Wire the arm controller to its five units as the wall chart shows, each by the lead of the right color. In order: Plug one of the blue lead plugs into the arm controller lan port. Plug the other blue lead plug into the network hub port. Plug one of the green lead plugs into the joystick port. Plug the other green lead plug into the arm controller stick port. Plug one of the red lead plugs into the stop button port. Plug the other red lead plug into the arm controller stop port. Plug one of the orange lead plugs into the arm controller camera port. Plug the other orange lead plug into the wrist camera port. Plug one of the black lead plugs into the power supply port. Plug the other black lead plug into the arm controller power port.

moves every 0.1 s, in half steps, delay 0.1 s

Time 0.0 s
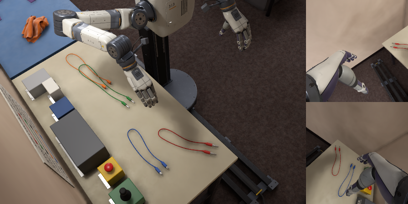C558 R472733401500600500563500422096t515488623i521606624m504606625r487607622l472604602e391694468 L564718451500600500437500578096t515512623i521394624m504394625r487393622l472396602e604687530

hold
R500496500 L500496500
R500484500e500484500 L500484500e500484500
R500470500e500468500 L500468500e500468500
R500454500e500456500 L500454500e500456500
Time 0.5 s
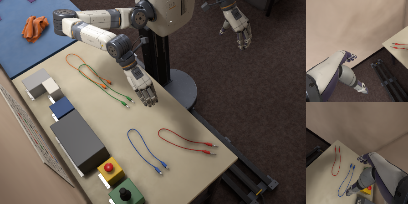C558 R472731401500600500563500422096t515488623i521606624m504606625r487607622l472604602e391693468 L564716451500600500437500578096t515512623i521394624m504394625r487393622l472396602e604686530

R501444502e502454499 L500446500e498452501
R500444500e502454499 L500444500e498450501
R500452500e500454500 L500452500e498452501
R500458500e500456500 L500458500e500456500
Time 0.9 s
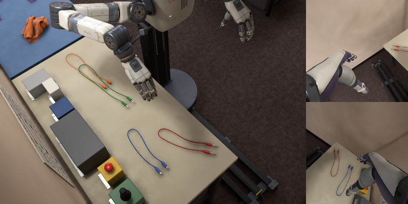C558 R472720401500600500563500422096t515488623i521606624m504606625r487607622l472604602e391684468 L564705451500600500437500578096t515512623i521394624m504394625r487393622l472396602e604676530

R500458500e500456500 L500458500e500458500
R500458500e500458500 L500458500e500458500
R500458500e500458500 L500458500e500458500
R500460500e500458500 L500460500e500458500
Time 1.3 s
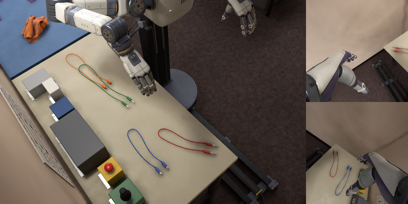C558 R472711401500600500563500422096t515488623i521606624m504606625r487607622l472604602e391675468 L564697451500600500437500578096t515512623i521394624m504394625r487393622l472396602e604668530

R500460500e500458500 L500460500e502458499
R500468500e498458501 L500468500e504462499
R500482500e498472501 L500480500e504474499
L500494500
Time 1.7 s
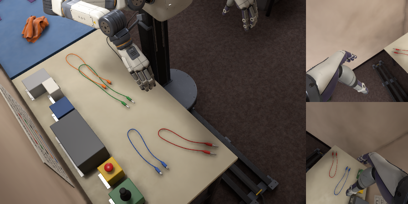C558 R472704401500600500563500422096t515488623i521606624m504606625r487607622l472604602e391666468 L564689451500600500437500578096t515512623i521394624m504394625r487393622l472396602e604659530

hold
hold
hold
R500498500
hold
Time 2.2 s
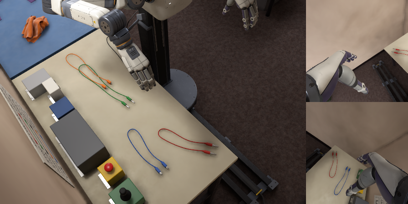C558 R472704401500600500563500422096t515488623i521606624m504606625r487607622l472604602e391665468 L564689451500600500437500578096t515512623i521394624m504394625r487393622l472396602e604658530

Ri499500500m500491500r500498500
Ri497500500m500470494r500475500l501490505
Ri495500500m501447474r501445484l504460505
Ri495500500m502449453r502441459l507438484
Rm502470457r503461446l506448457
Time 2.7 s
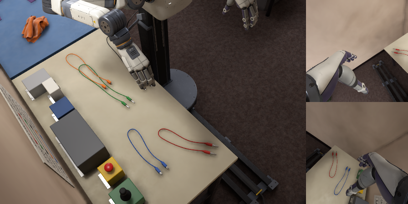C558 R472704401500600500563500422086t515488623i518605624m504574618r488579620l473590608e391665468 L564689451500600500437500578096t515512623i521394624m504394625r487393622l472396602e604658530

Rr501487462l503475456
Rr501499484l500497475
Rm500499498r500500496l500500493
Rr500500498l501500498
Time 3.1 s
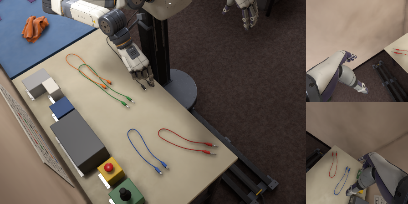C558 R472704401500600500563500422072t515488623i515605624m506544575r490540568l478538564e391665468 L564689451500600500437500578096t515512623i521394624m504394625r487393622l472396602e604658530

Rl501500498
hold
Rl500500498
hold
hold
Rl500501499
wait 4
Rt500502501i500496501 L496540523501492502500
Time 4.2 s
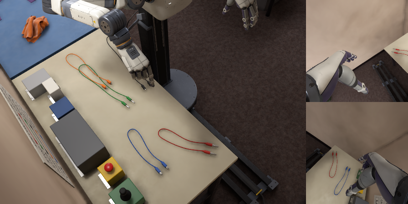C558 R472704401500600500563500422071t515488623i515605624m506543575r490540566l478539560e391665468 L564689451500600500437500578096t515512623i521394624m504394625r487393622l472396602e604658530

Rt500512502i500483502 L493580545503484503500
Rt500512501i500483501 L492604559503480503500
Rt500513500i500487500 L492600559503480503500
Rt500508500i500489500 L490602559504480505500
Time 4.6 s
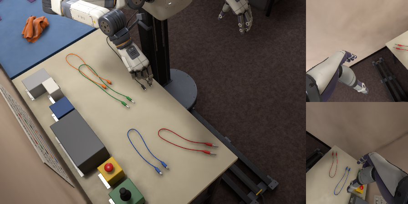C558 R473704401500600500563500422053t515497624i515589625m506543575r490540566l478539560e391665468 L562704459498600501429498571096t515512623i521394624m504394625r487393622l472396602e608662531

Ri500488500 L488602558506480504500
Rt500503498i500494500 L489600555505480502500
Rt500509500i500495500 L489602557505480502500e507522495
Rt500511500i500497500 L491600557504480505500e500512496
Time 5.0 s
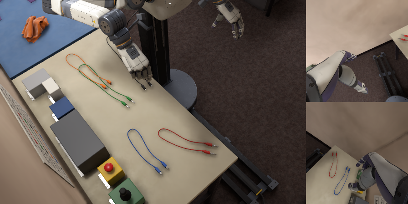C558 R472704401500600500563500422040t515505624i515578625m506543575r490540566l478539560e391665468 L560725471496600503420495560096t515512623i521394624m504394625r487393622l472396602e611670531

Rt500511500 L490602559504480505500e504520492
Rt500508499i501489498m500500499r500500499l501500499 L489600557504480505500
Rt500502500i500499500m500501500r500501500l501500500 L489600557505480502500
Rt500507499i500493499m500500499r500500499 L491600557505480502500
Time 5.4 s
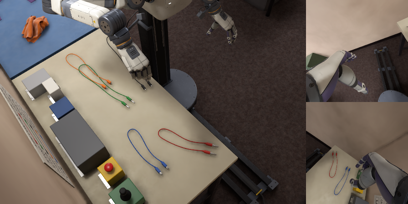C558 R472704401500600500563500422024t515518624i516571625m506543574r490540566l479539559e391665468 L558745483492600505413491548096t515512623i521394624m504394625r487393622l472396602e612675529

Rt500500501i499505501m500500501r500500501 L489602557503480503500
L489602557503480503500
Rt500498500 L490602559503480503500
L489600557503480503500
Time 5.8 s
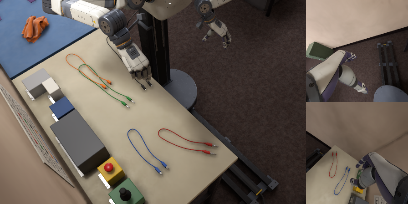C558 R473704401500600500563500422025t515519625i515574625m506543575r490540566l479539560e391665468 L556766495489599506407488535096t515512623i521394624m504394625r487393622l472396602e612688525

L489600557504480505500
L489602557504480505500
L491600557503480503500
L490600559503480503500
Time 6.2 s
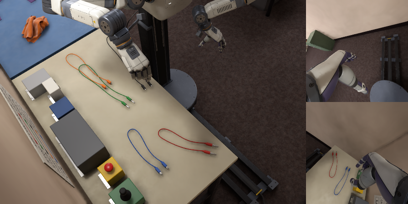C558 R472704401500600500563500422025t515519624i515575625m506543575r490540566l479539560e391665468 L554787507485599506404484521096t515512623i521394624m504394625r487393622l472396602e611704523

L490600559503480503500
L490600559503480503500e494594530
L491600557503480503500e493592537
L492600559503480503500
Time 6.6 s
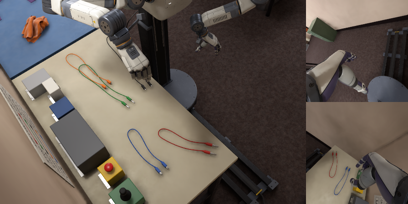C558 R472704401500600500563500422025t515519624i515575625m506543575r490540566l479539560e391665468 L552807519482598507402482507096t515512623i521394624m504394625r487393622l472396602e609723526

L491600557503480503500
L489600557504480505500
L490600559504480505500
L490600559503480503500
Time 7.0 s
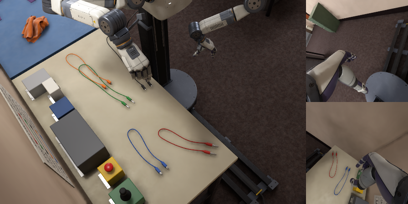C558 R473704401500600500563500422025t515519624i515575625m506543575r490540566l479539560e391665468 L550825529479598506402480494096t515512623i521394624m504394625r487393622l472396602e607739534

L490602559503480503500
L491600557503482503500
L491598557503480503500
L489598557503480503500
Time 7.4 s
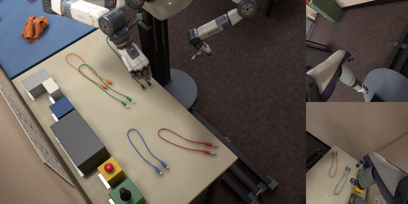C558 R473704401500600500563500422025t515519624i515575625m506543575r490540566l479539560e391665468 L548849542476597506405477479096t515512623i521394624m504394625r487393622l472396602e602751543

L490600559503480503500
L490602559503480503500
L492600559501480504500e461550555
L489598557501480504500e458548554
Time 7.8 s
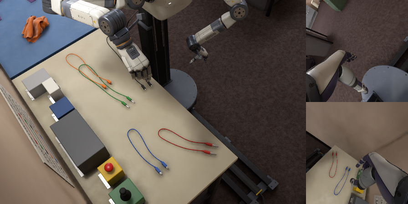C558 R473704401500600500563500422025t515519624i515575625m506543575r490540566l479539560e391665468 L546869554473596504410476465096t515512623i521394624m504394625r487393622l472396602e595762552

L490598559503480503500
L489600557504480505500
L491598557504480505500
L491598557503480503500
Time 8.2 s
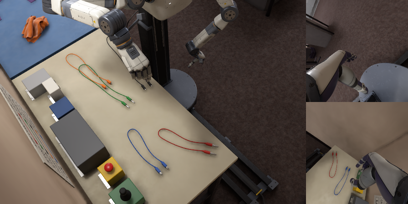C558 R472704401500600500563500422025t515519624i515575625m506543575r490540566l479539560e391665468 L544890566469595502416474452096t515512623i521394624m504394625r487393622l472396602e585772562

L491596555503482503500e409540547
L492578546503484501500e413532541
L495558538503488501500
L498548529503490501500
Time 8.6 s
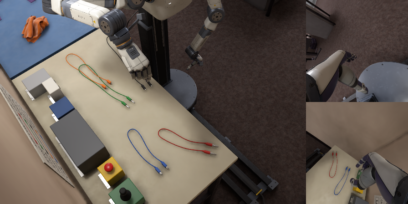C558 R472704401500600500563500422025t515519624i515575625m506543575r490540566l479539560e391665468 L541907576467594500423474441096t515512623i521394624m504394625r487393622l472396602e568780571

L498546524503492501500
L496534518500494500500
L500514511
hold
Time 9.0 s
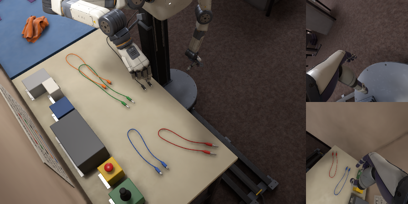C558 R472704401500600500563500422025t515519624i515575625m506543575r490540566l479539560e391665468 L541915580466594499427473437096t515512623i521394624m504394625r487393622l472396602e551783573

hold
hold
hold
R497508499502502499500
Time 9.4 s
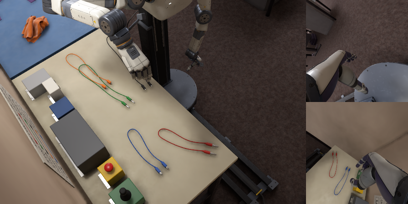C558 R473704401500600500563500422025t515519624i515575625m506543575r490540566l479539560e391665468 L541915580467594499427473437096t515512623i521394624m504394625r487393622l472396602e550783573

R495524498504508500500e497514493
R492548495509514501500e496530484
R491572493513520501500e495544476
R493594492518526502500e497556469
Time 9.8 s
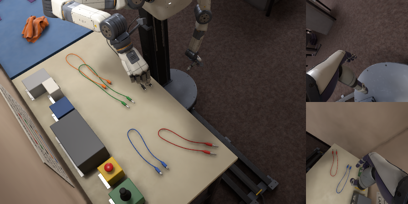C558 R472708401500600503559502419025t515519624i515575625m506543575r490540566l479539560e390668467 L541915580467594499427473437096t515512623i521394624m504394625r487393622l472396602e550783573

R499612496520532501500e502568461
R507628502518534504500e505578457
R521638509517536504500e517590449
R534642517513538506500e525596446 L500502500
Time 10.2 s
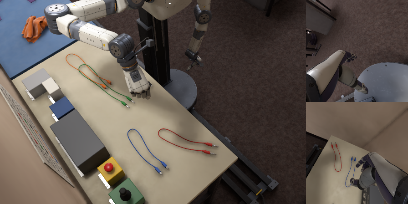C558 R471730401501599516541514410025t515519624i515575625m506543575r490540566l479539560e390681460 L541915580467594499427473437096t515512623i521394624m504394625r487393622l472396602e550783573

R552638523508538505500
R566630533503534503500
R579616541497532499500e555594447
R593602548492530495500e566586449
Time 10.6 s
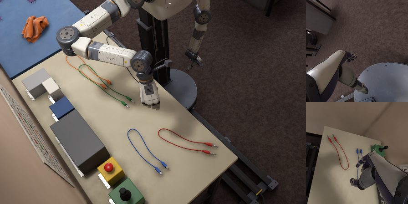C558 R483761406504597523514522403025t515519624i515575625m506543575r490540566l479539560e397701449 L541915580467594499427473437096t515512623i521394624m504394625r487393622l472396602e549783573

R603580551486526490500e576580452
R604564555484522487500e579576460
R602544556482518481500e577564467 Le496498500
R595528554481514477500e575552472
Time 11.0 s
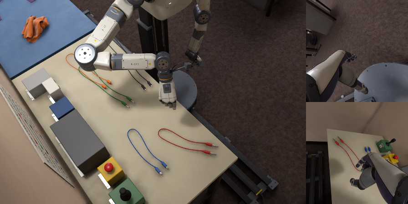C558 R504777416514598512498512401025t515519624i515575625m506543575r490540566l479539560e411718439 L541915580467594499427473438096t515512623i521394624m504394625r487393622l472396602e549783573

R584514552483510477500e566540477
R573506547487508477500e559532482
R558500540490506480500e549526488
R540498528493504486500e534520494
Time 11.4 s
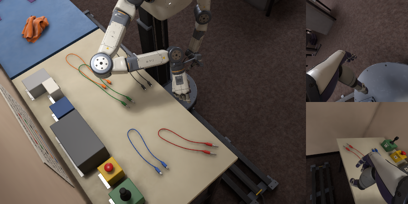C558 R521779426530595500492502400025t515519624i515575625m506543575r490540566l479539560e425727434 L541915580467594499427473437096t515512623i521394624m504394625r487393622l472396602e550783573

R523498517496502491500e520510497
Re507502497
hold
hold
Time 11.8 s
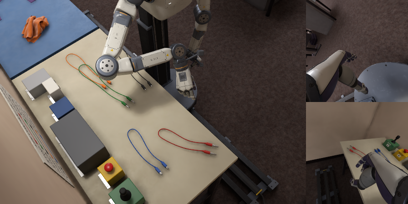C558 R525779429536593497491500400025t515519624i515575625m506543575r490540566l479539560e430729433 L541915580467594499427473437096t515512623i521394624m504394625r487393622l472396602e549783573

R500500500
hold
B501500498
B505500494
B510500487
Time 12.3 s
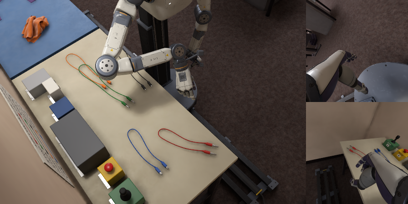C558 R525779429536593497491500400025t515519624i515575625m506543575r490540566l479539560e430729433 L541915580467594499426473438096t515512623i521394624m504394625r487393622l472396602e550783573

B516500480
B521500473
B527501467
B532502460
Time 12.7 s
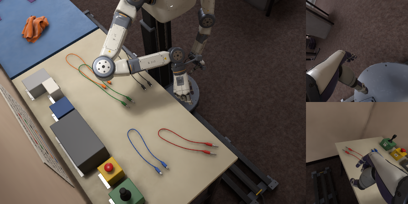C558 R521779421535593494484500401025t515519624i515575625m506543575r490540566l479539560e427729432 L547915571467594501422473443096t515512623i521394624m504394625r487393622l472396602e555783565

B537503454
B542505449
B547507444
B552510439
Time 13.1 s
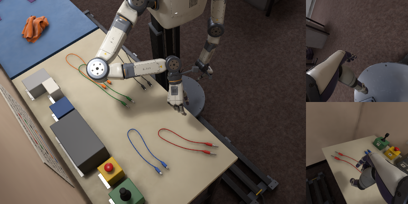C558 R513779406534593490470500405025t515519624i515575625m506543575r490540566l479539560e422729430 L560915550467594506415473454096t515512623i521394624m504394625r487393622l472396602e566783545

B556514435
B559517432
B562521429
B564526426
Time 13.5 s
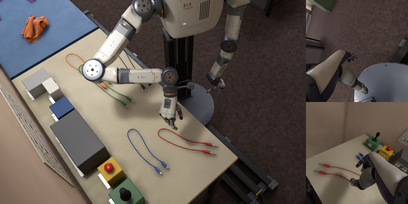C558 R503779387531593483452500412025t515519624i515575625m506543575r490540566l479539560e418729429 L578915520469594512408473472096t515512623i521394624m504394625r487393622l472396602e581783514

B565530424
B564534424
B562539423
B561543422
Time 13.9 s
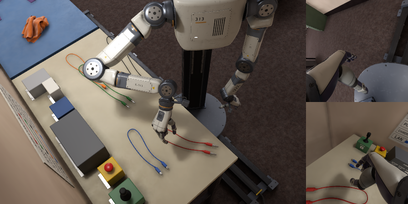C558 R493779371527593477433500425025t515519624i515575625m506543575r490540566l479539560e419729430 L596915483473594519404473494096t515512623i521394624m504394625r487393622l472396602e597783477

B558545422
B554547423
B548549426
B544549428
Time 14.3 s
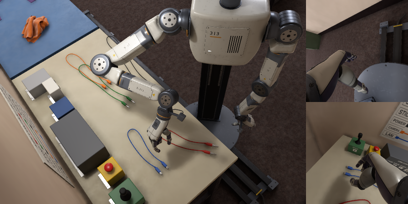C558 R486779361521593471418500443025t515519624i515575625m506543575r490540566l479539560e427729436 L612915446478594525405473516096t515512623i521394624m504394625r487393622l472396602e611783440

B538547432
B532546436
B528544441
B524542444
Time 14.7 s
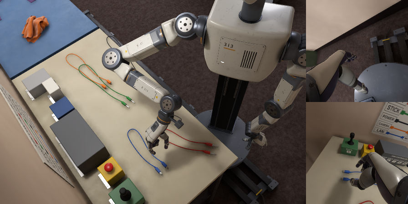C558 R482779358514593467408500460025t515519624i515575625m506543575r490540566l479539560e439729443 L623915417483594529410473534096t515512623i521394624m504394625r487393622l472396602e620783409

B520538450
B516533455
B512528462
B509523468
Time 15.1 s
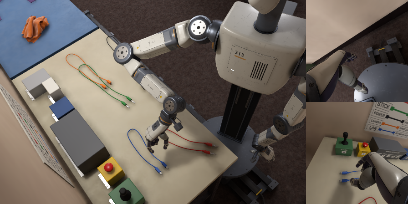C558 R481779359509593466403500474025t515519624i515575625m506543575r490540566l479539560e451729449 L629916397487594531416473547096t515512623i521394624m504394625r487393622l472396602e625783388

B506519474
B504514481
B503509488
hold
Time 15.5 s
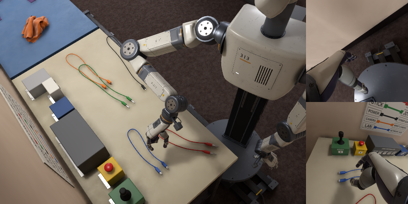C558 R481779361507593465402500481025t515519624i515575625m506543575r490540566l479539560e458729453 L631915388490594532420473553096t515512623i521394624m504394625r487393622l472396602e627783378

hold
hold
hold
hold
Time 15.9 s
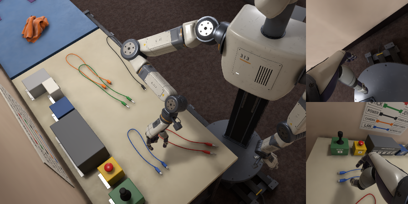C558 R481779361507593465402500481025t515519624i515575625m506543575r490540566l479539560e459729454 L631915388490594532420473553096t515512623i521394624m504394625r487393622l472396602e627783377

hold
R496522500500482500500t500505500i500495500
R490546502500464500500
R486560503500454500500t500505500i500495500
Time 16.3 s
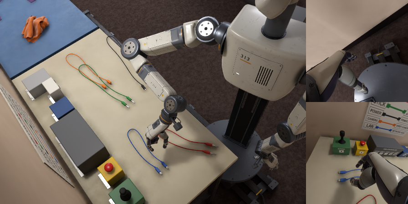C558 R481781361510594466403500474022t515521624i515573626m506543575r490540566l479539560e459729455 L631915388490594532420473553096t515512623i521394624m504394625r487393622l472396602e627783377

R488560502498454501500t500501500i500499500
R489558500498454501500t500509499i501490498m500500498r500500499l500500499
R489556500500456500500t500502500i500498500m500500499r500500499l500499500
R492534501500470500500t500509498i501489498m500500499l500500499
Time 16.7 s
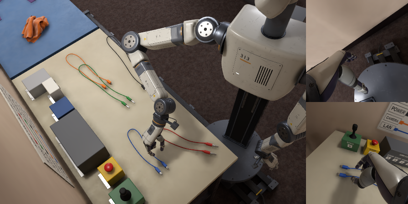C558 R479793361519593470416500445012t515527624i516566625m506543574r490540566l479539559e460726463 L631915388490594532420473553096t515512623i521394624m504394625r487393622l472396602e627783377

R494516502t499498501i499503501m500500501r500500501l500500501
R498502501
Rt500495501
Rt500498500
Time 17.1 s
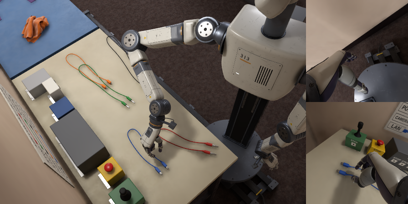C558 R478797362522593472422500437013t515527624i515567625m506543574r490540566l479539560e460726465 L631915388490594532420473553096t515512623i521394624m504394625r487393622l472396602e627783377

R514514486501498497500l500500499
R535540463502496495500e503532450
R543556454506494493500
R528552466506496493500
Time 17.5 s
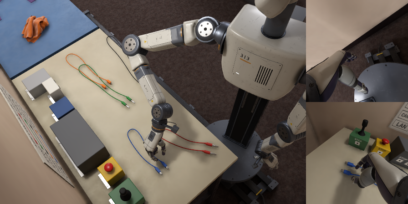C558 R483802357525593474423503436014t515526624i515568626m506543574r490540566l478539559e460728461 L631915388490594532420473553096t515512623i521394624m504394625r487393622l472396602e627783377

R512534487506498493500
R508516504504500494500
R507502508
R507498506
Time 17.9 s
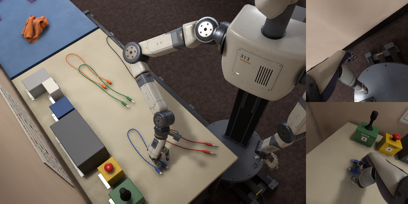C558 R486808355529593478424508435014t515526624i515568626m506543574r490540566l478539559e461733455 L631915388490594532420473553096t515512623i521394624m504394625r487393622l472396602e627783377

R506496504
R506496504
R504496505
R504496505
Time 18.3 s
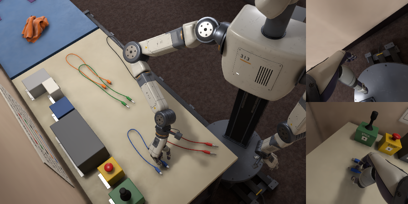C558 R487807356529593478424508435014t515526624i515568626m506543574r490540566l478539559e461733455 L631915388490594532420473553096t515512623i521394624m504394625r487393622l472396602e627783377

R506496504502500499500
R507498506
R507498506501500497500
R507500506501500497500
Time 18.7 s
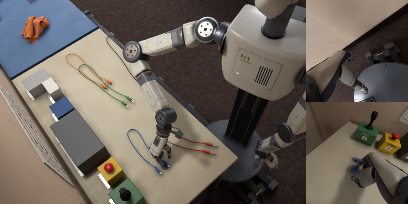C558 R488806357529593478424509435014t515526624i515568626m506543574r490540566l478539559e461732456 L631915388490594532420473553096t515512623i521394624m504394625r487393622l472396602e627783377

R507500506501500497500
R508500505503500497500
R508502505
R508502505501500497500
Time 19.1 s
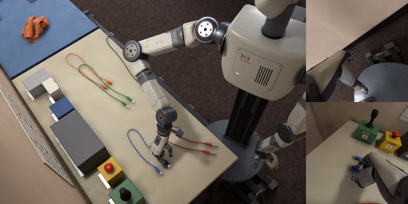C558 R490806358532593480424512436014t515526624i515568626m506543574r490540566l478539559e461732456 L631915388490594532420473553096t515512623i521394624m504394625r487393622l472396602e627783377

R507500508
R507496506
R495492508496500506500
R473488514487500516500
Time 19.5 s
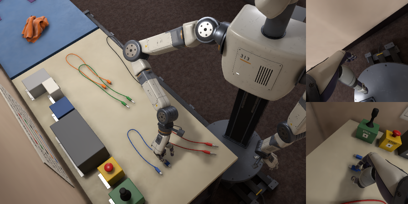C558 R491806359532592480424512436014t515526624i515568626m506543574r490540566l478539559e461732457 L631915388490594532420473553096t515512623i521394624m504394625r487393622l472396602e627783377

R467490515485500518500
R480494510
R494498502497500503500
hold
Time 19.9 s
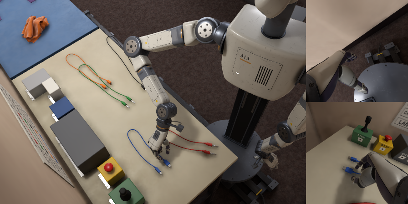C558 R486804361524593473424500435015t515526624i515568626m506543574r490540566l478539559e461731462 L631915388490594532420473553096t515512623i521394624m504394625r487393622l472396602e627783377

hold
R503512484500506500500
R506526470500510500500
R507534472e508528465
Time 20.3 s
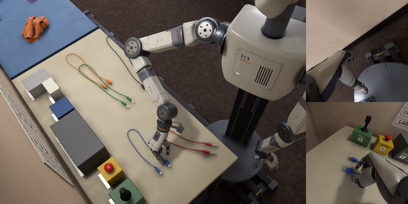C558 R486806360523593472422500437015t515526624i515568626m506543574r490540566l478539559e462732461 L631915388490594532420473553096t515512623i521394624m504394625r487393622l472396602e627783377

R504530483
R502518495
hold
hold
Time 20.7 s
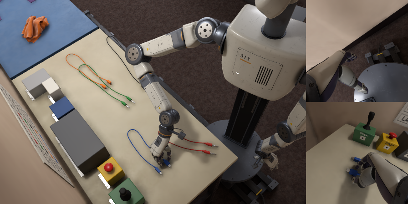C558 R487810356522593472421500438014t515526624i515568626m506543574r490540566l478539559e463736456 L631915388490594532420473553096t515512623i521394624m504394625r487393622l472396602e627783377

hold
Rt500504501i500494500
hold
Rt500505500i500493500
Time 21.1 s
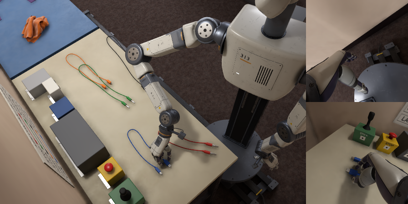C558 R487810356522593472421500438012t515527625i515566626m506543574r490540566l478539559e463737456 L631915388490594532420473553096t515512623i521394624m504394625r487393622l472396602e627783377

Rt500506500i501493500
Rt500507500i501494500
hold
Rt500506498i501495498r500500499
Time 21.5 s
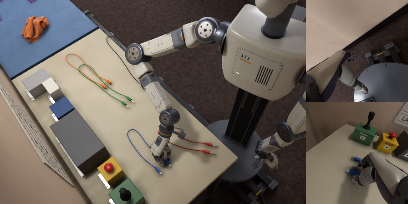C558 R487810357523593472421500438007t515530626i516560626m506543574r490540566l478539559e463736456 L631915388490594532420473553096t515512623i521394624m504394625r487393622l472396602e627783377

Rt500510496i501491496m500500498r500500497l501500498
Rt501514495i502487495m500500497
Rt501514496i502489496m500500497r500500497l501501497
Rm500500497r500500497
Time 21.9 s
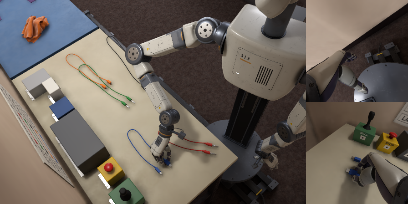C558 R487810356523593472421501438006t516530625i516558625m506543572r490540564l479539558e463736456 L631915388490594532420473553096t515512623i521394624m504394625r487393622l472396602e627783377

R498504501m500500497r500500497l501500498
Rm500500497r500500497l500500498
R498498501
R498492501500502500500m500500497r500500497l500500498
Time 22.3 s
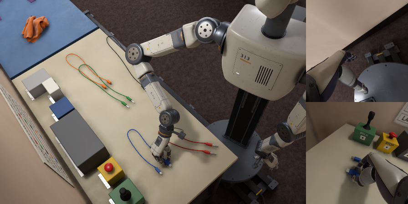C558 R487810357523593472421500438006t516530625i516558625m506544569r490540561l479540555e463736456 L631915388490594532420473553096t515512623i521394624m504394625r487393622l472396602e627783377

R492476507498506501500t500511497i501491497m500500497l500501498
R482462515498510501500t500508498i500494498m500500497r500501498l500501498
R465452532501520502500t500507498i500495499m500501498
R449448547500528500500m500501500r500502500
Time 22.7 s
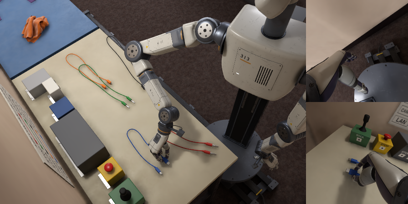C558 R485805359521593470418500443006t515531625i516559625m506544565r490540558l478541552e462735459 L631915388490594532420473553096t515512623i521394624m504394625r487393622l472396602e627783377

R437452560500536500500t501506498l500500501e491454550
R428462565500542500500i501493498m500500501
R427476568500544500500i501492498r499500501
R424488571502546499500t501507498i502491497
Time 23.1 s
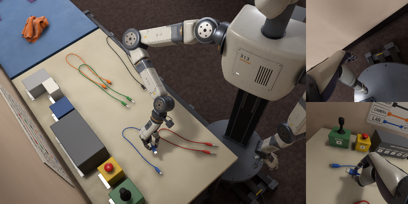C558 R474796369513593466407500462006t515531624i515560626m506545566r490542558l478541553e461726468 L631915388490594532420473553096t515512623i521394624m504394625r487393622l472396602e627783376

R420496573502546499500t500506499i501493498
R420498573500546500500t500507499
R420500573500548500500t500506499i500494498m500500501
R420500573500548500500
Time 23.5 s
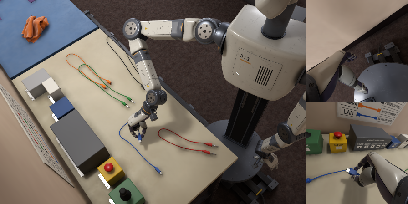C558 R455795385501593464400500498006t515530625i516559626m507544566r490542559l478541553e462720477 L631915388490594532420473553096t515512623i521394624m504394625r487393622l472396602e627783376

R420500571501546502500l501500501
R420500573503546501500
R420500571502548499500
R418500571500548500500
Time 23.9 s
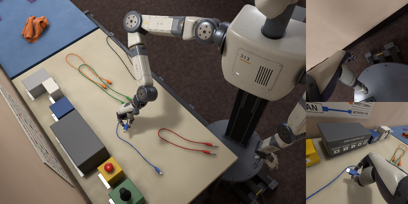C558 R439795400489593466405500530006t515530625i516559626m507544567r490542559l479541554e463715483 L631915388490594532420473553096t515512623i521394624m504394625r487393622l472396602e627783376

R420500571500548500500e501480508
R422500572500548500500e500482504
R420498571500548500500
R420500571502546499500
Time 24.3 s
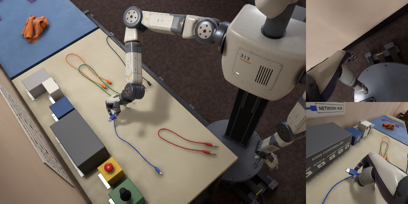C558 R422795415479593471420501560006t515530625i516559626m507544567r490542559l479541554e463711485 L631915388490594532420473553096t515512623i521394624m504394625r487393622l472396602e627783378

R419498569503546501500
R424498565501544502500
R452500542500530500500
hold
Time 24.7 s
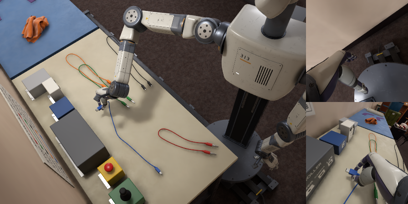C558 R406794429471593479442500582006t515530625i516559626m507544567r490542559l479541554e463710485 L631915388490594532420473553096t515512623i521394624m504394625r487393622l472396602e627783378

R501500502
hold
hold
R480516486501498502500
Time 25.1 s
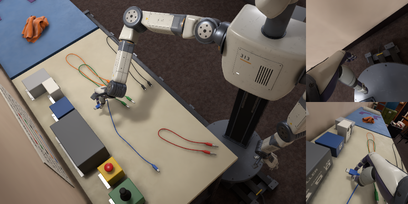C558 R406794429471593480444500583006t515530625i516559626m507544567r490542559l479541554e463711484 L631915388490594532420473553096t515512623i521394624m504394625r487393622l472396602e627783378

R460530472501496502500
R453534466500496500500
R456526467500496500500t501508498i501493498
R462516472t501509498i501492498m500500499r500500499l500500499
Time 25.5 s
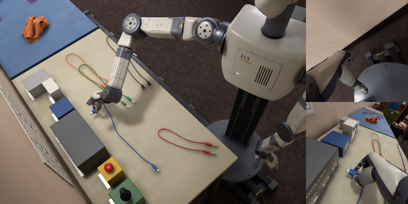C558 R398800425471593480442500582006t515530625i516559626m507544567r490542559l479541554e462716479 L631915388490594532420473553096t515512623i521394624m504394625r487393622l472396602e627783378

R467506476t501510497i502491497m500500498r500501498l500500498
R476502481t501509498m500500497
R481502484t501506499i501494498m500500499
R482500485m500500501r500500501l501500501e495502481
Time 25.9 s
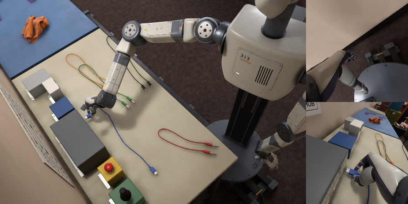C558 R392801420471593479442500581006t516531625i516559626m507544564r490542558l478541552e461721473 L631915388490594532420473553096t515512623i521394624m504394625r487393622l472396602e627783378

R484498487 Le502502495
R491498493m500500502
hold
Rt502507498i501492498
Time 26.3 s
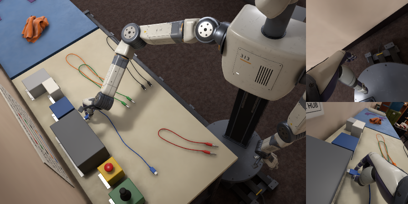C558 R390801418471593479442500581006t515531625i516560626m507544566r490542559l479541553e460722470 L631915388490594532420473553096t515512623i521394624m504394625r487393622l472396602e627783377

Rt502508498i501491498m500500499
Rt502509497i502490497m500500498r500500499l500500499
R499502498500502500500t502514496i502485495
R499504496500510500500t504526490i505474488
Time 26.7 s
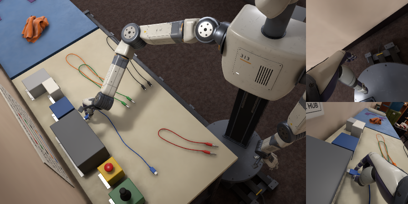C558 R390801418471593479442500581006t515531624i516559626m507544565r490542558l479541553e460722470 L631915388490594532420473553096t515512623i521394624m504394625r487393622l472396602e627783377

R498504494500518500500t506539481i508463478
R496504491500522500500t507540479i509462477m500500499r500501499
R494502485500522500500t507540479r500501498l500501499
R493502481500524500500
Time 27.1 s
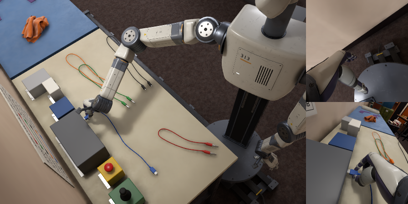C558 R390802417469593483452500588004t513533624i516558625m507544564r490543558l478541552e460724467 L631915388490594532420473553096t515512623i521394624m504394625r487393622l472396602e627783377

R491500482500526500500i509461477m500501499
R489500481498526501500t509538480
R488502479498522501500
R485504478498514501500t512536482i509459475
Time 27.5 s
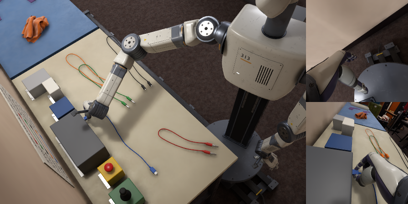C558 R389801415466593489468500595002t509536623i515561626m507545563r490543556l478542551e459727459 L631915388490594532420473554096t515512623i521394624m504394625r487393622l472396602e627783377

R484502480
Rt516533483
R490504485
Rt518533483i509458475
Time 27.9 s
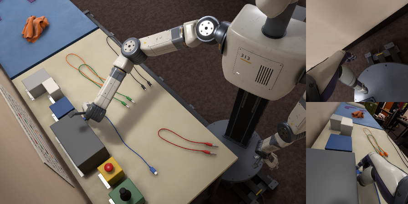C558 R387801414466593491473499596001t507538622i516562626m507545563r490543556l478542551e459729454 L631915388490594532420473553096t515512623i521394624m504394625r487393622l472396602e627783377

hold
R493502488t517531485i508459477
R496502491498488501500t509515495i503479492
R499500496498470501500t500499500i500499500
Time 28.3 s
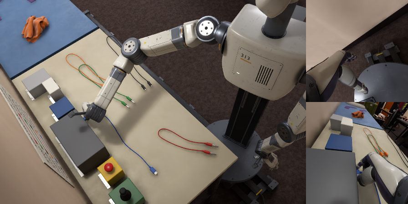C558 R387801414466593491472499596001t507538622i516562626m507545563r490543556l478542551e459729454 L631915388490594532420473553096t515512623i521394624m504394625r487393622l472396602e627783377

R502500499498466501500t500498500i500502500
R503500503500474500500t500496500i500503500
R506498504499486498500t503491501i500506499m500499503r500499502l500499502
R506494504t505490502r500498504l501498503
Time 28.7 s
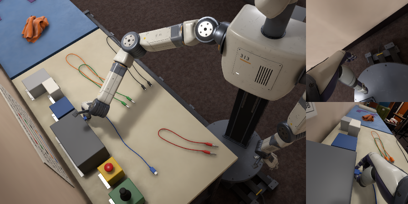C558 R388801414468593484454500589006t507534622i515566627m507545563r490543556l478542551e459726461 L631915388490594532420473553096t515512623i521394624m504394625r487393622l472396602e627783377

R510486509500496500500t506493502i500503499m500499507r500498507l501498506
R517478517500494500500t505497501i500499499m499500506l500500504
R529470521500488500500i500498500m499500506l500500503
R542466516500480500500m500499504r500500502l500500502
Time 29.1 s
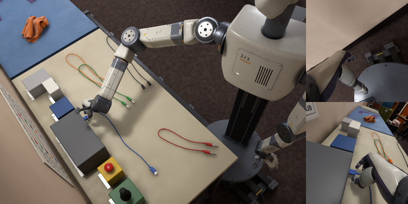C558 R390799416469593483451500587016t513526624i515570625m507544570r490541563l478540557e459724466 L631915388490594532420473553096t515512623i521394624m504394625r487393622l472396602e627783377

R557470498500468500500r500500502
R566482477500460500500m500500502
R574494453500452500500l501500501
R577502439499448498500r500499501
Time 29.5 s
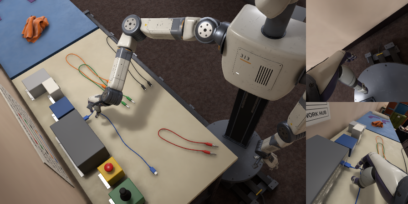C558 R402793415473593476432499573015t514526624i515568626m506543574r490541565l478540559e461716477 L631915388490594532420473553096t515512623i521394624m504394625r487393622l472396602e627783377

R578504430499446498500e500490506
R578506430500444500500t501500501l500499501
R578504428500444500500
R580506429499446498500
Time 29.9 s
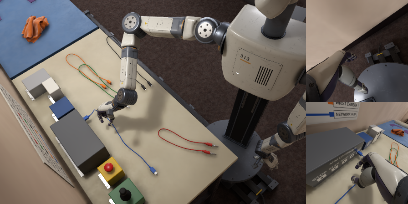C558 R419794400484593468409499542015t515526624i515568626m506544574r490540566l479539560e461715479 L631915388490594532420473553096t515512623i521394624m504394625r487393622l472396602e627783377

R580506427499446498500
R578506430500446500500
R578504428500444500500
R580504427500444500500
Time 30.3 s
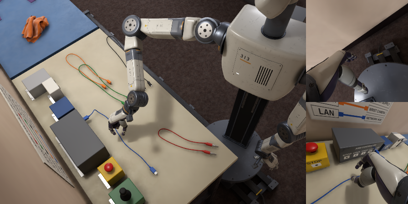C558 R435795386498594465400500506015t515526625i515568626m506544574r490540566l479539560e461717478 L631915388490594532420473553096t515512623i521394624m504394625r487393622l472396602e627783377

R579504426497446499500e495514474
R580504427497446499500e493512471
R579504426500446500500
R579504426500446500500
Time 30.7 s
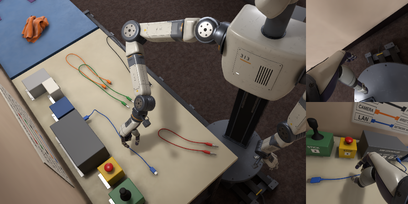C558 R452795371511593466405500467015t515526625i515568626m506544574r490540566l479539560e460720473 L631915388490594532420473553096t515512623i521394624m504394625r487393622l472396602e627783377

R579504426499446498500
R579504426499446498500
R562504443500458500500
R530502472498478501500
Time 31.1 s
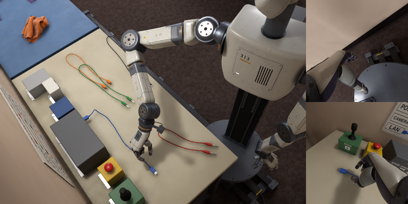C558 R466796358522593472421500438015t515526625i515568626m506544574r490540566l479539560e459725464 L631915388490594532420473553096t515512623i521394624m504394625r487393622l472396602e627783377

hold
hold
hold
hold
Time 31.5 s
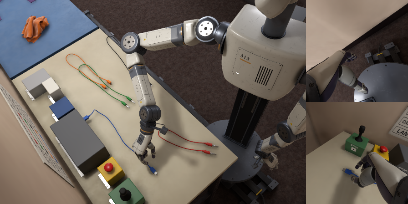C558 R470797354525593474428500431015t515526625i515568626m506544574r490540566l479539560e459726461 L631915388490594532420473553096t515512623i521394624m504394625r487393622l472396602e627783377

R500504496
R501526485e500510478
R500550472
R500556472
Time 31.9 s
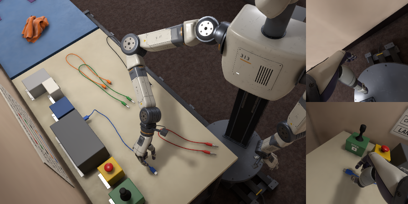C558 R470800352525593474428500431015t515526625i515568626m506544574r490540566l479539560e459726460 L631915388490594532420473553096t515512623i521394624m504394625r487393622l472396602e627783377

R501548480502500499500
R502536489
R504530494
R504518499
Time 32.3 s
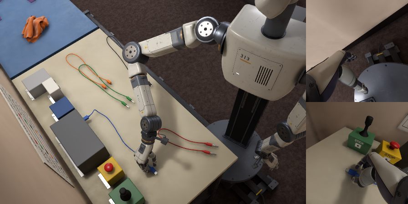C558 R471808349525593474428500431015t515526625i515568626m506544574r490540566l479539560e461732454 L631915388490594532420473553096t515512623i521394624m504394625r487393622l472396602e627783378

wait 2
Rt500499500
hold
R500504500t500506500i500494500
Rt500505500
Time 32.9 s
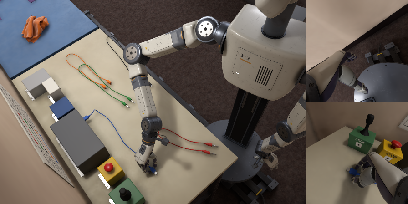C558 R471810348525593474428500431014t515526625i515568626m506544574r490540566l479539560e461733453 L631915388490594532420473553096t515512623i521394624m504394625r487393622l472396602e627783378

Rt500506500i500493500
Rt499506500i500493500
Rt499506500i501493500
Rt499502499i500496499
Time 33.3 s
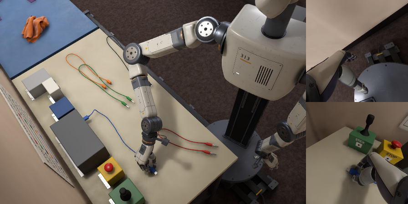C558 R471810348525593474428500431006t516531625i515562626m506544574r490540566l479539560e461733453 L631915388490594532420473553096t515512623i521394624m504394625r487393622l472396602e627783378

Rt500507497i501493497m500500499r500501499l500500499
Rt500511496i502489496m500500497r500500497l501500497
Rt500513496i502488496
Rm500500497r500500497l501501497
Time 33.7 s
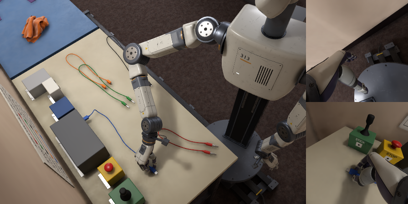C558 R471810348525593474428500431005t516531625i516560626m506544573r490540565l479539559e461733453 L631915388490594532420473553096t515512623i521394624m504394625r487393622l472396602e627783378

Rm500500497r500500497l501501497
Rm500500497r500500497
R498502501
Rm500500497r500500497l500500498
R498496501
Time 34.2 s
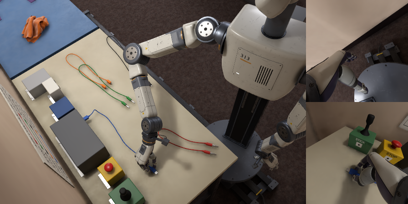C558 R471810348525593474428500431005t516532624i516560626m506544569r490540561l479540555e461733453 L631915388490594532420473553096t515512623i521394624m504394625r487393622l472396602e627783378

R497486503
R493472509500508500500t501511497i501491497m500500497r500501498l500501498
R484460521500520500500t501507498i501494498
R475454535498534501500i501495499r500502500l500501500
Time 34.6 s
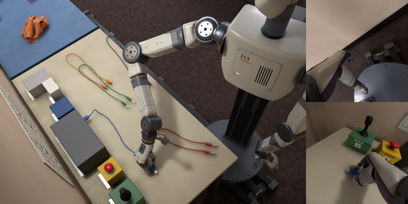C558 R470807349525593474426500432005t515532624i516560626m506544566r490540558l479540553e461732454 L631915388490594532420473553096t515512623i521394624m504394625r487393622l472396602e627783378

R463454550500546500500t501506499m500500501
R457458557500554500500i501494498e496478536
R456464559500556500500t501507498i501492497
R456476559500558500500t501509498i501491497m500500499
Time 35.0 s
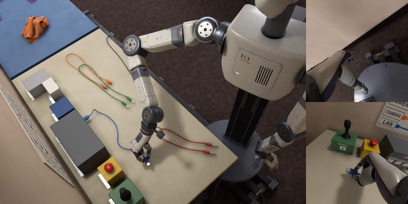C558 R463798358516593468410500457005t515532625i516561626m506544565r490542558l479541553e460729462 L631915388490594532420473553096t515512623i521394624m504394625r487393622l472396602e627783377

R456488559502558499500t501510497i501490497r499501499l500500499
R456494559503558501500t502511497i502489497m500501498r499501498l500501499
R455498557501558502500t502512496i502488496
R455500557500558500500l500501499
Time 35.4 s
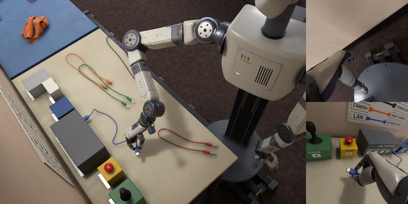C558 R455795368504593464400500490005t515532624i515560626m507544565r490542558l478541552e461727466 L631915388490594532420473553096t515512623i521394624m504394625r487393622l472396602e627783377

R455500557500560500500m500500499
R457500557502558499500t501512497e499500498
R457502557502558499500e498498494
R455500555502558499500
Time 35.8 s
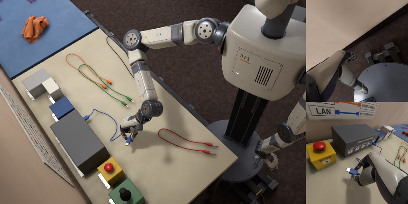C558 R445794381487593466406500535005t516532624i516560625m507545563r490543556l478542551e461728467 L631915388490594532420473553096t515512623i521394624m504394625r487393622l472396602e627783377

R455500555500558500500
R456500555500558500500
R455500555503558501500t501509498i501492498
R465500543502546499500t501507498i501493498
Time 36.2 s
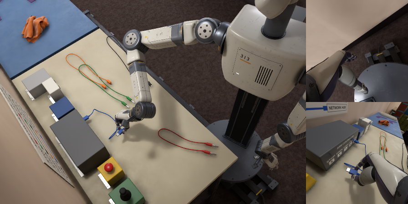C558 R436794392477593472425501566005t516532625i516560625m507545563r490543556l478542551e461728467 L631915388490594532420473553096t515512623i521394624m504394625r487393622l472396602e627783377

R481500522502524499500t501506499i501495499m500499502r500500501l501499501
R494500507500508500500r500499502l501499502
Rm500499503l501499502
hold
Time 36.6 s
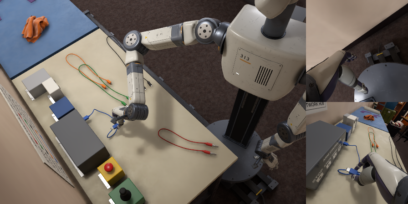C558 R430794399471593480444500583005t516532625i516561626m507544564r490542557l478541552e461729466 L631915388490594532420473553096t515512623i521394624m504394625r487393622l472396602e627783377

B500499500
B498493500
B495483500
B492471500
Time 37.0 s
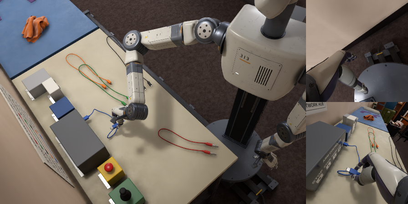C558 R429794400470593480444500583005t516532625i516561626m507544566r490542559l479541553e461729467 L630916389490594532420473553096t515512623i521394624m504394625r487393622l472396602e626783378

B489460500
B486451500
B484444500
B483439500
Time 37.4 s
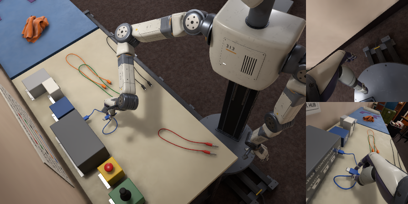C558 R417794415470593480444500583005t516532625i516561626m507544566r490542559l479541553e450729480 L618916404490594532420473553096t515512623i521394624m504394625r487393622l472396602e616783390

B482438501
B482438501
B483442500
B485447500
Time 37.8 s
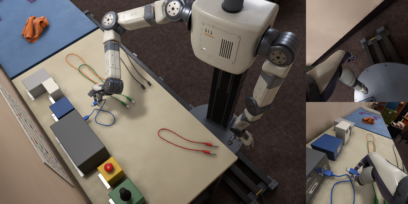C558 R400794437471593480444500583005t516532625i516561626m507544566r490542559l479541553e433729501 L601915425490594532420473553096t515512623i521394624m504394625r487393622l472396602e599783412

B487454500
B489464500
B493474500
B496486500
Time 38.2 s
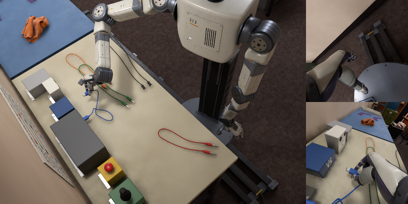C558 R388795452471593480444501583005t517532625i516561626m507544566r490542559l479541553e420729517 L589915440490594531420474553096t515512623i521394624m504394625r487393622l472396602e586783428

hold
hold
hold
hold
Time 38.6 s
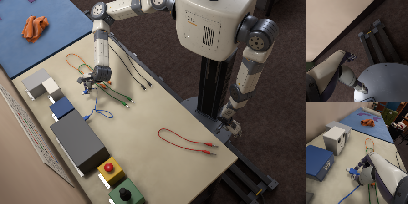C558 R387794453470593480444500583005t517532625i516561626m507544566r490542559l479541553e418729520 L588916442490594532420473553096t515512623i521394624m504394625r487393622l472396602e583783431

hold
hold
hold
hold
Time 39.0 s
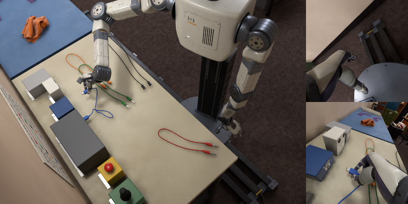C558 R387794453470593480444500583005t517532625i516561626m507544566r490542559l479541553e418729520 L588915442490594532420473553096t515512623i521394624m504394625r487393622l472396602e584783431

hold
hold
R480514486500492500500
R462528474500486500500
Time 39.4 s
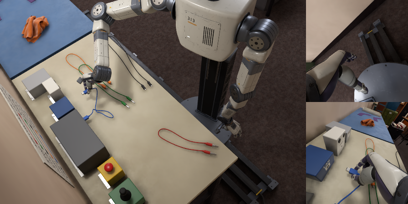C558 R387794453470593480444500583005t517532625i516561626m507544566r490542559l479541553e418729520 L588915442490594532420473553096t515512623i521394624m504394625r487393622l472396602e583783431

R453532466500484500500
R456526467500486500500t500506498i501492498
R462516472500490500500t500508497i501491497
R469508475t500509497i501490497m500501498r500501499l500500499
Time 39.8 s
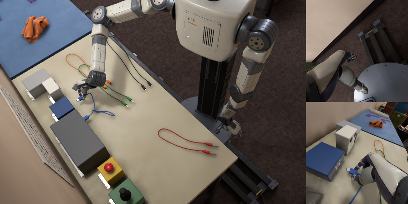C558 R378800446473594477436500577005t516532625i516561626m507544566r490542559l479541553e418732516 L588915442490594532420473553096t515512623i521394624m504394625r487393622l472396602e583783431

R475502479t500508498i501491497r500501498
R480500482t500505498i500494498m500500499r500500499
R482500485i501494498m500500501r500500501l500500501
R485500489t501506499
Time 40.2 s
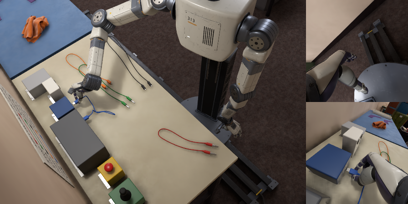C558 R373801442473594477435500576006t516531624i515560626m507544565r490542557l478541552e418733512 L588915442490594532420473553096t515512623i521394624m504394625r487393622l472396602e583783431

R492500495m500500502r500500501
Rt502507499
hold
hold
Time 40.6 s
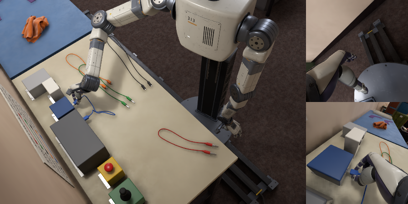C558 R371801441473593477435500576006t515531625i516560625m507544567r490542559l478541553e418734510 L588915442490594532420473553096t515512623i521394624m504394625r487393622l472396602e583783431

R501500502
R512500510
R524500519
R522500518t501506498
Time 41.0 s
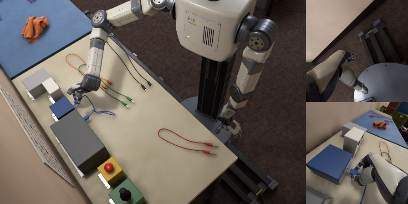C558 R373801442473593477435500576006t516532625i516560625m507544567r490542559l478541553e418733511 L588915442490594532420473553096t515512623i521394624m504394625r487393622l472396602e583783431

hold
hold
hold
hold
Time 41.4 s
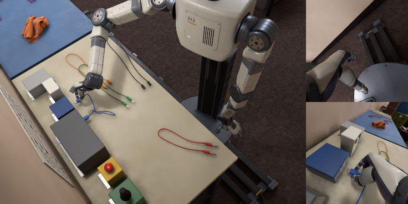C558 R375801444473593477435500576005t517532624i516560625m507544567r490542559l478541553e418733514 L588915442490594532420473553096t515512623i521394624m504394625r487393622l472396602e583783431

hold
R495500498
R491500493500504500500
R488500490e496498484
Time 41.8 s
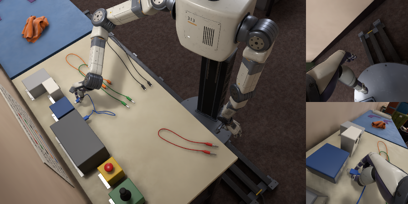C558 R374801444473593477435500576006t517532624i516560625m507544567r490542559l478541553e418733513 L588915442490594532420473553096t515512623i521394624m504394625r487393622l472396602e583783431

R488500490500504500500
R486500490
R487500488
hold
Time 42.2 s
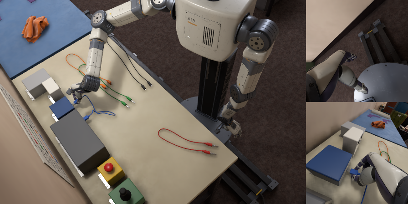C558 R371801442473594477437500578006t517532624i516560625m507544567r490542559l478541553e418733510 L588915442490594532420473553096t515512623i521394624m504394625r487393622l472396602e584783431

hold
R497500499
hold
hold
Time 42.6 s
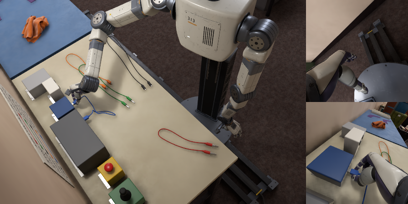C558 R371801441473593478437500578006t516532624i516560625m507544567r490542559l478541553e418733509 L588915442490594532420473553096t515512623i521394624m504394625r487393622l472396602e584783430

R499508498501510502500t501509498i501492498r500500501
R499512496501520502500t502517495i503484495
R498512490500526500500t504527490i505474489m500500499r500500499l501500500
R495506487500528500500t506535484i507466482m500500498l501500499
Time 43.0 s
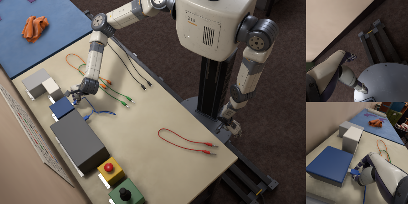C558 R370802441470593480444500583004t515533624i516560626m507544567r490542559l478541553e418735507 L588915442490594532420473553096t515512623i521394624m504394625r487393622l472396602e584783431

R492502484500528500500t507538481i508463479m500500497r500501497
R489500483500530500500t508539479i508461477l500501498 L500500500
R489502483500530500500m500501498
R487502482498528501500t510537480i509461477
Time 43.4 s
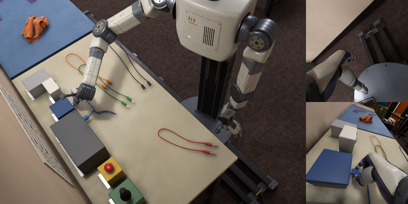C558 R370802439467594487462499592002t512535623i516561626m507544564r490543557l478542552e419738498 L588915442490594532420473553096t515512623i521394624m504394625r487393622l472396602e584783431

R484502480498518501500
R482502481t513534482i509459476r500500499
R484502485
Rt517532484i510457475
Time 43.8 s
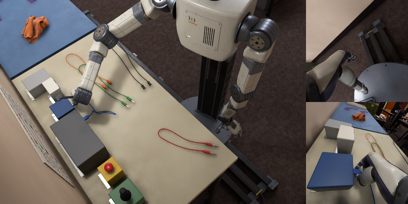C558 R369802437466593491472499596001t507539621i515563626m507545563r490543556l478542551e421739491 L588915442490594532420473553096t515512623i521394624m504394625r487393622l472396602e584783431

Rt512533483i509458476
hold
hold
R498502501498484501500t513526489i507463482
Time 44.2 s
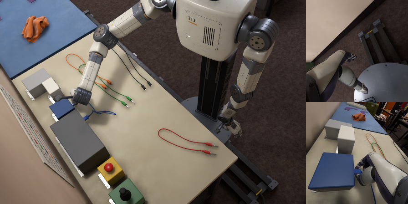C558 R368802437466593491472499596000t505540621i515563626m507545563r490543556l478542551e421739491 L588915442490594532420473553096t515512623i521394624m504394625r487393622l472396602e584783431

R509500512498470501500t513518493i506469487e487486556
R517498522500462500500t512515495i504473489
R523496528499462498500t509513496i503479493m500500499
R527494533501462497500t505514496i502483494
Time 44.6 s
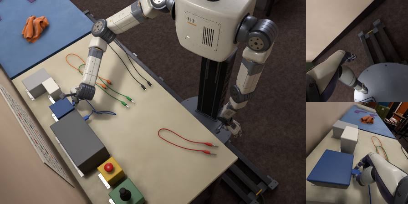C558 R369802439468593483454500589003t513535623i519561626m507545563r490543556l478542551e419737499 L588915442490594532420473553096t515512623i521394624m504394625r487393622l472396602e584783430

R529492532500464500500t500514495i499484494
R516494520500476500500i500486495
R505500507t501508497i500492497
Rt501504499i501496499m500500501
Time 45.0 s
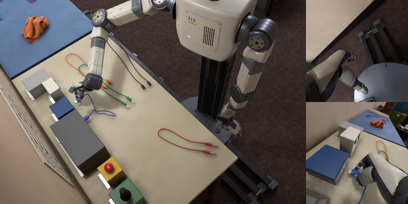C558 R374800444471593477438500578002t512535623i516559625m507545562r490543556l478542551e418733512 L588915442490594532420473553096t515512623i521394624m504394625r487393622l472396602e584783430

Rm500499502r500500501l500499501
Rm500499503r500499502
Rl501499502
hold
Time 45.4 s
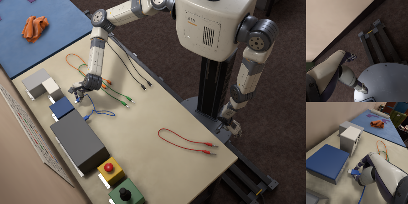C558 R374801444472593477437500578003t512534623i516560626m507544564r490542557l478541552e418733512 L588915442490594532420473553096t515512623i521394624m504394625r487393622l472396602e584783430

R503502497t501504499m500500502r500500501
R528502489l500500501
R554504480
R569504474r500500501
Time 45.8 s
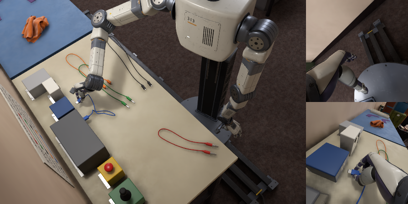C558 R376801443472593478437500578003t513534624i516560626m507544566r490542559l479541553e418734512 L588915442490594532420473553096t515512623i521394624m504394625r487393622l472396602e584783430

R569506474e507516478
R558512478e505514479
R542516482
R526522490
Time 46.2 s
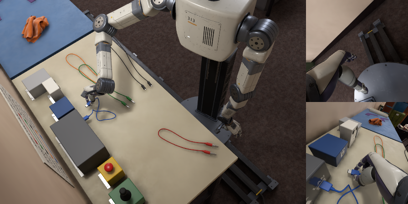C558 R390803438472593477437500578003t513534624i516560626m507544566r490542559l478541554e419737508 L588915442490594532420473553096t515512623i521394624m504394625r487393622l472396602e583783431

R515526494
R506530498
R502530499
R498520501
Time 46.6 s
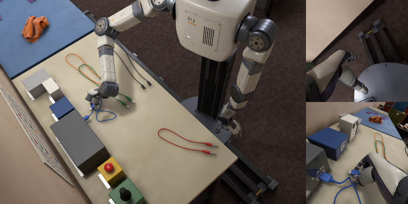C558 R393808436472593477437500578003t513534624i516560626m507544566r490542559l478541554e421740506 L588915442490594532420473553096t515512623i521394624m504394625r487393622l472396602e584783430

hold
hold
hold
hold
hold
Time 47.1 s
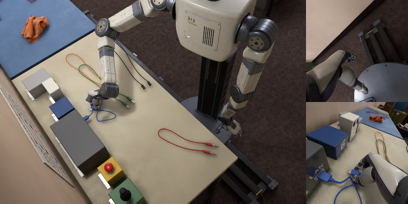C558 R393810436472593477437500578004t512533624i516560626m507544566r490542559l478541554e421741506 L588915442490594532420473553096t515512623i521394624m504394625r487393622l472396602e584783430

Rt501504499i500496499
Rt500502500i500499500
R500500500t500499500i500501500
Rt500497500i500503500
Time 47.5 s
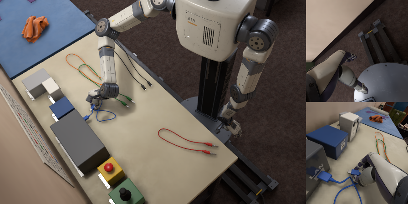C558 R393810436472593477437500578006t512532624i516561626m507544566r490542559l478541554e421741506 L588915442490594532420473553096t515512623i521394624m504394625r487393622l472396602e584783430

Rt501495500i500505500
Rt502494500i499507499m500499503r500500502l500499502
Rt502496500i499505499m500499505r500500503l500499504
Rm499500505r500500503
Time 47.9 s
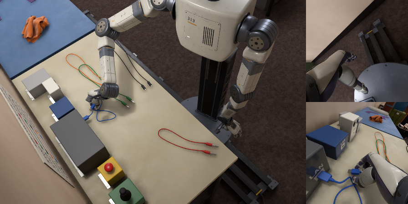C558 R393810436472593477437500578013t513527624i516566626m507544567r490542560l478540554e421741506 L588915442490594532420473553096t515512623i521394624m504394625r487393622l472396602e584783430

Rt501500500i499500500m499500504l501499503
R500496500r500500502l500500502
R500492500t501500500m500500502
R502480499i500499500r500500502l500500501
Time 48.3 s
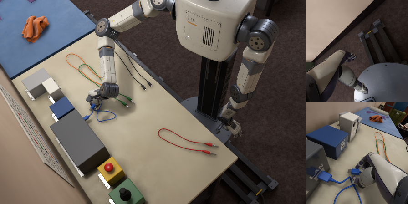C558 R393809436472593477437500578015t514526624i515569625m506543573r490542564l478539559e421741506 L588915442490594532420473553096t515512623i521394624m504394625r487393622l472396602e584783430

R503468503r500499501
R511452511
R522442519r500499501
R542448533m500500501e491474533
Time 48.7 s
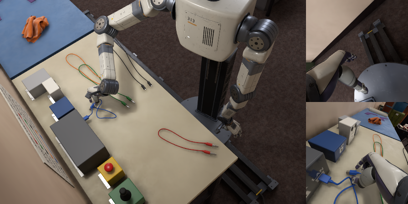C558 R394802438472593477437500578015t514526624i515568625m506543574r490541565l478539559e420739507 L588915442490594532420473553096t515512623i521394624m504394625r487393622l472396602e584783430

R555464544e494478536
R541484534
hold
hold
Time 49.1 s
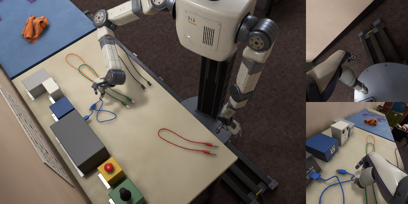C558 R403795445472593477437500578015t515526624i515568625m506543574r490540566l478539559e419735514 L588915442490594532420473553096t515512623i521394624m504394625r487393622l472396602e583783431

hold
hold
R479526489500484500500
R457552478500468500500
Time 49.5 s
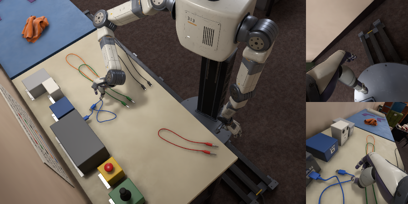C558 R402796444472593477437500577015t515526624i515568625m506543574r490540566l478539559e419735514 L588915442490594532420473553096t515512623i521394624m504394625r487393622l472396602e583783431

R452560475500468500500
R464552479500476500500
R479542484500486500500
R490534491
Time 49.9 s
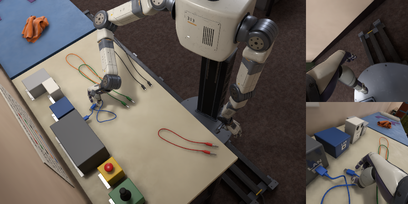C558 R394807439477594473423500564015t515526624i515568625m506543574r490540566l478539559e420736514 L588915442490594532420473553096t515512623i521394624m504394625r487393622l472396602e583783431

R496520495
hold
hold
hold
Rt500504500i500495500
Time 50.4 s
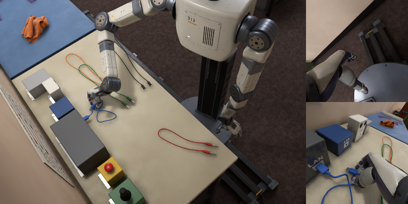C558 R393810438478593472422500563015t515526624i515568625m506543574r490540566l478539559e420738513 L588915442490594532420473553096t515512623i521394624m504394625r487393622l472396602e583783431

hold
Ri500495500
Rt500503500i501495500
Rt500503500i501495500
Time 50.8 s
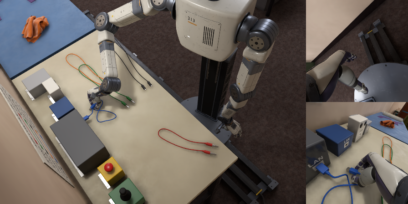C558 R393810438478593472422500563009t515529624i515564626m506543574r490540566l478539559e420738513 L588915442490594532420473553096t515512623i521394624m504394625r487393622l472396602e583783431

Rt500503500i501495500
Rt499504500i500494500
Ri500494500
Rt499504500i500494500
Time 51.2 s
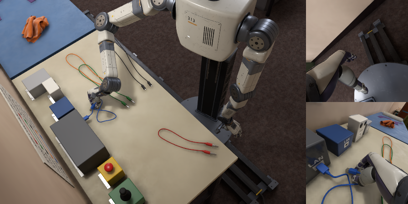C558 R393810438478593472422500563004t515531624i516558626m506543574r490540566l478539559e420738513 L588915442490594532420473553096t515512623i521394624m504394625r487393622l472396602e583783431

Rt500505500i501493499
Rt500503500i501496499
Rt500508498i501492497m500500498r500500499l501500499
Rt500511496i502490496m500500497r500500497l501500497
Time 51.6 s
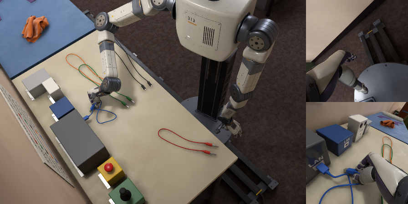C558 R393810438478593472422500563000t516534625i517551625m506543574r490540566l478539559e420738513 L588915442490594532420473553096t515512623i521394624m504394625r487393622l472396602e583783431

Rt501512496i502490496m500500497
Rt500509497m500500497r500500497
R500500500m500500497r500500497l501500498
Rt499501501i499501501m500500503r500500503l500500503
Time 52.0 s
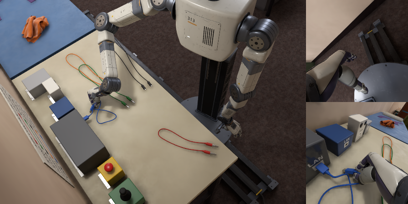C558 R393810438478593472422500563000t516539623i518548624m506543571r490540562l479539556e420738513 L588915442490594532420473553096t515512623i521394624m504394625r487393622l472396602e583783431

hold
R500498500t499502501i499499500
R502496499t500504501i501496499
R500486500t500505500i501496499
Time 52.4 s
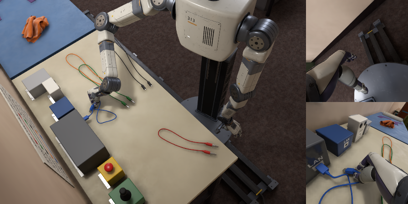C558 R393810439478593472422500563000t515539625i517551625m506543574r490540565l479539559e420738513 L588915442490594532420473553096t515512623i521394624m504394625r487393622l472396602e583783431

R498486501t500508499
Ri500499500
R499498503500502500500t501508497i501494498m500500499
Rt502512495i502489496m500500497r500500497l500500498
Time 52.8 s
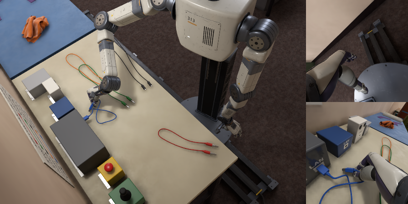C558 R393808439478593472422500563000t514541626i517552626m506543574r490540566l479539559e420737514 L588915442490594532420473553096t515512623i521394624m504394625r487393622l472396602e583783431

R500500500t502514495i502486495l501500497
R500500500t502515495i502487495m500500497
Rt502516495m500500497r500500497l501501497
Ri501488495m500500497
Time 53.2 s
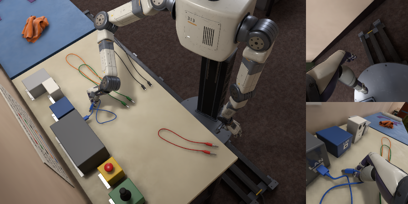C558 R393808439478593472423500564000t514540625i519549625m506544571r491540563l479539557e420737514 L588915442490594532420473553096t515512623i521394624m504394625r487393622l472396602e583783431

Rm500500497r499500497l500500498
Rt502514495i500488495m500500497r499500497l500500498
Rt503515495i503486495m500500497l500500498
Rm500500497r500501497l500501498
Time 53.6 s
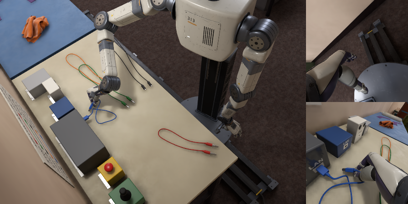C558 R393808439478593472423500564000t514541625i517551625m506544568r490540559l479540554e420737514 L588915442490594532420473553096t515512623i521394624m504394625r487393622l472396602e583783431

Rm500500497l500501498
Rt501514496i498489495m500500497
Rt501510497i497493497m500501498r500501499l500501499
Rr500502500
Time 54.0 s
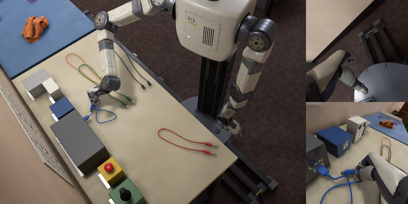C558 R393808439478593472423500564000t513540626i518549625m506544564r490541557l478541552e420737514 L588915442490594532420473553096t515512623i521394624m504394625r487393622l472396602e583783431

Rm500500501r500501501l500500501
hold
Rt502508498i500497499m500499503r500499502
Rt502497499i499508501m500499506r500500503l501499504
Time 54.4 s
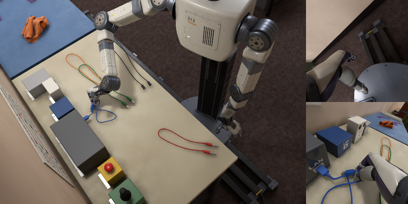C558 R393808439478593472423500564000t513539626i517549625m506544565r490542558l478541552e420737514 L588915442490594532420473553096t515512623i521394624m504394625r487393622l472396602e583783431

Rt502488499i498519502m500500506r500499503l501497504
Rt502487499i499516500m500500506r500497504l501498506
Ri499514499m500500505r500497504
Ri499506499
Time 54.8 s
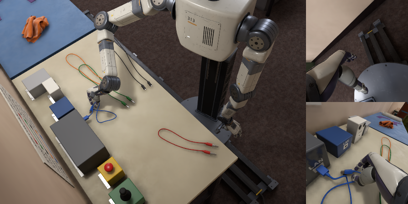C558 R393808439478593472423500564007t515531625i516562627m506544571r490541561l479539557e420737514 L588915442490594532420473553096t515512623i521394624m504394625r487393622l472396602e583783431

Rr500500502
Rt500499500
Rr500501501
Rr500501501
hold
Rr500501501
hold
R500498500
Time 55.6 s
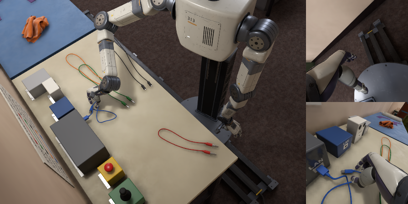C558 R393808439478593472423500564015t515526625i515568626m506544574r490540566l479539559e420737514 L588915442490594532420473553096t515512623i521394624m504394625r487393622l472396602e583783431

R500496500
R500492500
R501482502
R501470502500498500500
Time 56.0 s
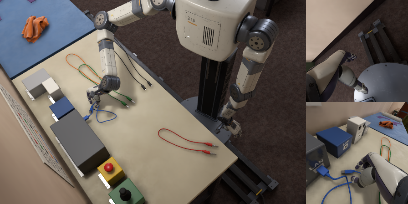C558 R393807439478593472423500564015t515526625i515568626m506544574r490540566l479539559e420737514 L588915442490594532420473553096t515512623i521394624m504394625r487393622l472396602e583783431

R501456508500488500500
R504450518500478500500
R504456533500466500500
R507470540500456500500
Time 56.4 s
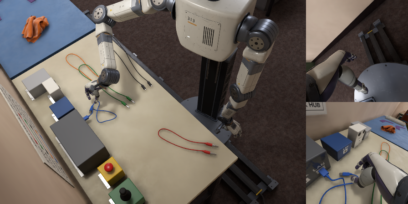C558 R394798441480593470417500555015t515526625i515568626m506544574r490540566l479539559e418732519 L588915442490594532420473553096t515512623i521394624m504394625r487393622l472396602e583783431

R506486532500464500500
R504494516
hold
R499500498500500500500
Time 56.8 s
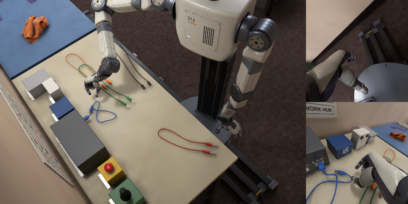C558 R395795446486593467407500538015t515526625i515568626m506544574r490540566l479539559e418723530 L588915442490594532420473553096t515512623i521394624m504394625r487393622l472396602e583783431

hold
R491508493501494502500t500503499i500497499
R472526470503480507500t501515496i502486496m500500498r500500498l500500499
R456542452503470514500t500503499i500497499m499500500r499500500l500500501
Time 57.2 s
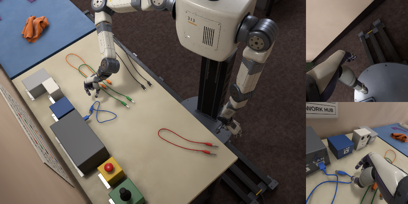C558 R394796445486593467406499535012t515527624i515566625m506544574r490540566l479539559e418723530 L588915442490594532420473553096t515512623i521394624m504394625r487393622l472396602e583783431

R456546450503470514500t501515496i502486496m500500498r500500499l500500499e499526468 L500500500
R467540463502478506500t499497501i499503501m500500501r500500501l500500501
R484526480498488494500t501513496i502488496m500500498r500500499l500501498
R498518494496496484500t499495502i499505502m500500501r500500501l500500501
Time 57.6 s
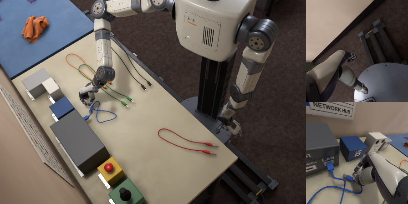C558 R386805436487593467402493518000t516537622i516557623m506543573r490540565l479539559e418728524 L588915442490594532420473553096t515512623i521394624m504394625r487393622l472396602e583783431

R503510501495500476500t501508498i501492498m500500499r500500498l500500499
R504508500496500472500t499490503i498509503m500500502r500500501l500500501
R506508498495500470500
R506508498494500472500
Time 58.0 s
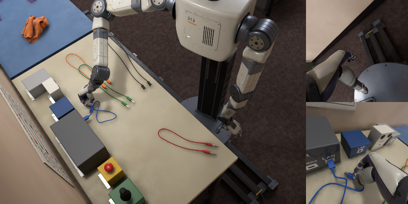C558 R387807436503593464402510517000t515537623i516557624m506543574r490540565l478539559e418726525 L588915442490594532420473553096t515512623i521394624m504394625r487393622l472396602e583783431

R506506498495500476500t500496501
R508506499497500482500
R510506498498500490500
R513508500500500500500
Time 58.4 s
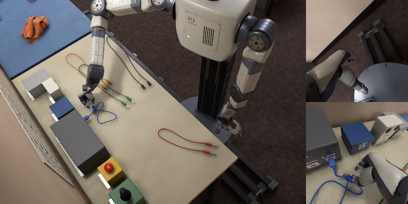C558 R389808436517590461405525516007t515531624i515562625m506544575r490540566l478539559e418725525 L588915442490594532420473553096t515512623i521394624m504394625r487393622l472396602e583783431

R516508498504500516500
R518508497506500528500
R516506496505500537500
R514506497504500533500
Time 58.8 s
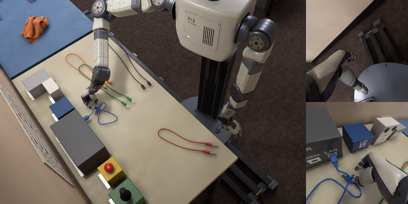C558 R392810435508592463403516517007t515531624i515562625m506544575r490540566l478539559e418727525 L588915442490594532420473553096t515512623i521394624m504394625r487393622l472396602e583783431

R507504497503500520500
Ri500502501
Ri500501501
hold
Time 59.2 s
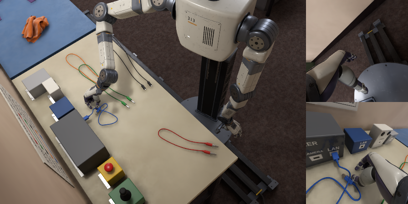C558 R393810435494593465401500517007t515531624i515563626m506544575r490540566l478539559e419731523 L588915442490594532420473553096t515512623i521394624m504394625r487393622l472396602e583783431

Rt499503501i500496500
Rt500504500i501494500
Rt500505500i501493500
Rt500507500i501494500
Ri501494500
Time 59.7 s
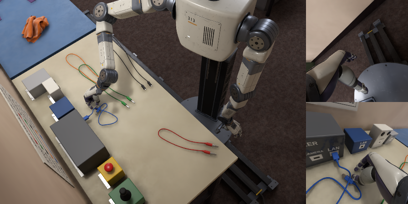C558 R393810435494593465401500517002t515533625i516558626m506544575r490540566l478539559e419731523 L588915442490594532420473553096t515512623i521394624m504394625r487393622l472396602e583783431

Rt499506499i500495499
Rt499507499i500496499
Rt500506498i501494498m500500499
Rt500510497i501491497m500500497r500500497l501500498
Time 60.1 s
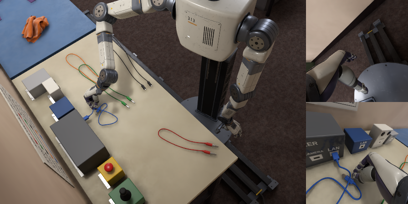C558 R393810435494593465401500517000t516539625i517552626m506544575r490540566l478539559e419731523 L588915442490594532420473553096t515512623i521394624m504394625r487393622l472396602e583783431

R498502501t501512495i502487495
Rt500506498i501494498m500500497r500500497l501501497
Rt500504499i501496499m500500497r500500497l500500498
Rt500503499i501497499m500500497r500500497l500500498
Rm500500497r500501498l500500498
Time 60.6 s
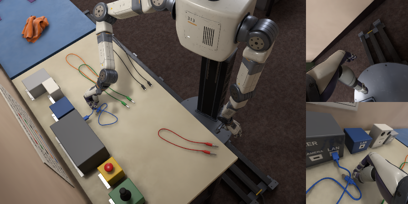C558 R393810435494593465401500517000t516540624i517551626m506544571r490540562l479540556e419731523 L588915442490594532420473553096t515512623i521394624m504394625r487393622l472396602e583783431

R501498502t499502499i500497499
R501488504t499497499i499505500m500500501r500500502l500500501
R501476504t499490499i498515501m500500505r499501503l500499504
R501470504498502501500t500487500i498518501m500500506r499500504e494480507
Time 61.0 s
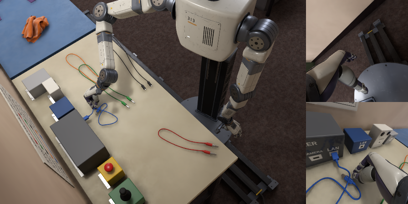C558 R393810435494594465401500517000t515538625i517549625m506544568r490541560l479540555e419730524 L588915442490594532420473553096t515512623i521394624m504394625r487393622l472396602e583783431

R504470505500504500500i499515499r500500502l500500503
R510472505500508500500t500495500r500500502
R517474500500512500500t500499500r500500502
R525482497500518500500
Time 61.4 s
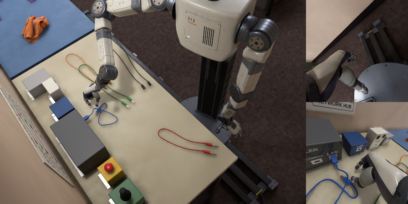C558 R394803436493593465402500520015t515526624i516567625m506544574r490541565l478539559e418727525 L588915442490594532420473553096t515512623i521394624m504394625r487393622l472396602e584783431

R528490496500522500500r500499501
R529498493500522500500
R524506491500518500500
R516518492500512500500
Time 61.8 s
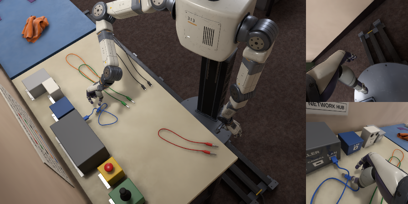C558 R399801436488593466406500533015t515526624i516568625m506544574r490540566l478539559e418730522 L588915442490594532420473553096t515512623i521394624m504394625r487393622l472396602e584783431

R507528495
R501530497
R499528496
R499528498
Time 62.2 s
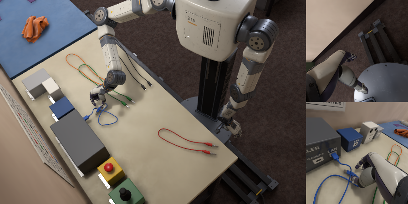C558 R401805434486593467408500538015t515526624i516568625m506544574r490540566l478539559e420734518 L588915442490594532420473553096t515512623i521394624m504394625r487393622l472396602e584783431

R499524498
hold
Rt500501500i499500500
Ri499499500
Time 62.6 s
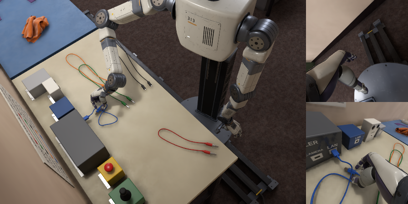C558 R401810434486593467408500538015t515526624i516568625m506544574r490540566l478539559e420737517 L588915442490594532420473553096t515512623i521394624m504394625r487393622l472396602e584783431

hold
Ri500499500
hold
hold
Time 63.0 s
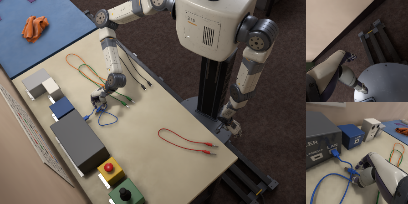C558 R401809434486593467408500538014t515527624i515568625m506544574r490540566l478539559e420737517 L588915442490594532420473553096t515512623i521394624m504394625r487393622l472396602e584783431

R497500499
hold
hold
hold
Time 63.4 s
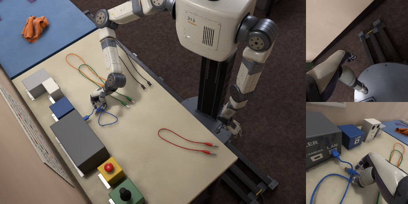C558 R400809434486593467408500538014t515527624i515568625m506544574r490540566l478539559e420737517 L588915442490594532420473553096t515512623i521394624m504394625r487393622l472396602e584783431

R499500498t500504500i500495500
R499498496
Rt500504500i500495500
R499498498t500504500i500495500
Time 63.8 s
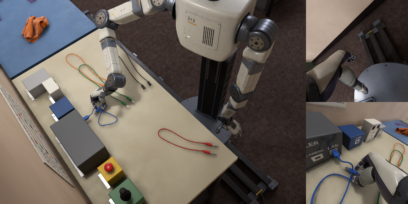C558 R400809434486593467408500538009t515529624i515564625m506544574r490540566l478539559e420737517 L588915442490594532420473553096t515512623i521394624m504394625r487393622l472396602e584783431

Rt500504500i501495500
Rt500504500i501495500
Rt500504500
Rt500503499i500496499
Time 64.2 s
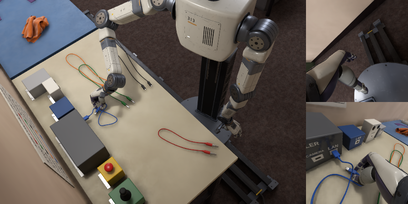C558 R400809433486593467408500538003t515533625i516560626m506544574r490540566l478539559e420737517 L588915442490594532420473553096t515512623i521394624m504394625r487393622l472396602e584783431

Rt500508498i501491497m500500498r500500498l501500499
R500498500t501512496i502486495m500500497r500500497l501500497
R502498506m500500497
R503496514m500500497r500500497
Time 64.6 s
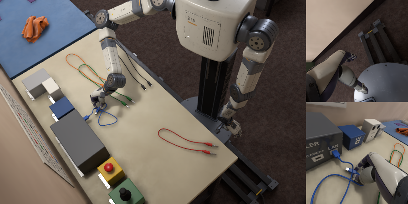C558 R400809433486593467408500538001t515535624i516558625m506544572r490540565l479539558e420737517 L588915442490594532420473553096t515512623i521394624m504394625r487393622l472396602e584783431

R505496524i502488496m500500497r500500497l501500498
R506494528m500500497l501501498e496482518
R507490531m500500497r500500497l500501498
R507482531
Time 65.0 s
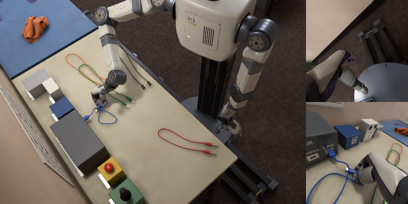C558 R401808438486593467408500538001t515535624i516558626m506544568r490540561l479540555e420735520 L588915442490594532420473553096t515512623i521394624m504394625r487393622l472396602e583783431

R509470524502496499500m500500497r500501497l500500498
R509460514502492499500
R508452505500488500500m500500497r500501498l500501498
R508452504500488500500
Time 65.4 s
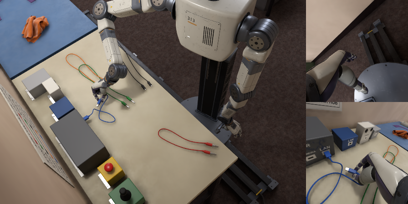C558 R403801442487593467406500535001t515535624i516558626m506544565r490541558l479540553e419729525 L588915442490594532420473553096t515512623i521394624m504394625r487393622l472396602e583783431

R504468500
Rm500501498r500501499l500501499
hold
R500500500
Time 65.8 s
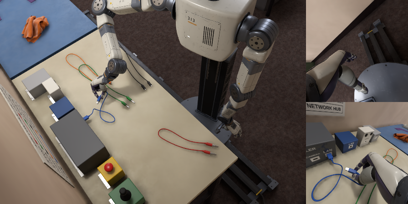C558 R404796442489593466405500531001t515535624i516558626m507545563r490541557l478542551e419725528 L588915442490594532420473553096t515512623i521394624m504394625r487393622l472396602e583783431

Rr499501499
R513498484500488500500
R537498452500466500500
R557496425500450500500e496514474
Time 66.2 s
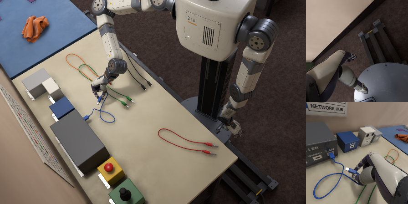C558 R405796442490594466404500528001t515535624i516558626m507545562r490542556l478542551e419726528 L588915442490594532420473553096t515512623i521394624m504394625r487393622l472396602e583783431

R565496416500446500500e496516465
R564496414498446501500e496518461
R565500418499450498500e499522458
R567502417499456498500e501528446
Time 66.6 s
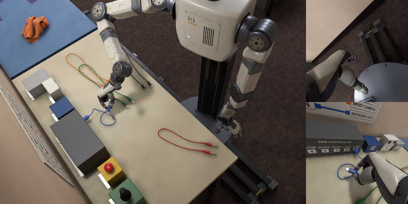C558 R419795423504593465401500488001t515535624i516558626m507545562r490542556l478542551e418729521 L588915442490594532420473553096t515512623i521394624m504394625r487393622l472396602e583783431

R570506414497466499500e505536434
R573512411498472501500e510542424
R575512410500474500500e515542420
R576512412500476500500e518538416
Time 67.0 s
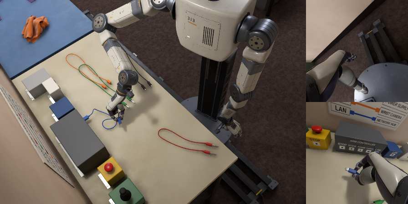C558 R433797406512593466406500465001t515535624i516558626m507545562r490542556l478542551e419736509 L588915442490594532420473553096t515512623i521394624m504394625r487393622l472396602e583783431

R575514414500476500500e522534417
R574514412500476500500e526530415
R574514412500476500500e530526414
R573512415498478501500e533522417
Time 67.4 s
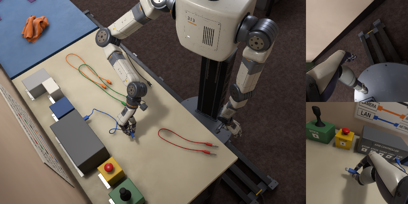C558 R449800388518593470414500450001t515535624i516558626m507545562r490542556l478542551e423743491 L588915442490594532420473553096t515512623i521394624m504394625r487393622l472396602e583783432

R572512418497480499500e536518420
R566514424499484498500e538516424
R556516434500488500500e539514432
R545516445
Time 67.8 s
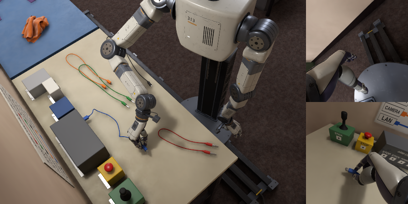C558 R463803372523593472421501439001t515535624i516558626m507545562r490542556l478542551e430747475 L588915442490594532420473553096t515512623i521394624m504394625r487393622l472396602e583783431

R539514451498496501500
R534516459
R531516463500500500500
R525518469
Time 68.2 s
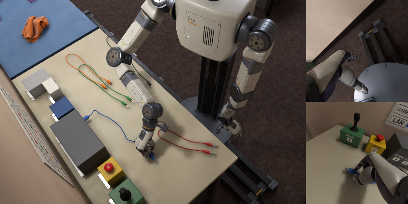C558 R470805363523593472423500437001t515535624i516558626m507545562r490542556l478542551e437750465 L588915442490594532420473553096t515512623i521394624m504394625r487393622l472396602e583783431

R521518475
R513514484
hold
R502502499
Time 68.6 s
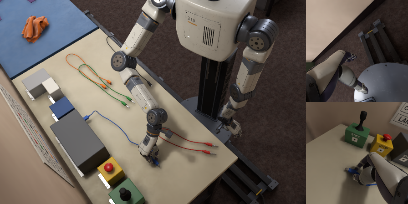C558 R474809357523593472422500437001t515536624i516558626m507545562r490542556l478542551e443752459 L588915442490594532420473553096t515512623i521394624m504394625r487393622l472396602e583783431

hold
hold
Rt501508498i502490497
Rt500503499i500497499
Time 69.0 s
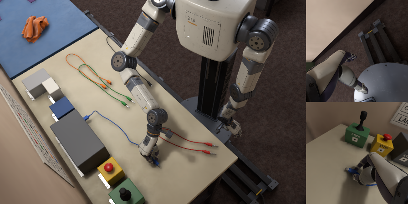C558 R474809358523593472422500437001t515536624i516558626m507545562r490542556l478542551e443752459 L588915442490594532420473553096t515512623i521394624m504394625r487393622l472396602e583783432

Rt500499500i500501500
Rt500497500i499503500
Rt500495500i499505500
Rt500490500i499510499m500499505r500500503l501498503
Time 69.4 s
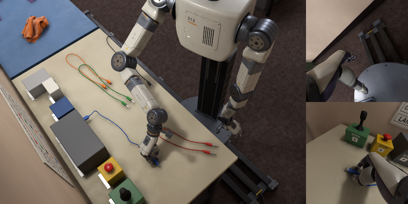C558 R474809358523593472422500437004t515533624i516560626m507545562r490542556l478542551e443752459 L588915442490594532420473553096t515512623i521394624m504394625r487393622l472396602e583783432

Rt500493500i499508499m500499504r500499504l500499503
Ri500504500m500499508r500498507l500499504
Rm500500505r500500504l500499502
Rr500500504l501498504
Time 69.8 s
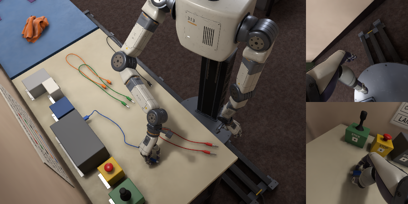C558 R474809358523593472422500437015t515526624i515569625m507544569r490541561l478541555e443752459 L588915442490594532420473553096t515512623i521394624m504394625r487393622l472396602e583783432

Rm500500502
R500496500m500500502r500500502l501499503e496492495
R500492500r500500502
R500482500m499500502l500500502
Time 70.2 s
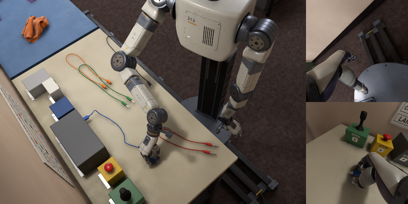C558 R474809358523593472422500437015t515525624i515568626m507544571r490541564l479539558e443751459 L588915442490594532420473553096t515512623i521394624m504394625r487393622l472396602e583783432

R498470501r500499501l500500501
R492454507m500500502
R485448518
R470452535m500500501
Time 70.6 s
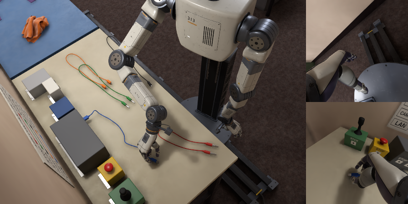C558 R474803358523593472422500437015t515525624i515568626m506544573r490540566l478539560e441749459 L588915442490594532420473553096t515512623i521394624m504394625r487393622l472396602e583783432

R461462544e453478541
R470480535
hold
R501500502
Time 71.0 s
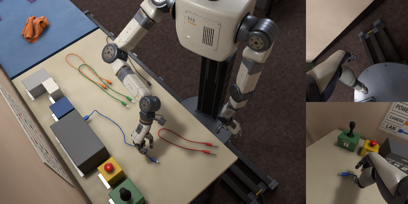C558 R468795365522593472422500437015t515525624i515568626m506543574r490540566l478539560e433746466 L588915442490594532420473553096t515512623i521394624m504394625r487393622l472396602e583783431

hold
hold
R503512490498484501500
R509524479498468501500
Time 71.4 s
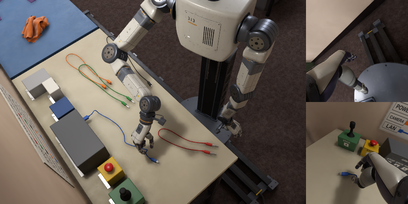C558 R468795366523593472422500437015t515525624i515568626m506543574r490540566l478539560e433745466 L588915442490594532420473553096t515512623i521394624m504394625r487393622l472396602e584783431

R511530472499460503500
R510528471497460503500
R510530475496462501500
R509532479494466502500e501490487
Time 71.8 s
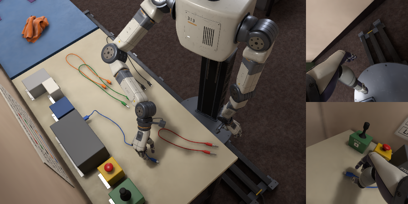C558 R470801360528594478443498418015t515525624i515568626m506543574r490540566l478539560e433744465 L588915442490594532420473553096t515512623i521394624m504394625r487393622l472396602e584783431

R505530485493478503500
R502526493493492503500
R500518496494498502500
R498504494494500502500
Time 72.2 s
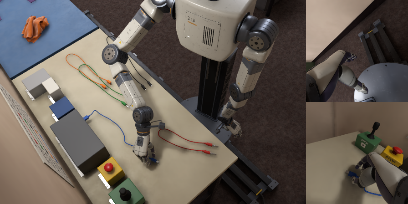C558 R471807358529593478454494412015t515525624i515568626m506543574r490540566l478539560e434744464 L588915442490594532420473553096t515512623i521394624m504394625r487393622l472396602e583783432

R497498493
R498498494
R495496493
R495496493
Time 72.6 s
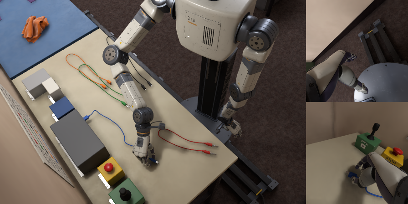C558 R471807356528593476454491412015t515525624i515568626m506543574r490540566l478539560e434745464 L588915442490594532420473553096t515512623i521394624m504394625r487393622l472396602e583783432

R495496493
R498496494
R497496493
R497498493498500501500
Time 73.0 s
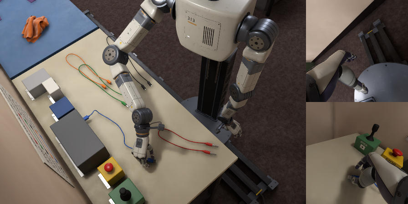C558 R470806355528593476454491412015t515525624i515568626m506543574r490540566l478539560e434744463 L588915442490594532420473553096t515512623i521394624m504394625r487393622l472396602e583783432

R495498493497500503500
R495500493
R496500491498500501500
R496500491498500501500
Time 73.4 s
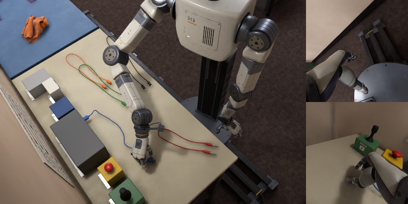C558 R469806354527593475454490412015t515525624i515568626m506543574r490540566l478539560e435744462 L588915442490594532420473553096t515512623i521394624m504394625r487393622l472396602e583783432

R496502491496500501500
R495502491496500501500
R495498493
R493492498504500499500
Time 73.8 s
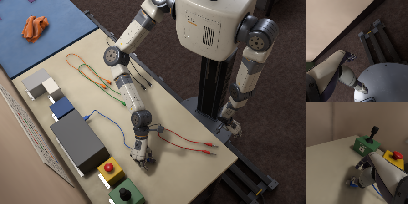C558 R468806352526593473454488412015t515525624i515568626m506543574r490540566l478539560e436745461 L588915442490594532420473553096t515512623i521394624m504394625r487393622l472396602e583783432

R491488521512500493500
R484488542522500490500
R489492538518500491500e472470511
Re486482503
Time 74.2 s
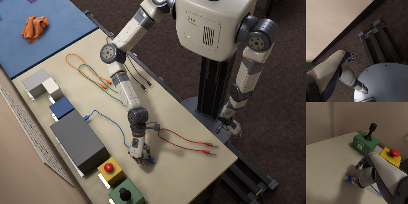C558 R466804357531593482454498411015t515525624i515568626m506543574r490540566l478539560e432741462 L588915442490594532420473553096t515512623i521394624m504394625r487393622l472396602e583783432

hold
hold
hold
R501506502500484500500
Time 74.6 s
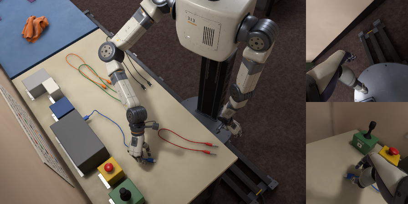C558 R466804358532593484454500411015t515525624i515568626m506543574r490540566l478539560e431739463 L588915442490594532420473553096t515512623i521394624m504394625r487393622l472396602e583783432

R502510506500470500500
R502516506500468500500
R503520503500476500500
R504524500500486500500
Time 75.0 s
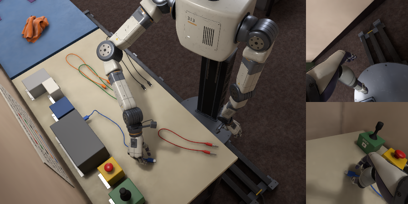C558 R467806359534593490470500405015t515525624i515568626m506543574r490540566l478539560e429736462 L588915442490594532420473553096t515512623i521394624m504394625r487393622l472396602e583783432

R503526501
R501518502
hold
R500504500500500500500
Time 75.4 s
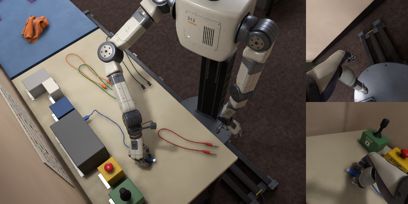C558 R467810359535593491474500403015t515525624i515568626m506543574r490540566l478539560e430737461 L588915442490594532420473553096t515512623i521394624m504394625r487393622l472396602e583783432

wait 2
Rt500504500i500495500
hold
Ri500494500
Rt500504500i501494500
Rt500504500i501494499
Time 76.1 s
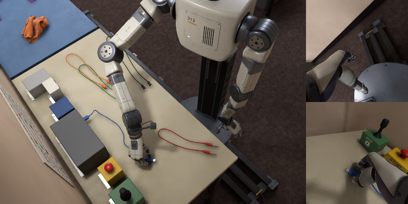C558 R467810359535593490474500403010t515529624i515564626m506543574r490540566l478539560e430737461 L588915442490594532420473553096t515512623i521394624m504394625r487393622l472396602e583783432

Ri501493499
Rt500501500i500497499
Rt500505499i501492498m500500499r500500499l501500499
Rt500510497i501488496m500500497r500500497l501500497
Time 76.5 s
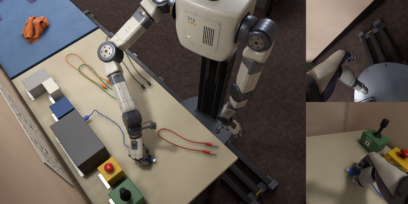C558 R467810359535593491474500403006t516530624i516560626m506544574r490540566l478539560e430737461 L588915442490594532420473553096t515512623i521394624m504394625r487393622l472396602e583783432

Rt501512497i502487496
Rm500500497r500500497l501500497
Rm500500497r500500497l501501497
Rt500512497m500500497
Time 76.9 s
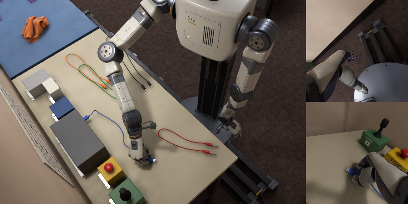C558 R467810359535593491474500403005t516531624i516559626m506544571r490540563l479539557e430737461 L588915442490594532420473553096t515512623i521394624m504394625r487393622l472396602e583783432

Ri501487496m500500497r500500497l500500498
R500500500m500500497r500501497l500500498
R500494500
R496482506500504500500t501510497i502489496m500500497r500501498l500501498
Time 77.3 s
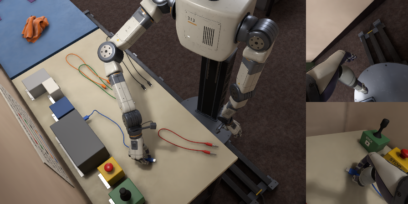C558 R467810359535593491474500403005t515531624i516559626m506544568r490540559l479539554e430737461 L588915442490594532420473553096t515512623i521394624m504394625r487393622l472396602e583783432

R489466515500510500500t500507498i501493498m500500497r500501498e480488520
R474456533500520500500t501506498i501494498m500501498r500502499l500501500e471490541
R460448552500534500500m500500501r500501501e464494565
R444448568500546500500l500500501
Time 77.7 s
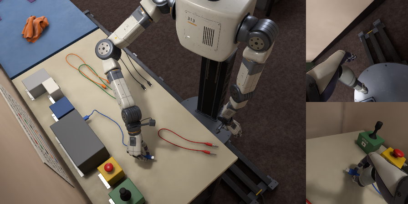C558 R465806361534593489470500405006t515530624i516558626m506544565r490541557l478540552e427735465 L588915442490594532420473553096t515512623i521394624m504394625r487393622l472396602e584783431

R436458575500550500500t500508498i501492497
R432472581500554500500t501509498i502491497m500500499r500500499
R431486584500558500500t501511498i502490497m500501498l500501499e483506579
R432496585500560500500t501512497i502489496r500501498e487504573
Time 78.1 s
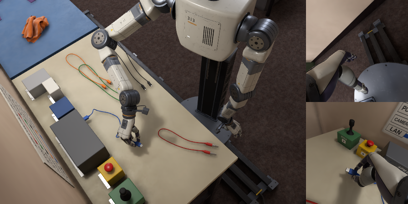C558 R454796374529593479441500419006t515530624i516559625m506544566r490542558l478540553e421736482 L588915442490594532420473553096t515512623i521394624m504394625r487393622l472396602e583783431

R430500586500560500500i502488496m500501498
R431502588502560499500t501512497i502487496l500501499
R430502586502558499500
R430502586502560499500e496494553
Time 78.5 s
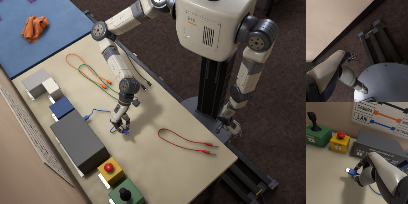C558 R438794393517593468411500454006t515531624i517558626m506545563r490543557l478542552e419737496 L588915442490594532420473553096t515512623i521394624m504394625r487393622l472396602e584783431

R430502586502560499500e496490546
R431502584502558499500e498492541
R429504584503558501500e500494539
R431502584501558502500e500492534
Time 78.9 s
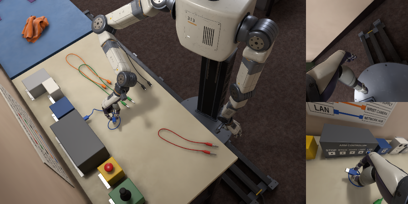C558 R423794411503593464400500494006t515530625i517558626m506545563r490543556l478542551e418736507 L588915442490594532420473553096t515512623i521394624m504394625r487393622l472396602e583783432

R431502584500560500500e499488532
R431500584502560499500e498488529 Le500500500
R430500582502560499500e499488526
R430502582502560499500e498490524
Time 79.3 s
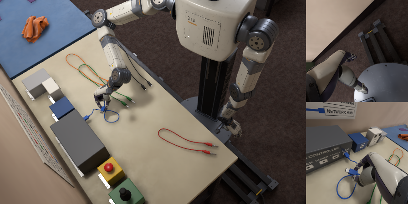C558 R408794428488593466406500534006t515530625i517558626m506545563r490543556l478542551e418733514 L588915442490594532420473553096t515512623i521394624m504394625r487393622l472396602e583783432

R430500582500560500500e500488523 Le501500497
R430500580502558499500t501511497i501489496r499500499e499488520
R430500580502558499500t501508498i500492497e500488517
R445500563501546502500t501506499i500494498m500499501r500500501l501499501
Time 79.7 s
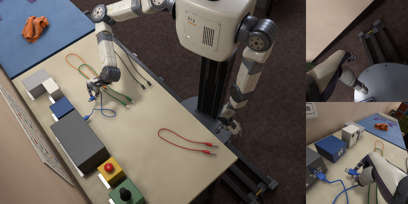C558 R394794445475593474428501569006t515530625i517558626m506545563r490543556l478542551e418731519 L588915442490594532420473553096t515512623i521394624m504394625r487393622l472396602e584783431

R472500534501526502500m500499502r500499502l501499502
R495500508t500507498i501493498m500499503l501499502
Rt500507498r500499502
Rm500500502
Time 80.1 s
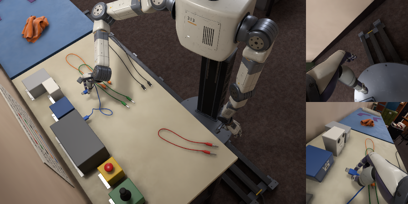C558 R386795454470593480445500583006t515530625i516559626m506544565r490542558l478541553e418730521 L588915442490594532420473553096t515512623i521394624m504394625r487393622l472396602e583783432

Rl500500501
hold
R488508492500498500500
R471524479500494500500
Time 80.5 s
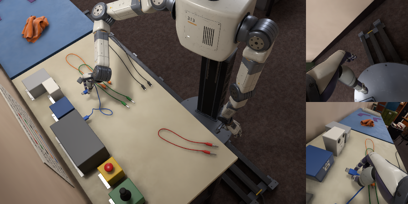C558 R387794453470593480444500583006t515530625i516559626m506544567r490542559l478541554e418730521 L588915442490594532420473553096t515512623i521394624m504394625r487393622l472396602e583783432

R458534469500492500500
R456532467500494500500
R460524468500496500500t500508498i501491497
R467514474t501510498i501490497m500500499r500501499l501500499
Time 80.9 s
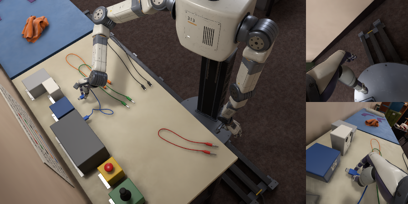C558 R379800448471593479441500581006t515530625i516559626m506544567r490542559l478541554e418733516 L588915442490594532420473553096t515512623i521394624m504394625r487393622l472396602e583783432

R473506478500498500500t501511497i502489496m500500498r500501498l501500498
R478500481t501507498i501493498
R479498484l501500500
R484500487m500500501r500500501l500500501
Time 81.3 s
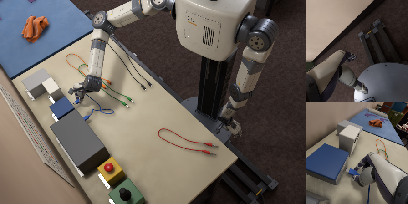C558 R373802443472594479440500580006t515530625i516558626m507544565r490542558l479541552e419735511 L588915442490594532420473553096t515512623i521394624m504394625r487393622l472396602e583783432

R488500492
Rr500499501
R497500497m500500501
Rt502508499i501492498
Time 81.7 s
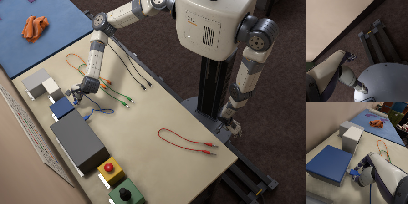C558 R371802442472594479440500580006t514530624i516559626m507544566r490542559l478541553e419736509 L588915442490594532420473553096t515512623i521394624m504394625r487393622l472396602e583783432

Rt502509498i501490497m500500499
R502500499t503510497i502488496r500501499l500500499
R512500508t503511497i502487495m500501498r500501498e496490512
R523500517t503512497i502486495m500501498l500501498
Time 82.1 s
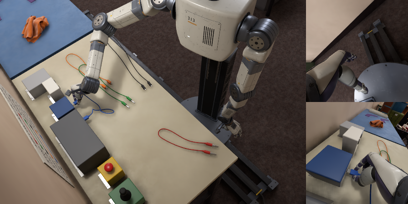C558 R371802442472594479440500580006t513531624i516559626m507544565r490542559l478541553e419736509 L588915442490594532420473553096t515512623i521394624m504394625r487393622l472396602e583783432

R520500518t501509498i501491497
Rt501507499i501494499l501500500
Rm500499501r500500501l501499501
Ri501493498m500499502r500500502l501499502
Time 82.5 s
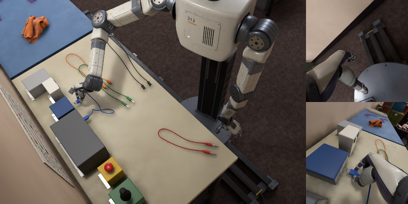C558 R374802444471593479440500580007t515530625i516559626m507545564r490542557l478542551e418734511 L588915442490594532420473553096t515512623i521394624m504394625r487393622l472396602e584783431

hold
R499500498
R494500496
R488500492500502500500
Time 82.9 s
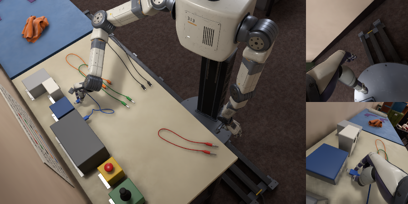C558 R374802444471593479440500580006t515530625i516559626m507544566r490542559l479541553e418734511 L588915442490594532420473553096t515512623i521394624m504394625r487393622l472396602e584783431

R488500490
R487498488
R485498489
R488500490
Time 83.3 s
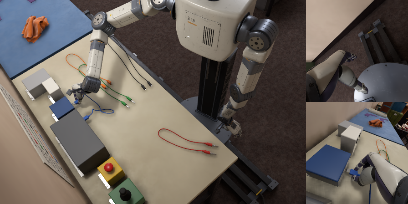C558 R372802442471594479441500581006t515530625i516559626m507544566r490542559l479541553e418735509 L588915442490594532420473553096t515512623i521394624m504394625r487393622l472396602e584783431

hold
Rt500508498m500500501r500499501l500500501
Rt501509497i501491497r500499500
Rt502510497i502490497m500500499r499500499l500500499
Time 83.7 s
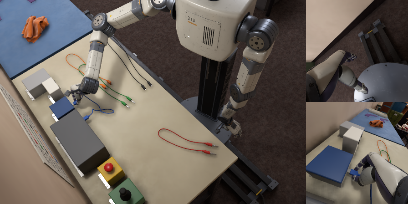C558 R371802441471594479441500580006t514530625i516559626m507544566r490542559l479541553e418735508 L588915442490594532420473553096t515512623i521394624m504394625r487393622l472396602e584783431

R499500498498502501500t503513496i503485495
R499500498498510501500t504525491i505474488m500500499l500500499
R499502496500518500500t506537482i508462478
R496502491500522500500t506540480i508460476m500500499r500501499l500501499
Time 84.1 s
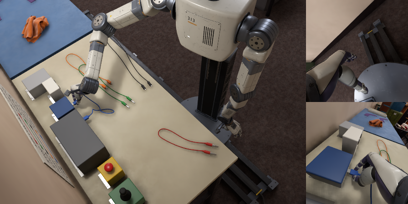C558 R370802441471593479443500582005t513531624i516558626m507544565r490542558l478541553e418736507 L588915442490594532420473553096t515512623i521394624m504394625r487393622l472396602e584783431

R494500485500522500500t507540480r500501498
R493498481500524500500t509539480m500501498
R492498479500526500500i509460475l500500499
R492502479500526500500t510539480i509458475
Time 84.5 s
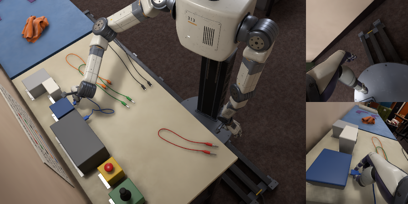C558 R370802440468594485456500590003t510534623i516559626m507545564r490543557l478542552e419738500 L588915442490594532420473553096t515512623i521394624m504394625r487393622l472396602e583783431

R489500476498524501500
R485502478498516501500
R484502480
hold
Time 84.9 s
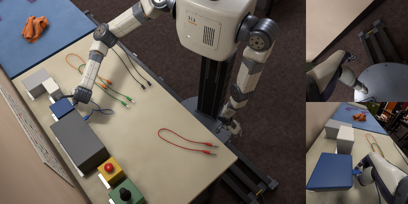C558 R369802438466594490471500596000t506538621i516562627m507545563r490543556l478542551e421740492 L588915442490594532420473553096t515512623i521394624m504394625r487393622l472396602e583783431

R491502486
Rt516531484i509453473
hold
hold
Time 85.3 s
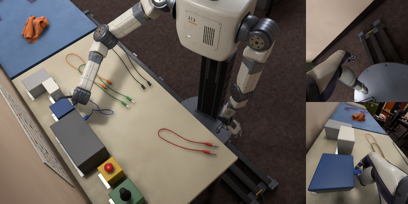C558 R368802438466594491473499596000t502542620i516563627m507545563r490543556l478542551e421740491 L588915442490594532420473553096t515512623i521394624m504394625r487393622l472396602e583783431

R491502488
R489502487
R487502488
R485502489
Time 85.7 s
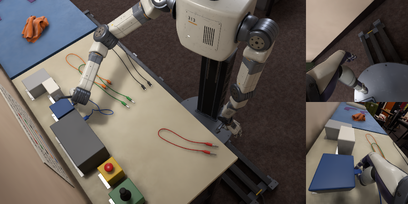C558 R368802438466594491473499596000t501542620i516563627m507545563r490543556l478542551e421740491 L588915442490594532420473553096t515512623i521394624m504394625r487393622l472396602e584783431

hold
hold
R493504492
Rt521528486
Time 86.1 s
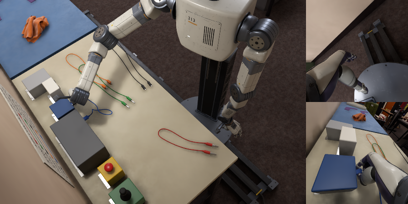C558 R366802437466594491473500596000t499544619i517562627m507545563r490543556l478542551e421739490 L588915442490594532420473553096t515512623i521394624m504394625r487393622l472396602e584783431

hold
R496502491
R498502488
R500502483
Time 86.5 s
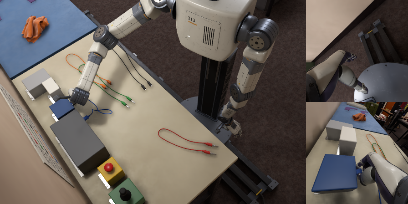C558 R366802437466594491473500596000t500544619i517562627m507545563r490543556l478542551e421739490 L588915442490594532420473553096t515512623i521394624m504394625r487393622l472396602e584783431

R501502480
R501502480t522528486i509453473
hold
hold
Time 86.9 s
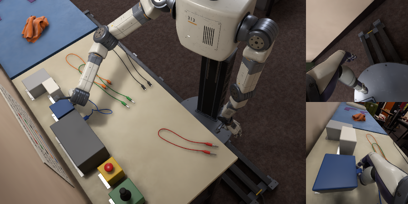C558 R366802436466594491473499596000t500545619i516564627m507545563r490543556l478542551e421740489 L588915442490594532420473553096t515512623i521394624m504394625r487393622l472396602e583783431

hold
hold
hold
R500502494498486501500t517525489i507456478
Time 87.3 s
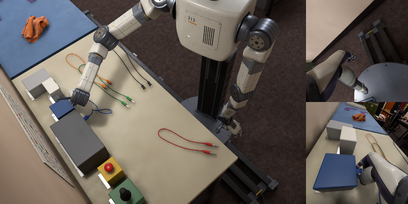C558 R367801436466594491473499596000t501544619i516565627m507545563r490543556l478542551e421740489 L588915442490594532420473553096t515512623i521394624m504394625r487393622l472396602e584783431

R500500500498474501500t509512496i503478493e488488541
R500500504497474499500t499500500i500501500 Le499500503
R501500502497482499500t499499499i499503500
R503500503500486500500t499498499i499505500
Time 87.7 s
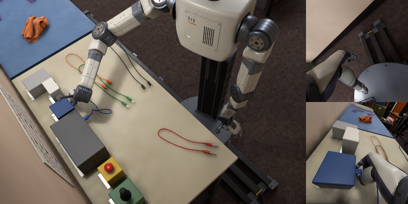C558 R367801436467593486460500592000t501541620i516566628m507545563r490543556l478542551e420738494 L588915442490594532420473553096t515512623i521394624m504394625r487393622l472396602e584783431

R505502509500484500500t505491501i499504498m500499504r500498502l500500501
R509502514500482500500t510488503i499501498m500498507r500499504l500500503
R513502517500480500500t511490504i499498499m500498507r501497505l501499503
R515502518500478500500t508495503i500497500m499500506r500499507l501498506
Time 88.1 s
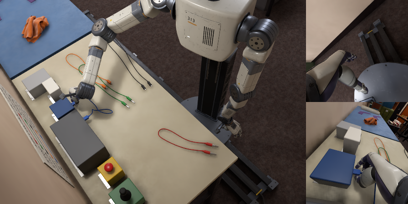C558 R369802438469593482450500587010t508531622i515570626m507544568r490541559l477541553e419737500 L588915442490594532420473553096t515512623i521394624m504394625r487393622l472396602e583783431

R515502516500478500500t505498502i500497500m499500502l501499503
R511502511500484500500m500500502l500500503
Ri500498499m500500502r500500502l500500502
Rt501500500
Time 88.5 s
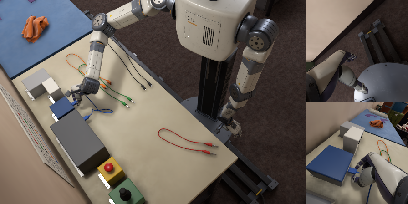C558 R371802441471593479440500580012t514528625i515567626m506543572r490540565l478540557e418735507 L588915442490594532420473553096t515512623i521394624m504394625r487393622l472396602e583783431

Rm500501502
hold
Rt500505500i500496500m500500501l501499501
R498500501
Rt500505500i500496500
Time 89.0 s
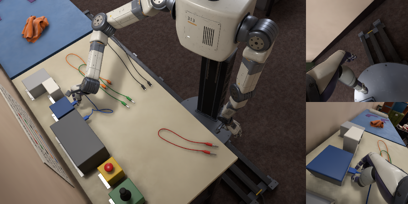C558 R371802441471593479440500580009t515530625i515565625m506544574r490540566l479539559e418735508 L588915442490594532420473553096t515512623i521394624m504394625r487393622l472396602e583783431

Rt500505500i500502500
R499502498t501507498i501493498
Rt503523491i504477491m500500497r500501498l500501498
R497502497500510500500t505535482i507464482r500500497l501500497
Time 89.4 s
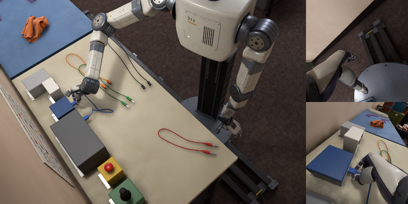C558 R371802441471593479440500580004t515534624i515563625m506543574r490540566l479539560e418735508 L588915442490594532420473553096t515512623i521394624m504394625r487393622l472396602e583783431

R497502493500524500500t506538479i508461479m500500497l501500497
R496500489500534500500m500500497r500500497l501500497
R493500486500536500500t507537480i508462479m500500497r500500497
R490500485498534501500m500500497l500500498
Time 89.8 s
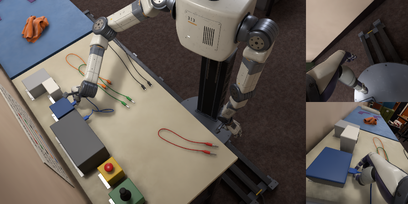C558 R371802440468594484454500589001t512537623i516563625m507544570r490540562l479539556e419737503 L588915442490594532420473553096t515512623i521394624m504394625r487393622l472396602e583783431

R489500483498530501500t509536480m500500497r500500497l500500498
R489502481500522500500
R489502481i508460478m500500497r500501497l500501498
R490502485
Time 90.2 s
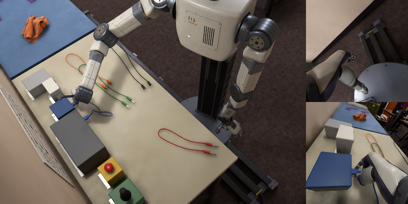C558 R369802438466594490471499596000t506540621i515564625m507544567r490540559l479539554e421740494 L588915442490594532420473553096t515512623i521394624m504394625r487393622l472396602e583783431

Rm500500497r500501498l500501498
hold
hold
R495502493498484501500t514529486i507462481m500501500r500501500
R499502498498470501500t511512496i503477491m500500502r500499502l500499502e489486540
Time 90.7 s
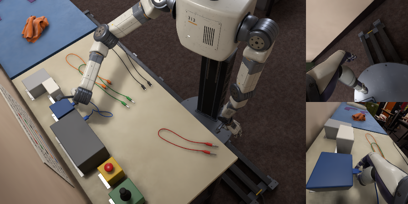C558 R369802438466594491472499596000t505541621i516564625m507544564r490541557l479541551e421740492 L588915442490594532420473553096t515512623i521394624m504394625r487393622l472396602e583783431

R500500500498468501500t509493502i500496498m500499507r500499506l500499504
R500500500498474501500t508486503i500504500m500499506l501498505
R502500499t509486502l500499503
R504496500500494500500t505489501i500504500m500500502r500500502l500500502
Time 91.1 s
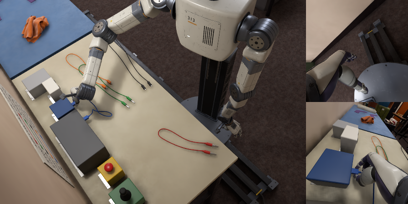C558 R369802438468593484455500589005t512534623i515565625m507543569r491540562l479539555e419738499 L588915442490594532420473553096t515512623i521394624m504394625r487393622l472396602e583783432

R509488507500498500500t501496500i500502500m500500502r500500502l500500502
R516482515500496500500t499500500m499500502
R530476527500494500500i500499500m499500502r500500502l501500502
R541470536499490498500m500500502
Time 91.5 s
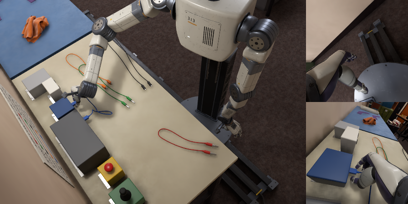C558 R371800439468593483452500588017t516524624i515569625m507543571r491540564l479539558e419737503 L588915442490594532420473553096t515512623i521394624m504394625r487393622l472396602e583783432

R550464543499486498500t500501500m500500502
R553466544500486500500m500501502l500500501
R537478531
hold
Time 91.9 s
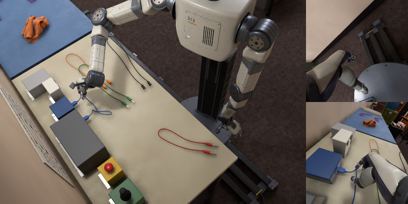C558 R381794447470593480445500583015t515525624i515569625m506543573r491540566l479539559e418732515 L588915442490594532420473553096t515512623i521394624m504394625r487393622l472396602e583783432

R500500500
hold
hold
Rt500499501i500501501
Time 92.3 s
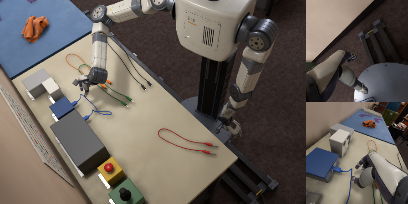C558 R383793449470593480444500583015t515525624i515569625m506543574r491540566l479539560e418731517 L588915442490594532420473553096t515512623i521394624m504394625r487393622l472396602e583783432

Rt499491502i499510502
Rt499478502i499524501
Rt500469499i500529499
Rt501471497i501526496
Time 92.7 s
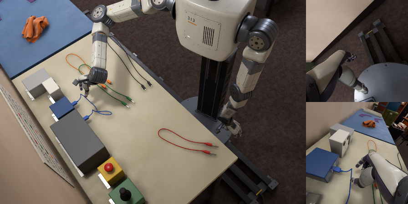C558 R383792449470593480444500583030t514516626i514580627m506544574r491540566l479539560e418731517 L588915442490594532420473553096t515512623i521394624m504394625r487393622l472396602e583783432

hold
hold
hold
hold
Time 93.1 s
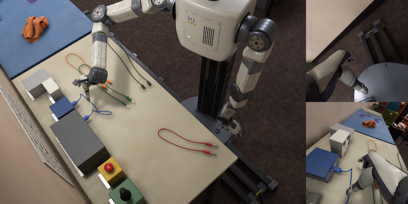C558 R383792449470593480444500583069t515488623i515601625m506544574r491540566l479539560e418731517 L588915442490594532420473553096t515512623i521394624m504394625r487393622l472396602e583783432

hold
hold
R518502504501478497500t500507501i500498500
R540504509501456497500t500516501i500489500
R552506513501444497500t500515499e500460558
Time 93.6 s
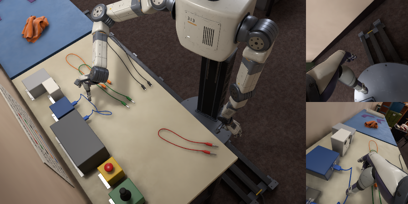C558 R384793449472593479440500580068t515489623i515600625m506544574r491540566l479539560e418730518 L588915442490594532420473553096t515512623i521394624m504394625r487393622l472396602e583783432

R552504513501444497500t500512494
R549504511504444499500t500511488i500492488
R548506510504446499500t500511484i500488482
R548506510504444499500t501512488i501490484
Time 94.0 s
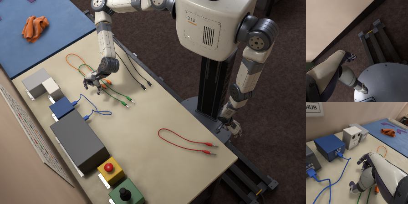C558 R396794451484594471412500547038t516510616i515584620m506544574r491540566l479539560e418723530 L588915442490594532420473553096t515512623i521394624m504394625r487393622l472396602e583783432

R548504510501444497500t501513493i501491492
R550504509501444497500i501490499
R550506509502446499500t501511499i501488500
R550506509504446500500t500500499i500499499
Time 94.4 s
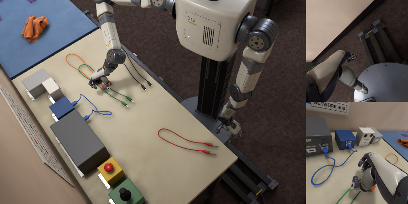C558 R405795453496595469401500515020t517523606i516573608m506544574r491540566l479539560e420715538 L588915442490594532420473553096t515512623i521394624m504394625r487393622l472396602e583783432

R548506510504446499500t500506497i501493496m500500497r499501498l500501498
R548504510502444499500t500499500i500496500m500499500r499500500l500501500
R548504510502444499500t500501501i500496501m500500501r500500501l500500501
R550504509503444501500t501501502i500499502l500499501
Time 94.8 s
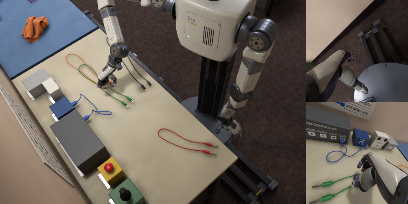C558 R417796455508596473404500472010t517528605i518564607m506543573r490540565l479540559e422708544 L588915442490594532420473553096t515512623i521394624m504394625r487393622l472396602e583783432

R550506509503446501500t501504499i501495498m500501500r500501500
R548506508503446501500t501512495i502487494m500500497r500500497l501500497
R545506507503450501500t500502499i500497499m500500499r500500499l501500500
R530504506500466500500t499498501i499505502m500500501r500500501
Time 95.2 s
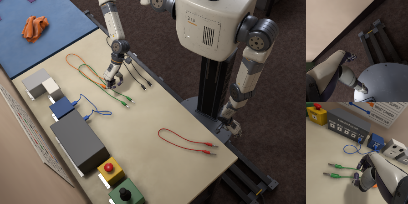C558 R427797456516597480422500438000t518535604i519556604m506543572r490540565l479539558e423702547 L588915442490594532420473553096t515512623i521394624m504394625r487393622l472396602e583783432

Rt499494503
Rt500497502
hold
hold
R515522484497496497500
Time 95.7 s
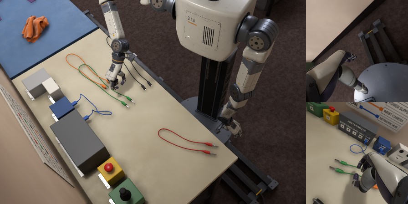C558 R430798457519596481429500430008t517530606i518564607m506544574r490540566l479539560e424701548 L588915442490594532420473553096t515512623i521394624m504394625r487393622l472396602e583783432

R531544469493492494500
R540558464492490490500
R536556465492490490500
R529548474493492492500
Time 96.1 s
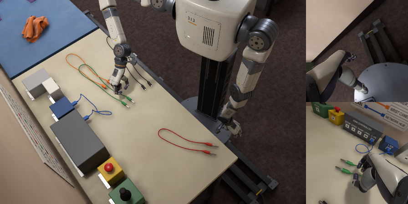C558 R434803453522595479431500427008t518531607i518564607m506544574r490540566l479539560e422709544 L588915442490594532420473553096t515512623i521394624m504394625r487393622l472396602e583783432

R521538482
R513530489497498499500
R508526493e497520486
R504516499e497508493
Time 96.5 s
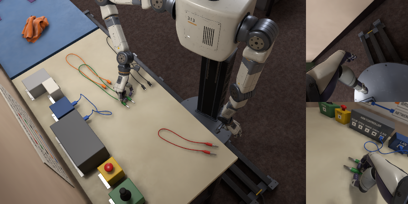C558 R440813448527593477435500424008t518531607i518564607m506544574r490540566l479539560e422719541 L588915442490594532420473553096t515512623i521394624m504394625r487393622l472396602e583783432

R501506497
hold
hold
hold
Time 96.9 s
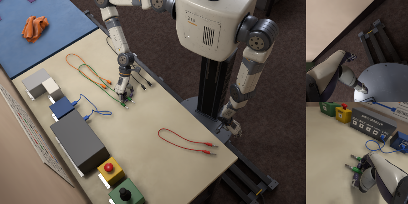C558 R440815448527593476435500424008t518531606i518564607m506544574r490540566l479539560e422720540 L588915442490594532420473553096t515512623i521394624m504394625r487393622l472396602e583783431

Rt500505500i501496500
hold
Ri500496500
Rt500500501
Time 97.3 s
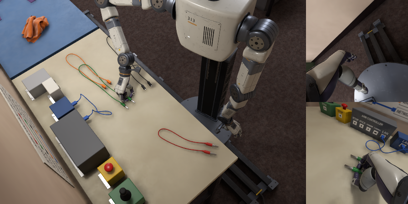C558 R440815448527593476435500424003t518534606i518561607m506544574r490540566l479539560e422720540 L588915442490594532420473553096t515512623i521394624m504394625r487393622l472396602e584783431

Rt500499499r500500499
Rt500501498i501496498m500500497r500500497l500500498
Rt500504498i501495498l500500497
Rm500500497r500500497l501500497
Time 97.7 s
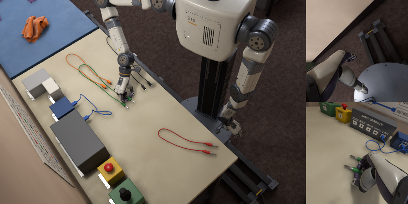C558 R440815447527593476435500424003t518534605i518560607m506544573r490540564l479539559e422720540 L588915442490594532420473553096t515512623i521394624m504394625r487393622l472396602e583783431

R500500500m500500497r500500497l501500497
Rt500505499i500496499m500500497r500500497
R500496500t500503499i500497499m500500497r500500497l500500498
R500492500t500502499i500498499m500500497r500500497l500501498
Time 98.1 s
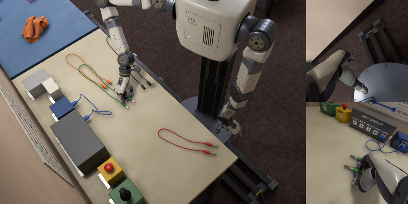C558 R440815447527593476435500424002t518535606i518559607m506544569r490540561l479539555e422720540 L588915442490594532420473553096t515512623i521394624m504394625r487393622l472396602e584783431

R496480501t500501499i500498499m500500497r500501498
R489462504500502500500m500501498l500501499
R478442510500506500500r499502500l500501500
R466424517500508500500m500500501r499501500
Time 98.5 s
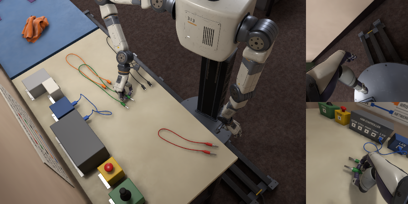C558 R439809448527593476434500425002t518534606i518559607m506544566r490541559l479540553e422717541 L588915442490594532420473553096t515512623i521394624m504394625r487393622l472396602e584783431

R453412524500510500500
R446404527500512500500
R443404526502514499500
R439408521499516498500
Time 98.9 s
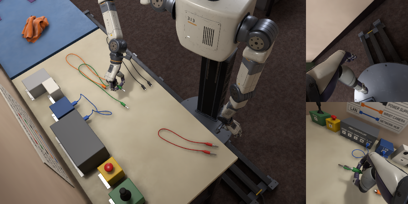C558 R429792453525593474428500430002t518534606i518559607m506544567r490542559l479541554e424701548 L588915442490594532420473553096t515512623i521394624m504394625r487393622l472396602e584783431

R431414509500518500500
R423426493500520500500
R414434481500522500500
R408442472500524500500
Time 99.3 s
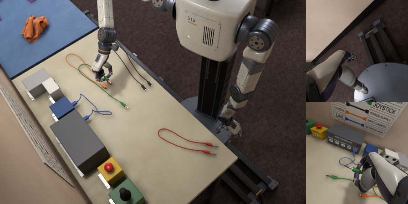C558 R415775454521593471420500440002t518534606i518559607m506544567r490542559l479541554e428687552 L588915442490594532420473553096t515512623i521394624m504394625r487393622l472396602e584783431

R416450465500526500500
R436462456500526500500
R467482440500530500500t501502499
R503506422500534500500
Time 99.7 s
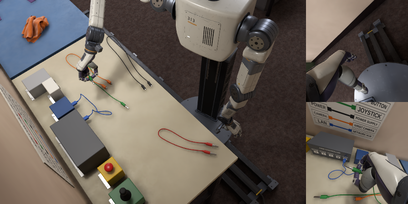C558 R399766446516593468411500455002t518534605i518559607m506544567r490542559l479541554e426690550 L588915442490594532420473553096t515512623i521394624m504394625r487393622l472396602e584783431

R530526410500536500500
R545534404501536502500m500500499e469642401
R552532410501534502500t500503499i501497499r500501499l500500499e481630392
R557528423501532502500t500504499i501496498m500501498r500501498l500501498e492608394
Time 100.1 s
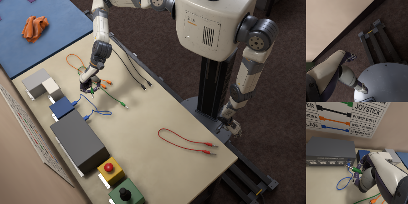C558 R405770428509593465402501478002t518534605i518559607m506544566r490542559l479541553e419714537 L588915442490594532420473553096t515512623i521394624m504394625r487393622l472396602e584783431

R558522455500524500500t500505498i501495498m500501498
R557514492498514501500m500501498r500501498
R544506514500506500500m500500498l500500499
R524502512t500504499i500496499
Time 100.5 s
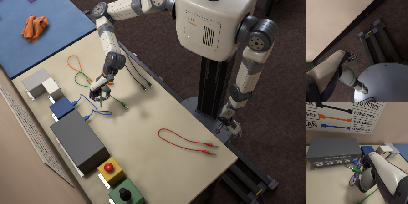C558 R414774420503593464400501492002t518535606i519559607m506545564r490543557l478542552e419730521 L588915442490594532420473553096t515512623i521394624m504394625r487393622l472396602e583783432

Rt500502499i500498499m500500501l501500500
R501502497500500500500m500500502r500499502l501499502
Rt501502499m500499503
Rr500499502
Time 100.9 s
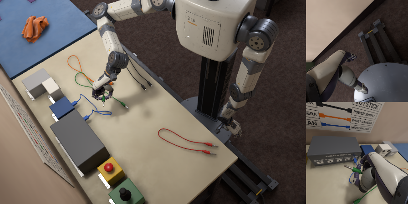C558 R417774422503593464400500493003t517534606i518559608m506545564r490543557l479541552e419731521 L588915442490594532420473553096t515512623i521394624m504394625r487393622l472396602e583783432

hold
hold
hold
R499500498500498500500 B501502497
R500500496 B502504493
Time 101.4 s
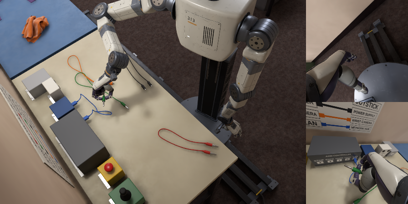C558 R417774422503593464400501493002t518534606i518559608m506544566r490542559l479541553e419731521 L588915442490594532420473553096t515512623i521394624m504394625r487393622l472396602e583783432

R499500492500496500500 B502507490
R500500487500494500500 B502509488
R500500487500494500500 B503511485
R499500485501494502500 B503512483
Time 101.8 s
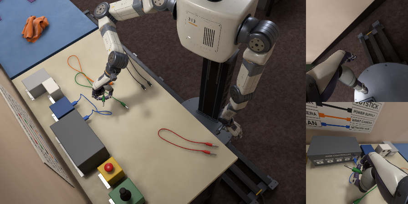C558 R417774422503593464400501493002t518534606i518559608m506544566r490542559l479541553e422731522 L588915439491594532421473555096t515512623i521394624m504394625r487393622l472396602e584783429

R496500484500492500500 B503513481
R496500482500490500500 B504514480
R496500482500490500500 B504515479
R497500480500492500500 B503516478
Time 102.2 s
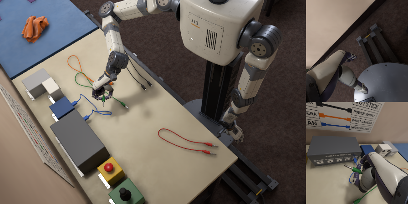C558 R417774422503593464400500493002t518534606i518559608m506544566r490542559l479541553e427732523 L589915432492594532424473560096t515512623i521394624m504394625r487393622l472396602e584783423

R497498480500492500500 B502515478
R497498482500490500500 B502515479
R494500483500492500500 B502514481
R494502483500492500500 B502513482
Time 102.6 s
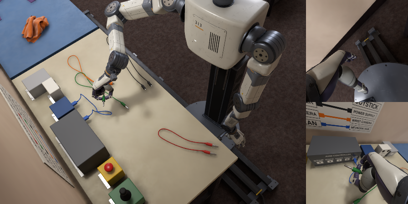C558 R417774422503593464400500493002t518534606i518559608m506544566r490542559l479541553e434732524 L591915425495594533428473565096t515512623i521394624m504394625r487393622l472396602e585783416

R494502485500494500500 B502511484
R496500489500494500500 B501509487
R496498491 B500507490
R498498494498498501500 B500505493
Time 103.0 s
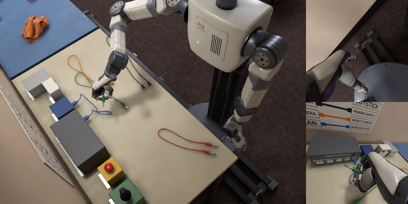C558 R417774422503594465400501493002t518534606i518559608m506544566r490542559l479541553e440733525 L592915420496594533432473568096t515512623i521394624m504394625r487393622l472396602e585783411

B501503496
hold
hold
R500500500
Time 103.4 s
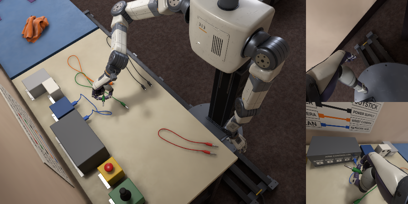C558 R417774422502593464400500494002t518534606i518559608m506544566r490542559l479541553e441733525 L592915418497594533433473569096t515512623i521394624m504394625r487393622l472396602e585783409

L500500500
hold
hold
hold
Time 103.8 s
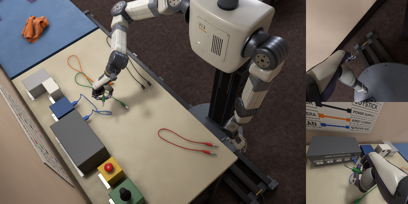C558 R417774422502593464400500494002t518534606i518559608m506544566r490542559l479541553e441733525 L592915418497594533433473569096t515512623i521394624m504394625r487393622l472396602e585783409

hold
hold
R514520480500524500500
R527540458500546500500
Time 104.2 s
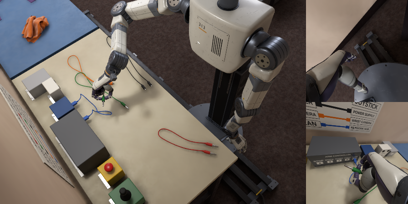C558 R417774422502593464400500494002t518534606i518559608m506544566r490542559l479541553e441733525 L592915418497594533433473569096t515512623i521394624m504394625r487393622l472396602e585783409

R537550444500558500500m500500501r500500501l500500501
R537548444503560501500t500504499i501496498r499500500
R537548445503560501500m500501499r500500499l500500499e532564375
R537548445500562500500t500505498i501495498m500501498r500501498l500501498e540554374
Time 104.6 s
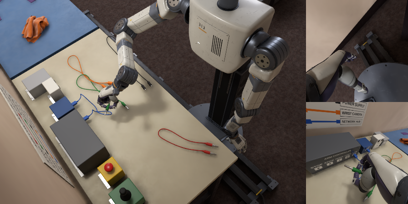C558 R422783413490593465404500528002t518534606i518559607m506544567r490542559l478540554e445748505 L592915418497594533433473569096t515512623i521394624m504394625r487393622l472396602e585783409

R537548445500562500500t501504498i501496498m500501497r500501498
R539550445502560499500t501503499i500497499e549532381
R541550444502556499500m500499500l501500500e511476381
R533542451501552502500m500500501e481432387
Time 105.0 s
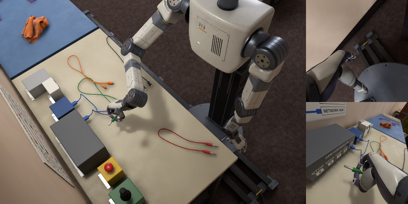C558 R429793402477593473425501566002t518534606i519559607m506545564r490543557l478541552e453757480 L592915418497594533433473569096t515512623i521394624m504394625r487393622l472396602e585783409

R515524471501538502500t501504498i501496498e481440422 Le500500500
R505510490t501505498i501495498m500501499e493474464
Ri501496498r500500499l500500499
Rt500502499i500498499m500500499
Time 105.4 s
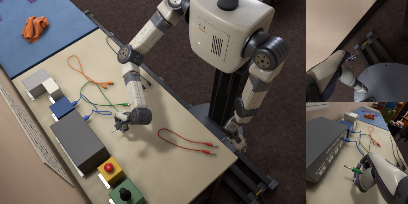C558 R433799395470593480444500583002t518534606i518559608m506545564r490543557l478541552e451748464 L592916418497594533433473569096t515512623i521394624m504394625r487393622l472396602e585783409

R500500500500500500500m500499501r500500501l500500501
Rm500499502r500499502
Rm500499502l501499502
hold
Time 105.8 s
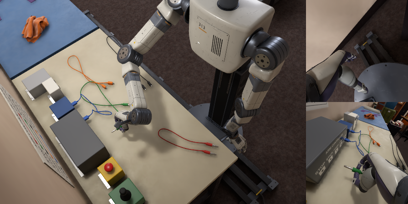C558 R433799396470593480444500583002t518534606i518559608m506544564r490543557l478541552e451748464 L592915418497594533433473569096t515512623i521394624m504394625r487393622l472396602e585783409

R501500502
hold
R503500501
hold
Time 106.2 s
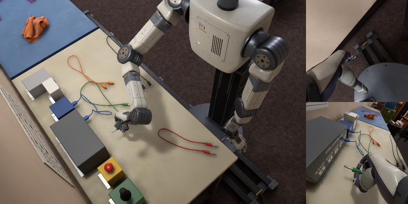C558 R433799396470593480444500583002t518534606i518559608m506544566r490542559l479540553e451748464 L592915418497594533433473569096t515512623i521394624m504394625r487393622l472396602e585783409

hold
R500500500
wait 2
B500506500
B501516500
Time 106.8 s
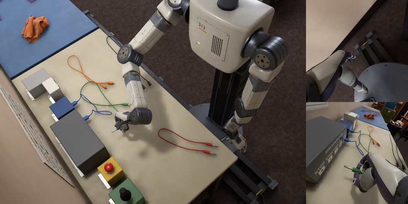C558 R434799396470593480444500583002t518534606i518559608m506544566r490542559l479540553e451748464 L592915418497594533433473569096t515512623i521394624m504394625r487393622l472396602e585783409

B502529500
B503540500
B503550500
B504557500
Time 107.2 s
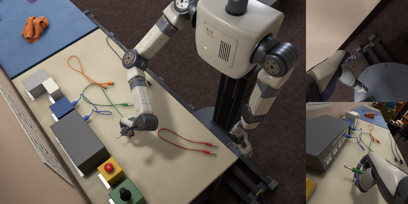C558 R442799385470593480444500583002t517534606i518559608m506544566r490542559l479540553e458748456 L600915408497594533433474569096t515512623i521394624m504394625r487393622l472396602e592783400

B505562500
B504565500
B504566500
B505563500
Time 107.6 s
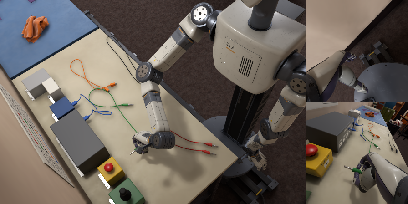C558 R459799364470593480444500583002t517534606i518559608m506544566r490542559l479540553e474748436 L617915387497594533433473569096t515512623i521394624m504394625r487393622l472396602e609783380

B504557500
B503548500
B503539500
B502528500
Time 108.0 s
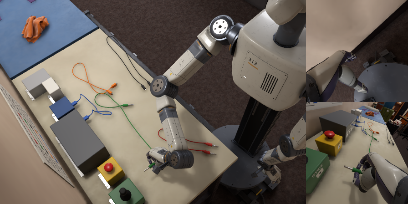C558 R474799345470593480444499583002t517534606i518559608m506544566r490542559l479540553e490748416 L632916368496594533433473569096t515512623i521394624m504394625r487393622l472396602e625783360

B501517500
hold
hold
hold
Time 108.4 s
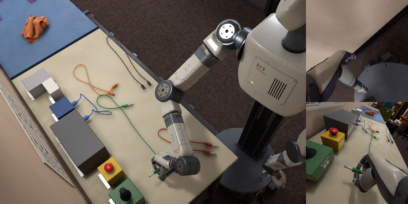C558 R478799340470593480444499583002t517534606i518559608m506544566r490542559l479540553e496748409 L636916363496594533433473569096t515512623i521394624m504394625r487393622l472396602e630783354

hold
hold
B500500500
hold
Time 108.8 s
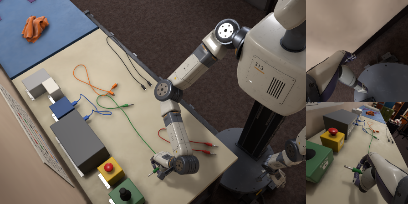C558 R478799341470593480444500583002t517534606i518559608m506544566r490542559l479540553e495748410 L636915364497594533433473569096t515512623i521394624m504394625r487393622l472396602e629783354

R486512490500498500500
R468532471500494500500
R459540458500494500500
R459534458500494500500t502503499m500500501
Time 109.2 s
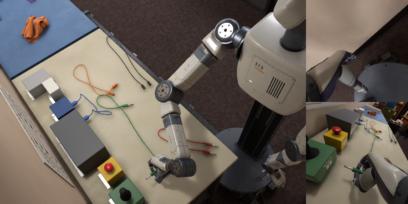C558 R474803338471593480442500582002t517534606i518559608m506544566r490542559l479540553e496748408 L636915364497594533433473569096t515512623i521394624m504394625r487393622l472396602e629783354

R461518465t502504498i501496498m500501500
R467506474t502505498m500501499r500501499l500501499
R475500479t501505498i501495498m500501498r500501498
R480500482i500496498m500500498l500501498
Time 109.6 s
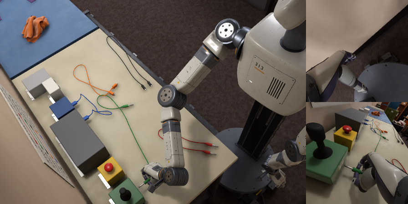C558 R466806331471593479441500581002t519534606i519559608m506545565r490542558l478541553e499746401 L636915364497594533433473569096t515512623i521394624m504394625r487393622l472396602e630783354

R487500488t500502499i500498499m500500499l500500499
Rm500500501r500500501l501500501
R497500499m500500502r500499502
hold
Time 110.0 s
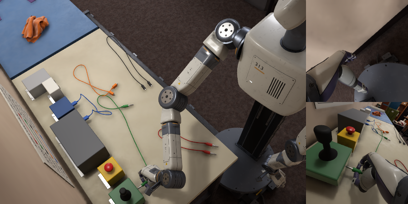C558 R464806329471593479441500581003t518534606i518559608m506545564r490542558l478541552e500745399 L636915364497594533433473569096t515512623i521394624m504394625r487393622l472396602e630783354

hold
R497500497
R491498493t500505498i501495498m500499501r500500501l500499501
R488498490t501509496i502492496r499500500
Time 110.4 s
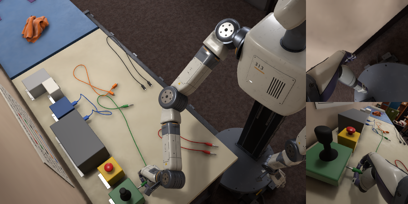C558 R464806329471593479441500581003t518534606i518559608m506545566r490542559l479541553e500745399 L636915364497594533433473569096t515512623i521394624m504394625r487393622l472396602e629783354

R488498490t501510495i502490494m500500499r500501498l500500499
R489500487500502500500m500501498
R487500483500504500500t502511494i502488493l500501498
R487500483500504500500t503514493i503486492m500501498r500501498
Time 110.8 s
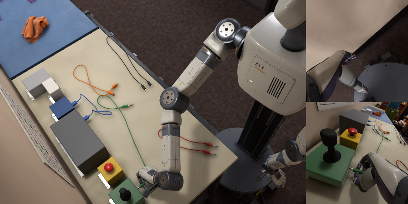C558 R461806327471593479442500581001t517536605i518559607m507545565r490542557l478541552e501744396 L636915364497594533433473569096t515512623i521394624m504394625r487393622l472396602e630783354

R485498484t503515492i503484490
R482498481t504517491i504482489
R482500481t505519489i505480487m500500499
R482500479t505519488i504479485
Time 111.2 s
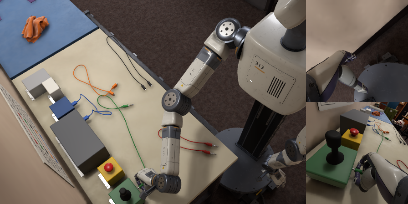C558 R460806326471593480443500582001t516537605i518559608m507545563r490543556l478541551e503743393 L636915364497594533433473569096t515512623i521394624m504394625r487393622l472396602e629783354

R482500481
R485498482l500500499
hold
hold
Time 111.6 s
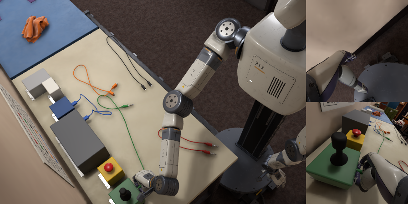C558 R458806324470593480443500582000t516537605i518559608m507545563r490543556l478541551e504741390 L636915364497594533433473569096t515512623i521394624m504394625r487393622l472396602e629783354

hold
R494498489500502500500
R491498488500504500500
R490498485500504500500
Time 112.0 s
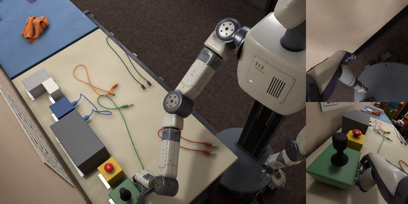C558 R457806324470593480444500583000t516537605i518559608m507545563r490543556l478541551e505741389 L636915364497594533433473569096t515512623i521394624m504394625r487393622l472396602e629783354

R488498485498504501500
R488498485
hold
hold
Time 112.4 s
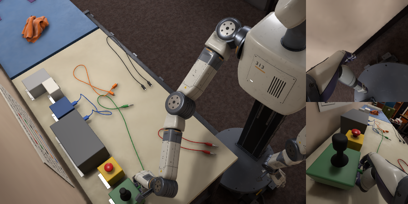C558 R457806323470593481446500584000t515537605i518559608m507545563r490543556l478541551e506740387 L636915364496594533433473569096t515512623i521394624m504394625r487393622l472396602e629783354

R495498491500496500500t504515491i504483490
R499498496500494500500t501505497i501494497
R502500499500494500500t500499500i500501500e483498513
R504500500500494500500t500496501i500503500e487498511
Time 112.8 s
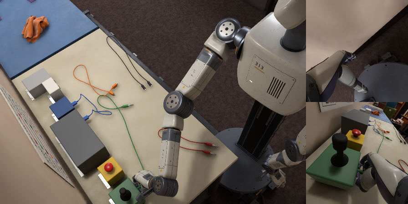C558 R457806324470593480445500583000t515537605i518560608m507545563r490543556l478541551e505741389 L636915364497594533433473569096t515512623i521394624m504394625r487393622l472396602e630783354

R505500502t500495501i500504500
R508502504502496499500
R509500507502496499500t500498500
R510500509500494500500
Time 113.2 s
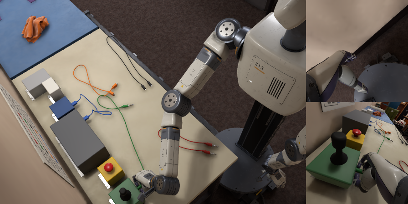C558 R458806324471593479442500581007t515532606i518564608m507545563r490543556l478541551e503741391 L636915363497594533432473569096t515512623i521394624m504394625r487393622l472396602e629783355

R511500513500494500500
R511502513m500499502r500499501l500499501
R508502510500498500500t501499500m500499505r500500503l501497503
R503500503500498500500t502498501m500500506r500499505l500499504
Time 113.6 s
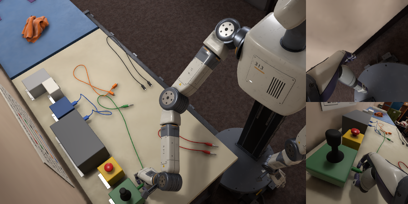C558 R460806326471593478439500579007t515532606i518564608m507545563r490543556l478541551e501743395 L636915364497594533433473569096t515512623i521394624m504394625r487393622l472396602e629783355

Rm500500506r500497505l501499503
Rm500500506r500498506l501500505
Rm500499505
Rt500505500i500495500m500499504r500500504l500500504
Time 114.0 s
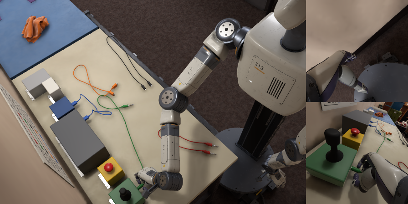C558 R461806326472593478438500579009t517530606i518564608m507544572r490540563l479539556e500743396 L636915364497594533433473569096t515512623i521394624m504394625r487393622l472396602e629783355

R498502501
Ri500495500
Ri500500499
Rt501500498i501496498
R499502498t502509494i503488493m500500497r500500498l501500498
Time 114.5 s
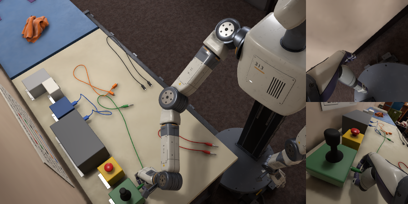C558 R461806327472593478438500579002t517535607i518561608m507543574r490540566l478539559e500743396 L636915364497594533433473569096t515512623i521394624m504394625r487393622l472396602e629783355

R497502497t503517489i504481488r500500497
R495500493500502500500t503519489i504481488m500500497l501501497
R494498489t502519489i503480488m500500497r500500497
R491498488500502500500t503519489m500500497r500500497l501500498
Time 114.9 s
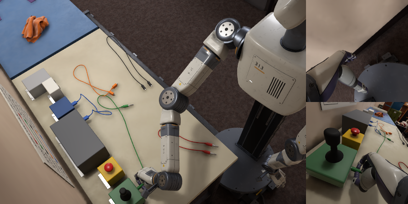C558 R460807327472593478439500579000t517536605i519558606m507543572r490540564l479539557e501743396 L636915364497594533433473569096t515512623i521394624m504394625r487393622l472396602e629783355

R488498485500502500500m500500497r500500497l500500498
R485500484500504500500m500500497r500500497l500500498
R485500482
R484500480498502501500i505480487m500500497r500501497l500501498
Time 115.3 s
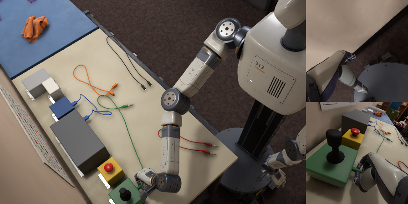C558 R460807326471594480441499581000t515537605i518559607m507543568r490540560l479540554e502742393 L636915364496594533433473569096t515512623i521394624m504394625r487393622l472396602e629783355

hold
Rm500500497l500501498
Rm500501498r499501498
hold
hold
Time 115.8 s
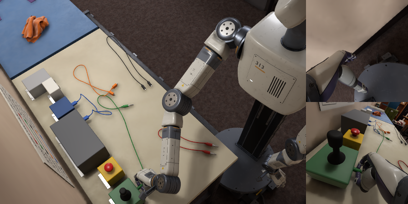C558 R459806325471593479442500582000t513537604i518559607m507543564r490541557l479541552e503742392 L636915364496594533433473569096t515512623i521394624m504394625r487393622l472396602e629783355

R494500489t503509495i502488494
R500500496500500500500t500499500i500499500m500499500r501500501
R501500497t500498500i500502500
R504500499t500496501i500503500
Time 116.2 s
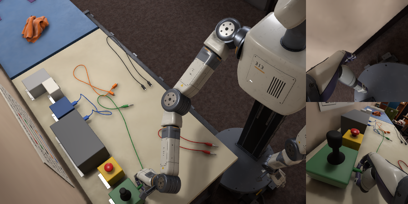C558 R459806325470593479442500582001t513536604i518560608m507544563r490542557l478541551e502742393 L636915364497594533433473569096t515512623i521394624m504394625r487393622l472396602e629783355

R507498502
R508492505t500498500
R515482511500498500500
R520474518500492500500
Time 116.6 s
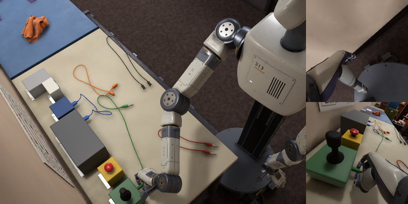C558 R461805326470593479442500582005t513533605i518563608m507543563r491542557l478541551e502742394 L636915364497594533433473569096t515512623i521394624m504394625r487393622l472396602e629783355

R528468530500484500500e459502556
R532466539500474500500t502499501i500501500m500500505r500498503l500498502
R528474547500464500500t503498501m500500506r500497503l500498505
R522486554502454499500t503498502m500500506r499499506l500500504
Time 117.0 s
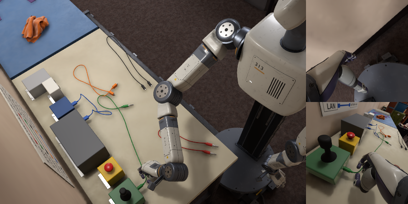C558 R466800331472593476434500575005t514533605i518563608m507543564r491541558l478541552e495743404 L636915364497594533433473569096t515512623i521394624m504394625r487393622l472396602e630783354

R515496558502446499500t502498501m500500506l500500503
R512502560500442500500r500500503e457480612
R510502560499442498500m500501503r500500502l500500502 Le500500504
R510502560499444498500t501500500r500500502
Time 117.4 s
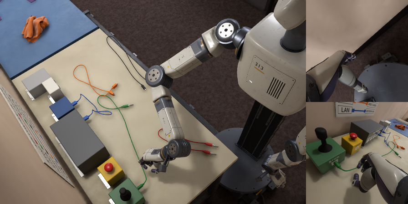C558 R470798342482593469412499547008t517530606i518564608m507543572r490540563l478540556e486742425 L636916363497594533433473569096t515512623i521394624m504394625r487393622l472396602e629783354

R510502560502444499500m499500501
R511502558500442500500l501500501
R509502559499442498500m500500501r500501501
R510504560499442498500e495450600
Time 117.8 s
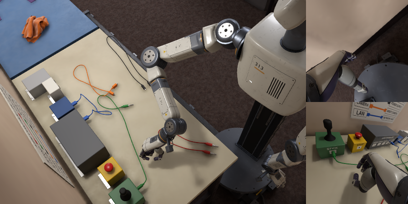C558 R473798353496593465400499509008t518530606i518564608m506543574r490540565l478540558e481735447 L636915364497594533433473569096t515512623i521394624m504394625r487393622l472396602e630783354

R509502559500442500500l500499501e499446594
R510500556500444500500e505446588
R510500556499444498500
R509502559499442498500
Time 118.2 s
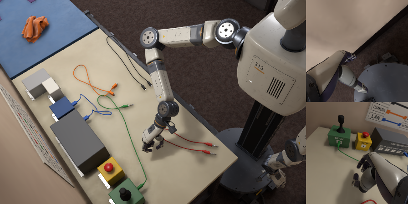C558 R476799367512594467407500464008t518530606i518564608m506544574r490540566l479539559e481725467 L636915363497594533433473569096t515512623i521394624m504394625r487393622l472396602e629783354

R509502559499442498500
R508502557500442500500
R509502552500446500500
R508502550499450498500
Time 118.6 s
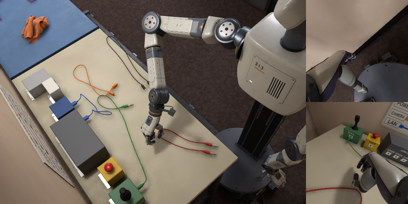C558 R478799378523594474425500434008t518530606i518564608m506544574r490540566l478539559e484715480 L636915364497594533433473569096t515512623i521394624m504394625r487393622l472396602e629783355

R507502540499458498500
R504500528500470500500e489456493
R505502519500476500500e485458484
R504502518500480500500e487462482
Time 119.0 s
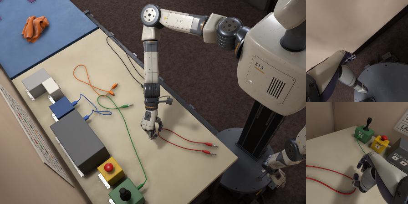C558 R480799386530593481447500415008t518530606i518564608m506544574r490540566l478539559e483706482 L636915364497594533433473569096t515512623i521394624m504394625r487393622l472396602e629783355

R501504519503482501500 Le500500500
R501502521502482499500e501490502
R503500514499486498500e505502509
R502498506497492499500
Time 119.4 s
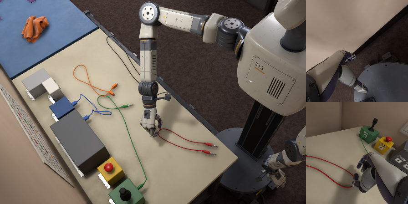C558 R481800391533594486460500408008t518530606i518564608m506544574r490540566l478539559e482701480 L636915364497594533433473569096t515512623i521394624m504394625r487393622l472396602e629783355

hold
hold
hold
B500498501
B499492505
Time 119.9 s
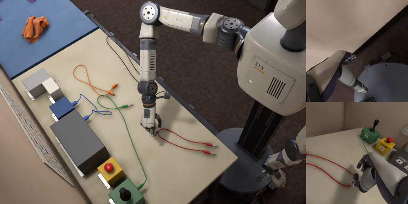C558 R481800391533593486462500407008t518530606i518564608m506544574r490540566l478539559e483702482 L636915364497594533433473569096t515512623i521394624m504394625r487393622l472396602e629783355

B499484509
B499475514
B497468518
B496461522
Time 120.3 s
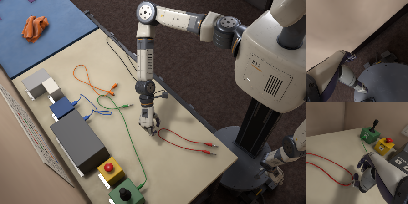C558 R478799392533593487464500407008t518530606i518564608m506544574r490540566l478539559e477702483 L633916369496594533431473567096t515512623i521394624m504394625r487393622l472396602e627783360

B495455526
B493449529
B492444532
R499500503500500500500 B490439534
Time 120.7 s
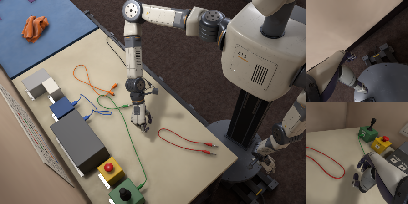C558 R468800398534593490471500404008t518530606i518564608m506544574r490540566l478539559e461702488 L625916386493594533426473562096t515512623i521394624m504394625r487393622l472396602e619783377

B487435537
B485434538
B483433539
B480431539
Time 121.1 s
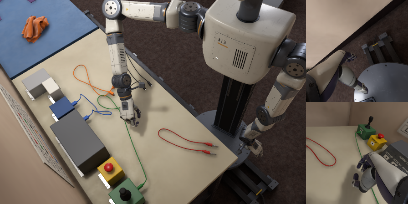C558 R455800407535593494482500402008t518530606i518564608m506544574r490540566l478539559e437702495 L612915412490594532420473553096t515512623i521394624m504394625r487393622l472396602e607783402

B478431539
B477432540
B475435540
B474439537
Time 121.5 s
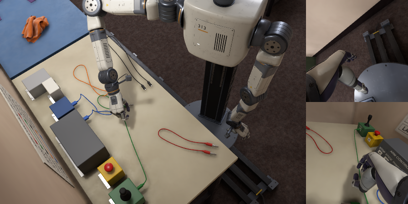C558 R442800417536593498494500400008t518530606i518564608m506544574r490540566l478539559e414702503 L597915440486594530414473543096t515512623i521394624m504394625r487393622l472396602e593783430

B474442535
B474446533
B475453530
B477458527
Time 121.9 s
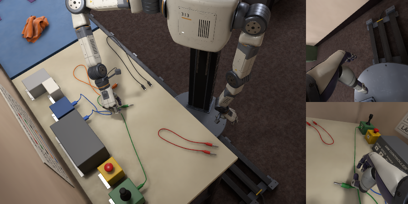C558 R431800426536593502505500400008t518530606i518564608m506544574r490540566l478539559e395702509 L583915467483594529410473534096t515512623i521394624m504394625r487393622l472396602e581783456

B479464524
B482470520
B485476516
B488483512
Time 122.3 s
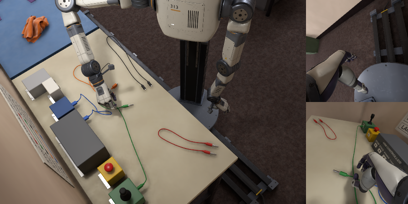C558 R425799433536593504512500401008t518530606i518564608m506544574r490540566l478539559e383702513 L574915484481594527408473527096t515512623i521394624m504394625r487393622l472396602e572783474

B493490508
B498496503
hold
hold
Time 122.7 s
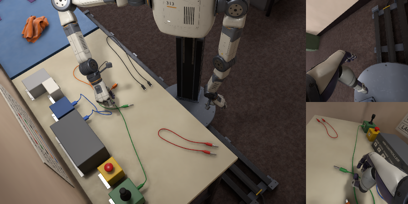C558 R423799436535593505514500401008t518530606i518564608m506544574r490540566l478539559e379702514 L571915490480594527407474525096t515512623i521394624m504394625r487393622l472396602e569783480

hold
hold
hold
hold
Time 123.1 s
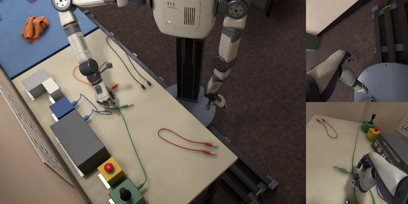C558 R424800435535593505514500401008t518530606i518564608m506544574r490540566l478539559e379702514 L571915490480594527407473525096t515512623i521394624m504394625r487393622l472396602e570783480

hold
hold
Re500512513
Re501522521
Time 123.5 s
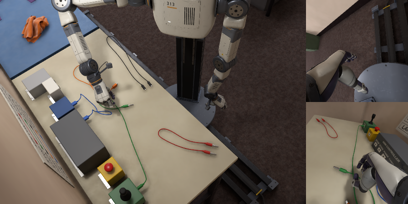C558 R424800435535593505514500401008t518530606i518564608m506544574r490540566l478539559e379702514 L571915490480594527407473525096t515512623i521394624m504394625r487393622l472396602e569783480

Re502524523
Re503522518
Re503520518
Re503520518
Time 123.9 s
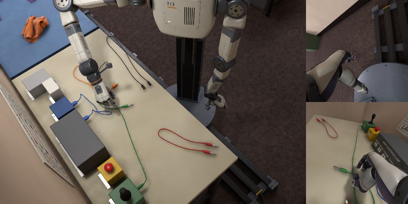C558 R423800435535593505514500401008t518530606i518564608m506544574r490540566l478539559e379706518 L571915490480594527407473525096t515512623i521394624m504394625r487393622l472396602e569783480

Re504522516
Re504520516
Re503518514
Re504518516
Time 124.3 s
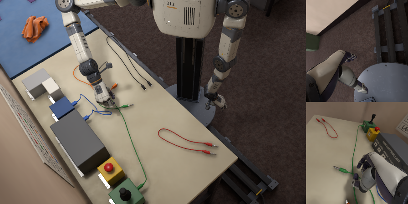C558 R423800435535593505514500401008t518530606i518564608m506544574r490540566l478539559e380710521 L571915490480594527407473525096t515512623i521394624m504394625r487393622l472396602e569783480

hold
Re505518513
Re506522515
Re506524517
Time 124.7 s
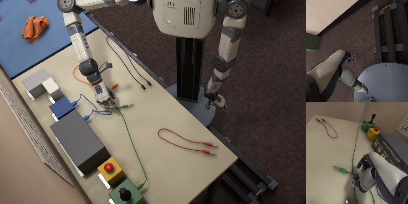C558 R423799435535593505514500401008t518530606i518564608m506544574r490540566l478539559e380713524 L571915490480594527407473525096t515512623i521394624m504394625r487393622l472396602e569783480

Re506522515
Re507522512
Re507524514
Re510528515
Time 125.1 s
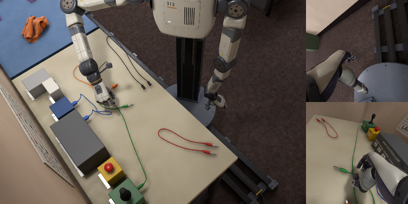C558 R423800435535593505514500401008t518530606i518564608m506544574r490540566l478539559e382718527 L571915490480594527407473525096t515512623i521394624m504394625r487393622l472396602e570783479

Re510528515
Re513530517
Re515534518 Le498500501
Re518540519
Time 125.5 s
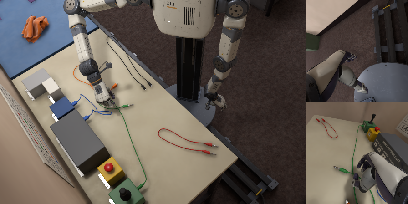C558 R423800435535593505514500401008t518530606i518564608m506544574r490540566l478539559e384724530 L571915490480594527407473525096t515512623i521394624m504394625r487393622l472396602e569783480

Re517536517
Le502500499
hold
hold
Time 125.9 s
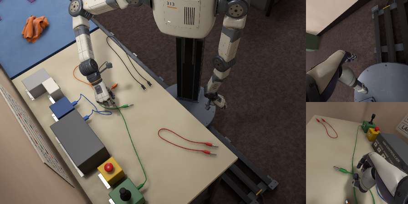C558 R423800435535593505514500401008t518530606i518564608m506544574r490540566l478539559e387730533 L571915490480594527407473525096t515512623i521394624m504394625r487393622l472396602e569783480

hold
hold
R519520499500498500500
R539542500500496500500
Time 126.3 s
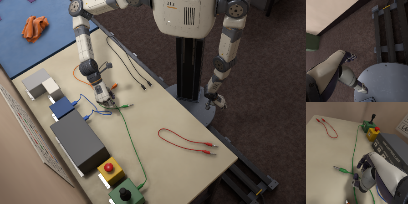C558 R424800435535593505514500401008t518530606i518564608m506544574r490540566l478539559e387730533 L571915490480594527407473525096t515512623i521394624m504394625r487393622l472396602e569783480

R549552499500494500500
R542548499500496500500
R532540501
R522534502500498500500
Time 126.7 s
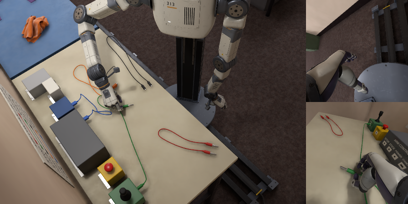C558 R432809435535593506518500402008t518530606i518564608m506544574r490540566l478539559e390738531 L571915490480594527407473525096t515512623i521394624m504394625r487393622l472396602e569783480

R513528501
R509524501
R504514500
hold
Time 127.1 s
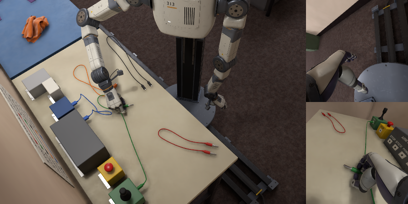C558 R435815435535593506518500402008t518531606i518564608m506544574r490540566l478539559e393743530 L571915490480594527407473525096t515512623i521394624m504394625r487393622l472396602e569783480

hold
Ri499500500
Rt500504501i500495501
hold
hold
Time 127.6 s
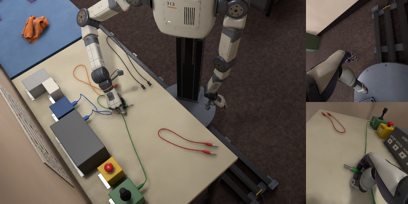C558 R435815435535593506518500402005t518532606i518562608m507544574r490540566l478539559e393743530 L571915490480594527407473525096t515512623i521394624m504394625r487393622l472396602e569783480

Rt499500500i500499500
Rt500500498i501497498m500500499r500500499
Rt500503498i501495497m500500497r500500497l501501498
Rt500505498i501493497
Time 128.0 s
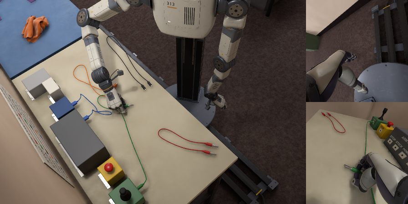C558 R435815435535593506518500402003t518533606i518559607m507544574r490540566l479539559e393743530 L571915490480594527407473525096t515512623i521394624m504394625r487393622l472396602e569783480

Rt500505498m500500497r500500497l501501497
Rt500505498m500500497r500500497
Rt500506498i501494498m500500497r500500497l500500498
R500498500m500500497r500500497l500500498
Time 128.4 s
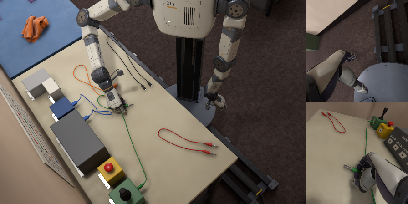C558 R435815435535593506518500402002t518534605i518558607m507544570r490540562l479540556e393743530 L571915490480594527407473525096t515512623i521394624m504394625r487393622l472396602e569783480

R498494501m500500497r500500497l500500498
R496484501500504500500t501505498m500500497l500501498
R489470506500510500500t501503499i501496498m500500497r500501497l500501498
R478460515500522500500i501497499m500501498r500501499
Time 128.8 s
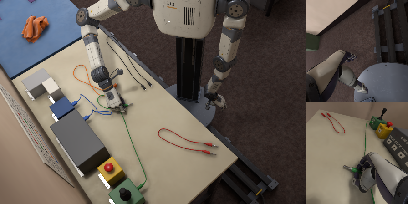C558 R435813436535593506517500401002t518534606i518558608m507544566r490540559l479541553e393742531 L571915490480594527407473525096t515512623i521394624m504394625r487393622l472396602e569783480

R463456527500536500500t500503499m500501500r499501500
R453458535500548500500m500500501l500500501
R448458539500556500500e497450567
R447464541500558500500i500496498e515472575
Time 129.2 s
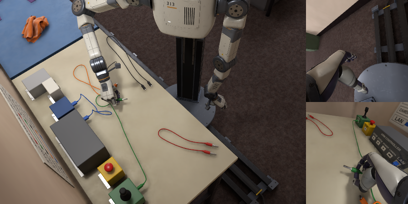C558 R427804441535593497490500400002t517534606i519558608m507544566r490541558l478541553e389732539 L571915490480594527407473525096t515512623i521394624m504394625r487393622l472396602e570783480

R445472542500560500500t501504498i501495497
R445484540500560500500t501505498m500500499r500501499l501500499
R443494541500560500500t501506498i501494497m500501498r500501498l500500498
R441500541500560500500t501506497l500501498
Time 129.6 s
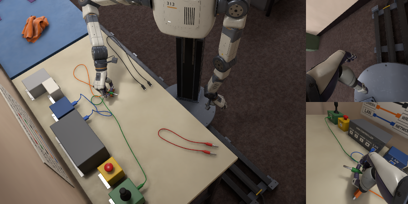C558 R416799448531593482451500413002t518534606i519558608m507544565r490542558l478541553e395731555 L571915490480594527407473525096t515512623i521394624m504394625r487393622l472396602e569783480

R441502541502560499500t501507497i501493497m500501498r500501498
R443502543502560499500
R445502542500560500500e580556532
R445504542500562500500
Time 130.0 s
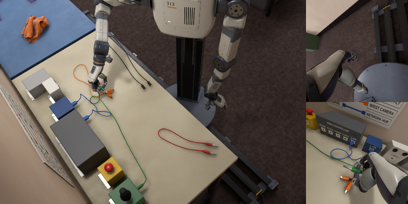C558 R404799456522593471420500440002t518534606i519558608m507545563r490543556l478542551e411742567 L571915490480594527407473525096t515512623i521394624m504394625r487393622l472396602e569783480

R445502540502562499500
R446502539502560499500
R446502539502560499500e555550488
R446502539500560500500e548548480
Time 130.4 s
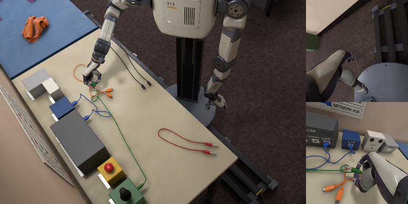C558 R394799463510593465404500473002t518534606i519558608m507545563r490543556l478542551e426752570 L571915490480594527407473525096t515512623i521394624m504394625r487393622l472396602e570783479

R446502537500560500500e539546473
R446502537500560500500e533544464
R446500537502560499500e525542459
R446500539502558499500e517540453
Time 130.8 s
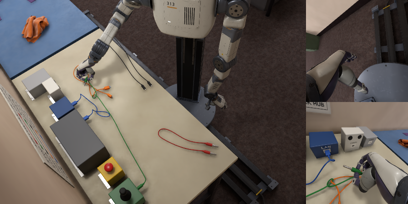C558 R380799472493593464402500519002t518534606i519558608m507545563r490543556l478542551e434761565 L571915490480594527407473525096t515512623i521394624m504394625r487393622l472396602e569783480

R446500537503558501500e509538450
R446502537503560501500t501505498i500494497e503534445
R446500537500560500500t501506497e495528442
R446500537500560500500t500504498i500496497
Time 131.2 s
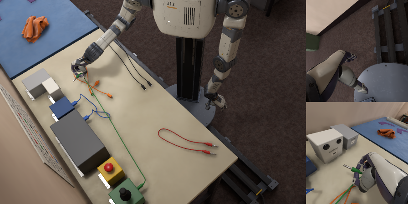C558 R369799481480593470418500557002t518534606i519558608m507545563r490543556l478542551e437769555 L571915490480594527407473525096t515512623i521394624m504394625r487393622l472396602e569783480

R444500538502558499500t500503499i501497498m500499501r500500501l501499501
R457500529502546499500m500499502r500499502
R476500515m500499503l501499502
R493500505501508502500t499504498
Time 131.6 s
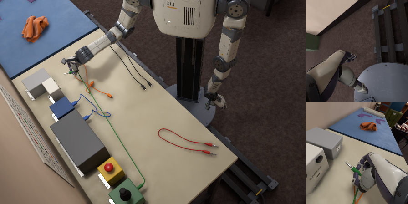C558 R360799487472593479441501581003t519533607i519558608m507544564r490542557l478541552e435773544 L571915490480594527407473525096t515512623i521394624m504394625r487393622l472396602e570783480

Rt499505498i500496498
Rt499504498i500497498
R500500500r500500501
Rm500500501 B501502500
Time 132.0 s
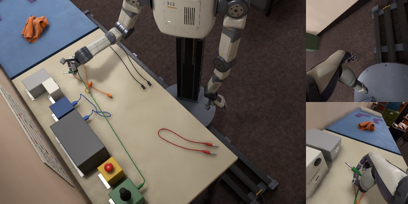C558 R359799488470593480445500583002t518533607i518558608m507544566r490542558l479541553e434774542 L571915490480594527407473525096t515512623i521394624m504394625r487393622l472396602e570783480

Rl500500501 B505508500
B511516500
B516523500
B521530500
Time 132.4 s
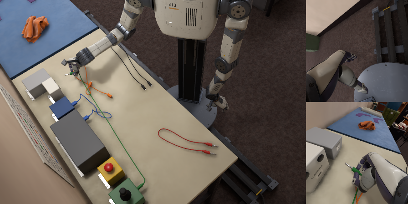C558 R361799486470593480444500583002t518534606i518558608m507544567r490542559l478541554e437774539 L573915488480594527407474525096t515512623i521394624m504394625r487393622l472396602e572783477

B525537500
B530543500
B533547500
B535552500
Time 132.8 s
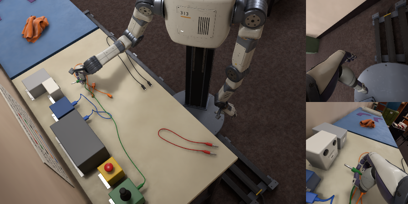C558 R374799468470593480444500583002t517534606i518558608m507544567r490542559l478541554e448774525 L587915471480594527407473525096t515512623i521394624m504394625r487393622l472396602e583783462

B538555500
B540557500
B540558499
B539558499
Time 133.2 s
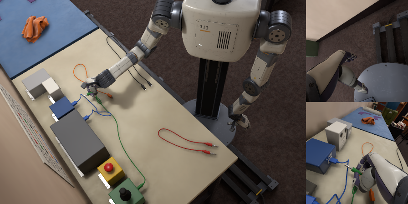C558 R393799446470593480444500583002t517534606i518558608m507544567r490542559l478541554e466774503 L605915448480594527407473525096t515512623i521394624m504394625r487393622l472396602e601783440

B538557500
B538554500
B536551500
B531547500
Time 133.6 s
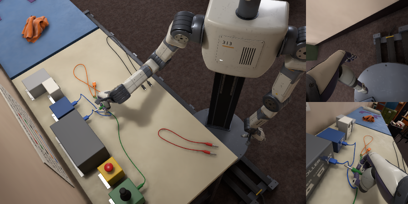C558 R411799423470593480445500583002t517534606i518558608m507544567r490542559l478541554e485774480 L623916425480594527407473525096t515512623i521394624m504394625r487393622l472396602e620783417

B528542500
B525536500
B520529500
B515522500
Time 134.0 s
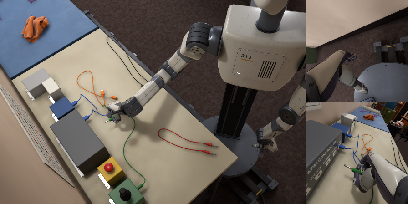C558 R425799407470593480445500583002t517534606i518558608m507544567r490542559l478541554e499774463 L637916409480594527407473525096t515512623i521394624m504394625r487393622l472396602e634783400

B511515500
B505507500
hold
hold
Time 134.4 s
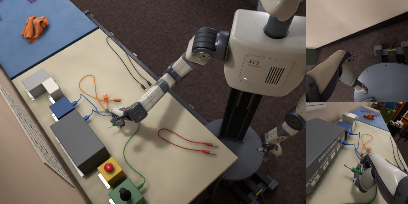C558 R429799402470593480445500583002t517534606i518558608m507544567r490542559l478541554e504774456 L641916404480594527407473525096t515512623i521394624m504394625r487393622l472396602e639783393

hold
hold
hold
hold
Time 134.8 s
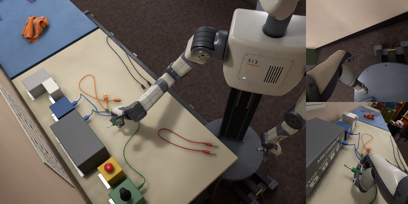C558 R428799402470593480444500583002t517534606i518558608m507544567r490542559l478541554e504774457 L640915404480594527407473525096t515512623i521394624m504394625r487393622l472396602e639783394

hold
hold
hold
hold
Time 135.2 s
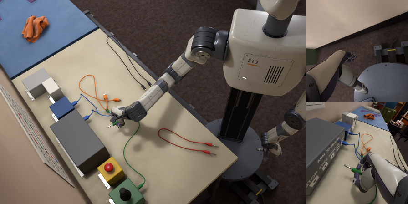C558 R428799402470593480444500583002t517534606i518558608m507544567r490542559l478541554e504774457 L640915404480594527407473525096t515512623i521394624m504394625r487393622l472396602e639783393

R482520481500488500500
R465538464500478500500
R457540459500478500500
R458528462500484500500t500504498i500497499
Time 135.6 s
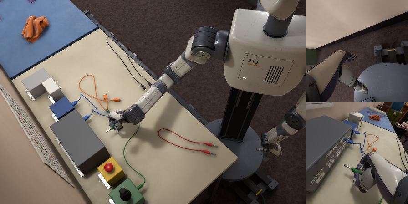C558 R424804397472593477437500578002t517534606i518558608m507544567r490542559l478541554e502773456 L640915404480594527407473525096t515512623i521394624m504394625r487393622l472396602e639783393

R467514468500490500500i501496499m500500499r500500499l501500499
R474504476t501505497m500500498r500501498l500500498
R478498482t501504498e479494484
R482500485t500503499i500497499r500500499
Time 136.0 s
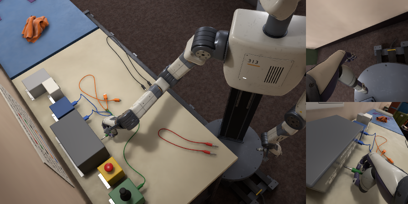C558 R417806391474593476432500574001t517534606i519558608m507544565r490542558l478541553e498773451 L640915404480594527407473525096t515512623i521394624m504394625r487393622l472396602e639783393

R488500492t500503499m500500501r500499501l501500501
Rt501503499i500497498
Rt502504498i501496498
Ri501495497m500500499r500501499
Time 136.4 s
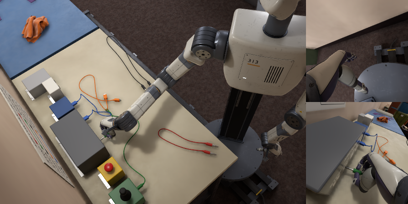C558 R415806390474593476433500574002t517534606i518558609m507544566r490542559l479541553e495772449 L640915404480594527407473525096t515512623i521394624m504394625r487393622l472396602e639783393

Rt501505497m500501498r500501498l500501499
R503500501t501506497i501494497l500501498
R515500511m500501498
R524502519t501505498r500501499
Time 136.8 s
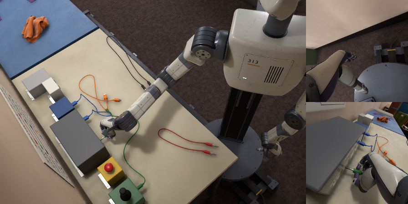C558 R416806390473593476432500574002t517534606i518558608m507545564r490543557l478542552e495772449 L640915404480594527407473525096t515512623i521394624m504394625r487393622l472396602e639783393

R519500516t501503499i501496498
Rt500503499m500499501r500500501l500499501
Ri501497499m500499503r500499502l500499502
hold
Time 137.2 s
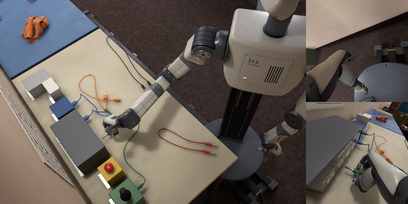C558 R419806393473593476432500574002t518534606i519558608m507545564r490543557l478541552e498772452 L640915404480594527407473525096t515512623i521394624m504394625r487393622l472396602e639783393

hold
hold
hold
R524502485500502500500
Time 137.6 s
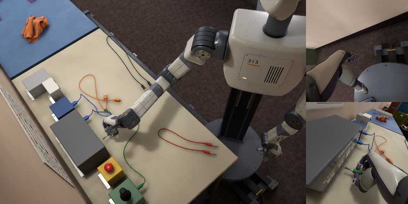C558 R419806393474593476433500574002t517534606i519558609m507544566r490542558l478541553e498772452 L640915404480594527407473525096t515512623i521394624m504394625r487393622l472396602e639783393

R548504469500506500500
R562504462500506500500e523516476
R559504463500506500500e519514478
R548508469500506500500
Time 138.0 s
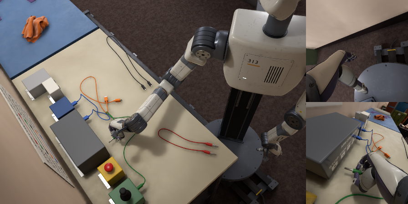C558 R426807388473593477435500576002t517534606i519558609m507544566r490542559l478541553e501775449 L640915404480594527407473525096t515512623i521394624m504394625r487393622l472396602e639783394

R536514476
R520520486500502500500
R511526494
R504528499
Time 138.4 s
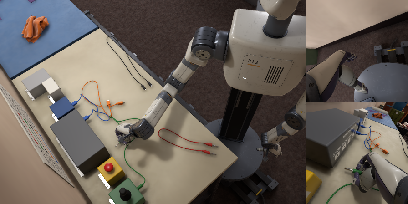C558 R434810383472593477437500578002t517534606i519558609m507544566r490542559l478541553e505777446 L640915404480594527407473525096t515512623i521394624m504394625r487393622l472396602e639783393

R501528502
R500520500
hold
Ri500496498
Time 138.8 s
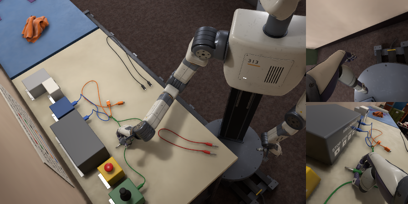C558 R435814383472593477437500578002t517534606i519558608m507544566r490542559l478541553e506777446 L640915404480594527407473525096t515512623i521394624m504394625r487393622l472396602e639783393

Rt501504499
Rt501505498i500495498m500500499r499500499l501500499
Rm500500498r499501498
Rt501506497i501494497l500501498
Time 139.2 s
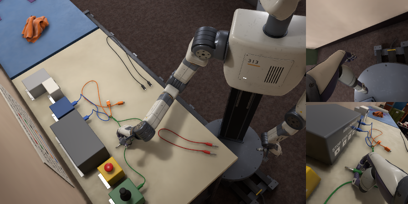C558 R435814383472593477437500578002t517534606i518557608m507544565r490542558l478541553e506777445 L640915404480594527407473525096t515512623i521394624m504394625r487393622l472396602e639783393

Rm500501498
Rr500500499
hold
hold
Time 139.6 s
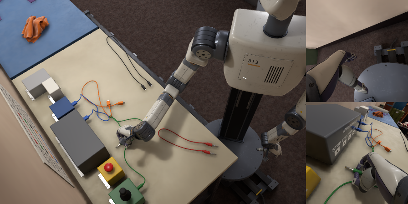C558 R435814383472593477437500578002t518534606i518557608m507545563r490543556l478542551e506777445 L640915404480594527407473525096t515512623i521394624m504394625r487393622l472396602e639783393

R500500500
hold
hold
hold
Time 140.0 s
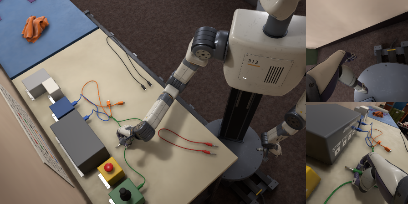C558 R435814383472593477437500578002t518534606i518557608m507545563r490543556l478542551e506777445 L640915404480594527407473525096t515512623i521394624m504394625r487393622l472396602e639783393

Rt500505498i501495498
R498502501t500502499i500498499
Rt500499500i500501500
Rt500497500i500503500
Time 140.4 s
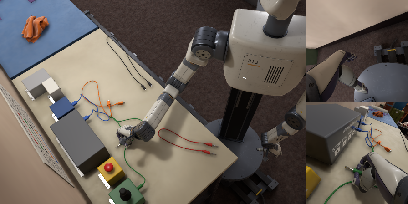C558 R434814383472593477437500578002t518534606i518558608m507545563r490543556l478542551e506777445 L640915404480594527407473525096t515512623i521394624m504394625r487393622l472396602e639783393

R500504500t500495500i499505500
hold
Rt500499500i499504500m500499502r500499501l500499501
Ri500502500m500499505r500498504l500500503
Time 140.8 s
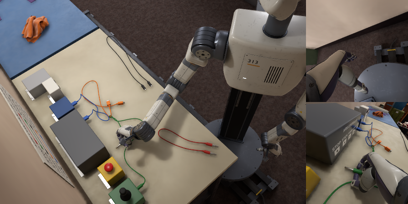C558 R434814383472593477437500578009t517529606i518563608m507545563r490543556l478542551e506778445 L640915404480594527407473525096t515512623i521394624m504394625r487393622l472396602e639783393

Rm500498507r500499504l500499504
Rm500499507r500498504l501497504
Rm499500506r500499505l501498504
R501498502r500499505l501499504
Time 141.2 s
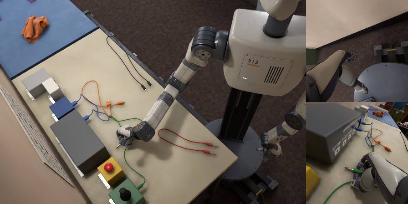C558 R434814383472593477437500578008t518530606i518564608m507543571r490540561l478539556e507778445 L640915404480594527407473525096t515512623i521394624m504394625r487393622l472396602e639783393

Rr500501503
R503500503500498500500t500500501m500500501r500500502
R506502504500496500500
R508504505500496500500l500500501
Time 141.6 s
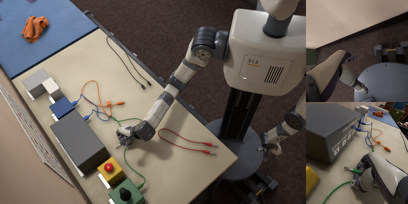C558 R435814383472593477436500577008t518530606i518564608m506543574r490540565l478539559e507777446 L640915404480594527407473525096t515512623i521394624m504394625r487393622l472396602e639783393

R506506504500496500500
hold
R503504501
hold
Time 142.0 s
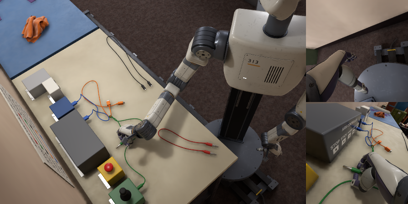C558 R436815384473593476435500576008t518531607i518564608m506543574r490540566l478539560e507777448 L640915404480594527407473525096t515512623i521394624m504394625r487393622l472396602e639783393

Rt499499500i500499500
hold
Rt499500500i500498500
R500504500t499504500i500495500
hold
Rt499504500i500495500
Ri501495500
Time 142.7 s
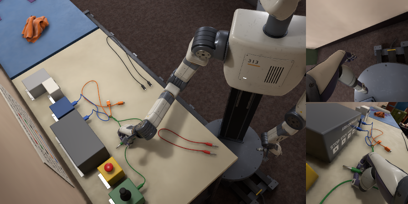C558 R436815384473593476435500576004t518533606i518560608m506543574r490540566l478539560e508777448 L640915404480594527407473525096t515512623i521394624m504394625r487393622l472396602e639783393

Rt500500499i501498499
Rt500503498i501496498m500500498r500500498l501500498
Rt500506497i501494496m500500497r500500497
Rm500500497l501501497
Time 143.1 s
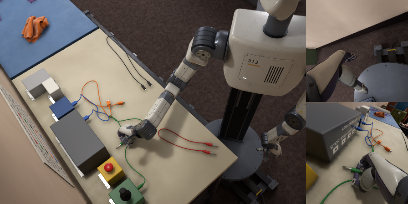C558 R436815384473593476435500576003t518533606i519558608m506543573r490540565l479539559e508777448 L640915404480594527407473525096t515512623i521394624m504394625r487393622l472396602e639783393

Rm500500497r500500497
Ri501494498m500500497r500500497l501500497
R500498500m500500497l500500498
R500494500m500500497r500500497l500500498
R497480503m500500497l500500498
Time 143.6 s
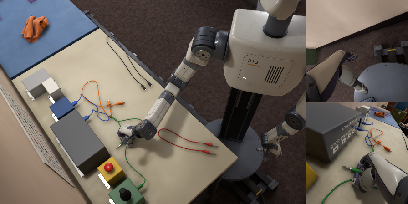C558 R436815384473593476435500576002t518534606i519558608m506544568r490540561l479540555e508777448 L640915404480594527407473525096t515512623i521394624m504394625r487393622l472396602e639783393

R495460508t500503499i500496498m500500497r500501497l500501498
R489442523500504500500i500497499m500501498r500501499
R483436541500508500500m500501500r500502500e481490518
R474444561500514500500e483486528
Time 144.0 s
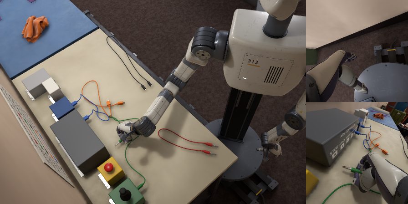C558 R435808386473593477435500576002t518534606i518558608m506544565r490540558l478541553e507777449 L640915404480594527407473525096t515512623i521394624m504394625r487393622l472396602e639783393

R466462579500518500500i501496498m500500502l500500501
R470480569500516500500
R484492536
hold
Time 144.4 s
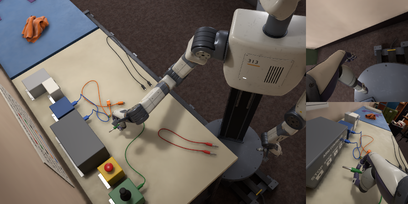C558 R429799400470593479444500583002t518534606i518558608m506544566r490542559l478541553e505774455 L640915404480594527407473525096t515512623i521394624m504394625r487393622l472396602e639783393

Rt500503499
hold
hold
R488514490500502500500
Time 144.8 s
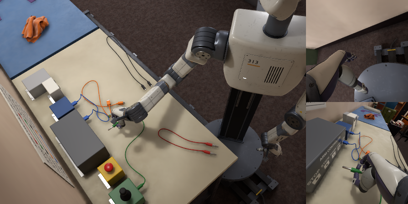C558 R429799401470593480444500583003t518533606i519558608m506544567r490542559l478541554e505774455 L640915404480594527407473525096t515512623i521394624m504394625r487393622l472396602e639783393

R469534475500506500500
R459540464502508499500
R459534464502508499500
R465520470i501495497e473496463
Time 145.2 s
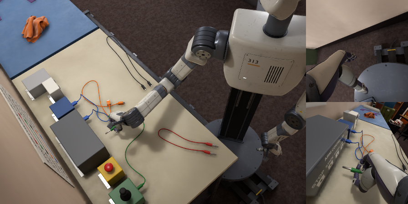C558 R424804397470593481447500585003t518533607i519558608m506544567r490542559l478541554e502775449 L640915404480594527407473525096t515512623i521394624m504394625r487393622l472396602e639783393

R473508478t501505498m500500499r500500499l501500499e476494477
R478500482m500500498r500501498
R482498485t500503499i500497499r500500499
R488500490m501500500
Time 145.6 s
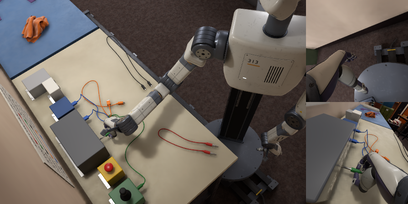C558 R418807392469593482449500586002t518533607i519558608m506544566r490542558l479541553e497774443 L640915404480594527407473525096t515512623i521394624m504394625r487393622l472396602e639783393

Rm500500501r500500501l500500501
hold
hold
R495498498t501504498i501495498m500500501r500499501
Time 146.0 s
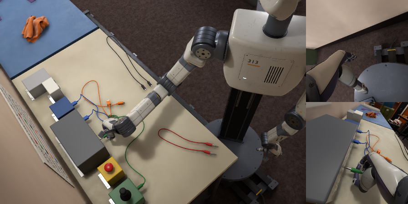C558 R416807390469593482449500586003t517533607i518558608m506544566r490542559l479541553e496774441 L640915404480594527407473525096t515512623i521394624m504394625r487393622l472396602e639783393

R491498493t501508496i501492496
R487498488498502501500t501511494i502489494m500500499r500500499l500500499
R487498488m500500498l500501498
R486498486500502500500t503513494i503488493m500501497r500501498
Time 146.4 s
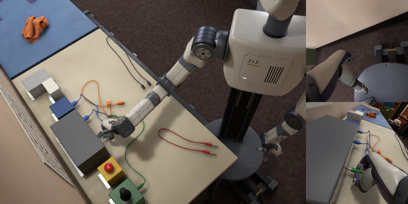C558 R415806389469593482449500586001t517534606i518557608m506544566r490541559l479541553e495774440 L640915404480594527407473525096t515512623i521394624m504394625r487393622l472396602e639783393

R487500483500504500500t504514493i503486491r499501498
R487500483t504516491i502484489l500500499
R487498482t505518490i499481487m500500499
R485498482t506520489i502480486
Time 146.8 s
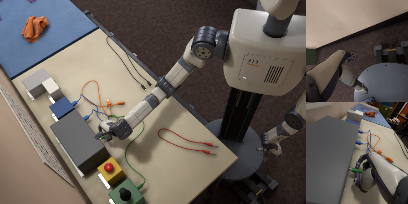C558 R413806388469593482451500587001t515536605i520558608m506545563r490543557l478542552e494773436 L640915404480594527407473525096t515512623i521394624m504394625r487393622l472396602e639783393

R482498479t507520488i504479486
R479498478t508520488r500501499
R478498476t507520488
hold
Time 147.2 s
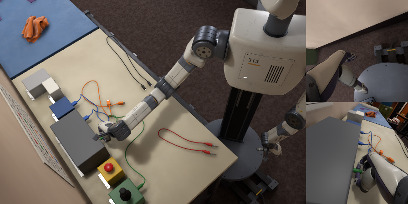C558 R411806386469593482452500587000t513536605i519558608m506545563r490543556l478541551e492773434 L640915404480594527407473525096t515512623i521394624m504394625r487393622l472396602e639783393

hold
hold
R497500493t505515491i503483490
R501500497500500500500t502506497i501494497
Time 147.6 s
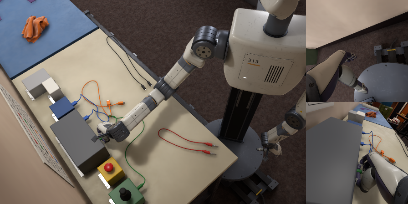C558 R410806386469593482452500587000t513536605i519558608m506545563r490543556l478541551e492772433 L640915404480594527407473525096t515512623i521394624m504394625r487393622l472396602e639783393

R504500499t500499500i500501500
R504498500t500497500i500503500
R507496502t500495500i500504500
R511490507500498500500
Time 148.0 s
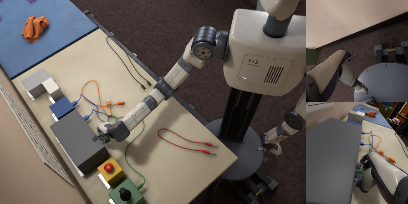C558 R410806386468593482452500587003t513535605i519560608m506545563r490543556l478541551e492773434 L640915404480594527407473525096t515512623i521394624m504394625r487393622l472396602e639783393

R518478515500494500500t500498500
R529468521500490500500t501500500i499502499m500499502r500499502l500500501e508500544
R543466524500480500500t502500501m500499506r500498503l500499504
R558468523500468500500t503499501i499501500r500498507l500499503
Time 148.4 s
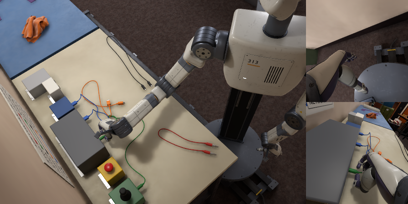C558 R414802388469593481448500586008t513531605i518563608m506545563r490543556l478542551e494773439 L640915404480594527407473525096t515512623i521394624m504394625r487393622l472396602e639783393

R571480512500456500500t503499501m500500506r500500504l501498505
R579490500500448500500m500500506r500500502l501500503
R583498492500444500500r500500502l500501503e536486589
R582502491500442500500m500500502l500500502e529476588
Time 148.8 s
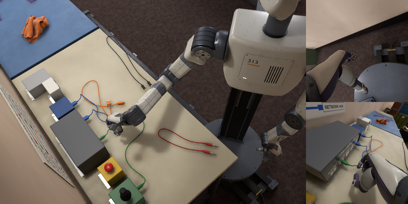C558 R428797390475593473427500568009t517530606i518564608m506544571r490542562l478540556e501773455 L640915404480594527407473525096t515512623i521394624m504394625r487393622l472396602e639783393

R584504490500442500500m500500501r500500502e525470584
R586504489500442500500m500500501r500500502e522464581
R583502488499442498500l501500501
R583502488499442498500l501500501
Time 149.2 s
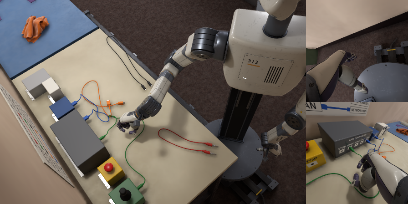C558 R445798388487593466406499534009t517530606i518564608m506544573r490541564l478540558e506767472 L640915404480594527407473525096t515512623i521394624m504394625r487393622l472396602e639783393

R583502488499442498500r500499501
R585502487500440500500l500499501e492444563
R583502488500442500500r500499501e480440555
R583504488499442498500e474440546
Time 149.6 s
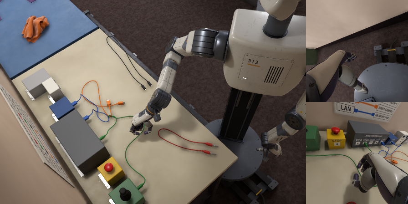C558 R463798385502594465400500493009t517530606i518564608m506544574r490541566l479539559e507758485 L640915404480594527407473525096t515512623i521394624m504394625r487393622l472396602e639783393

R583502488499442498500e467442536
R585502487500440500500e456444525
R584502485500442500500e447446513
R582504486499442498500e441448503 Le499500503
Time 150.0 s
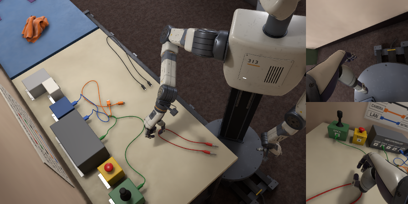C558 R481799383516594469411500454009t517530606i518564608m506544574r490540566l478539560e501746493 L640915404480594527407473525096t515512623i521394624m504394625r487393622l472396602e639783393

R582502486499442498500e433452491
R584502485499442498500e427458476
R586502485500442500500e422462463 Le500500500
R584504485500442500500
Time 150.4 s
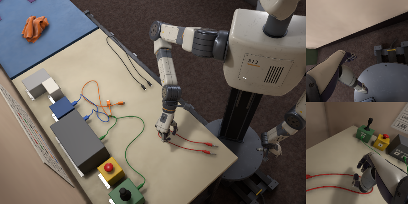C558 R499799380527593478437500422009t517530606i518564608m506544574r490540566l478539560e488737491 L640915404480594527407473525096t515512623i521394624m504394625r487393622l472396602e639783394

R584502485500440500500
R584502485499440498500
R584502485499442498500
R578502486500446500500
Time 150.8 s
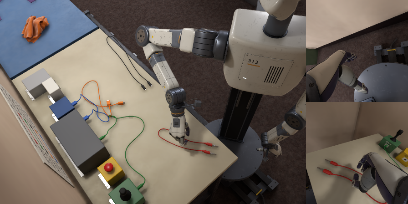C558 R516800378534594490474500404009t517530606i518564608m506544574r490540566l478539560e473732479 L640915404480594527407473525096t515512623i521394624m504394625r487393622l472396602e639783393

R548502491500466500500
R518500496500486500500
R502500499
hold
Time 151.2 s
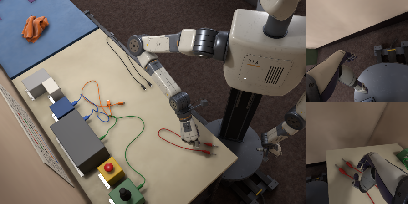C558 R527800377535594499499500400009t517530606i518564608m506544574r490540566l478539560e466733468 L640915404480594527407473525096t515512623i521394624m504394625r487393622l472396602e639783393

hold
hold
hold
R499500498
hold
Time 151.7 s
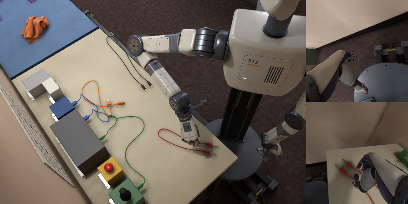C558 R527800377535594499499500400009t517530606i518564608m506544574r490540566l478539560e466733468 L640915404480594527407473525096t515512623i521394624m504394625r487393622l472396602e639783393

hold
hold
B502502496
B506508483
B511516465
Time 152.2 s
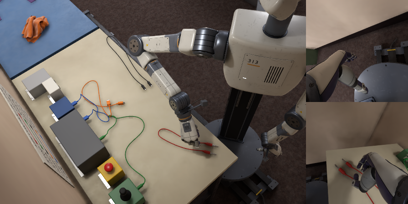C558 R527800376535594499498500400009t517530606i518564608m506544574r490540566l478539560e466733468 L640915404480594527407473526096t515512623i521394624m504394625r487393622l472396602e639783393

B516524449
B518530439
B518533436
B516533437
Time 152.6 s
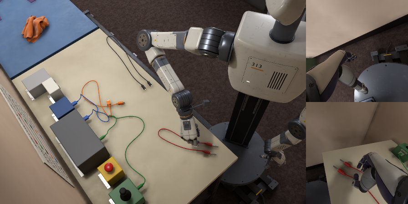C558 R527800377535593494485500401009t517530606i518564608m506544574r490540566l478539560e479733476 L643915389484594529411473538096t515512623i521394624m504394625r487393622l472396602e640783379

B512528445
B508521459
B505513475
hold
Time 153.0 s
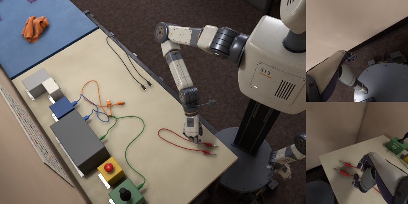C558 R530800379533594489469500405009t517530606i518564608m506544574r490540566l478539560e498733485 L646916371489594532419473552096t515512623i521394624m504394625r487393622l472396602e641783362

hold
hold
hold
hold
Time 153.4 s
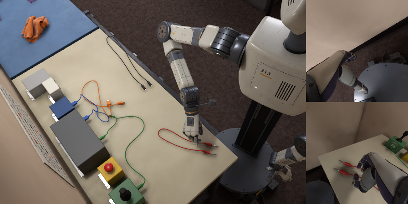C558 R529800379533593488468500405009t517530606i518564608m506544574r490540566l478539560e500733486 L646915370490594532420473553096t515512623i521394624m504394625r487393622l472396602e641783360

hold
hold
hold
R522528496500498500500
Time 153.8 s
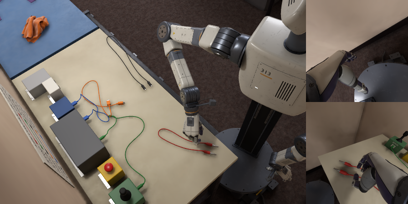C558 R529800379533594488468500405009t517530606i518564608m506544574r490540566l478539560e500733486 L646915370490594532420473553096t515512623i521394624m504394625r487393622l472396602e641783360

R543554490500496500500
R549562488499496498500
R537552490
R523542493500498500500
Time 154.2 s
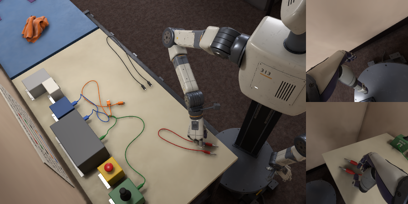C558 R536808378534593489469500405009t517530606i518564608m506544574r490540566l478539560e506743484 L646915370490594532420473553096t515512623i521394624m504394625r487393622l472396602e641783360

R513532495
R506518498
hold
R501504502
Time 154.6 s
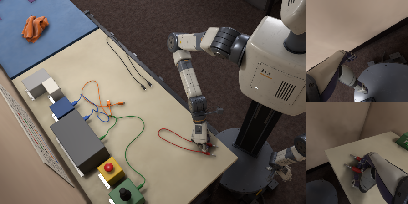C558 R539815377534593489470499405008t517530606i518564608m506544574r490540566l478539560e511748483 L646915370490594532420473553096t515512623i521394624m504394625r487393622l472396602e641783360

hold
Rt501500501i500499500
hold
Rt501504501i501495500
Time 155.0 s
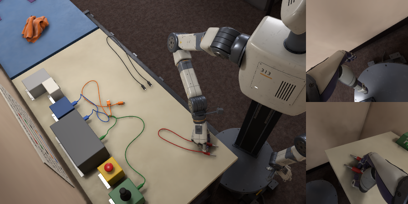C558 R539815377534593489470499404008t517530606i518564608m506544574r490540566l478539560e511748483 L646915370490594532420473553096t515512623i521394624m504394625r487393622l472396602e641783360

Rt500504500
Ri501495500
Rt499502500
Rt500499499i500498499l501500499
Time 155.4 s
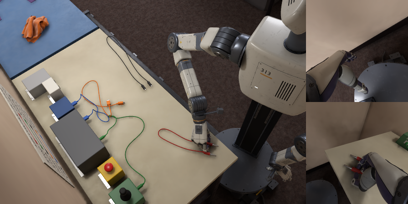C558 R539815377534593489470499404003t518533606i518560608m506544574r490540566l478539560e511749483 L646915370490594532420473553096t515512623i521394624m504394625r487393622l472396602e641783360

Rt500502499i500496498m500500498r500500498l501501498
Rt500504498i500495497m500500497r500500497l501500497
Rm500500497l501500497
Rt500506498i501494498m500500497r500500497l501500497
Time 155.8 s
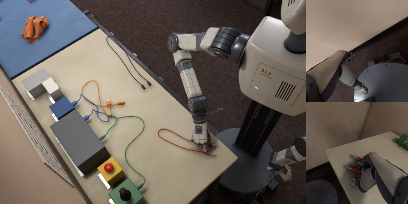C558 R539815377534593489470499405003t518533606i518559607m507544573r490540565l479539559e511749483 L646915370490594532420473553096t515512623i521394624m504394625r487393622l472396602e641783360

Rm500500497r500500497
R498498501m500500497l500500498
R498496501m500500497r500500497l500500498
R496486500500502500500t500504498i501495498m500500497l500500498
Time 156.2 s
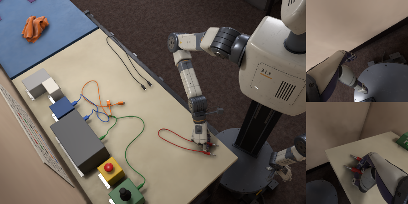C558 R539815377534593489470500405002t518534606i518558608m507544569r490540561l479539555e511748483 L646915370490594532420473553096t515512623i521394624m504394625r487393622l472396602e641783360

R491474499500508500500t500502499i500497499m500500497r500501497l500501498
R478462498500518500500i500498499m500501498r500501499
R460456496500532500500m500501500r500502500l500501500
R445454495500544500500m500500501
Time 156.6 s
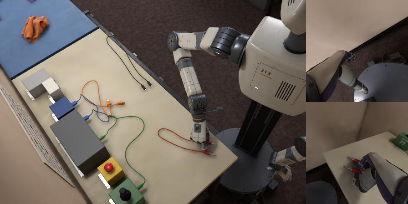C558 R537810377533593487465500406002t518534606i518558608m507544565r490540558l479540553e512747485 L646915370490594532420473553096t515512623i521394624m504394625r487393622l472396602e641783360

R433456493500552500500i501497498
R427462493500558500500t501503499i501496498
R425472494500560500500m500500499r499501499
R425484494500560500500t501504498i501495498m500501498r499501498l500501499e566550482
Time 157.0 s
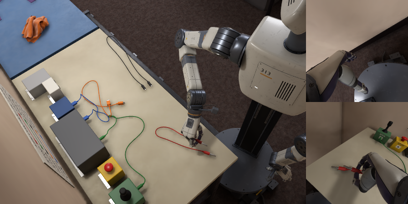C558 R524801375528593477436500424002t518534606i519558608m507544566r490542559l479541553e522751488 L646915370490594532420473553096t515512623i521394624m504394625r487393622l472396602e641783360

R426492491501558502500t501505497i501495497l500501498
R426498491501558502500t501506497i501494497m500501498r500501498
R428500491500558500500
R428500491500558500500t500506498
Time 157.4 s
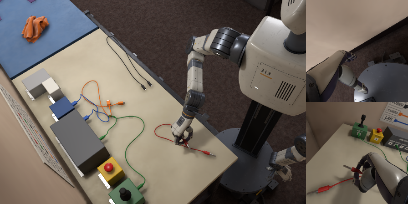C558 R509799373516593468410500456002t518534606i519558608m507545564r490543557l478542552e534761483 L646915370490594532420473553096t515512623i521394624m504394625r487393622l472396602e641783360

R428500491501558502500e538558424
R428500491503560501500e528554415
R427500489503558501500
R426500489500558500500
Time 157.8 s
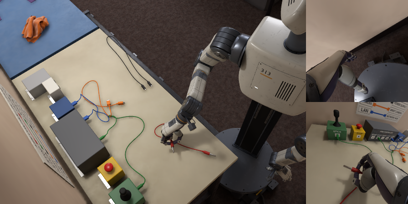C558 R494799372502593464400500495002t518534606i519558608m507545563r490543556l478542551e543773469 L646915370490594532420473553096t515512623i521394624m504394625r487393622l472396602e641783360

R428500491500558500500
R428500491500560500500e483528404
R427500489503558501500e456516412
R426500489503558501500e452508413
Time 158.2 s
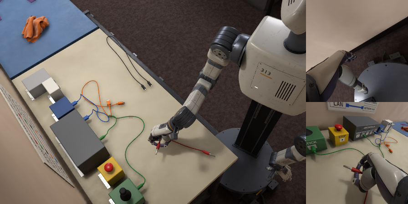C558 R479799370488593466407501536002t518534606i519558608m507545563r490543556l478542551e543780449 L646915370490594532420473553096t515512623i521394624m504394625r487393622l472396602e641783360

R427498489501558502500t501505498i501495498e447502415
R427498489500558500500t501503499i500497499e444496414
R428498491500558500500m500499501r500499501l501500501e449490410
R443498491500546500500m500499502
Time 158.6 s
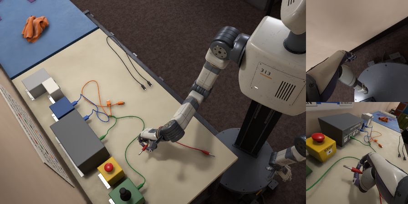C558 R463799369475593474428500570003t518534606i519558608m507545563r490543556l478542551e533781432 L646915370490594532420473553096t515512623i521394624m504394625r487393622l472396602e641783360

R473500495m500499503r500499502l501499502
R494498500502506499500
R501498502
Rr500500501l500500501
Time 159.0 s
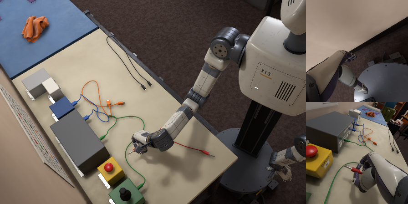C558 R456799368471593480444500583002t518534607i518558608m507544566r490542558l479541553e528779422 L646915370490594532420473553096t515512623i521394624m504394625r487393622l472396602e641783360

Rm500500501
R488514490501496502500
R470532477501492502500
R458540467500490500500
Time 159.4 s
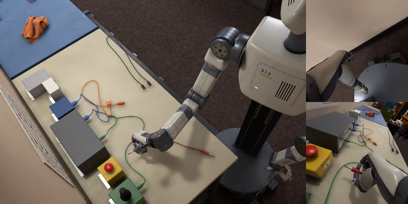C558 R455800367471593480444500583002t518534607i518558608m507544567r490542559l478541554e528779422 L646915370490594532420473553096t515512623i521394624m504394625r487393622l472396602e641783360

R457534465498492501500
R463520469498494501500i501496498m500500499r500500499
R470508477t501505498m500500498l500500499
R476500481i501495497r500501498l500501498
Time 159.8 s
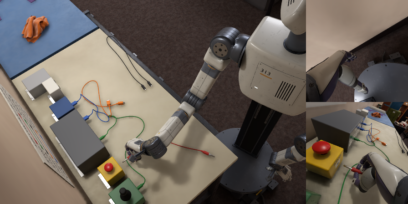C558 R447806361471593478439500580002t518534607i518558608m507544567r490542559l478541554e524777417 L646915370490594532420473553096t515512623i521394624m504394625r487393622l472396602e641783360

R482500485t500503498i500497498
R488500490i500497499l501500500
Rm500500501r500499501
Rt500503499l501499501
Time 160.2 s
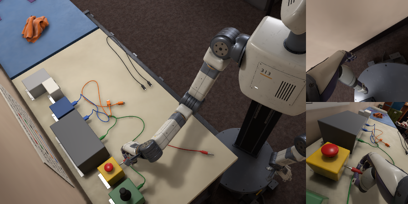C558 R443807357472593478439500579002t518534606i518558608m507544565r490543557l478542552e521776414 L646915370490594532420473553096t515512623i521394624m504394625r487393622l472396602e641783360

R500500500m500500502
hold
R497500499t501504498i501496498r500500501l500500501
R494500496t501508496i502492496
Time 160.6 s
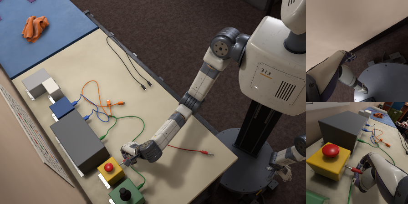C558 R442806357471593478439500579002t518534606i518558608m507544567r490542559l479541553e521776414 L646915370490594532420473553096t515512623i521394624m504394625r487393622l472396602e641783360

R491498493t501511495i502490494m500500498r500500499l500500499
R488498490i502490494r500501498l500501498
R487498488500502500500t501511495m500500497
R488498485t502513494i502488494m500501498r499501498
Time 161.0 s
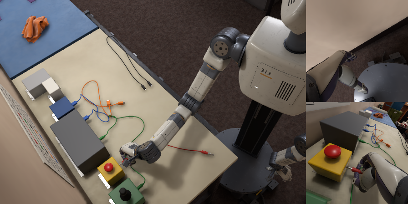C558 R441806356472593478439500579001t518535606i519557608m507544566r490542559l479541553e520775412 L646915370490594532420473553096t515512623i521394624m504394625r487393622l472396602e641783360

R489500483500504500500t502515492i502486492
R487500483t503517491i503484490l500500499
R485498482t504518489i504482488m500500499
R482498481t505520488i505480487e482488487
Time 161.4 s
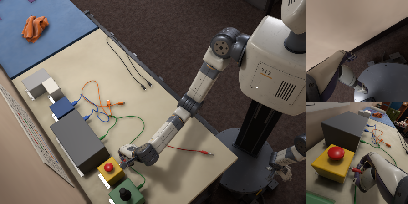C558 R439806355471593479441500581001t516536605i518558608m507545563r489543557l478542551e519774409 L646915370490594532420473553096t515512623i521394624m504394625r487393622l472396602e641783360

R481500477t506521487i505479486
R479500478t505521487
R482498481
hold
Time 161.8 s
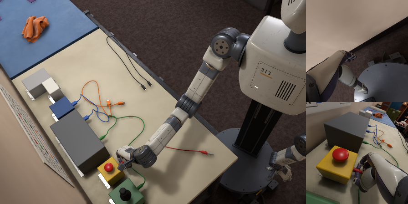C558 R437806353471593479441500581000t516536605i518558608m507545563r489543556l478541551e517772407 L646915370490594532420473553096t515512623i521394624m504394625r487393622l472396602e641783361

hold
Rt505519488i505480486
R495500491t503510495i502489494
R500500496500500500500t501500500i500499500
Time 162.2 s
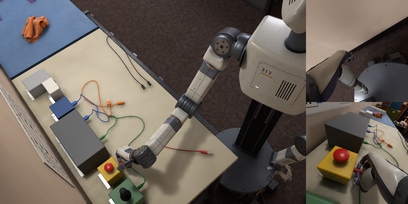C558 R437806352471593479441500581000t514536605i518558608m507545563r489543556l478541551e516772407 L646915370490594532420473553096t515512623i521394624m504394625r487393622l472396602e641783361

R504500499t501497501i500502500
R504502500t501495501i500503500
R505498502t500495501i500503499
R508492505t500498499
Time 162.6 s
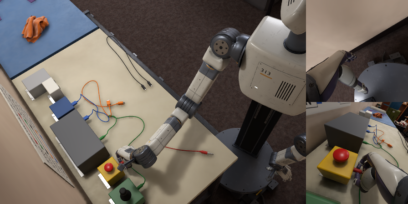C558 R437806353471593479441500581004t515533606i518561608m507545563r489543556l478541551e517772408 L646915370490594532420473553096t515512623i521394624m504394625r487393622l472396602e641783361

R515482511500496500500
R524474519500492500500t500501499i499501500m500499502r500499502l500499501
R536466527500482500500t501500501m500499506l500499504
R547466529500472500500t502499501i500501500r500498506l500499503
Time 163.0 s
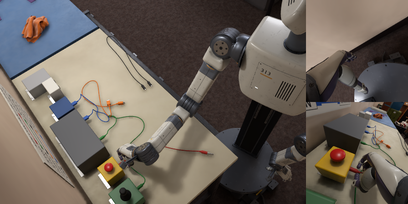C558 R439804354471593478440500580007t515531605i518563608m507545563r489543556l478541551e519774411 L646915370490594532420473553096t515512623i521394624m504394625r487393622l472396602e641783361

R559476527500462500500t502499501m500500506r500500504l501499505
R568488522500454500500m499500506r500500503l501500503e524518592
R574498515500448500500r500500502l500500503e522510599
R575502512500444500500m500500503r500500502l500500502
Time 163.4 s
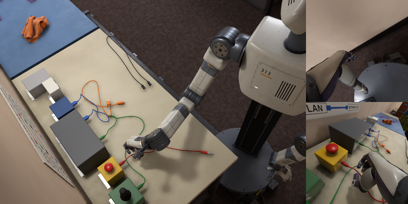C558 R452798360477593472421500562008t517531606i518564608m507544571r490541562l478540556e524778426 L646915370490594532420473553096t515512623i521394624m504394625r487393622l472396602e641783360

R577504512499442498500r500500502
R577504512499440498500m500500501r500500502l501500501
R577504512500442500500l501500501
R577504512500442500500e499472594
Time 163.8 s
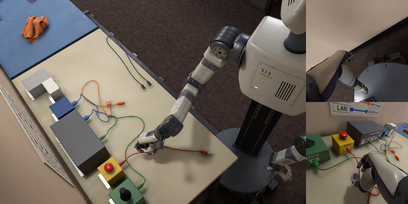C558 R468798362491593465403500526008t517530606i518564608m506543574r490541564l478540558e528778446 L646915370490594532420473553096t515512623i521394624m504394625r487393622l472396602e641783361

R577504512499442498500r500499501e489464592
R574502511499442498500l500499501e485458585
R576504510499442498500e480454578
R576504510500444500500e473450570
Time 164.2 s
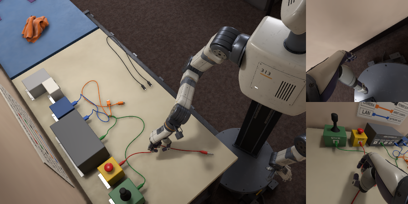C558 R484799364505593465401500486008t517530606i518564608m506543574r490540566l479539559e527771464 L646915370490594532420473553096t515512623i521394624m504394625r487393622l472396602e641783361

R577504512500442500500
R574504511499442498500
R576504510499442498500
R576504510499444498500
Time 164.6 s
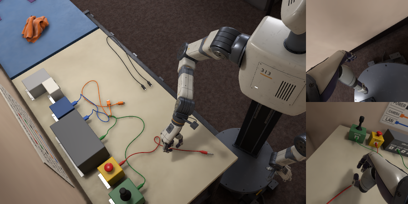C558 R501800366518594470415500448008t517530606i518564608m506543574r490540566l478539560e521761477 L646915370490594532420473553096t515512623i521394624m504394625r487393622l472396602e641783361

R576502508499442498500
R576504508500442500500
R576504508500442500500
R572504509499446498500
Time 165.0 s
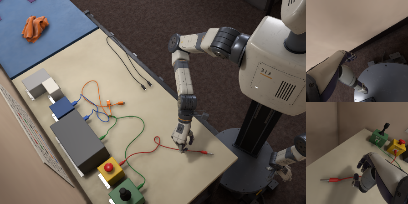C558 R515800368528593478438500421008t517530606i518564608m506543574r490540566l478539560e510750481 L646915370490594532420473553096t515512623i521394624m504394625r487393622l472396602e641783361

R545502507499464498500
hold
hold
hold
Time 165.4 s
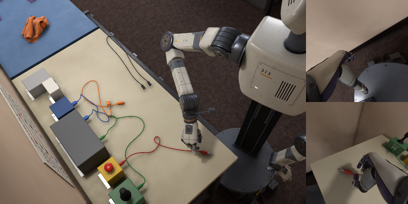C558 R527801370533593488465500406008t517530606i518564608m506543574r490540566l478539560e503745480 L646915370490594532420473553096t515512623i521394624m504394625r487393622l472396602e641783361

hold
R511528489500494500500
R523554481500486500500
R525560480500486500500
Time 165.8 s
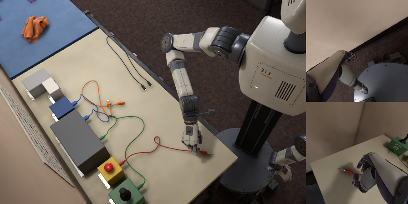C558 R528804369534593489468500405008t517530606i518564608m506543574r490540566l478539560e503746479 L646915370490594532420473553096t515512623i521394624m504394625r487393622l472396602e641783361

R517548487500492500500
R512538493500496500500
R509528496
R506516498
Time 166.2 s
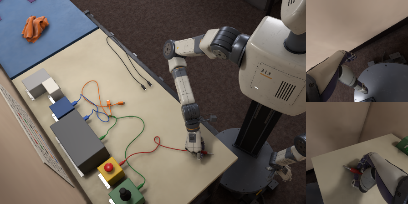C558 R532814366535593491473500404008t517530606i518564608m506543574r490540566l478539560e505752475 L646915370490594532420473553096t515512623i521394624m504394625r487393622l472396602e641783361

R502506499
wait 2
Rt500504501i500495501
hold
Ri500495500
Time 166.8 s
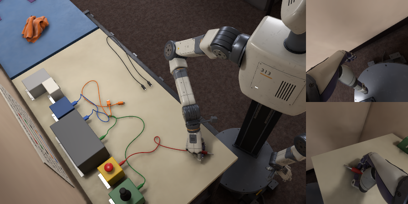C558 R532815366535593490473500404005t517532606i518562608m506543574r490540566l478539560e506753474 L646915370490594532420473553096t515512623i521394624m504394625r487393622l472396602e641783361

Rt500502500i501495500
Rt500499499i500498499
Rt500501498i500497498m500500498r500500498l501501498
Rt501504497i501495497m500500497r500500497
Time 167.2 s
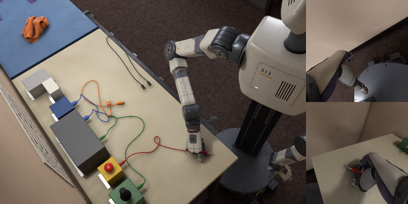C558 R532815366535593490473500404003t518533606i518559608m506543574r490540566l478539560e506753474 L646915370490594532420473553096t515512623i521394624m504394625r487393622l472396602e641783361

Rm500500497l501501497
Rt500505498i501494498m500500497r500500497
Rm500500497r500500497l501500498
R500498500m500500497l500500498
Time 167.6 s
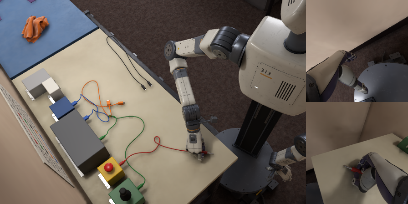C558 R532815366535593490473500404001t518534605i519558607m506543570r490540562l479540557e507753474 L646915370490594532420473553096t515512623i521394624m504394625r487393622l472396602e641783361

R501496502m500500497r500500497l500500498
R496486501500504500500t501504499i501495499m500500497l500500498
R488472502500508500500t500502500i500497499m500500497r500501497l500501498
R473458508500518500500t500501500i500498499m500501498
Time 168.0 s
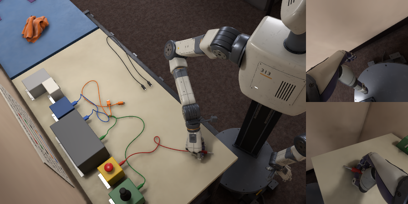C558 R532813366534593490472500404002t518534606i518558608m506543566r490540559l479540554e507753475 L646915370490594532420473553096t515512623i521394624m504394625r487393622l472396602e641783361

R452452514500532500500m500501500r500502499
R434452518500544500500r500501501
R425454522500552500500t501503498i501496498r500501501
R419464522500558500500
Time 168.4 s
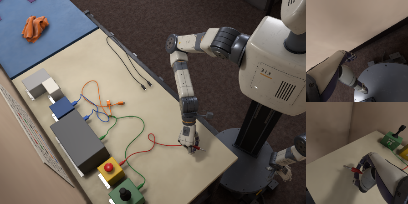C558 R521804369531593482450500413003t518534606i518559608m506544565r490542558l478541553e509750480 L646915370490594532420473553096t515512623i521394624m504394625r487393622l472396602e641783361

R415476523501560502500t501504498i501495498m500500499r500501499l500500499
R415488523501560502500i501495497m500500498r500501498l500501499e558528512
R415496523501560502500t500505498i501494497l500501498e558536500
R415500523500560500500r500500498e557542487
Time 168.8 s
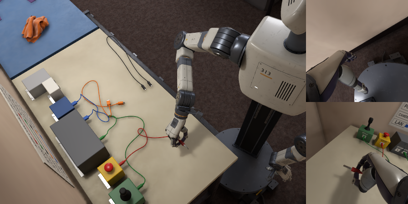C558 R504799373522593471420500440002t518534606i519558608m506544564r490543557l478541552e519752485 L646915370490594532420473553096t515512623i521394624m504394625r487393622l472396602e641783360

R415502523500560500500t500506498m500501499e555546477
R417502523500560500500e545548466
R416500521501560502500e536550454
R416500521503560501500e526550445
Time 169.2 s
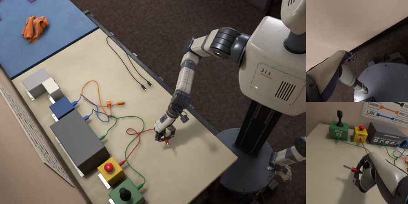C558 R487799378509593464402500478002t518534606i519558608m506545563r490543556l478542551e529760482 L646915370490594532420473553096t515512623i521394624m504394625r487393622l472396602e641783360

R415500519503560501500e519550437
R418502520500560500500e509546433
R418502520500560500500e500542427
R417500518500560500500e490536423
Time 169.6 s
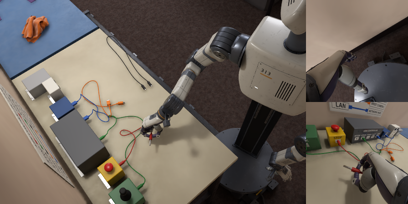C558 R469799383494593464402501519002t518534606i519558608m506545563r490543556l478542551e533770471 L646915370490594532420473553096t515512623i521394624m504394625r487393622l472396602e641783360

R415500519503560501500
R415500519503560501500
R417500518500558500500
R417500518500558500500
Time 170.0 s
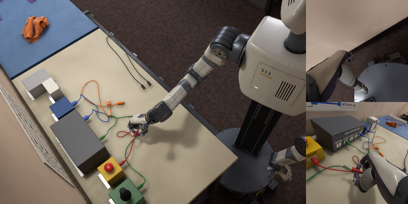C558 R452799387480593470418500557002t518534606i519558608m506545563r490543556l478542551e530776455 L646915370490594532420473553096t515512623i521394624m504394625r487393622l472396602e641783360

R415500519502560499500e451502414
R433500515503548501500
R466498506
R493500503500508500500t501505498i501495498
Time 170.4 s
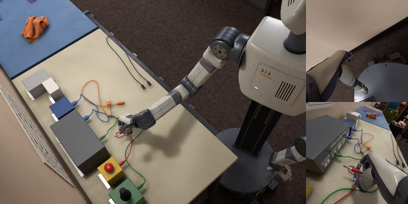C558 R437799391471593480443500582002t518534606i519558608m506545563r490543556l478542551e522777439 L646915370490594532420473553096t515512623i521394624m504394625r487393622l472396602e641783360

Rt501503499i500497499
Rt501502499m500499502r500500501l501499501
R496504495501498502500r500500502l501499502
R480520482m500499503r500499502
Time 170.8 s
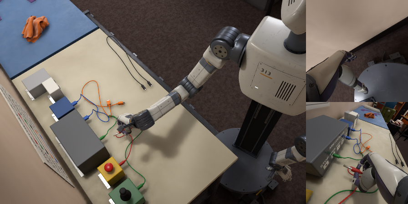C558 R437799391471593480445500583003t518534606i518558608m506545563r490543556l478542551e521777437 L646915370490594532420473553096t515512623i521394624m504394625r487393622l472396602e641783360

R463536471500496500500r500499502l500500502
R457538465500496500500
R459530466t500503499
R466516472t500504499i501496498r500501499
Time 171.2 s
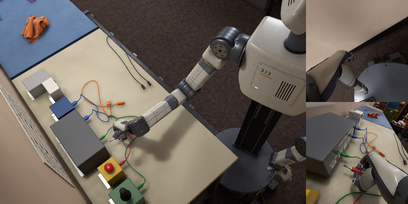C558 R430805386471593480443500582002t518534606i518558608m506544566r490541559l478541553e518776433 L646915370490594532420473553096t515512623i521394624m504394625r487393622l472396602e641783360

R473506478t500505498i501495497m500500499l500500499
R478500482t500504498i501496498m500501498r499501498l500500498
R484500485t500503499i500497499m500500499l500500499
R490500491m500500501r500500501l501500500
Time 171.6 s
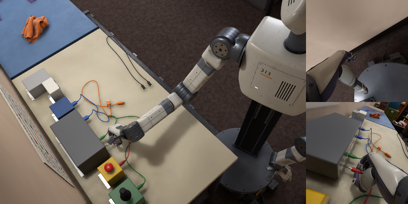C558 R424807381471593480443500582002t518534606i518558608m506545565r490542558l478541552e514774427 L646915370490594532420473553096t515512623i521394624m504394625r487393622l472396602e641783360

Rl501500501
Ri501497498
hold
hold
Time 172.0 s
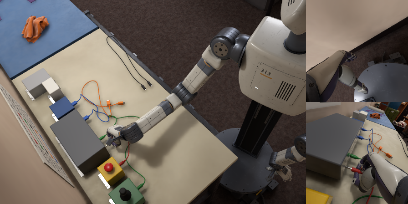C558 R423807380470593479443500582003t518534606i518558608m506544566r490542559l479541553e513774426 L646915370490594532420473553096t515512623i521394624m504394625r487393622l472396602e641783360

hold
R495500498t501504498i501496498m500500501r500499501l500499501
R489500493t501507496i501493496
R488498490t501511495i501490495m500500499r500500499l500500499
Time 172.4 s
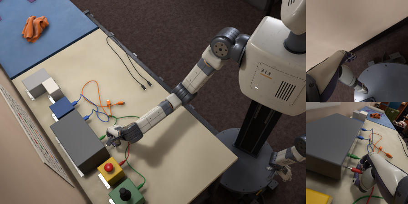C558 R423807380470593479443500582002t518534606i519558608m506544566r490542559l479540554e513774425 L646915370490594532420473553096t515512623i521394624m504394625r487393622l472396602e641783360

R487498488m500500498r500501498
R488498485500502500500t502512495i502488494m500500497r500501497e485490489
R487500483500504500500t503514493i503486492l500501499
R488500485t503516491i503484490m500501498l500501499
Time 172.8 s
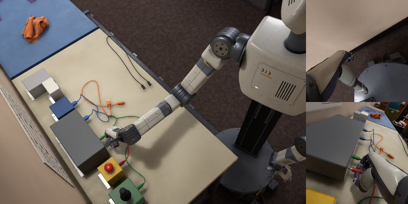C558 R421807378470593480443500582001t517535605i518558608m506544564r490542557l478541552e511772423 L646915370490594532420473553096t515512623i521394624m504394625r487393622l472396602e641783360

R485498482t504518490i504482488l500501499
R482498481t505519489i505480487r499501499
R480500480t506520488i504479486
R480500480
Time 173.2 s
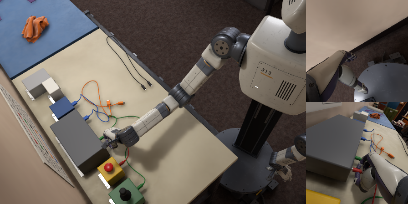C558 R419806377470593480445500583000t515536605i518558607m506545563r490543556l478542551e509771421 L646915370490594532420473553096t515512623i521394624m504394625r487393622l472396602e641783360

R482498481
hold
Rt505519488
hold
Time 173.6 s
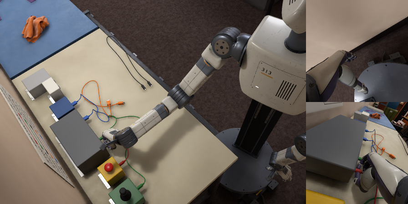C558 R418807376470593481445500583000t515536605i518558607m506545563r490543556l478542551e508770419 L646915370489594532420473553096t515512623i521394624m504394625r487393622l472396602e641783360

R488498485
hold
R491498488t503510495i502488494
R498500494t501500500i500499500
R501500497t500498501i500502500
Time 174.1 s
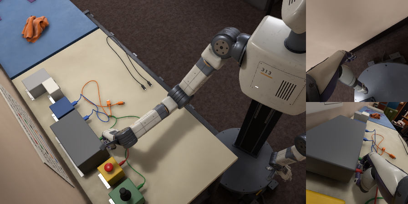C558 R418806376470593480445500583001t513536604i518558608m506545563r490543556l478542551e508770419 L646915370490594532420473553096t515512623i521394624m504394625r487393622l472396602e641783360

R504502499t501496501i500503500
R504500500t500490501i499508499m500499503r500499502l500499501
R505496502t502490502i499509499m500499506r500498506l501498505
R509490507t502494501r500499504l500499503
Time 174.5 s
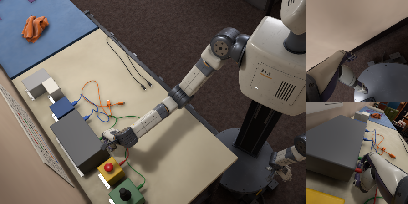C558 R418806376470593480444500583010t514529606i518565608m506545564r490543557l478541552e509771420 L646915370490594532420473553096t515512623i521394624m504394625r487393622l472396602e641783360

R516484513t503498500i500502500m500500506r501497504l501499505
R526478522500496500500m500500505r500498504l501499504
R535472532500492500500i500498501m500499505r500499505
R547468540500488500500l500500502
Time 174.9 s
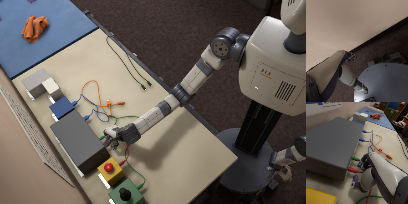C558 R421803378470593480443500582016t517525606i517569607m506544571r490540562l478540557e511772423 L646915370490594532420473553096t515512623i521394624m504394625r487393622l472396602e641783360

R553466544500486500500l500500501
R543474535499488498500e521508556
R522486518
hold
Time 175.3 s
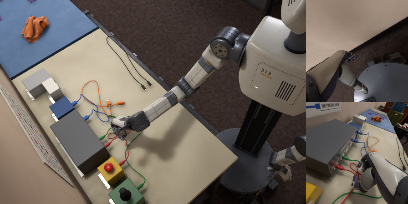C558 R432797386472593477436500577015t517525606i517568608m506543574r490540566l478539559e517775435 L646915370490594532420473553096t515512623i521394624m504394625r487393622l472396602e641783360

hold
hold
hold
R501500502
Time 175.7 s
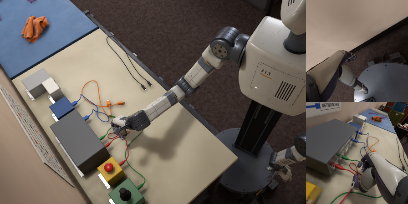C558 R432797386473593477436500577015t517525606i517568608m506543574r490540566l478539559e517775436 L646915370490594532420473553096t515512623i521394624m504394625r487393622l472396602e641783360

hold
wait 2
Rt500500502i499501502
Rt501494509i498509510
Rt501481517i498523516
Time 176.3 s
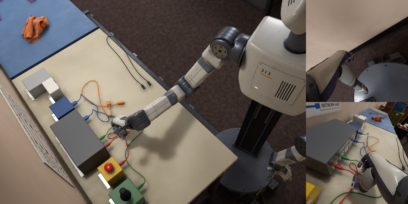C558 R432797387473593477436500577016t517525607i517569610m506543574r490540566l478539559e517775436 L646915370490594532420473553096t515512623i521394624m504394625r487393622l472396602e641783360

Rt501471516i499530513
Rt498470508i500524506
hold
Rt497490498i500506499
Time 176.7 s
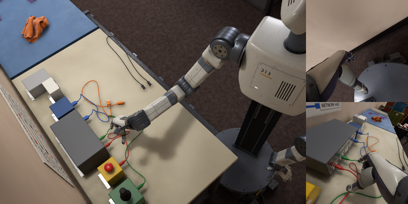C558 R432797387473593477436500577064t517494625i515602625m506543574r490540566l478539559e517775436 L646915370490594532420473553096t515512623i521394624m504394625r487393622l472396602e641783360

hold
hold
hold
R485496544500478500500t500505502i500491502
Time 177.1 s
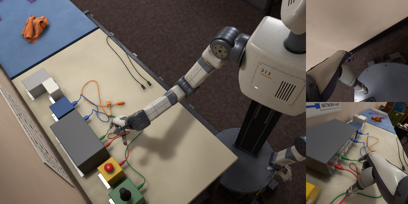C558 R432797387473593477436500577071t515488623i515605624m506543574r490540566l478539559e517775436 L646915370490594532420473553096t515512623i521394624m504394625r487393622l472396602e641783360

R468492587500456500500t500512502i500482502
R460490615500444500500
R462492615500442500500t500512500i500489500e504450642
R460494611500442500500t500507500i500490500e504436635
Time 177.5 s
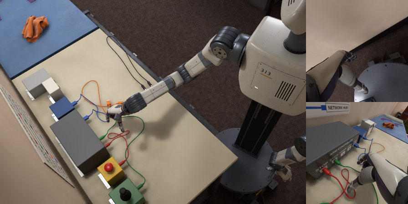C558 R426796403481594470417501555053t515498625i515588626m506543574r490540566l478539559e517772454 L646915370490594532420473553096t515512623i521394624m504394625r487393622l472396602e641783360

R461496607498442501500i500489500e501428621 Le500500500
R461496607498442501500t500503498i500489500
R460496611498442501500t500508499i500488499
R460496609500444500500t500510500i500494500
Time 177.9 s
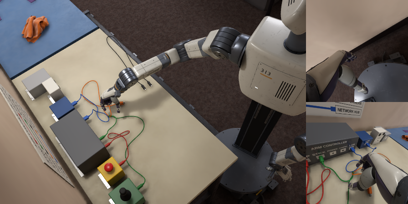C558 R420795421493594465403501523041t515504625i515577626m506543574r490540566l478539559e517758478 L646915370490594532420473553096t515512623i521394624m504394625r487393622l472396602e641783360

R459498607500446500500t500512500i500495500
R460498603499446503500t500511500i500497500
R461498596499448503500t500511500
R474496567499462503500t500501500i500496500
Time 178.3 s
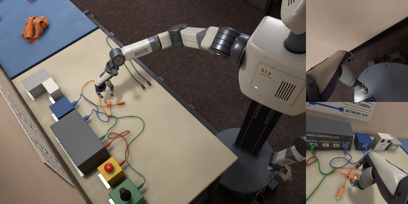C558 R413795443507594465401501484024t515517624i515570626m506543574r490540566l478539559e511742489 L646915370490594532420473553096t515512623i521394624m504394625r487393622l472396602e641783360

R488496530t501511498i502485497m500500498r500500499l501500499
Rt500502500i500499500m500501500r500500501l501500500
Rt501515497i502489497m500500499r500500499l500500499
Rt499499501i499508502m500500501r500500501l500500501
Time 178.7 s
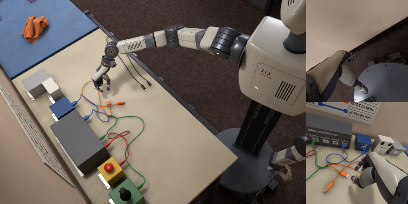C558 R409794452511593466405500468011t516526624i516562624m506544573r490540566l479539559e507741487 L646915370490594532420473553096t515512623i521394624m504394625r487393622l472396602e641783360

Ri499506501m500500501
hold
R502502499
R502502499
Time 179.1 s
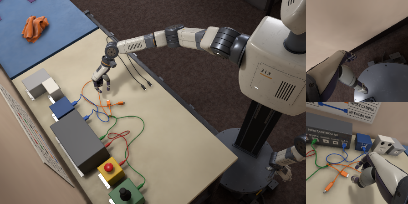C558 R409794452511593466405500468014t515526624i515567625m506544574r490540566l479539560e507741487 L646915370490594532420473553096t515512623i521394624m504394625r487393622l472396602e641783360

hold
hold
R505520479500504500500t500501500i500499500
R512540457500508500500
R513548450500510500500
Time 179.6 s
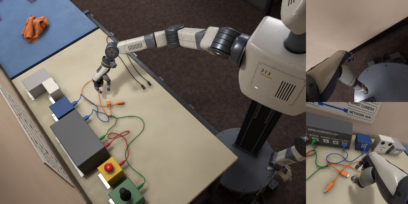C558 R410796450511593466405500469015t515526625i515568625m506544574r490540566l479539560e507741487 L646915370490594532420473553096t515512623i521394624m504394625r487393622l472396602e641783360

R511542460500508500500
R508536476
R504532488500502500500
R501528497
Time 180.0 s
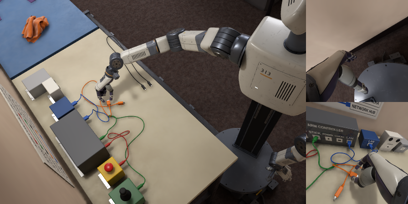C558 R412804442509593466404500474013t515527625i515567625m506544574r490540566l479539560e509746484 L646915370490594532420473553096t515512623i521394624m504394625r487393622l472396602e641783360

R500524500
R501516502
hold
hold
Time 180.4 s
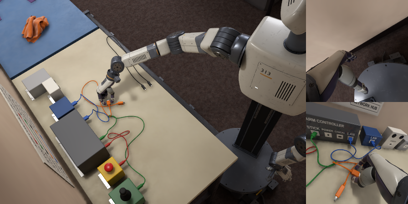C558 R412809442509593466403500474013t515527625i515567625m506544574r490540566l479539560e509748483 L646915370490594532420473553096t515512623i521394624m504394625r487393622l472396602e641783360

hold
hold
hold
R498498501
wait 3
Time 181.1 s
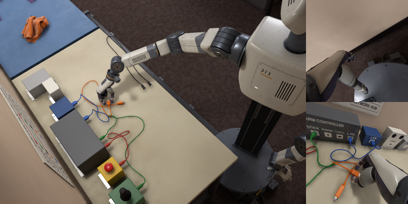C558 R412809442509593466403500474013t515527625i515567625m506544574r490540566l479539560e509748483 L646915370490594532420473553096t515512623i521394624m504394625r487393622l472396602e641783360

Rt500506500i500495500
hold
R502500499i500495500
Rt500505500i500495500
Rt500502499i500497499
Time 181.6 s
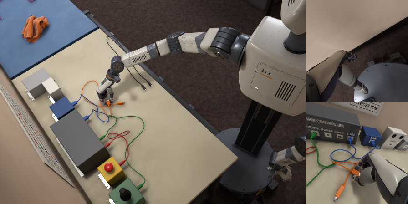C558 R412809442509593466403500474007t515531625i515563626m506544574r490540566l479539560e509748483 L646915370490594532420473553096t515512623i521394624m504394625r487393622l472396602e641783360

R500498500t501507498i501493498m500500499r500500498l500500499
R500496500t501511496i502490496m500500497r500500497l501500497
R502490499t501512496i502489496
R509482496m500500497r500500497l501500497
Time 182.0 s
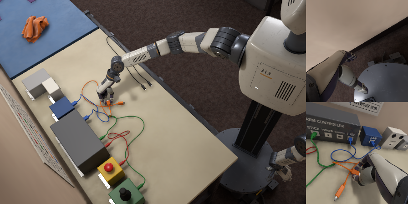C558 R412809442509593466403500474004t515533624i516561625m506544572r490540564l479539558e509748483 L646915370490594532420473553096t515512623i521394624m504394625r487393622l472396602e641783360

R521476494500502500500m500500497r500500497l501500497
R540478492500508500500m500500497
R550482490499518498500m500500497r500500497l500500498
R553488489499532498500m500500497l500500498
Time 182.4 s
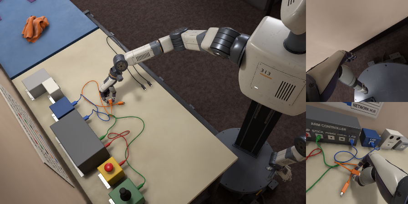C558 R416805441508594466403500476004t515533624i516561625m507544569r490540561l479539555e513746487 L646915370490594532420473553096t515512623i521394624m504394625r487393622l472396602e641783360

R547494489500544500500
R543498490500552500500m500500497r500501497l500501498
R540500492500558500500
R539500490500560500500m500500497
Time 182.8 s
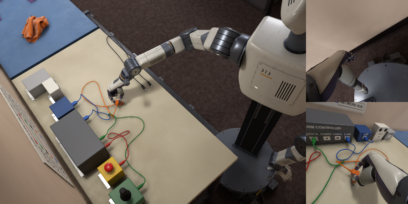C558 R427803438497594465400500509004t515533624i516561625m507544566r490540558l479540553e526750490 L646915370490594532420473553096t515512623i521394624m504394625r487393622l472396602e641783360

R539500490500560500500
R539500490500560500500m500501498r500501499l500501499
R538502488500560500500
R538502488500560500500
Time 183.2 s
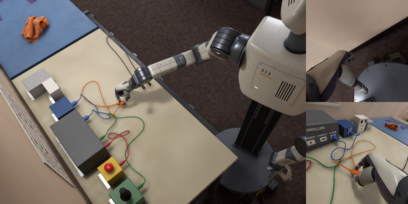C558 R434803437482593469413500549005t515533624i516561625m507545563r490541557l478541551e538765479 L646915370490594532420473553096t515512623i521394624m504394625r487393622l472396602e641783360

R540502487499558498500r499502499
R537502486501556497500
R534506487501552497500e509532428
R526514488502542499500e507522444
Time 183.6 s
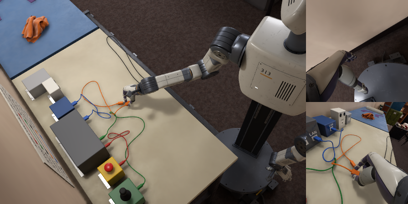C558 R441803435471593478439500580005t515533624i516561625m507545563r490543556l478541551e544776463 L646915370490594532420473553096t515512623i521394624m504394625r487393622l472396602e641783360

R519520493502528499500e504514464
R509528496499516498500e500504489
R504532499499506498500e500498504
R500522500
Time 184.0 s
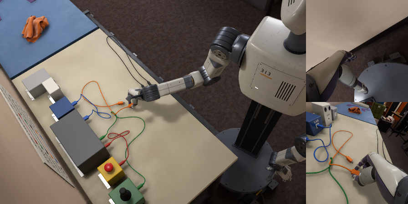C558 R445807434468593484455500589005t515533624i516561625m507545563r490543556l478541551e545779455 L646915370490594532420473553096t515512623i521394624m504394625r487393622l472396602e641783360

hold
hold
hold
Rt501506499i501494499
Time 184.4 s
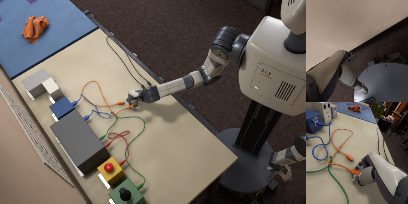C558 R445809434468593484455500589005t515533624i516561625m507545563r490543556l478541551e545778456 L646915370490594532420473553096t515512623i521394624m504394625r487393622l472396602e641783360

R500498500t499500500i500499500
R499490498t500498500i500502500
R499480498500498500500t500496500i500504500
R499470498500490500500t501496500i500504500
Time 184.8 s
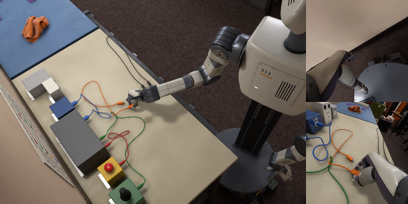C558 R444808434468593484455500589008t515531624i516563625m507545563r490543556l478541551e545778456 L646915370490594532420473553096t515512623i521394624m504394625r487393622l472396602e641783360

R498466501500482500500t500496500m500500501
R494470502500466500500i499502500m500499505r500499502l501498503
R492476501500454500500t500498500m500499506r500498506l501498505e499472566
R491480499500446500500i499501500m500500506r500499505l500499504e499462577
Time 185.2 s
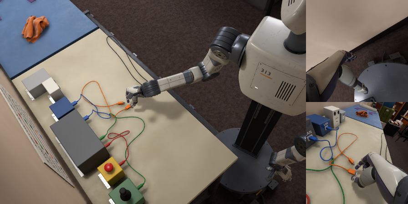C558 R444802434471593480444500583013t515527624i516566625m507545564r490543556l478541551e545777461 L646915370490594532420473553096t515512623i521394624m504394625r487393622l472396602e641783360

R489480500500444500500i500501500m499501504r500497504l500500502e495456579
R489482500498442501500m499501503r500498503l500500502e491450578
R489484500498442501500r500499503
R489484498498442501500m500500502r500500502
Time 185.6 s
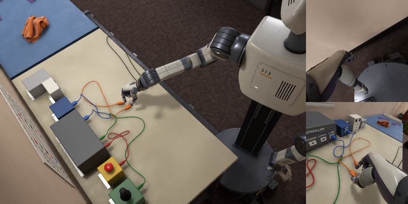C558 R442798433482593469414500551015t515526624i515568626m506545571r490539563l478540556e543768476 L646915370490594532420473553096t515512623i521394624m504394625r487393622l472396602e641783361

R489484498500442500500r500500502l501500502
R489488498500440500500m500500502r500500502
R489494498500440500500
R489496498498442501500m500500501r500501501l500500501
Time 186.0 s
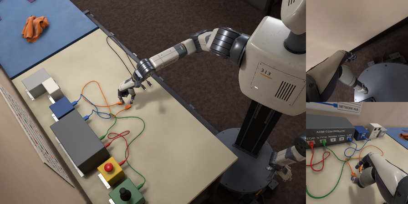C558 R441795432496594465401500512015t515526624i515568626m506545572r490539565l479539558e538755490 L646915370490594532420473553096t515512623i521394624m504394625r487393622l472396602e641783360

R489498498498442501500m500499501
R488500496500442500500e449448519
R488500496500442500500m500499501e451472501
R487500494499442498500e452484490
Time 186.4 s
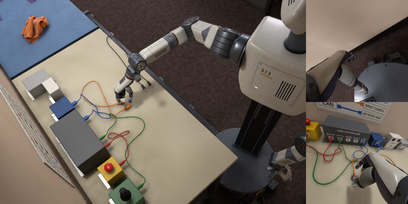C558 R439795431510594466404500471015t515526624i515568626m506544574r490540566l478539559e528741498 L646915370490594532420473553096t515512623i521394624m504394625r487393622l472396602e641783360

R489500493500442500500
R489500493498442501500
R490500495498442501500
R491500493500440500500
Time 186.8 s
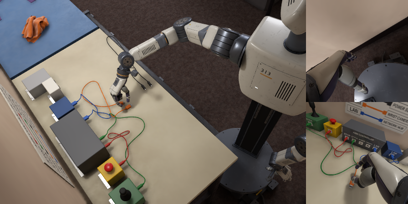C558 R437795431523593473423500436015t515526624i515568626m506543574r490540566l478539559e518739495 L646915370490594532420473553096t515512623i521394624m504394625r487393622l472396602e641783360

R490500491500440500500
R490500491500440500500
R491500493500442500500
R491500493500442500500
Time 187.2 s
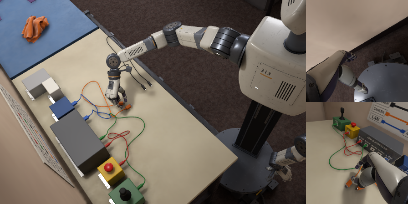C558 R436795429532593484456500410015t515526624i515568626m506543574r490540566l478539559e505738487 L646915370490594532420473553096t515512623i521394624m504394625r487393622l472396602e641783360

R493500492500442500500
R493500492500442500500
R493502492500442500500
R493500492500442500500e443484427
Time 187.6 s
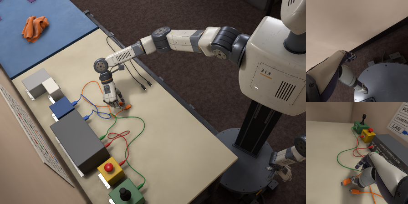C558 R434795428536593498495500400015t515526624i515568626m506543574r490540566l478539559e492735476 L646915370490594532420473553096t515512623i521394624m504394625r487393622l472396602e641783360

R493500492501442502500
R493498494501442502500
R495500491500444500500
R495498493502464499500
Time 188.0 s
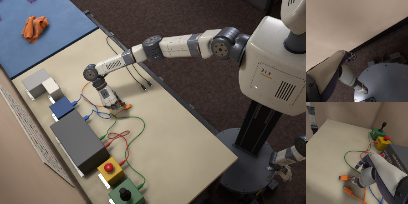C558 R433796428534594510530500405015t515526624i515568626m506543574r490540566l478539559e482733461 L646915370490594532420473553096t515512623i521394624m504394625r487393622l472396602e641783360

hold
hold
R503500501500500500500
hold
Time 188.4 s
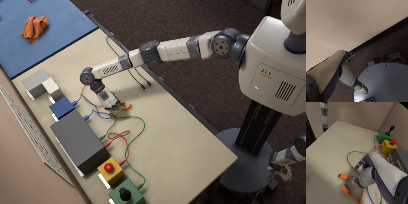C558 R432795427532593516545500411015t515526624i515568626m506543574r490540566l478539559e479733454 L646915370490594532420473553096t515512623i521394624m504394625r487393622l472396602e641783360

R499500498
R506516504500492500500
R518544515500478500500
R526560522500472500500
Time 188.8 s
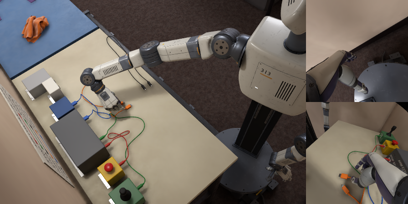C558 R433796428532593517547500412015t515526624i515568626m506543574r490540566l478539559e479733454 L646915370490594532420473553096t515512623i521394624m504394625r487393622l472396602e641783360

R522558519500478500500
R516546515500486500500
R512536508
R506524504
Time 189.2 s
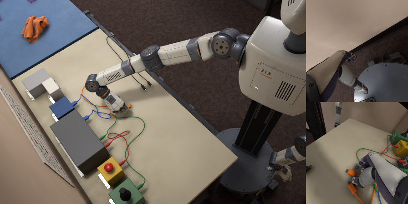C558 R437808432529593522560500420015t515526624i515568626m506543574r490540566l478539559e480737450 L646915370490594532420473553096t515512623i521394624m504394625r487393622l472396602e641783360

hold
hold
hold
hold
Rt499499500
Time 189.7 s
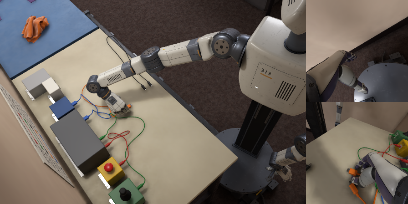C558 R438810432528593522560500420015t515526624i515568626m506543574r490540566l478539559e480738449 L646915370490594532420473553096t515512623i521394624m504394625r487393622l472396602e641783360

Rt500504500i500495500
hold
Ri500494500
Rt499504500i500494500
Rt499504500i500494500
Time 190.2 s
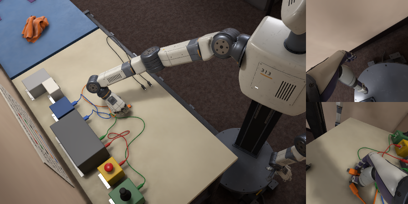C558 R438810432529593522560500420009t516529624i515565626m506543574r490540566l478539559e480738449 L646915370490594532420473553096t515512623i521394624m504394625r487393622l472396602e641783360

Ri501493499
Rt500501500i501496499
Rt500505499i501493498m500500499r500500499
Rt500509497i501489496m500500497r500500497l500500497
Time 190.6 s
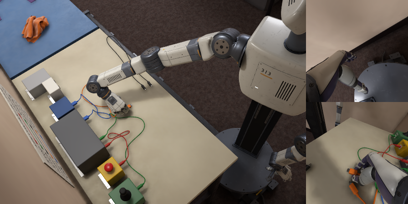C558 R438810432529593521560500420006t515531625i516561626m506543574r490540566l478539559e480738449 L646915370490594532420473553096t515512623i521394624m504394625r487393622l472396602e641783360

Rt501511497i502487496l501500497
Rm500500497r500500497
Rt501511497m500500497r500500497l501501498
Rm500500497l501501498
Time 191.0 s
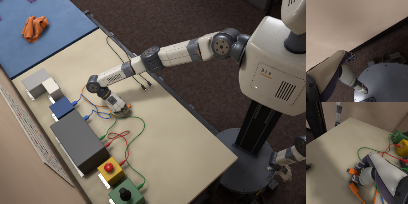C558 R438810432528593522560500420005t516532624i516560626m506543571r490540563l479539557e480738449 L646915370490594532420473553096t515512623i521394624m504394625r487393622l472396602e641783360

Rm500500497r500500497l500500498
R501502502m500500497r500500497l500500498
R501500502
R500496500m500500497r500501497l500501498
R500484500t501510497i501489496m500500497l500501498
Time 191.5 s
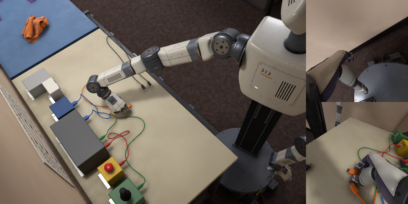C558 R438810432528593522560500420005t516532624i516560626m506544566r490540559l479540553e480738449 L646915370490594532420473553096t515512623i521394624m504394625r487393622l472396602e641783360

R500472500t500507498i500493498
R501456502t500505499i500494499m500501500r500502500
R500446500m500501501r500501501l500500501
R500438500i501494498m500500502l501500502
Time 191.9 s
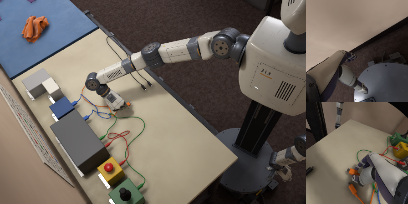C558 R438803432528593522560500420006t515531624i515560626m506544564r490542557l478541552e481737454 L646915370490594532420473553096t515512623i521394624m504394625r487393622l472396602e641783360

R500440500r500500502
R500458500
hold
hold
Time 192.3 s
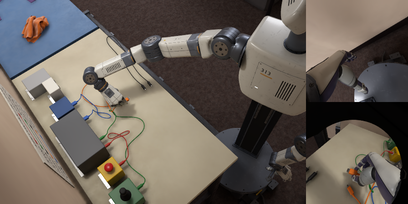C558 R438793432528593522560500420006t515531625i516560626m506544566r490542559l479541553e481732460 L646915370490594532420473553096t515512623i521394624m504394625r487393622l472396602e641783360

hold
hold
R502500499
Rt501507498m500500501l500499500
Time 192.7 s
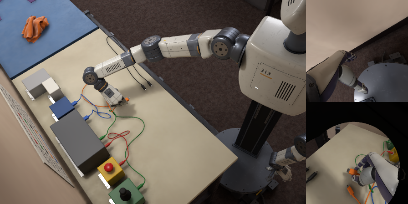C558 R438794432529593522560500420006t515531625i516560626m506544566r490542559l479541554e481732460 L646915370490594532420473553096t515512623i521394624m504394625r487393622l472396602e641783360

R501500497 B499499500
R500500496 B499498500
R502500495 B500497499
R504500492 B499497499
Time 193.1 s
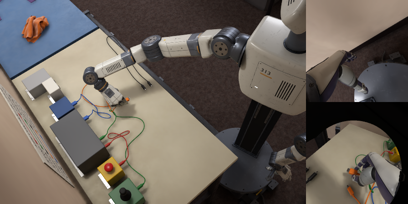C558 R438794432529593522560500420006t515531624i516560626m507544567r490542559l479540554e481732461 L646915370490594532420473553096t515512623i521394624m504394625r487393622l472396602e641783361

R505500490 B498497499
R507500489 B499496499
R508500486500498500500e499496503 B499495498
R507502485 B498494498
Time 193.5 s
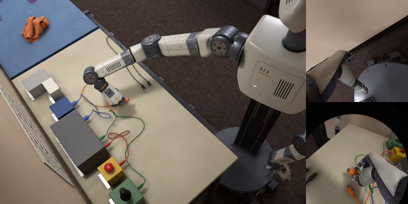C558 R438793432528593522560500420006t515531624i516560626m507544567r490542559l479540554e481733463 L644915372490594532420473553096t515512623i521394624m504394625r487393622l472396602e640783362

R505500485 B498494498
R509500484 B498493498
R510500481 B498492497
R512500481500498500500 B498492497
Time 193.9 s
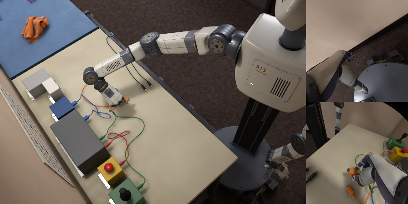C558 R438794432529593522560500420006t515531624i516560626m507544567r490542559l479540554e479733466 L642915374490594532420473554096t515512623i521394624m504394625r487393622l472396602e638783363

R511500479 B498492497
R512500476 B497491497
R514500474 B497490497
R514500475500498500500 B498489497
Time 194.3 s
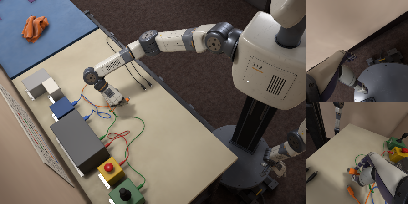C558 R438794432529593522560500420006t515531624i516560626m507544567r490542559l479540554e478733471 L640915376490594532421473555096t515512623i521394624m504394625r487393622l472396602e635783366

R514500474 B497489496
R515500471 B496488496
R517500472 B497488496
R517500470498498501500 B497488496
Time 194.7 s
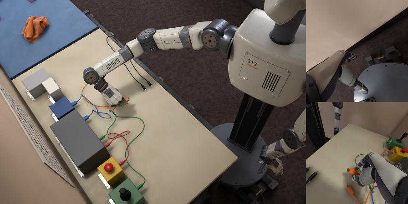C558 R438794432528593522560501420006t515531624i516560626m507544567r490542559l479540554e476735476 L636915379491594532421473555096t515512623i521394624m504394625r487393622l472396602e631783370

R517500466 B497487496
R519500465499498498500 B497486496
R519502465499498498500 B496486495
R520500467 B496486495
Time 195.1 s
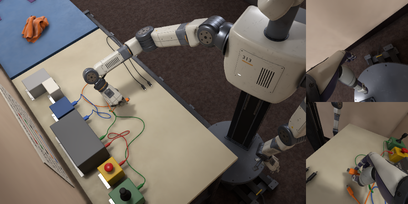C558 R438794432528593522560500420006t515531624i516560626m507544567r490542559l479540554e473737480 L632915383491594532422473556096t515512623i521394624m504394625r487393622l472396602e627783373

R522498466500498500500 B497485495
R521500464500498500500 B497485495
R519502461500498500500 B496485495
R522500462500498500500 B496484495
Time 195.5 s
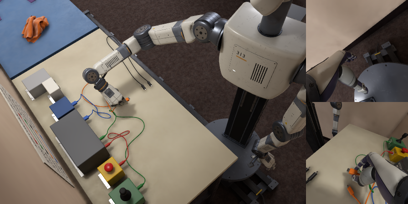C558 R438794432529593522560500420006t515531624i516560626m507544567r490542559l479540554e471739486 L627915388492594532423473558096t515512623i521394624m504394625r487393622l472396602e622783378

R524498461 B496483495
R524500461500498500500 B496483495
R522500462 B497484495
R523500459500498500500 B497484494
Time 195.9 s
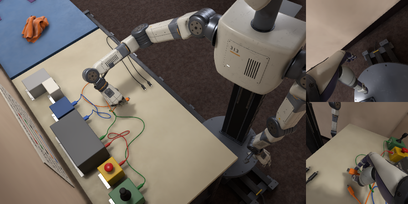C558 R438794433529593522560500420006t515531624i516560626m507544567r490542559l479540554e467741491 L621915394492594532424473559096t515512623i521394624m504394625r487393622l472396602e617783383

R524500457500498500500 B496483494
R525500459498496501500 B496483495
R524500461 B497483495
R526500460500498500500 B497483494
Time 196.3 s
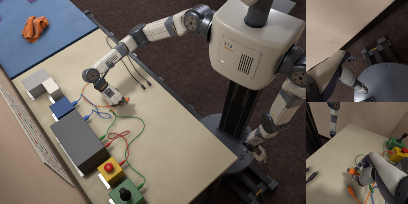C558 R438794432528593522561500421006t515531624i516560626m507544567r490542559l479540554e464744495 L616915399493594532425473560096t515512623i521394624m504394625r487393622l472396602e612783389

R525500459 B496482494
R527500458500498500500 B497482495
R526500460 B497482495
R523500459499496498500 B497483494
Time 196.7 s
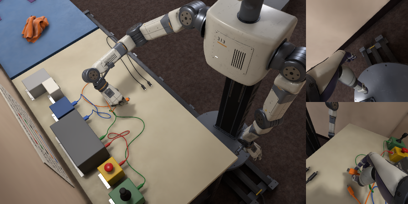C558 R438794432528593522560500420006t515531624i516560626m507544567r490542559l479540554e460747499 L610915404493594533426473561096t515512623i521394624m504394625r487393622l472396602e606783394

R525500459 B497483494
R527500458500498500500 B497483494
R526500460500498500500 B497483495
R525498463 B497483495
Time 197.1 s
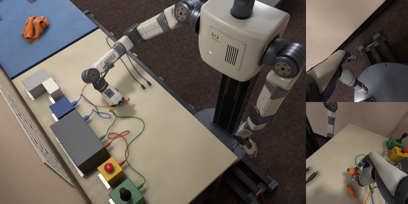C558 R438794432529593522560500420006t515531624i516560626m507544567r490542559l479540554e456750502 L605915410494594533427473563096t515512623i521394624m504394625r487393622l472396602e600783399

R526500462500498500500 B497483495
R526500460 B498483494
R526500460498498501500 B498483494
R525500463500496500500 B497483495
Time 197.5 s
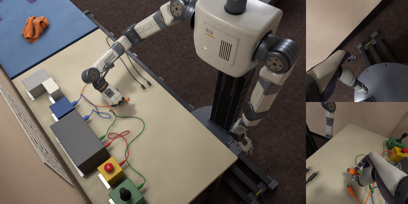C558 R438794432529593522560500420006t515531624i516560626m507544567r490542559l479540554e453752505 L599915415494594533428473564096t515512623i521394624m504394625r487393622l472396602e594783405

R525500465 B497483495
R523498466500498500500 B498484495
R523500464 B498485495
R523500464500498500500 B498485495
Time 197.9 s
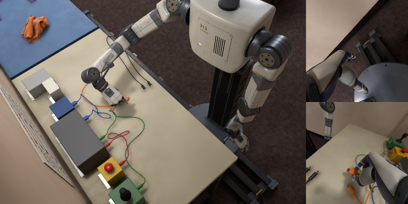C558 R438794433529593522560500420006t515531624i516560626m507544567r490542559l479540554e449754507 L594915420495594533429473565096t515512623i521394624m504394625r487393622l472396602e589783410

R523500466 B499485495
R522500468500498500500 B498486495
R522500468500498500500 B498486496
R523498470 B499486496
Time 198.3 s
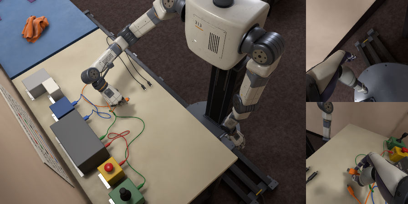C558 R438794432529593522560500420006t515531624i516560626m507544567r490542559l479540554e447756509 L590915424495594533430473566096t515512623i521394624m504394625r487393622l472396602e584783415

R520500469500498500500 B498486496
R519502471 B498487496
R520500473498498501500 B499488496
R521500475 B499489496
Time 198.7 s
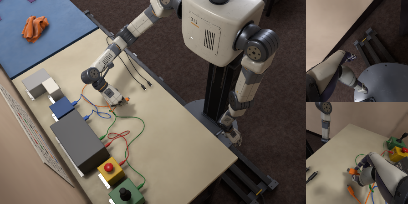C558 R438794433529593522560500420006t515531624i516560626m507544567r490542559l479540554e444757510 L586915429496594533431473567096t515512623i521394624m504394625r487393622l472396602e580783419

R518500474500498500500 B499489496
R517498477 B499489497
R515498477 B499490497
R514500480 B499490497
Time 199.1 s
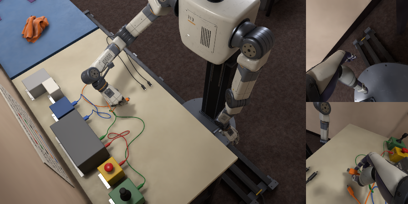C558 R438794432529593522560500420006t515531624i516560626m507544567r490542559l479540554e442758511 L582915432496594533431473568096t515512623i521394624m504394625r487393622l472396602e576783423

R515500482500498500500 B499491497
R515500482 B500492497
R513500482 B500493497
R511500483 B499493498
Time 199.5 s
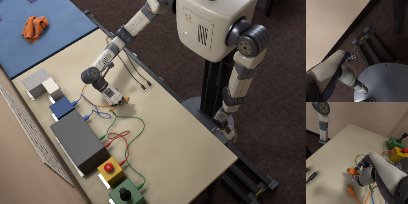C558 R438794432529593522560500420006t515531624i516560626m507544567r490542559l479540554e440759512 L579915435496594533432473568096t515512623i521394624m504394625r487393622l472396602e573783425

R510500488 B499493498
R510500488 B500494498
R508500488500498500500 B500495498
R507500489 B499496499
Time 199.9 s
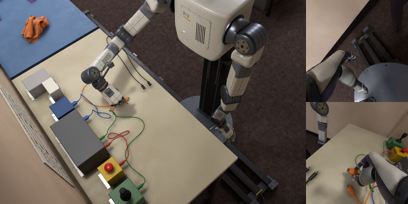C558 R438794432529593521560500420006t515531624i516560626m507544567r490542559l479540554e439759513 L577915437496594533432473569096t515512623i521394624m504394625r487393622l472396602e571783427

R505500492 B499496499
R507500495 B500497499
R503500497 B500498499
R502500495 B500498500
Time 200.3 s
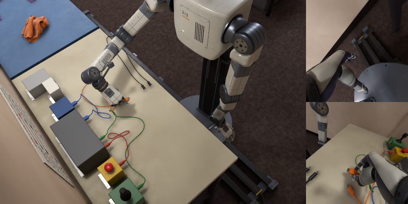C558 R438794433529593522560500420006t515531624i516560626m507544567r490542559l479540554e439760513 L576915438497594533433473569096t515512623i521394624m504394625r487393622l472396602e570783429

hold
hold
hold
R493500498500522500500
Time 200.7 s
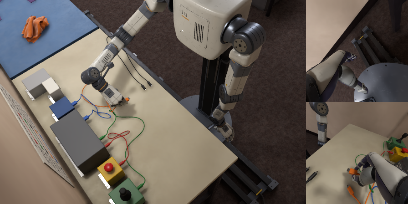C558 R438794432529593522560500420006t515531624i516560626m507544567r490542559l479540554e438760513 L576915438497594533432473569096t515512623i521394624m504394625r487393622l472396602e569783429

R486500497500544500500
R482500498500556500500
R482500498500558500500
R483500496500558500500
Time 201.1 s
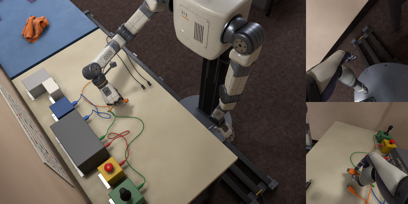C558 R435794431534593513535500406005t515531624i516560626m507544567r490542559l479540554e440762519 L576915438497594533432473569096t515512623i521394624m504394625r487393622l472396602e569783429

R483502496500556500500t500507498
R483502496498556501500
R484502497498556501500
R486500497500556500500
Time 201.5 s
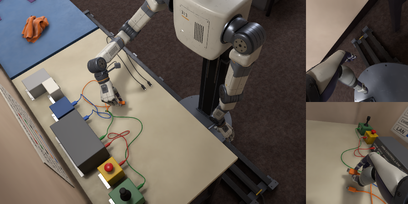C558 R432794430536593498495500400005t515532624i516560626m507544567r490542559l479540554e445764527 L576915438497594533432473569096t515512623i521394624m504394625r487393622l472396602e569783429

R486500497501556502500
R485500495501558502500
R487500494500558500500e544528505
R487500494500558500500t501508498i501492498m500500499e550530496
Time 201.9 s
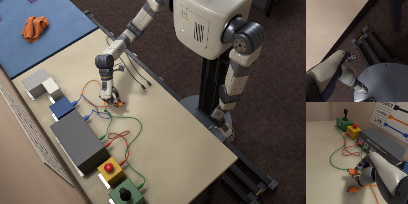C558 R429794429532593485457500410005t515532624i516561626m507544567r490542559l479540554e451768532 L576915438497594533432473569096t515512623i521394624m504394625r487393622l472396602e569783429

R488502496500556500500t501509498i501491498m500500498r499500499l500501499e551530489
R488502496500556500500t502510497i502490497r499501498
R488502496500556500500t502511497i502489497m500501498l500501498
R487500494501558502500t502512497i502487496m500501498r500501498
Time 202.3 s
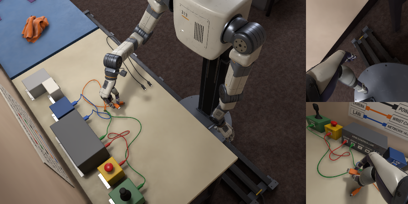C558 R426794427524593473425500433005t515532624i516560626m507544565r490542558l478541553e462774531 L576915438497594533432473569096t515512623i521394624m504394625r487393622l472396602e569783429

R489502493503558501500
R490500491502558499500
R490502491502556499500i502488496m500500499e536516452
R491502493501556502500e511506462
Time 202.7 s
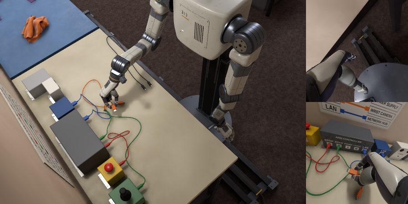C558 R423794426512593466405500468005t515532624i516560626m507545563r490543557l478541551e473779522 L576915438497594533432473569096t515512623i521394624m504394625r487393622l472396602e569783429

R488502492501556502500e492498467
R488500492500558500500t501511497i501489497r500501499e481494462
R488500492502558499500t501510497i501491497e475492456
R488500492502556499500t501511497i501489497e472490453
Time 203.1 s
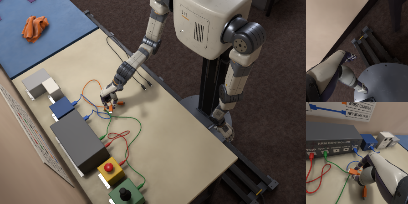C558 R420794424497593464400500507005t515532624i515560626m507545563r490543556l478541551e473780515 L576915438497594533432473569096t515512623i521394624m504394625r487393622l472396602e569783429

R488500490500556500500t501510497i501490497e471486447
R488500490500556500500t502511496i502489496e489488438
R488500490500558500500t501507498i501492498e507492427
R489500489500558500500t501509497i501491497r500499500
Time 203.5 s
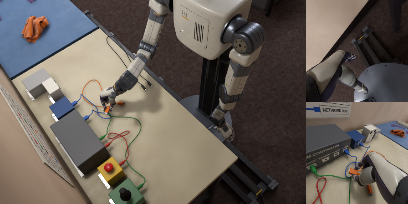C558 R417794423484593468411500545005t516532624i515560626m507545563r490544556l478541551e468778504 L576915438497594533432473569096t515512623i521394624m504394625r487393622l472396602e569783429

R489500489502558499500t501508498i501493498m500500501r500499501
R487502488502556499500t501506498i501494498
R488502490502552499500m500499502r500500501l501500501e496474433
R493500494500534500500m500499502r500500502l501499502e490480461
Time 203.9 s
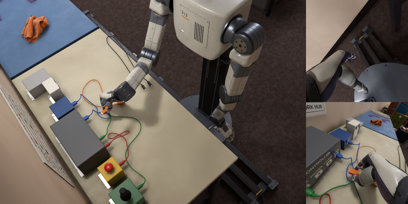C558 R414794421474593476432500574006t516532624i515560626m507545563r490542557l478541551e472775488 L576915438497594533433473569096t515512623i521394624m504394625r487393622l472396602e570783428

Rt500506499m500499502r500499502
Rm500500502
R500500500
hold
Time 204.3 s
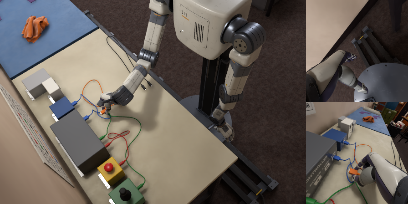C558 R413794420470593480444500583005t515532624i516560626m507544566r490542559l479540553e470772483 L576915438497594533432473569096t515512623i521394624m504394625r487393622l472396602e569783429

R488508492500498500500e487496499
R471522479500494500500e467486497
R456530467500490500500e464480490
R452532464502490499500t501507498e472478483
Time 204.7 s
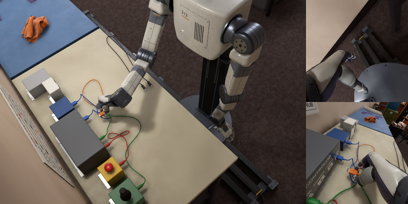C558 R410797418471593479442500581006t515532624i516560626m507544566r490542559l479540553e467771483 L576915438497594533433473569096t515512623i521394624m504394625r487393622l472396602e569783429

R458524467500492500500t501508498i501492498
R465514470t501509497i501491497m500500499r500501499l500501499
R469504475t501510497i502490497m500501498r500501498
R475500479500498500500t501511497i502489497l500501498
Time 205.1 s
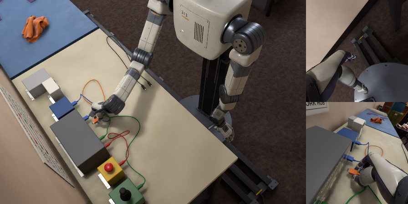C558 R402801411472593478438500579005t516532624i515560626m507544566r490542559l479541553e463767478 L576915438497594533432473569096t515512623i521394624m504394625r487393622l472396602e569783429

R479500484t500507498i501493498m500500498
R484500487t500505499i500494499m500499500l501500500
R488500490m500499501r500500501l500499501
Ri501494498m500500502r500499502l500499502
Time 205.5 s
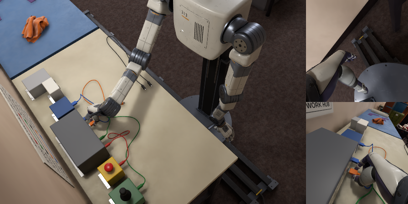C558 R398801408472594478438500578005t515532624i515561626m507544564r490543557l479541552e461764474 L576915438497594533432473569096t515512623i521394624m504394625r487393622l472396602e569783429

Rt502506499
hold
Rt502507498i501494498
hold
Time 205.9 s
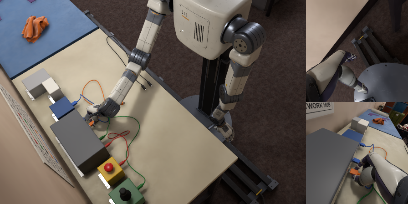C558 R397801408472593478438500578006t515532624i515561626m507545566r490542559l478540553e460763474 L576915438497594533432473569096t515512623i521394624m504394625r487393622l472396602e569783429

Rt502508498i501492498
R499502498500506500500t503513496i502487496e492492496
R499506498500516500500t503519494i503481493m500500499r499501499l500501499e486482486
R498506494500526500500t504520493i504480492m500500498r499501498e483470472
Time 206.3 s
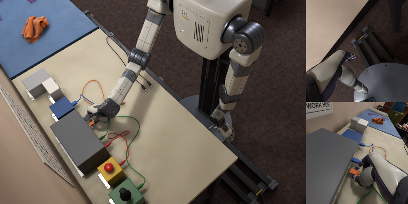C558 R397802407471593479440500580005t515532624i515560626m507545566r490542559l478540553e460763474 L576915438497594533432473569096t515512623i521394624m504394625r487393622l472396602e569783429

R496504491500530500500t504524491i504476490l500501498e483460461
R493502488500530500500t506528488i505472487m500500498r500501498e485454454
R490500485500528500500t506531486i503468484e486448452
R489500481498526501500t509533484i503463480e487442449
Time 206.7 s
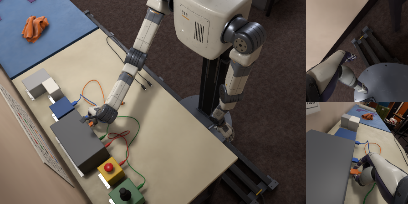C558 R397802407468593485457500590002t512535623i519560626m507545564r490543557l478542551e457756467 L576915438496594533433473569096t515512623i521394624m504394625r487393622l472396602e569783429

R489500481500526500500t511536481i506460477r500500499e490434446
R487500483498518501500t513536481i508460476e491442454
R485498484498508501500i509459476e494454466 Le500500500
R484500487t515534482
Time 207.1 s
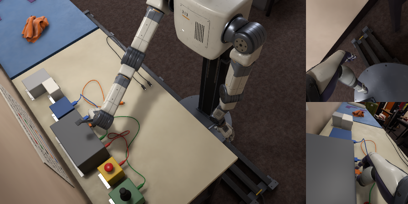C558 R396802405466593491472499596001t508537622i515562626m507545563r490543556l478542551e455745458 L576915438496594533433473569096t515512623i521394624m504394625r487393622l472396602e569783429

hold
hold
Rt517533483
R491502493498494501500t511521492i505473489
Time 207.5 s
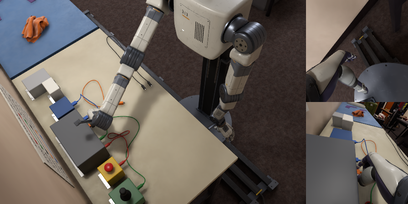C558 R395802404466593491472499596001t508538622i515562626m507545563r490543556l478542551e454742456 L576915438496594533433473569096t515512623i521394624m504394625r487393622l472396602e569783429

R495502498498478501500t502504499i501495499e482536543
R500502500498466501500t500498500i500502500
R501502502500468500500t500496500i500503500
R503500503500480500500t502492500i500506499m500500502r500499501l500499501
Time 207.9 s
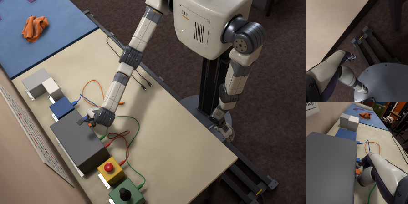C558 R395802404467593485458500591004t508536622i515565627m507545563r490543556l478542551e452748463 L576915438497594533432473569096t515512623i521394624m504394625r487393622l472396602e569783430

R506496504t505490502m500499505r500500503l500500503
R511490507500496500500t506492502i500502499m500499504r500499504l501498505
R516480513500496500500m499500506r500498507l501499503
R523472521500490500500i500498500m499500506l501498504
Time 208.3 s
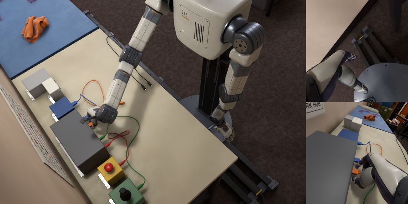C558 R397800405468593483452500587015t513526624i515570625m507544567r490542560l478540555e451752469 L576915438497594533432473569096t515512623i521394624m504394625r487393622l472396602e569783430

R530468529500482500500t501500501m500500502r500499504
R532470533500472500500m500500502r500500502l501499503e478530572
R525478533500460500500m500500502r500500502
R518490530502452499500t501500500
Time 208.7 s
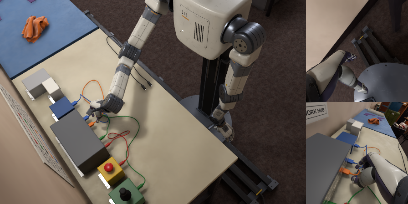C558 R403794411471593478439500579015t514526625i515569626m506543572r490540565l479539558e448758480 L576915438497594533432473569096t515512623i521394624m504394625r487393622l472396602e569783429

R512498526501446497500m500500502l500500501e483520585
R509502524499444498500e482514588
R507502525500444500500e476504590
R507502525500444500500
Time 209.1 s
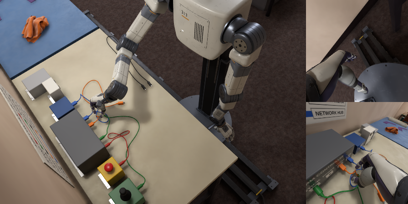C558 R405794415480593470417500555015t515526625i515568626m506543574r490540566l479539559e444762497 L576915438497594533432473569096t515512623i521394624m504394625r487393622l472396602e569783430

R507502523500442500500
R508504522500442500500
R507502523500444500500
R507502523499444498500e473468581
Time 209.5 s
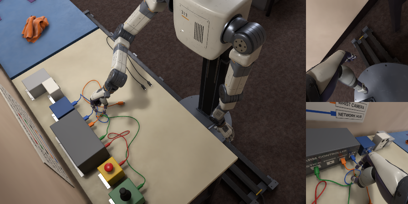C558 R408794420495594465401499514015t515526625i515568626m506543574r490540566l479539559e439760515 L576915438497594533432473569096t515512623i521394624m504394625r487393622l472396602e569783429

R506502521499444498500e471460577
R506504521499444498500
R506502521499444498500
R508502521499442498500
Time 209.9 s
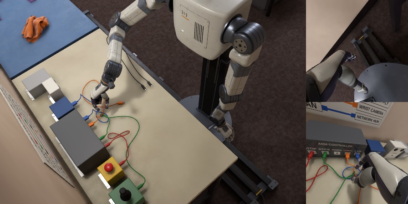C558 R410795425509594466403500474015t515526625i515568626m506543574r490540566l479539559e434753530 L576915438497594533433473569096t515512623i521394624m504394625r487393622l472396602e569783429

R507502519499442498500
R505504519500444500500
R505502519498444501500
R507502519499442498500
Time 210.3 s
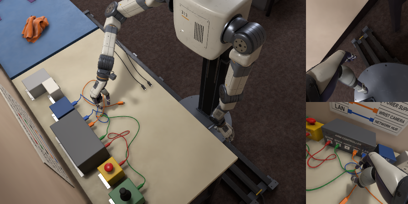C558 R412795429522594473421500438015t515526625i515568626m506543574r490540566l479539559e430744539 L576915438497594533432473569096t515512623i521394624m504394625r487393622l472396602e569783429

R507502519499442498500
R507502519499444498500
R507502519499444498500
R506502517500444500500
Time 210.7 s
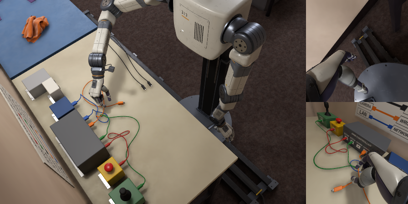C558 R414796433531593483452501413015t515526625i515568626m506543574r490540566l479539559e426736543 L576915438497594533432473569096t515512623i521394624m504394625r487393622l472396602e569783429

R508502516500444500500
R513502517500442500500
R513502517499442498500
R509500514499450498500
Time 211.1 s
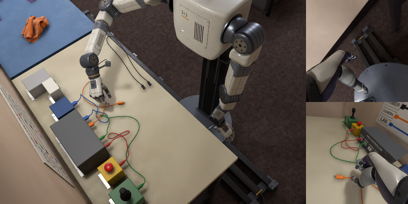C558 R416796438535594497489501401015t515526625i515568626m506543574r490540566l479539559e424734540 L576915438497594533432473569096t515512623i521394624m504394625r487393622l472396602e569783429

R505498509499470498500
hold
hold
R500502500
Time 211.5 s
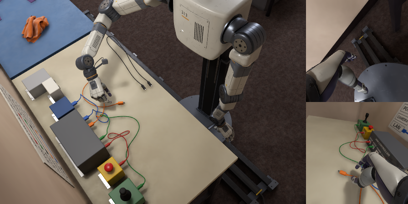C558 R417796439536593503507500400015t515526625i515568626m506543574r490540566l479539559e424736536 L576915438497594533432473569096t515512623i521394624m504394625r487393622l472396602e569783429

R502504499
R526524505503500501500e500498506
R557546511507498502500
R557554511510496503500
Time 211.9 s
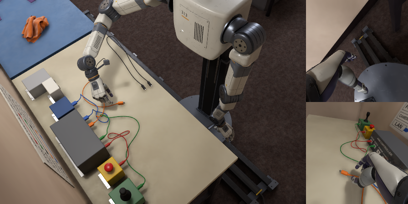C558 R419798439536593503507501400015t515526625i515568626m506543574r490540566l479539559e424736537 L576915438497594533432473569096t515512623i521394624m504394625r487393622l472396602e570783429

R534546504509498501500
R510528505507500502500
R503512507506500500500
R499500509
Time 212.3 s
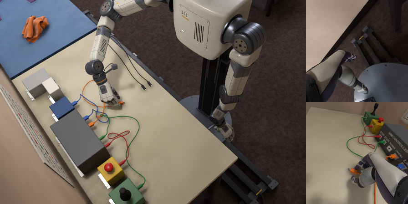C558 R427807441535593510509507401015t515526625i515568626m506543574r490540566l479539559e425738536 L576915438497594533433473569096t515512623i521394624m504394625r487393622l472396602e570783428

R499496509
R498496507
R498496507
R498496507
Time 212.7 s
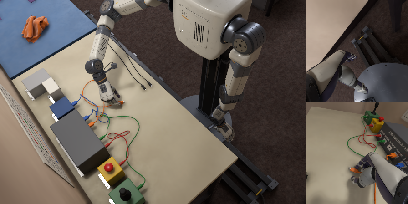C558 R427807443535593511509508401015t515526625i515568626m506543574r490540566l479539559e425737537 L576915438497594533432473569096t515512623i521394624m504394625r487393622l472396602e570783428

R500496506
R501498508
R499498509503500501500
R499500509
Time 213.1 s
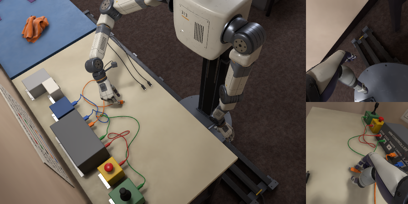C558 R427806445535593511509509401015t515526625i515568626m506543574r490540566l479539559e425737539 L576915438497594533432473569096t515512623i521394624m504394625r487393622l472396602e570783428

R499500509503500501500
R499500509504500500500
R499500509
R499500509
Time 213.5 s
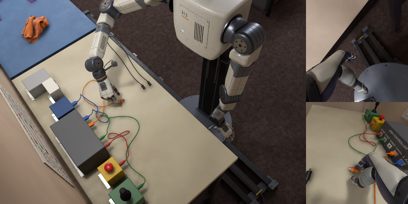C558 R426806447534593514509511401015t515526625i515568626m506543574r490540566l479539559e425736539 L576915438497594533432473569096t515512623i521394624m504394625r487393622l472396602e570783428

R500502511502500499500
R499498509
R498494507500500500500
R485490495489500500500
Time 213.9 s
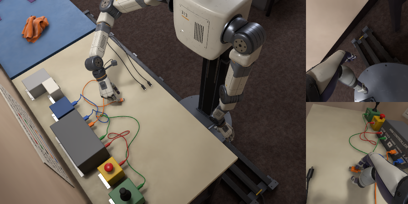C558 R426806448535593514509512401015t515526625i515568626m506543574r490540566l479539559e425735541 L576915438497594533432473569096t515512623i521394624m504394625r487393622l472396602e570783428

R470490482478500498500
R470494482478500498500
hold
hold
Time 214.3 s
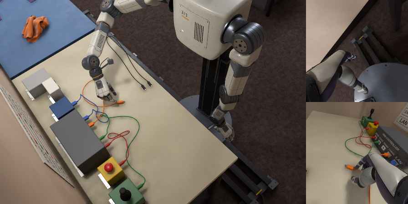C558 R422804446535593503509500400015t515526625i515568626m506543574r490540566l479539559e426736541 L576915438497594533432473569096t515512623i521394624m504394625r487393622l472396602e570783428

hold
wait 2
R520498473489498500500t500502500i500498500
R539498451482494498500t501512497i502488497m500500499r500500499l500501499
R537506456t500505500i500495500m500500501r500499500l500501500
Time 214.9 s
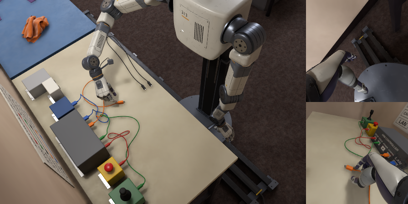C558 R422804445535594503509500400015t515526625i515568626m506543574r490540566l479539559e426737541 L576915438497594533432473569096t515512623i521394624m504394625r487393622l472396602e570783428

R515512482502498499500t501513496i502487496m500500499r500500499l500500499
R502514499515500501500t499497501i499502501m500500501r500500501l500500501
R499510503522500502500t501509497i501491497m500500499r500501499l501500499
R500508504527500505500t499494502i498506502m500500501r500500501l501500501
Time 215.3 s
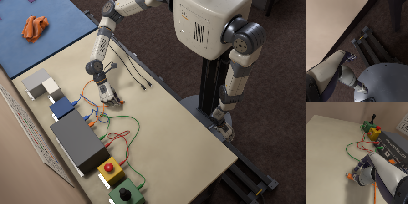C558 R427806438536593501512496401000t516537622i517557623m506543574r490540566l478539559e426740537 L576915438497594533432473569096t515512623i521394624m504394625r487393622l472396602e570783428

R498508507527500505500t499493502
R498510507525500504500t498489503i499507502l500500501e488488473
R499514509524500502500t498490503e488488474
R501512508522500502500e491494476
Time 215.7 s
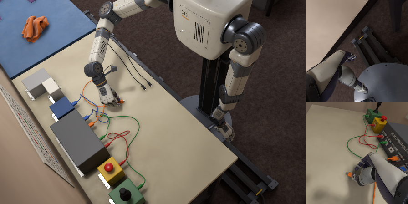C558 R427807440534592518511515402005t516532624i515562625m507543575r490540566l479539560e424738532 L576915438497594533432473569096t515512623i521394624m504394625r487393622l472396602e569783429

R498508507518500502500t499498501e496496482 Le500500500
R498506507507500502500t499501500
R500506511496500500500t500503499
R499506515484500497500
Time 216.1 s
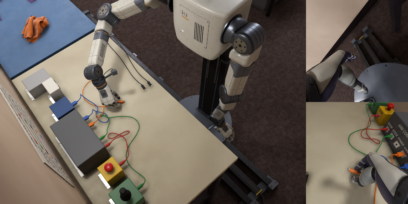C558 R427809442533590528511526404010t515527625i515562625m507543575r490540566l479539560e422737528 L576915438497594533432473569096t515512623i521394624m504394625r487393622l472396602e569783429

R499504515473500497500
R497506516466500496500t500501500
R499506513466500496500
R499506509478500498500
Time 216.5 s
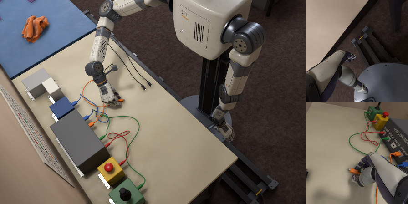C558 R427810444535593514512510401007t515530624i516562625m507543575r490540566l479539560e425738536 L576915438497594533432473569096t515512623i521394624m504394625r487393622l472396602e569783429

R500504504
hold
hold
Rt499505500i500496500
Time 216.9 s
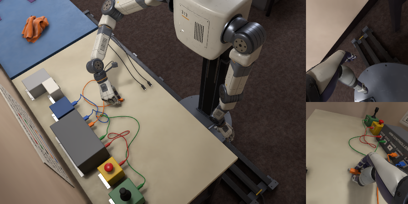C558 R427810445535593504512500401006t515531624i516563625m507543575r490540566l479539560e427739540 L576915438497594533432473569096t515512623i521394624m504394625r487393622l472396602e569783429

hold
Ri500495500
Rt500506499i501495500
Rt499503499i500498500
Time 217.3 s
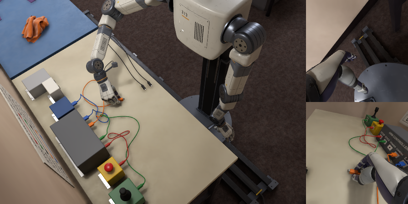C558 R427810445535593505512501401002t516534625i516559626m507543575r490540566l479539560e426739540 L576915438497594533432473569096t515512623i521394624m504394625r487393622l472396602e569783429

Rt500507498i501495498m500500498r500500498l500500499
Rt500512496i501491496m500500497r500500497l500500497
Rt501513496i502490496m500500497l501500497
Rt500513496i502490496m500500497r500500497
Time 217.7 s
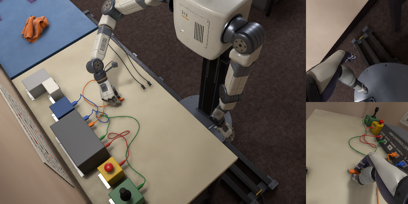C558 R427810445535593505512501401001t516535625i516558625m507543573r490540565l478539559e426739540 L576915438497594533432473569096t515512623i521394624m504394625r487393622l472396602e569783429

Rt500512496m500500497r500500497l501501498
R501502497m500500497l501500498
Rm500500497r500500497l500500498
Ri501489497m500500497r500500497l500500498
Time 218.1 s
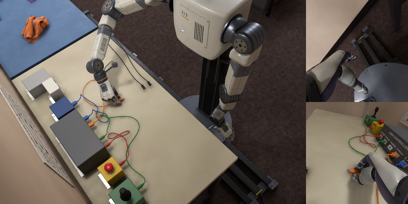C558 R427810445535593505512501401000t516536624i516558625m507544569r490540561l479540555e426739540 L576915438497594533432473569096t515512623i521394624m504394625r487393622l472396602e569783429

R500502500t500510497i501490497m500500497l500500498
Rt500511497i501489497m500500497r500501497l500501498
Rt500508497i501492497r500501498
R500500500t500503499i500497499m500500501r500500501l500500501
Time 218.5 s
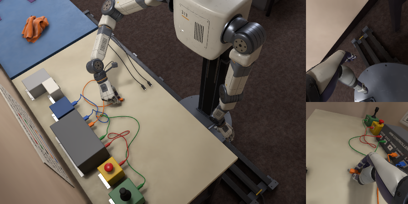C558 R427810445535593505512501401000t516536624i516558625m507544565r490540558l479540553e426739540 L576915438497594533432473569096t515512623i521394624m504394625r487393622l472396602e569783429

Rt500499500i500501500
Rt500497500i500503500
Rt500495500i499505500
Rt499490500i499510500m500499503r500500502l500500502
Ri499507500m500500505r500501503l500499504
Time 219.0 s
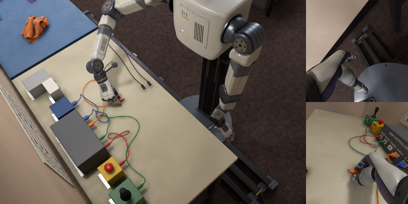C558 R427810445535593505512501401004t516533624i516561625m507544567r490540559l478540554e426739540 L576915438497594533432473569096t515512623i521394624m504394625r487393622l472396602e569783429

Rt500495500i500506500r500500504
Rt500498500i500503500m499500504r500501503l501500503
Rt500499500m499500502r500500502
Ri499500500m500500502r500500502l500500502
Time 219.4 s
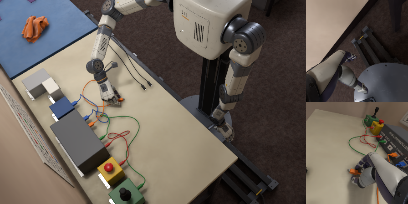C558 R427810445535593505512501401016t515525624i515569625m506543572r491540564l479539558e426739540 L576915438497594533432473569096t515512623i521394624m504394625r487393622l472396602e569783429

R500498500i500499500
R500496500t500504499i500497499
R500486500t500509498i501492498m500500498r499500498l500500498
R496478500t501513497i502489497m500500497r500500497l501500497
R482468498t500500501i500500501m500500501r500500501l501500500
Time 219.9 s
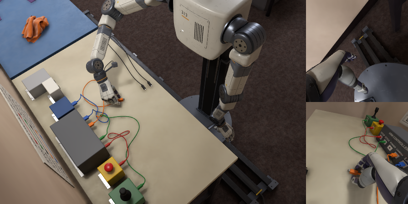C558 R427809445535593505512501401014t515527624i515568625m507543573r491540565l478539560e426738540 L576915438497594533432473569096t515512623i521394624m504394625r487393622l472396602e569783429

R473466497t500493502i499506502r500500502
R478476498l500500502
Rr500500501
hold
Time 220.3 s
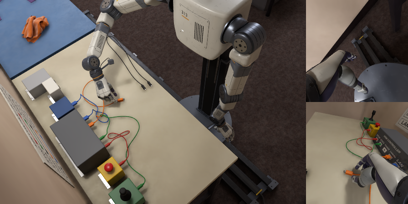C558 R423803444535593505512500401011t515529624i515567625m507543574r490540565l479539559e425736540 L576915438497594533432473569096t515512623i521394624m504394625r487393622l472396602e569783429

hold
R516506496495488498500
R528514494490476497500
R526522495489478498500
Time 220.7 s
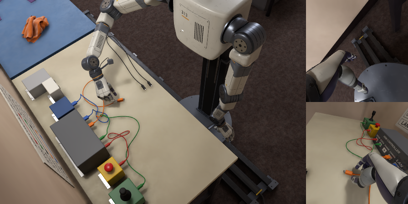C558 R424803444536593505514499401015t515526624i515568625m507543574r490540566l479539560e425737540 L576915438497594533432473569096t515512623i521394624m504394625r487393622l472396602e569783429

R513526500491490499500
R504518499493498498500
hold
R500500494496500500500
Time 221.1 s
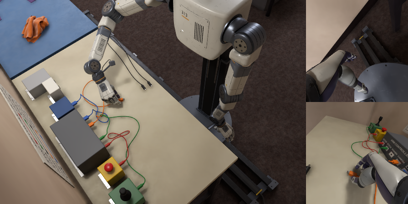C558 R427807444537593502524493403015t515526624i515568625m507543574r490540566l479539560e427741538 L576915438497594533432473569096t515512623i521394624m504394625r487393622l472396602e569783429

R502498493
R502498495
R501498497
R500498496
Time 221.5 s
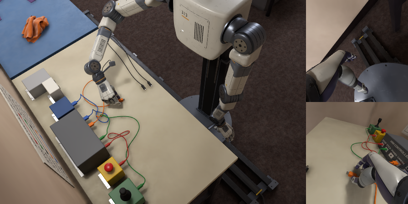C558 R427807442537593500524491403015t515526624i515568625m507543574r490540566l479539560e427741538 L576915438497594533432473569096t515512623i521394624m504394625r487393622l472396602e569783429

R500498496
R502498495
R501498497
R500496496
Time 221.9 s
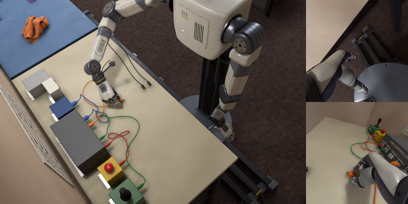C558 R427807442537593500524491403015t515526624i515568625m507543574r490540566l479539560e427741537 L576915438497594533432473569096t515512623i521394624m504394625r487393622l472396602e569783429

R500498496
R502498495
hold
R500498496
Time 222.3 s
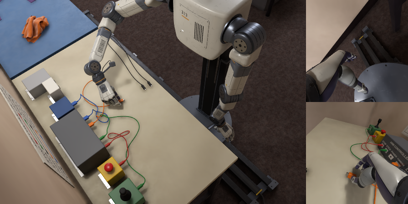C558 R428806441537593500524491403015t515526624i515568625m507543574r490540566l479539560e427741537 L576915438497594533432473569096t515512623i521394624m504394625r487393622l472396602e569783429

R500498496
R500500496
R500500496497500499500
R502500495
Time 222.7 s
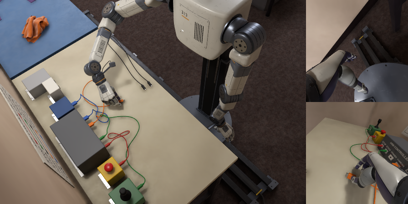C558 R428806440537593500524491403015t515526624i515568625m507543574r490540566l479539560e427741536 L576915438497594533432473569096t515512623i521394624m504394625r487393622l472396602e569783429

R502500495
R502500495
R502500493498500501500
hold
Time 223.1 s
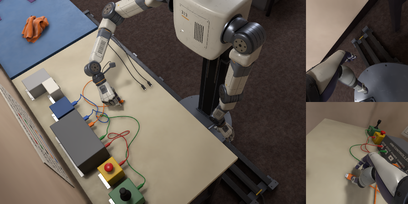C558 R428806439537593499524490403015t515526624i515568625m507543574r490540566l479539560e427742536 L576915438497594533432473569096t515512623i521394624m504394625r487393622l472396602e569783429

R502500495497500499500
R502500495
R502502493497500499500
R500502494
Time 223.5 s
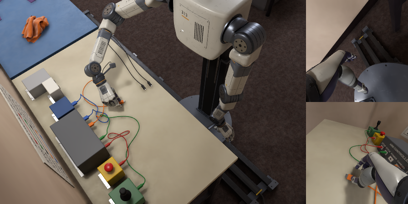C558 R429806438537593498524488404015t515526624i515568625m507543574r490540566l479539560e427742535 L576915438497594533432473569096t515512623i521394624m504394625r487393622l472396602e569783429

R500502494497500499500
R500498496500500500500
R497492499504500500500t499499500
R478488508515500505500e481476490
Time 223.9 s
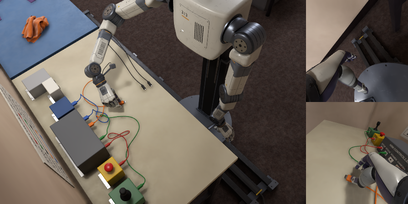C558 R429806436538592497524487404015t516526624i515568625m507543574r490540566l479539560e427743534 L576915438497594533432473569096t515512623i521394624m504394625r487393622l472396602e569783429

R460488519524500506500
R465492515519500506500
R486496507
hold
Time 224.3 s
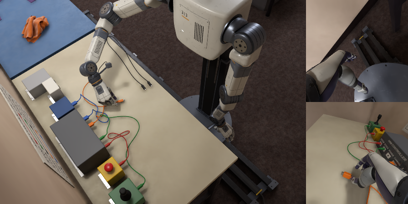C558 R423804439535593508524499403015t515525624i515568625m507543574r490540566l479539560e424739532 L576915438497594533433473569096t515512623i521394624m504394625r487393622l472396602e570783428

hold
hold
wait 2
R501502497
hold
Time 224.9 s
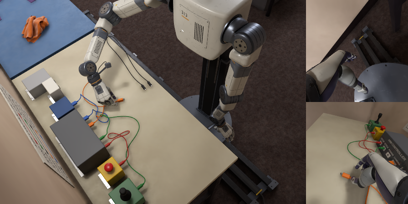C558 R423804440535593509524500403015t515525624i515568625m507543574r490540566l479539560e424738532 L576915438497594533432473569096t515512623i521394624m504394625r487393622l472396602e570783428

hold
hold
R516498509489498498500t500506500i500495500
R530498517481496494500t501510498i501490498m500500499r500500499l500500499
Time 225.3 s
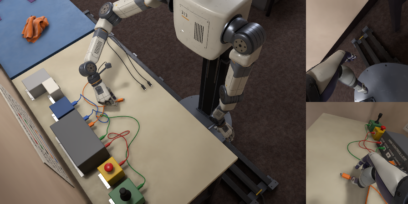C558 R423804439535593509524500403015t515525624i515568625m507543574r490540566l479539560e424739532 L576915438497594533432473569096t515512623i521394624m504394625r487393622l472396602e570783428

R527506515485496495500t500505500i500495500m499500500r499500500l501500500
R511512507t501512496i502488496m500500499r500500499l500500499
R502512499t500497501i500502501m500500501r500500501l500500501
Rt499497501i499503501
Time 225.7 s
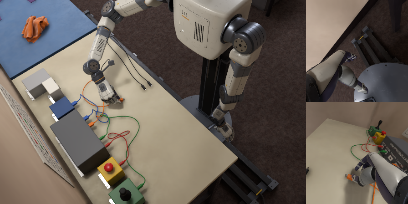C558 R427805441537593501526491404003t515534623i516560625m506543574r490540565l479539559e426740537 L576915438497594533432473569096t515512623i521394624m504394625r487393622l472396602e570783428

R500502500t499494502
Rt498494502
hold
R498502501507500502500t499494501
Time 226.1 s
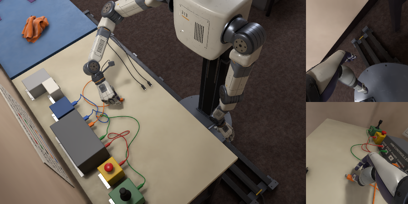C558 R428805441537593501526490404003t516534624i515562625m507543574r490540566l479539560e426741536 L576915438497594533432473569096t515512623i521394624m504394625r487393622l472396602e570783428

R499502498517500504500t499494501
R500500496524500506500t499494501
R502498495526500507500t499495501
R501496497522500507500
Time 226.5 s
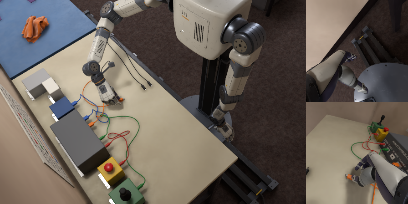C558 R427805441535593510526500403008t515530625i515562625m507543574r490540566l479539560e425739534 L576915438497594533432473569096t515512623i521394624m504394625r487393622l472396602e570783428

R501496497t500502500
hold
Rt500503499
hold
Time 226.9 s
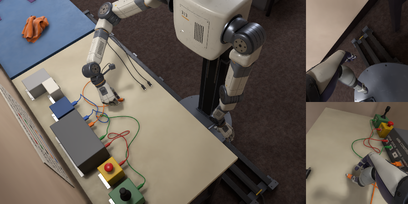C558 R428805441532593519526510404009t515529625i515562625m507543574r490540566l479539560e423738531 L576915438497594533432473569096t515512623i521394624m504394625r487393622l472396602e570783428

hold
R498504501503500501500
R499508503504500500500
R500508504506500500500
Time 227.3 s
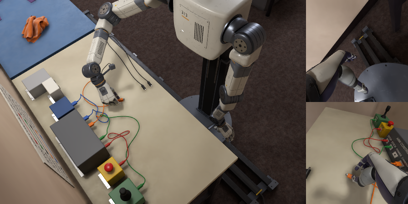C558 R427805441532593519526511404007t515530624i515562625m507543574r490540566l479539560e423738530 L576915438497594533432473569096t515512623i521394624m504394625r487393622l472396602e570783428

R498506507504500500500
R498504507505500502500
R497502510505500502500
R497502510507500502500
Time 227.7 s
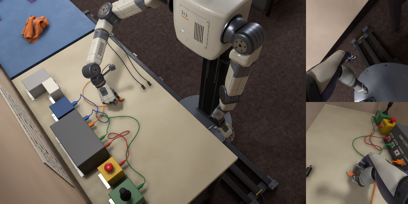C558 R427806442531592522526514404007t515530624i515562625m507543574r490540566l479539560e423738530 L576915438497594533432473569096t515512623i521394624m504394625r487393622l472396602e570783428

R497504510510500503500
R496504508510500503500
R498504507507500502500
R498504505504500500500
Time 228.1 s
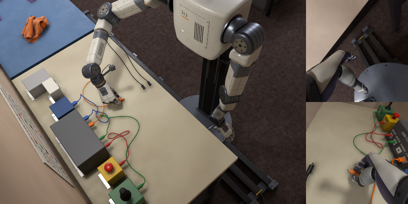C558 R426807444530591528525521406007t515530624i515562625m507543574r490540566l479539560e423737529 L576915438497594533432473569096t515512623i521394624m504394625r487393622l472396602e570783428

hold
R500500500
hold
hold
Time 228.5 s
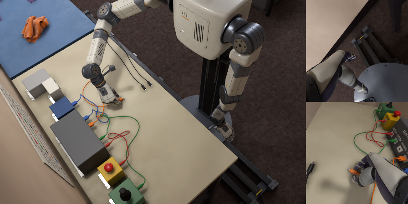C558 R426807445530591529525522406007t515530624i515562625m507543574r490540566l479539560e422737529 L576915438497594533432473569096t515512623i521394624m504394625r487393622l472396602e570783428

R500498500
R500490496493500498500
R503484490484500497500
R503486486482500496500
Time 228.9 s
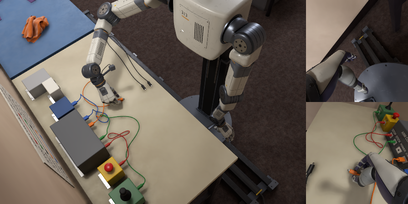C558 R426807444530591528526521406007t515530624i515562625m507543574r490540566l479539560e422737529 L576915438497594533432473569096t515512623i521394624m504394625r487393622l472396602e570783428

R505492485483500496500
R504500488490500495500
R504506492
R500508500
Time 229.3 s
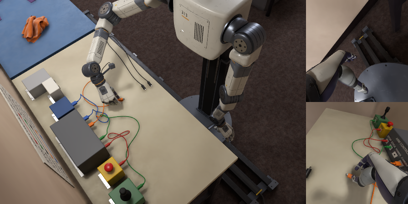C558 R427805441532593518526509404007t515530624i515562625m507543574r490540566l479539560e423738531 L576915438497594533432473569096t515512623i521394624m504394625r487393622l472396602e570783428

R500508504503500501500e497494499
R498508507505500502500
R496506508507500502500
R497508510510500503500
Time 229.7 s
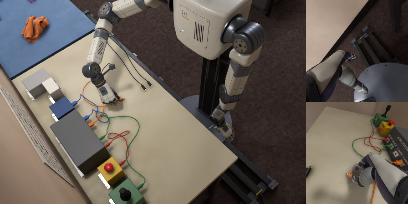C558 R427806442532593520526511404007t515530624i515562625m507543574r490540566l479539560e423737531 L576915438497594533432473569096t515512623i521394624m504394625r487393622l472396602e569783429

R496508508512500504500
R498508507512500504500t500501500
R498508507512500504500
R500504504510500503500t500501500
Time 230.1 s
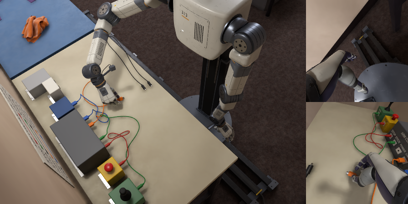C558 R427808444530592527525520405008t515530624i515562625m507543574r490540566l479539560e423737529 L576915438497594533432473569096t515512623i521394624m504394625r487393622l472396602e569783429

Rt500502500
hold
Rt499502500
hold
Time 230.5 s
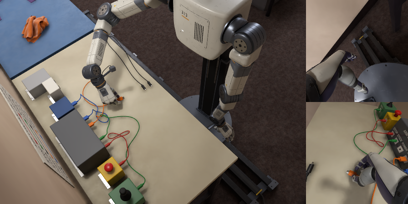C558 R426808444529591530525523406007t515531624i515562625m507543574r490540566l479539560e422736528 L576915438497594533432473569096t515512623i521394624m504394625r487393622l472396602e569783429

R500502500
R499504503503500501500
R500508504507500502500
R498508507504500500500
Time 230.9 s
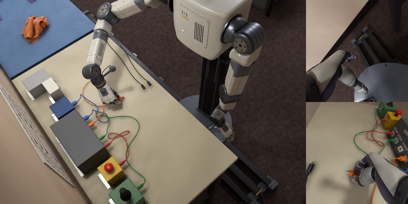C558 R426808445528591531525524406007t515531625i515562625m507543574r490540566l479539560e422736528 L576915438497594533432473569096t515512623i521394624m504394625r487393622l472396602e569783429

R498508507496500500500
R495506510485500495500t500501500
R498506511476500492500
R497506514469500490500
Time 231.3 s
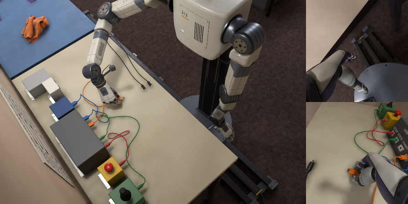C558 R426809446530592527526519405007t515531625i515563626m507543575r490540566l479539560e423737530 L576915438497594533432473569096t515512623i521394624m504394625r487393622l472396602e569783429

R499508513467500491500
R497506510476500494500
hold
Rt500499500
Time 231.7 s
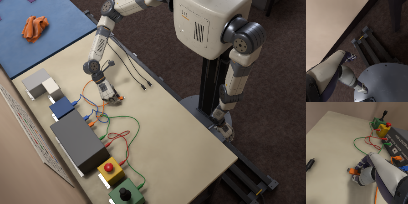C558 R426810448535593509526500404006t515532625i515563626m507543575r490540566l479539560e426739537 L576915438497594533432473569096t515512623i521394624m504394625r487393622l472396602e569783429

hold
R500504500
Rt500502499i501497499
Rt500507498i501493498m500500498r500500498l500500498
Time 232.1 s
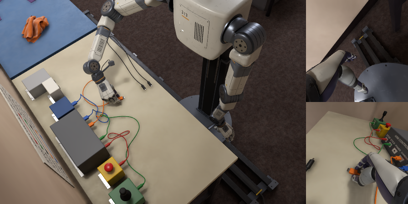C558 R426810447535593509526500404007t515531624i515563626m507543575r490540566l479539560e426739538 L576915438497594533432473569096t515512623i521394624m504394625r487393622l472396602e570783429

Rt501511497i502489497m500500497r500500497l501500497
Rt500512497i501489497m500500497
Rm500500497r500500497l501501497
Rm500500497r500500497
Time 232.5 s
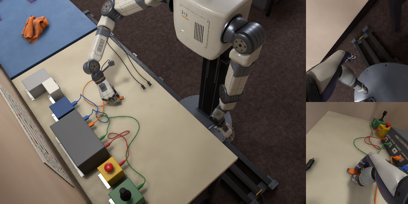C558 R426810448535593509526500404005t516532624i515561625m507544572r490540563l479539557e426739538 L576915438497594533432473569096t515512623i521394624m504394625r487393622l472396602e569783429

R500502500m500500497l501500498
Rm500500497r500500497l500500498
hold
Rm500500497r500501497l500500498
hold
Rm500500497r500501498l500501498
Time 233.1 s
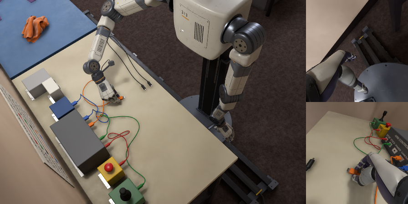C558 R426810448535593509526500404004t516533624i515561625m507544567r491540559l479540553e426739538 L576915438497594533432473569096t515512623i521394624m504394625r487393622l472396602e569783429

R498490501500504500500
R494472502500508500500m500501498r499501499
R484460508500520500500t501509497i501492497m500501498r499501499l500501499
R473462514500534500500t501506499i501495499r499502499
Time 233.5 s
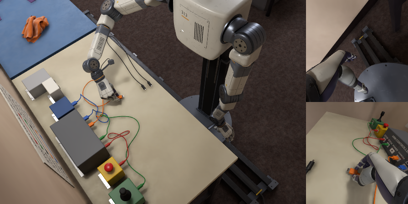C558 R425807448535593508522500403005t515533624i515561625m507544564r490541557l478541552e426738539 L576915438497594533432473569096t515512623i521394624m504394625r487393622l472396602e570783429

R465468522500546500500t501505499i500496499m500500501r500501501l500500501
R460470524500552500500t501504499i501496499m500499503e504456556
R459472526500556500500r500499502l501499502e506454555
R457472527500558500500e506452551
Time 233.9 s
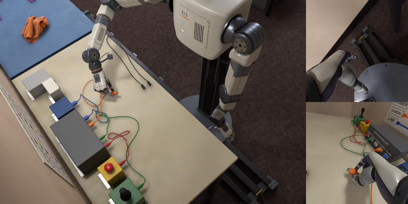C558 R418800452536593497490500400005t515533624i515562625m507544565r490542558l478541552e426731549 L576915438497594533432473569096t515512623i521394624m504394625r487393622l472396602e569783429

R459476526500558500500
R458480524500556500500
R460488524500556500500
R460494524500556500500
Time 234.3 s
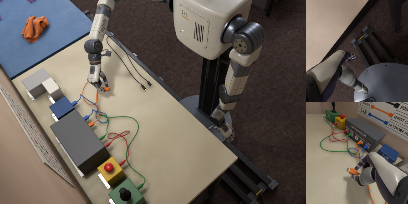C558 R409795456531593483452500412005t515533624i516562625m507544566r490541559l479540553e428722558 L576915438497594533432473569096t515512623i521394624m504394625r487393622l472396602e569783429

R462498523500558500500
R462500523500558500500
R460500524500558500500t501505499i500495499m499500501r500500501
R460498524500558500500
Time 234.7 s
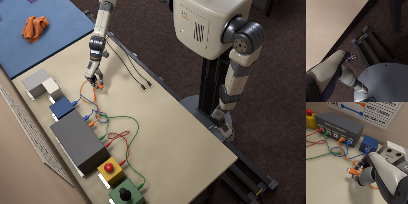C558 R402795460524593474425500434005t515533624i516562625m507544566r490541559l479540553e430719563 L576915438497594533432473569096t515512623i521394624m504394625r487393622l472396602e569783429

R459498522500558500500
R459500522498558501500t501506498i501494498
R459500522498558501500t501507498i501493498m500501499r500501499
R461500521500558500500t501508498i501492498m500501498r500501498l500501499
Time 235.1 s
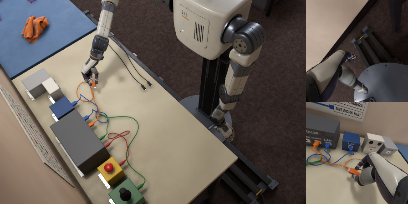C558 R393795465512593466405500468005t516533624i515562626m506544566r490541559l479540554e432721565 L576915438497594533432473569096t515512623i521394624m504394625r487393622l472396602e569783429

R463500520502558499500t501509497i501491497l500501498
R463500520502558499500t501510497i501489497m500500498r500501498
R463500520500558500500r500501498e495530474
R461500521500558500500t501511497
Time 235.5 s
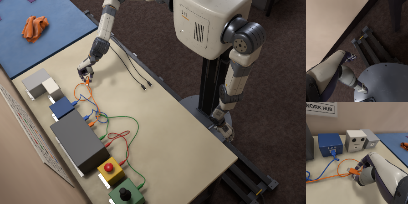C558 R384795470496593464401501513005t516533624i515561625m506545564r490543557l478541552e432727562 L576915438497594533432473569096t515512623i521394624m504394625r487393622l472396602e569783429

R460500519503556501500m500501499
R462502519502556499500
R461500517500558500500
R462500519500558500500
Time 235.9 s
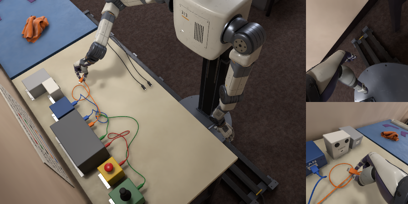C558 R376794473484593468411500546005t516533624i515561626m506545563r490543556l478541551e431734555 L576915438497594533433473569096t515512623i521394624m504394625r487393622l472396602e570783428

R461500517502556499500
R460500517502556499500t501509498i502490497l500501499
R468500512503542501500t501510497i502489496e491518452
R485502506501522502500t501509497i502491497
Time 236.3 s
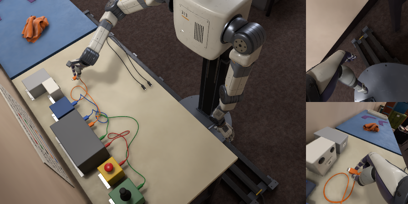C558 R367794478472593478440501580005t516533624i516561626m506546563r490543556l478542551e430741545 L576915438497594533432473569096t515512623i521394624m504394625r487393622l472396602e570783428

Rt501508498i501493498
R501500502500500500500t500504499i500496499m500499501r500500501l501499501
Rm500499502r500499502l501499502
Rm500499503
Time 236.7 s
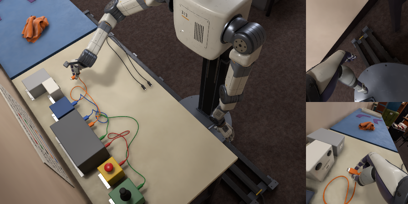C558 R366795479470593480444500583006t516533624i516562625m506545563r490543556l478542551e429742542 L576915438497594533432473569096t515512623i521394624m504394625r487393622l472396602e570783429

R496502495t501505499r500499502l500499502
R481514484500496500500
R465528470500492500500
R457534465500490500500
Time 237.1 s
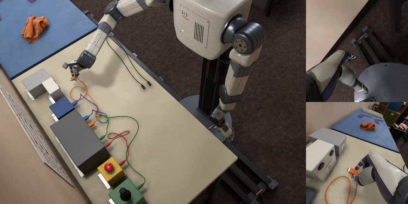C558 R363796477471593479443500582005t516533624i515562625m506544566r490542559l478540553e429743540 L576915438497594533432473569096t515512623i521394624m504394625r487393622l472396602e570783429

R457528465500492500500t501506498i501494498
R463518469t500507498i501493498r500500499
R469508473501498502500t500508498i501492498m500500499l500501499
R475502479501498502500t500509497i501491497m500501498r499501498l500501498
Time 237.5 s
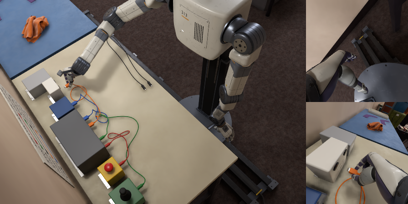C558 R355801470472594478439500579005t516533624i515562625m506544566r490542559l478540553e428745531 L576915438497594533432473569096t515512623i521394624m504394625r487393622l472396602e570783429

R478500482t501505498i501494498
R482500485t501504499i501495499m500500501r499500500l501500500
R485500489r500499501l501499501
R493500492i500496499m500499502r500499502l501499502
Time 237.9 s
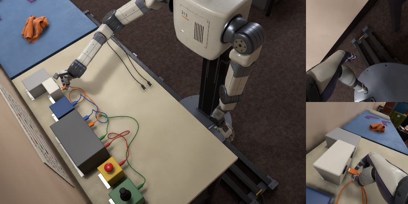C558 R351802466472593478438500579006t516532624i516562625m506545565r489542557l478541552e427746525 L576915438497594533432473569096t515512623i521394624m504394625r487393622l472396602e570783429

R497500497
hold
hold
hold
hold
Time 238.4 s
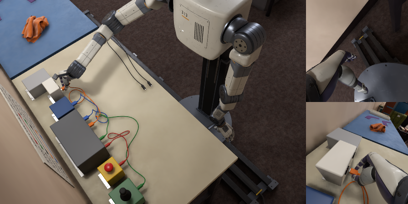C558 R350802466472593478438500579005t515533624i515562625m506544566r490542559l479540554e427746524 L576915438497594533432473569096t515512623i521394624m504394625r487393622l472396602e570783429

hold
hold
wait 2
R499502498500510500500t501507498i501493498m500500501
R499504498500520500500t502513496i502488496
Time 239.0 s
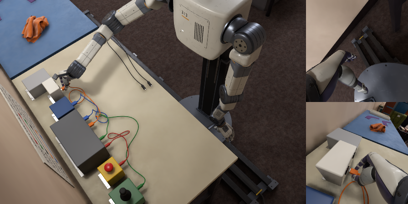C558 R350802466472593478438500579005t515533624i515562625m506544566r490542559l479540554e427746524 L576915438497594533432473569096t515512623i521394624m504394625r487393622l472396602e570783429

R497504493500526500500t502519493i503481493m500500499r500501499l500501499e497500458
R496502489500528500500t504525490i505476490m500501498r500501498e496496450
R494500485500530500500t505528488i505473488l500501498
R493500486500528500500t507531486i506469485m500501498r500501498
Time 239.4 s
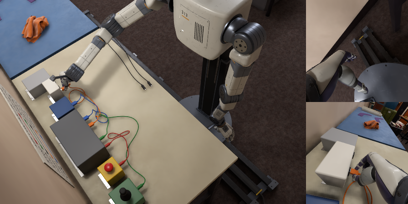C558 R350802465468593483452500588003t513534624i515561625m506544565r490542558l478541553e427746517 L576915438497594533432473569096t515512623i521394624m504394625r487393622l472396602e569783429

R491500486500526500500t508534483i507466482
R488500485500524500500t510537481i508463479l500500499
R485502484500516500500m500500499r500500499
R484502485t513536481
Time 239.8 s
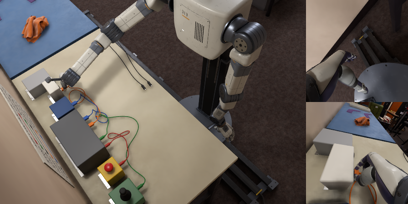C558 R349802464466594489469500595002t510536623i516561625m507545564r490543557l478542551e427745506 L576915438496594533433473569096t515512623i521394624m504394625r487393622l472396602e569783430

R486502486
hold
hold
Rt516535482i508463480
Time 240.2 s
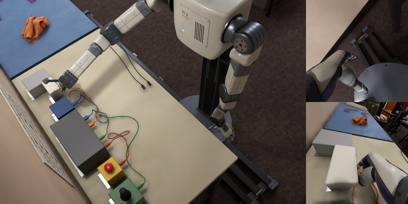C558 R348802463466594491472499596001t508537622i515562625m507545563r490543556l478541551e427744503 L576915438496594533433473569096t515512623i521394624m504394625r487393622l472396602e569783430

hold
R493502494498490501500t509519493i504480492
R497502497498476501500t499500500i500499500
R500502500498468501500t500498500i500502500
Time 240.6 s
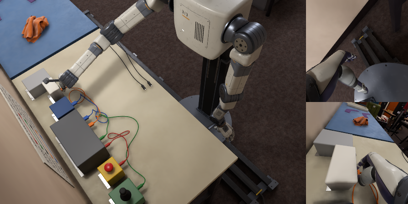C558 R348802463466594489469499595002t509537622i517563625m507545563r490543556l478541551e427744504 L576915438496594533433473569096t515512623i521394624m504394625r487393622l472396602e569783430

R503502501498472501500t500495500i499503499
R505500502500482500500t502490500i499505499m500500502r500499502l500500501
R505498502t504490501i499505499m500499507r500500504l501497503
R507492506500496500500t505493501i499505500m500498507r500499503l501498505
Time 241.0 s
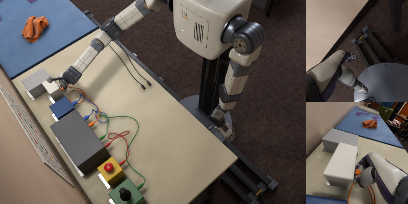C558 R349802463468593484454500589009t509532622i515567625m507545563r490543556l478541551e427746513 L576915438497594533432473569096t515512623i521394624m504394625r487393622l472396602e569783430

R513486512t504498502i500499501m500499507r500498506l501499503
R523478521500496500500m500500505l501500502
R536472533500492500500t501500500m500500502r500500503l500501503e498492569
R550470541500488500500t501500500m500500502r500500502l500500503
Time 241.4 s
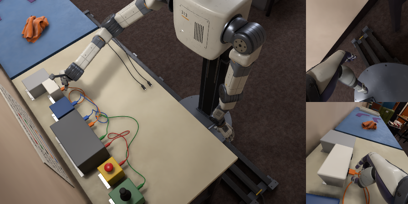C558 R352798466468593483451500587015t514526625i515569626m507543572r490540563l479539556e427746518 L576915438497594533432473569096t515512623i521394624m504394625r487393622l472396602e569783430

R559468548500486500500r500500502
R549474539499488498500
R526486522r500500502l501500501
Rr500500501
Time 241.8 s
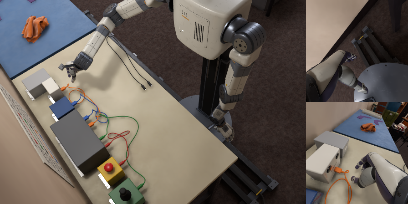C558 R362792474470593480444500583015t514525624i515568626m507543573r490540565l478539558e428743535 L576915438496594533433473569096t515512623i521394624m504394625r487393622l472396602e569783429

hold
Rl500500501
hold
Rt500496501i499505501
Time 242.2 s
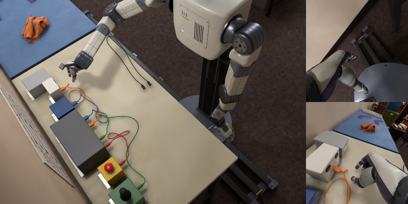C558 R362792474470593480444500583015t514525624i515568626m507543574r490540566l479539559e428743537 L576915438497594533432473569096t515512623i521394624m504394625r487393622l472396602e569783429

Rt500485502i499518502
Rt500472501i500529500
Rt501468498i501530497
Rt501476497i501520496
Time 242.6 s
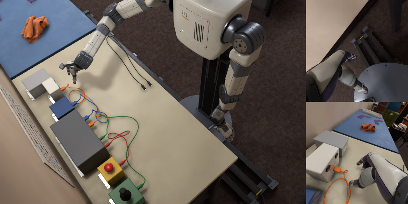C558 R362792474470593480444500583038t514511627i514586628m507543574r490540566l479539560e428743537 L576915438497594533432473569096t515512623i521394624m504394625r487393622l472396602e569783429

hold
hold
hold
R543502507500478500500t500505501i500495501
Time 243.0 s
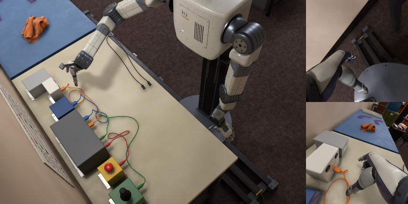C558 R362792474470593480444500583071t515488623i515606624m507543574r490540566l479539560e428743537 L576915438497594533432473569096t515512623i521394624m504394625r487393622l472396602e569783429

R587504516500458500500t500512502i500489502
R614504524500448500500t500515500i500486501e521456607
R617502520500446500500t500513497i500486495
R616504518500446500500t500510492i500488490
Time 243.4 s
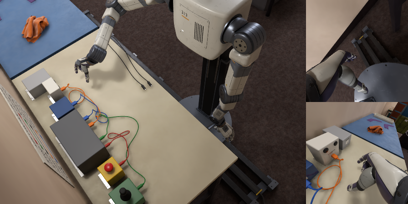C558 R379793477476593473424499565051t515501624i515592625m507543574r490540566l479539560e431739550 L576915438497594533433473569096t515512623i521394624m504394625r487393622l472396602e570783429

R615504517499444498500t500512484i501488483
R613504517499446498500t500509485i501490487
R613504517499446498500t501511490i502490493
R614504519499446498500t501511496i501490498
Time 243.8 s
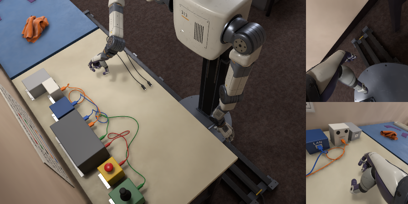C558 R400793479486593467407499537031t516514610i516577609m507543574r490540566l479539560e435726566 L576915438497594533433473569096t515512623i521394624m504394625r487393622l472396602e570783428

R613504517499446498500t501510499i501489500
R613504517500446500500t501509500i500495500
R613504517500446500500t501506500i501496500
R613504517499446498500t500499500i501498499
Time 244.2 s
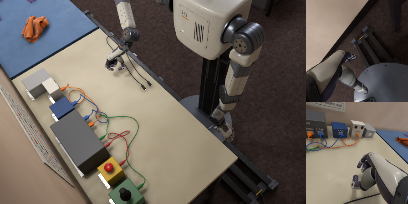C558 R426794483501593464400499495012t517527607i517566608m507543574r490540566l479539560e437713574 L576915438497594533432473569096t515512623i521394624m504394625r487393622l472396602e570783428

R611504518499446498500t500502497i502489496m500500498r500500498l500500498
R611504518499446498500t500501500i500499500m500500501r500499500l501500500
R604504516500450500500t500502500i499500501
R566504510500468500500t500501501i499505502r500500501l500500501
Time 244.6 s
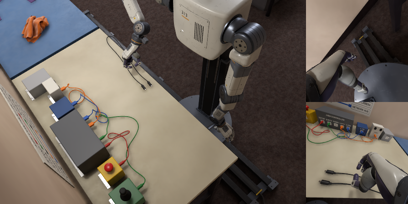C558 R447795486513593467407500463007t517529605i519559606m507543573r490540565l479539559e438705576 L576915438497594533432473569096t515512623i521394624m504394625r487393622l472396602e570783428

R525502504
hold
R497502499499500498500
hold
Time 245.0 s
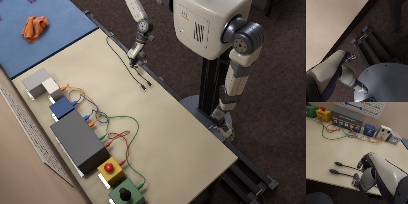C558 R456795488518593469413500450008t517530606i518564608m507543575r490540566l478539560e438704576 L576915438497594533432473569096t515512623i521394624m504394625r487393622l472396602e570783428

R500500500
B500502500
B501507500
B501510500
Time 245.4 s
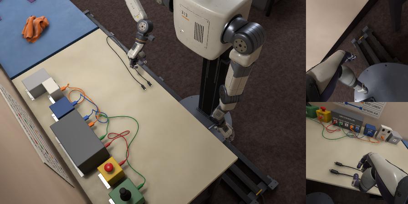C558 R456796487518593469413500450008t517530606i518564608m507543575r490540566l478539560e438704576 L576915438497594533432473569096t515512623i521394624m504394625r487393622l472396602e570783428

B500507500
hold
hold
hold
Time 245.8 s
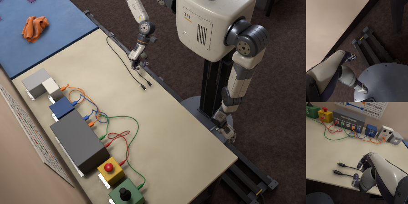C558 R458795485518593469413500450008t517530606i518564608m507543575r490540566l478539560e440704574 L578916435496594533433473569096t515512623i521394624m504394625r487393622l472396602e572783426

hold
hold
hold
hold
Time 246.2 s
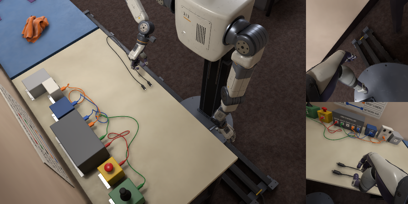C558 R458796485518593469413500450008t517530606i518564608m507543575r490540566l478539560e440704574 L578915436497594533432473569096t515512623i521394624m504394625r487393622l472396602e571783426

hold
hold
hold
hold
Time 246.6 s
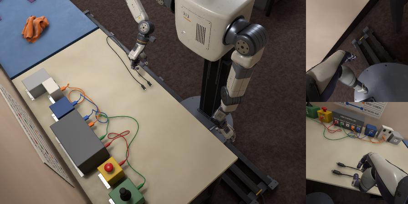C558 R457796485518593469413500450008t517530606i518564608m507543575r490540566l478539560e440704574 L578915436497594533432473569096t515512623i521394624m504394625r487393622l472396602e571783426

hold
hold
hold
hold
Re500500500
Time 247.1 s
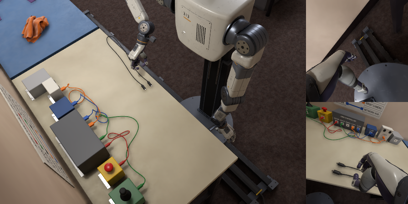C558 R458796485518593469413500450008t517530606i518564608m507543575r490540566l478539560e440704574 L578915436497594533432473569096t515512623i521394624m504394625r487393622l472396602e571783426

Re500500500
Re500500500
Re500500500
Re501502502
Re541520534 Le500500500
Re565532553
Re590540569
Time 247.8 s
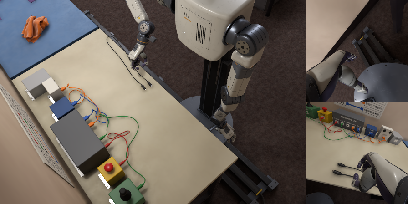C558 R458795485518593469414500450008t517530606i518564608m507543575r490540566l478539560e440705574 L578915436497594533432473569096t515512623i521394624m504394625r487393622l472396602e571783427

Re612542577
Re626542581
Re626540568
Re599540542
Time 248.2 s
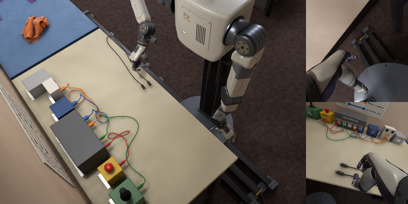C558 R459796484520593468414501449008t517530606i518564608m507543575r490540566l478539560e455713584 L578915436497594533432473569096t515512623i521394624m504394625r487393622l472396602e571783426

Re577542524
Re577542518
Re575540512
Re577542507
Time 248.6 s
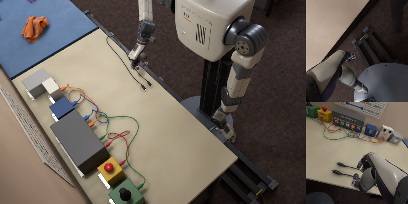C558 R457796485518593469413500450008t517530606i518564608m507543575r490540566l478539560e473721591 L578915436497594533432473569096t515512623i521394624m504394625r487393622l472396602e571783426

Re578542503
Re572540499
hold
hold
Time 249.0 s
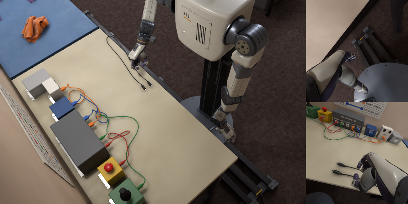C558 R458796485518593469413500450008t517530606i518564608m507543575r490540566l478539560e488729591 L578915436497594533432473569096t515512623i521394624m504394625r487393622l472396602e571783426

hold
R516524481500498500500
R532548460500494500500
R539560449500492500500
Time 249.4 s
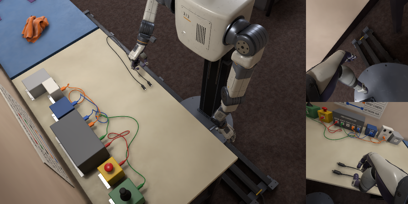C558 R459797484518593469414500449008t517530606i518564608m507543575r490540566l478539560e490732590 L578915436497594533432473569096t515512623i521394624m504394625r487393622l472396602e571783426

R537558450500492500500
R531552458500494500500
R525546469500496500500
R516538481
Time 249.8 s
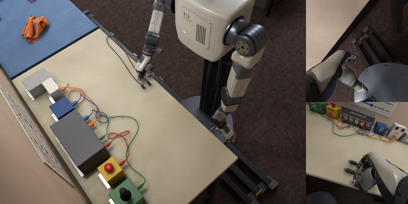C558 R466809474520593470416500445008t517530606i518564608m507543575r490540566l478539560e494747582 L578915436497594533432473569096t515512623i521394624m504394625r487393622l472396602e571783426

R508530488
R504518494
hold
hold
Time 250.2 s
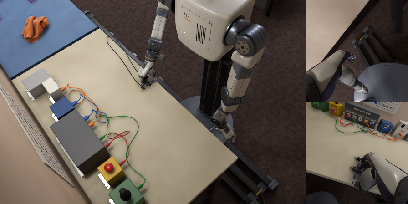C558 R468815471520593470417500445008t517530606i518564608m507543575r490540566l478539560e497752579 L578915436497594533432473569096t515512623i521394624m504394625r487393622l472396602e571783426

Rt500504500i500495500
hold
R499502503
Ri501495500
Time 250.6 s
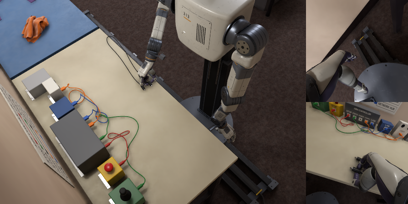C558 R468815471520593470417500444004t518533606i518561608m507543575r490540566l478539560e497752579 L578915436497594533432473569096t515512623i521394624m504394625r487393622l472396602e571783426

Rt500499500i500499499m500500499
Rt500502499i500497498m500500497r500500498l501500498
Rt501504497i501496497r500500497
Rt500502499i500498499m500500497l501500497
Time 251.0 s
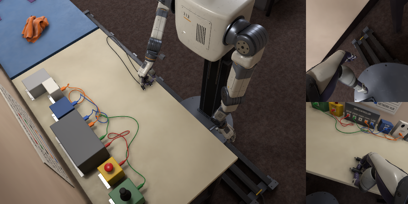C558 R468815471520593470417500445003t518533606i518559607m507543573r490540566l479539559e497752579 L578915436497594533432473569096t515512623i521394624m504394625r487393622l472396602e571783426

R500500500i500498500m500500497r500500497
R500496500m500500497r500500497l500500498
R498490501m500500497l500500498
R490478502500502500500r500501498
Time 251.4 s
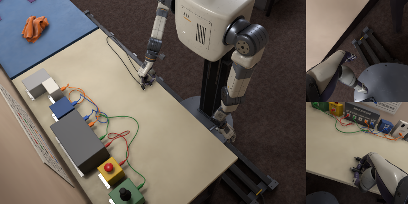C558 R468815472520593470417500445002t518534605i518559608m507543569r490540562l479540556e497752579 L578915436497594533432473569096t515512623i521394624m504394625r487393622l472396602e571783426

R479464506500508500500
R456450512500516500500t500501500m500501499l500501499
R434446518500524500500
R416450521500532500500
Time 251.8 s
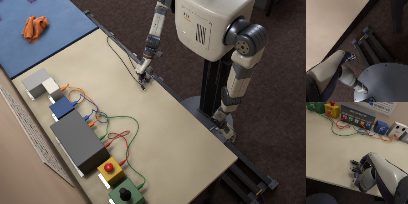C558 R464808473518593469414500449002t518534606i518559608m507544567r490541560l479540555e496750580 L578915436497594533432473569096t515512623i521394624m504394625r487393622l472396602e571783426

R405460525500536500500t500503499i501496498r500501499
R397474528500538500500t500502499e483512489
R394488529500540500500i501497499e480520482
R391496528500542500500t500503499e482528475
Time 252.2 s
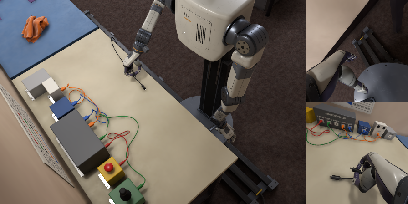C558 R445800478511593466404500471003t518534606i518558608m507544567r490541559l479541554e493750580 L578915436497594533432473569096t515512623i521394624m504394625r487393622l472396602e571783426

R389498529500542500500i500497499
R389500529501542502500i500496498
R391500528501542502500t500504498m500500499r499500499l500500499
R391500528503542501500i501495498m500500498r499501498l500501498e464536456
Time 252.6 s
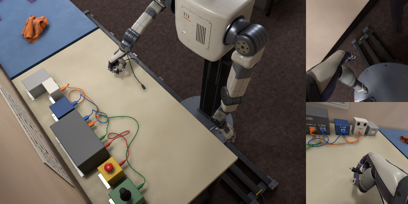C558 R422799484501593464400500500002t518534606i518558608m507544567r490542559l479541554e489757574 L578915436497594533432473569096t515512623i521394624m504394625r487393622l472396602e571783426

R391500528502540499500t500505498m500500497e455532453
R389500529500540500500t500506498i501494497r500501498l500501498e451530450
R389500529500542500500m500501498e449528444
R391498528501542502500t501507497i501494497e446524441
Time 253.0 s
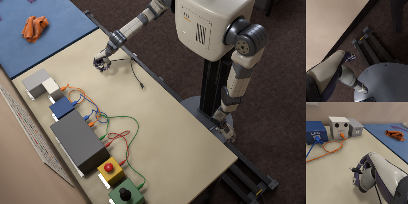C558 R402799489492593465403501524002t518534606i518558608m507544564r490542557l478542552e481763564 L578915436497594533432473569096t515512623i521394624m504394625r487393622l472396602e571783426

R391498528501542502500r500501499e443520438
R391500528501542502500e437514436
R389498529503542501500
R389498529503542501500
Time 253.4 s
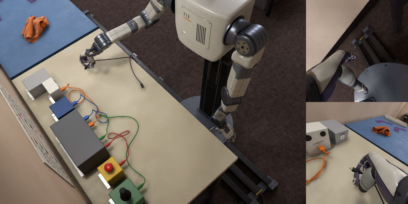C558 R377799496481593469416501554002t518534606i518558608m507545563r490543556l478542551e469767552 L578915436497594533433473569096t515512623i521394624m504394625r487393622l472396602e571783426

R389500529502542499500
R390500526500542500500
R397498526501538502500
R434498516501526502500
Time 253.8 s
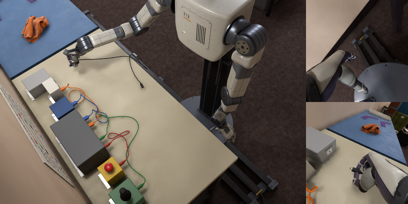C558 R354799502474593476435501576002t518534606i518558608m507545563r490543556l478542551e454767537 L578915436497594533432473569096t515512623i521394624m504394625r487393622l472396602e571783426

R472500506
hold
Rt501504499i501495498
Rt500502499i500497498m500499501r500499501
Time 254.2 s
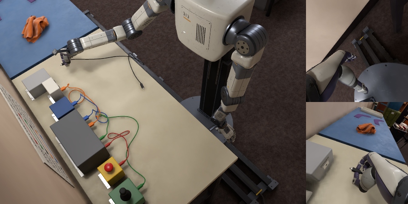C558 R345799504471593479444501583002t518534606i518558608m507545563r490543556l478542551e448764531 L578915436497594533432473569096t515512623i521394624m504394625r487393622l472396602e571783426

Rm500499502r500499502l501499501
R494504496m500499503l501499502
R478518481500496500500r500499502
R459530466500494500500
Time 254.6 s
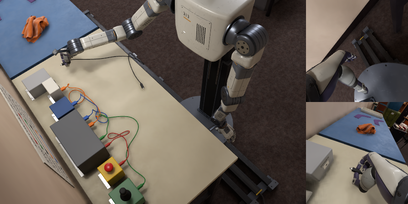C558 R345799504470593480444500583002t518534606i518558608m507544564r490542557l478541552e448764530 L578915436497594533432473569096t515512623i521394624m504394625r487393622l472396602e571783426

R450534459502494499500i501496499l500500501
R454528462503496501500t501504498
R461518465501496502500i501495498m500500499r500501499l500500499
R466508472t501505498r500501498
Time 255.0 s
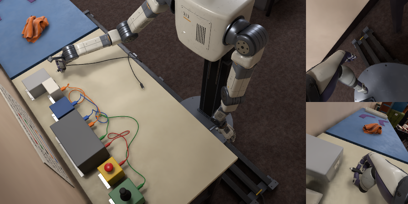C558 R337805497471594479441500581002t518534606i519558608m507544566r490541559l478541554e442761521 L578915436497594533432473569096t515512623i521394624m504394625r487393622l472396602e571783426

R473502478t500506498i501494497m500501498l500501498
R476500481m500501498r500501498
R480500482t500504499i500496498
R484498487t500503499i500497498m500500501r500500501l501500501
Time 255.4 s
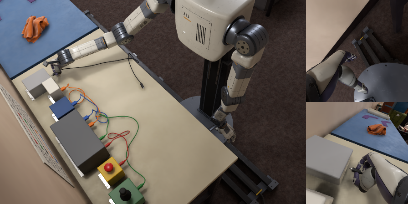C558 R331807492471593479441500580002t518534606i519558608m507545565r490542557l478541552e437757514 L578915436497594533432473569096t515512623i521394624m504394625r487393622l472396602e571783426

Rm500499502l501499501
R497498497i501496498r500499502l501499502
Rt502504498i501495498l500499501
Rt502505498m500500499r500500499l500500499
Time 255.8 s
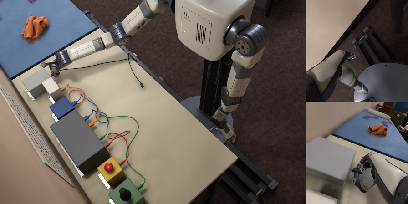C558 R329806491471593479441500580002t517534606i518558608m507544565r490543558l479541552e435755511 L578915436497594533433473569096t515512623i521394624m504394625r487393622l472396602e571783426

Rt502506498i501494497
Rt502512494i502488493r499500500l500501500
Rt503519489i504482488
R495500493500504500500t504522486i505479485r500501500l500501500
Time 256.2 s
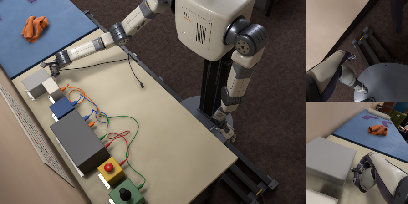C558 R329806490471593479441500580001t517535606i518558608m507544565r490542557l478541552e435755511 L578915436497594533432473569096t515512623i521394624m504394625r487393622l472396602e571783426

R493498486500506500500m500501499r500501498l500500499
R489498483500506500500i505480486
R486496480500504500500l500500499
R483496478m500500499
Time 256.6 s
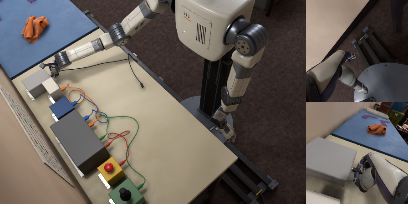C558 R328807490471594480443500582001t517536605i518557607m507545564r490543557l478542552e434753509 L578915436497594533433473569096t515512623i521394624m504394625r487393622l472396602e571783426

R480496475
R483498478
hold
hold
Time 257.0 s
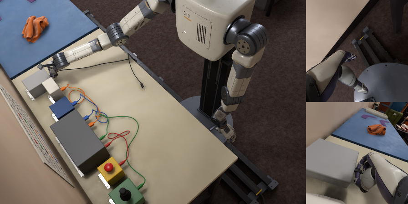C558 R327806489471594481445500583000t515536605i518558608m507545563r490543556l478542551e432750505 L578915436496594533433473569096t515512623i521394624m504394625r487393622l472396602e571783426

R494500489t505519489i504481487
R500500496498500501500t503509496i502490495
R504500499t500499500i500499500
R504500500t500497500i500502500
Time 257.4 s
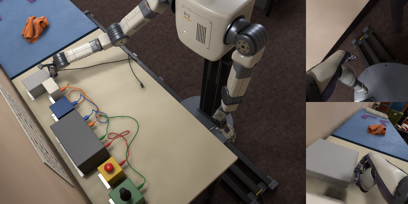C558 R327806489470593480445500583000t514536605i518558608m507545563r490543556l478542551e433751506 L578915436496594533432473569096t515512623i521394624m504394625r487393622l472396602e571783426

R504500500t500495500i500504500
R505498502t500496500i500503499
R511490507500498500500t500498500
R516480513500496500500e512518538
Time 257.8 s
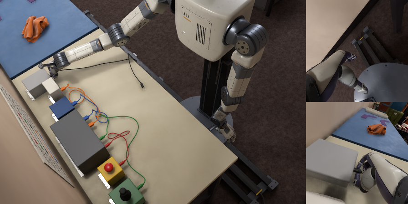C558 R327806489470593480444500583006t514533605i518562608m507545563r490543556l478542551e434753508 L578915436497594533432473569096t515512623i521394624m504394625r487393622l472396602e571783426

R526470524500490500500t501500500i500501500m500499502r500499502l500500501e522524558
R536466533500482500500t502500501m500499506l501498503e531530576
R552472540500470500500t502499501r500498506l501498506
R560480546500462500500t502499501m499500506r500499504l501499503
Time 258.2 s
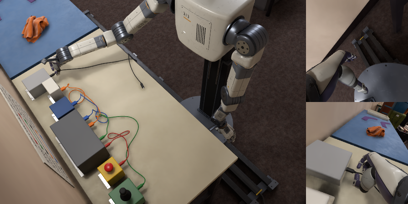C558 R333801493471593478439500579007t515531605i518564608m507544565r490542558l478541552e438758518 L578915436497594533432473569096t515512623i521394624m504394625r487393622l472396602e571783427

R568490549500452500500m499500506l500500502
R570498549499448498500r500500502l500500502
R572502550499444498500m500500503
R575504551500442500500r500500502e560470627
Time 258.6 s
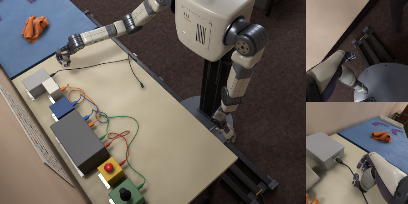C558 R344798501478593472421499561008t517530606i518564608m506544572r490541562l478540556e450762541 L578915436497594533432473569096t515512623i521394624m504394625r487393622l472396602e571783426

R575504551498442501500r500500502l501500502e556454622
R574504549497444499500r500500502
R572502550497444499500
R572504550499444498500r500499501l500499501
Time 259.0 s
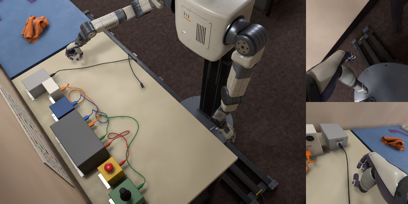C558 R360799510491594466403500526008t517530606i518564608m506544574r490541564l479540559e462754565 L578915436497594533432473569096t515512623i521394624m504394625r487393622l472396602e571783427

R573504552500444500500
R572504550498444501500
R572504550498444501500
R570504551499446498500
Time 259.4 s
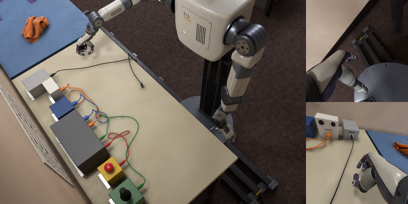C558 R378800521507594466402500482008t517530606i518564608m506544574r490540566l478539560e470740581 L578915436497594533432473569096t515512623i521394624m504394625r487393622l472396602e571783427

R573504552499444498500
R569502547498448501500
R544502533498466501500
R518502515
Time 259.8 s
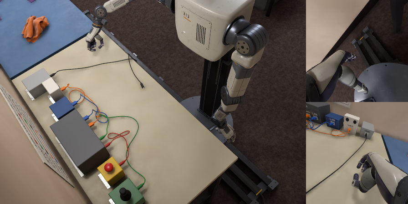C558 R391801530518594470413500451008t517530606i518564608m506544574r490540566l478539560e478737585 L578915436497594533432473569096t515512623i521394624m504394625r487393622l472396602e571783427

R501502502499496498500
hold
hold
hold
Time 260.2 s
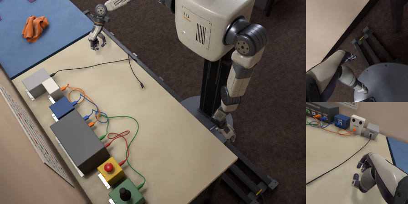C558 R395801532521593471419500441008t517530606i518564608m506544574r490540566l478539560e479738585 L578915436497594533432473569096t515512623i521394624m504394625r487393622l472396602e571783427

hold
hold
B500505499
B501515498
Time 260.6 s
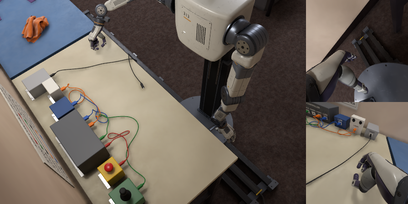C558 R395801532521593471419500441008t517530606i518564608m506544574r490540566l478539560e479738585 L578915436497594533432473569096t515512623i521394624m504394625r487393622l472396602e571783427

B502527497
B503537496
B503545495
B503553494
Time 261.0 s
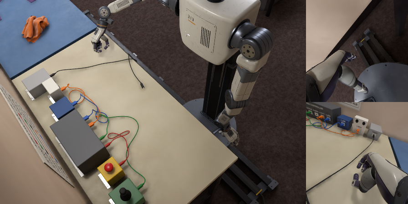C558 R401801526521593470418500442008t517530606i518564608m506544574r490540566l478539560e486738578 L584915428497594533433474569096t515512623i521394624m504394625r487393622l472396602e577783419

B504559493
B504565492
B503568492
B502569492
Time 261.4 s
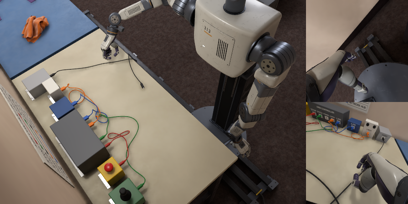C558 R418801510520593470417500444008t517530606i518564608m506544574r490540566l478539560e504738560 L598915408498594533434474571096t515512623i521394624m504394625r487393622l472396602e591783399

B502567493
B503563493
B502560493
B500554493
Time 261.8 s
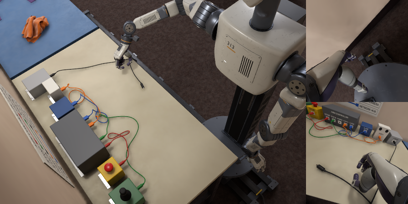C558 R436800493519593470416500445008t517530606i518564608m506544574r490540566l478539560e524738539 L614916387498594533436473572096t515512623i521394624m504394625r487393622l472396602e608783376

B500546495
B501536496
B501527497
B500517498
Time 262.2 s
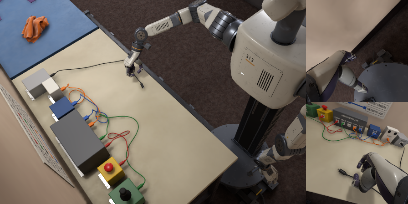C558 R451800478519593470415500447008t517530606i518564608m506544574r490540566l478539560e539738524 L627916370498594534437473573096t515512623i521394624m504394625r487393622l472396602e620783360

hold
hold
hold
hold
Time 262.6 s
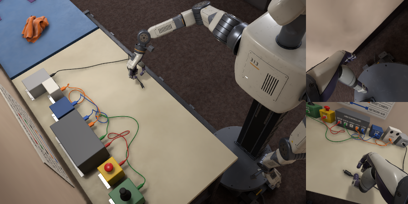C558 R455801474519593470415500447008t517530606i518564608m506544574r490540566l478539560e542738521 L630916365499594533438473573096t515512623i521394624m504394625r487393622l472396602e623783356

hold
hold
hold
hold
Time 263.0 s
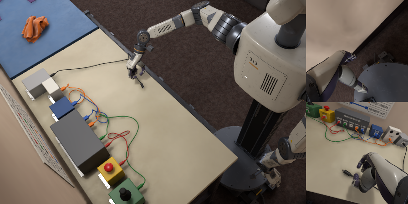C558 R454801474519593469415500447008t517530606i518564608m506544574r490540566l478539560e542738521 L630915365499594533438473573096t515512623i521394624m504394625r487393622l472396602e623783356

hold
hold
hold
R510528488500510500500
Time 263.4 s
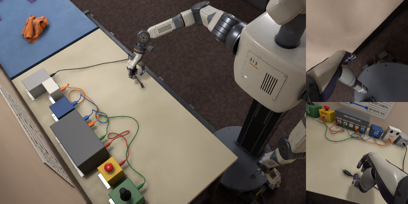C558 R454801474519593469415500447008t517530606i518564608m506544574r490540566l478539560e542738521 L630915365499594533438473573096t515512623i521394624m504394625r487393622l472396602e623783356

R517554477500520500500
R519560476500520500500
R512546481501514502500
R508538486
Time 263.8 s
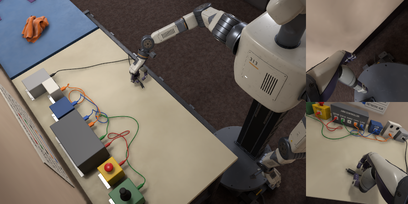C558 R457809471516593468410500456008t517530606i518564608m506544574r490540566l478539560e545741520 L630915365499594533438473573096t515512623i521394624m504394625r487393622l472396602e623783356

R505530490
R502518495
hold
hold
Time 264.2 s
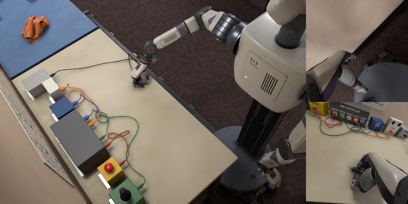C558 R457815469514593468409500458008t517530606i518564608m506544574r490540566l478539560e546744518 L630915365499594533438473573096t515512623i521394624m504394625r487393622l472396602e623783356

hold
Rt500504501i500495500
hold
R501502502i500495500
Rt500502500i501495500
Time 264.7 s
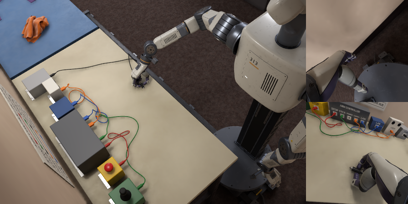C558 R458815469514594468409500459004t518533606i518561608m506544574r490540566l478539560e546744518 L630915365499594533438473573096t515512623i521394624m504394625r487393622l472396602e623783356

Rt500499499i500498499l500500499
Rt500502498i501496498m500500498r500501498l501501498
Rt500504497i501495496m500500497r500500497l501500497
Ri501496498m500500497r500500497l501501497
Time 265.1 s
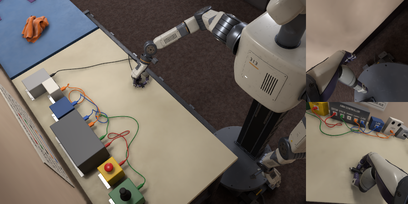C558 R458815469514594468409500458003t518533606i518559608m506544573r490540565l478539559e546744518 L630915365499594533438473573096t515512623i521394624m504394625r487393622l472396602e623783356

Rt500505498i500495498m500500497r500500497
Rt500502500i500497500m500500497r500500497l501500498
R500498500i500498500m500500497r500500497l500500498
R500494500m500500497r500501498l500500498
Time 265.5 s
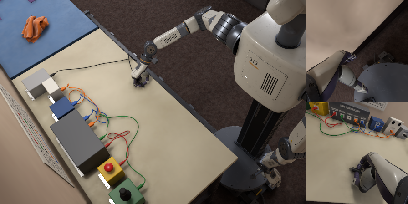C558 R458815469514594468409500458002t518534606i518558607m506544569r490540561l479540556e546744518 L630915365499594533438473573096t515512623i521394624m504394625r487393622l472396602e623783356

R496486495499502498500
R493472488500508500500l500501499
R484458474500518500500
R475448456500530500500
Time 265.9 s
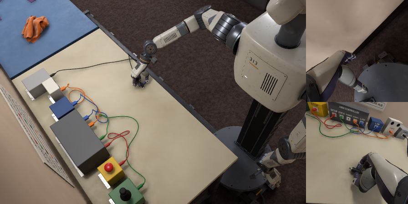C558 R457812468514593467408500461002t518534606i518559608m506544566r490541559l479540554e546743519 L630915365499594533438473573096t515512623i521394624m504394625r487393622l472396602e623783356

R463448437500542500500
R459456424500550500500
R453464419500556500500i501496498r500501499
R450478418500560500500t501504498m500501499l500500499
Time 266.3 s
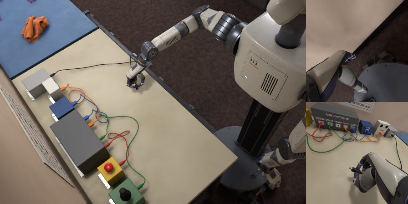C558 R452803459507594465402500481002t518534606i518559608m506544566r490541559l479541554e543744518 L630915365499594533438473573096t515512623i521394624m504394625r487393622l472396602e623783356

R448488419500560500500i501495497m500501498r500501498l500501498
R449496415500558500500t501505498i501495497m500501498
R449498416501558502500t500506498i501494497m500500498r499501498
R451500416501558502500m500500498
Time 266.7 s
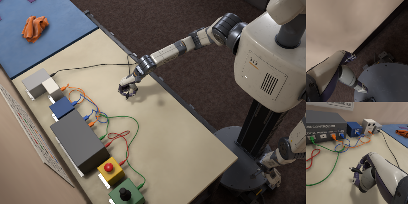C558 R440799440491593465403501526002t518534606i519558608m506545565r490542558l478541552e536764498 L630915365499594533438473573096t515512623i521394624m504394625r487393622l472396602e623783356

R451500416500558500500l500500499
R451502414502558499500t501506497
R451502414502558499500
R451500414502558499500
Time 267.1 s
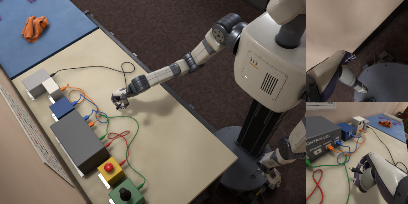C558 R429799424478593471422500562002t517534606i519558608m506545563r489543556l478542551e526775469 L630915365499594533438473573096t515512623i521394624m504394625r487393622l472396602e623783356

R463500430502546499500
R482500464502524499500
R495502493
Rt501504498i501496498
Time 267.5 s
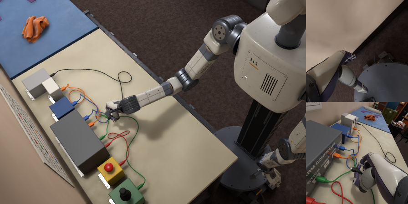C558 R421799410471593480444500583002t518534606i519558608m506545563r489543556l478541551e517773446 L630916365499594534438473573096t515512623i521394624m504394625r487393622l472396602e623783356

Rt500502499i500497499m500500501l501500501
Rm500500502r500499501l501500502
Rm500499503r500499502l501499502
R491508493501498502500t501503499
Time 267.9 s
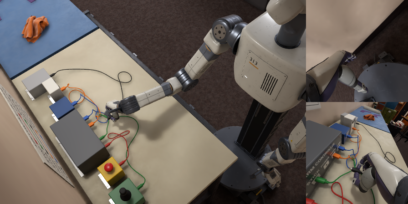C558 R421799411471593480444500583002t518534606i518558608m506545564r490543557l478541552e517773445 L630915365499594533438473573096t515512623i521394624m504394625r487393622l472396602e623783356

R473524478501496502500
R457534465500494500500
R453536460m500500501r500500501l500500501
R456526463500496500500i501496498
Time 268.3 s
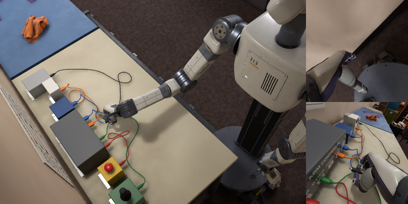C558 R416803407471593480442499582002t518534606i518558608m506544566r490542558l478541553e514772442 L630915365499594533438473573096t515512623i521394624m504394625r487393622l472396602e623783356

R463516469t501505498m500501499r500500499l500501499
R469504475i501495498m500501498r500501498
R473502478t501506497i501494497
R478500481i501495498m500500498r500501498l500500499
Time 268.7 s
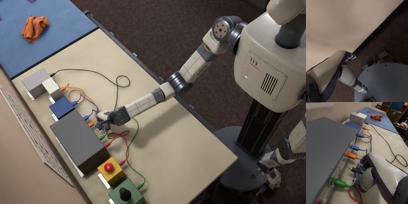C558 R408806400471593479441500580002t518534606i519558608m506545565r490542558l478541553e508767435 L630915365499594533438473573096t515512623i521394624m504394625r487393622l472396602e623783356

R482500485t500503499i500497499m500500499r500500499
R488500490m500500501r500500501l501500500
Rr500499502l501500501
Ri501496498m500500502
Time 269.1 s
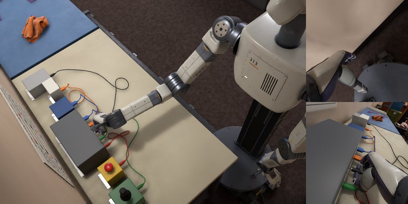C558 R405807397471593479441499581002t518534606i518558608m506545564r490543557l478541552e505764431 L630915365499594533438473573096t515512623i521394624m504394625r487393622l472396602e623783356

Rt501504498
Rt501505498i501495497m500500499r500501499
Rt501507497i501493496
R499498496t503514493i503487492m500499500
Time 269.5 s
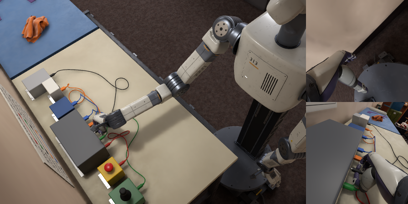C558 R404807397471593479441499581002t517534606i518558608m506545565r490542558l478541553e504763431 L630915365499594533438473573096t515512623i521394624m504394625r487393622l472396602e623783356

R497498497t503521487i504481487m500500501
R495498491500504500500t504522486i505480486m500500499r500500499l500500499
R493498486500506500500
R490498480500506500500t504521487i505479486m500501498r500500498
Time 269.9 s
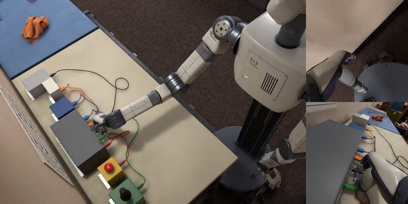C558 R404806397471593479441499581000t517536606i518558607m506544565r490543558l478541553e504763431 L630915365499594533438473573096t515512623i521394624m504394625r487393622l472396602e623783356

R486498480
R483496478498502501500l500501499
R481496477
R483498478
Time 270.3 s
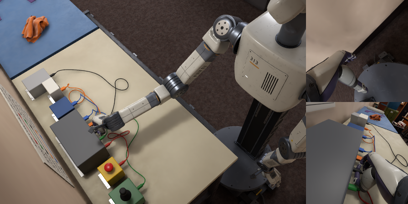C558 R403806396470593480445500583000t516536605i518558608m506545563r490543556l478541551e502761428 L630915365499594533438473574096t515512623i521394624m504394625r487393622l472396602e623783356

hold
hold
R494500489t505515491i504483490
R499500496t501505497i501493497
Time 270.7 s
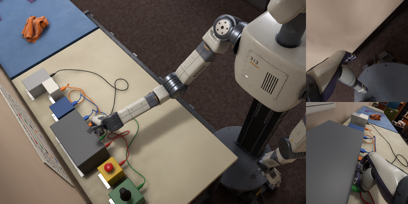C558 R402806395470593480445500584000t514537605i518558608m506545563r490543556l478542551e501760427 L630915365499594533438473574096t515512623i521394624m504394625r487393622l472396602e623783356

R502500499500500500500t500499500i500501500
R503502501t500497500i500503500
R504500500t500495501i499504500
R506496504t501490501i499509499m500499505r500500503l501498503
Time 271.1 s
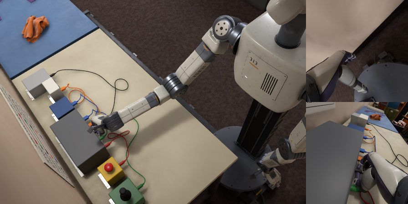C558 R402806395470593480445500583003t514535605i518561608m506545563r490543556l478542551e502761428 L630915365499594533437473573096t515512623i521394624m504394625r487393622l472396602e623783356

R511488507502498499500t502488502i499510499m500500506r500499504l501497505e504508518
R517482511502496499500t502486503i499509499m500500506r500498507l500499503
R529472519500490500500t502488502m500500506r500499504l501498503
R539462530500484500500t501492500i500499500m500499505r500501503l501499504
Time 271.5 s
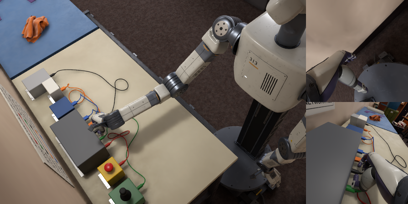C558 R404804397470593480444500583017t517525606i517570607m506545569r490542560l478540555e503762431 L630915365499594533438473573096t515512623i521394624m504394625r487393622l472396602e623783356

R548452542500478500500t500502500i500497501m500499504r500500502
R555446550500472500500t499506500r500500502l500501503
R561444554500466500500i500498500l500500501
R566442556500464500500t500504499i500499500r500499501l500500501e538520601
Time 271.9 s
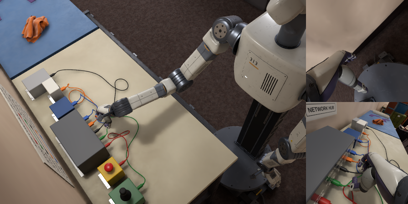C558 R414795404473593476433500574020t517522607i517569608m506544574r490541564l479539559e511770444 L630915365499594533438473573096t515512623i521394624m504394625r487393622l472396602e623783356

R568442556500462500500r500499501e534510603
R569440558500462500500r500499501e534502603
R567442558499462498500
R563446553499464498500r500500501
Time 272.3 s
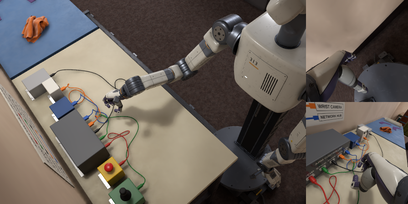C558 R426785414479593471418499557015t517526606i517569608m506544574r490540565l479539559e518773464 L630915365499594533438473573096t515512623i521394624m504394625r487393622l472396602e623783356

R541464536501476497500
R516484515
R501498502500498500500
hold
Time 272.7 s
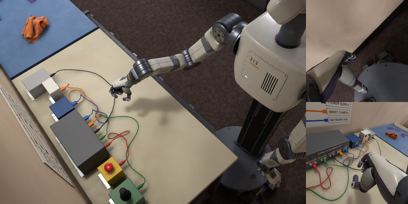C558 R437775423486594468408500539015t517526606i517569608m506544574r490540566l479539560e523771475 L630915365499594533438473573096t515512623i521394624m504394625r487393622l472396602e623783356

hold
hold
hold
hold
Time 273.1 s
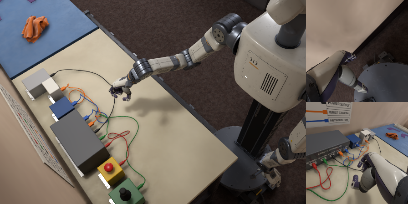C558 R437775423485593467408499539015t517526606i517569608m506544574r490540566l479539560e523771476 L630915365499594533438473573096t515512623i521394624m504394625r487393622l472396602e623783356

R498502501
hold
hold
hold
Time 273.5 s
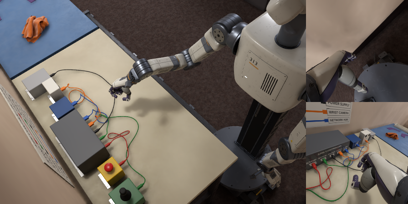C558 R436776423485593467408499539015t517526606i517569608m506544574r490540566l479539560e523771476 L630915365499594533438473573096t515512623i521394624m504394625r487393622l472396602e623783356

hold
hold
hold
hold
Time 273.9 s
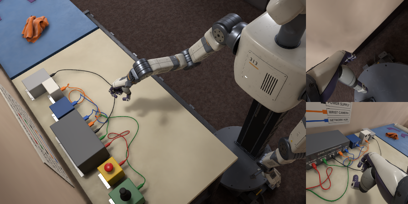C558 R436776423485593467408499539015t517526606i517569608m506544574r490540566l479539560e523771476 L630915365499594533438473573096t515512623i521394624m504394625r487393622l472396602e623783356

hold
hold
hold
hold
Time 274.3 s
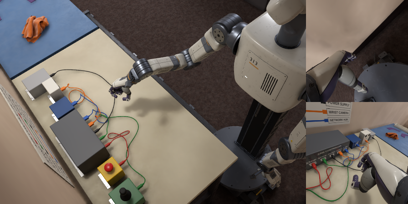C558 R436776423485593467408499539015t517526606i517569608m506544574r490540566l479539560e523771476 L630915365499594533438473573096t515512623i521394624m504394625r487393622l472396602e623783356

done
